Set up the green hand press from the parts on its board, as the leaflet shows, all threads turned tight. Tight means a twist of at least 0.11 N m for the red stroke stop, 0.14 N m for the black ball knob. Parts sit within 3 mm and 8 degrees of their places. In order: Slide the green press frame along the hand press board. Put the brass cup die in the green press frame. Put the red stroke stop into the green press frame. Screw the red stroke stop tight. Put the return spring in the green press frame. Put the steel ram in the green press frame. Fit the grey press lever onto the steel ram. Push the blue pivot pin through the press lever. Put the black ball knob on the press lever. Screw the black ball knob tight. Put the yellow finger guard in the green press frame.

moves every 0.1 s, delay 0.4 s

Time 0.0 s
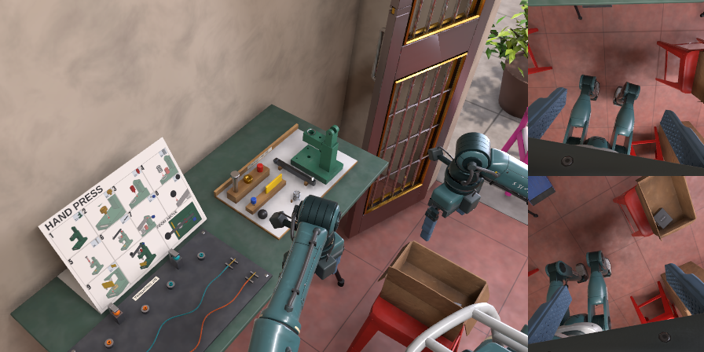C547 R600724426500600500579500561110e665700401 L522725388500600500579500561110e500687318

hold
B503500500
B510498501
B521497502
B531495503
B541494504
B549492504
B556491505
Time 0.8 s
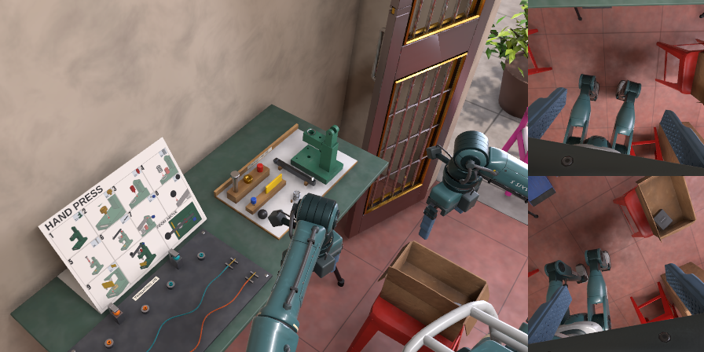C547 R598724429500600500579500561110e662700405 L521725391500600500579500561110e498687322

B562491506
B566490506
B568490506
B569489506
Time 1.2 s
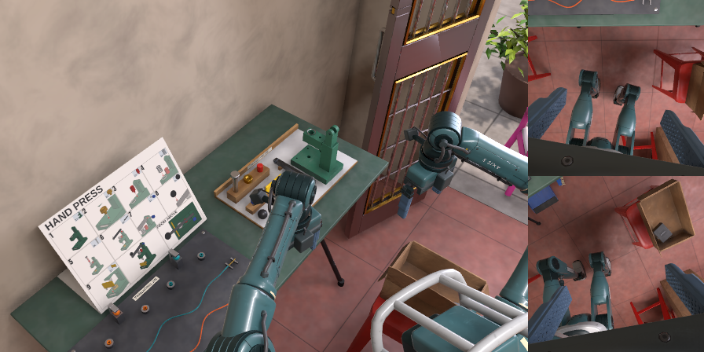C547 R587724447500600500578500562110e652700424 L510725408500600500578500562110e489687338

B568490506
B565490506
B561491506
B555492505
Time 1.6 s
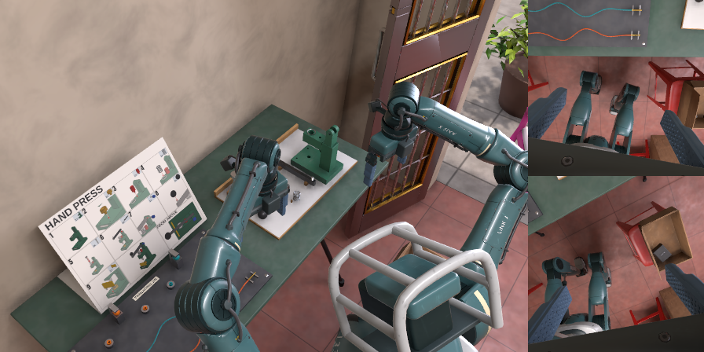C547 R572724469500600500577500563110e640700443 L496725428500600500577500564110e478687355

B548493504
B540494504
B531495503
B521496502
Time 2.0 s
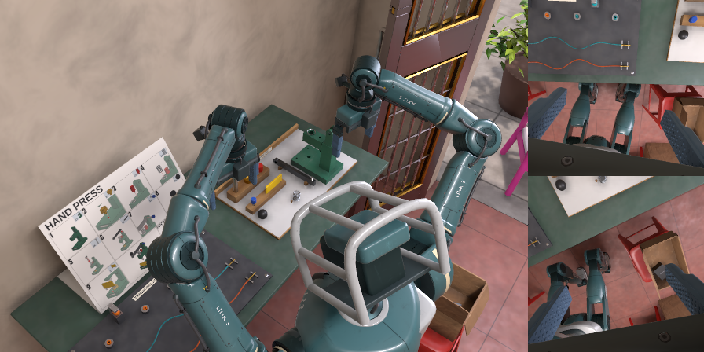C547 R554725495500600500576500565110e620700474 L479726453500600500576500565110e460687383

B510498501
hold
hold
R500502503500507500460e500504504 B500500500
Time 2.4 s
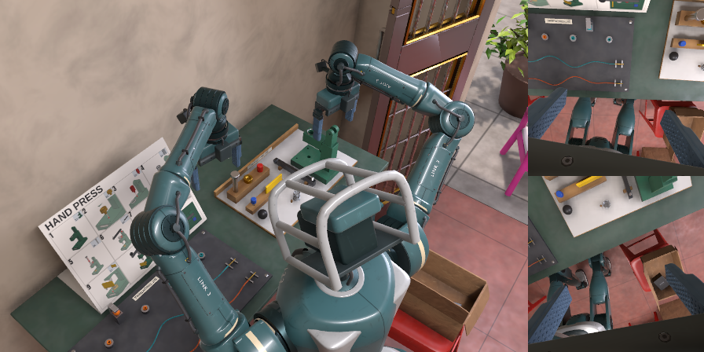C547 R546725506500600500576500566110e613700485 L471726464500600500575500566110e454687392

R501507510500515500460e499509508
R502513518500529500460e499517514
R502518525500541500464e498519515
R502521530500550500500e499513510
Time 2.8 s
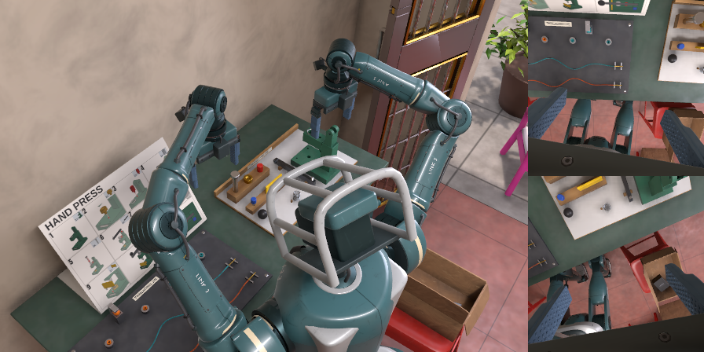C547 R546724508500600500578500563107e612700488 L471725465500600500575500566110e453687394

R503523532500554500500e499511508
R503523532500556500500e498511508
R503524533500557500500e497508506
R503524533501556500500e496504505
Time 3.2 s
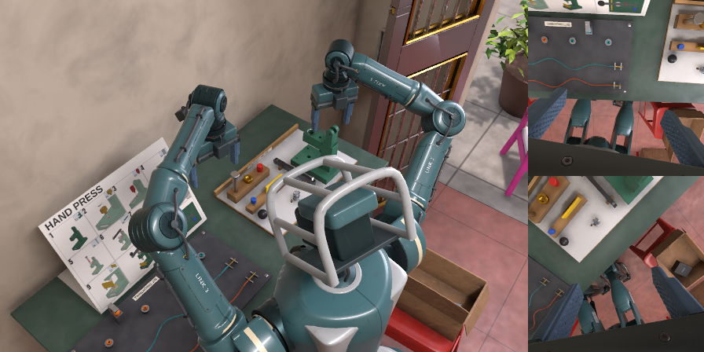C547 R546730516500600500597500523076e611706492 L471725465500600500575500566110e453687394

R503523533501556500500e495508507
R503523533501556500500e493509509
R503524533500556500500e491506508
R503523533501556500500e490508509
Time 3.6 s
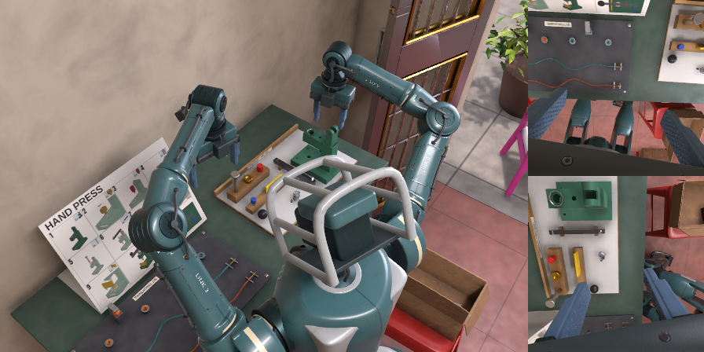C547 R548740530500600499583500445062e610710495 L471726465500600500575500566110e453687395

R503523532501556500500
R503522531501553500500
R503519528501547500500e488509509
R502514520501535500500
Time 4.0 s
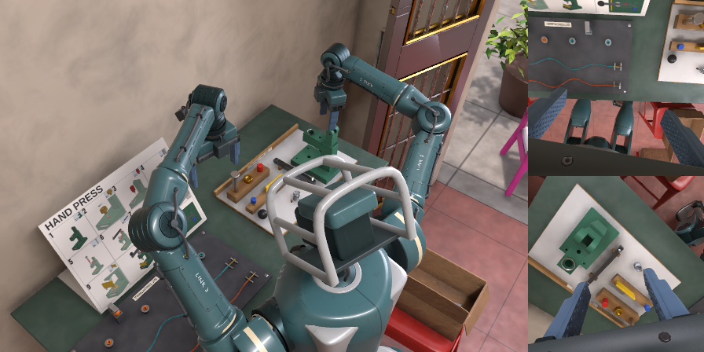C547 R549750544500600499517500401062e607712498 L471725465500600500575500566110e453687395

R501509513500522500500
R500504506501511500500
hold
hold
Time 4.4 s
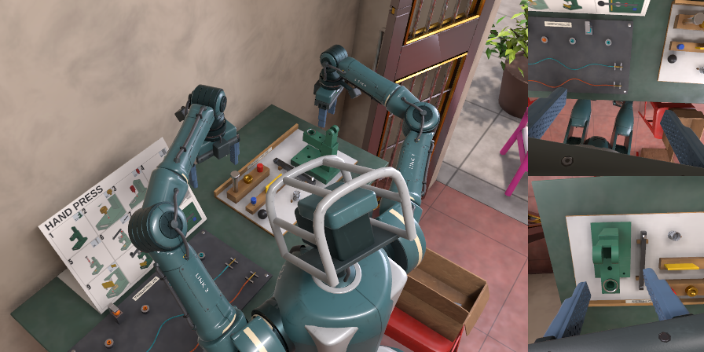C547 R550758556500600500447500415062e602716502 L471725465500600500575500566110e453687395

hold
R500504500500499500493
R500509500
R499519501499500500500
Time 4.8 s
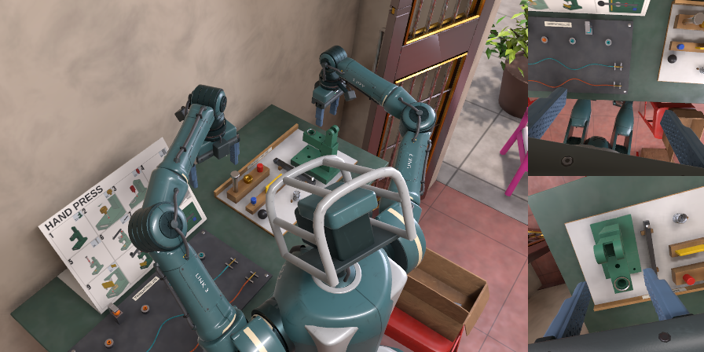C547 R550760559500600501435500424062e600717503 L471725465500600500575500566110e453687395

R498527502e504517504
R498535501500500501500e505520506
R499538501e505516504
R500536501e504514503
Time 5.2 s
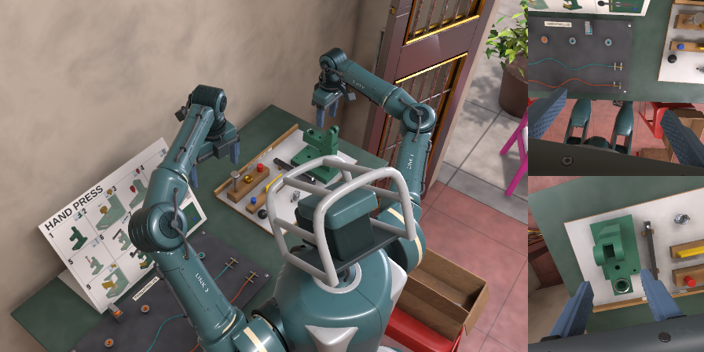C547 R550764559500600500436500423055e601719504 L471725465500600500575500566110e453687395

R500531500e504516503
R500523500
R500514500
hold
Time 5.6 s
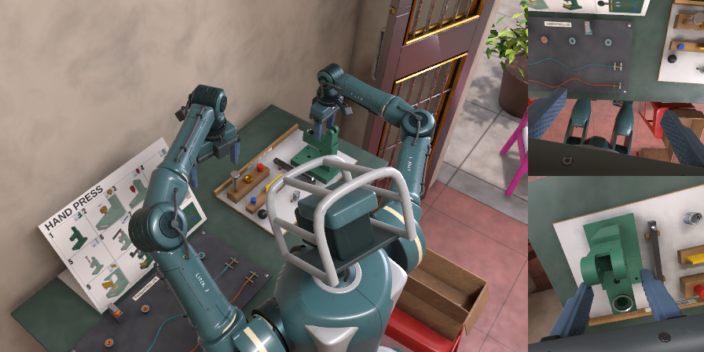C547 R549779559499600500436500424055e603726506 L471725465500600500575500566110e453687395

R500501500
hold
R500500500500500500460
R500500500500500500460
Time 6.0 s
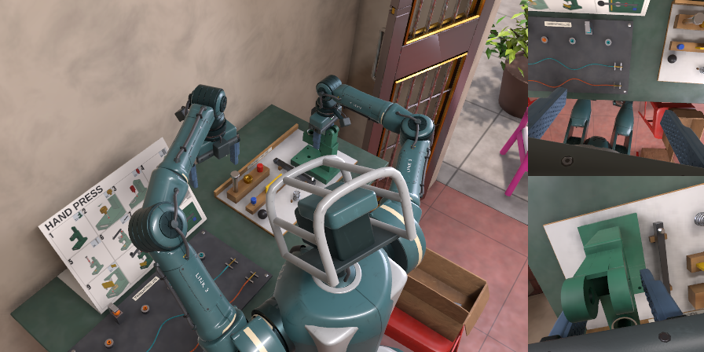C547 R549786559499600500436500423055e603729506 L471725465500600500575500566110e453687395

R500500500500500500460
R500500500500500500460
hold
hold
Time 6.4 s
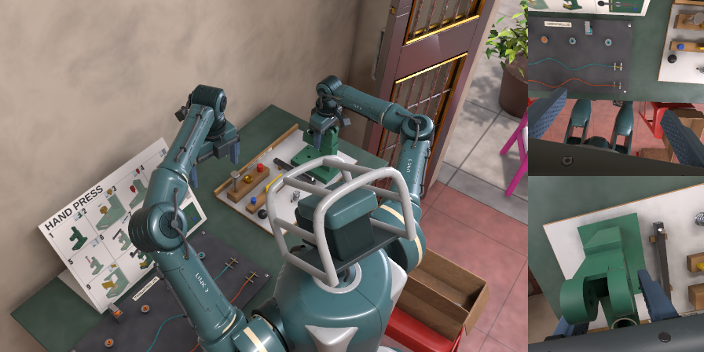C547 R549786559499600500436500423041e604729506 L471725465500600500575500566110e453687395

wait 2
R499500500500496500500
R499499502500491500500
R499499504500481500500
R500498507500472500500
R500497509500468500500
R500497511500468500500
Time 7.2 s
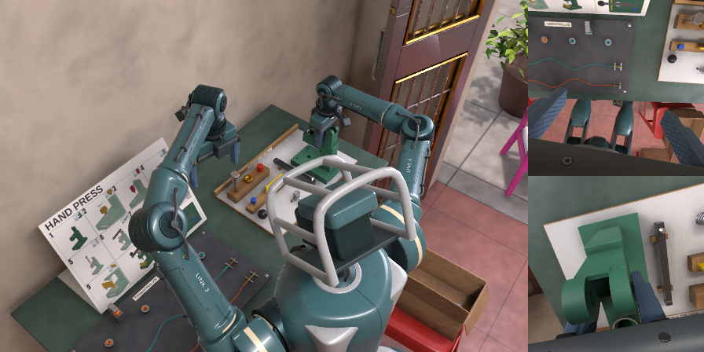C547 R549786559499600501436500423036e604730506 L471725465500600500575500566110e453687395

R499496512500468500500
R499496513500467499500
R499496513500467499500
R500496513500468500500
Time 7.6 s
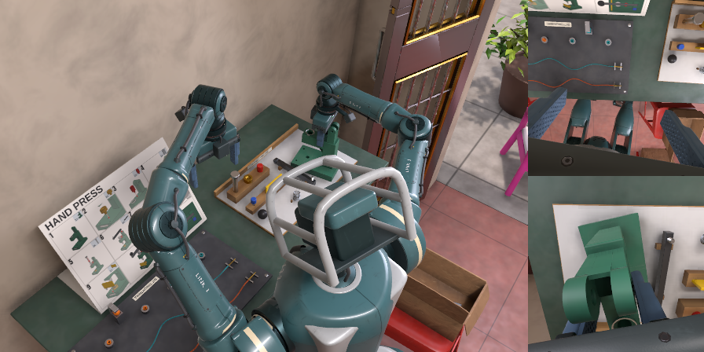C547 R549786562499600500462500408036e602730507 L471725465500600500575500566110e453687395

R500496512500468500500
R500495511501468500500
R499495508501468500500
R499495506501468500500
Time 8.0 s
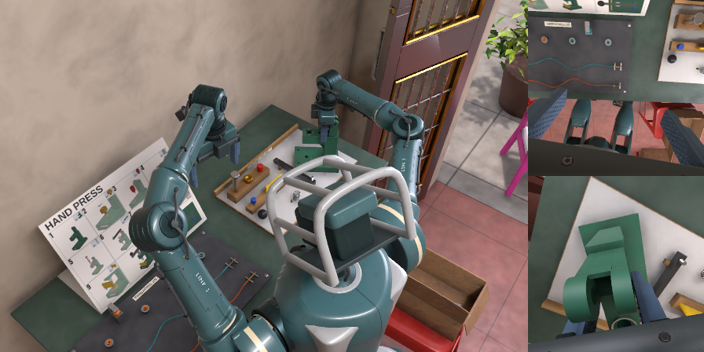C547 R550786568499600500510500400036e596731509 L471725465500600500575500566110e453687395

R499495503501468500500e495496501
R499495501501468500500
R499494499501468500500
R499494499501467500500
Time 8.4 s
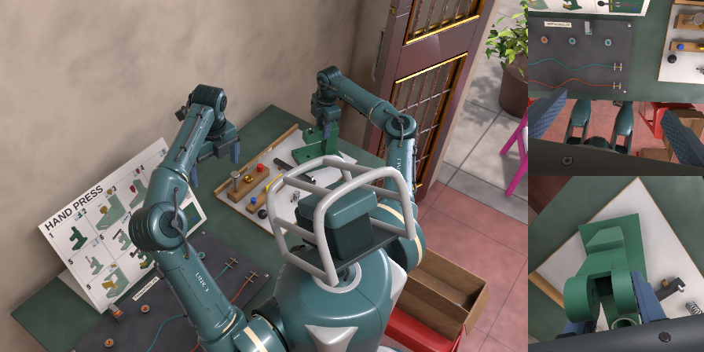C547 R550786572499600500551500414036e593732510 L471725465500600500575500566110e453687395

R500494499501468500500
R500494499501468500500
R500494499501468500500
R500494499501468500500
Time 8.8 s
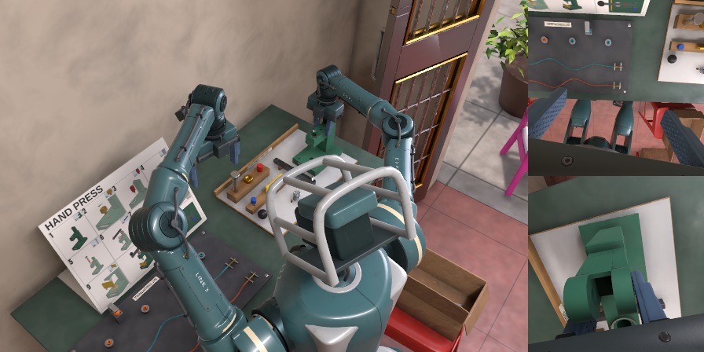C547 R550786573499600500582501443036e592732510 L471726465500600500575500566110e453687395

R500494498501469500500
R500494498501469500500
R500495498501469500500
R500496499501471500500
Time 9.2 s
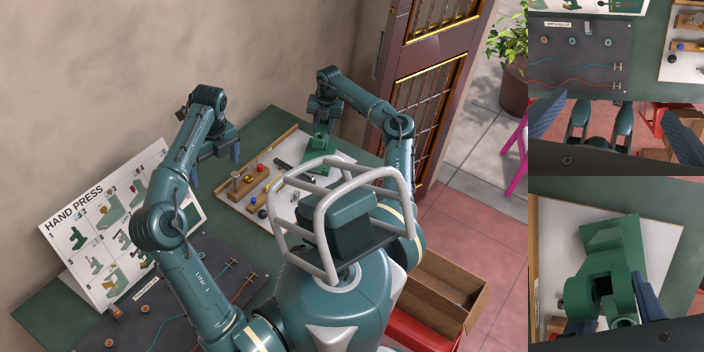C547 R550786573499600500599501484036e593733510 L471726465500600500575500566110e453687395

R499496499501478500500
R499497499501485500500
hold
hold
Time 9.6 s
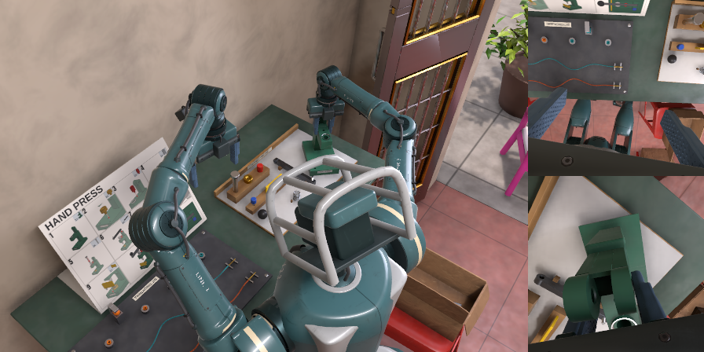C547 R550786572499600500598501521036e594733510 L471726465500600500575500566110e453687395

hold
R500499499500500500500
hold
hold
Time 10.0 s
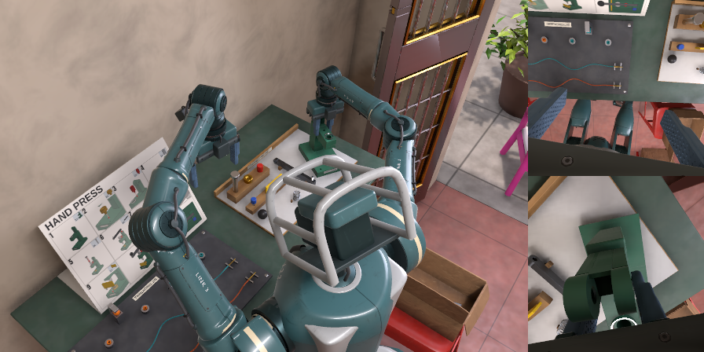C547 R550786572499600500592501540036e594734510 L471726465500600500575500566110e453687395

hold
R500500500500500500500
hold
hold
hold
R500500500500500500520
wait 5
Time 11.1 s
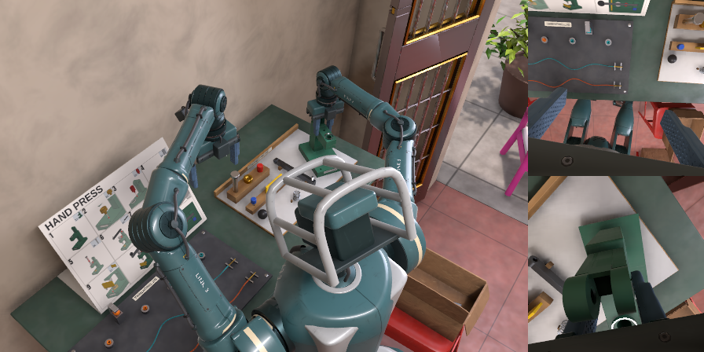C547 R550786572499600500592501539041e593734510 L471725465500600500575500566110e453687395

R500497500500499500500
R500485500500496500500
R498475498501495500500
R489477493504495503500
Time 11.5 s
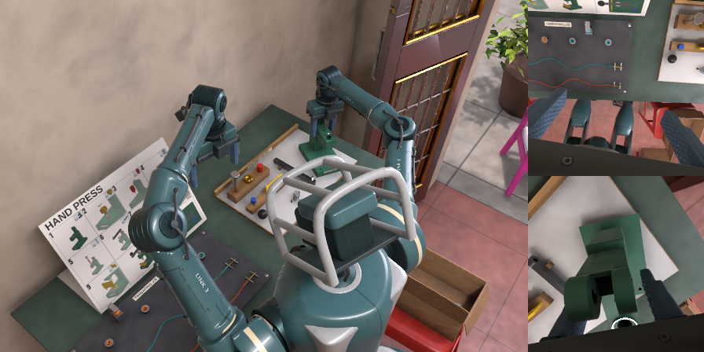C547 R550786572499600500592501539056e593734510 L471725465500600500575500566110e453687395

R477487486507493507490
R463499478510489511500
R453507472513486514500
R449513469515484516500
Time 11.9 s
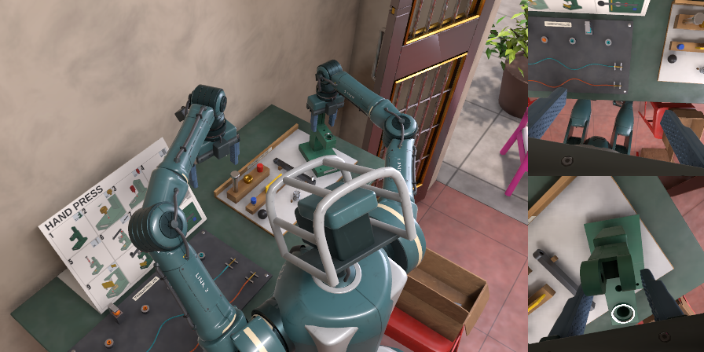C547 R548778571497600503589501545056e594731509 L471725465500600500575500566110e453687395

R448515468515484516500e518509495
R449518468515484516500e511508497
R450520468515483516500
R451523469515483517500
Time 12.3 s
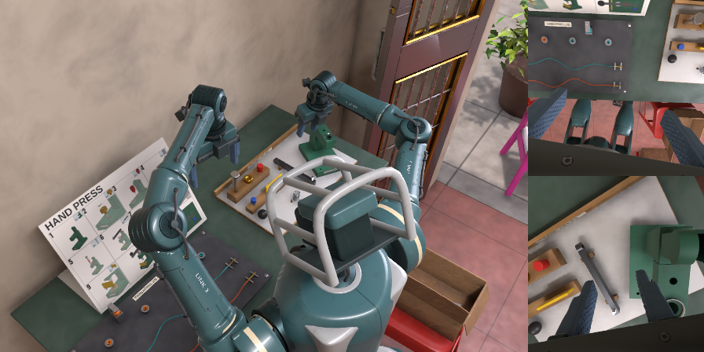C547 R533779562481597516581506559046e602733507 L471725465500600500575500566110e453687395

R452524470515484516500
R456523471514485515500
R461520473511487513500
R473514480508490510500
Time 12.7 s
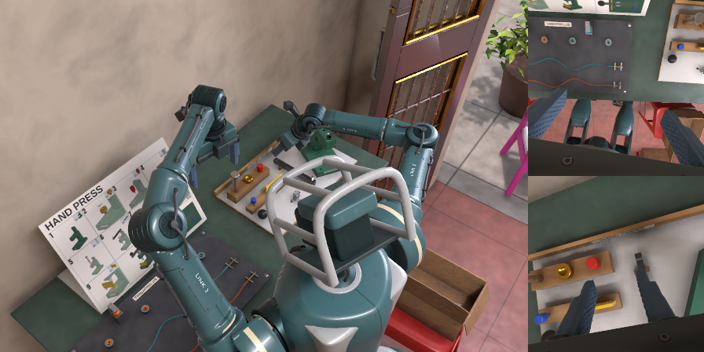C547 R512787549455584529563507578046e607737506 L471726465500600500575500566110e453687395

R483509488505494506500
R493504495503497503500
hold
R500500500500500500500
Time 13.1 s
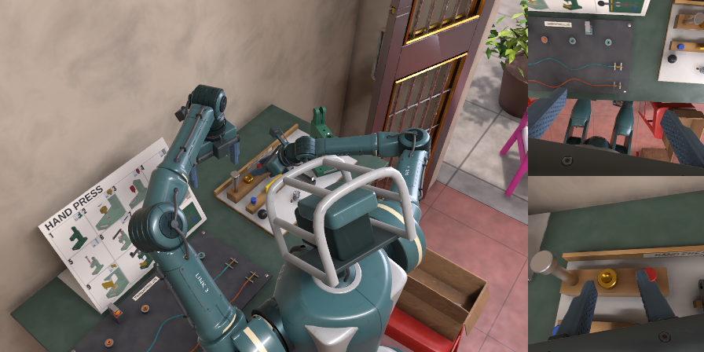C547 R494796537432566532544502590046e604744508 L471725465500600500575500566110e453687395

hold
R500501501
R499505502
R497510503
R493516505
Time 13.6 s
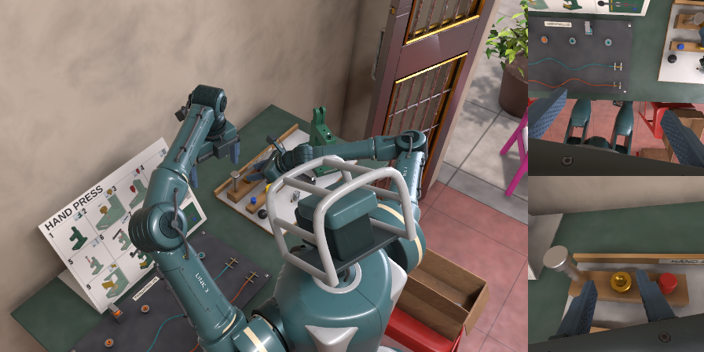C547 R492797535430564532542501591046e603745508 L471725465500600500575500566110e453687395

R490518505
R492516504e487502504
R494509503e492501502
R498504502e496501501
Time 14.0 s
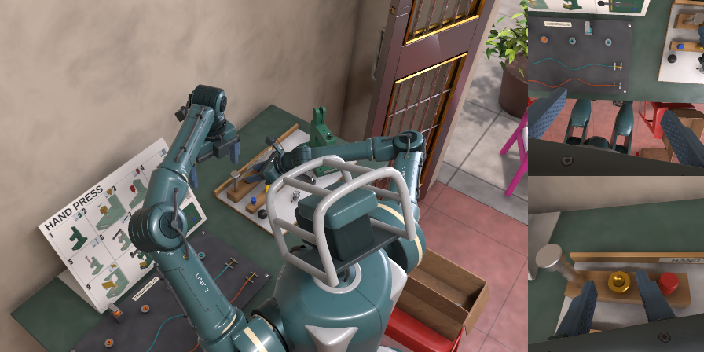C547 R491800536430564532542501591046e602746509 L471725465500600500575500566110e453687395

hold
hold
R500500500500500499460
R500500500500500499460
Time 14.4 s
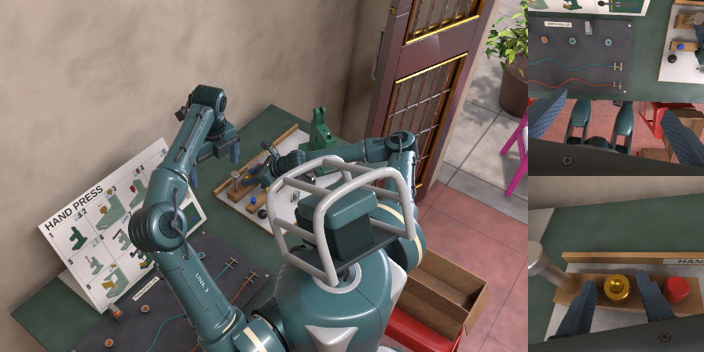C547 R488805538430564532542501591046e597747510 L471725465500600500575500566110e453687395

R500500500500500500460
R500500500500500500466
hold
hold
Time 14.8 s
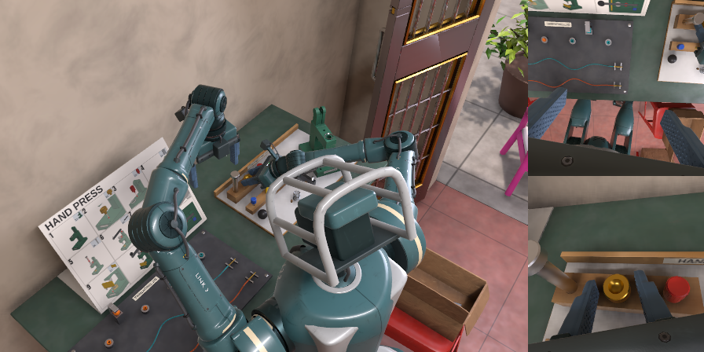C547 R488806538430564532542500591033e597747510 L471725465500600500575500566110e453687395

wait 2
R500491500
R502482499500501500500
R514474497500505500500
R529474495500509500500
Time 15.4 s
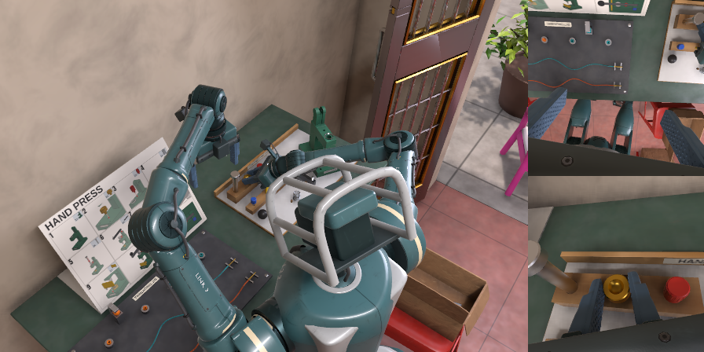C547 R488806538430564532542500591028e597747510 L471725465500600500575500566110e453687395

R546476493500515501500
R557481493500519500500
R563489500500522500500
R565496511500523500500
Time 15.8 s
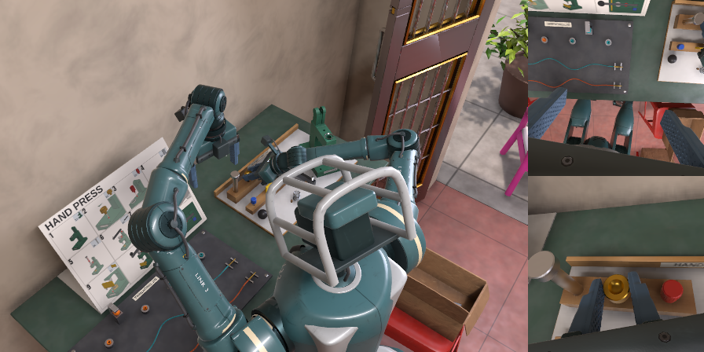C547 R490800537431565534544500590028e600745509 L471726465500600500575500566110e453687395

R563506523499523500500
R559513533499522500500
R554518538500521499500
R550519539500519499500
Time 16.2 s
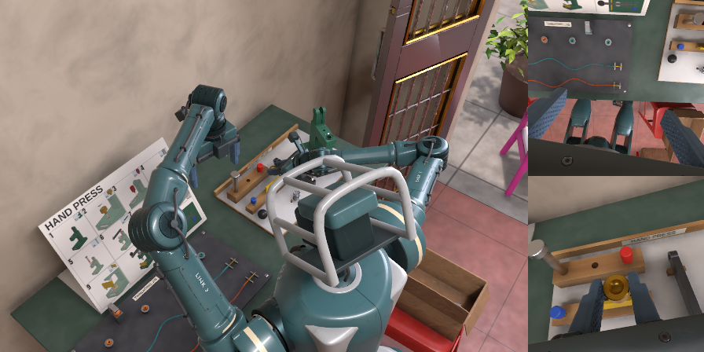C547 R516792536444564552569501573028e623746498 L471725465500600500575500566110e453687395

R544517537500515500500
R536514533500510500500
R525508523500505499500
R514504514
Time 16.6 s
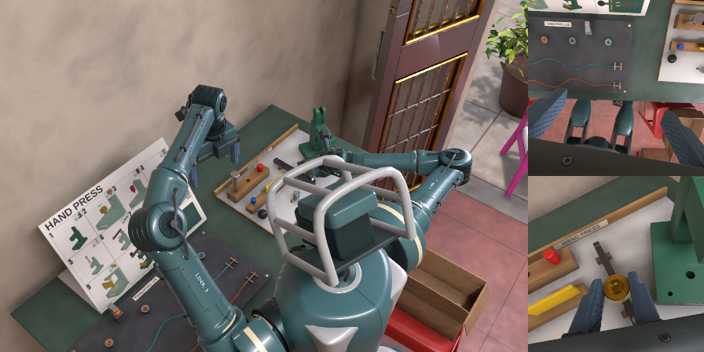C547 R537796548460565565586501551028e630747492 L471725465500600500575500566110e453687395

R506501506
hold
hold
hold
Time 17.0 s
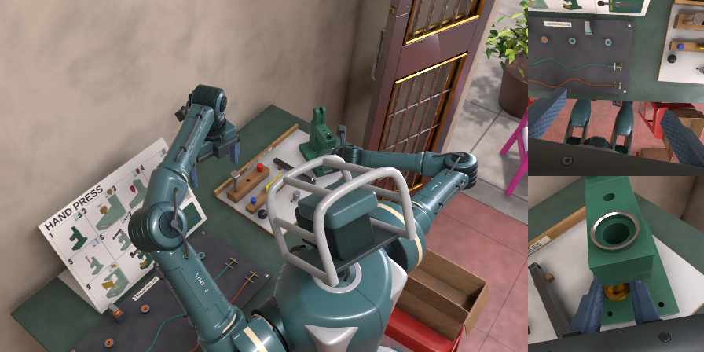C547 R552802561471565570593501537028e633747489 L471725465500600500575500566110e453687395

R499501500
R500503501
R501505501
R501506501
R500506500
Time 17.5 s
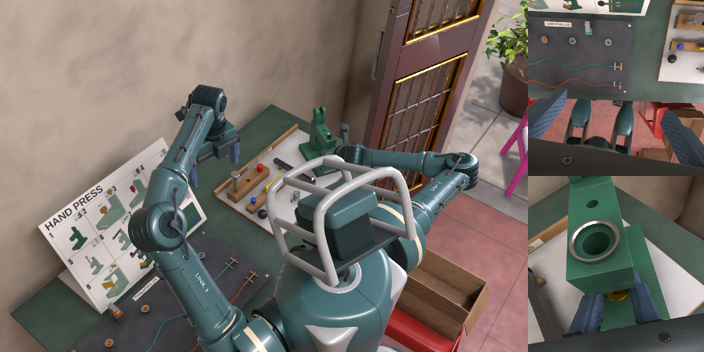C547 R554802563472565570593501537028e633747489 L471725465500600500575500566110e453687395

R500506500
R500507499500500500500
R500506499
R500505499
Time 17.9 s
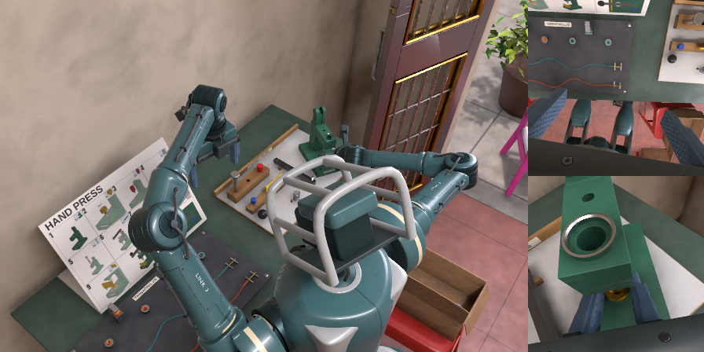C547 R554804563471565570593501537028e633747489 L471725465500600500575500566110e453687395

hold
hold
R500500499500500500513
hold
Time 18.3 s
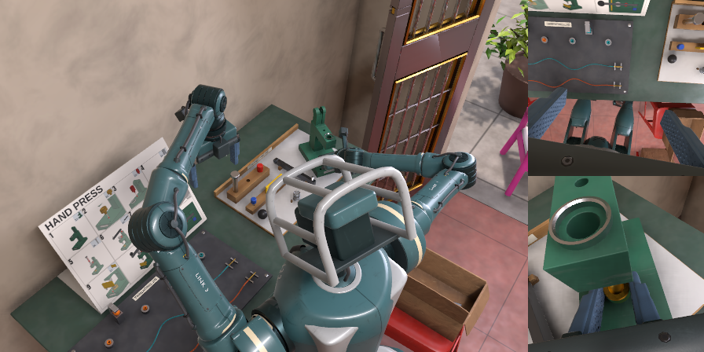C547 R554807563472565571593501537028e632748490 L471725465500600500575500566110e453687395

R500500500
hold
hold
R502496497
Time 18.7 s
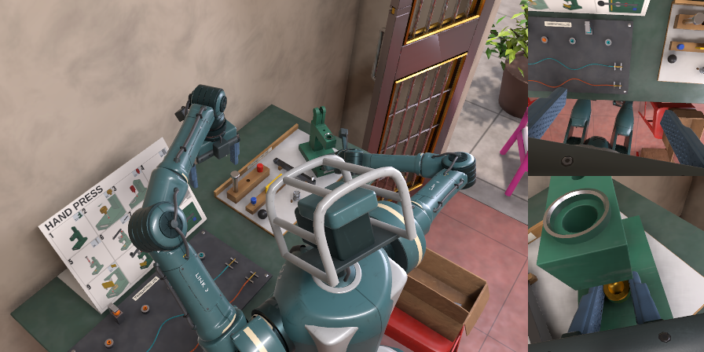C547 R554807563471565571593501537033e632748490 L471725465500600500575500566110e453687395

R503491492
R496487487496502499500
R483487482491504498494
R466490481484506497500
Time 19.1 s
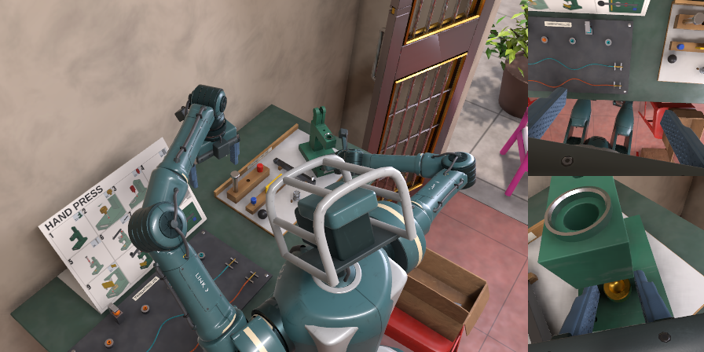C547 R554807563471565571593501537041e632748490 L471725465500600500575500566110e453687395

R452494481479509496500e453492538 Le501500500
R443497482476510495500e439486542
R441496483475510495500
R441498484474511495500
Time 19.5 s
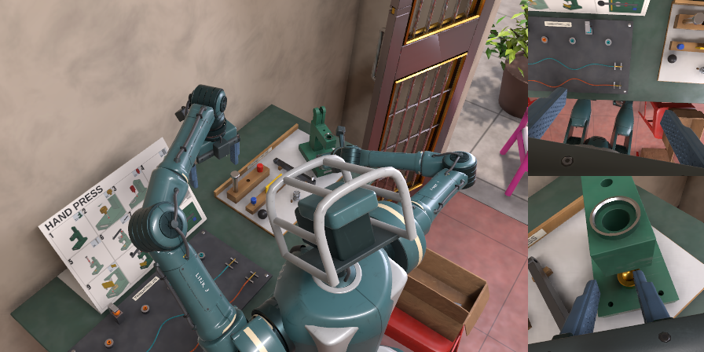C547 R547802556477574563595503532035e629747493 L471725465500600500575500566110e453687395

R440497488474511495500
R444497494476510495500
R451497501479508496500
R461497505484507497500
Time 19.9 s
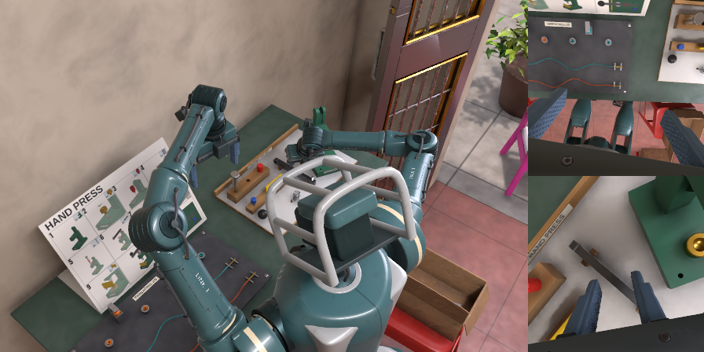C547 R526801549488591539598505519035e609743506 L471725465500600500575500566110e453687394

R474498506489505498500
R486498505494503499500
R495500503
hold
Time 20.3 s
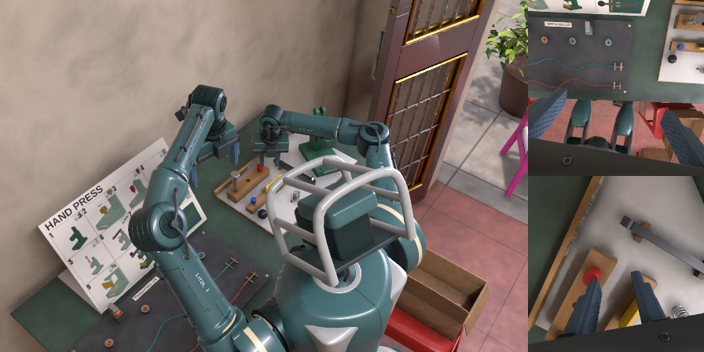C547 R504799548498600508600501504035e577741513 L471725465500600500575500566110e453687394

R500500501
hold
R500501500
R500505498500500501500
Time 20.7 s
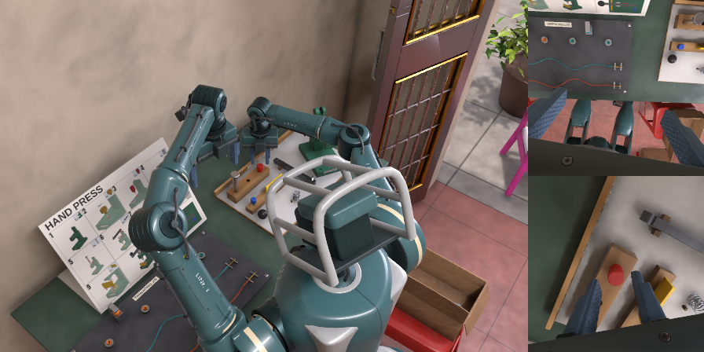C547 R499799549500600500600500500035e564742511 L471725465500600500575500566110e453687394

R500510498
R500515499
R500516500
R500513500
R500507500
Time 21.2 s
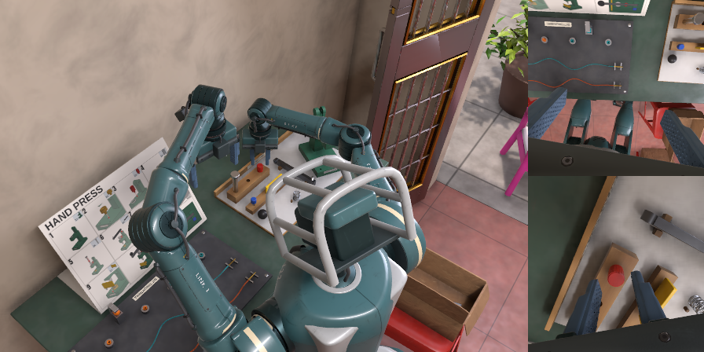C547 R499800548499600500600501500035e565743512 L471725465500600500575500566110e453687394

hold
hold
R500500500500500500464
hold
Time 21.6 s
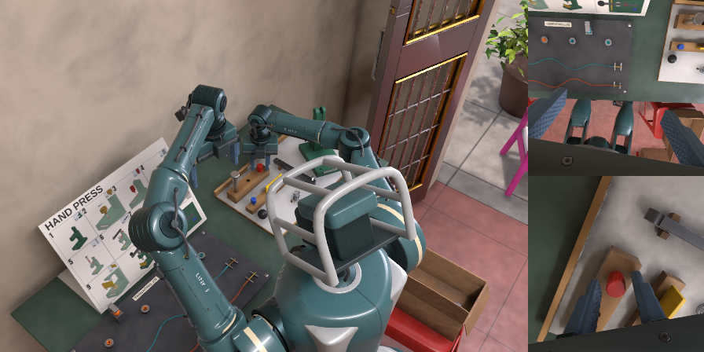C547 R498806548499600500600501500035e565746512 L471725465500600500575500566110e453687394

hold
hold
hold
hold
hold
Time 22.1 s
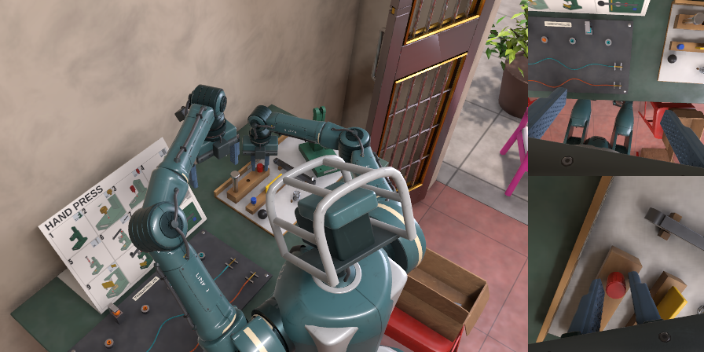C547 R498806548499600500600501500020e565746512 L471725465500600500575500566110e453687394

hold
R500493500
R502484501
R513474506500503500500
R527468511499506500500
R540467517499509500500
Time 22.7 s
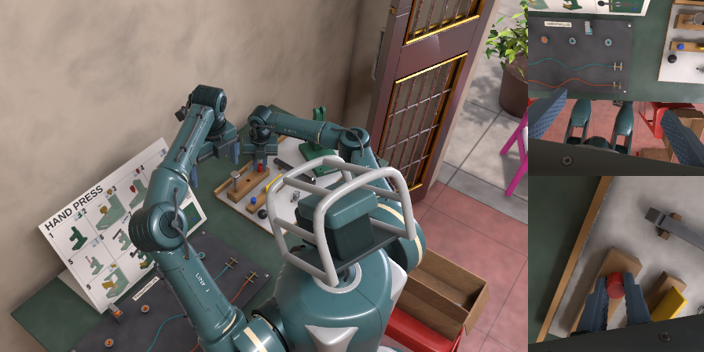C547 R498805548499600500600501500018e565745512 L471725465500600500575500566110e453687394

R549469520499510500500
R554470522500511500500
R554470522500511499500e532486497
R554472522500511499500
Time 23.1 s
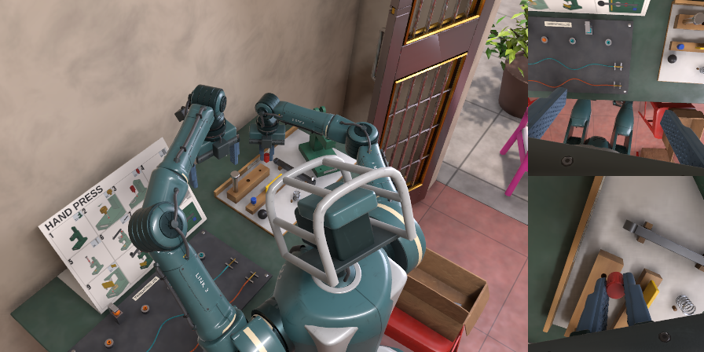C547 R506795551499600500600501495018e569741512 L471725465500600500575500566110e453687394

R553474522499510499500
R550482520499508500500
R543490517500506500500
R531497512
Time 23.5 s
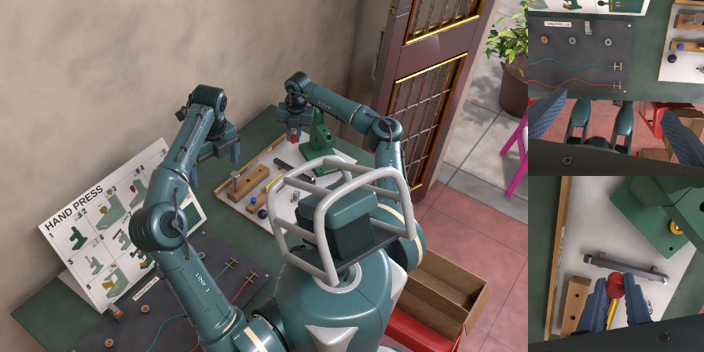C547 R528782561499600500598501479018e584736512 L471725465500600500575500566110e453687394

R518500508
R508501504
hold
R500501500
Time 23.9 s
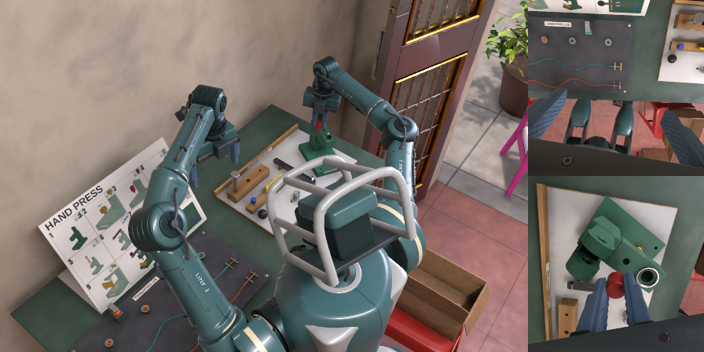C547 R549775569498600499595501468018e594734510 L471725465500600500575500566110e453687394

hold
hold
hold
R500501499
R499503499
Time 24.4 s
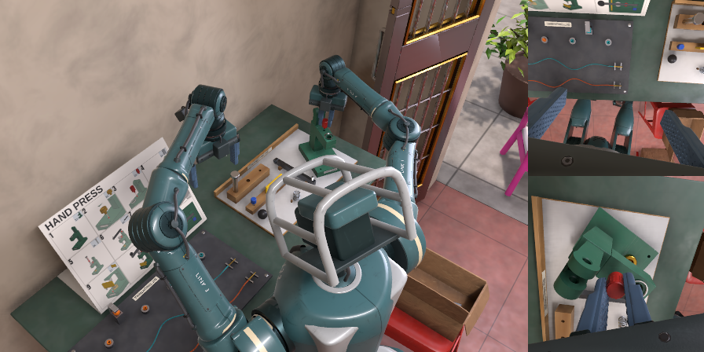C547 R551776570499600499595501468018e595734510 L471725465500600500575500566110e453687394

R500505499
R500506499
R500506499
R499505500
hold
R500500500
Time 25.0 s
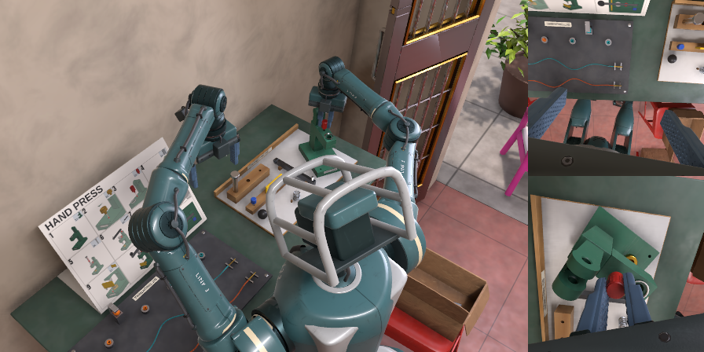C547 R551777570499600499595501469018e595735510 L471725465500600500575500566110e453687394

hold
hold
hold
hold
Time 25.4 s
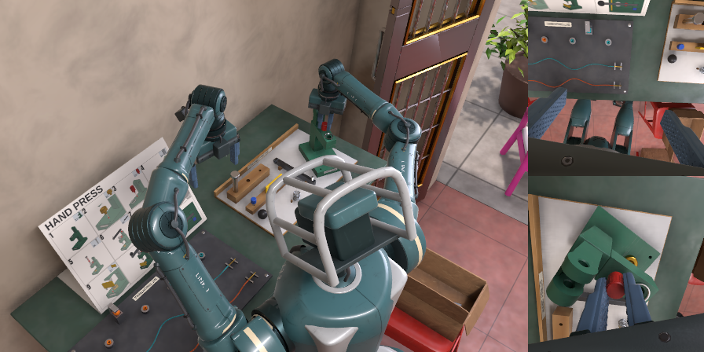C547 R551779570499600499595501469018e596735510 L471725465500600500575500566110e453687394

hold
R500500500500523499505
R500500500500546499500
R500500500500556499500
R500500500500557499500
R500500500500557499500
R500500500500557499500
R500500499500557499500
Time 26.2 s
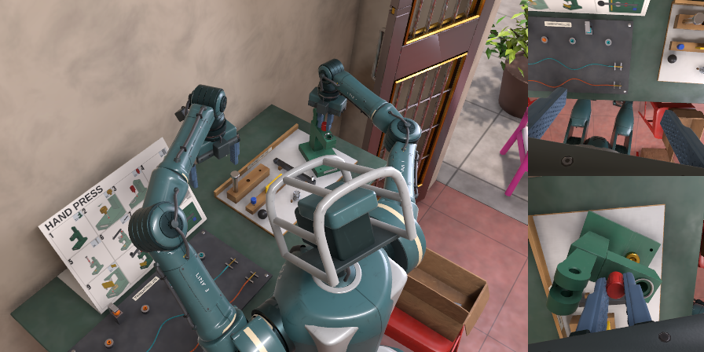C547 R551779570499600499580500440018e596736510 L471725465500600500575500566110e453687394

R501500499500557499500e501497499
R500500499500557499500
R500500499500558499500
R500500499499557499500
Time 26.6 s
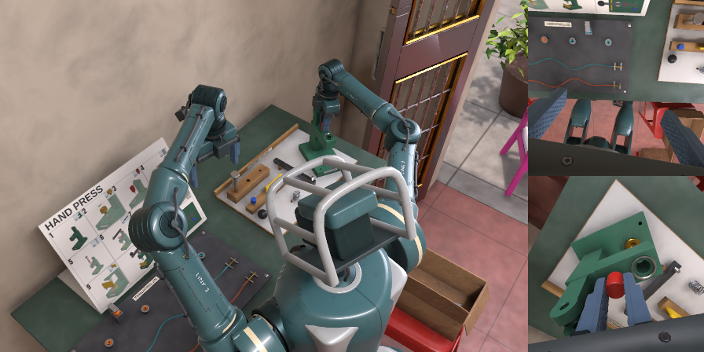C547 R551779570499600500500500400018e596736510 L471725465500600500575500566110e453687394

R500500499499557499500
R500500498500557499500
R500500498500557499500
R500500498500557499500e500496499
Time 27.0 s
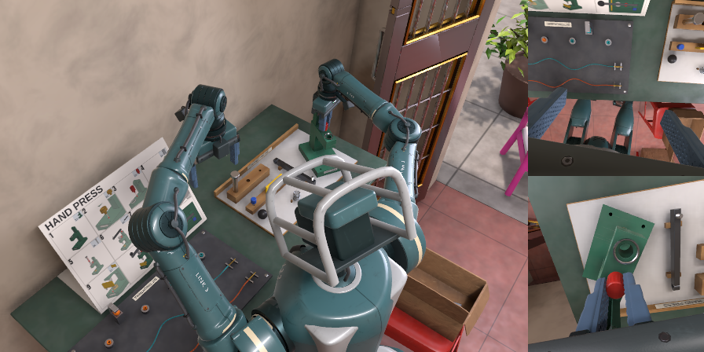C547 R551779570499600500434499425018e596735510 L471725465500600500575500566110e453687394

R499500498500557499500
R499500498500557499500
R499500498500557500500
R499500498500557500500
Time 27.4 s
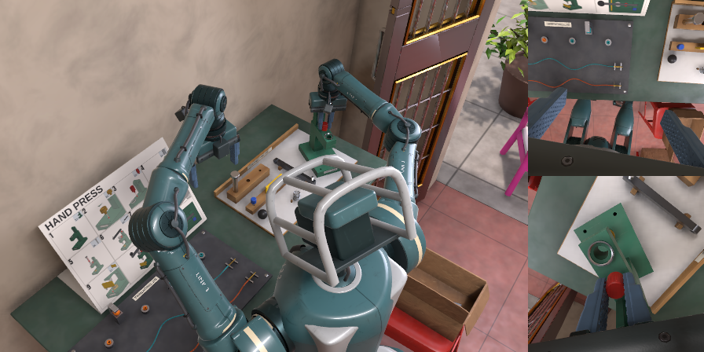C547 R551779570499600500400499498018e596736510 L471725465500600500575500566110e453687394

R499500499500557499500
R499500499500557500500
R499500499500557500500
R499500499500557500500e500497500
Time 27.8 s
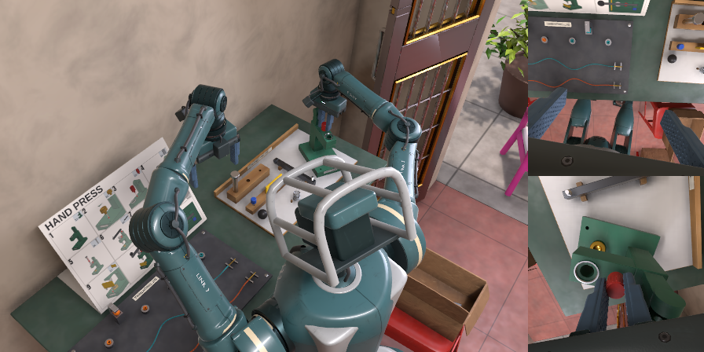C547 R551779570499600500439499580018e596735510 L471725465500600500575500566110e453687395

R498500499500554500500
R499500500500535500500
R499500500500513500510
R499500500500502500506
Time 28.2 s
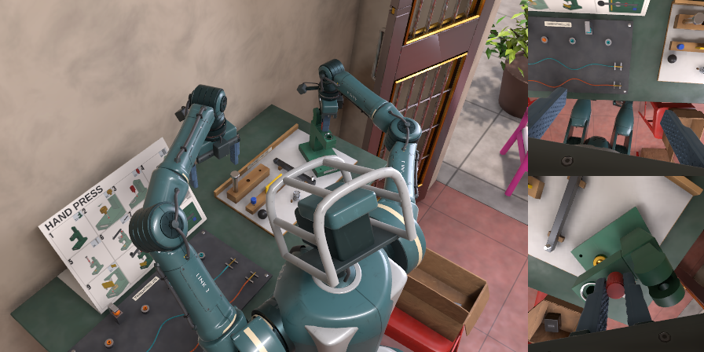C547 R551779570499600500507500600018e596735510 L471725465500600500575500566110e453687394

hold
hold
R500500500500496500500
R500500500500476500500
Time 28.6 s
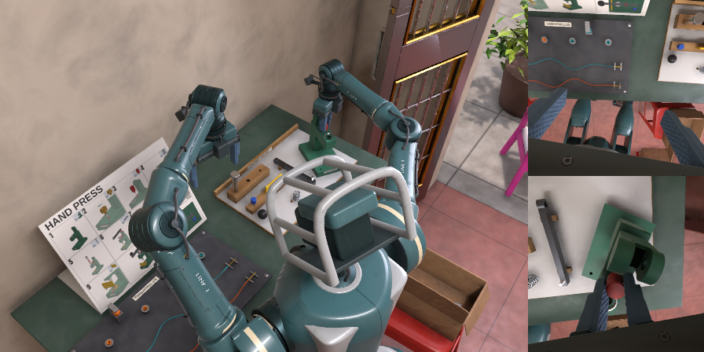C547 R551779570499600500556501583022e596734510 L471725465500600500575500566110e453687394

R500500499500454500500
R500500499500442500500
R501500500500440501500
R501500500500440500500
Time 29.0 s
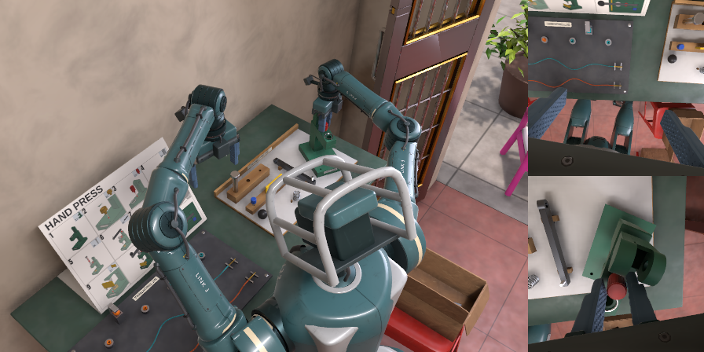C547 R551779570499600500554501584024e596734510 L471725465500600500575500566110e453687394

R500500500500440500500
R499500500500440500500e499498500
R500500500500440500500
R500500500500440500500
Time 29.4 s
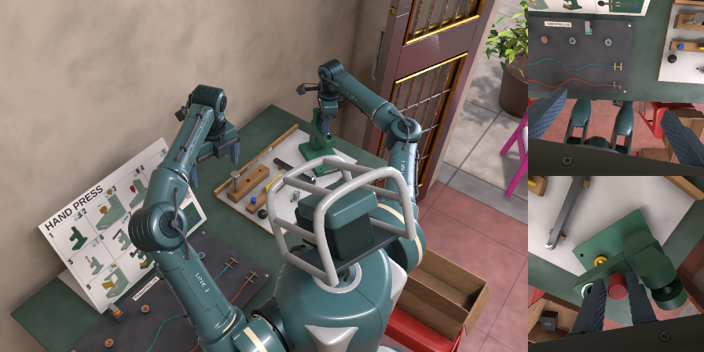C547 R551779569499600500482500598024e596735510 L471725465500600500575500566110e453687394

R500501500500440500500
R500500501500440500500
R500500500500440500500
R500500500499440500500
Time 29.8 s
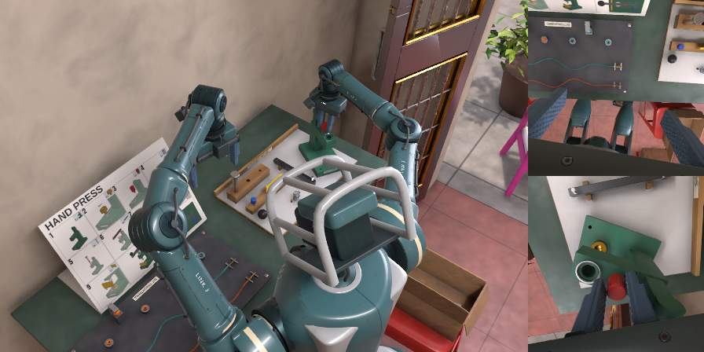C547 R551779569499600500408499540024e596735510 L471725465500600500575500566110e453687394

R500500500499440501500
R500500500500440501500e501498500
R501500500500440500500
R500499500500440500500
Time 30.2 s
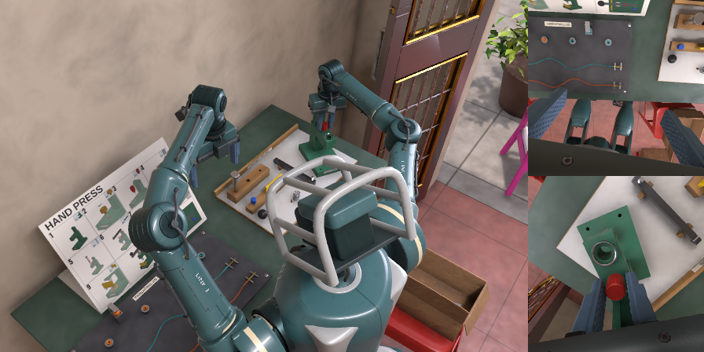C547 R551779569499600500406499466024e596736510 L471725465500600500575500566110e453687394

R499500500500440500500
R500500500500440500500
R500500500500440500500
R500500500499441500500
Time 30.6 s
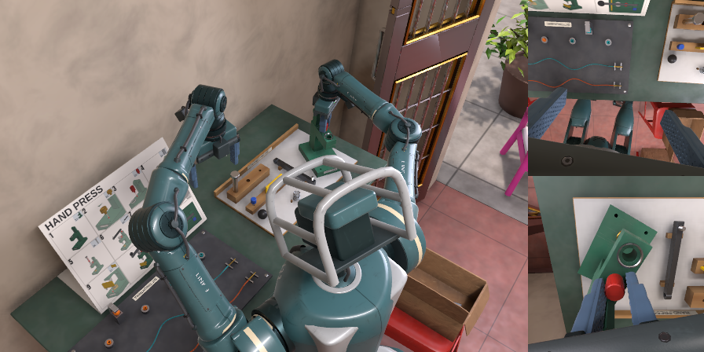C547 R551779569499600499465499406024e596735510 L471725465500600500575500566110e453687394

R500501500499441500500
R500500500500440500500
R500500500500440501500e502497499
R500500500500440500500
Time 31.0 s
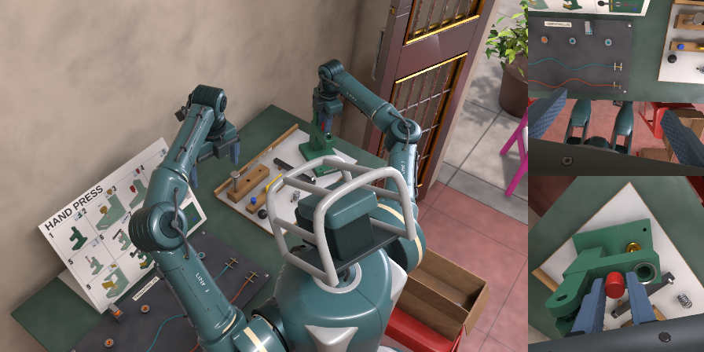C547 R551779569499600500559500419024e596736510 L471725465500600500575500566110e453687394

R500500500500444500500
R500500500500464500500
R500500501500486500489
hold
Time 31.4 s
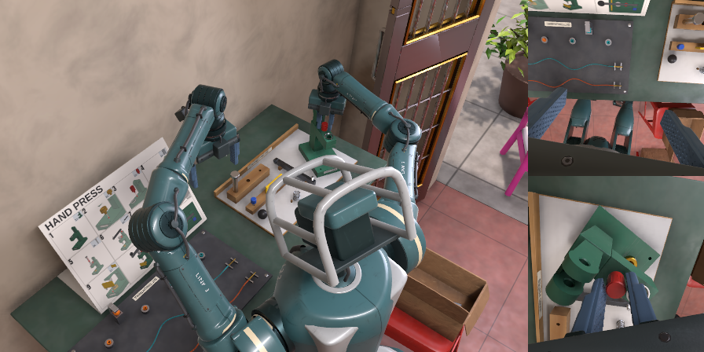C547 R551779569499600500598501481024e596736510 L471725465500600500575500566110e453687394

hold
hold
hold
hold
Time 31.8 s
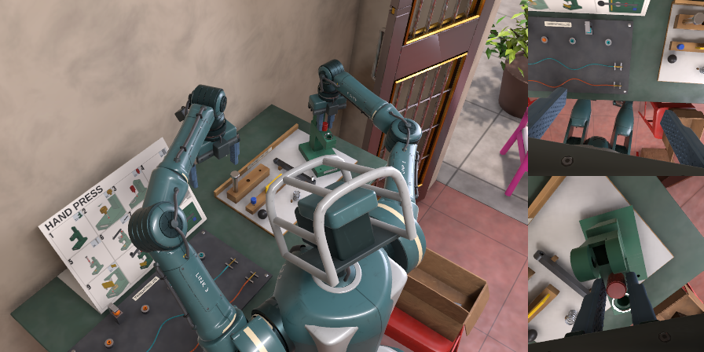C547 R551779569499600500594501534024e596736510 L471725465500600500575500566110e453687394

R499500500500524500500
R499500500500548500500
R500500500500559500500
R500500500500560500500
R500500500500560500500
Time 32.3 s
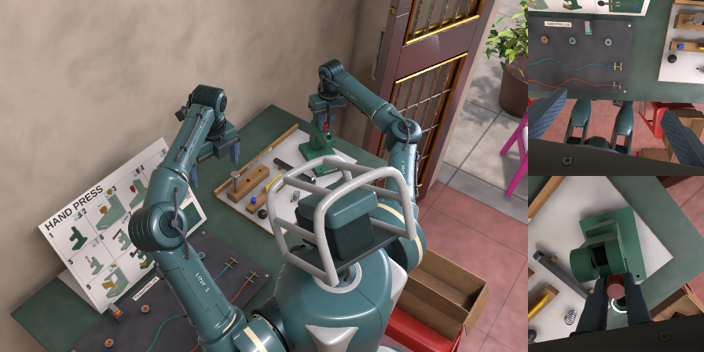C547 R551779570499600500597501523018e596736510 L471725465500600500575500566110e453687394

R500500500500560500500
R500500500500560500500e499495500
R500500500500560500500
R500500500500560500500
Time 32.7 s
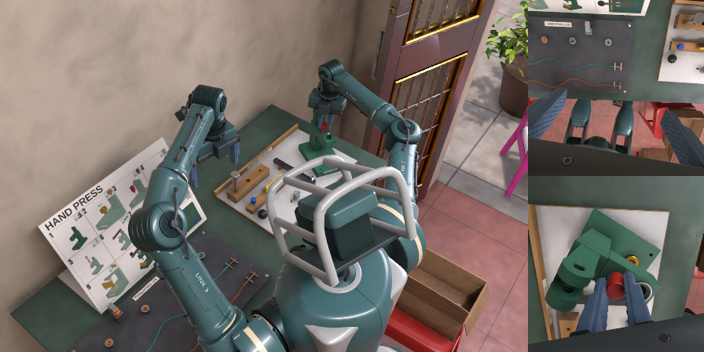C547 R551779570499600500587500450018e596736510 L471725465500600500575500566110e453687394

R500500499500560500500
R500500499500560500500
R500500499500560500500
R500500499500560499500
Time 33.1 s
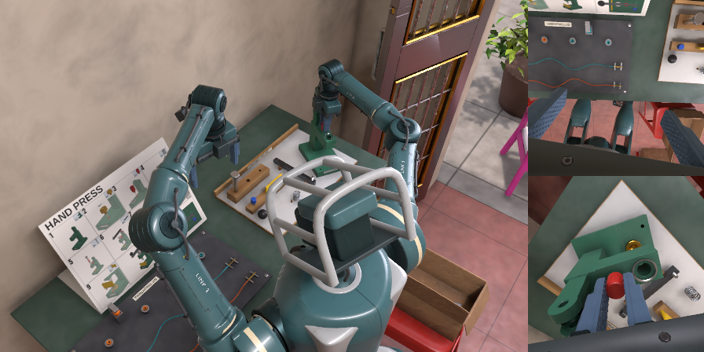C547 R551779570499600500518500402018e596735510 L471725465500600500575500566110e453687394

R500500499500560499500
R500500499500560500500
R500500499500560500500
R500500499500560500500e501498500
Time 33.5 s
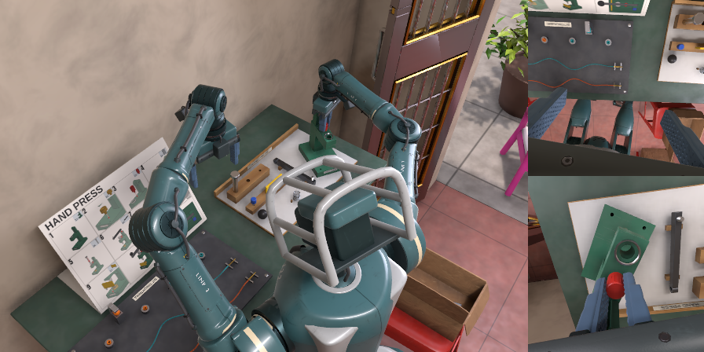C547 R551779570499600500428499430018e596735510 L471725465500600500575500566110e453687394

R500500499500560500500
R499500499500560500500
R499500499500560500500
R499500499500560500500
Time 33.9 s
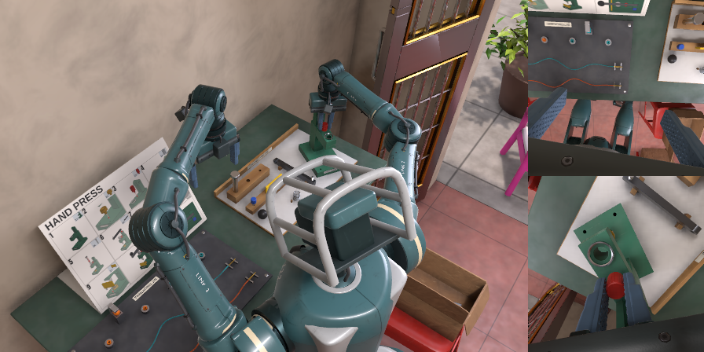C547 R551779570499600500401499510018e596735510 L471725465500600500575500566110e453687394

R499500499500560500500e499495500
R499500499500560500500
R499500499500560500500
R499500499500560500500
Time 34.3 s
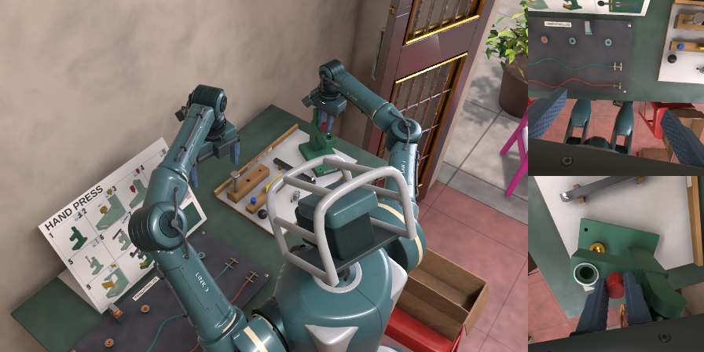C547 R551779570499600500444499583018e596735510 L471725465500600500575500566110e453687394

R499500499500556500500
R499500499500535500500
R499500500499513500510
R499500500499502500506
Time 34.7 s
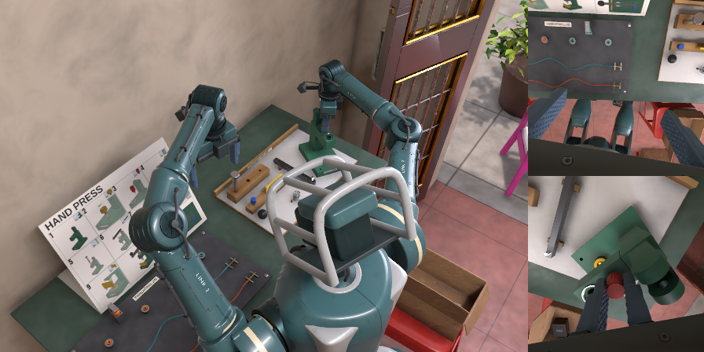C547 R551779570499600500516500599018e596734509 L471725465500600500575500566110e453687394

hold
hold
R501500500501496500500
R500500499500476500500
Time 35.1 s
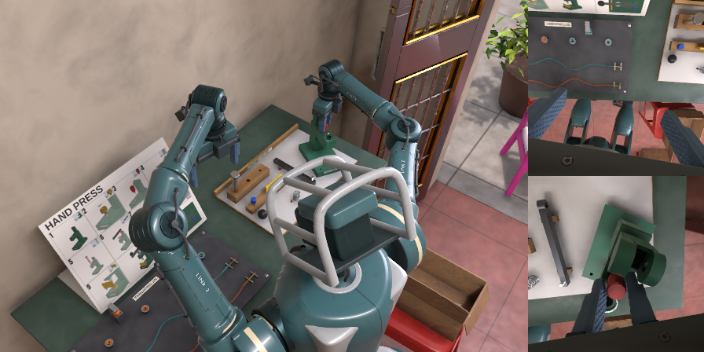C547 R551779570499600499556501583026e596734510 L471725465500600500575500566110e453687394

R500500499500454500500
R500500500500442500500
R500500500500440500500
R500500500500440500500
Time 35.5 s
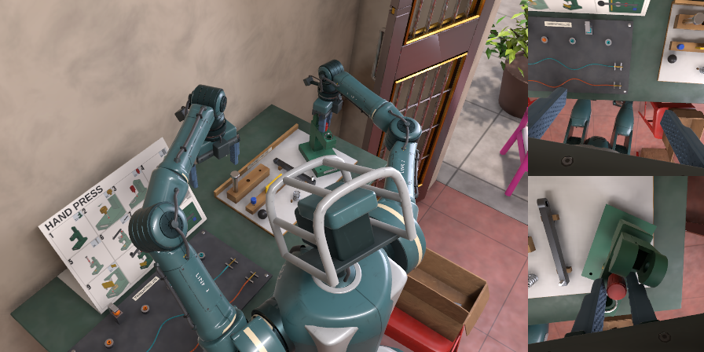C547 R551779569499600500544501590024e596735510 L471725465500600500575500566110e453687394

R500500500500440500500
R500500500500440500500e500498500
R500500500500440500500
R500500500500440500500
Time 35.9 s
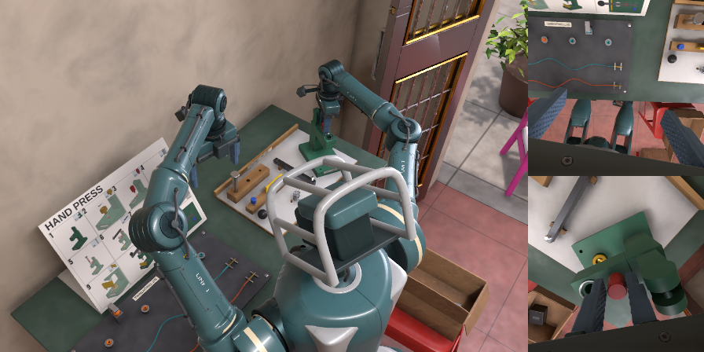C547 R551779569499600500461500592024e596735510 L471725465500600500575500566110e453687394

R500501500500440500500
R500500500500440500500
R500500500499441500500
R500500500499440500500
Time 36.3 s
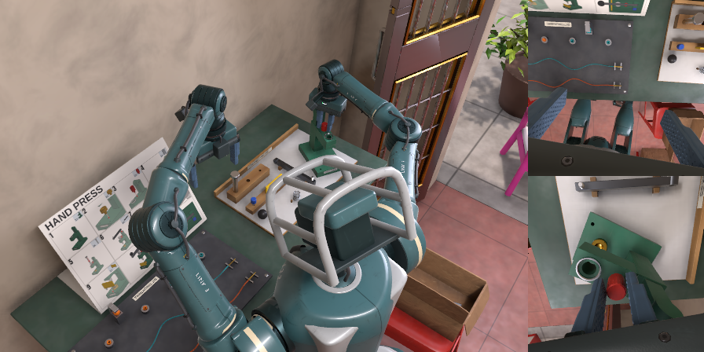C547 R551779569499600500405499530024e596735510 L471725465500600500575500566110e453687394

R500500500500440501500
R500500500500440501500e502498499
R501500500500440500500
R500500500500440500500
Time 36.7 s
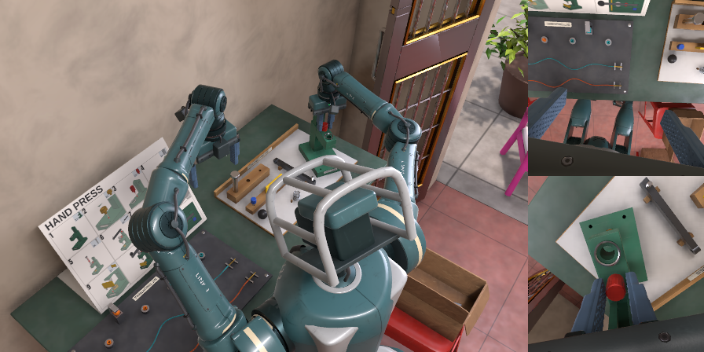C547 R551779569500600499416499446024e596736510 L471725465500600500575500566110e453687394

R500500500500440500500
R500500500500440500500
R500500500500440500500
R500500500499440500500
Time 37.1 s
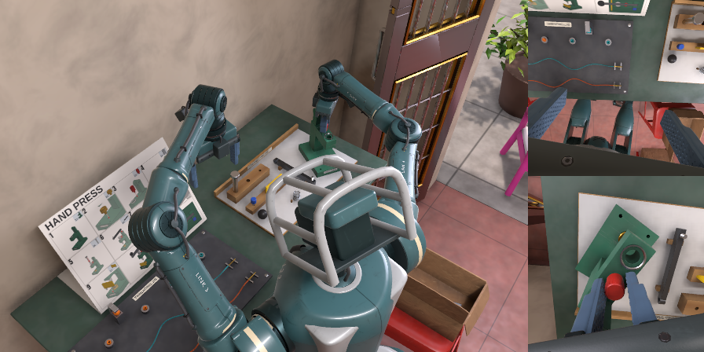C547 R551779569499600500476500403024e596735510 L471725465500600500575500566110e453687394

R500500500499441500500
R500500500500440500500
R500500500500440500500
R500500500500440500500e500497500
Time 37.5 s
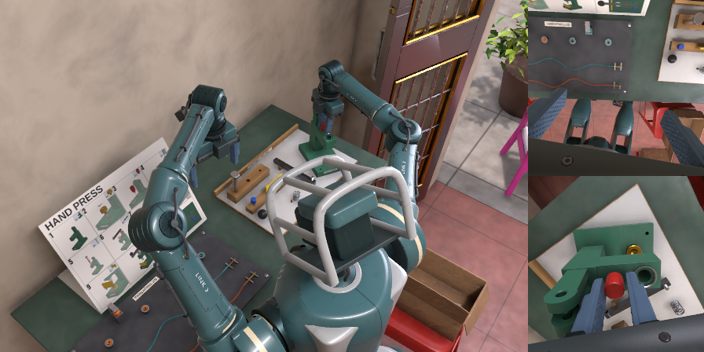C547 R551779569499600500567500426024e596736510 L471725465500600500575500566110e453687394

R500500500500444500500
R500499500500464500500
R500500501500486500489
hold
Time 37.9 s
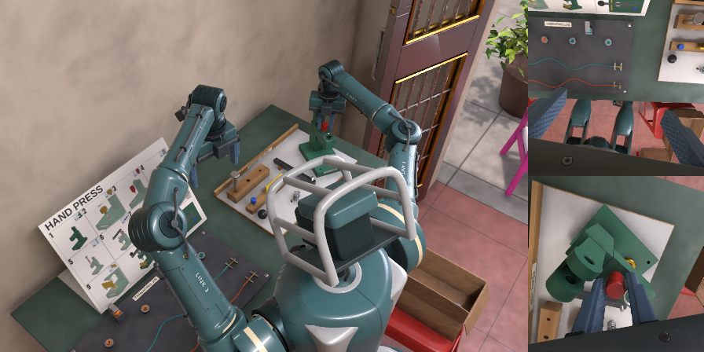C547 R551779569500600500600500504024e596736510 L471725465500600500575500566110e453687394

hold
hold
hold
hold
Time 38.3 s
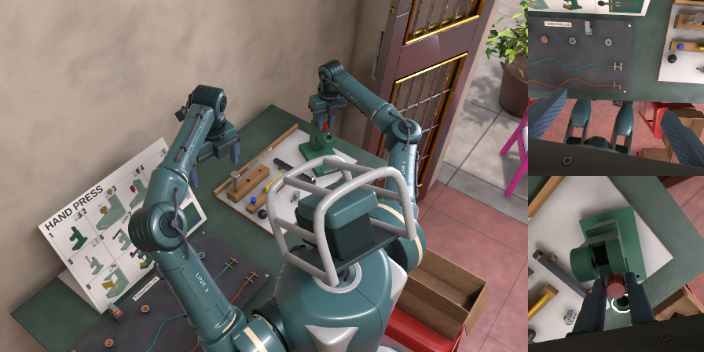C547 R551779570499600500594501535019e596736510 L471725465500600500575500566110e453687394

R499500500500524500500
R499500500500548500500
R499500500500559500500
R500500500500560500500
R500500500500560500500
R500500500500560500500e499496500
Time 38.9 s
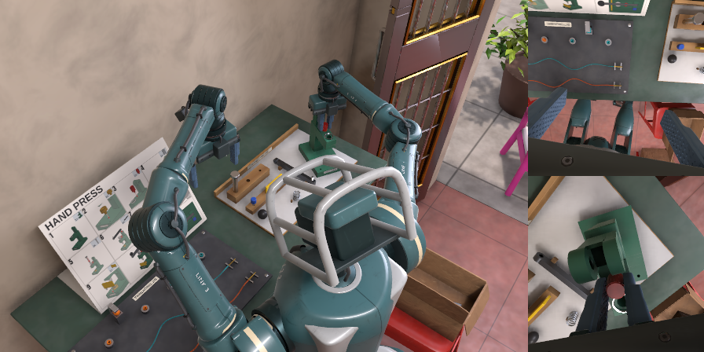C547 R551779570499600500599501513018e596736510 L471725465500600500575500566110e453687394

R500501500500560500500
R500501500500560500500
R500501500500560500500
R500501500500560500500
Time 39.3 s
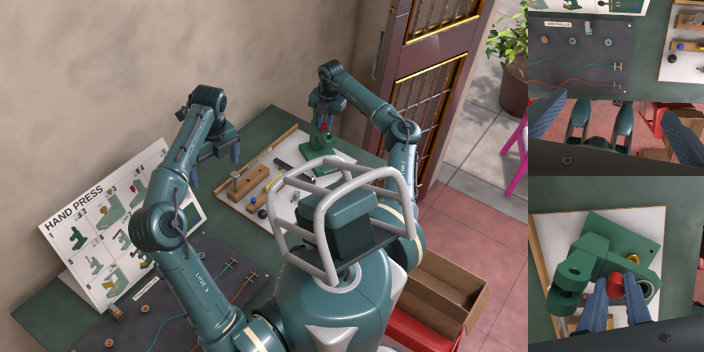C547 R551779570499600500581500441018e596736510 L471725465500600500575500566110e453687394

R500501499500560500500
R500501499500560500500
R500501499500560499500
R500501499500560499500
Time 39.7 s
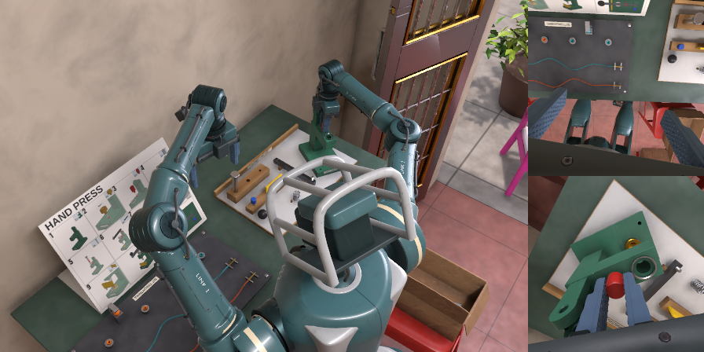C547 R551779570499600500507500400018e596736510 L471725465500600500575500566110e453687395

R500501499500560500500e501497500
R500501499500560500500
R500501499500560500500
R500501499500560500500
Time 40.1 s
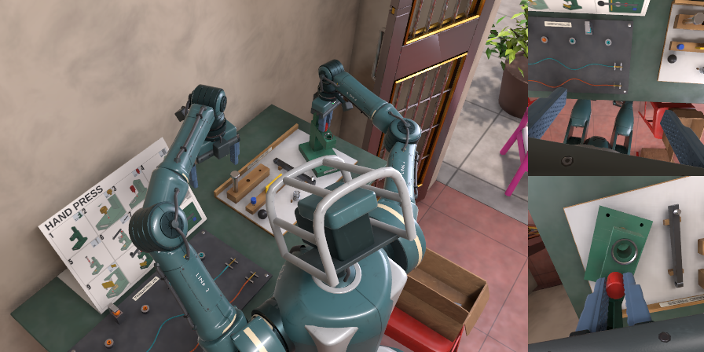C547 R551779570499600500421499439018e596736510 L471725465500600500575500566110e453687395

R499501499500560500500
R499501499500560500500
R499501499500560500500
R499501499500560500500e500497500
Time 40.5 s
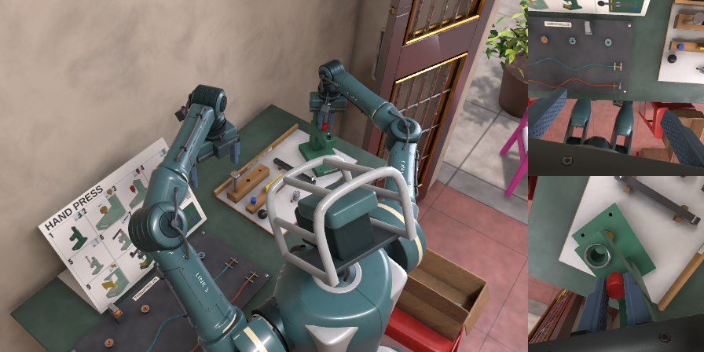C547 R551779570499600500402499521018e596735510 L471725465500600500575500566110e453687394

R499501499500559500500
R499501499500559500500
R499501499500560500500
R499501499500556500500
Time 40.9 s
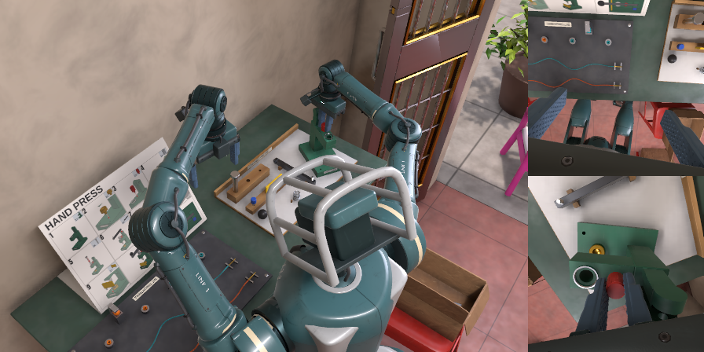C547 R551779570499600500444499583018e596735510 L471725465500600500575500566110e453687394

R499501500500536500500
R499501500500514500510
R499501500500502500506
hold
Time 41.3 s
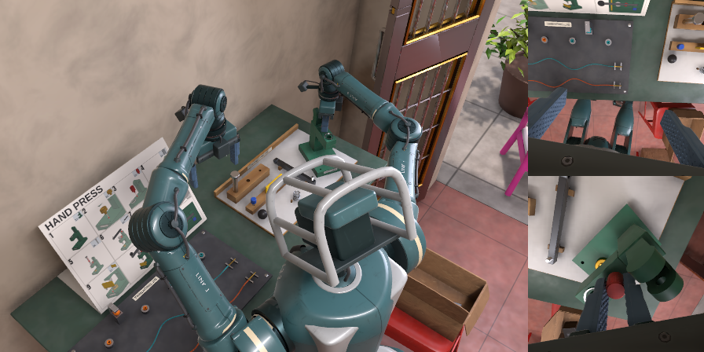C547 R551779570499600500526500596018e596735510 L471725465500600500575500566110e453687394

hold
R500499500500496500500
R500500500500476500500
R500500499500454500500
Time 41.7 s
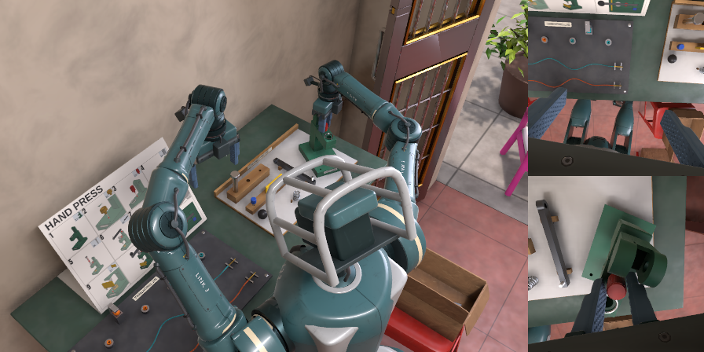C547 R551780570499600500556501583024e596735510 L471725465500600500575500566110e453687394

R501500499500443500500
R501500500500440500500e500497500
R500500500500440500500
R499499500500440500500
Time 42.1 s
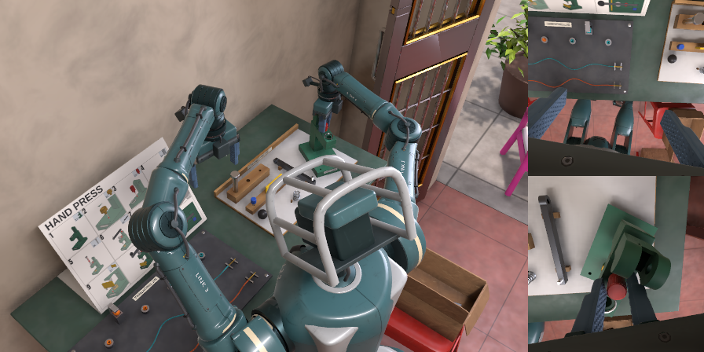C547 R551780570499600500544501590024e596735510 L471725465500600500575500566110e453687394

R500500500500440500500
R500500500500440500500
R500500500500440500500
R500500500500440500500
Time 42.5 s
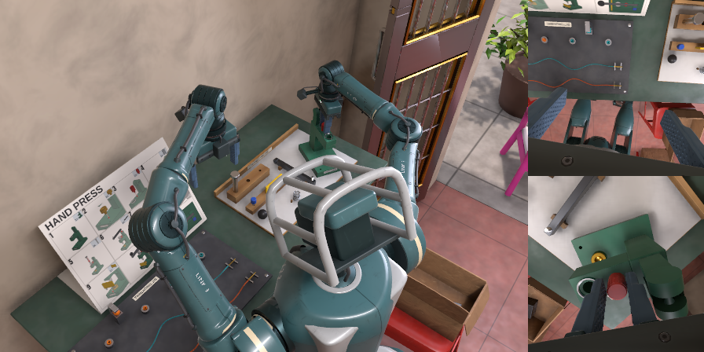C547 R551780569499600500461500592024e596735509 L471725465500600500575500566110e453687394

R500500500500440500500
R500500500500440500500
R500500500499440500500
R500500500499440500500e500499499
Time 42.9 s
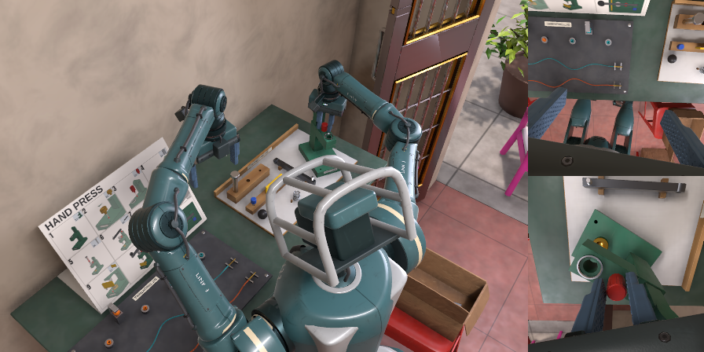C547 R551780569499600500405499530024e596735510 L471725465500600500575500566110e453687394

R500500500500440501500
R500500500500440501500
R500500500500440500500
R500500500500440500500
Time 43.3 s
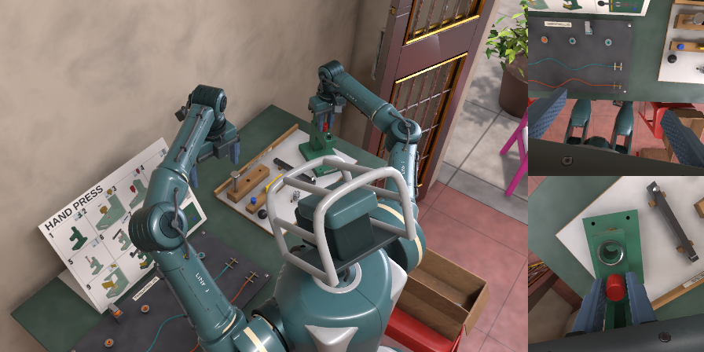C547 R551780569499600499416499446024e596736510 L471725465500600500575500566110e453687394

R500500500500440500500
R500500500500440500500
R500500500500440500500e500498500
R500500500500440500500
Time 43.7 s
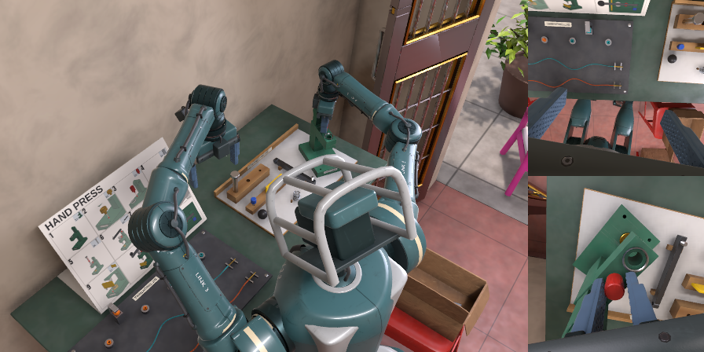C547 R551779569499600500498500400024e596736510 L471725465500600500575500566110e453687394

R500500500500440500500
R500501500499441500500
R500500500499441500500
R500499500500444500500
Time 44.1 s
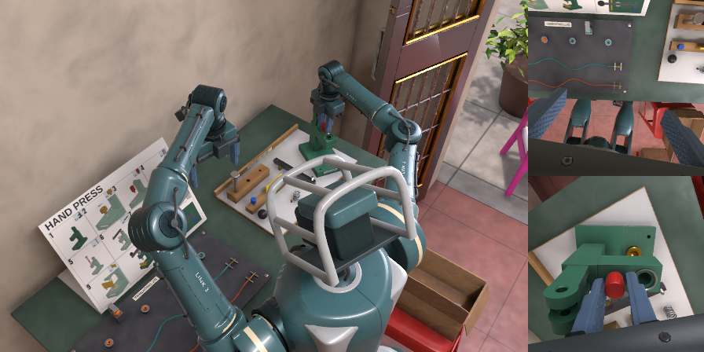C547 R551780569499600500575500434024e596736510 L471725465500600500575500566110e453687394

R500500501500464500500
R500500501500486500489
hold
R500500500
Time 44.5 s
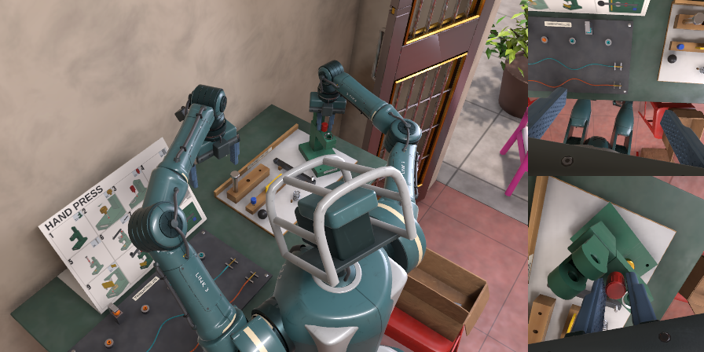C547 R551780569499600500599501513024e596737510 L471725465500600500575500566110e453687394

hold
hold
hold
R499500500500524500500
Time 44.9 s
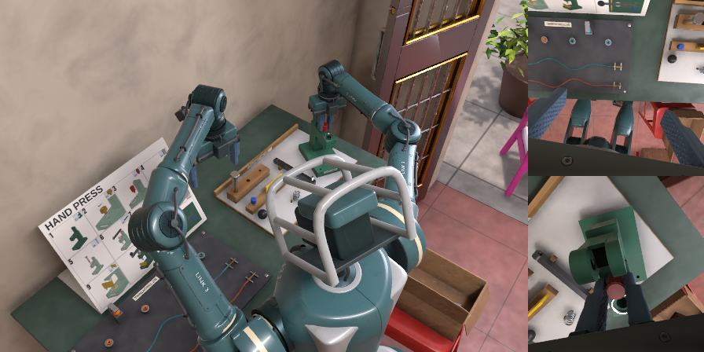C547 R551780570499600500594501535019e596737510 L471725465500600500575500566110e453687394

R499500500500548500500e500497499
R500500500500559500500
R500500500500560500500
R500500500500560500500
R500500500500560500500
R500500500500560499500
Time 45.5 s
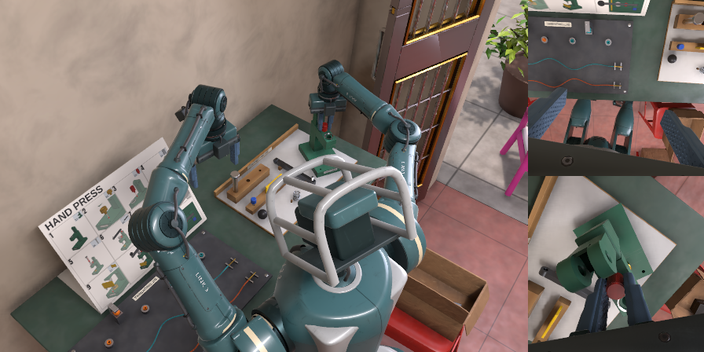C547 R551780570499600500600501491018e596736510 L471725465500600500575500566110e453687394

R500500500500560499500
R500500500500560499500e500498499
R500500499500560499500
R500500499500560499500
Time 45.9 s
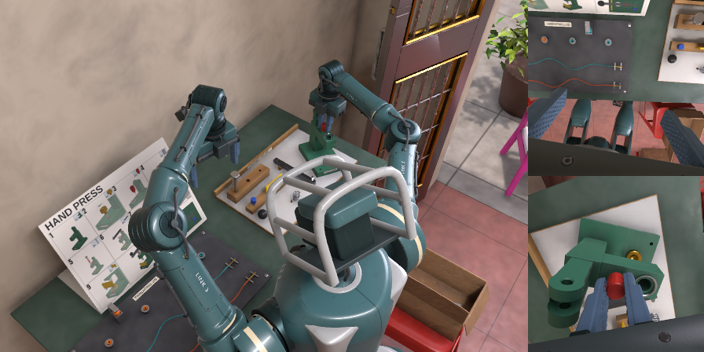C547 R551780570499600499558500418018e596736510 L471725465500600500575500566110e453687394

R500500499500560499500
R500500499500560499500
R500500499500560499500e499496500
R500500499500560499500
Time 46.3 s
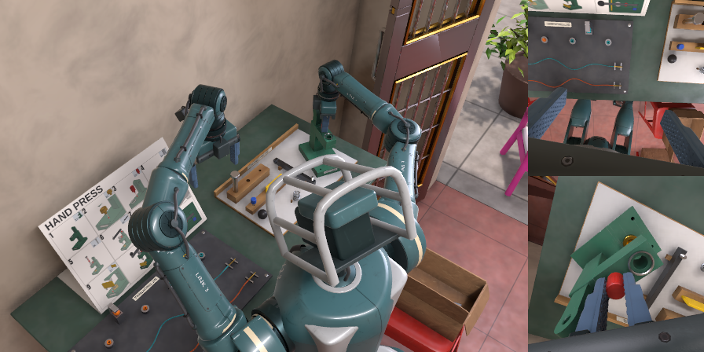C547 R551780570499600500485499401018e596736510 L471725465500600500575500566110e453687394

R500500499500560500500
R500500499500560500500
R500500499499560500500
R499500499499560500500
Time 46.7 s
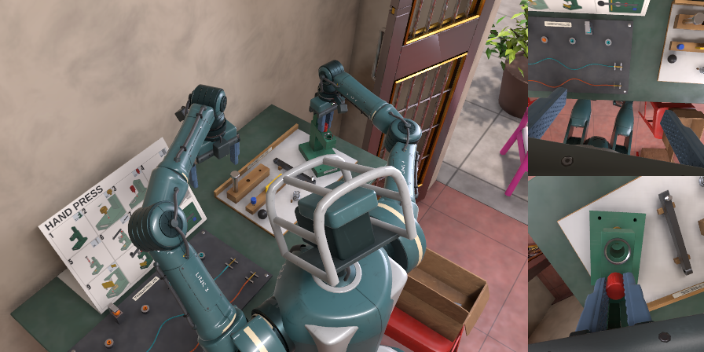C547 R551780570499600500410499457018e596735510 L471725465500600500575500566110e453687394

R499500499499560499500
R499500499500560500500
R499500499500560500500e500495499
R499500499499560500500
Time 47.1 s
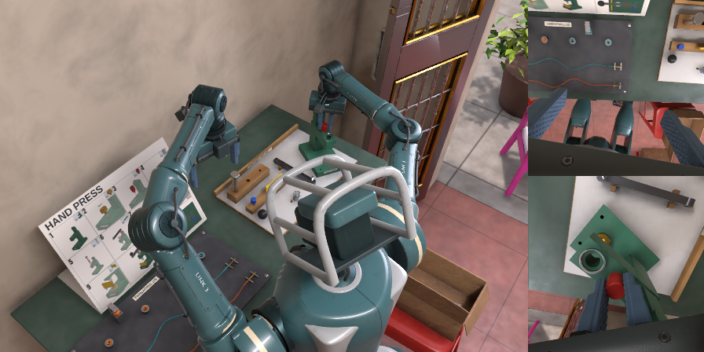C547 R551780570499600500405499531018e596736510 L471725465500600500575500566110e453687394

R499500499500560500500
R499500499500560500500
R499500499500556500500
R499500500500536500500
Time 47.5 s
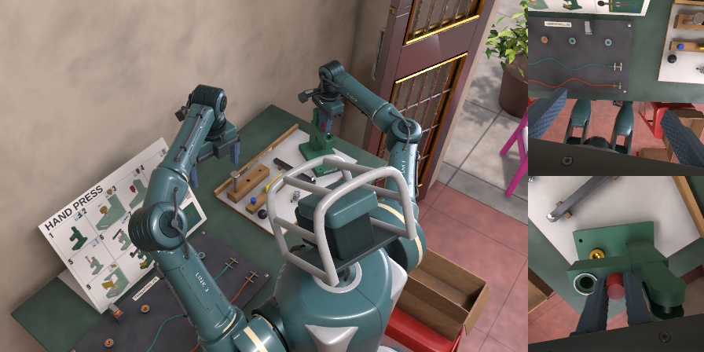C547 R551780570499600500473500596018e596734510 L471726465500600500575500566110e453687394

R499500500500514500510
R499500500500502500506
hold
hold
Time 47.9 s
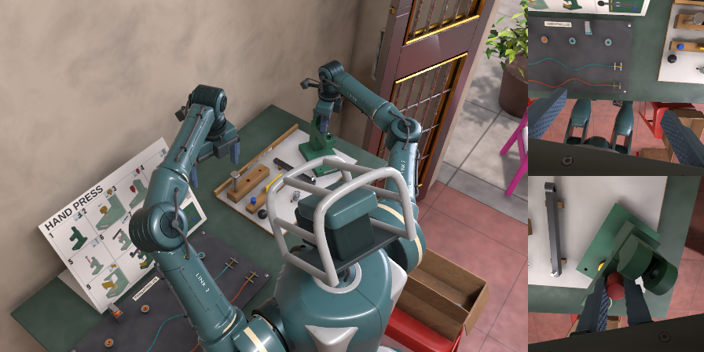C547 R551780570499600500552500586018e596735510 L471725465500600500575500566110e453687394

R501500500500496500500
R501500499500477500500
R501500499500456500500
R500500500500446500500
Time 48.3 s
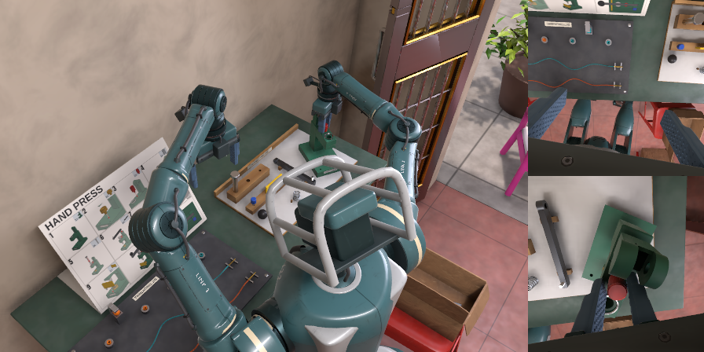C547 R551780570499600500556500583024e596735510 L471725465500600500575500566110e453687394

R500500500500444500500
R500500500499443500500
R500500500499443500500
R499500500500443500500
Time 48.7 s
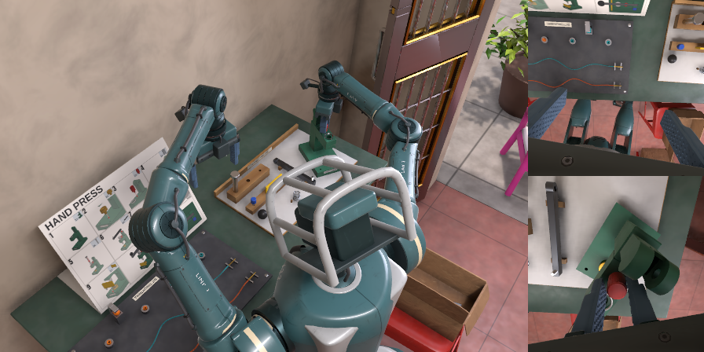C547 R551780569499600500527500596024e596735509 L471725465500600500575500566110e453687394

R500500500501443500500e502496499
R500500500500443500500
R500500500500444501500
R500501500500444501500
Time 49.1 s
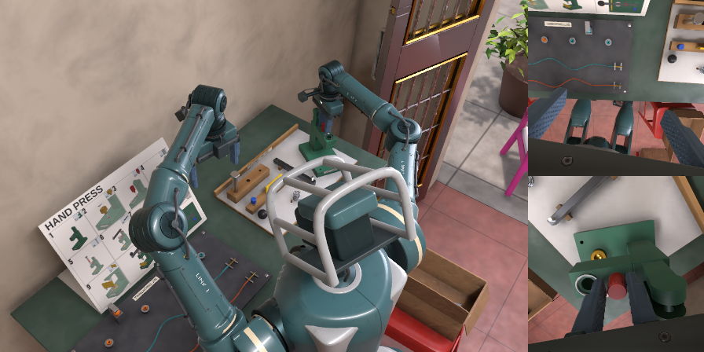C547 R551780569499600499448500585024e596736510 L471725465500600500575500566110e453687394

R501500500500444500500
R500500500500443500500
R499500500500443500500
R500500500500443500500
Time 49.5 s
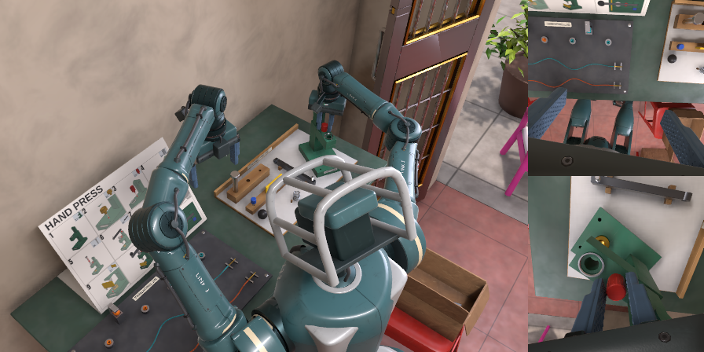C547 R551780569499600500402499520024e596735510 L471725465500600500575500566110e453687394

R500500500500443500500
R500500500500444500500
R500500500500444500500
R500500500500443500500
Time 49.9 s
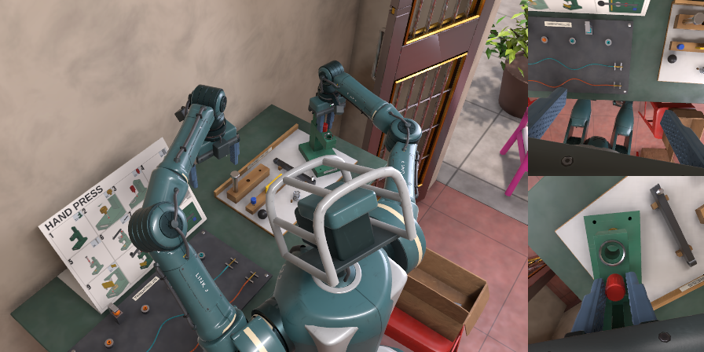C547 R551780569499600500419499442024e596736510 L471725465500600500575500566110e453687394

R500500500500443500500e500497500
R500500500500443500500
R500500500500444500500
R500500500499444500500
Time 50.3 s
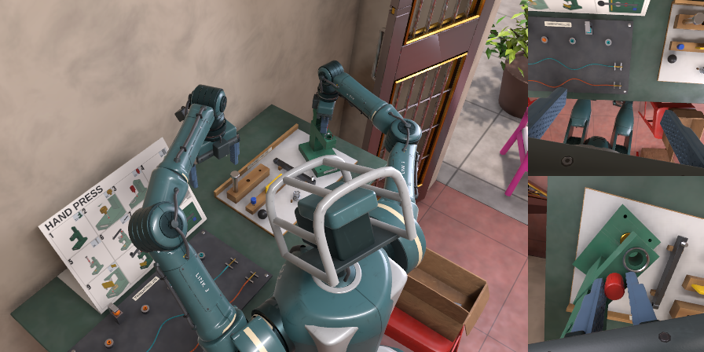C547 R551780569499600500487500401024e596736510 L471725465500600500575500566110e453687394

R500500500499443500500
R500500500500443500500
R500500500500447500500
R500500501500466500500
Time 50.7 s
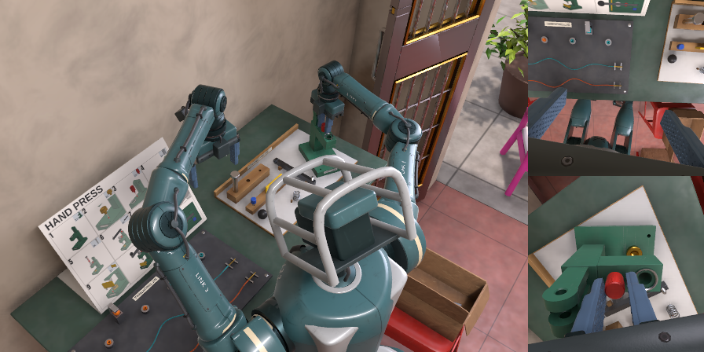C547 R551780569499600500564500423024e596736510 L471725465500600500575500566110e453687394

R500500501500487500485
hold
hold
hold
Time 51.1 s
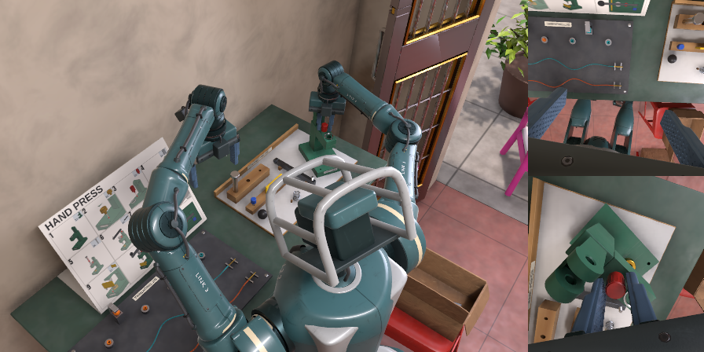C547 R551780569499600500600501493024e596737510 L471725465500600500575500566110e453687394

hold
hold
R500500500500521500500
R500500500500542500500
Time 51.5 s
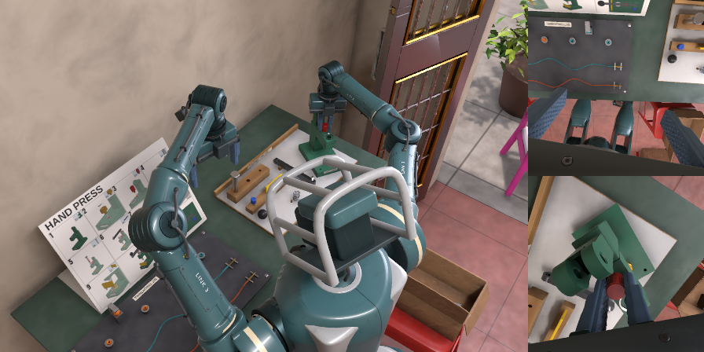C547 R551780570499600500600501505018e596737510 L471725465500600500575500566110e453687394

R500500500500551500500
R500500500500551500500e499495500
R500500500500551500500
R500500500500552500500
R500500500500552500500
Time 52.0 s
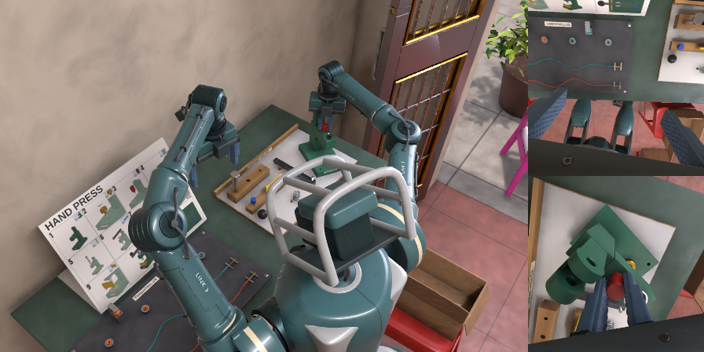C547 R551780570499600500597501476018e596737510 L471725465500600500575500566110e453687394

R500500500500552500500
R500500500500551500500
R500500500500551499500
R500500499500552499500
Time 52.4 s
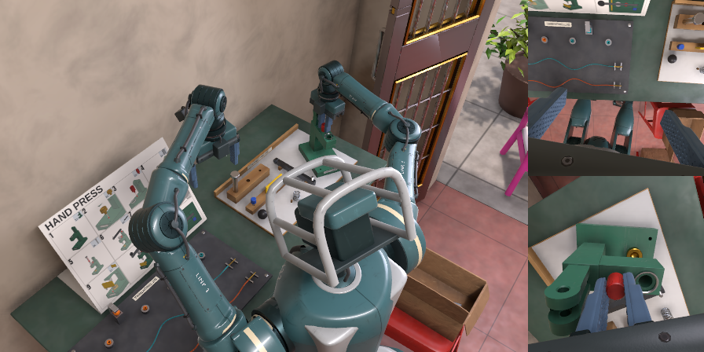C547 R551780570499600500555500416018e596736510 L471725465500600500575500566110e453687394

R500500499500551500500
R500500499500549500500
R500500499500546499500
R500500499500540499500
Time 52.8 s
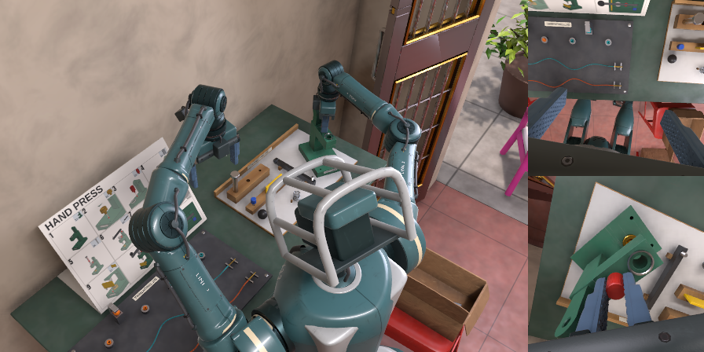C547 R551780570499600500474499403018e596736510 L471725465500600500575500566110e453687394

R500500499500534500500
R500500499500528500500e500495500
R500500499500523499500
R500500499500519499500
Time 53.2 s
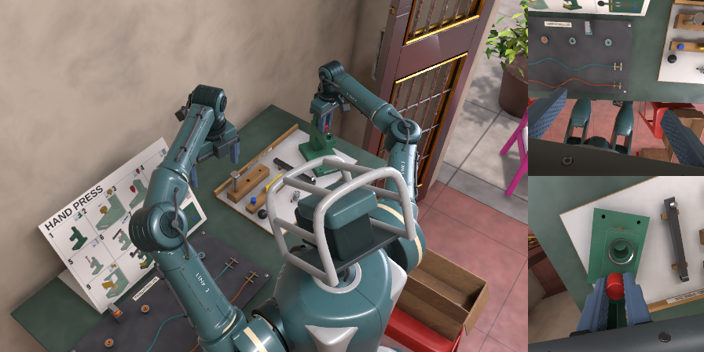C547 R551780570499600500423499436018e596736510 L471725465500600500575500566110e453687394

R500500499500516500500
R500500499500513500500
R500500499499510500500
R500500499499506500500
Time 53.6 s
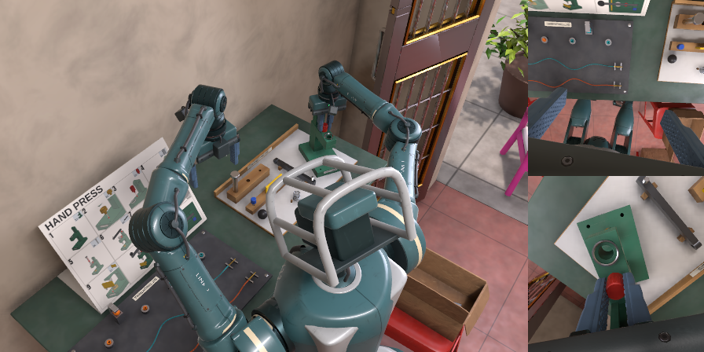C547 R551780570499600500403499474018e596735510 L471725465500600500575500566110e453687394

hold
hold
R500500499500500500510
R500500499500500500507
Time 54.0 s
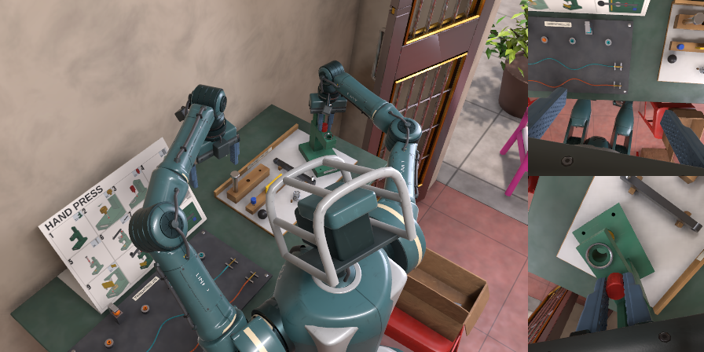C547 R551780570499600500400499494018e596735510 L471725465500600500575500566110e453687394

hold
hold
R499498500
R500491499
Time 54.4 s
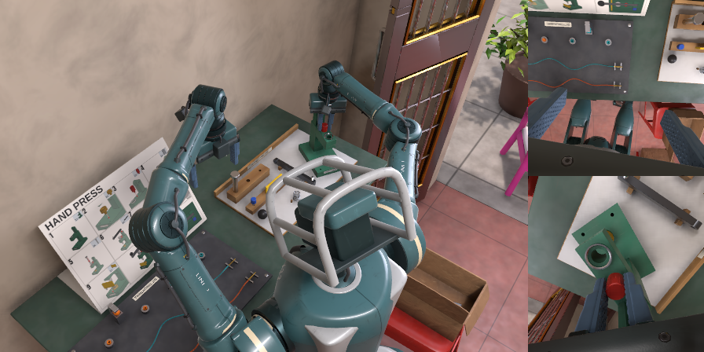C547 R551780570499600500400499495024e596735510 L471725465500600500575500566110e453687394

R499483498500499500513
R496481490500491500500
R490486480500480500500
R484502468500465500500
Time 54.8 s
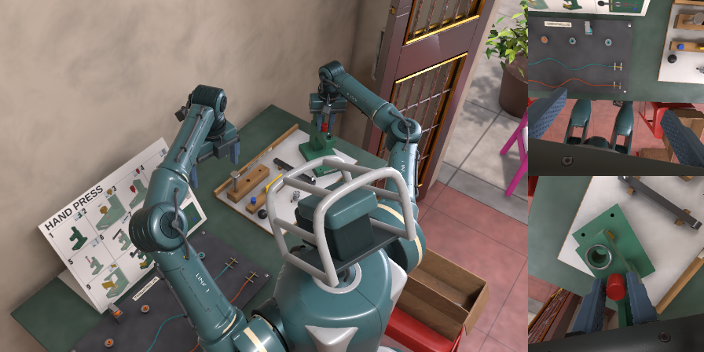C547 R551780570499600500400499495025e596735510 L471725465500600500575500566110e453687394

R478519458500452500500
R476532453499445500500
R476537453499443500500
R476539454499443500500
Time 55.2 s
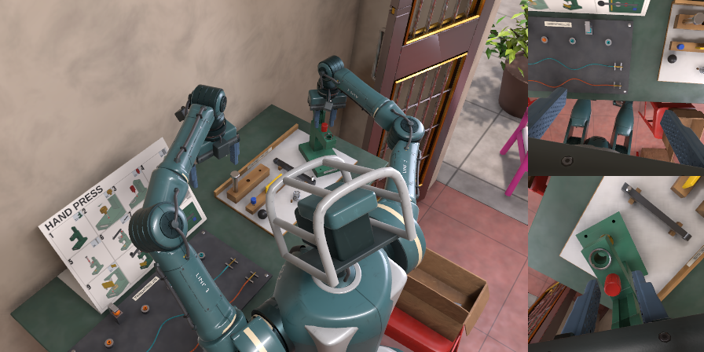C547 R548773564499600500403499475038e599734508 L471725465500600500575500566110e453687395

R476539455499443500500e500509501
R477537457499446501500e496506502
R480534461500452501500
R486526470500464501500
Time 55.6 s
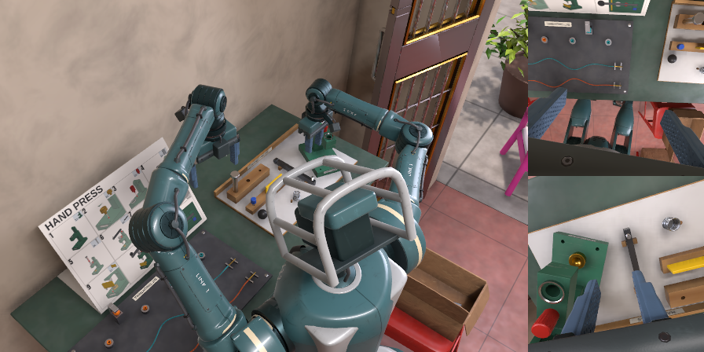C547 R540784547500600500441500419038e604738508 L471725465500600500575500566110e453687395

R491516481499477500500
R495507491499489500500
hold
hold
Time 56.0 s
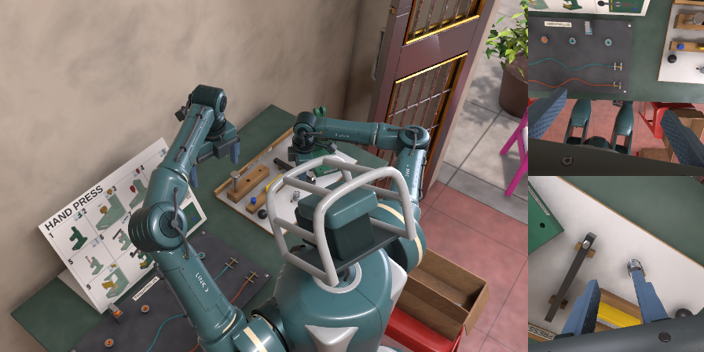C547 R529801527500600500521500402038e603742508 L471725465500600500575500566110e453687394

hold
hold
R500505501
R500510500
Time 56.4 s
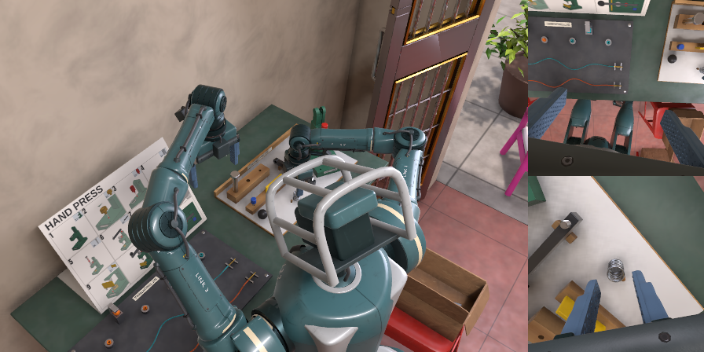C547 R528804524500600499535499406038e602743509 L471725465500600500575500566110e453687394

R500517500
R500520500
R501518500
R500512500
R500506500
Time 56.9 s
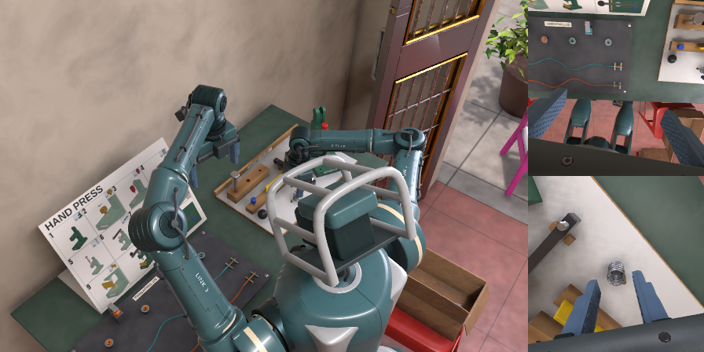C547 R528807524500600499535499406038e601743509 L471725465500600500575500566110e453687394

R500502500
hold
R500500500500500500479
hold
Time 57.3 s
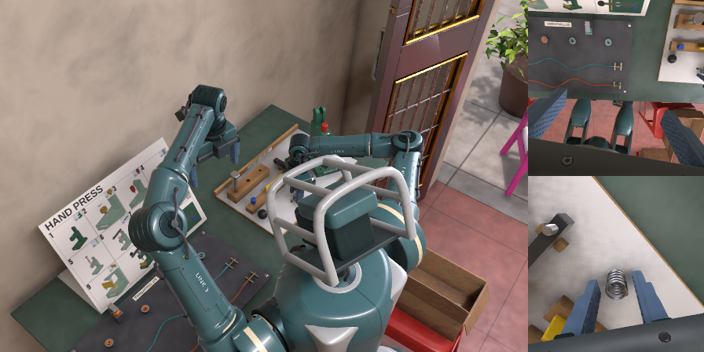C547 R528813524500600499535499406038e601746509 L471725465500600500575500566110e453687394

hold
hold
hold
hold
hold
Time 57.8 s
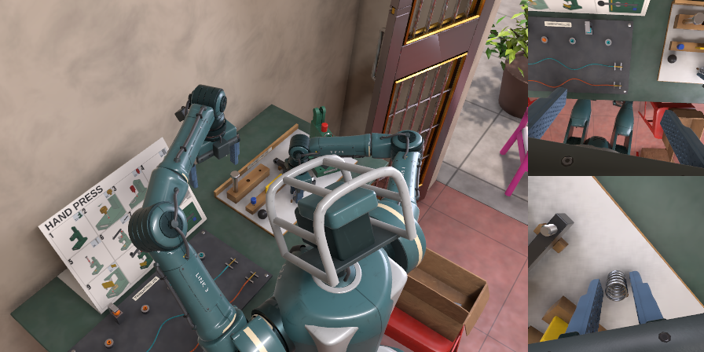C547 R528814524500600499535499406027e601746509 L471725465500600500575500566110e453687394

hold
R500495500
R501488501500498500500
R506474509500491500500
R512462517500482500500
R517455526500472500500
R522455531500466500500
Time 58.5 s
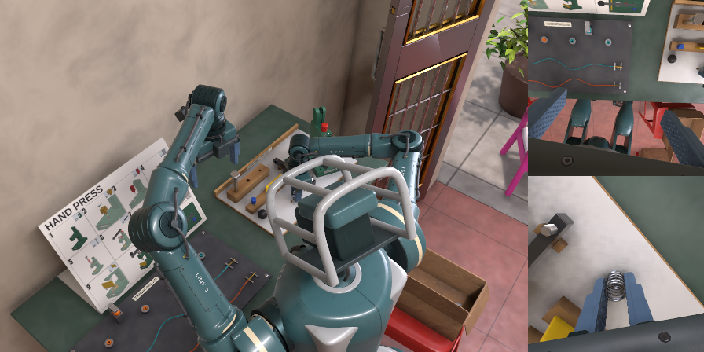C547 R528812524500600499535499406020e601745509 L471725465500600500575500566110e453687394

R525457536500463500500
R527461538500462500500
R528466541500463499500e501488498
R529471542501465499500
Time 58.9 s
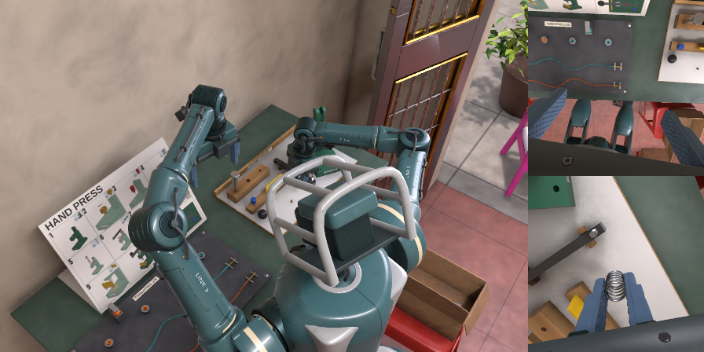C547 R532799531499600500557500418020e605742508 L471725465500600500575500566110e453687394

R527481539501473500500
R524491534500483500500
R517498524500492499500
R510501514501497499500
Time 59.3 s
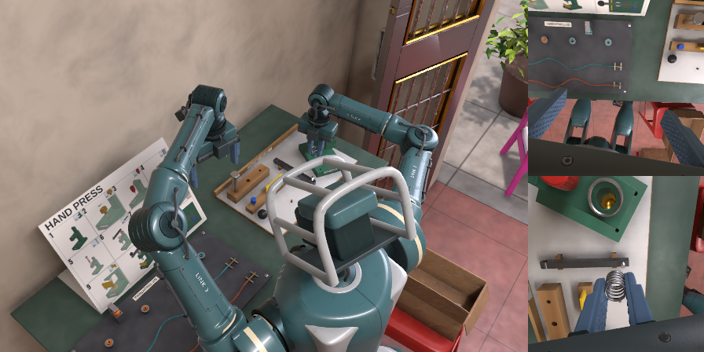C547 R545780549499600499593500464020e606737506 L471725465500600500575500566110e453687394

R504502506
hold
hold
R500500500
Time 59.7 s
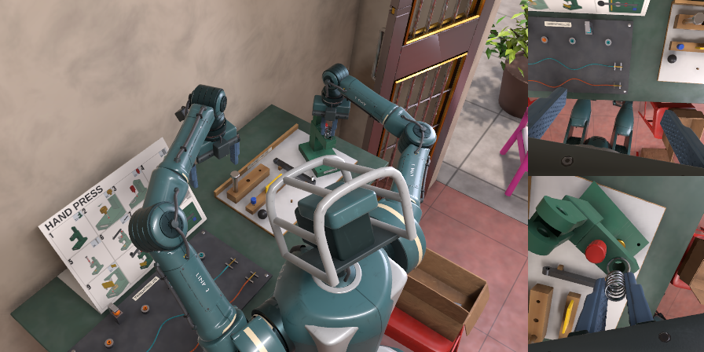C547 R553776560499600499599501485020e605736507 L471725465500600500575500566110e453687394

hold
R500502500
R500505499
R500506499
R500506499
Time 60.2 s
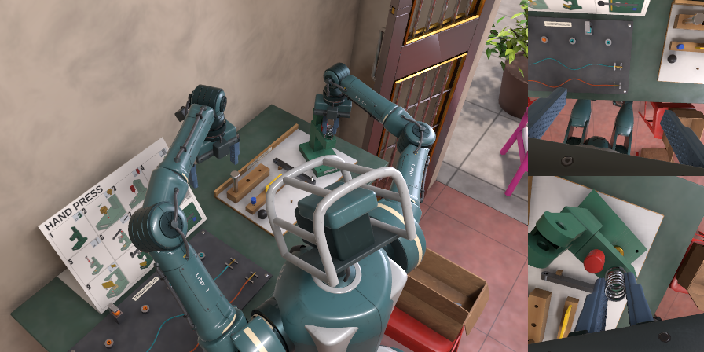C547 R554777562499600500599501486020e605736507 L471725465500600500575500566110e453687394

R500506500
R500500500
hold
hold
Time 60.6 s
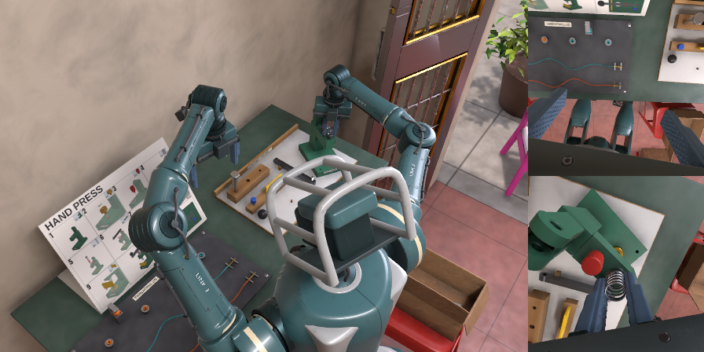C547 R554779562499600500599501485020e605737507 L471725465500600500575500566110e453687394

hold
hold
hold
hold
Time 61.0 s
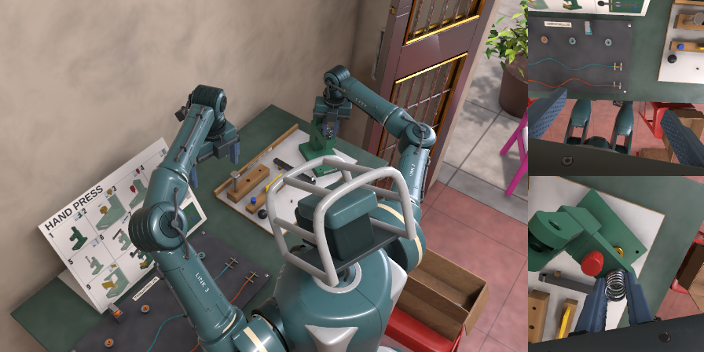C547 R554779562499600500599501485020e605737507 L471725465500600500575500566110e453687394

R499502500
R499504499
R499505499
hold
hold
R500501500501500500515
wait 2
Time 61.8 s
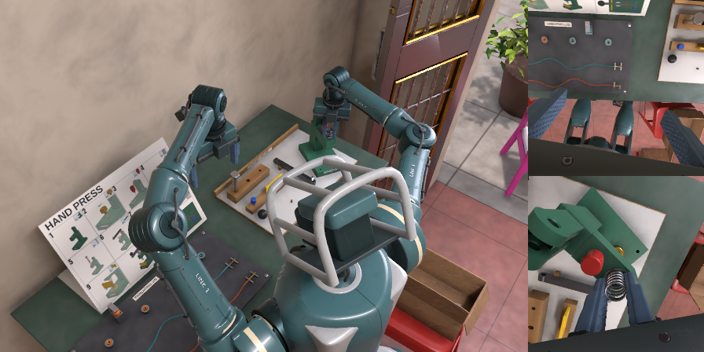C547 R554780561499600500599501485020e605737507 L471725465500600500575500566110e453687394

hold
R501499500
R501490501
R499479500
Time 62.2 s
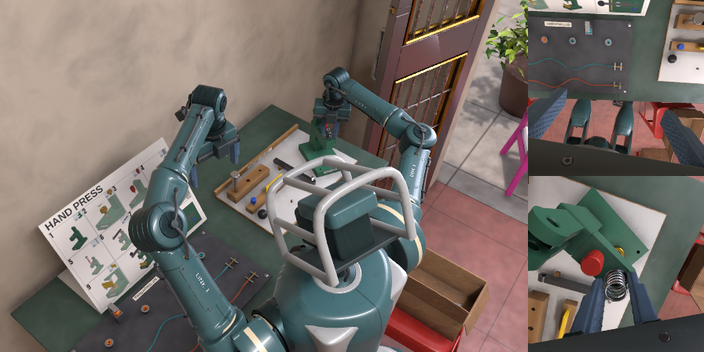C547 R554780561499600501599501486031e606738507 L471725465500600500575500566110e453687394

R490477496500497500500
R480483490501494500500
R466494484503490500500
R454504478504486501508
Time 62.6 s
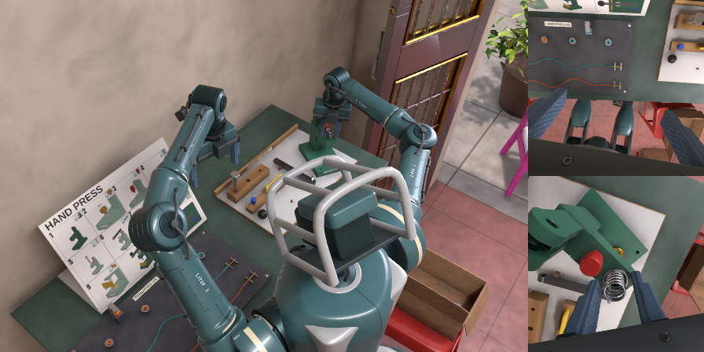C547 R554779561499600501599501485035e606737507 L471725465500600500575500566110e453687394

R446510475504484501500
R445511474504484501500
R446511474504485501500e476499505
R446511474504485502500e472497505
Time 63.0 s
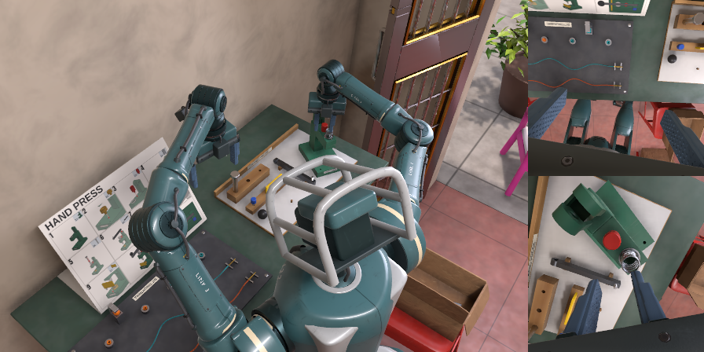C547 R544772556499600504600501496035e601735508 L471725465500600500575500566110e453687394

R446511473504484502500
R446511473504484502500
R446511474504484502500
R446510474504484501500
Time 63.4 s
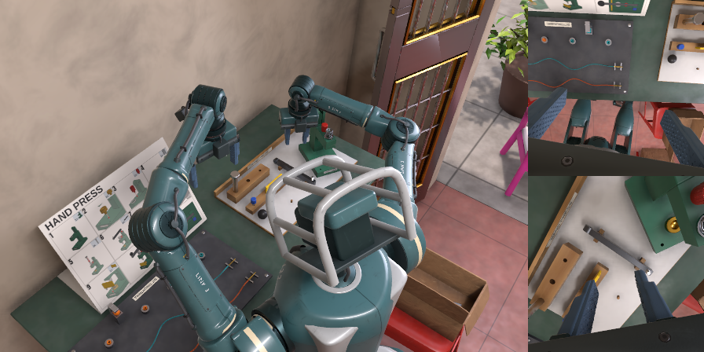C547 R524776547497600509599502516043e593735510 L471725465500600500575500566110e453687394

R449510475504485501500
R454509478504487502500
R466507483503490501500
R478504489502493501500
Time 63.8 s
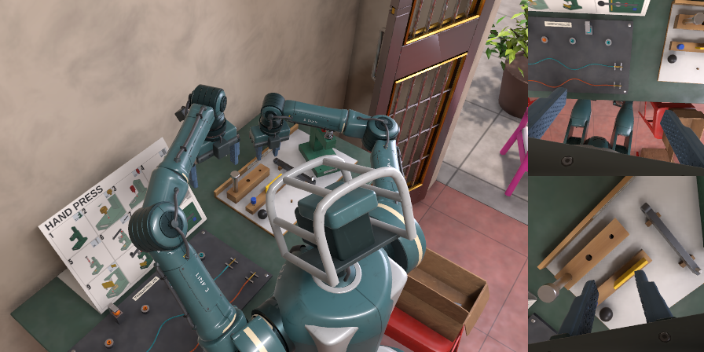C547 R501781536492599513592502539043e579735512 L471725465500600500575500566110e453687394

R489502495
hold
R499500500
hold
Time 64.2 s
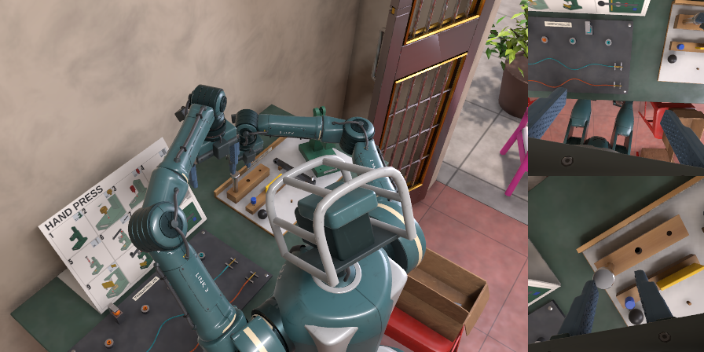C547 R481785526488598517582500557043e562736511 L471725465500600500575500566110e453687394

R500500500
R500504500
R501509501
R500515502
R500520503
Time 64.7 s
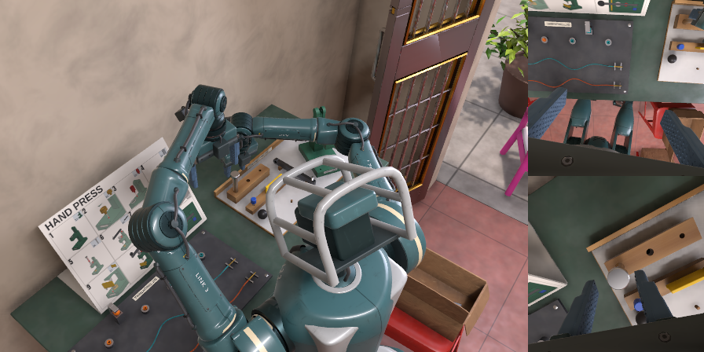C547 R479785525487598517582501558043e562736510 L471725465500600500575500566110e453687394

R499520502
R499514502e498502500
R499507501
R500502500
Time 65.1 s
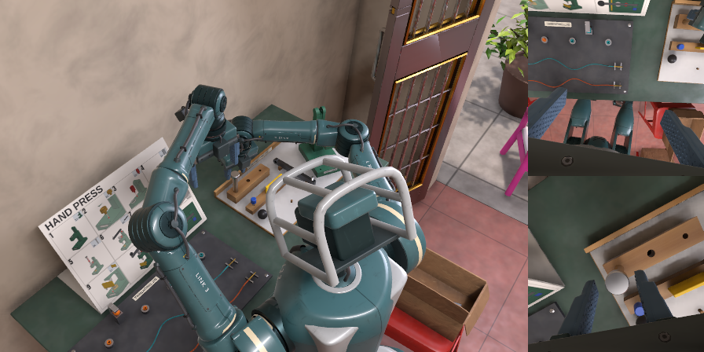C547 R479790526487598517582501558043e562738511 L471725465500600500575500566110e453687394

hold
R500500500500500499460
R500500500500500499460
R500500500500500500462
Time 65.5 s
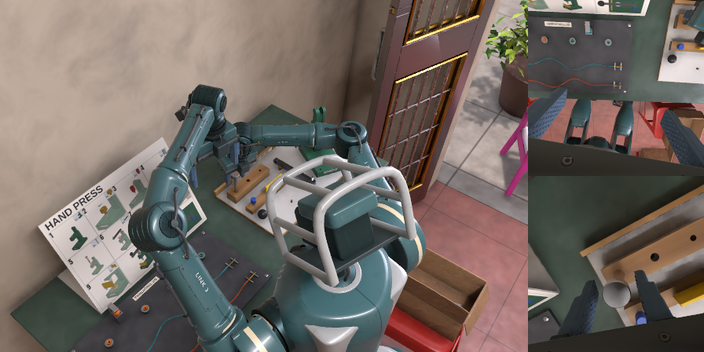C547 R479795526487598517582501558043e561740511 L471725465500600500575500566110e453687394

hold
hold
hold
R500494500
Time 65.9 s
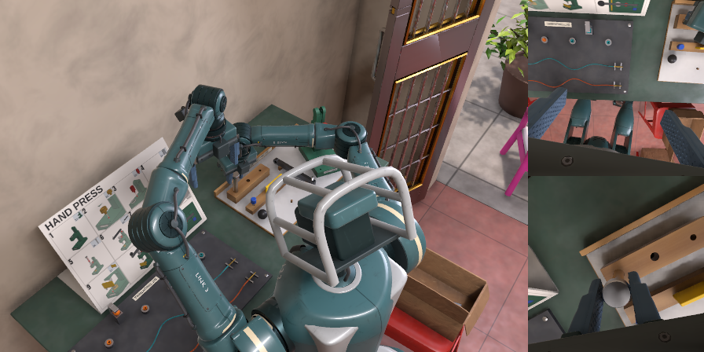C547 R479795526488598517582500558027e561740511 L471725465500600500575500566110e453687394

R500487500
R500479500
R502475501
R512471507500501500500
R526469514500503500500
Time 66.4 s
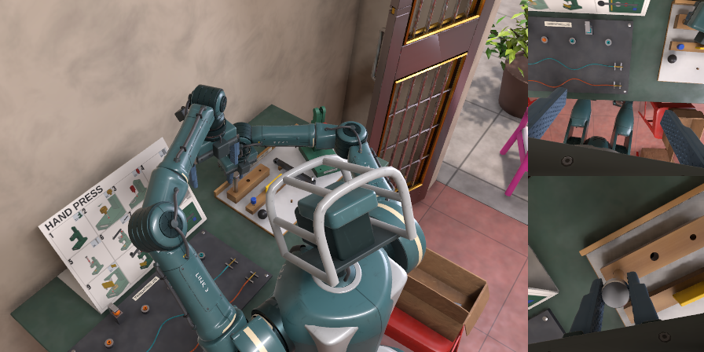C547 R479794526488598517582500558027e561739511 L471725465500600500575500566110e453687394

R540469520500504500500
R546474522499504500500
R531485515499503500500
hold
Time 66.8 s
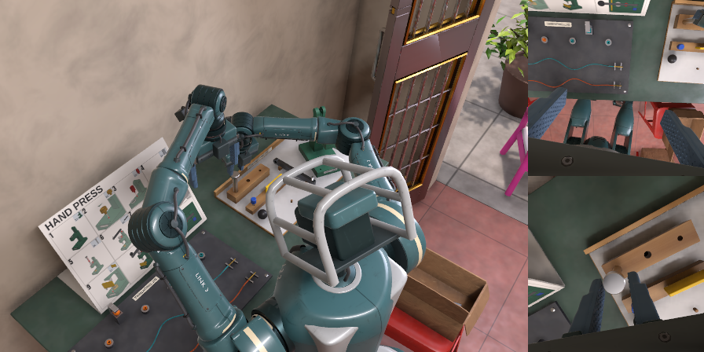C547 R481784527488598517582500558026e563735511 L471725465500600500575500566110e453687394

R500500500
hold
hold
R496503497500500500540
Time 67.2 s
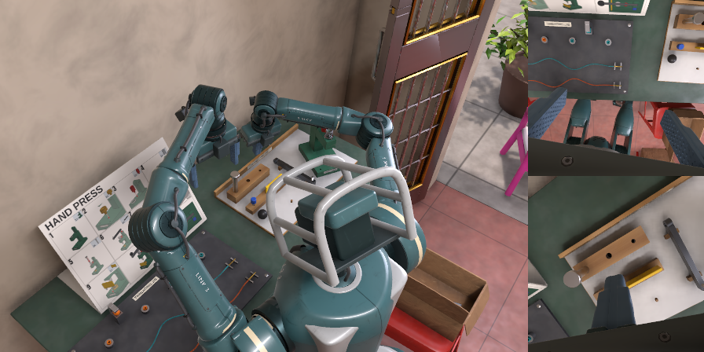C547 R497774535488598517585501553000e577732511 L471725465500600500575500566110e453687394

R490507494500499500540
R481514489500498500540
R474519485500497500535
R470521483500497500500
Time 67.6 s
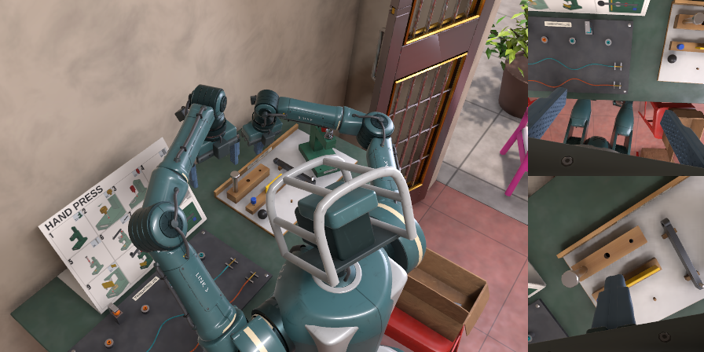C547 R496774535488598517585501553000e576732511 L471725465500600500575500566110e453687394

R471520483500497500500
R478515486
R487510492500499500500
R494504497
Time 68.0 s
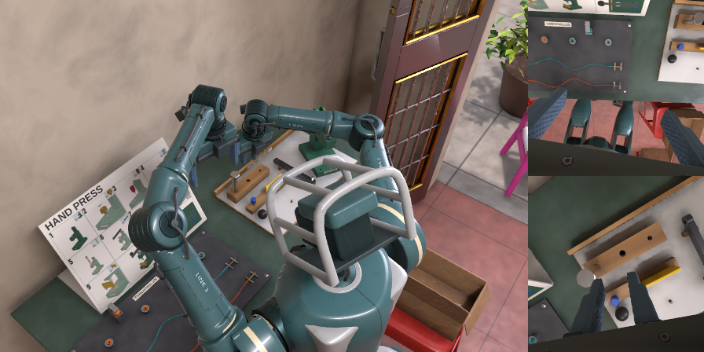C547 R486781529488598517583501556036e568735511 L471725465500600500575500566110e453687394

R498501499
hold
hold
R499504501
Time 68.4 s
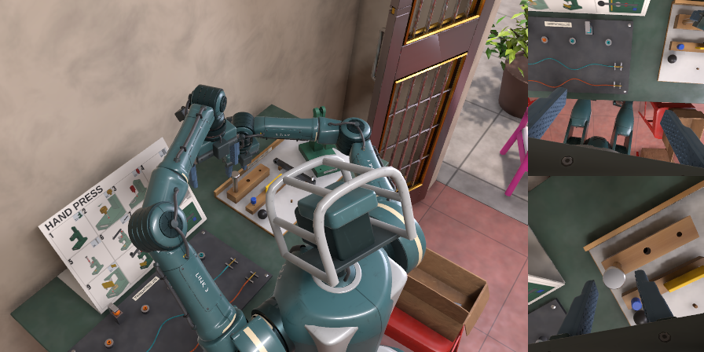C547 R480786525488598516582501557044e563736511 L471725465500600500575500566110e453687394

R499509501501499500500
R499516502
R499520502
R498518502
R498512501
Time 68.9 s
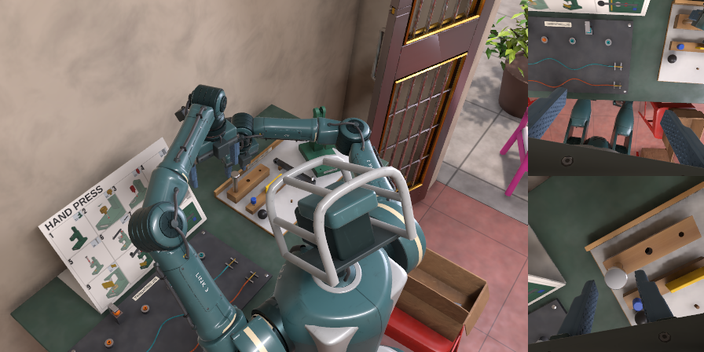C547 R480786525487598516582501558044e562737511 L471725465500600500575500566110e453687394

R500506501
hold
hold
R500500500500500500460
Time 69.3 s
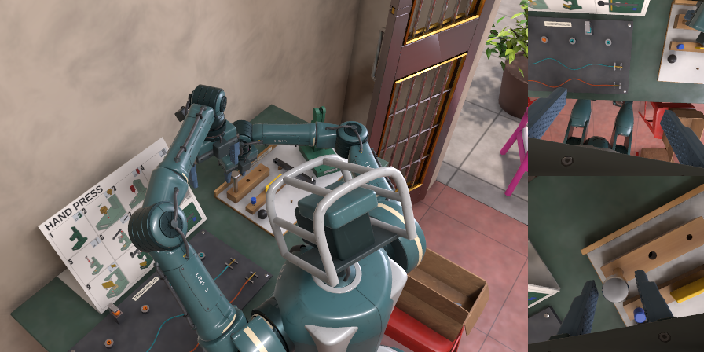C547 R479793526487598517581500558044e561740511 L471725465500600500575500566110e453687394

R500500500500500500460
R500500500500500500460
R500499500500500500465
hold
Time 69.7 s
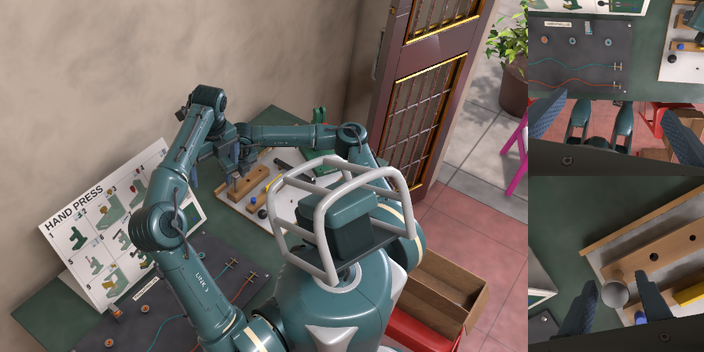C547 R479795526487598517581500558044e561741511 L471725465500600500575500566110e453687394

hold
hold
hold
hold
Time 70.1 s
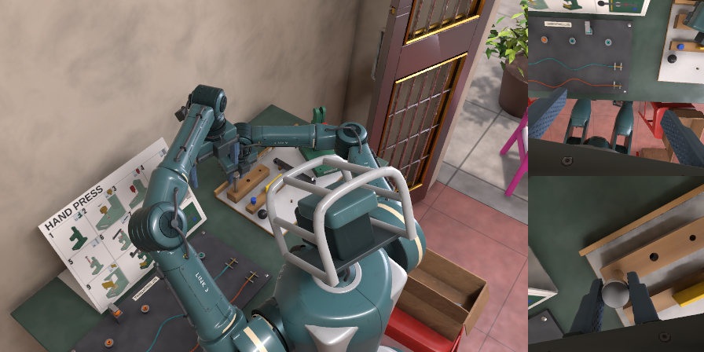C547 R479795526487598517581500558027e561741511 L471725465500600500575500566110e453687394

hold
R499499500
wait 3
R500493499
R500486499
R500479500
R502476501
R513471507500502500500
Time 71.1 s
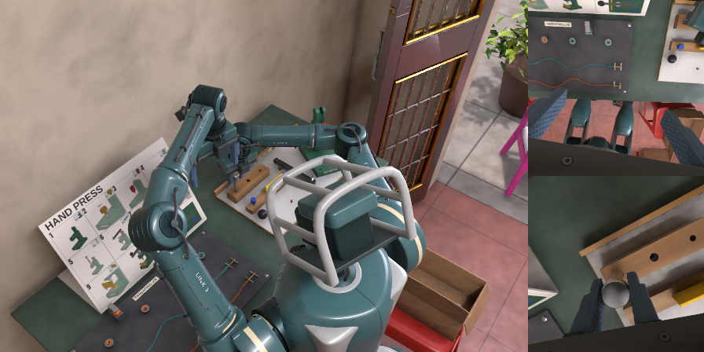C547 R479795526488598517581500558027e561741511 L471725465500600500575500566110e453687394

R527467513500503500500
R540468520499504500500
R549472524499505500500
R553474527500506500500
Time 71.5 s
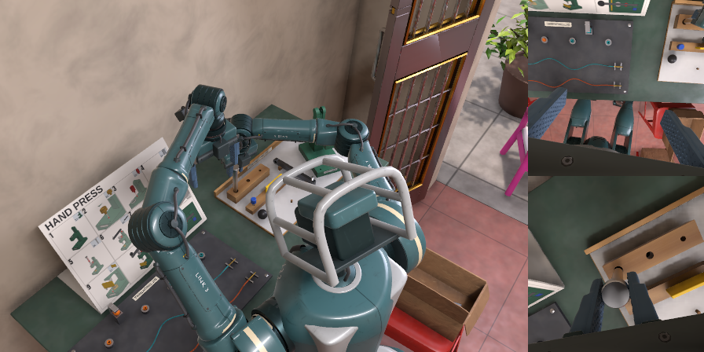C547 R481784527488598517582500558027e563736511 L471726465500600500575500566110e453687394

R555474527500506500500e544491497
R555474527500505500500
R554473526500505500500
R554473527500506499500
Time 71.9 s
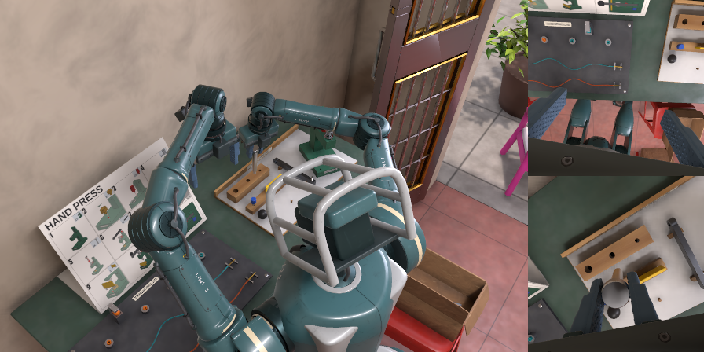C547 R497773535488598517585501553027e574733512 L471725465500600500575500566110e453687394

R554474527499506499500
R554475527499506500500
R553477526500505500500
R549483524501504499500
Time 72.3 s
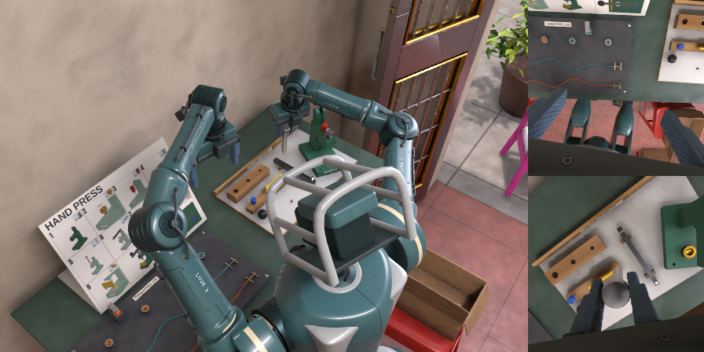C547 R523761548489598518589501545027e595730509 L471725465500600500575500566110e453687394

R543491521500503499500
R530498515
R517501508
R507501503
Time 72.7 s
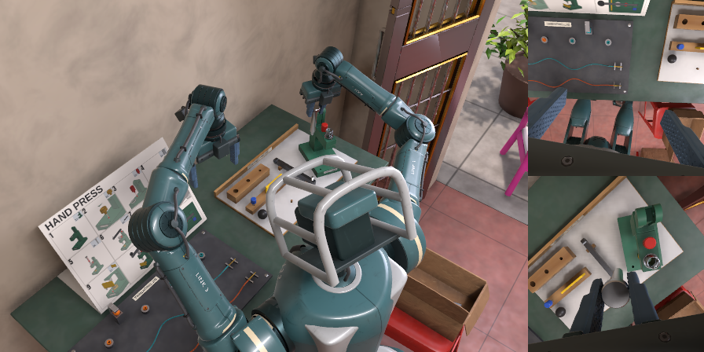C547 R545752559491598518592501539027e604730506 L471725465500600500575500566110e453687394

hold
hold
hold
hold
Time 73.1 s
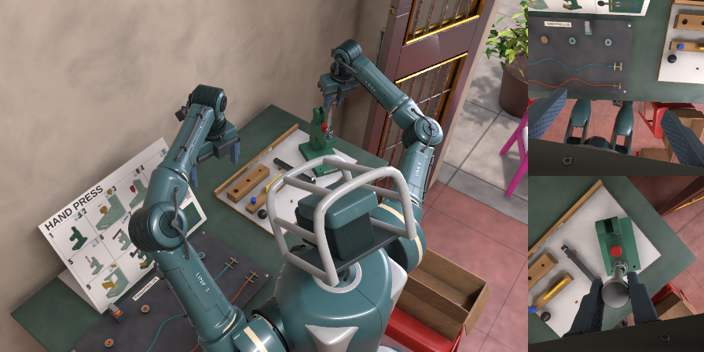C547 R554751563491598518593501537027e607731505 L471725465500600500575500566110e453687394

hold
R499500500
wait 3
R500501499
R500503498501500500500
R501508497
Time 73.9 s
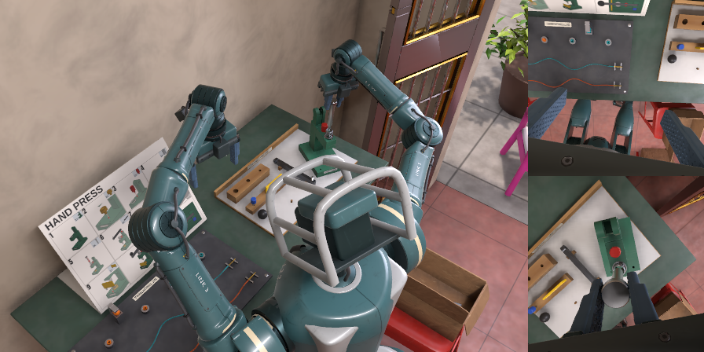C547 R554752563491598518593501537027e607731505 L471725465500600500575500566110e453687394

R501512497
R501516498
R500518499
R501519500
R500519500
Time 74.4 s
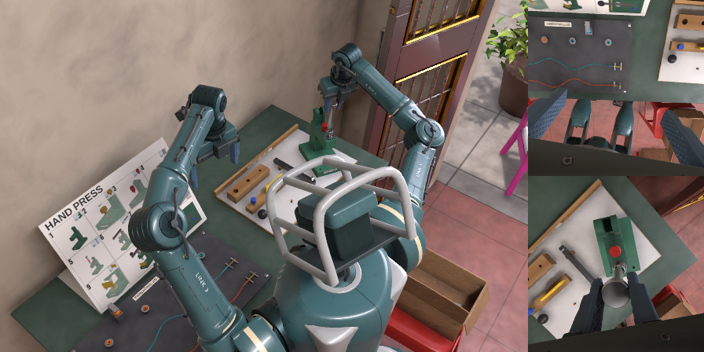C547 R554755562491598519593501537027e609732505 L471725465500600500575500566110e453687394

R500521499
R500522499e507504497
R499523499
R499521500
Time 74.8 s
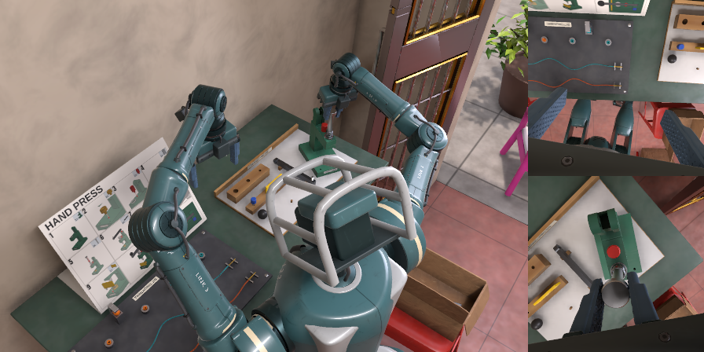C547 R554762562491598519593501537027e611735504 L471725465500600500575500566110e453687394

R500520500
R500517499
R500510499
R499505499
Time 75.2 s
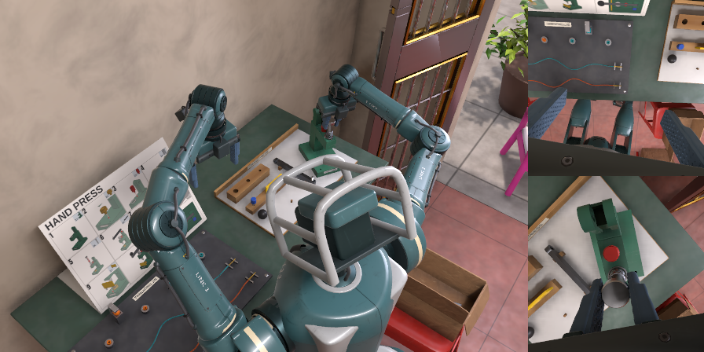C547 R554771562492598520593500537027e613737503 L471725465500600500575500566110e453687394

R499502499
hold
hold
R500500500500499500512
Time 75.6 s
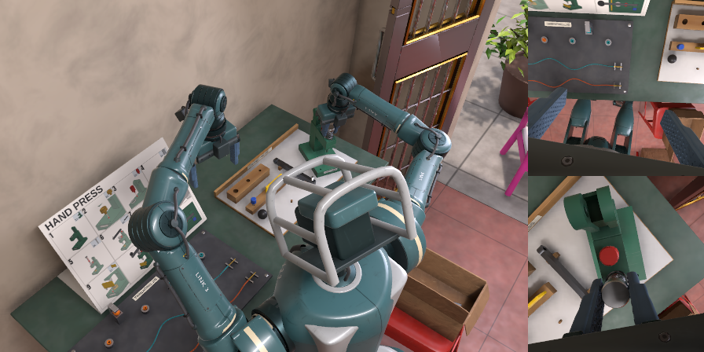C547 R554778562492598520593501537027e615739503 L471725465500600500575500566110e453687394

hold
hold
hold
R500499500
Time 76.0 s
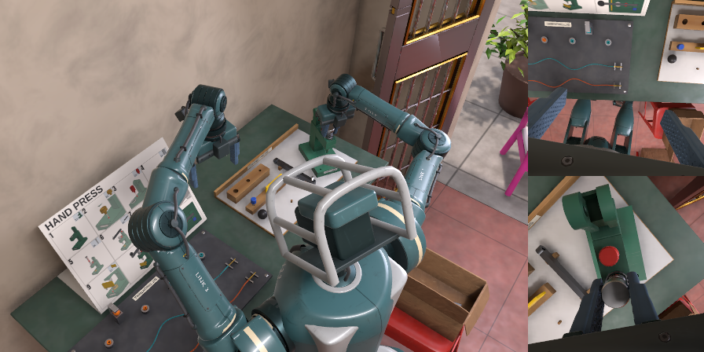C547 R554778562492598520593500537027e615739503 L471725465500600500575500566110e453687394

R500495500
R500490500
R500485500
R498481499500500500488
R489475495500497500500
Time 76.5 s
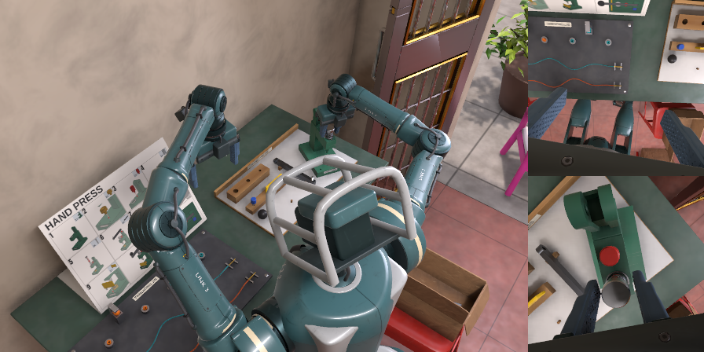C547 R554778562492598519593500538039e614739503 L471725465500600500575500566110e453687394

R479473491501494501500
R472485488502491502500
R470505486503488502500
R470529487504486502500
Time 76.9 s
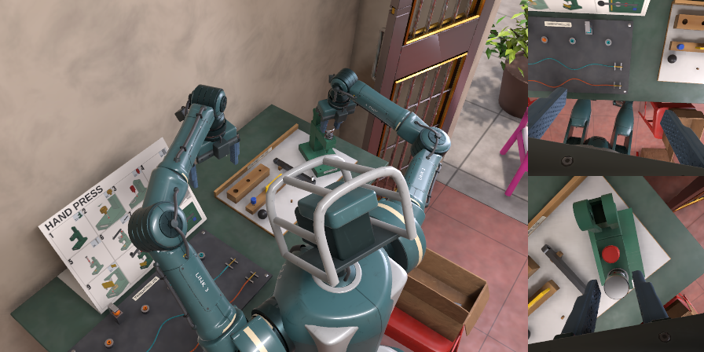C547 R553771562492598519592500538029e613737504 L471725465500600500575500566110e453687394

R472545488504484503500
R476554489503484503500e504511499
R480556490503485503500
R482553491503486503500
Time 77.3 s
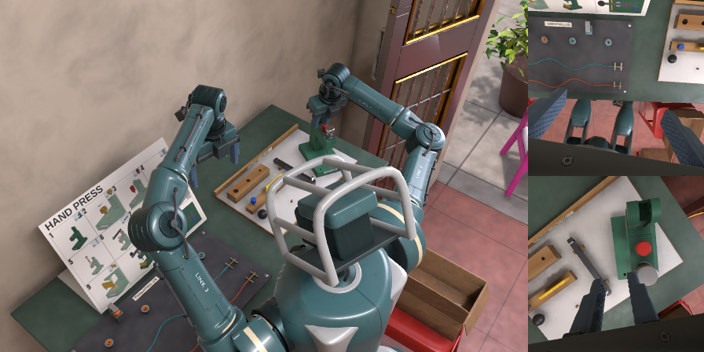C547 R543767557487597521587501549027e610736505 L471725465500600500575500566110e453687394

R485547492503488503500
R489534495502491502500
R493521496501495501500
R497509498
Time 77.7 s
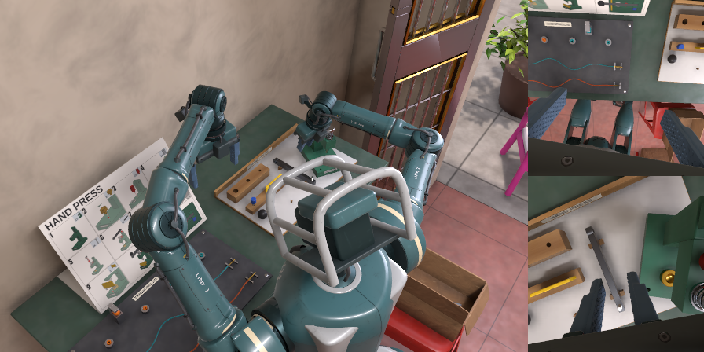C547 R533788553479595522574501567027e611741505 L471726465500600500575500566110e453687394

R499503499500499500500
hold
hold
hold
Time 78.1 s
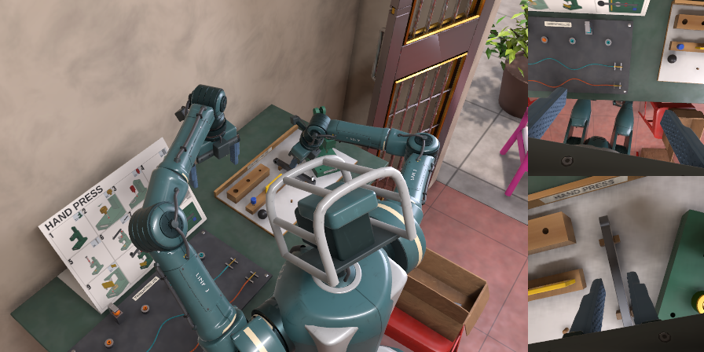C547 R527803550473594522564500577027e610745506 L471725465500600500575500566110e453687394

hold
R501500501
hold
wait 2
R500504501
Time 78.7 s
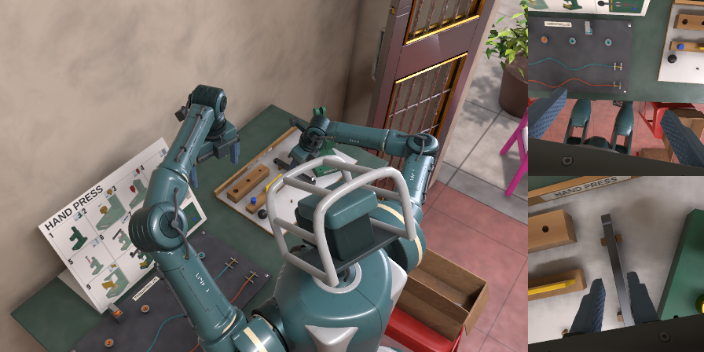C547 R527803550473594522564500577027e610745506 L471725465500600500575500566110e453687394

R499508502
R498515502
R497518502
R497516502
R498510502
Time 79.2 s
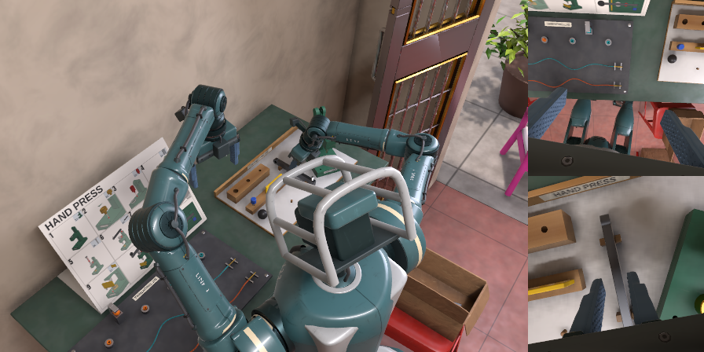C547 R527804550473594522564501577027e610746506 L471725465500600500575500566110e453687394

R499505501
hold
hold
R500500500500500500473
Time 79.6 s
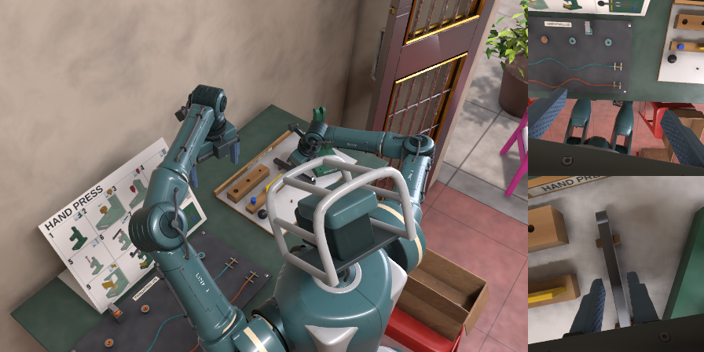C547 R526811551473594521564501577027e608747506 L471725465500600500575500566110e453687394

hold
hold
hold
hold
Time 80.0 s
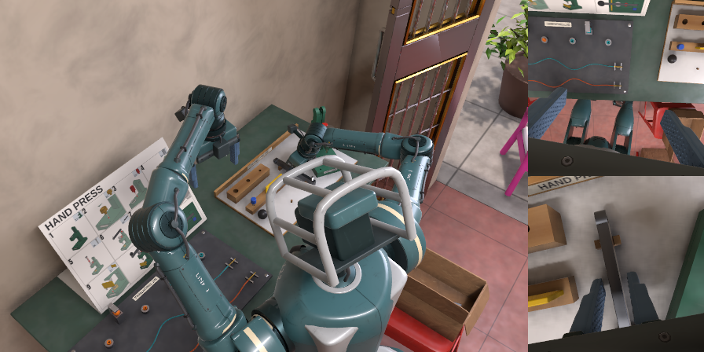C547 R526812552473594522564501577027e608748507 L471725465500600500575500566110e453687394

hold
hold
hold
R500493500
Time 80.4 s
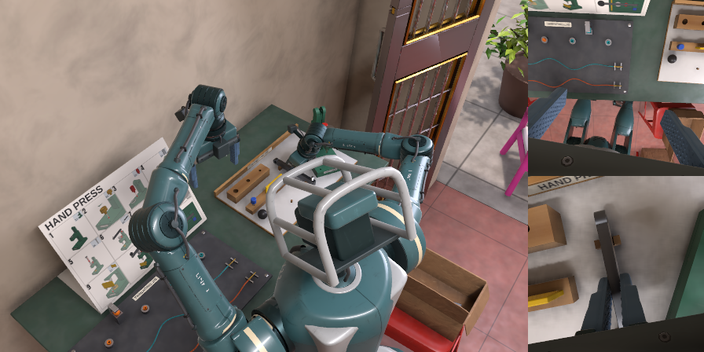C547 R526812552473594522564501577011e608748507 L471725465500600500575500566110e453687394

R501483500500501500500
R506465502500504501500
R512450502500508500500
R518442503500511500500
R523440504500514500500
R528442504500515500500e514486492
R532444504500516500500e513487492
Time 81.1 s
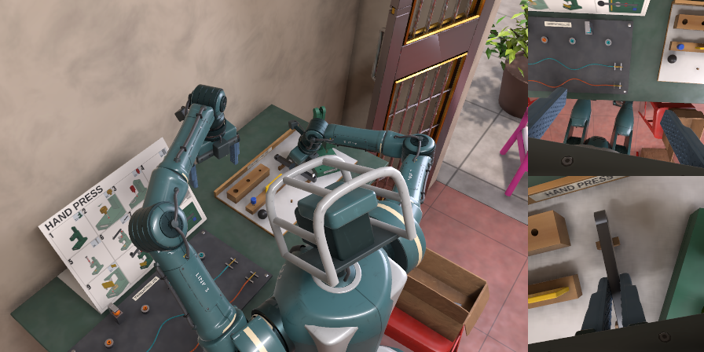C547 R528802552474594522567501574011e610745505 L471725465500600500575500566110e453687394

R538450505500515500500e516492490
R542460506500514500500e517496489
R537480505500511500500
R528498503500506500500
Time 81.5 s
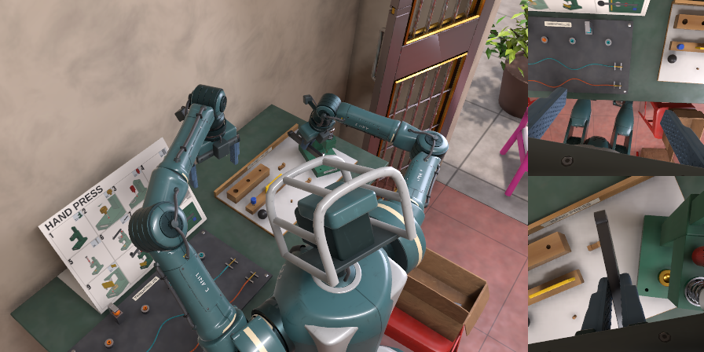C547 R538778553479594527580501560011e616739502 L471725465500600500575500566110e453687394

R518508502
R511509501
R505505500
hold
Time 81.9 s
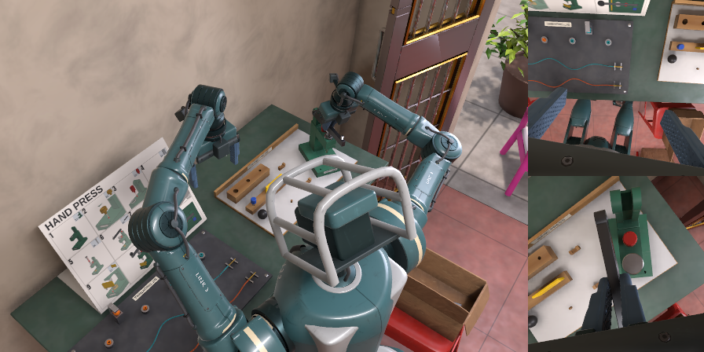C547 R553765555483594530589501546011e621739499 L471725465500600500575500566110e453687394

R500500500500501500500
hold
hold
hold
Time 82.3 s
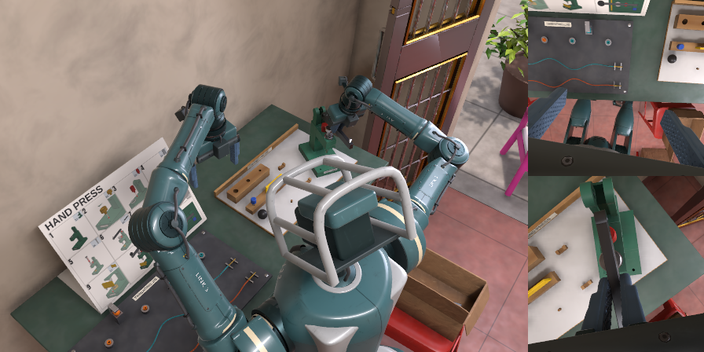C547 R558769556484594530590501544011e625741496 L471725465500600500575500566110e453687394

R499499501
R498500504500499499500
R498500505
R498500504
R500499502
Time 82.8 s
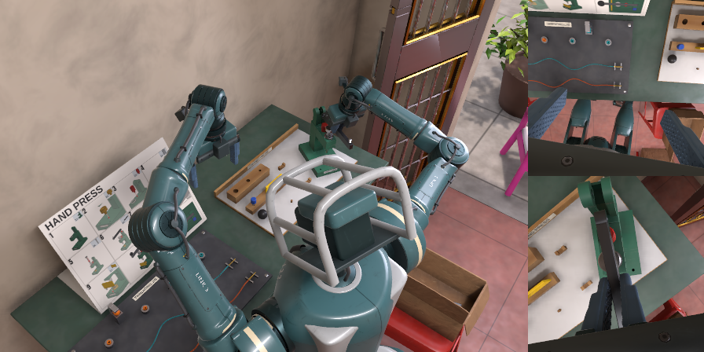C547 R558769556484594531590501543011e625741496 L471725465500600500575500566110e453687394

R501499501
R501499501
R501499501
R499499501500501500500
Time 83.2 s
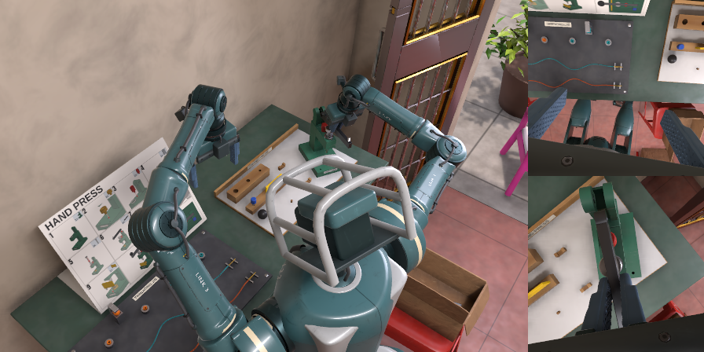C547 R557769558485594530590500544011e623740497 L471725465500600500575500566110e453687394

R498499502500502500500
R496499503500503500500
R495499504500504500500
R494500506501504500500
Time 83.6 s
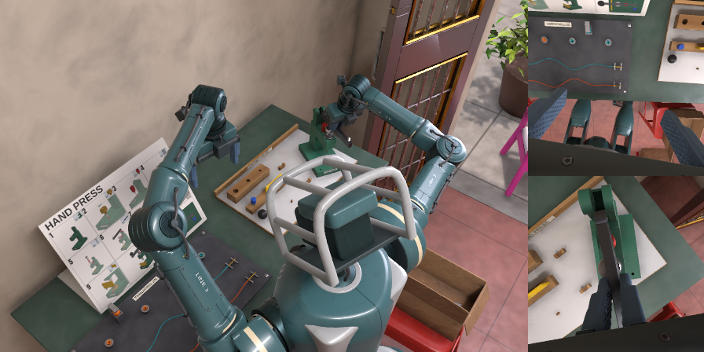C547 R557769558485594530590500544011e623740497 L471725465500600500575500566110e453687394

R494500508
R500500501500499500500
R502500500501499501500
hold
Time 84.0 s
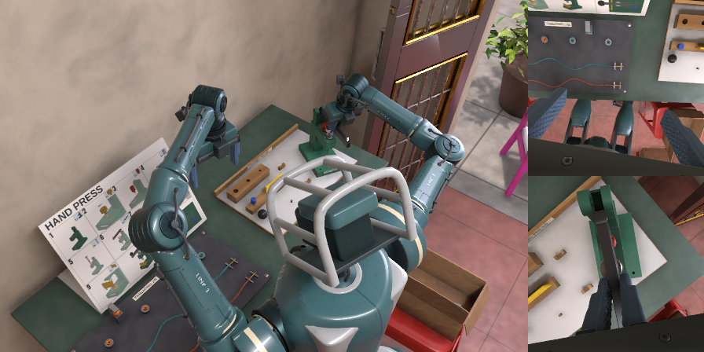C547 R557769558487595530592500540011e621740499 L471725465500600500575500566110e453687394

hold
hold
R499500502500500500500
hold
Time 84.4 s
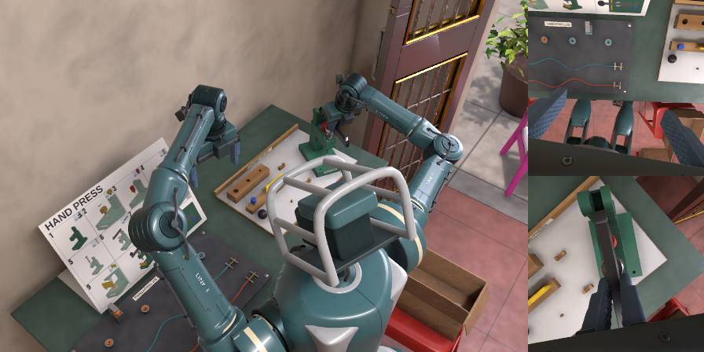C547 R557769558487594530592500539011e622740498 L471725465500600500575500566110e453687394

R501500502501498500500
R502500502501495500500
R504501502501491500500
R505501501501488500500
R505501500500489501500
R504499500500493501500
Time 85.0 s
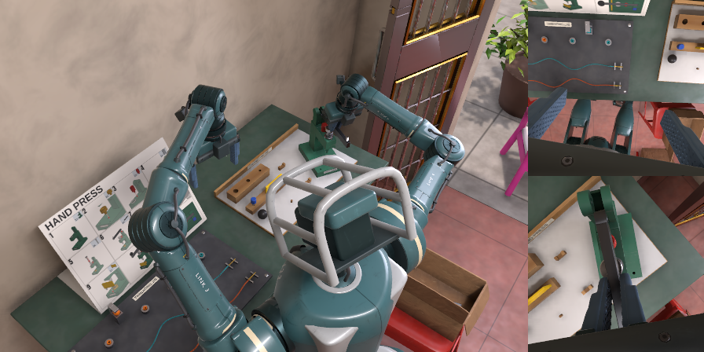C547 R557769558485594530590500543011e623740498 L471725465500600500575500566110e453687394

R502499500500497500500
hold
R500499499
hold
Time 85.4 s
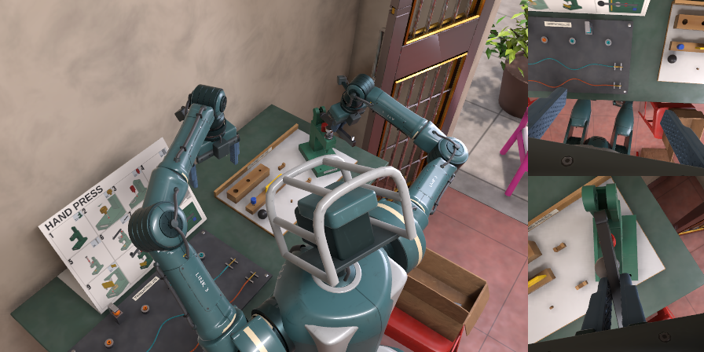C547 R559770559481594529584501554011e625741497 L471725465500600500575500566110e453687394

hold
R500499500
R500499501
hold
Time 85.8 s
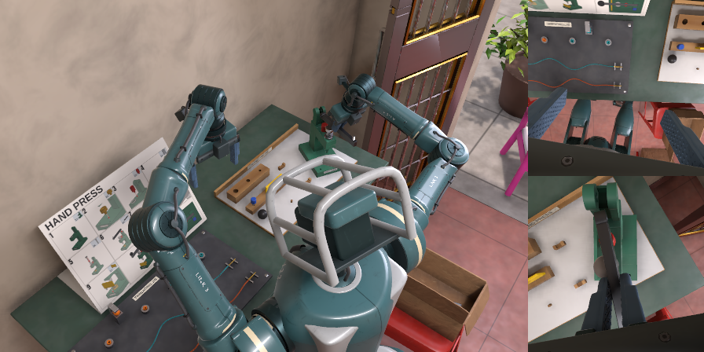C547 R559770558481594528583500555011e625741496 L471725465500600500575500566110e453687394

R499499501
R499499501
hold
R500499501
hold
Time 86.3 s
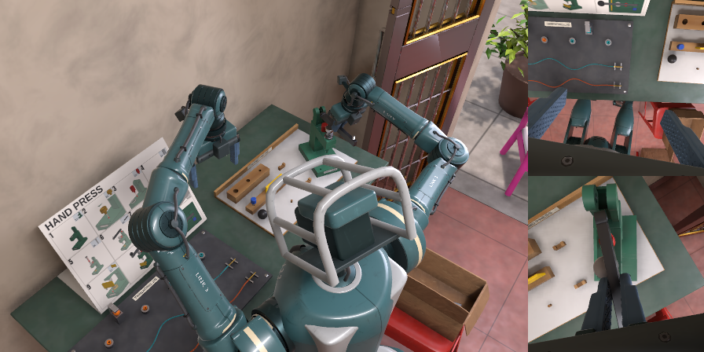C547 R559770559481594528583500555011e625741496 L471725465500600500575500566110e453687394

R499499501
hold
R500499500
hold
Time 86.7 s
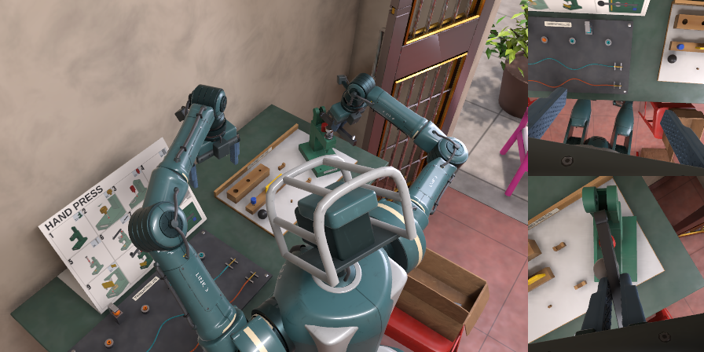C547 R559770559481594528583500555011e624741497 L471725465500600500575500566110e453687394

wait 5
R500498500
R500497500500499500500
hold
R501499500
hold
R502499500
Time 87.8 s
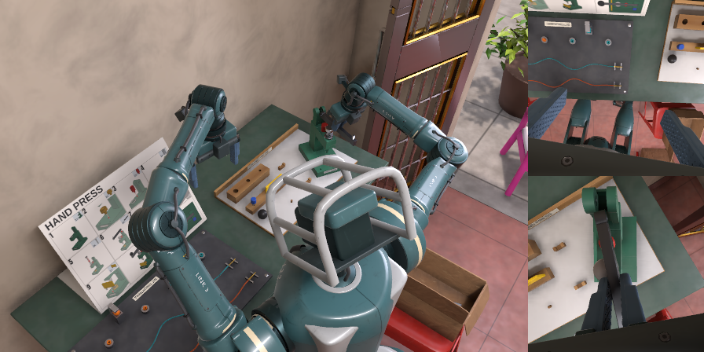C547 R559770560480594528583500556011e624741497 L471725465500600500575500566110e453687394

hold
R502499500
hold
R501499500
R501499500
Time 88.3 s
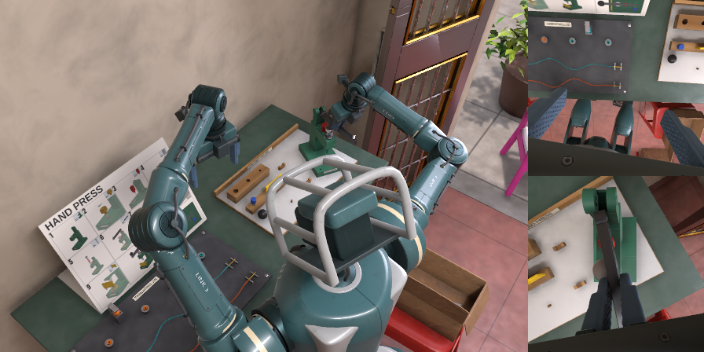C547 R559770560480594528583500556011e624741497 L471725465500600500575500566110e453687394

hold
R502499500
R502499501500501499500
R500499500500500500500
R500499500500501500500
hold
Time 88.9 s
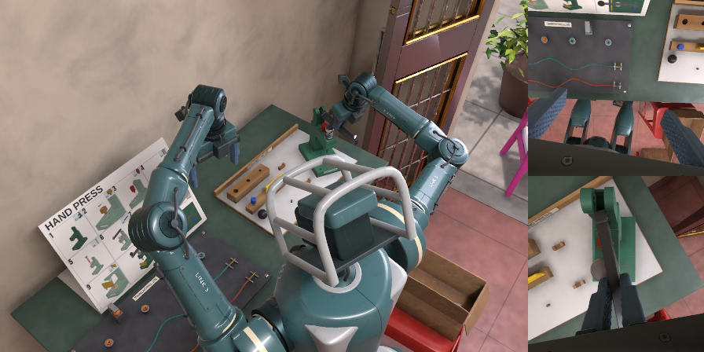C547 R560770560480594528582501557011e625741496 L471725465500600500575500566110e453687394

hold
hold
hold
hold
R499499499500503499500
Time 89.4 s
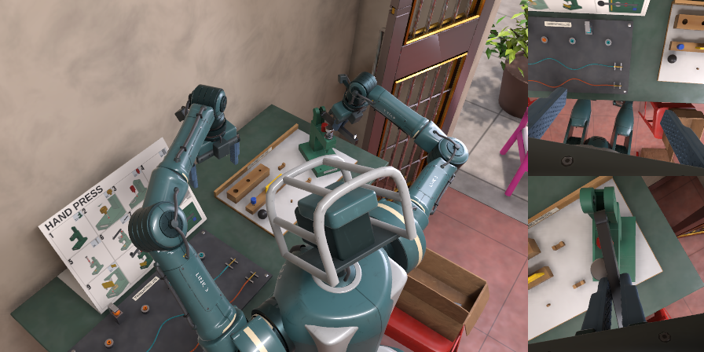C547 R560770560480594528583501556011e625741497 L471725465500600500575500566110e453687394

R497499498500506499500
R496499498500507499500
R496499498500507500500
R496499497500508500500
R496499498500507500500
R497499500500505500500
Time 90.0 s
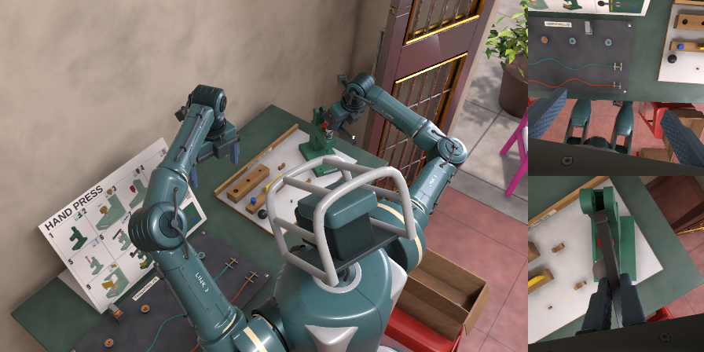C547 R559770559483594529585500552011e624741497 L471725465500600500575500566110e453687394

R497499502500504500500
R496499502500504500500
R496499503500504500500
R496499504500503500500
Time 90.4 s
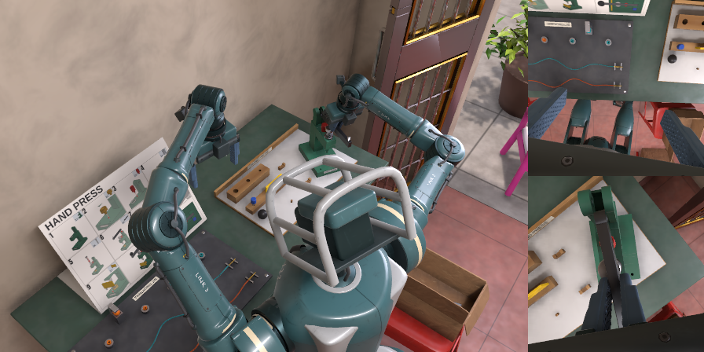C547 R557770559486594530590500543011e622740498 L471725465500600500575500566110e453687394

R496500505500502500500
R497501505
R498501505499501500500
R498500504
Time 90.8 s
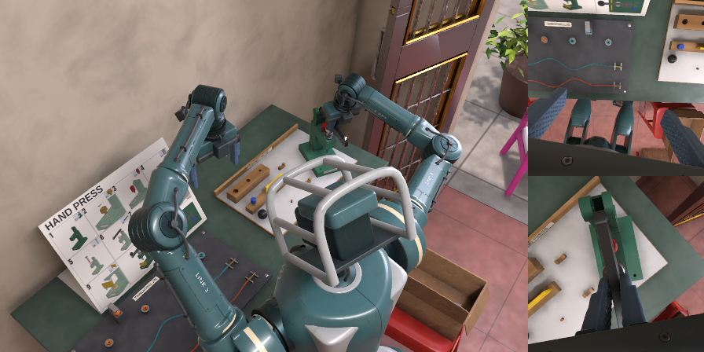C547 R555769560487594531592500538011e620740499 L471725465500600500575500566110e453687394

R498500504
hold
R500500501
R500500500500500500500
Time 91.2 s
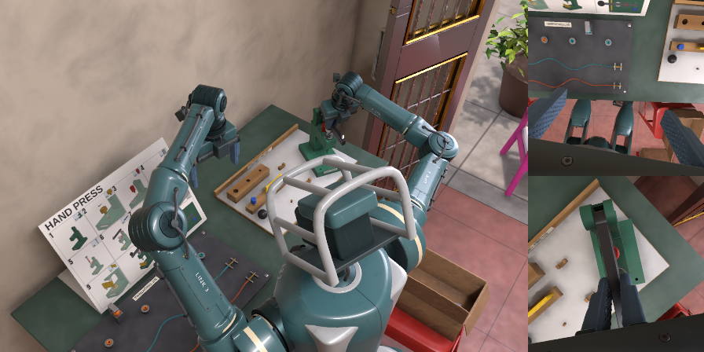C547 R554770562488594531593500537011e619740500 L471725465500600500575500566110e453687394

hold
hold
R500501499500500500513
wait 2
R500500500
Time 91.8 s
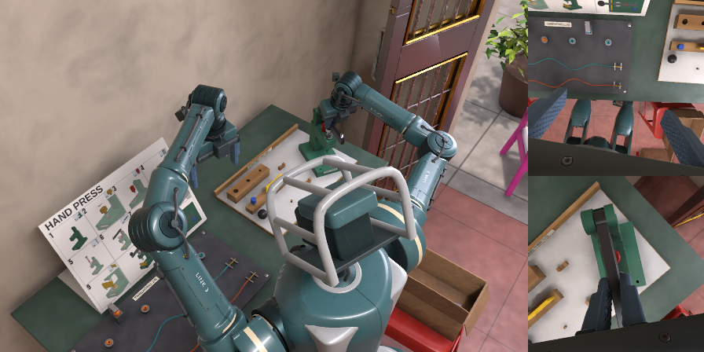C547 R554770563488594531593500537011e618739501 L471725465500600500575500566110e453687394

R500497500
R501488499
R498482496500499500500
R490484489501496501500
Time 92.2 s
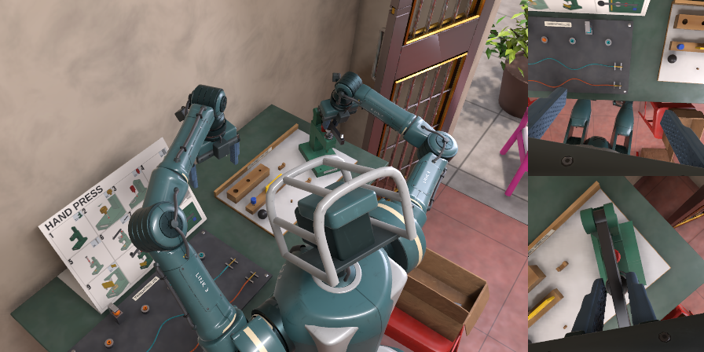C547 R554770563488594531593500537024e618740501 L471725465500600500575500566110e453687394

R480492481502493503500
R468505472504489504500
R459515466505486505500
R455520463505484505500
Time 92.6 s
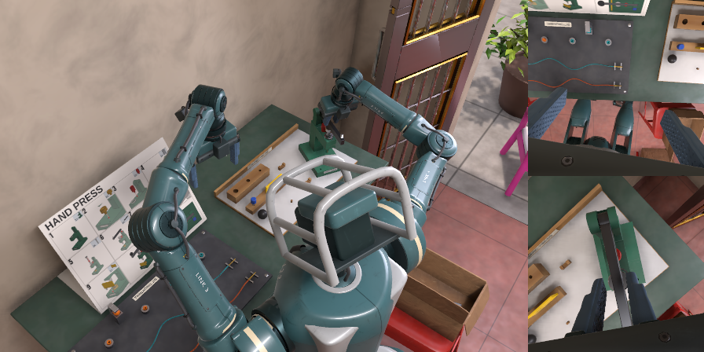C547 R552765560486594531592500539024e618738501 L471725465500600500575500566110e453687394

R455522464505484505500
R456525464505484506500e497502502
R456527464505484506509
R458528464505484506500
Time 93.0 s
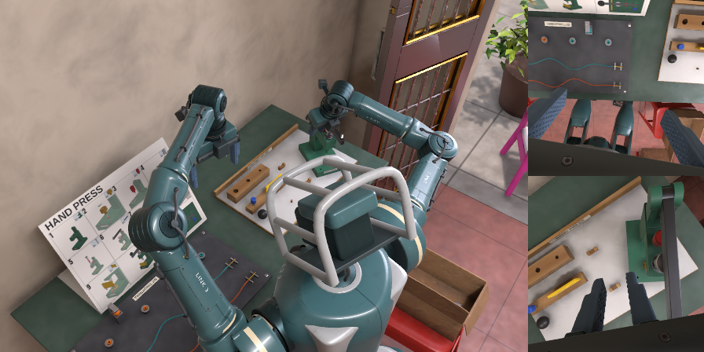C547 R537769547475591534583503555024e618740501 L471725465500600500575500566110e453687394

R458531465505484506500
R459531466506484506500
R460530466506484505500
R464528468505485505500
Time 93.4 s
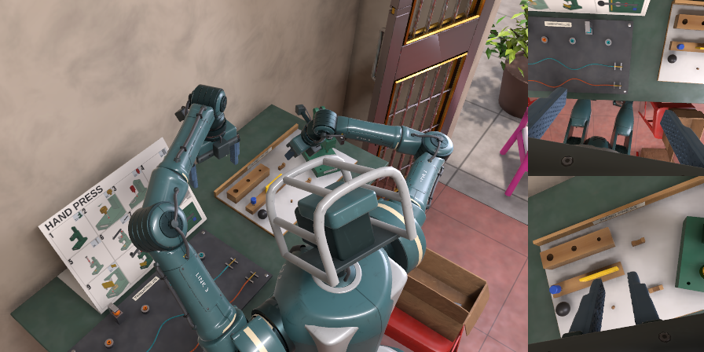C547 R521779534462586534570503571032e616741502 L471725465500600500575500566110e453687394

R469524473504488505500
R479517481502492503500e486504506
R487510489501495502500
R494503496
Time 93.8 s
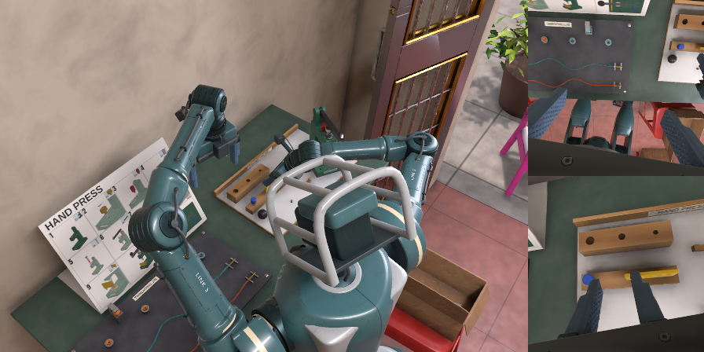C547 R502793518447579530550501587033e607746507 L471725465500600500575500566110e453687394

hold
hold
R500504502501499500500
R498508503
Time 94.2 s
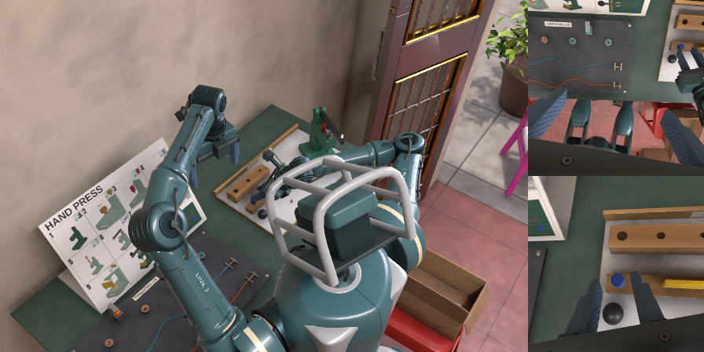C547 R495798513442577527543501590033e602748509 L471725465500600500575500566110e453687394

R495514504
R493516504
R494515503500500499500
R496510502
R498505501
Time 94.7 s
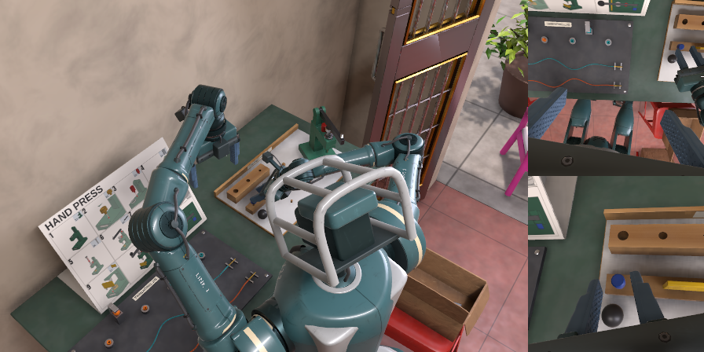C547 R495800513441576527542500591033e602748509 L471725465500600500575500566110e453687394

hold
hold
R500499500500500500466
hold
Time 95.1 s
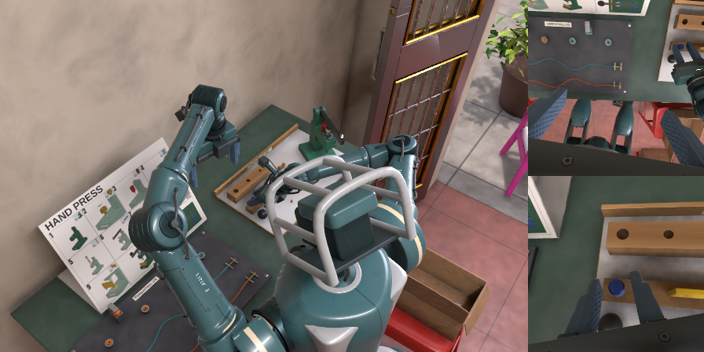C547 R493805515442577527542500591033e598751510 L471725465500600500575500566110e453687394

R500500500
hold
hold
hold
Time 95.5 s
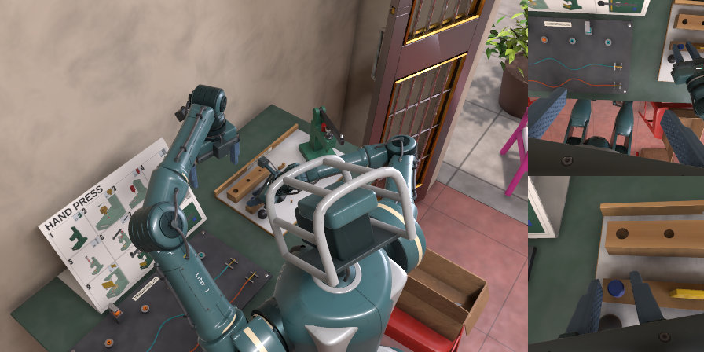C547 R492806515442577527542500591023e598751510 L471725465500600500575500566110e453687394

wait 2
R500489500
R502477502499501501500
R510466509495504503500
R520463518489508506500
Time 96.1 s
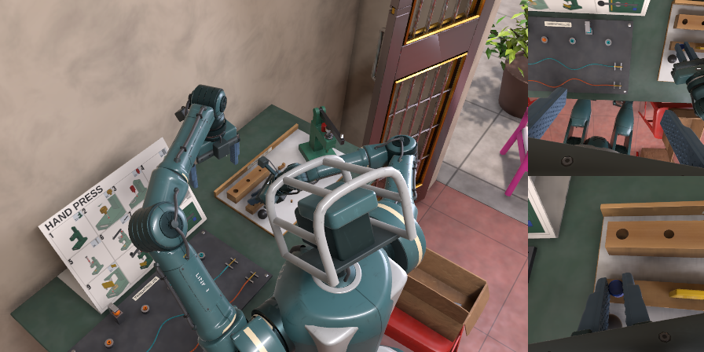C547 R492806515442577527542500591016e598751510 L471725465500600500575500566110e453687394

R529462525484511509500
R536463531480514511500
R539464534479515512500
R539464535478516512500
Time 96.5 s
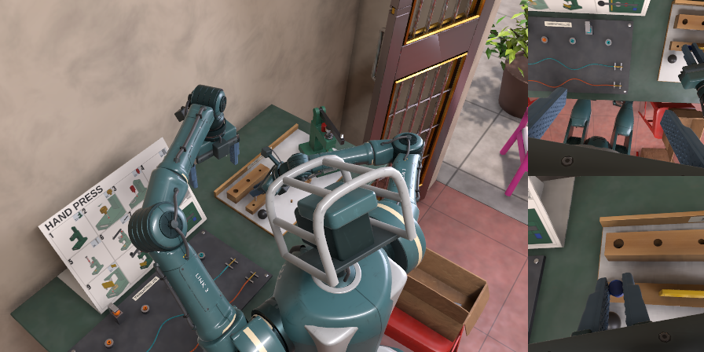C547 R495795517441576526545505589016e601748509 L471725465500600500575500566110e453687394

R539464535478516511500
R539464534478515511500
R539464534478515512500
R539464535478516512500
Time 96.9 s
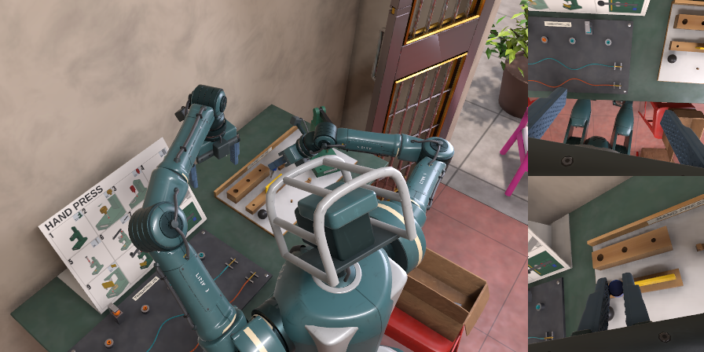C547 R510780530433572517558537572016e618745501 L471725465500600500575500566110e453687394

R540464536478516512500
R540466536478516512500
R542475538477518513500
R544486540475519513500
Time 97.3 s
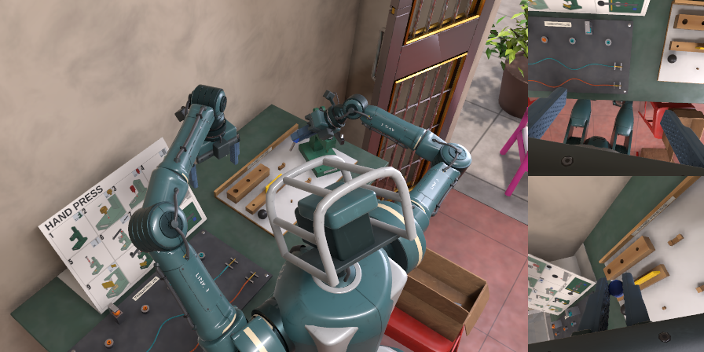C547 R527764544424564510562566542016e627745494 L471725465500600500575500566110e453687394

R544505539474519514500
R540521537475518514500
R536535536477517512500
R530539534480515510500
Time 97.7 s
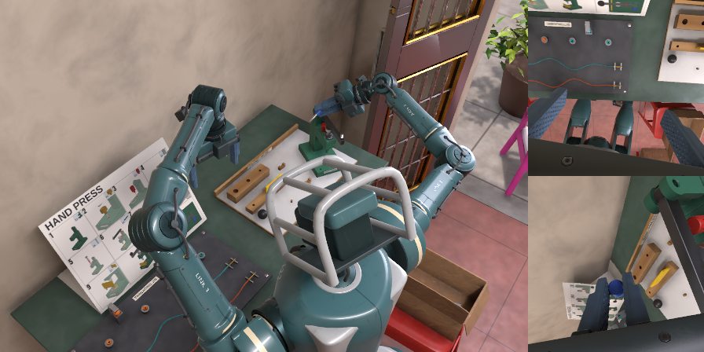C547 R545752560416553510553585501016e629744493 L471725465500600500575500566110e453687394

R516534530485511508500e484503513
R502524526491508505500
R493513519496504502500
R492507512
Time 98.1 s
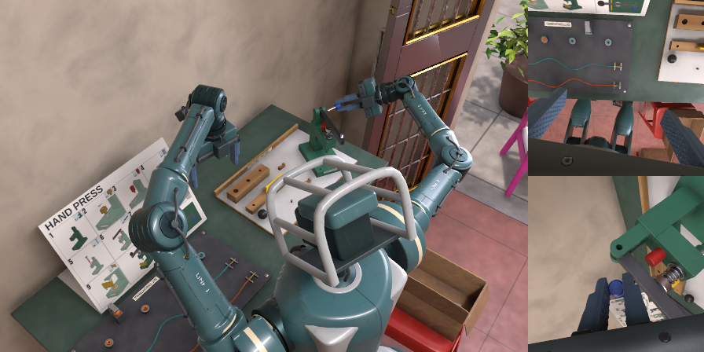C547 R562763578409539516529585455016e627746495 L471725465500600500575500566110e453687394

R494502506
hold
hold
hold
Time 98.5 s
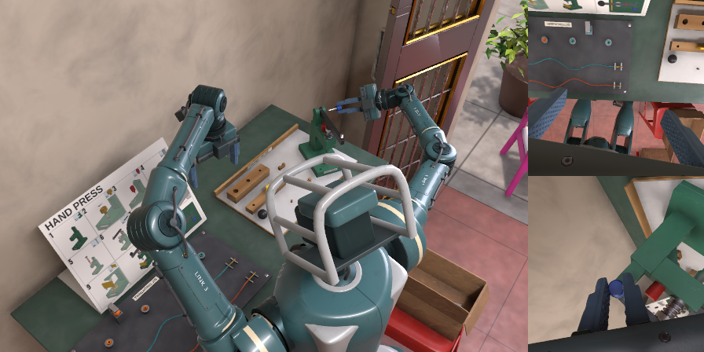C547 R562770586409536519521582446016e619748500 L471726465500600500575500566110e452686394

hold
R498499499
R496498498
R495498498
R495499498
R495500498
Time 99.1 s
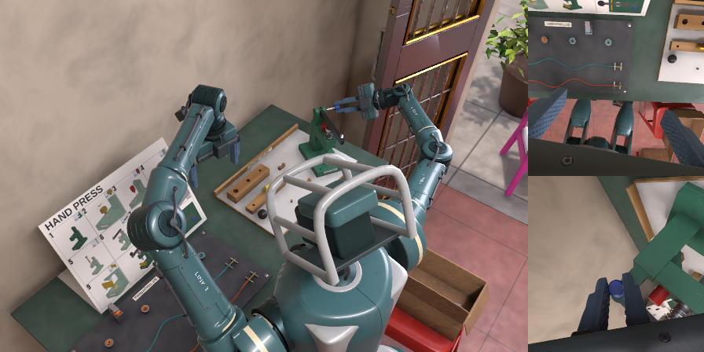C547 R561770586409536519521582446016e618748501 L471725465500600500575500566110e452686394

R494500498
R493500497
R494500497500499500500
R495500498
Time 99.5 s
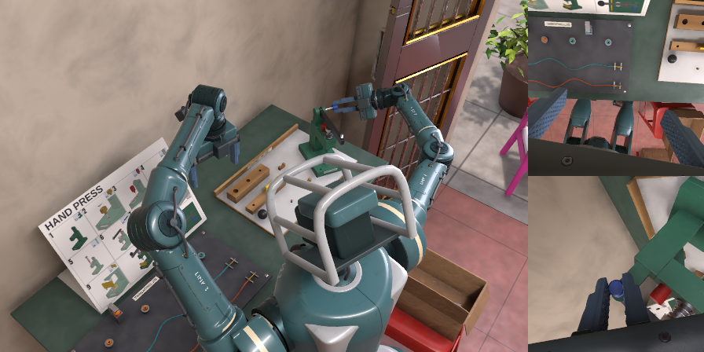C547 R559770586409536519521582446016e619747500 L471725465500600500575500566110e452686394

R495500498
R493500497
R493500496
R495500497
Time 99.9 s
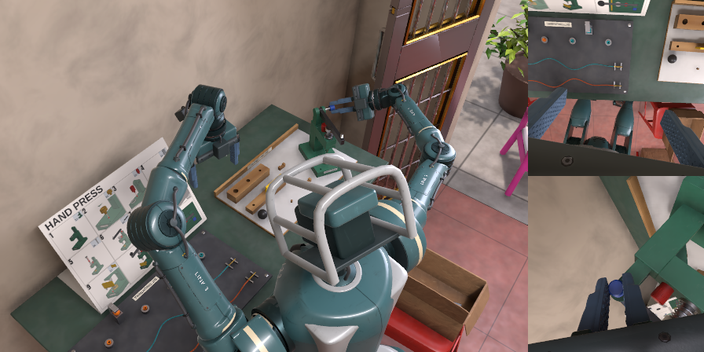C547 R557770585409536519521582446016e620747500 L471725465500600500575500566110e452686394

R495500498
R494500497
R495500498
hold
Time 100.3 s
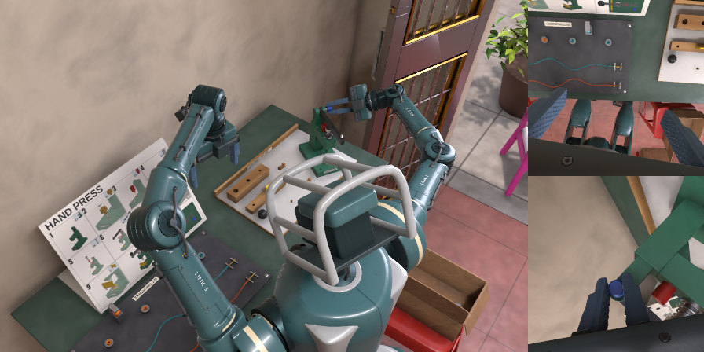C547 R554770584409536519521582446016e621747500 L471725465500600500575500566110e452686394

hold
R500500499500500500512
hold
hold
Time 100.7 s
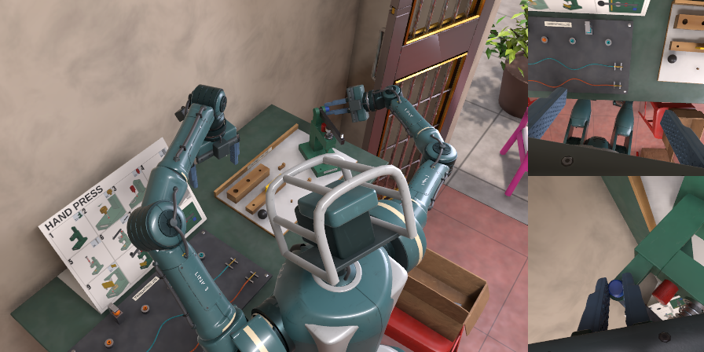C547 R552770583409536519521582446016e621747499 L471725465500600500575500566110e452686394

hold
R505498501
R513496500
R515489496501498499500
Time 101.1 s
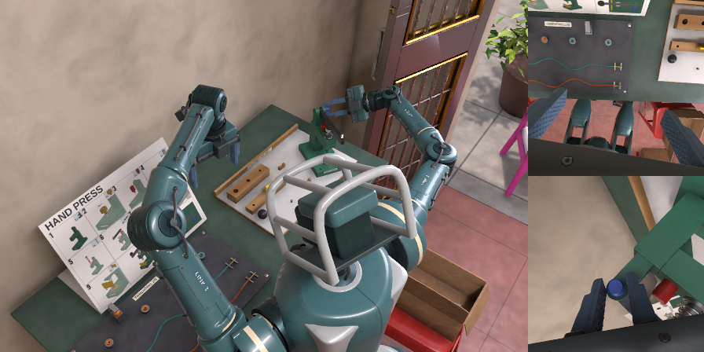C547 R552770583409536519521582446028e621747499 L471725465500600500575500566110e452686394

R511481489503493496500
R499471481506488492518
R486462473509483489500
R476463466512479486500
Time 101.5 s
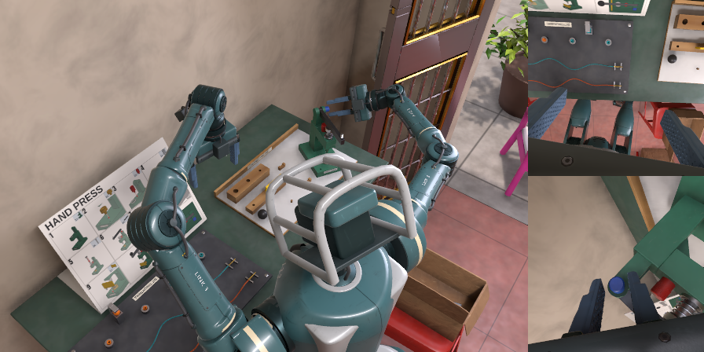C547 R556768582409536518522582447028e622747498 L471725465500600500575500566110e452686394

R470474460513476484500e490486506 Le500501500
R467492457514475483500e491488505
R467511456514475483500
R468526456513476484500
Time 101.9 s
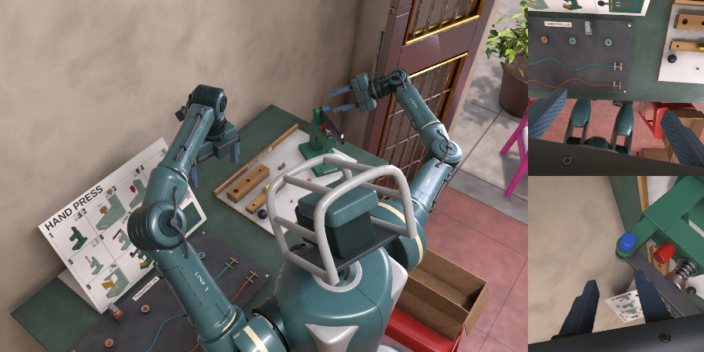C547 R553755574412546505541583462046e622744498 L471725465500600500575500566110e452686394

R469534458512477485500
R470537460511479486500
R471538461511479486500
R471538461511479486500
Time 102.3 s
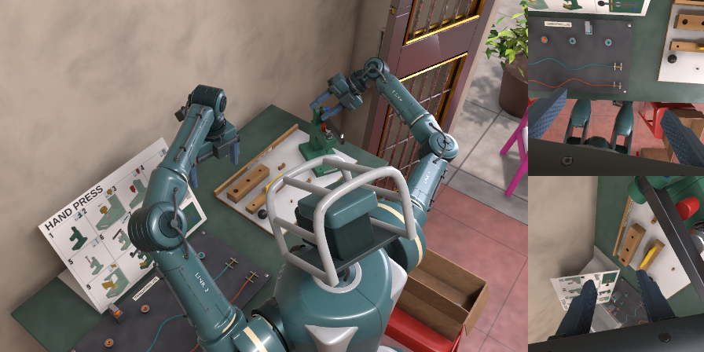C547 R540755555427568489568573498046e619740500 L471725465500600500575500566110e453687394

R471538462512479486500e479496510
R471537463512480486500
R472536463511480486500
R471536463511479486500
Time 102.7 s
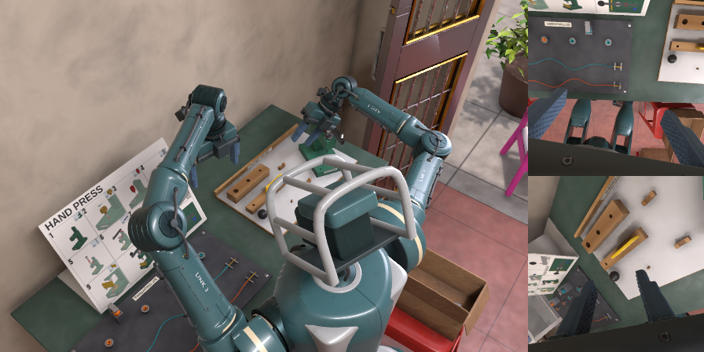C547 R527770538448584482577555532046e615741503 L471725465500600500575500566110e453687394

R471537463511479486500
R472534465511480486500
R475532468510482487500
R479525475509485490500e459499504
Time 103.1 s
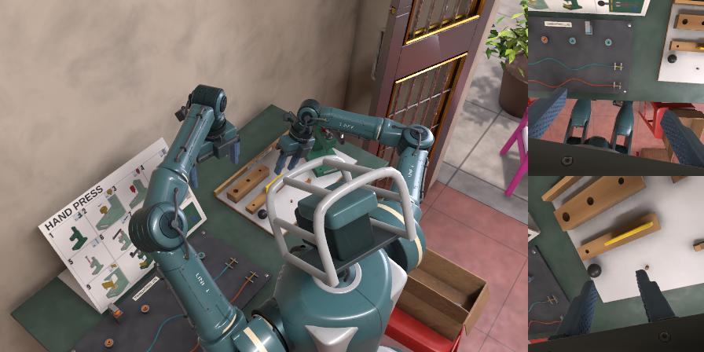C547 R514788521475596487570527566046e600740509 L471725465500600500575500566110e453687395

R486517483506490494500e471498501
R492509491503495497500
R497504496
hold
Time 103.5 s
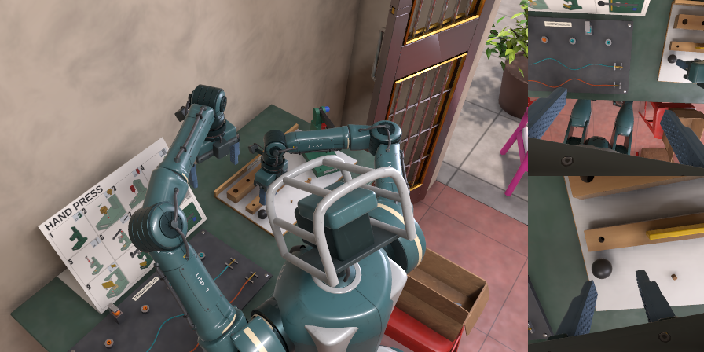C547 R503802508496600498553504585046e581740512 L471725465500600500575500566110e453687394

hold
hold
R500504500
R500510499
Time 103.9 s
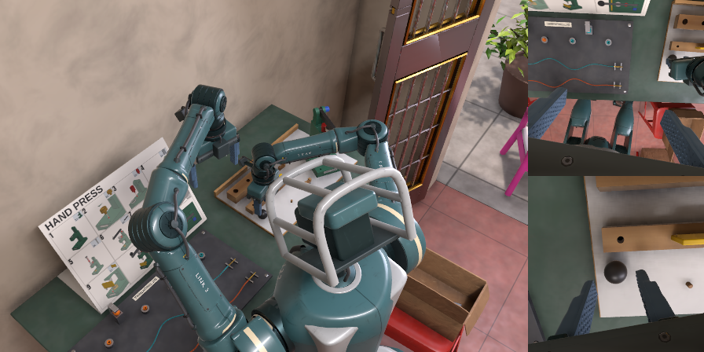C547 R501804505499600500549500587046e576740512 L471725465500600500575500566110e453687395

R501518499500499499500
R501522500
R500520500
R500513500
R500506500
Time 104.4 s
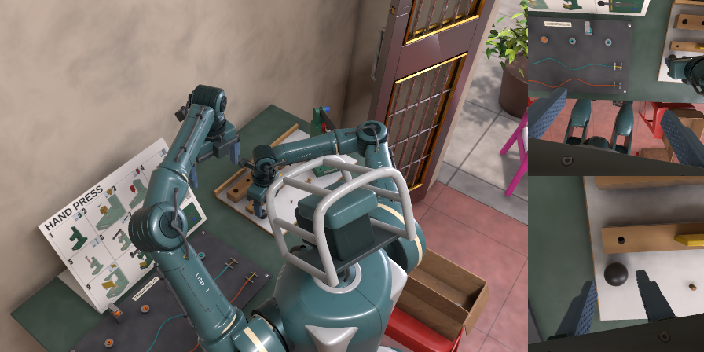C547 R501808505499600500549500587046e576741512 L471725465500600500575500566110e453687395

hold
hold
R500500500500500500460
R500500500500500500460
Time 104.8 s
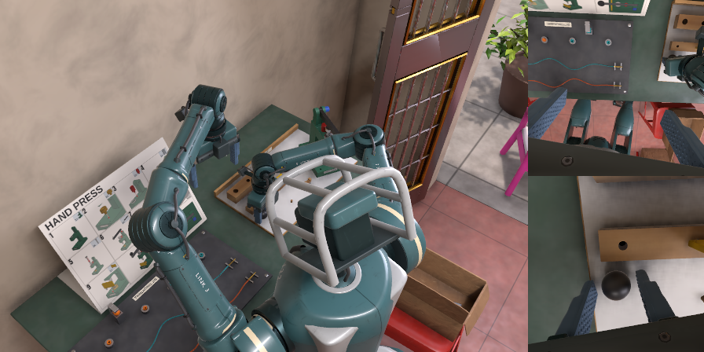C547 R501814505500600500549500587046e575744513 L471725465500600500575500566110e453687395

R500500500500500500460
R500500500500500500464
hold
hold
hold
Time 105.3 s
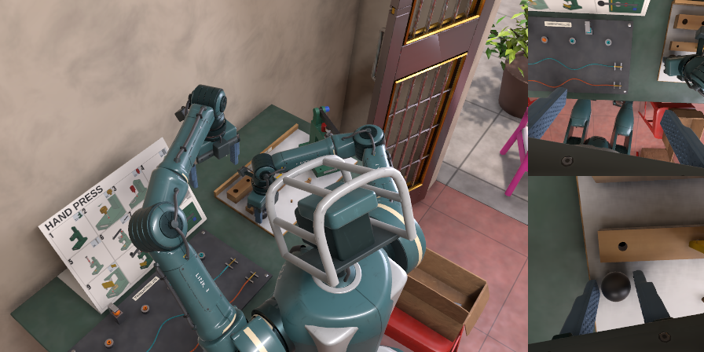C547 R501814505500600500549500587035e575744513 L471725465500600500575500566110e453687395

hold
R500494500
R502486501500501500500
R510474507500504500500
R521465514499508500500
R531460521499512500500
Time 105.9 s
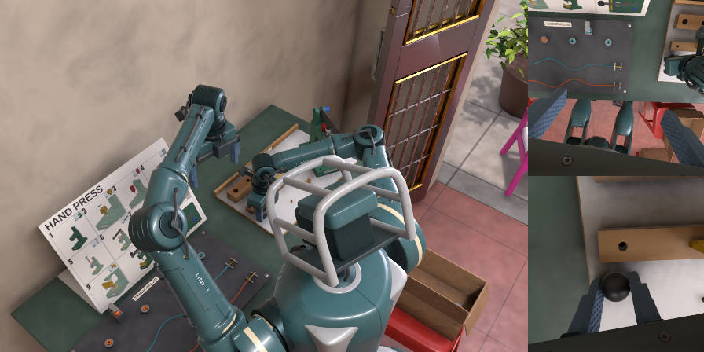C547 R501814505500600500549500587029e575744513 L471725465500600500575500566110e453687395

R538460526500514500500e541483494
R542461528500515500500
R543461528500516499500
R542461528500516499500
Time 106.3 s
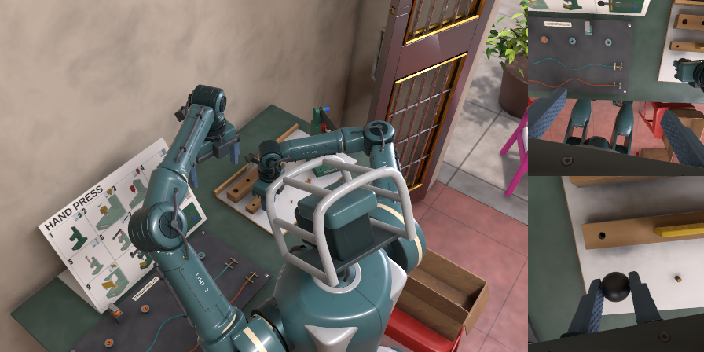C547 R507802509499600500555501583030e581740512 L471725465500600500575500566110e453687394

R542462528500516499500
R542462528499516499500
R542462528500515499500
R542462529500515500500
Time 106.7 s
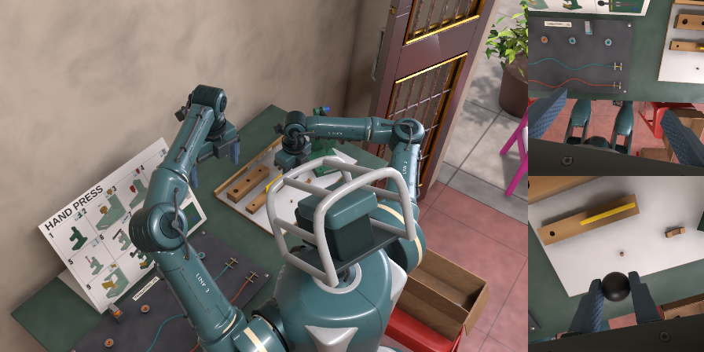C547 R527783522499600500574501567030e601735508 L471725465500600500575500566110e453687395

R542465529500514500500
R540475527500511499500e513497493
R536486524500508499500e511497494
R526496517
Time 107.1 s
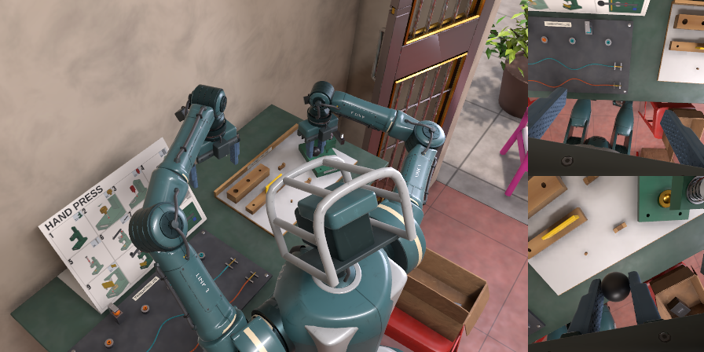C547 R542769532499600500586501551030e609734505 L471725465500600500575500566110e453687395

R515501510
R506502505
hold
hold
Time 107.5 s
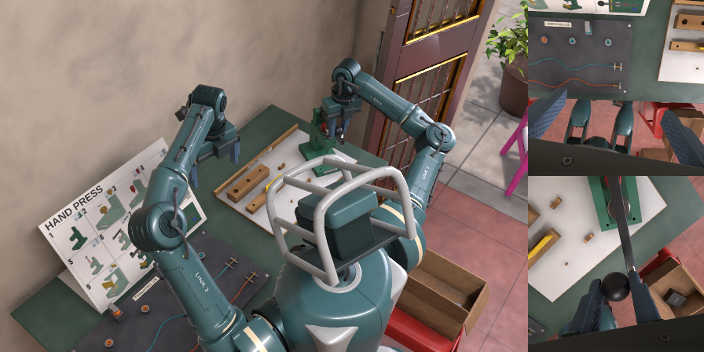C547 R559760543499600499593502537029e616733501 L471725465500600500575500566110e453687394

R500500500
hold
R500502500
R501504499501500500500
R501506499
R501506499
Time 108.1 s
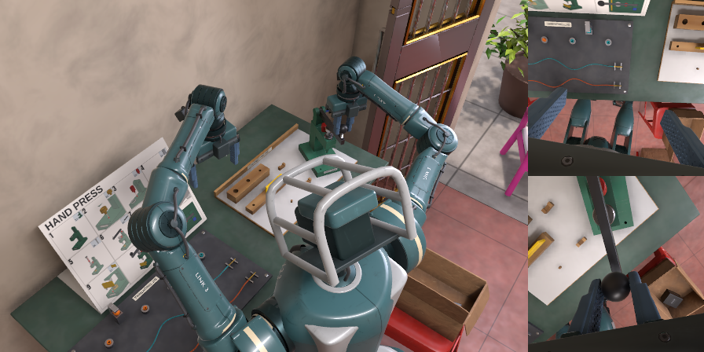C547 R561760545499600499593501538029e617733501 L471725465500600500575500566110e453687394

R500506500
R500506500
R500504500
hold
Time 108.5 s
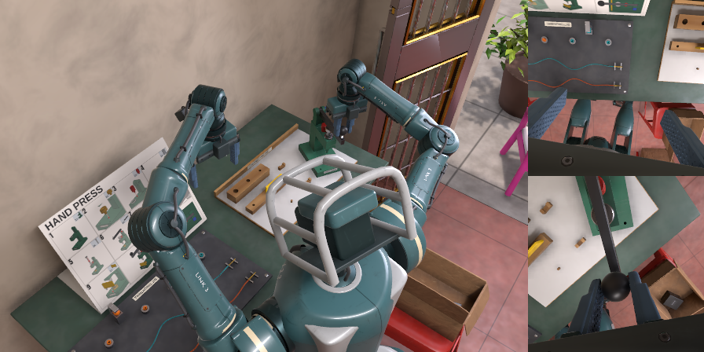C547 R561763544499600500593501538029e618734500 L471725465500600500575500566110e453687394

hold
hold
R500501500500523500506
R500501500500546500500
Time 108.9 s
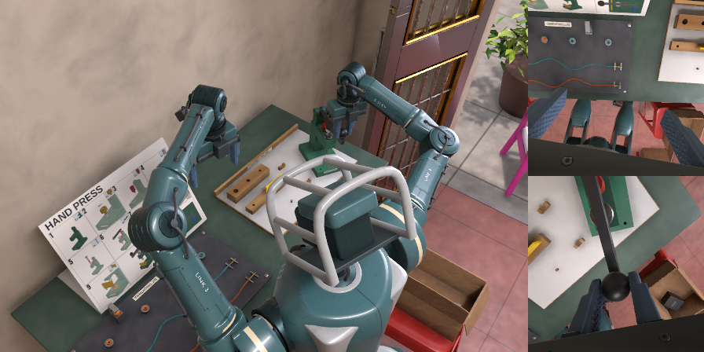C547 R561764544499600500593501538030e618735500 L471725465500600500575500566110e453687394

R500501500500557500500
R500501500500557500500
R500501500500557500500e499497500
R500501500499558500500
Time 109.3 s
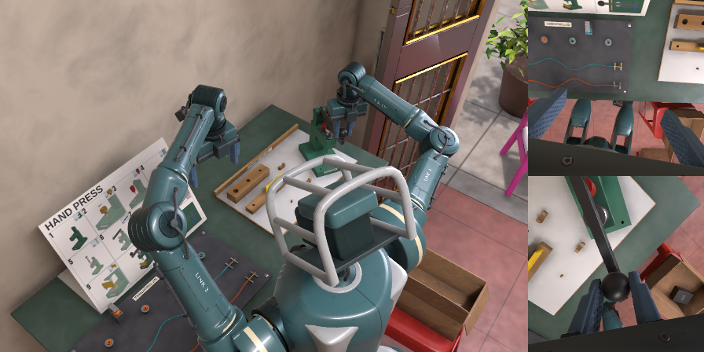C547 R561764544499600501600501507030e618735500 L471725465500600500575500566110e453687394

R500501500500558500500
R500501500500557500500
R501501500500557500500
R501501500500558500500
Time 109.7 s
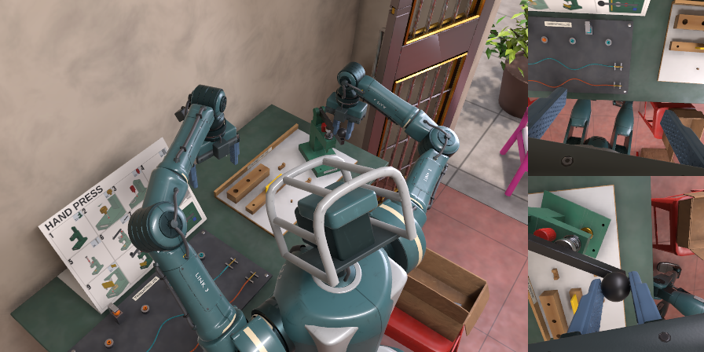C547 R561764544500600500579501439030e618735500 L471726465500600500575500566110e453687394

R501501500500558500500e501497499
R500501500500557500500
R500501500500557500500
R500501499500558500500
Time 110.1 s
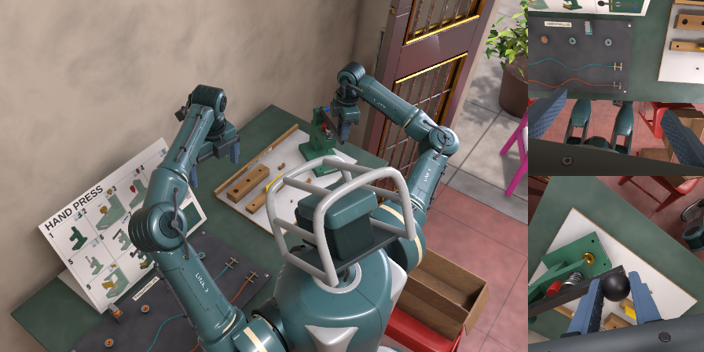C547 R561764544499600500497500400030e618735500 L471725465500600500575500566110e453687394

R500501499500558500500
R501501499500557500500
R501501499500557500500e501497499
R500501499499557500500
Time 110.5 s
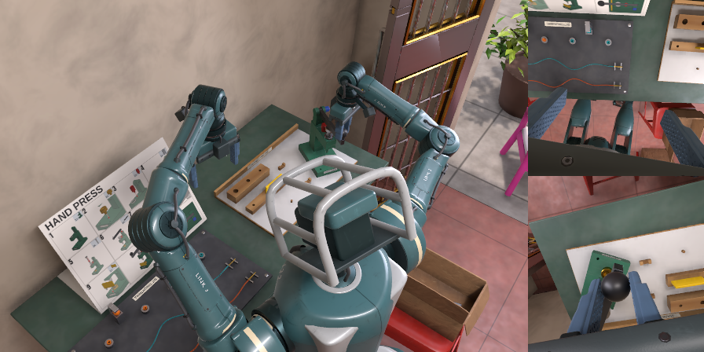C547 R561764544499600500431500427030e618734500 L471725465500600500575500566110e453687394

R500501499499557500500
R500501499500557500500
R500501499500558500500
R500501500499558500500
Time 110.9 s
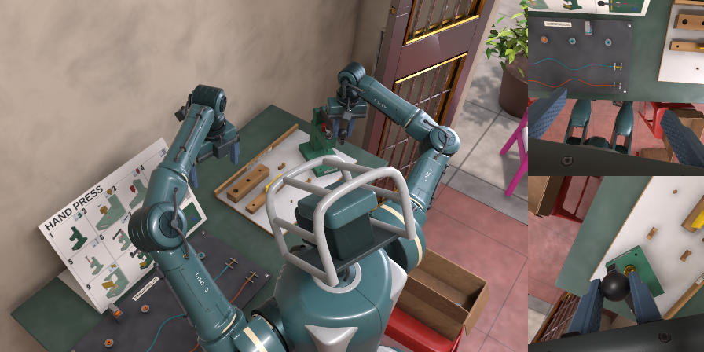C547 R561764544499600501400499502030e618734500 L471725465500600500575500566110e453687394

R501501500499557500500e502497498
R500501500500557500500
R500501500500557500500
R500501500499554500500
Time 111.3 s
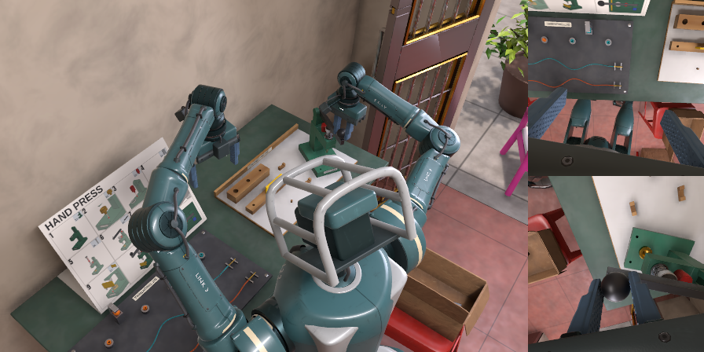C547 R561764544499600501442499582030e618734500 L471725465500600500575500566110e453687394

R500501500499535500500
R500501500500513500510
R500501500500502500508
hold
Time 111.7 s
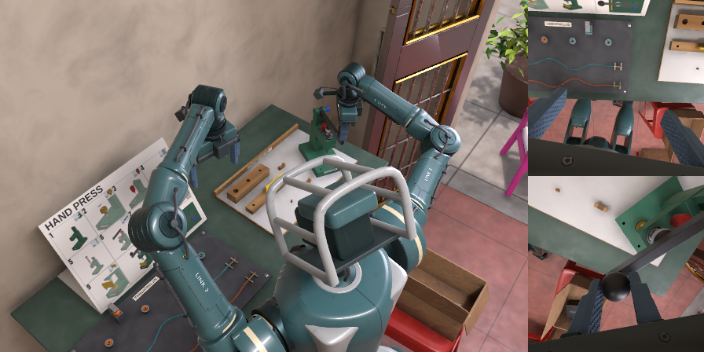C547 R561764544499600501510499599030e618733500 L471725465500600500575500566110e453687394

hold
R500499500500496500500
R500499500500475500500
R500500500500454500500
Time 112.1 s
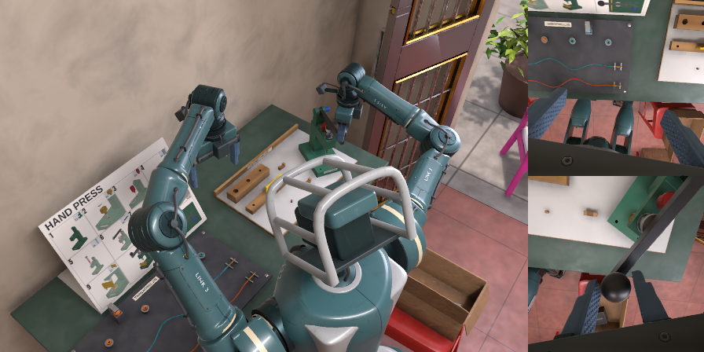C547 R561765544499600500531500595038e618734500 L471725465500600500575500566110e453687394

R500500500500443500500
R500500500500440500500e501499499
R500500500500440500500
R500500500500440500500
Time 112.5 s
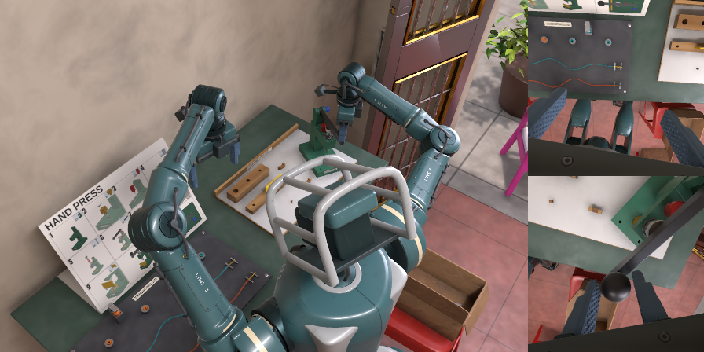C547 R561765544499600500498500600038e618734500 L471725465500600500575500566110e453687394

R500500500500440500500
R500500500501440500500
R500500500501440500500e501498499
R500500500500440500500
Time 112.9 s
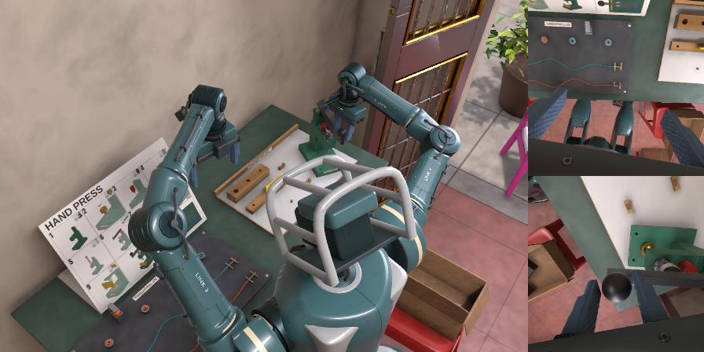C547 R561765544499600500423499563038e618734500 L471725465500600500575500566110e453687394

R500500500500440500500
R500500500500440500500
R500500500500440500500
R500500500500440500500
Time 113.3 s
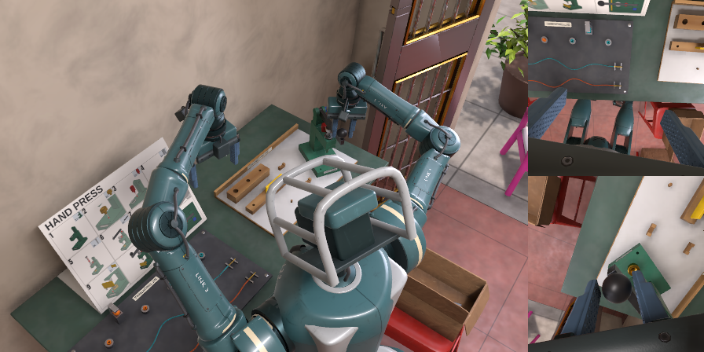C547 R561765544499600500402499481038e618734500 L471725465500600500575500566110e453687394

R500500500500440500500e501498499
R500500500500441500500
R500500500500440500500
R500501500500440500500
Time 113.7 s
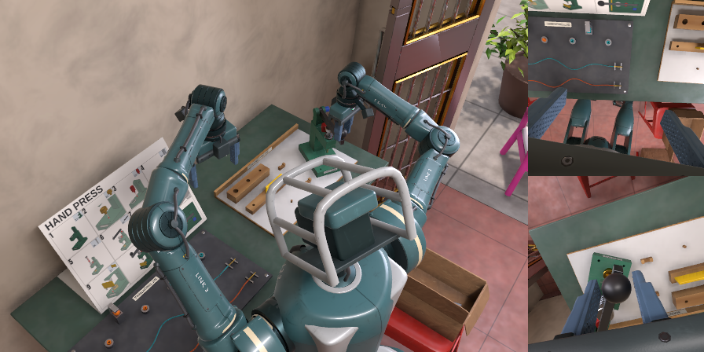C547 R561765544499600500442499419038e618735500 L471725465500600500575500566110e453687394

R500500500500440500500
R500500500500440500500
R500500500500440500500
R500500500500440500500e502498498
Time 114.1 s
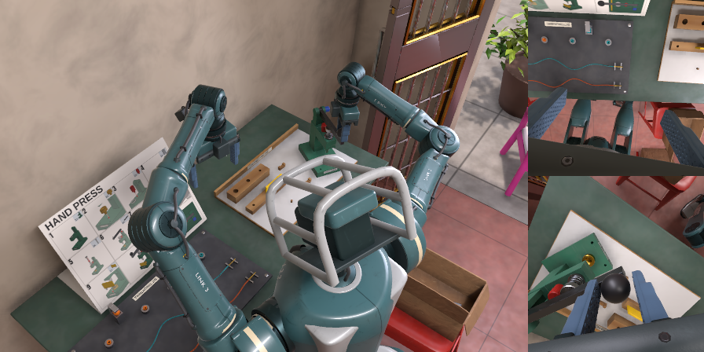C547 R561765544499600500524500403038e618734500 L471725465500600500575500566110e453687394

R500500500500440500500
R500499500500440500500
R500500500500440500500
R500500500500444500500
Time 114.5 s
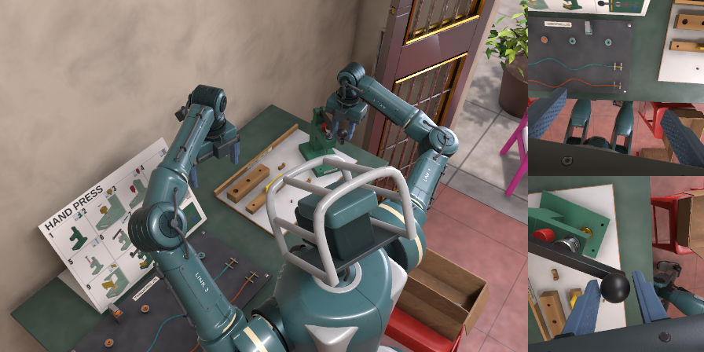C547 R561765544500600500590500456038e618735501 L471725465500600500575500566110e453687394

R500500500500464500500
R500500500500486500488
hold
hold
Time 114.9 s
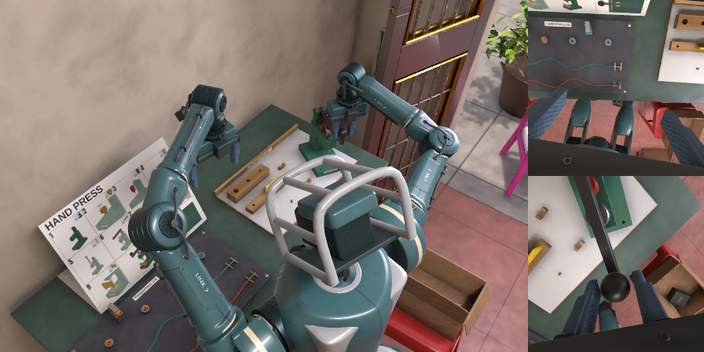C547 R561765544499600500592501540038e618735500 L471725465500600500575500566110e453687394

hold
hold
hold
R500500500500524500500
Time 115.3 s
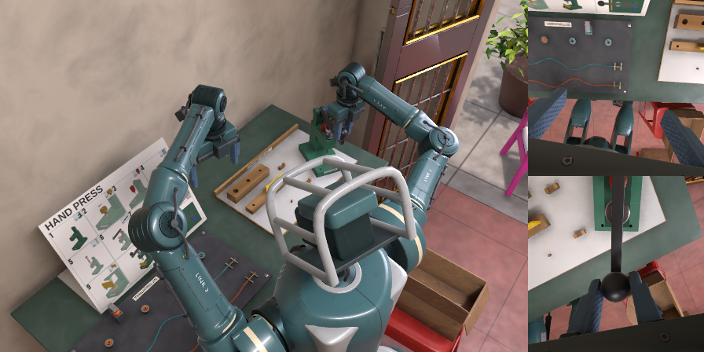C547 R561765544499600500581501559030e618735501 L471725465500600500575500566110e453687394

R500500500500549500500e501497499
R500500500500560500500
R500500500500560500500
R500500500500560500500
R500500500500560500500
R501500500500560500500
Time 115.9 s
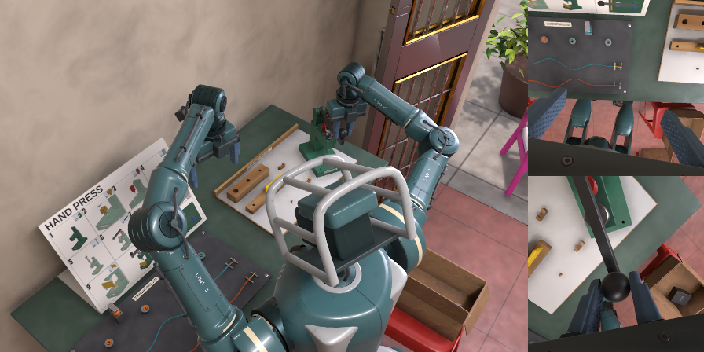C547 R561765544499600500598501518030e618735500 L471725465500600500575500566110e453687394

R501500500500560500500e502497498
R500500500500560500500
R500500500500560500500
R500500500500560500500
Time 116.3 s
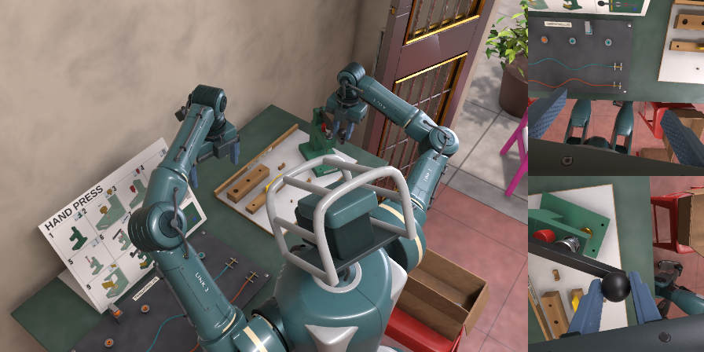C547 R561765544499600500577501437030e618735500 L471725465500600500575500566110e453687394

R500500500500560500500
R500500499500560500500
R500500499500560500500e501498499
R500500499500560500500
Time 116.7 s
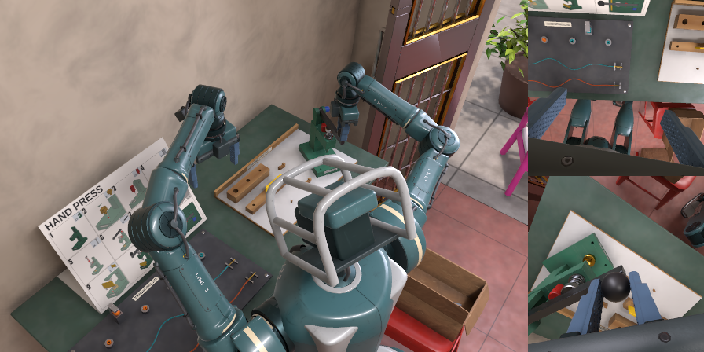C547 R561765544499600500502500400030e618734500 L471725465500600500575500566110e453687394

R500500499500560500500
R500500499500560500500
R500500499500560500500
R500500499500560501500e501497499
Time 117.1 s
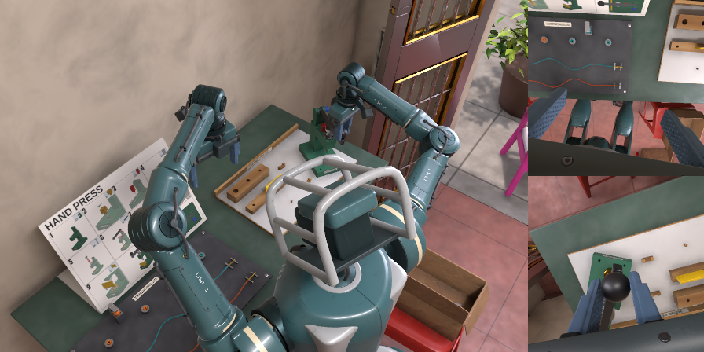C547 R561765545499600500425500434030e618734500 L471725465500600500575500566110e453687394

R500500499500560501500
R500500499499560501500
R500500499499560500500
R500500499500560500500
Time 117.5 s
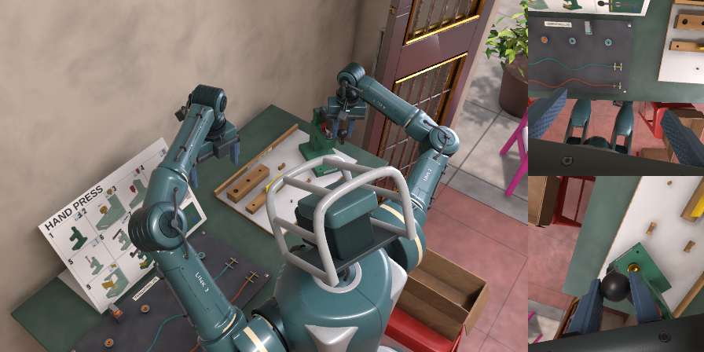C547 R561765545499600501403499526030e618734500 L471725465500600500575500566110e453687394

R500500500500560500500
R500500500500560500500e500496499
R500500500500556500500
R500500500500536500500
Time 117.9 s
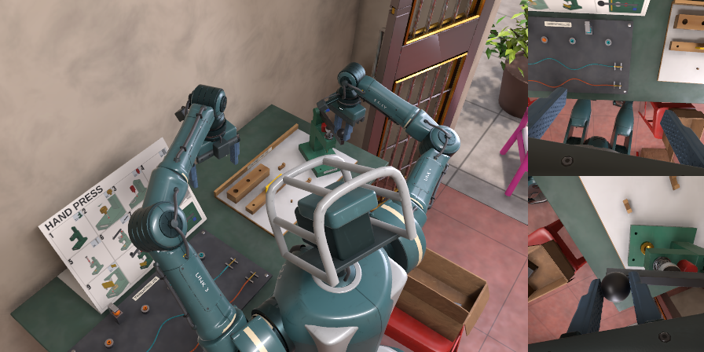C547 R561765544499600501457499590030e618734500 L471725465500600500575500566110e453687394

R500500500500514500510
R500500500500502500507
R500500500500500500500
hold
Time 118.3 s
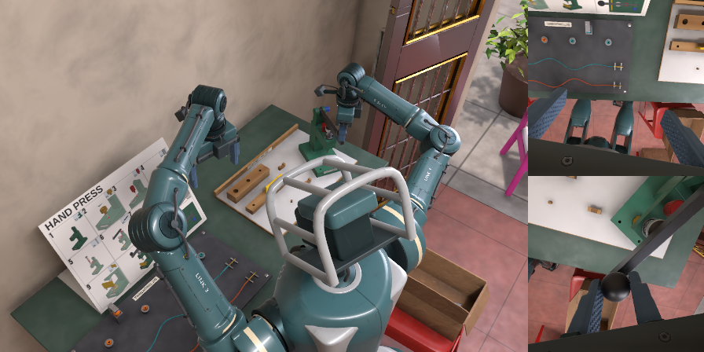C547 R561765544500600500529500596030e618733500 L471725465500600500575500566110e453687394

R500500500500496500500
R500500500500476500500
R500500500500454500500
R500501500500442500500
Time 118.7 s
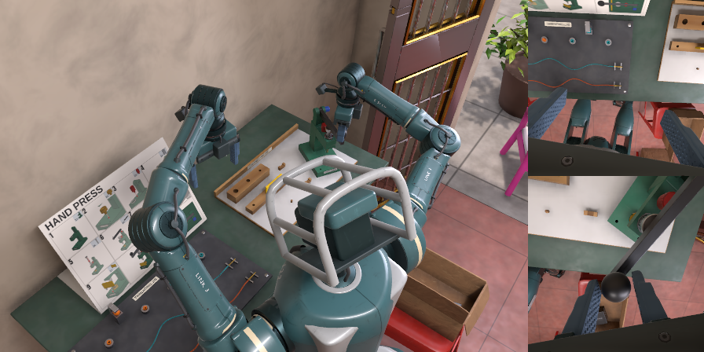C547 R561765544500600500531500595037e618733500 L471725465500600500575500566110e453687394

R500501500500440500500
R500500500500440500500
R500500500500440500500e501498499
R500500500500440500500
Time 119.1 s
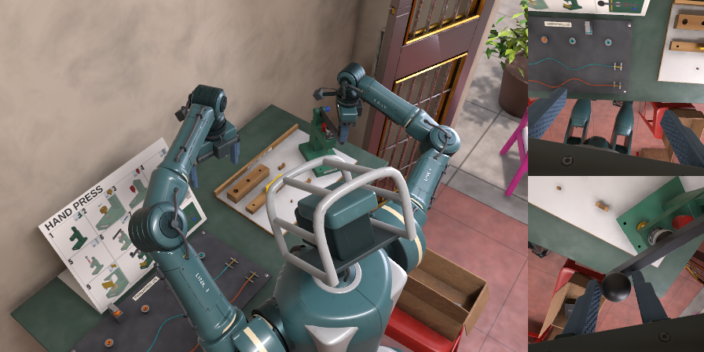C547 R561765544499600500477499597037e618734500 L471725465500600500575500566110e453687395

R500499500500440500500
R500500500500440500500
R500500500500440500500
R500500500500440500500
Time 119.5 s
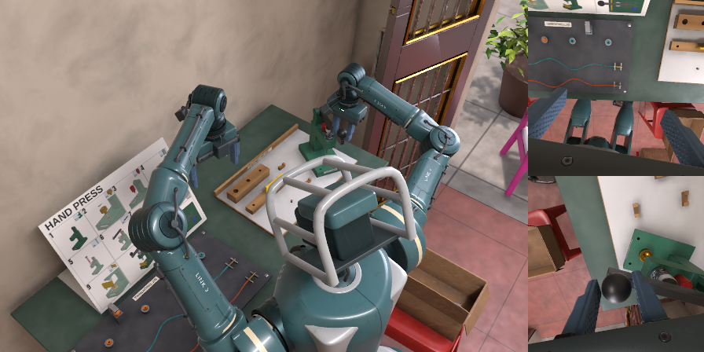C547 R561765544499600500411499545037e618734500 L471725465500600500575500566110e453687395

R501500500500440500500e501498499
R500500500500440500500
R500500500500440500500
R500501500500440500500
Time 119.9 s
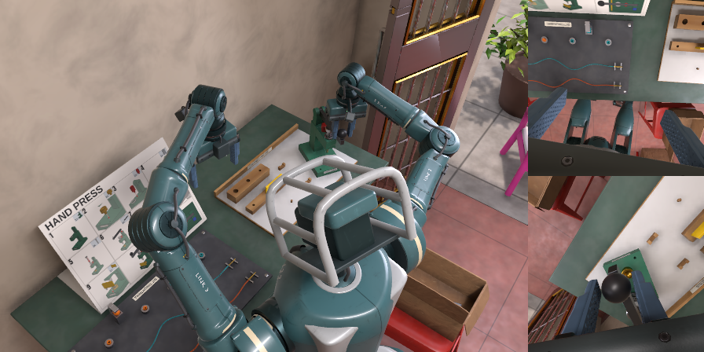C547 R561765544499600500408499461037e618735500 L471725465500600500575500566110e453687394

R500500500500440500500
R500500500500440500500
R500500500500440500500e501498499
R500500500500440500500
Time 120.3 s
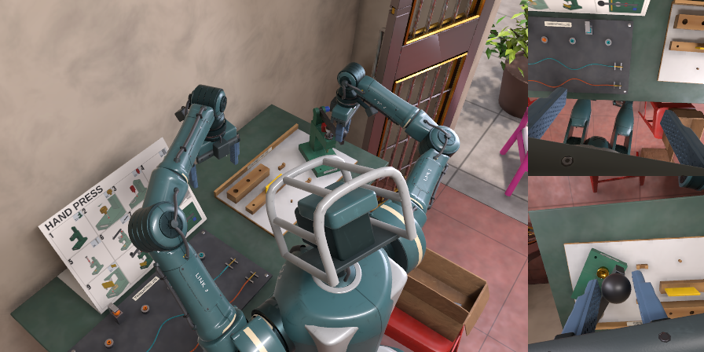C547 R561765544499600500471500404037e618735500 L471725465500600500575500566110e453687394

R500499500500441500500
R500500500500441500500
R500500500500440500500
R500500500500440500500
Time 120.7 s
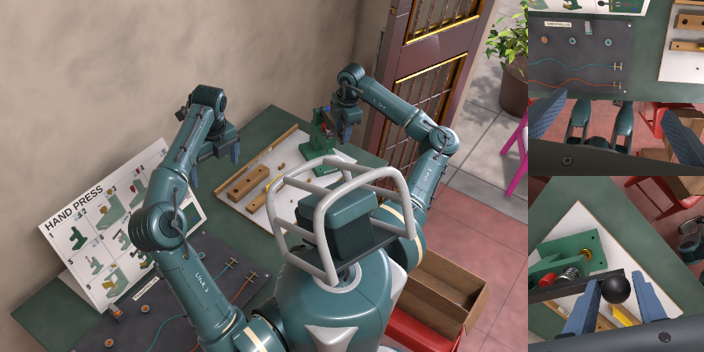C547 R561765544500600500545500411037e618735500 L471725465500600500575500566110e453687394

R500500500500440500500
R500500501500440500500e501498499
R500500500500444500500
R500500500500464500500
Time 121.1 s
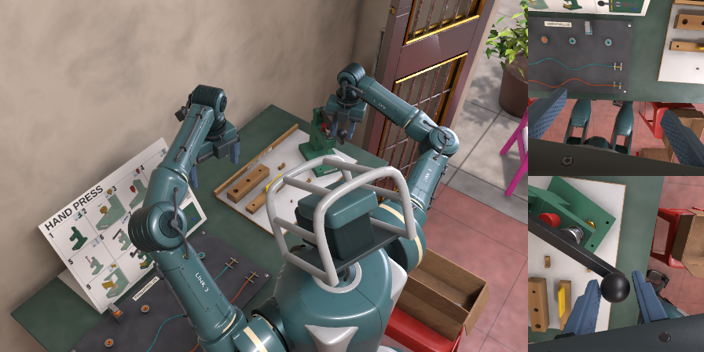C547 R561765544500600500597501477037e618735500 L471725465500600500575500566110e453687394

R500501500500486500489
hold
hold
hold
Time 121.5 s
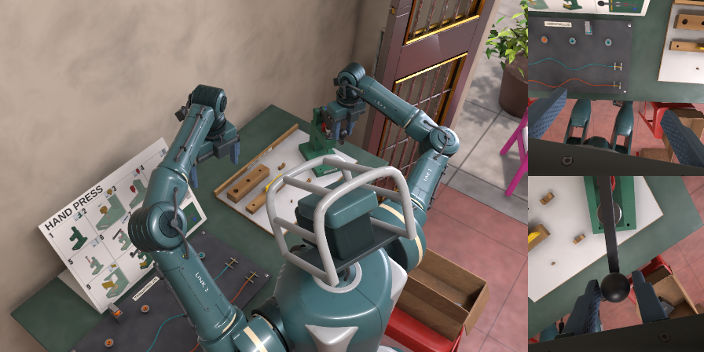C547 R561765544499600500584501554037e618735500 L471725465500600500575500566110e453687394

hold
hold
R501500500500524500500
R501500500500548500500
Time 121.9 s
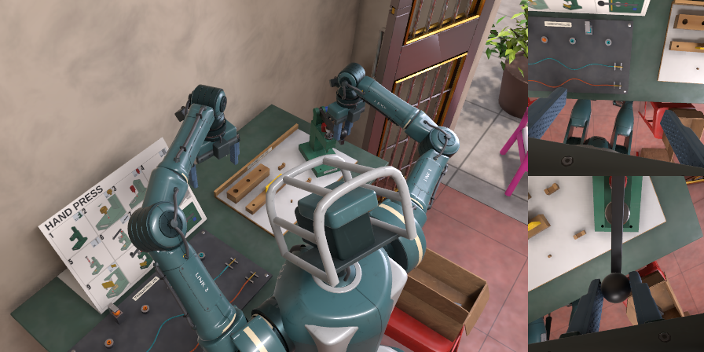C547 R561765544499600500581501559031e618735500 L471725465500600500575500566110e453687394

R500500500500559500500
R500500500500560500500
R500500500500560500500e499497500
R500500500500560500500
R500500500500560500500
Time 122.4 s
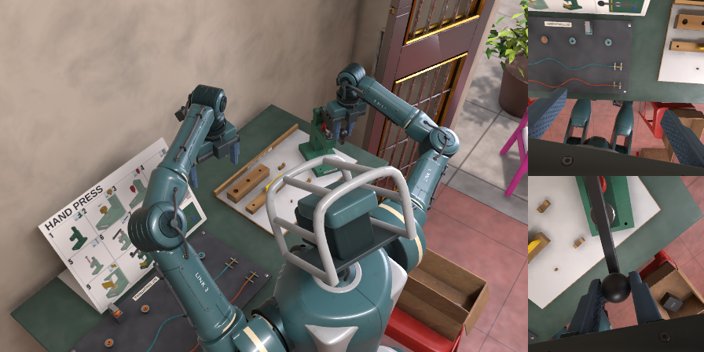C547 R561765544499600500596501529031e618735500 L471725465500600500575500566110e453687394

R500500500500560500500
R500500500500560500500
R500500500500560500500e501497499
R500500500500560500500
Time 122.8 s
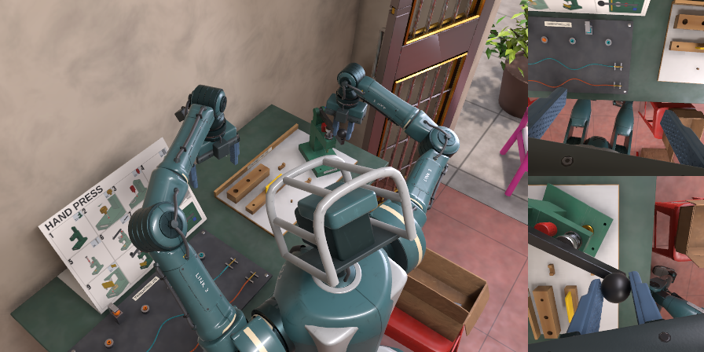C547 R561765544500600500584501446031e618735500 L471726465500600500575500566110e453687394

R500500499500560500500
R500500499500560500500
R500500500500560500500
R500500500500560500500e502498498
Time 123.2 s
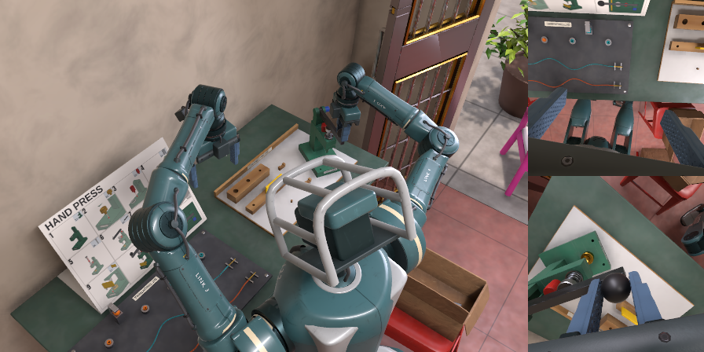C547 R561765544500600500513500401031e618735500 L471725465500600500575500566110e453687394

R500500500500560500500
R500500500500560500500
R500500500500560500500
R500500500500560500500
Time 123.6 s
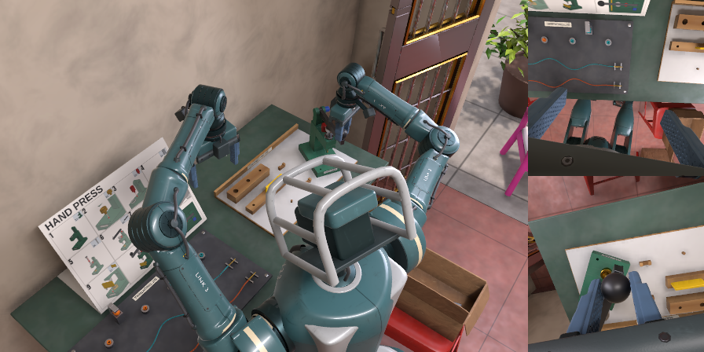C547 R561765544499600500425499434031e618734500 L471725465500600500575500566110e453687394

R500500500500560500500
R500500500500560500500e502497498
R500500500500560500500
R500500500500560500500
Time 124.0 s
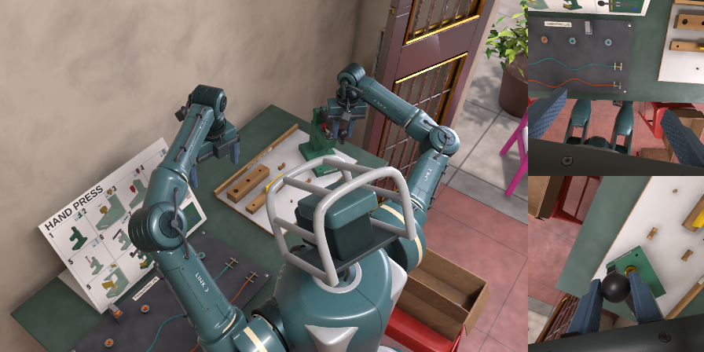C547 R561765544499600500401499515031e618735500 L471725465500600500575500566110e453687394

R500500500500560500500
R500500500500560500500
R500500500500556500500
R500500500500536500500
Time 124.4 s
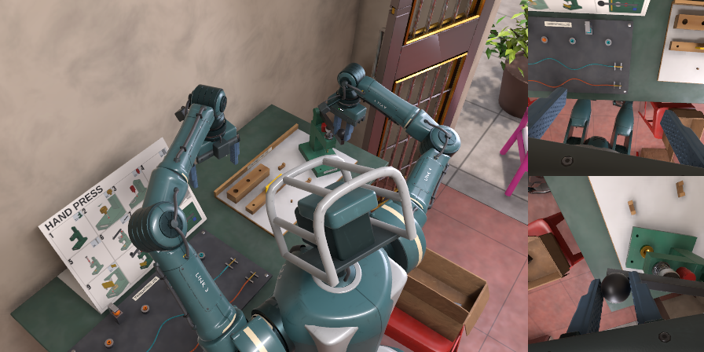C547 R561765544499600500448499585031e618734500 L471725465500600500575500566110e453687394

R500500500500514500510
R500500500500502500507
hold
hold
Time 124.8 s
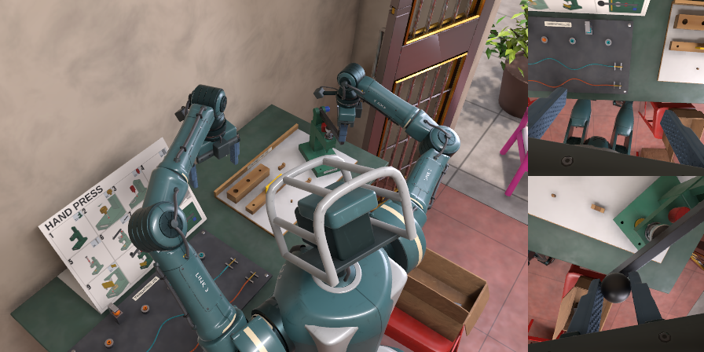C547 R561765544499600500519500598031e618734500 L471725465500600500575500566110e453687394

R500500500500496500500
R500500500500476500500e502497498
R500500500500454500500
R500500500500443500500
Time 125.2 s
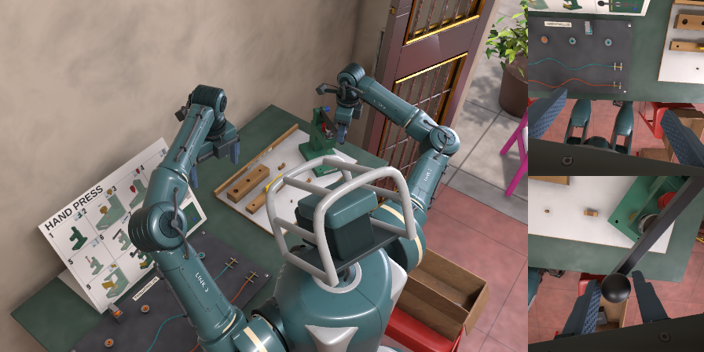C547 R561765544500600500531500595038e618734500 L471725465500600500575500566110e453687394

R500500500500441500500
R500500500500440500500
R500500500500440500500
R500500500500440500500e501499499
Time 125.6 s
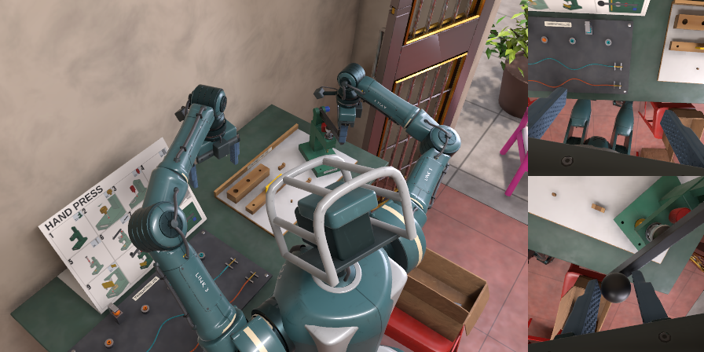C547 R561765544499600500498500600038e618734500 L471725465500600500575500566110e453687394

R501500500500440500500
R500500500500440500500
R500501500500440500500
R500500500500440500500
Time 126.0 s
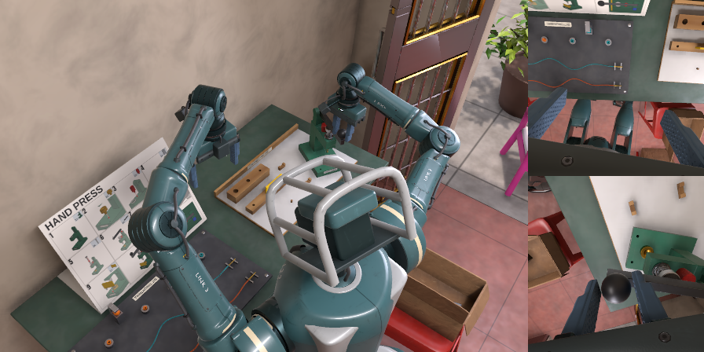C547 R561765544499600500422499563038e618735500 L471725465500600500575500566110e453687394

R500500500500440500500e501498499
R500500500500440500500
R500499500500440500500
R500500500500440500500
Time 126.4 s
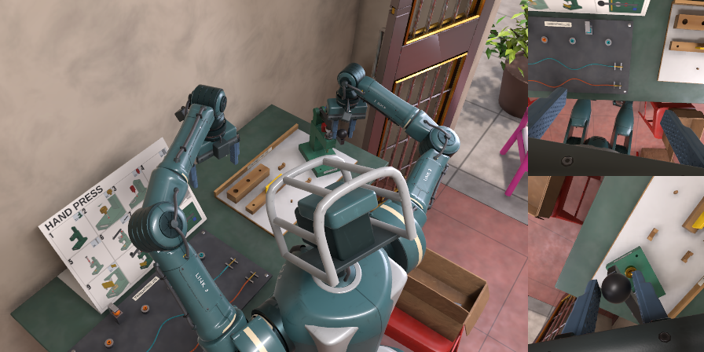C547 R561765544499600500402499481038e618735500 L471725465500600500575500566110e453687394

R500500500500440500500
R500500500500440500500
R500500500500440500500
R500500500500440500500e501498499
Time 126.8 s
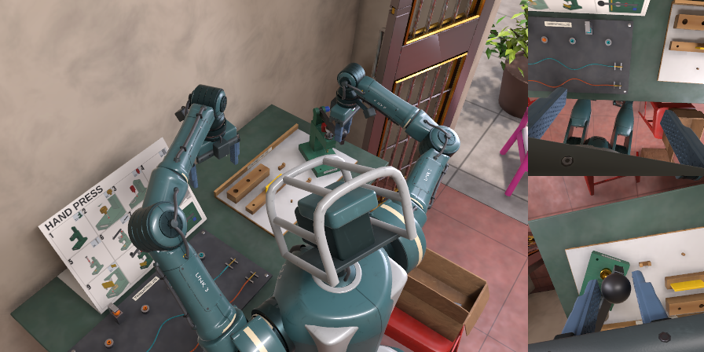C547 R561765544499600500461500408038e618735500 L471725465500600500575500566110e453687394

R500500500500440500500
R500500500500440500500
R500500500500440500500
R501500500500441500500
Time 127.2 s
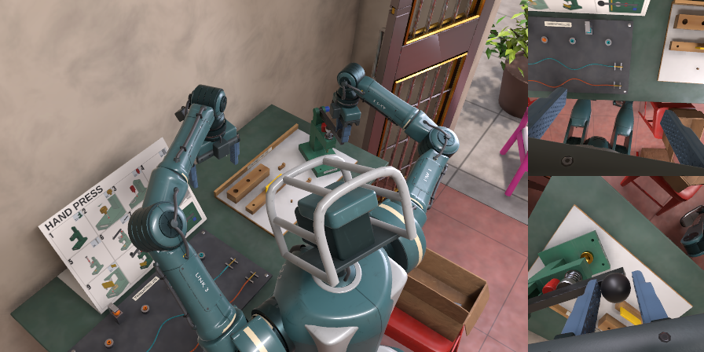C547 R561765544500600500545500411038e618735500 L471725465500600500575500566110e453687394

R500500500500440500500
R500500500500440500500e499497500
R500500500500444500500
R500499500500464500500
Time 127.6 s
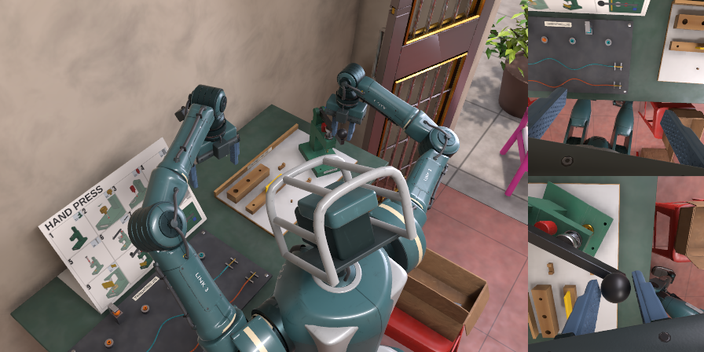C547 R561765544499600500597501477038e618735500 L471725465500600500575500566110e453687394

R500500500500486499488
hold
hold
hold
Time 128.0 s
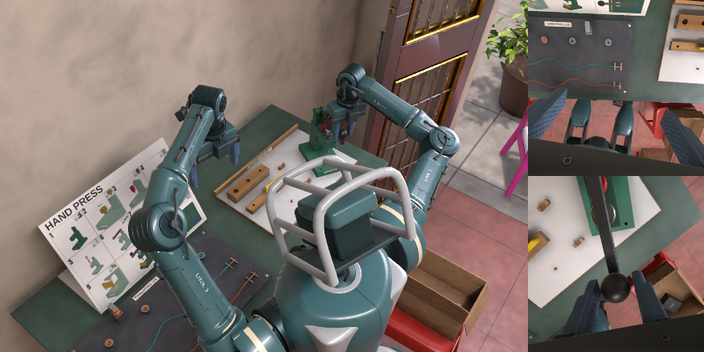C547 R561765544499600500584501555038e618735500 L471725465500600500575500566110e453687394

hold
hold
R500501500500524500500
R500501500500549501500
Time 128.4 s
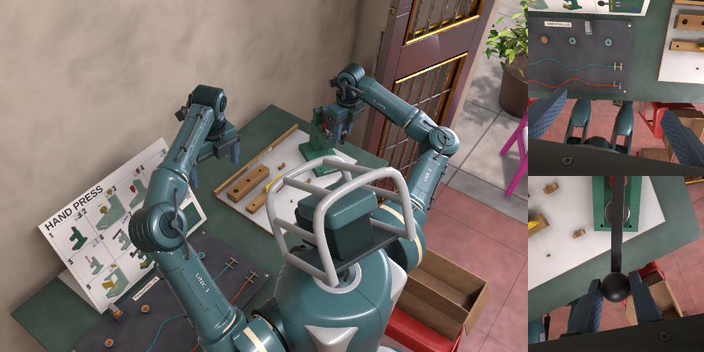C547 R561765544500600500581500559031e618735500 L471725465500600500575500566110e453687395

R500501500500560501500
R500500500500560500500
R500500500500560500500e501497499
R500501500500560500500
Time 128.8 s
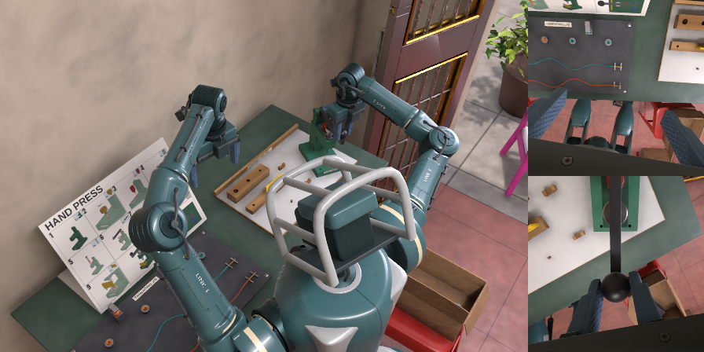C547 R561765544500600500587500549031e618735500 L471725465500600500575500566110e453687395

R501501500500560500500
R501501500500560500500
R501500500500560500500
R500500500500560500500
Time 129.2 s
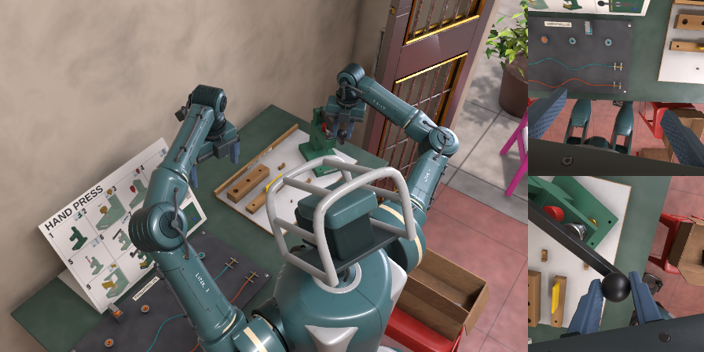C547 R561765544500600500594500465031e618735500 L471725465500600500575500566110e453687395

R500501500500560500500e502497498
R500501500500560500500
R500500500500560500500
R500500500500560500500
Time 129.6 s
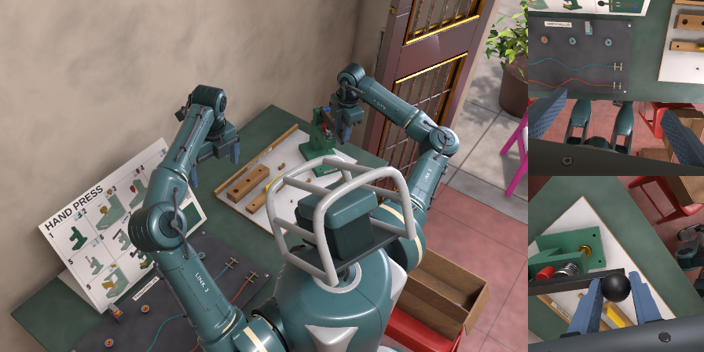C547 R561765544499600500524500403031e618735500 L471726465500600500575500566110e453687394

R500501499500560500500
R500501499500560500500
R500500500500560500500
R501500500500560500500e502497498
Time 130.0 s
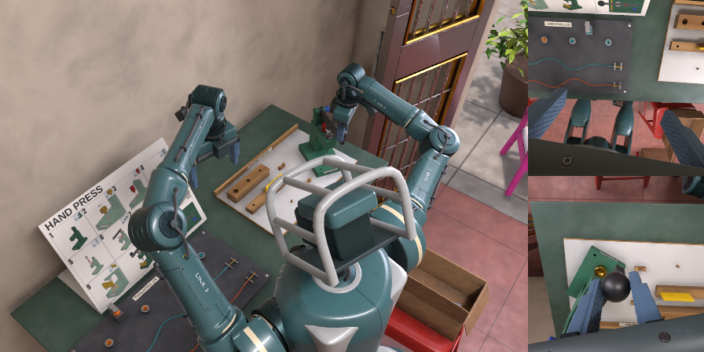C547 R561765544499600500450500413031e618734500 L471725465500600500575500566110e453687394

R500501499500560500500
R500501499500560500500
R500501500500560500500
R500501500499560500500
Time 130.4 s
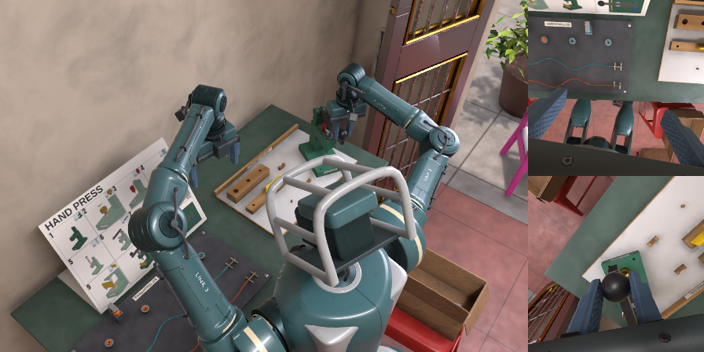C547 R561765544499600500402499482031e618735500 L471725465500600500575500566110e453687394

R500501500499560501500
R500501500500560500500e502497498
R500501500500560500500
R500501500499556500500
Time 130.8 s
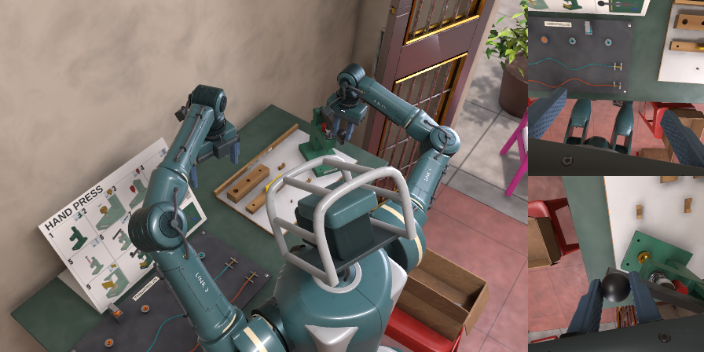C547 R561765544499600501423499564031e618734500 L471725465500600500575500566110e453687394

R500501500499536500500
R500501500500514500510
R500501500500503500507
hold
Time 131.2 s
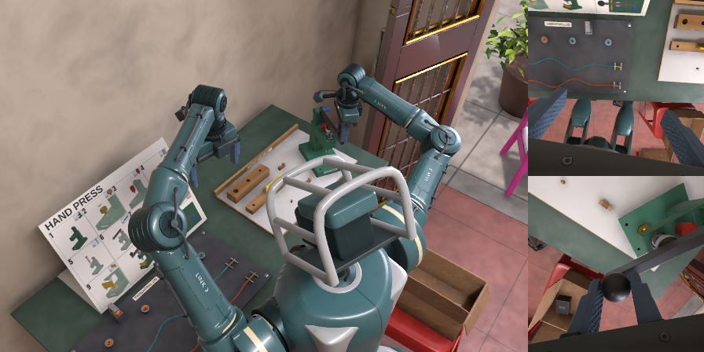C547 R561765544499600501509499600031e619734500 L471725465500600500575500566110e453687394

hold
R500499500500495500500
R500499500500475500500
R500500500500453500500
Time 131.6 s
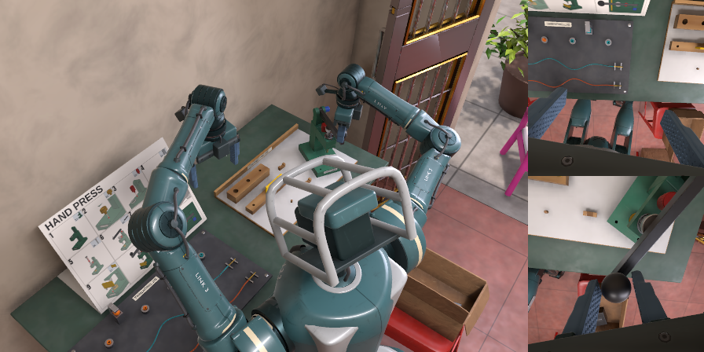C547 R561766544499600501531499595038e619734500 L471725465500600500575500566110e453687394

R500500500500441500500
R500500500500439500500
R500500500500439500500e501499499
R500500500500439500500
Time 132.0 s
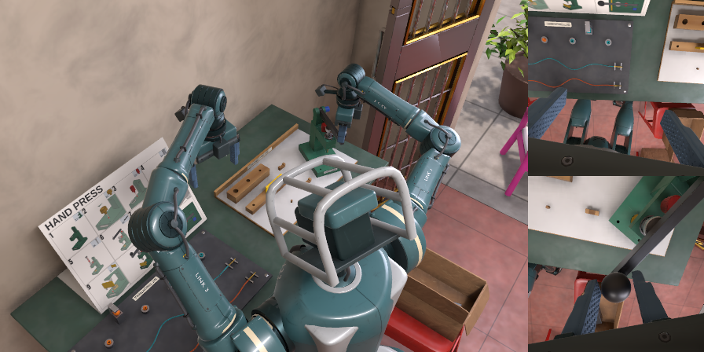C547 R561766544499600500517500598038e619734500 L471725465500600500575500566110e453687394

R500500500500439500500
R500500500500439500500
R500500500500438500500
R500500500501438500500e501498499
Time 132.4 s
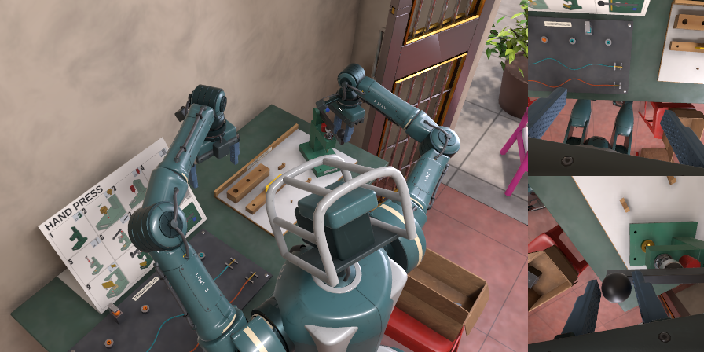C547 R561766544499600500428499570038e619734500 L471725465500600500575500566110e453687394

R500500500501439500500
R500499500500439500500
R500501500500439500500
R500500500500439500500
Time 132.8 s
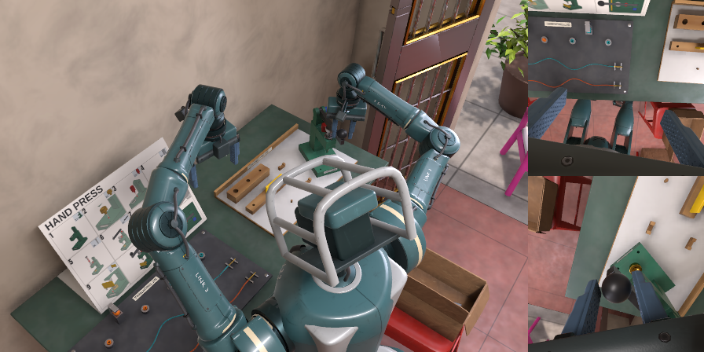C547 R561766544499600500401499488038e618735500 L471725465500600500575500566110e453687394

R500500500500439500500
R500500500500439500500e501498499
R500500500500439500500
R500499500500438500500
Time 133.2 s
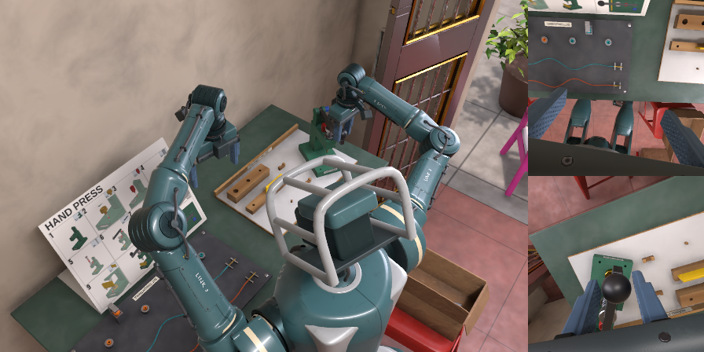C547 R561766544499600500437499422038e618735500 L471725465500600500575500566110e453687394

R500500500500438500500
R500501500500439500500
R500500500500439500500
R500500500500439499500
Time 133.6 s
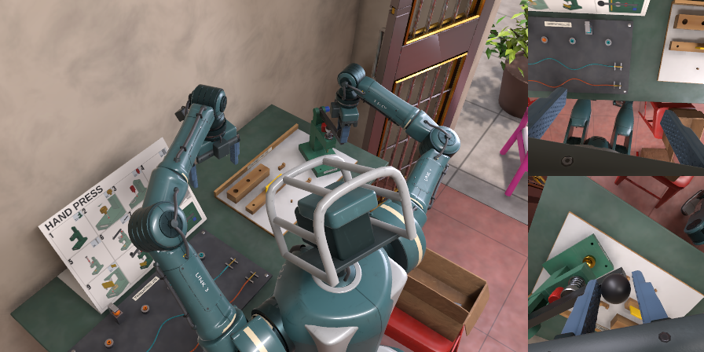C547 R561766544499600500521500402038e618735500 L471725465500600500575500566110e453687394

R500500500501439500500e501498499
R500500500500443500500
R501500500500463500500
R500500500500486500484
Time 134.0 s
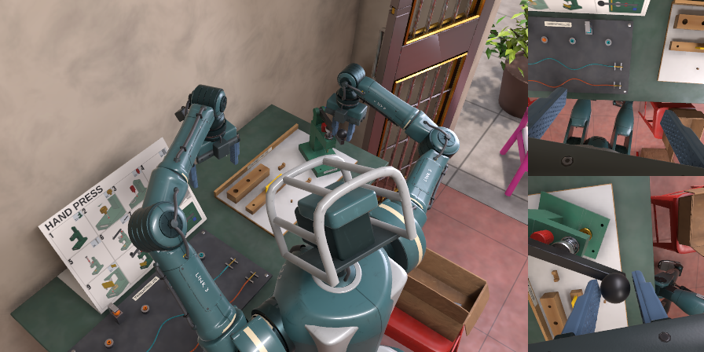C547 R561766544499600500589501455038e618736500 L471725465500600500575500566110e453687394

hold
R500500500500500500500
hold
hold
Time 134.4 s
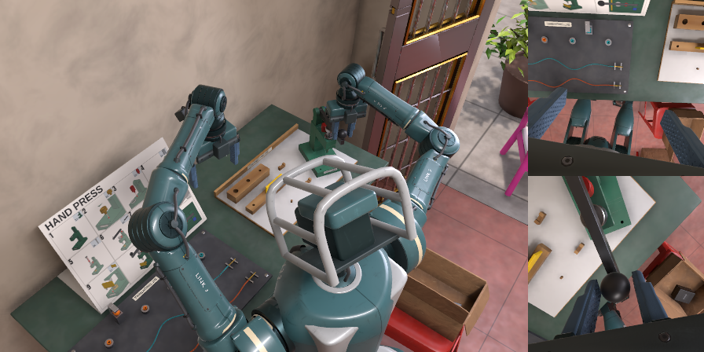C547 R561766544499600500596500528038e618735500 L471725465500600500575500566110e453687394

hold
R500500500500520500500
R500500500500541500500
R500500500500550500500
R500500500500550500500
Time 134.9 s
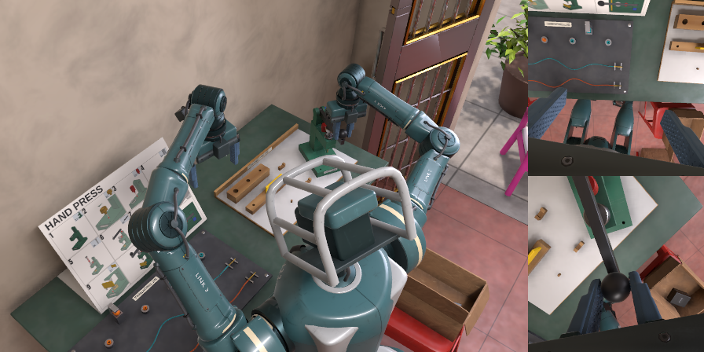C547 R561766544499600500595501530030e618735500 L471725465500600500575500566110e453687394

R500500500500550500500e501498499
R500500500500550500500
R500500500500550500500
R500500500500550500500
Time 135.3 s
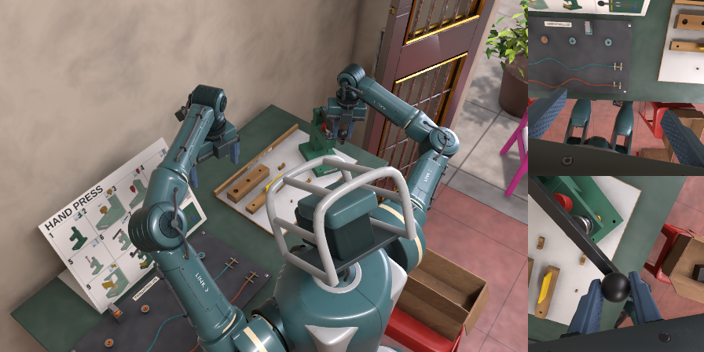C547 R561766544500600500599501484030e618736500 L471725465500600500575500566110e453687394

R500500500500550500500
R500500500500549500500
R501500500500548500500e501497499
R501500500500546500500
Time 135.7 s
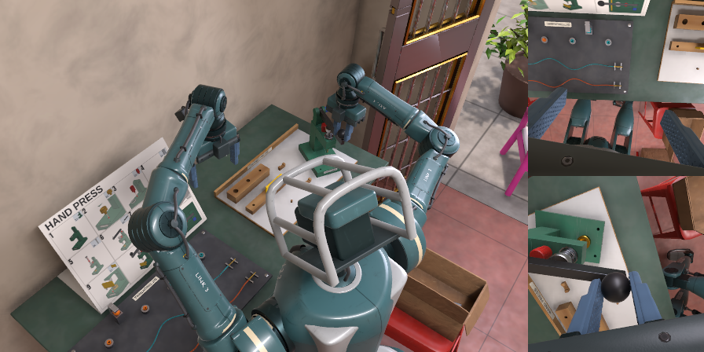C547 R561766544500600500563500423030e618735500 L471725465500600500575500566110e453687394

R500500499500540500500
R500500499500534500500
R500500499500528500500
R500500499500523500500
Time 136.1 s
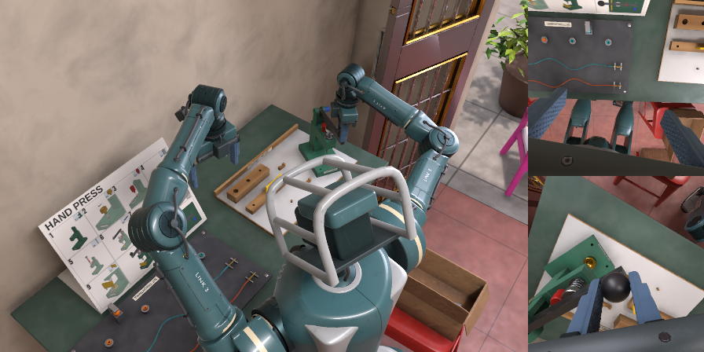C547 R561766544499600500489500401030e618735500 L471725465500600500575500566110e453687394

R500500499500519500500
R500500499500516500500
R501500499500513500500
R501500499500510500500
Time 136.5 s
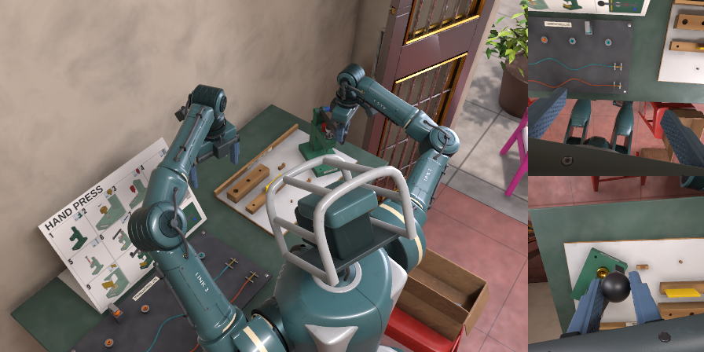C547 R561766544499600500445500416030e618735500 L471725465500600500575500566110e453687394

R501500499500506500500
R501500499500503500500
hold
hold
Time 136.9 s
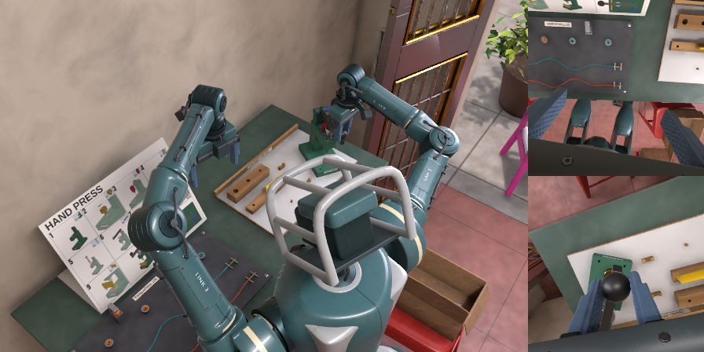C547 R561766544499600500429500430030e618735500 L471726465500600500575500566110e453687394

R500500500500500500500
hold
hold
hold
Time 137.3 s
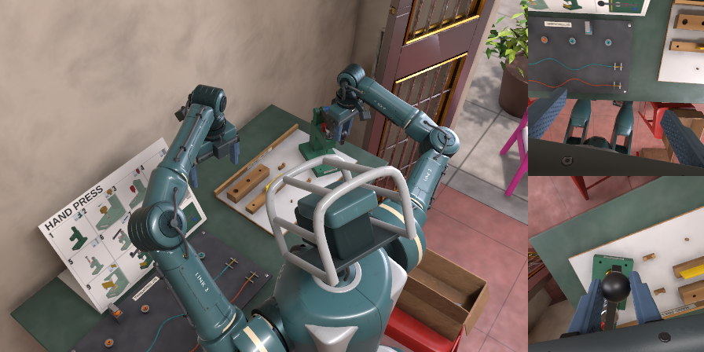C547 R561766544499600500426500433030e618735500 L471725465500600500575500566110e453687394

R500500500500500500519
hold
hold
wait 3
R498499502
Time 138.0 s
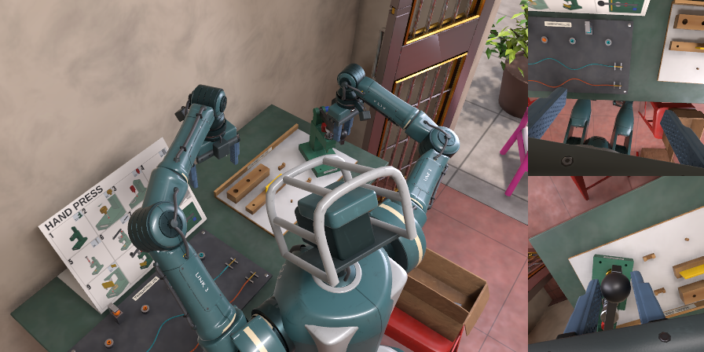C547 R561766544499600500426499433039e618735500 L471725465500600500575500566110e453687394

R492497509
R484496512500498499472
R475497509500491496500
R467502500500481492500
R460511487501470487500
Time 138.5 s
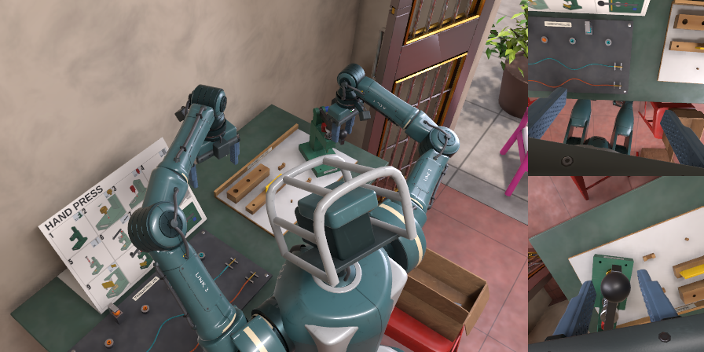C547 R560766545499600500426499433049e617734501 L471725465500600500575500566110e453687394

R457521479501462484500
R456527476501459483500
R457530477500459483500e456497509
R458532478500459483500e455492505
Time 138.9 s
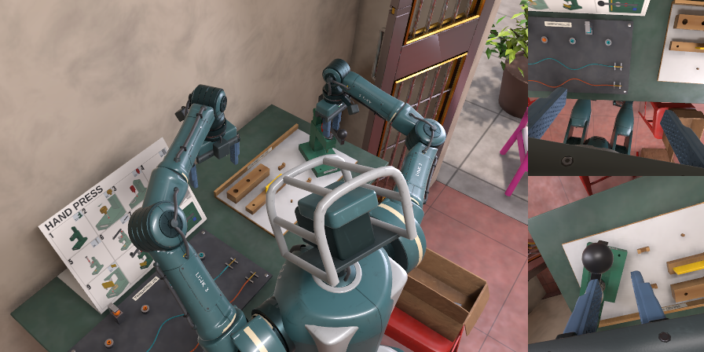C547 R549765547507600501440505420026e604731507 L471725465500600500575500566110e453687394

R458532479501459484500e453491502
R457532480501460484500
R457531481500461484500
R459529482500463485500
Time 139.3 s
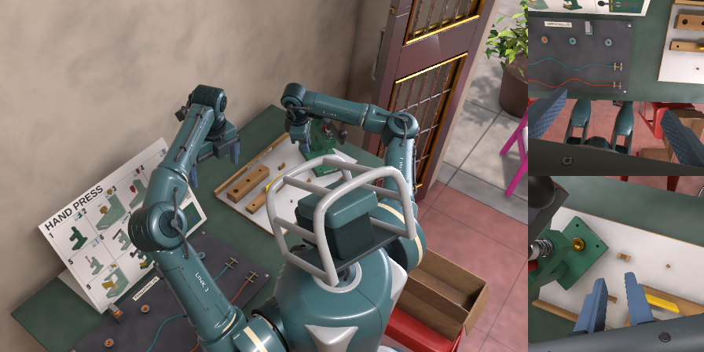C547 R531777537529595513498514401021e585729510 L471725465500600500575500566110e453687394

R466524485500469488500
R476517489500479492500
R487510494500488495500
R494504497
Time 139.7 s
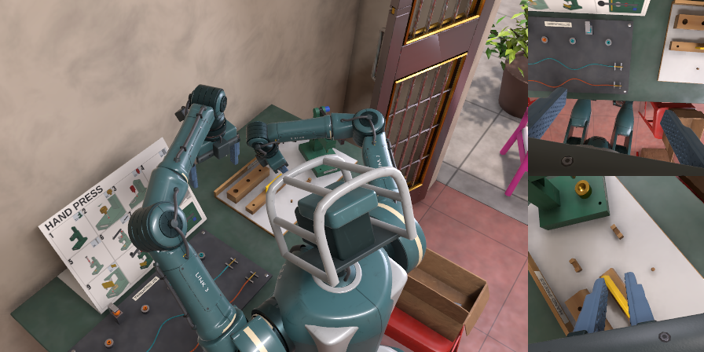C547 R513791529538586533556508417021e564730510 L471725465500600500575500566110e453687394

R499501499500498500500
hold
hold
R501504502500501500500
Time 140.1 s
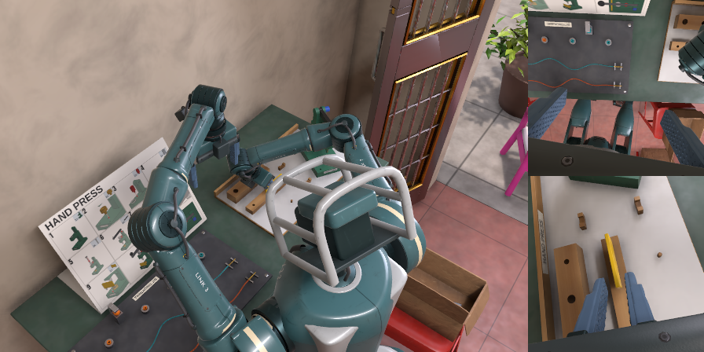C547 R504797525537582543576500435021e557732509 L471725465500600500575500566110e453687394

R502509504
R504515506500501500500
R506518507
R505517506
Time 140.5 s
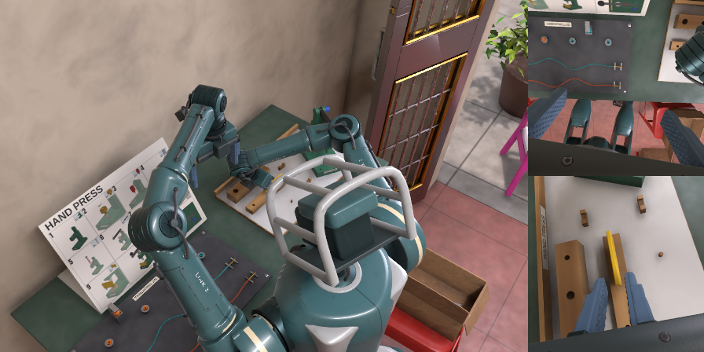C547 R504797525536582544577500437021e556732509 L471725465500600500575500566110e453687394

R503512504
R501505502
hold
hold
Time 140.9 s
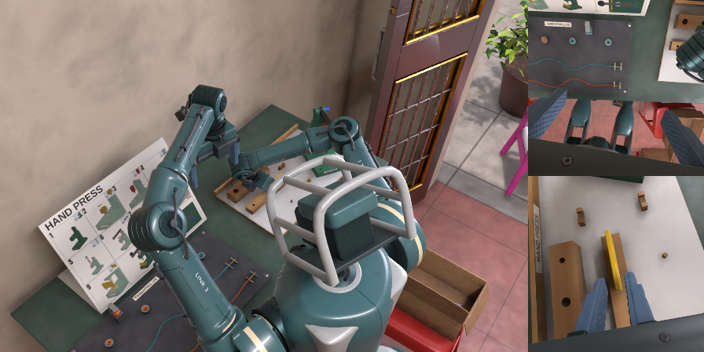C547 R506804528537582544576500435021e557735509 L471725465500600500575500566110e453687394

R500500500500500500478
hold
hold
hold
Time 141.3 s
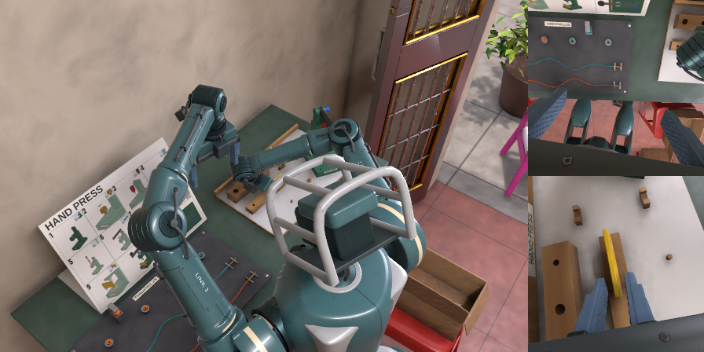C547 R506806528536582544576500435021e557736509 L471725465500600500575500566110e453687394

hold
hold
hold
hold
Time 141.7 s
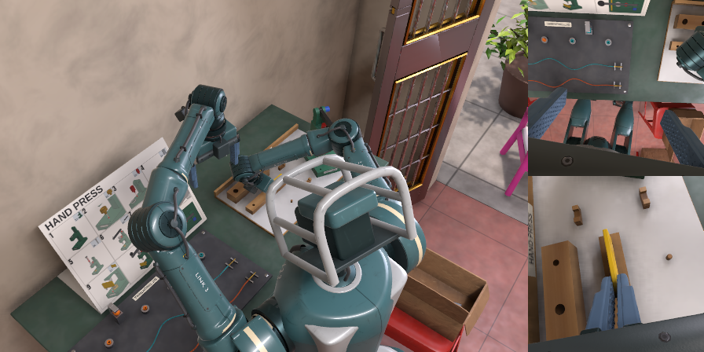C547 R506806528536582544576500435004e557736509 L471725465500600500575500566110e453687394

R500492500
R502484501500501500500
R510480505500504500500
R521483511500508500500
R535490519500513500500
R546496525500516499500
R551499527500518499500
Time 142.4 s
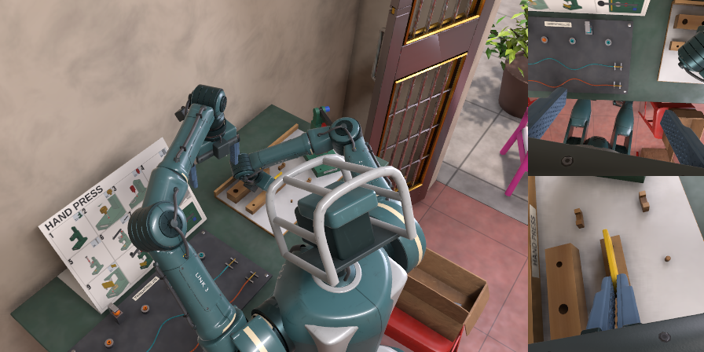C547 R506803528537582544576501435004e558735509 L471725465500600500575500566110e453687394

R551500527500519500500
R550501527500518500500e530501501
R548502526500516500500
R540503523500511500500
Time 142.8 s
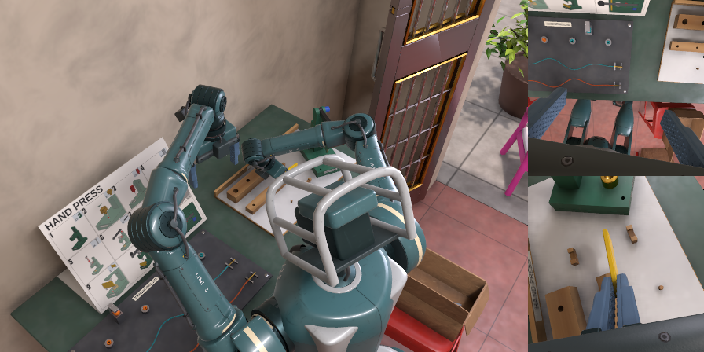C547 R520798536543582537564500423004e569733511 L471725465500600500575500566110e453687394

R533504519500506499500
R522504513500503499500
R513502508
R506501504
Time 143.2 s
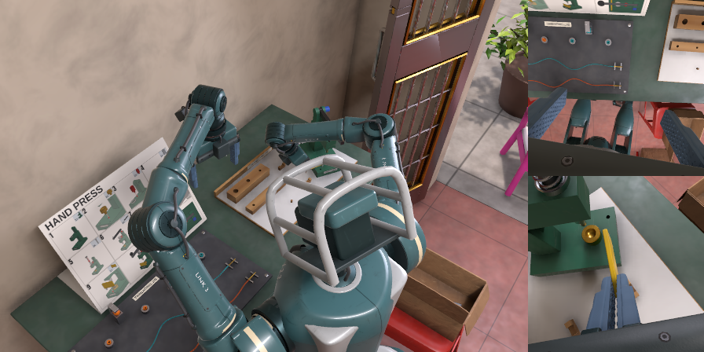C547 R543798548552583523540500408004e585734512 L471725465500600500575500566110e453687394

hold
hold
hold
R500501499
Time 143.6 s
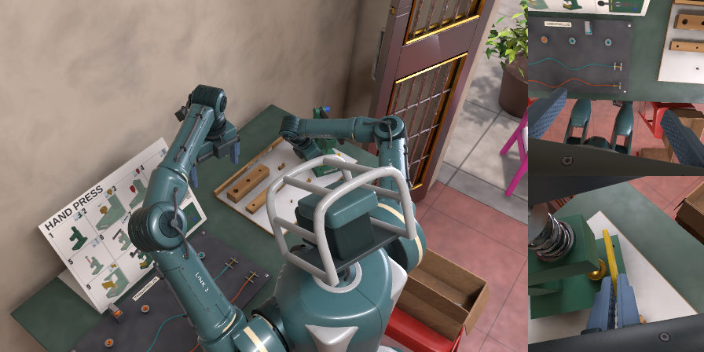C547 R551800553553582520537500407004e588735511 L471725465500600500575500566110e453687394

R500503499
R500505499
R499506499
R499506499
R500506500
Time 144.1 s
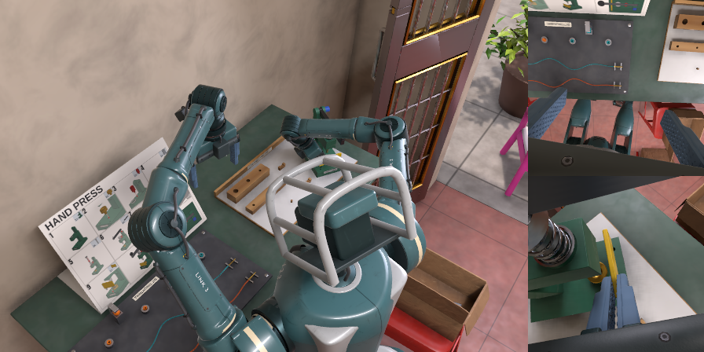C547 R552800553553582521537500407004e589735511 L471725465500600500575500566110e453687394

R500506500
R500506500
hold
hold
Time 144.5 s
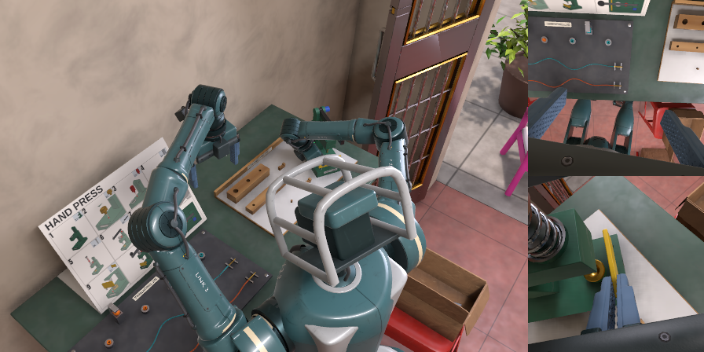C547 R551802553553582521537500407004e588736511 L471725465500600500575500566110e453687394

R500501500500500500512
hold
hold
hold
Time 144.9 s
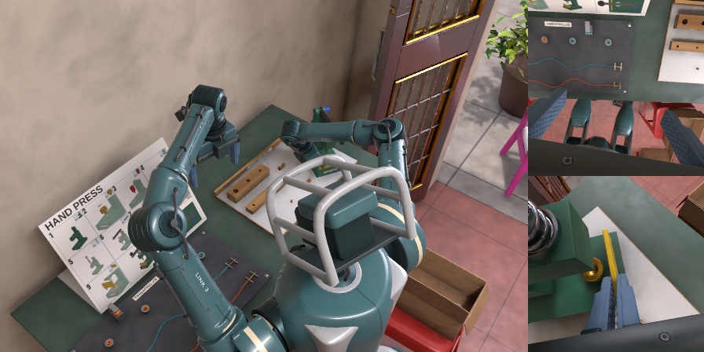C547 R551804553553582521537500407004e588737512 L471725465500600500575500566110e453687394

R499499499
R496496498
R491492497
R484485494
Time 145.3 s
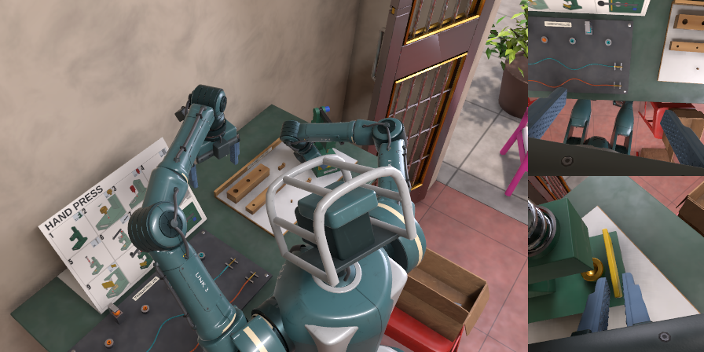C547 R551805553553582521537500407016e588737512 L471725465500600500575500566110e453687394

R477479491
R474476490
R474477490
R481482493
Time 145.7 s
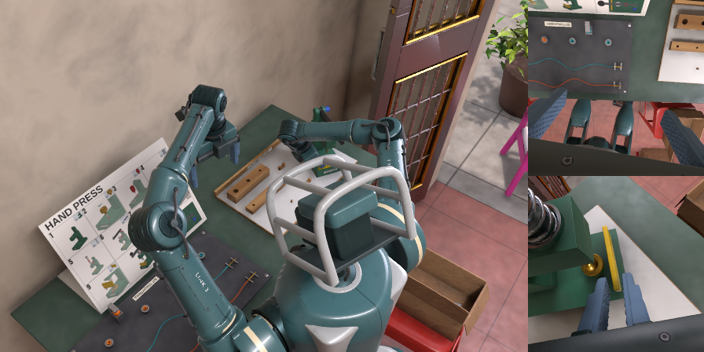C547 R548801551553582521537500407016e586736512 L471725465500600500575500566110e453687394

R488488495
R494495498
hold
hold
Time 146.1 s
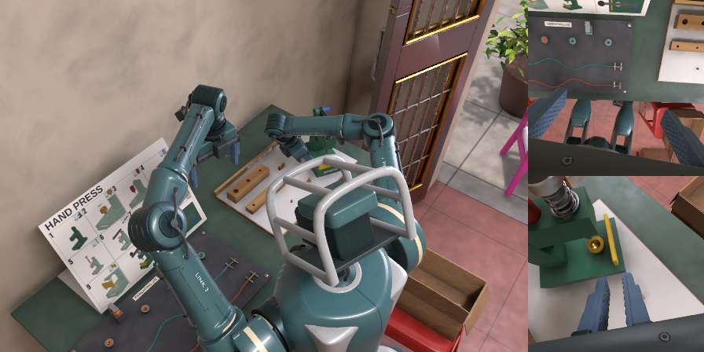C547 R538793548553582521537500407016e580733512 L471725465500600500575500566110e453687394

hold
R500496497501495500540
R500491492502489499540
R500483484503480498540e515486497
R500477477504472497540e522483495
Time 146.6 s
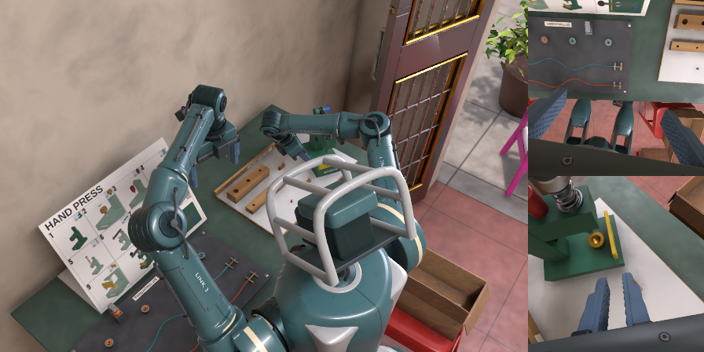C547 R536791547553582521537500407016e577732511 L471725465500600500575500566110e453687394

R498470472505464496540e527482493
R497468469505461495540e529484492
R497469470505463495540e526486491
R497473472505467496540
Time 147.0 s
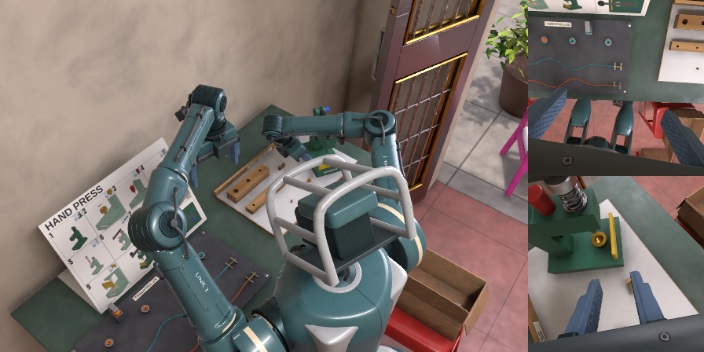C547 R536786542549580535556502417042e584727510 L471725465500600500575500566110e453687394

R497480480503475497536
R498488487502485498500
R499495495501493499500
R499499498
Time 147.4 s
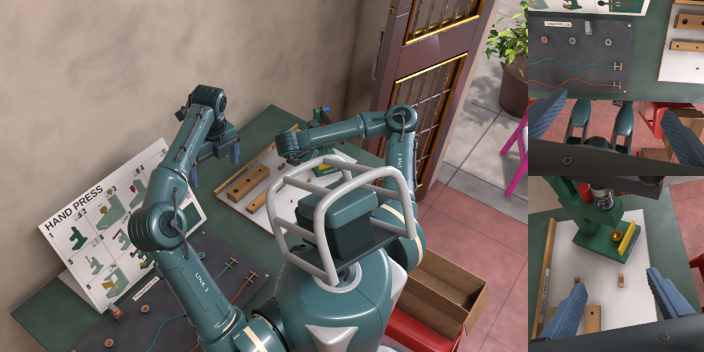C547 R535773530527573562591502458078e595721506 L471725465500600500575500566110e453687394

hold
R500500500
hold
hold
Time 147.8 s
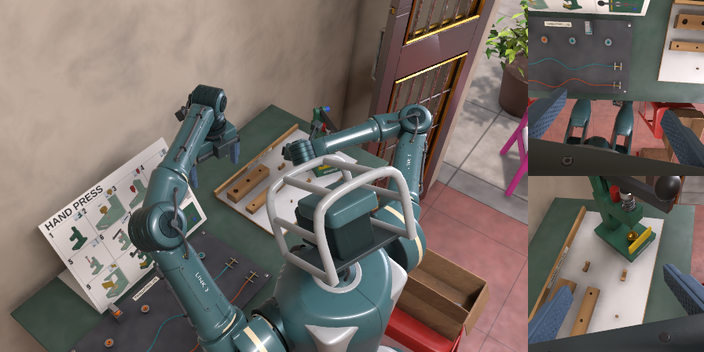C547 R535768525515571569597501477110e599721505 L471725465500600500575500566110e453687394

hold
hold
hold
hold
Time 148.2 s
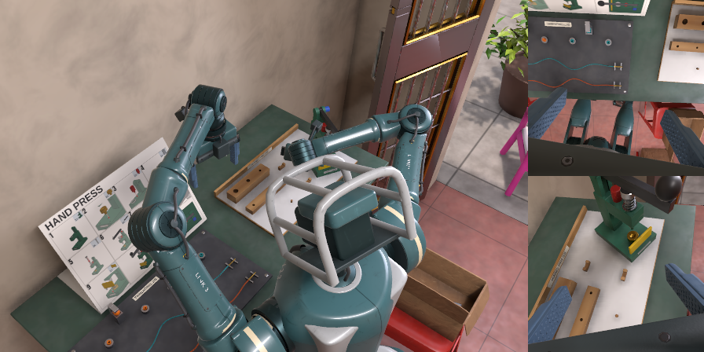C547 R535768525516571569597501477110e599721505 L471725465500600500575500566110e453687394

hold
hold
hold
hold
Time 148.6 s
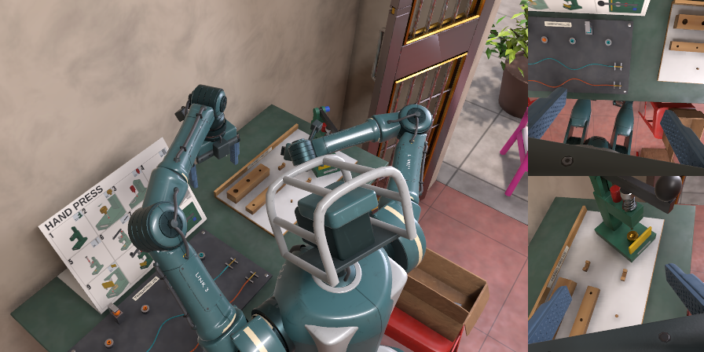C547 R535768525516571569597501477110e599721505 L471725465500600500575500566110e453687394

done
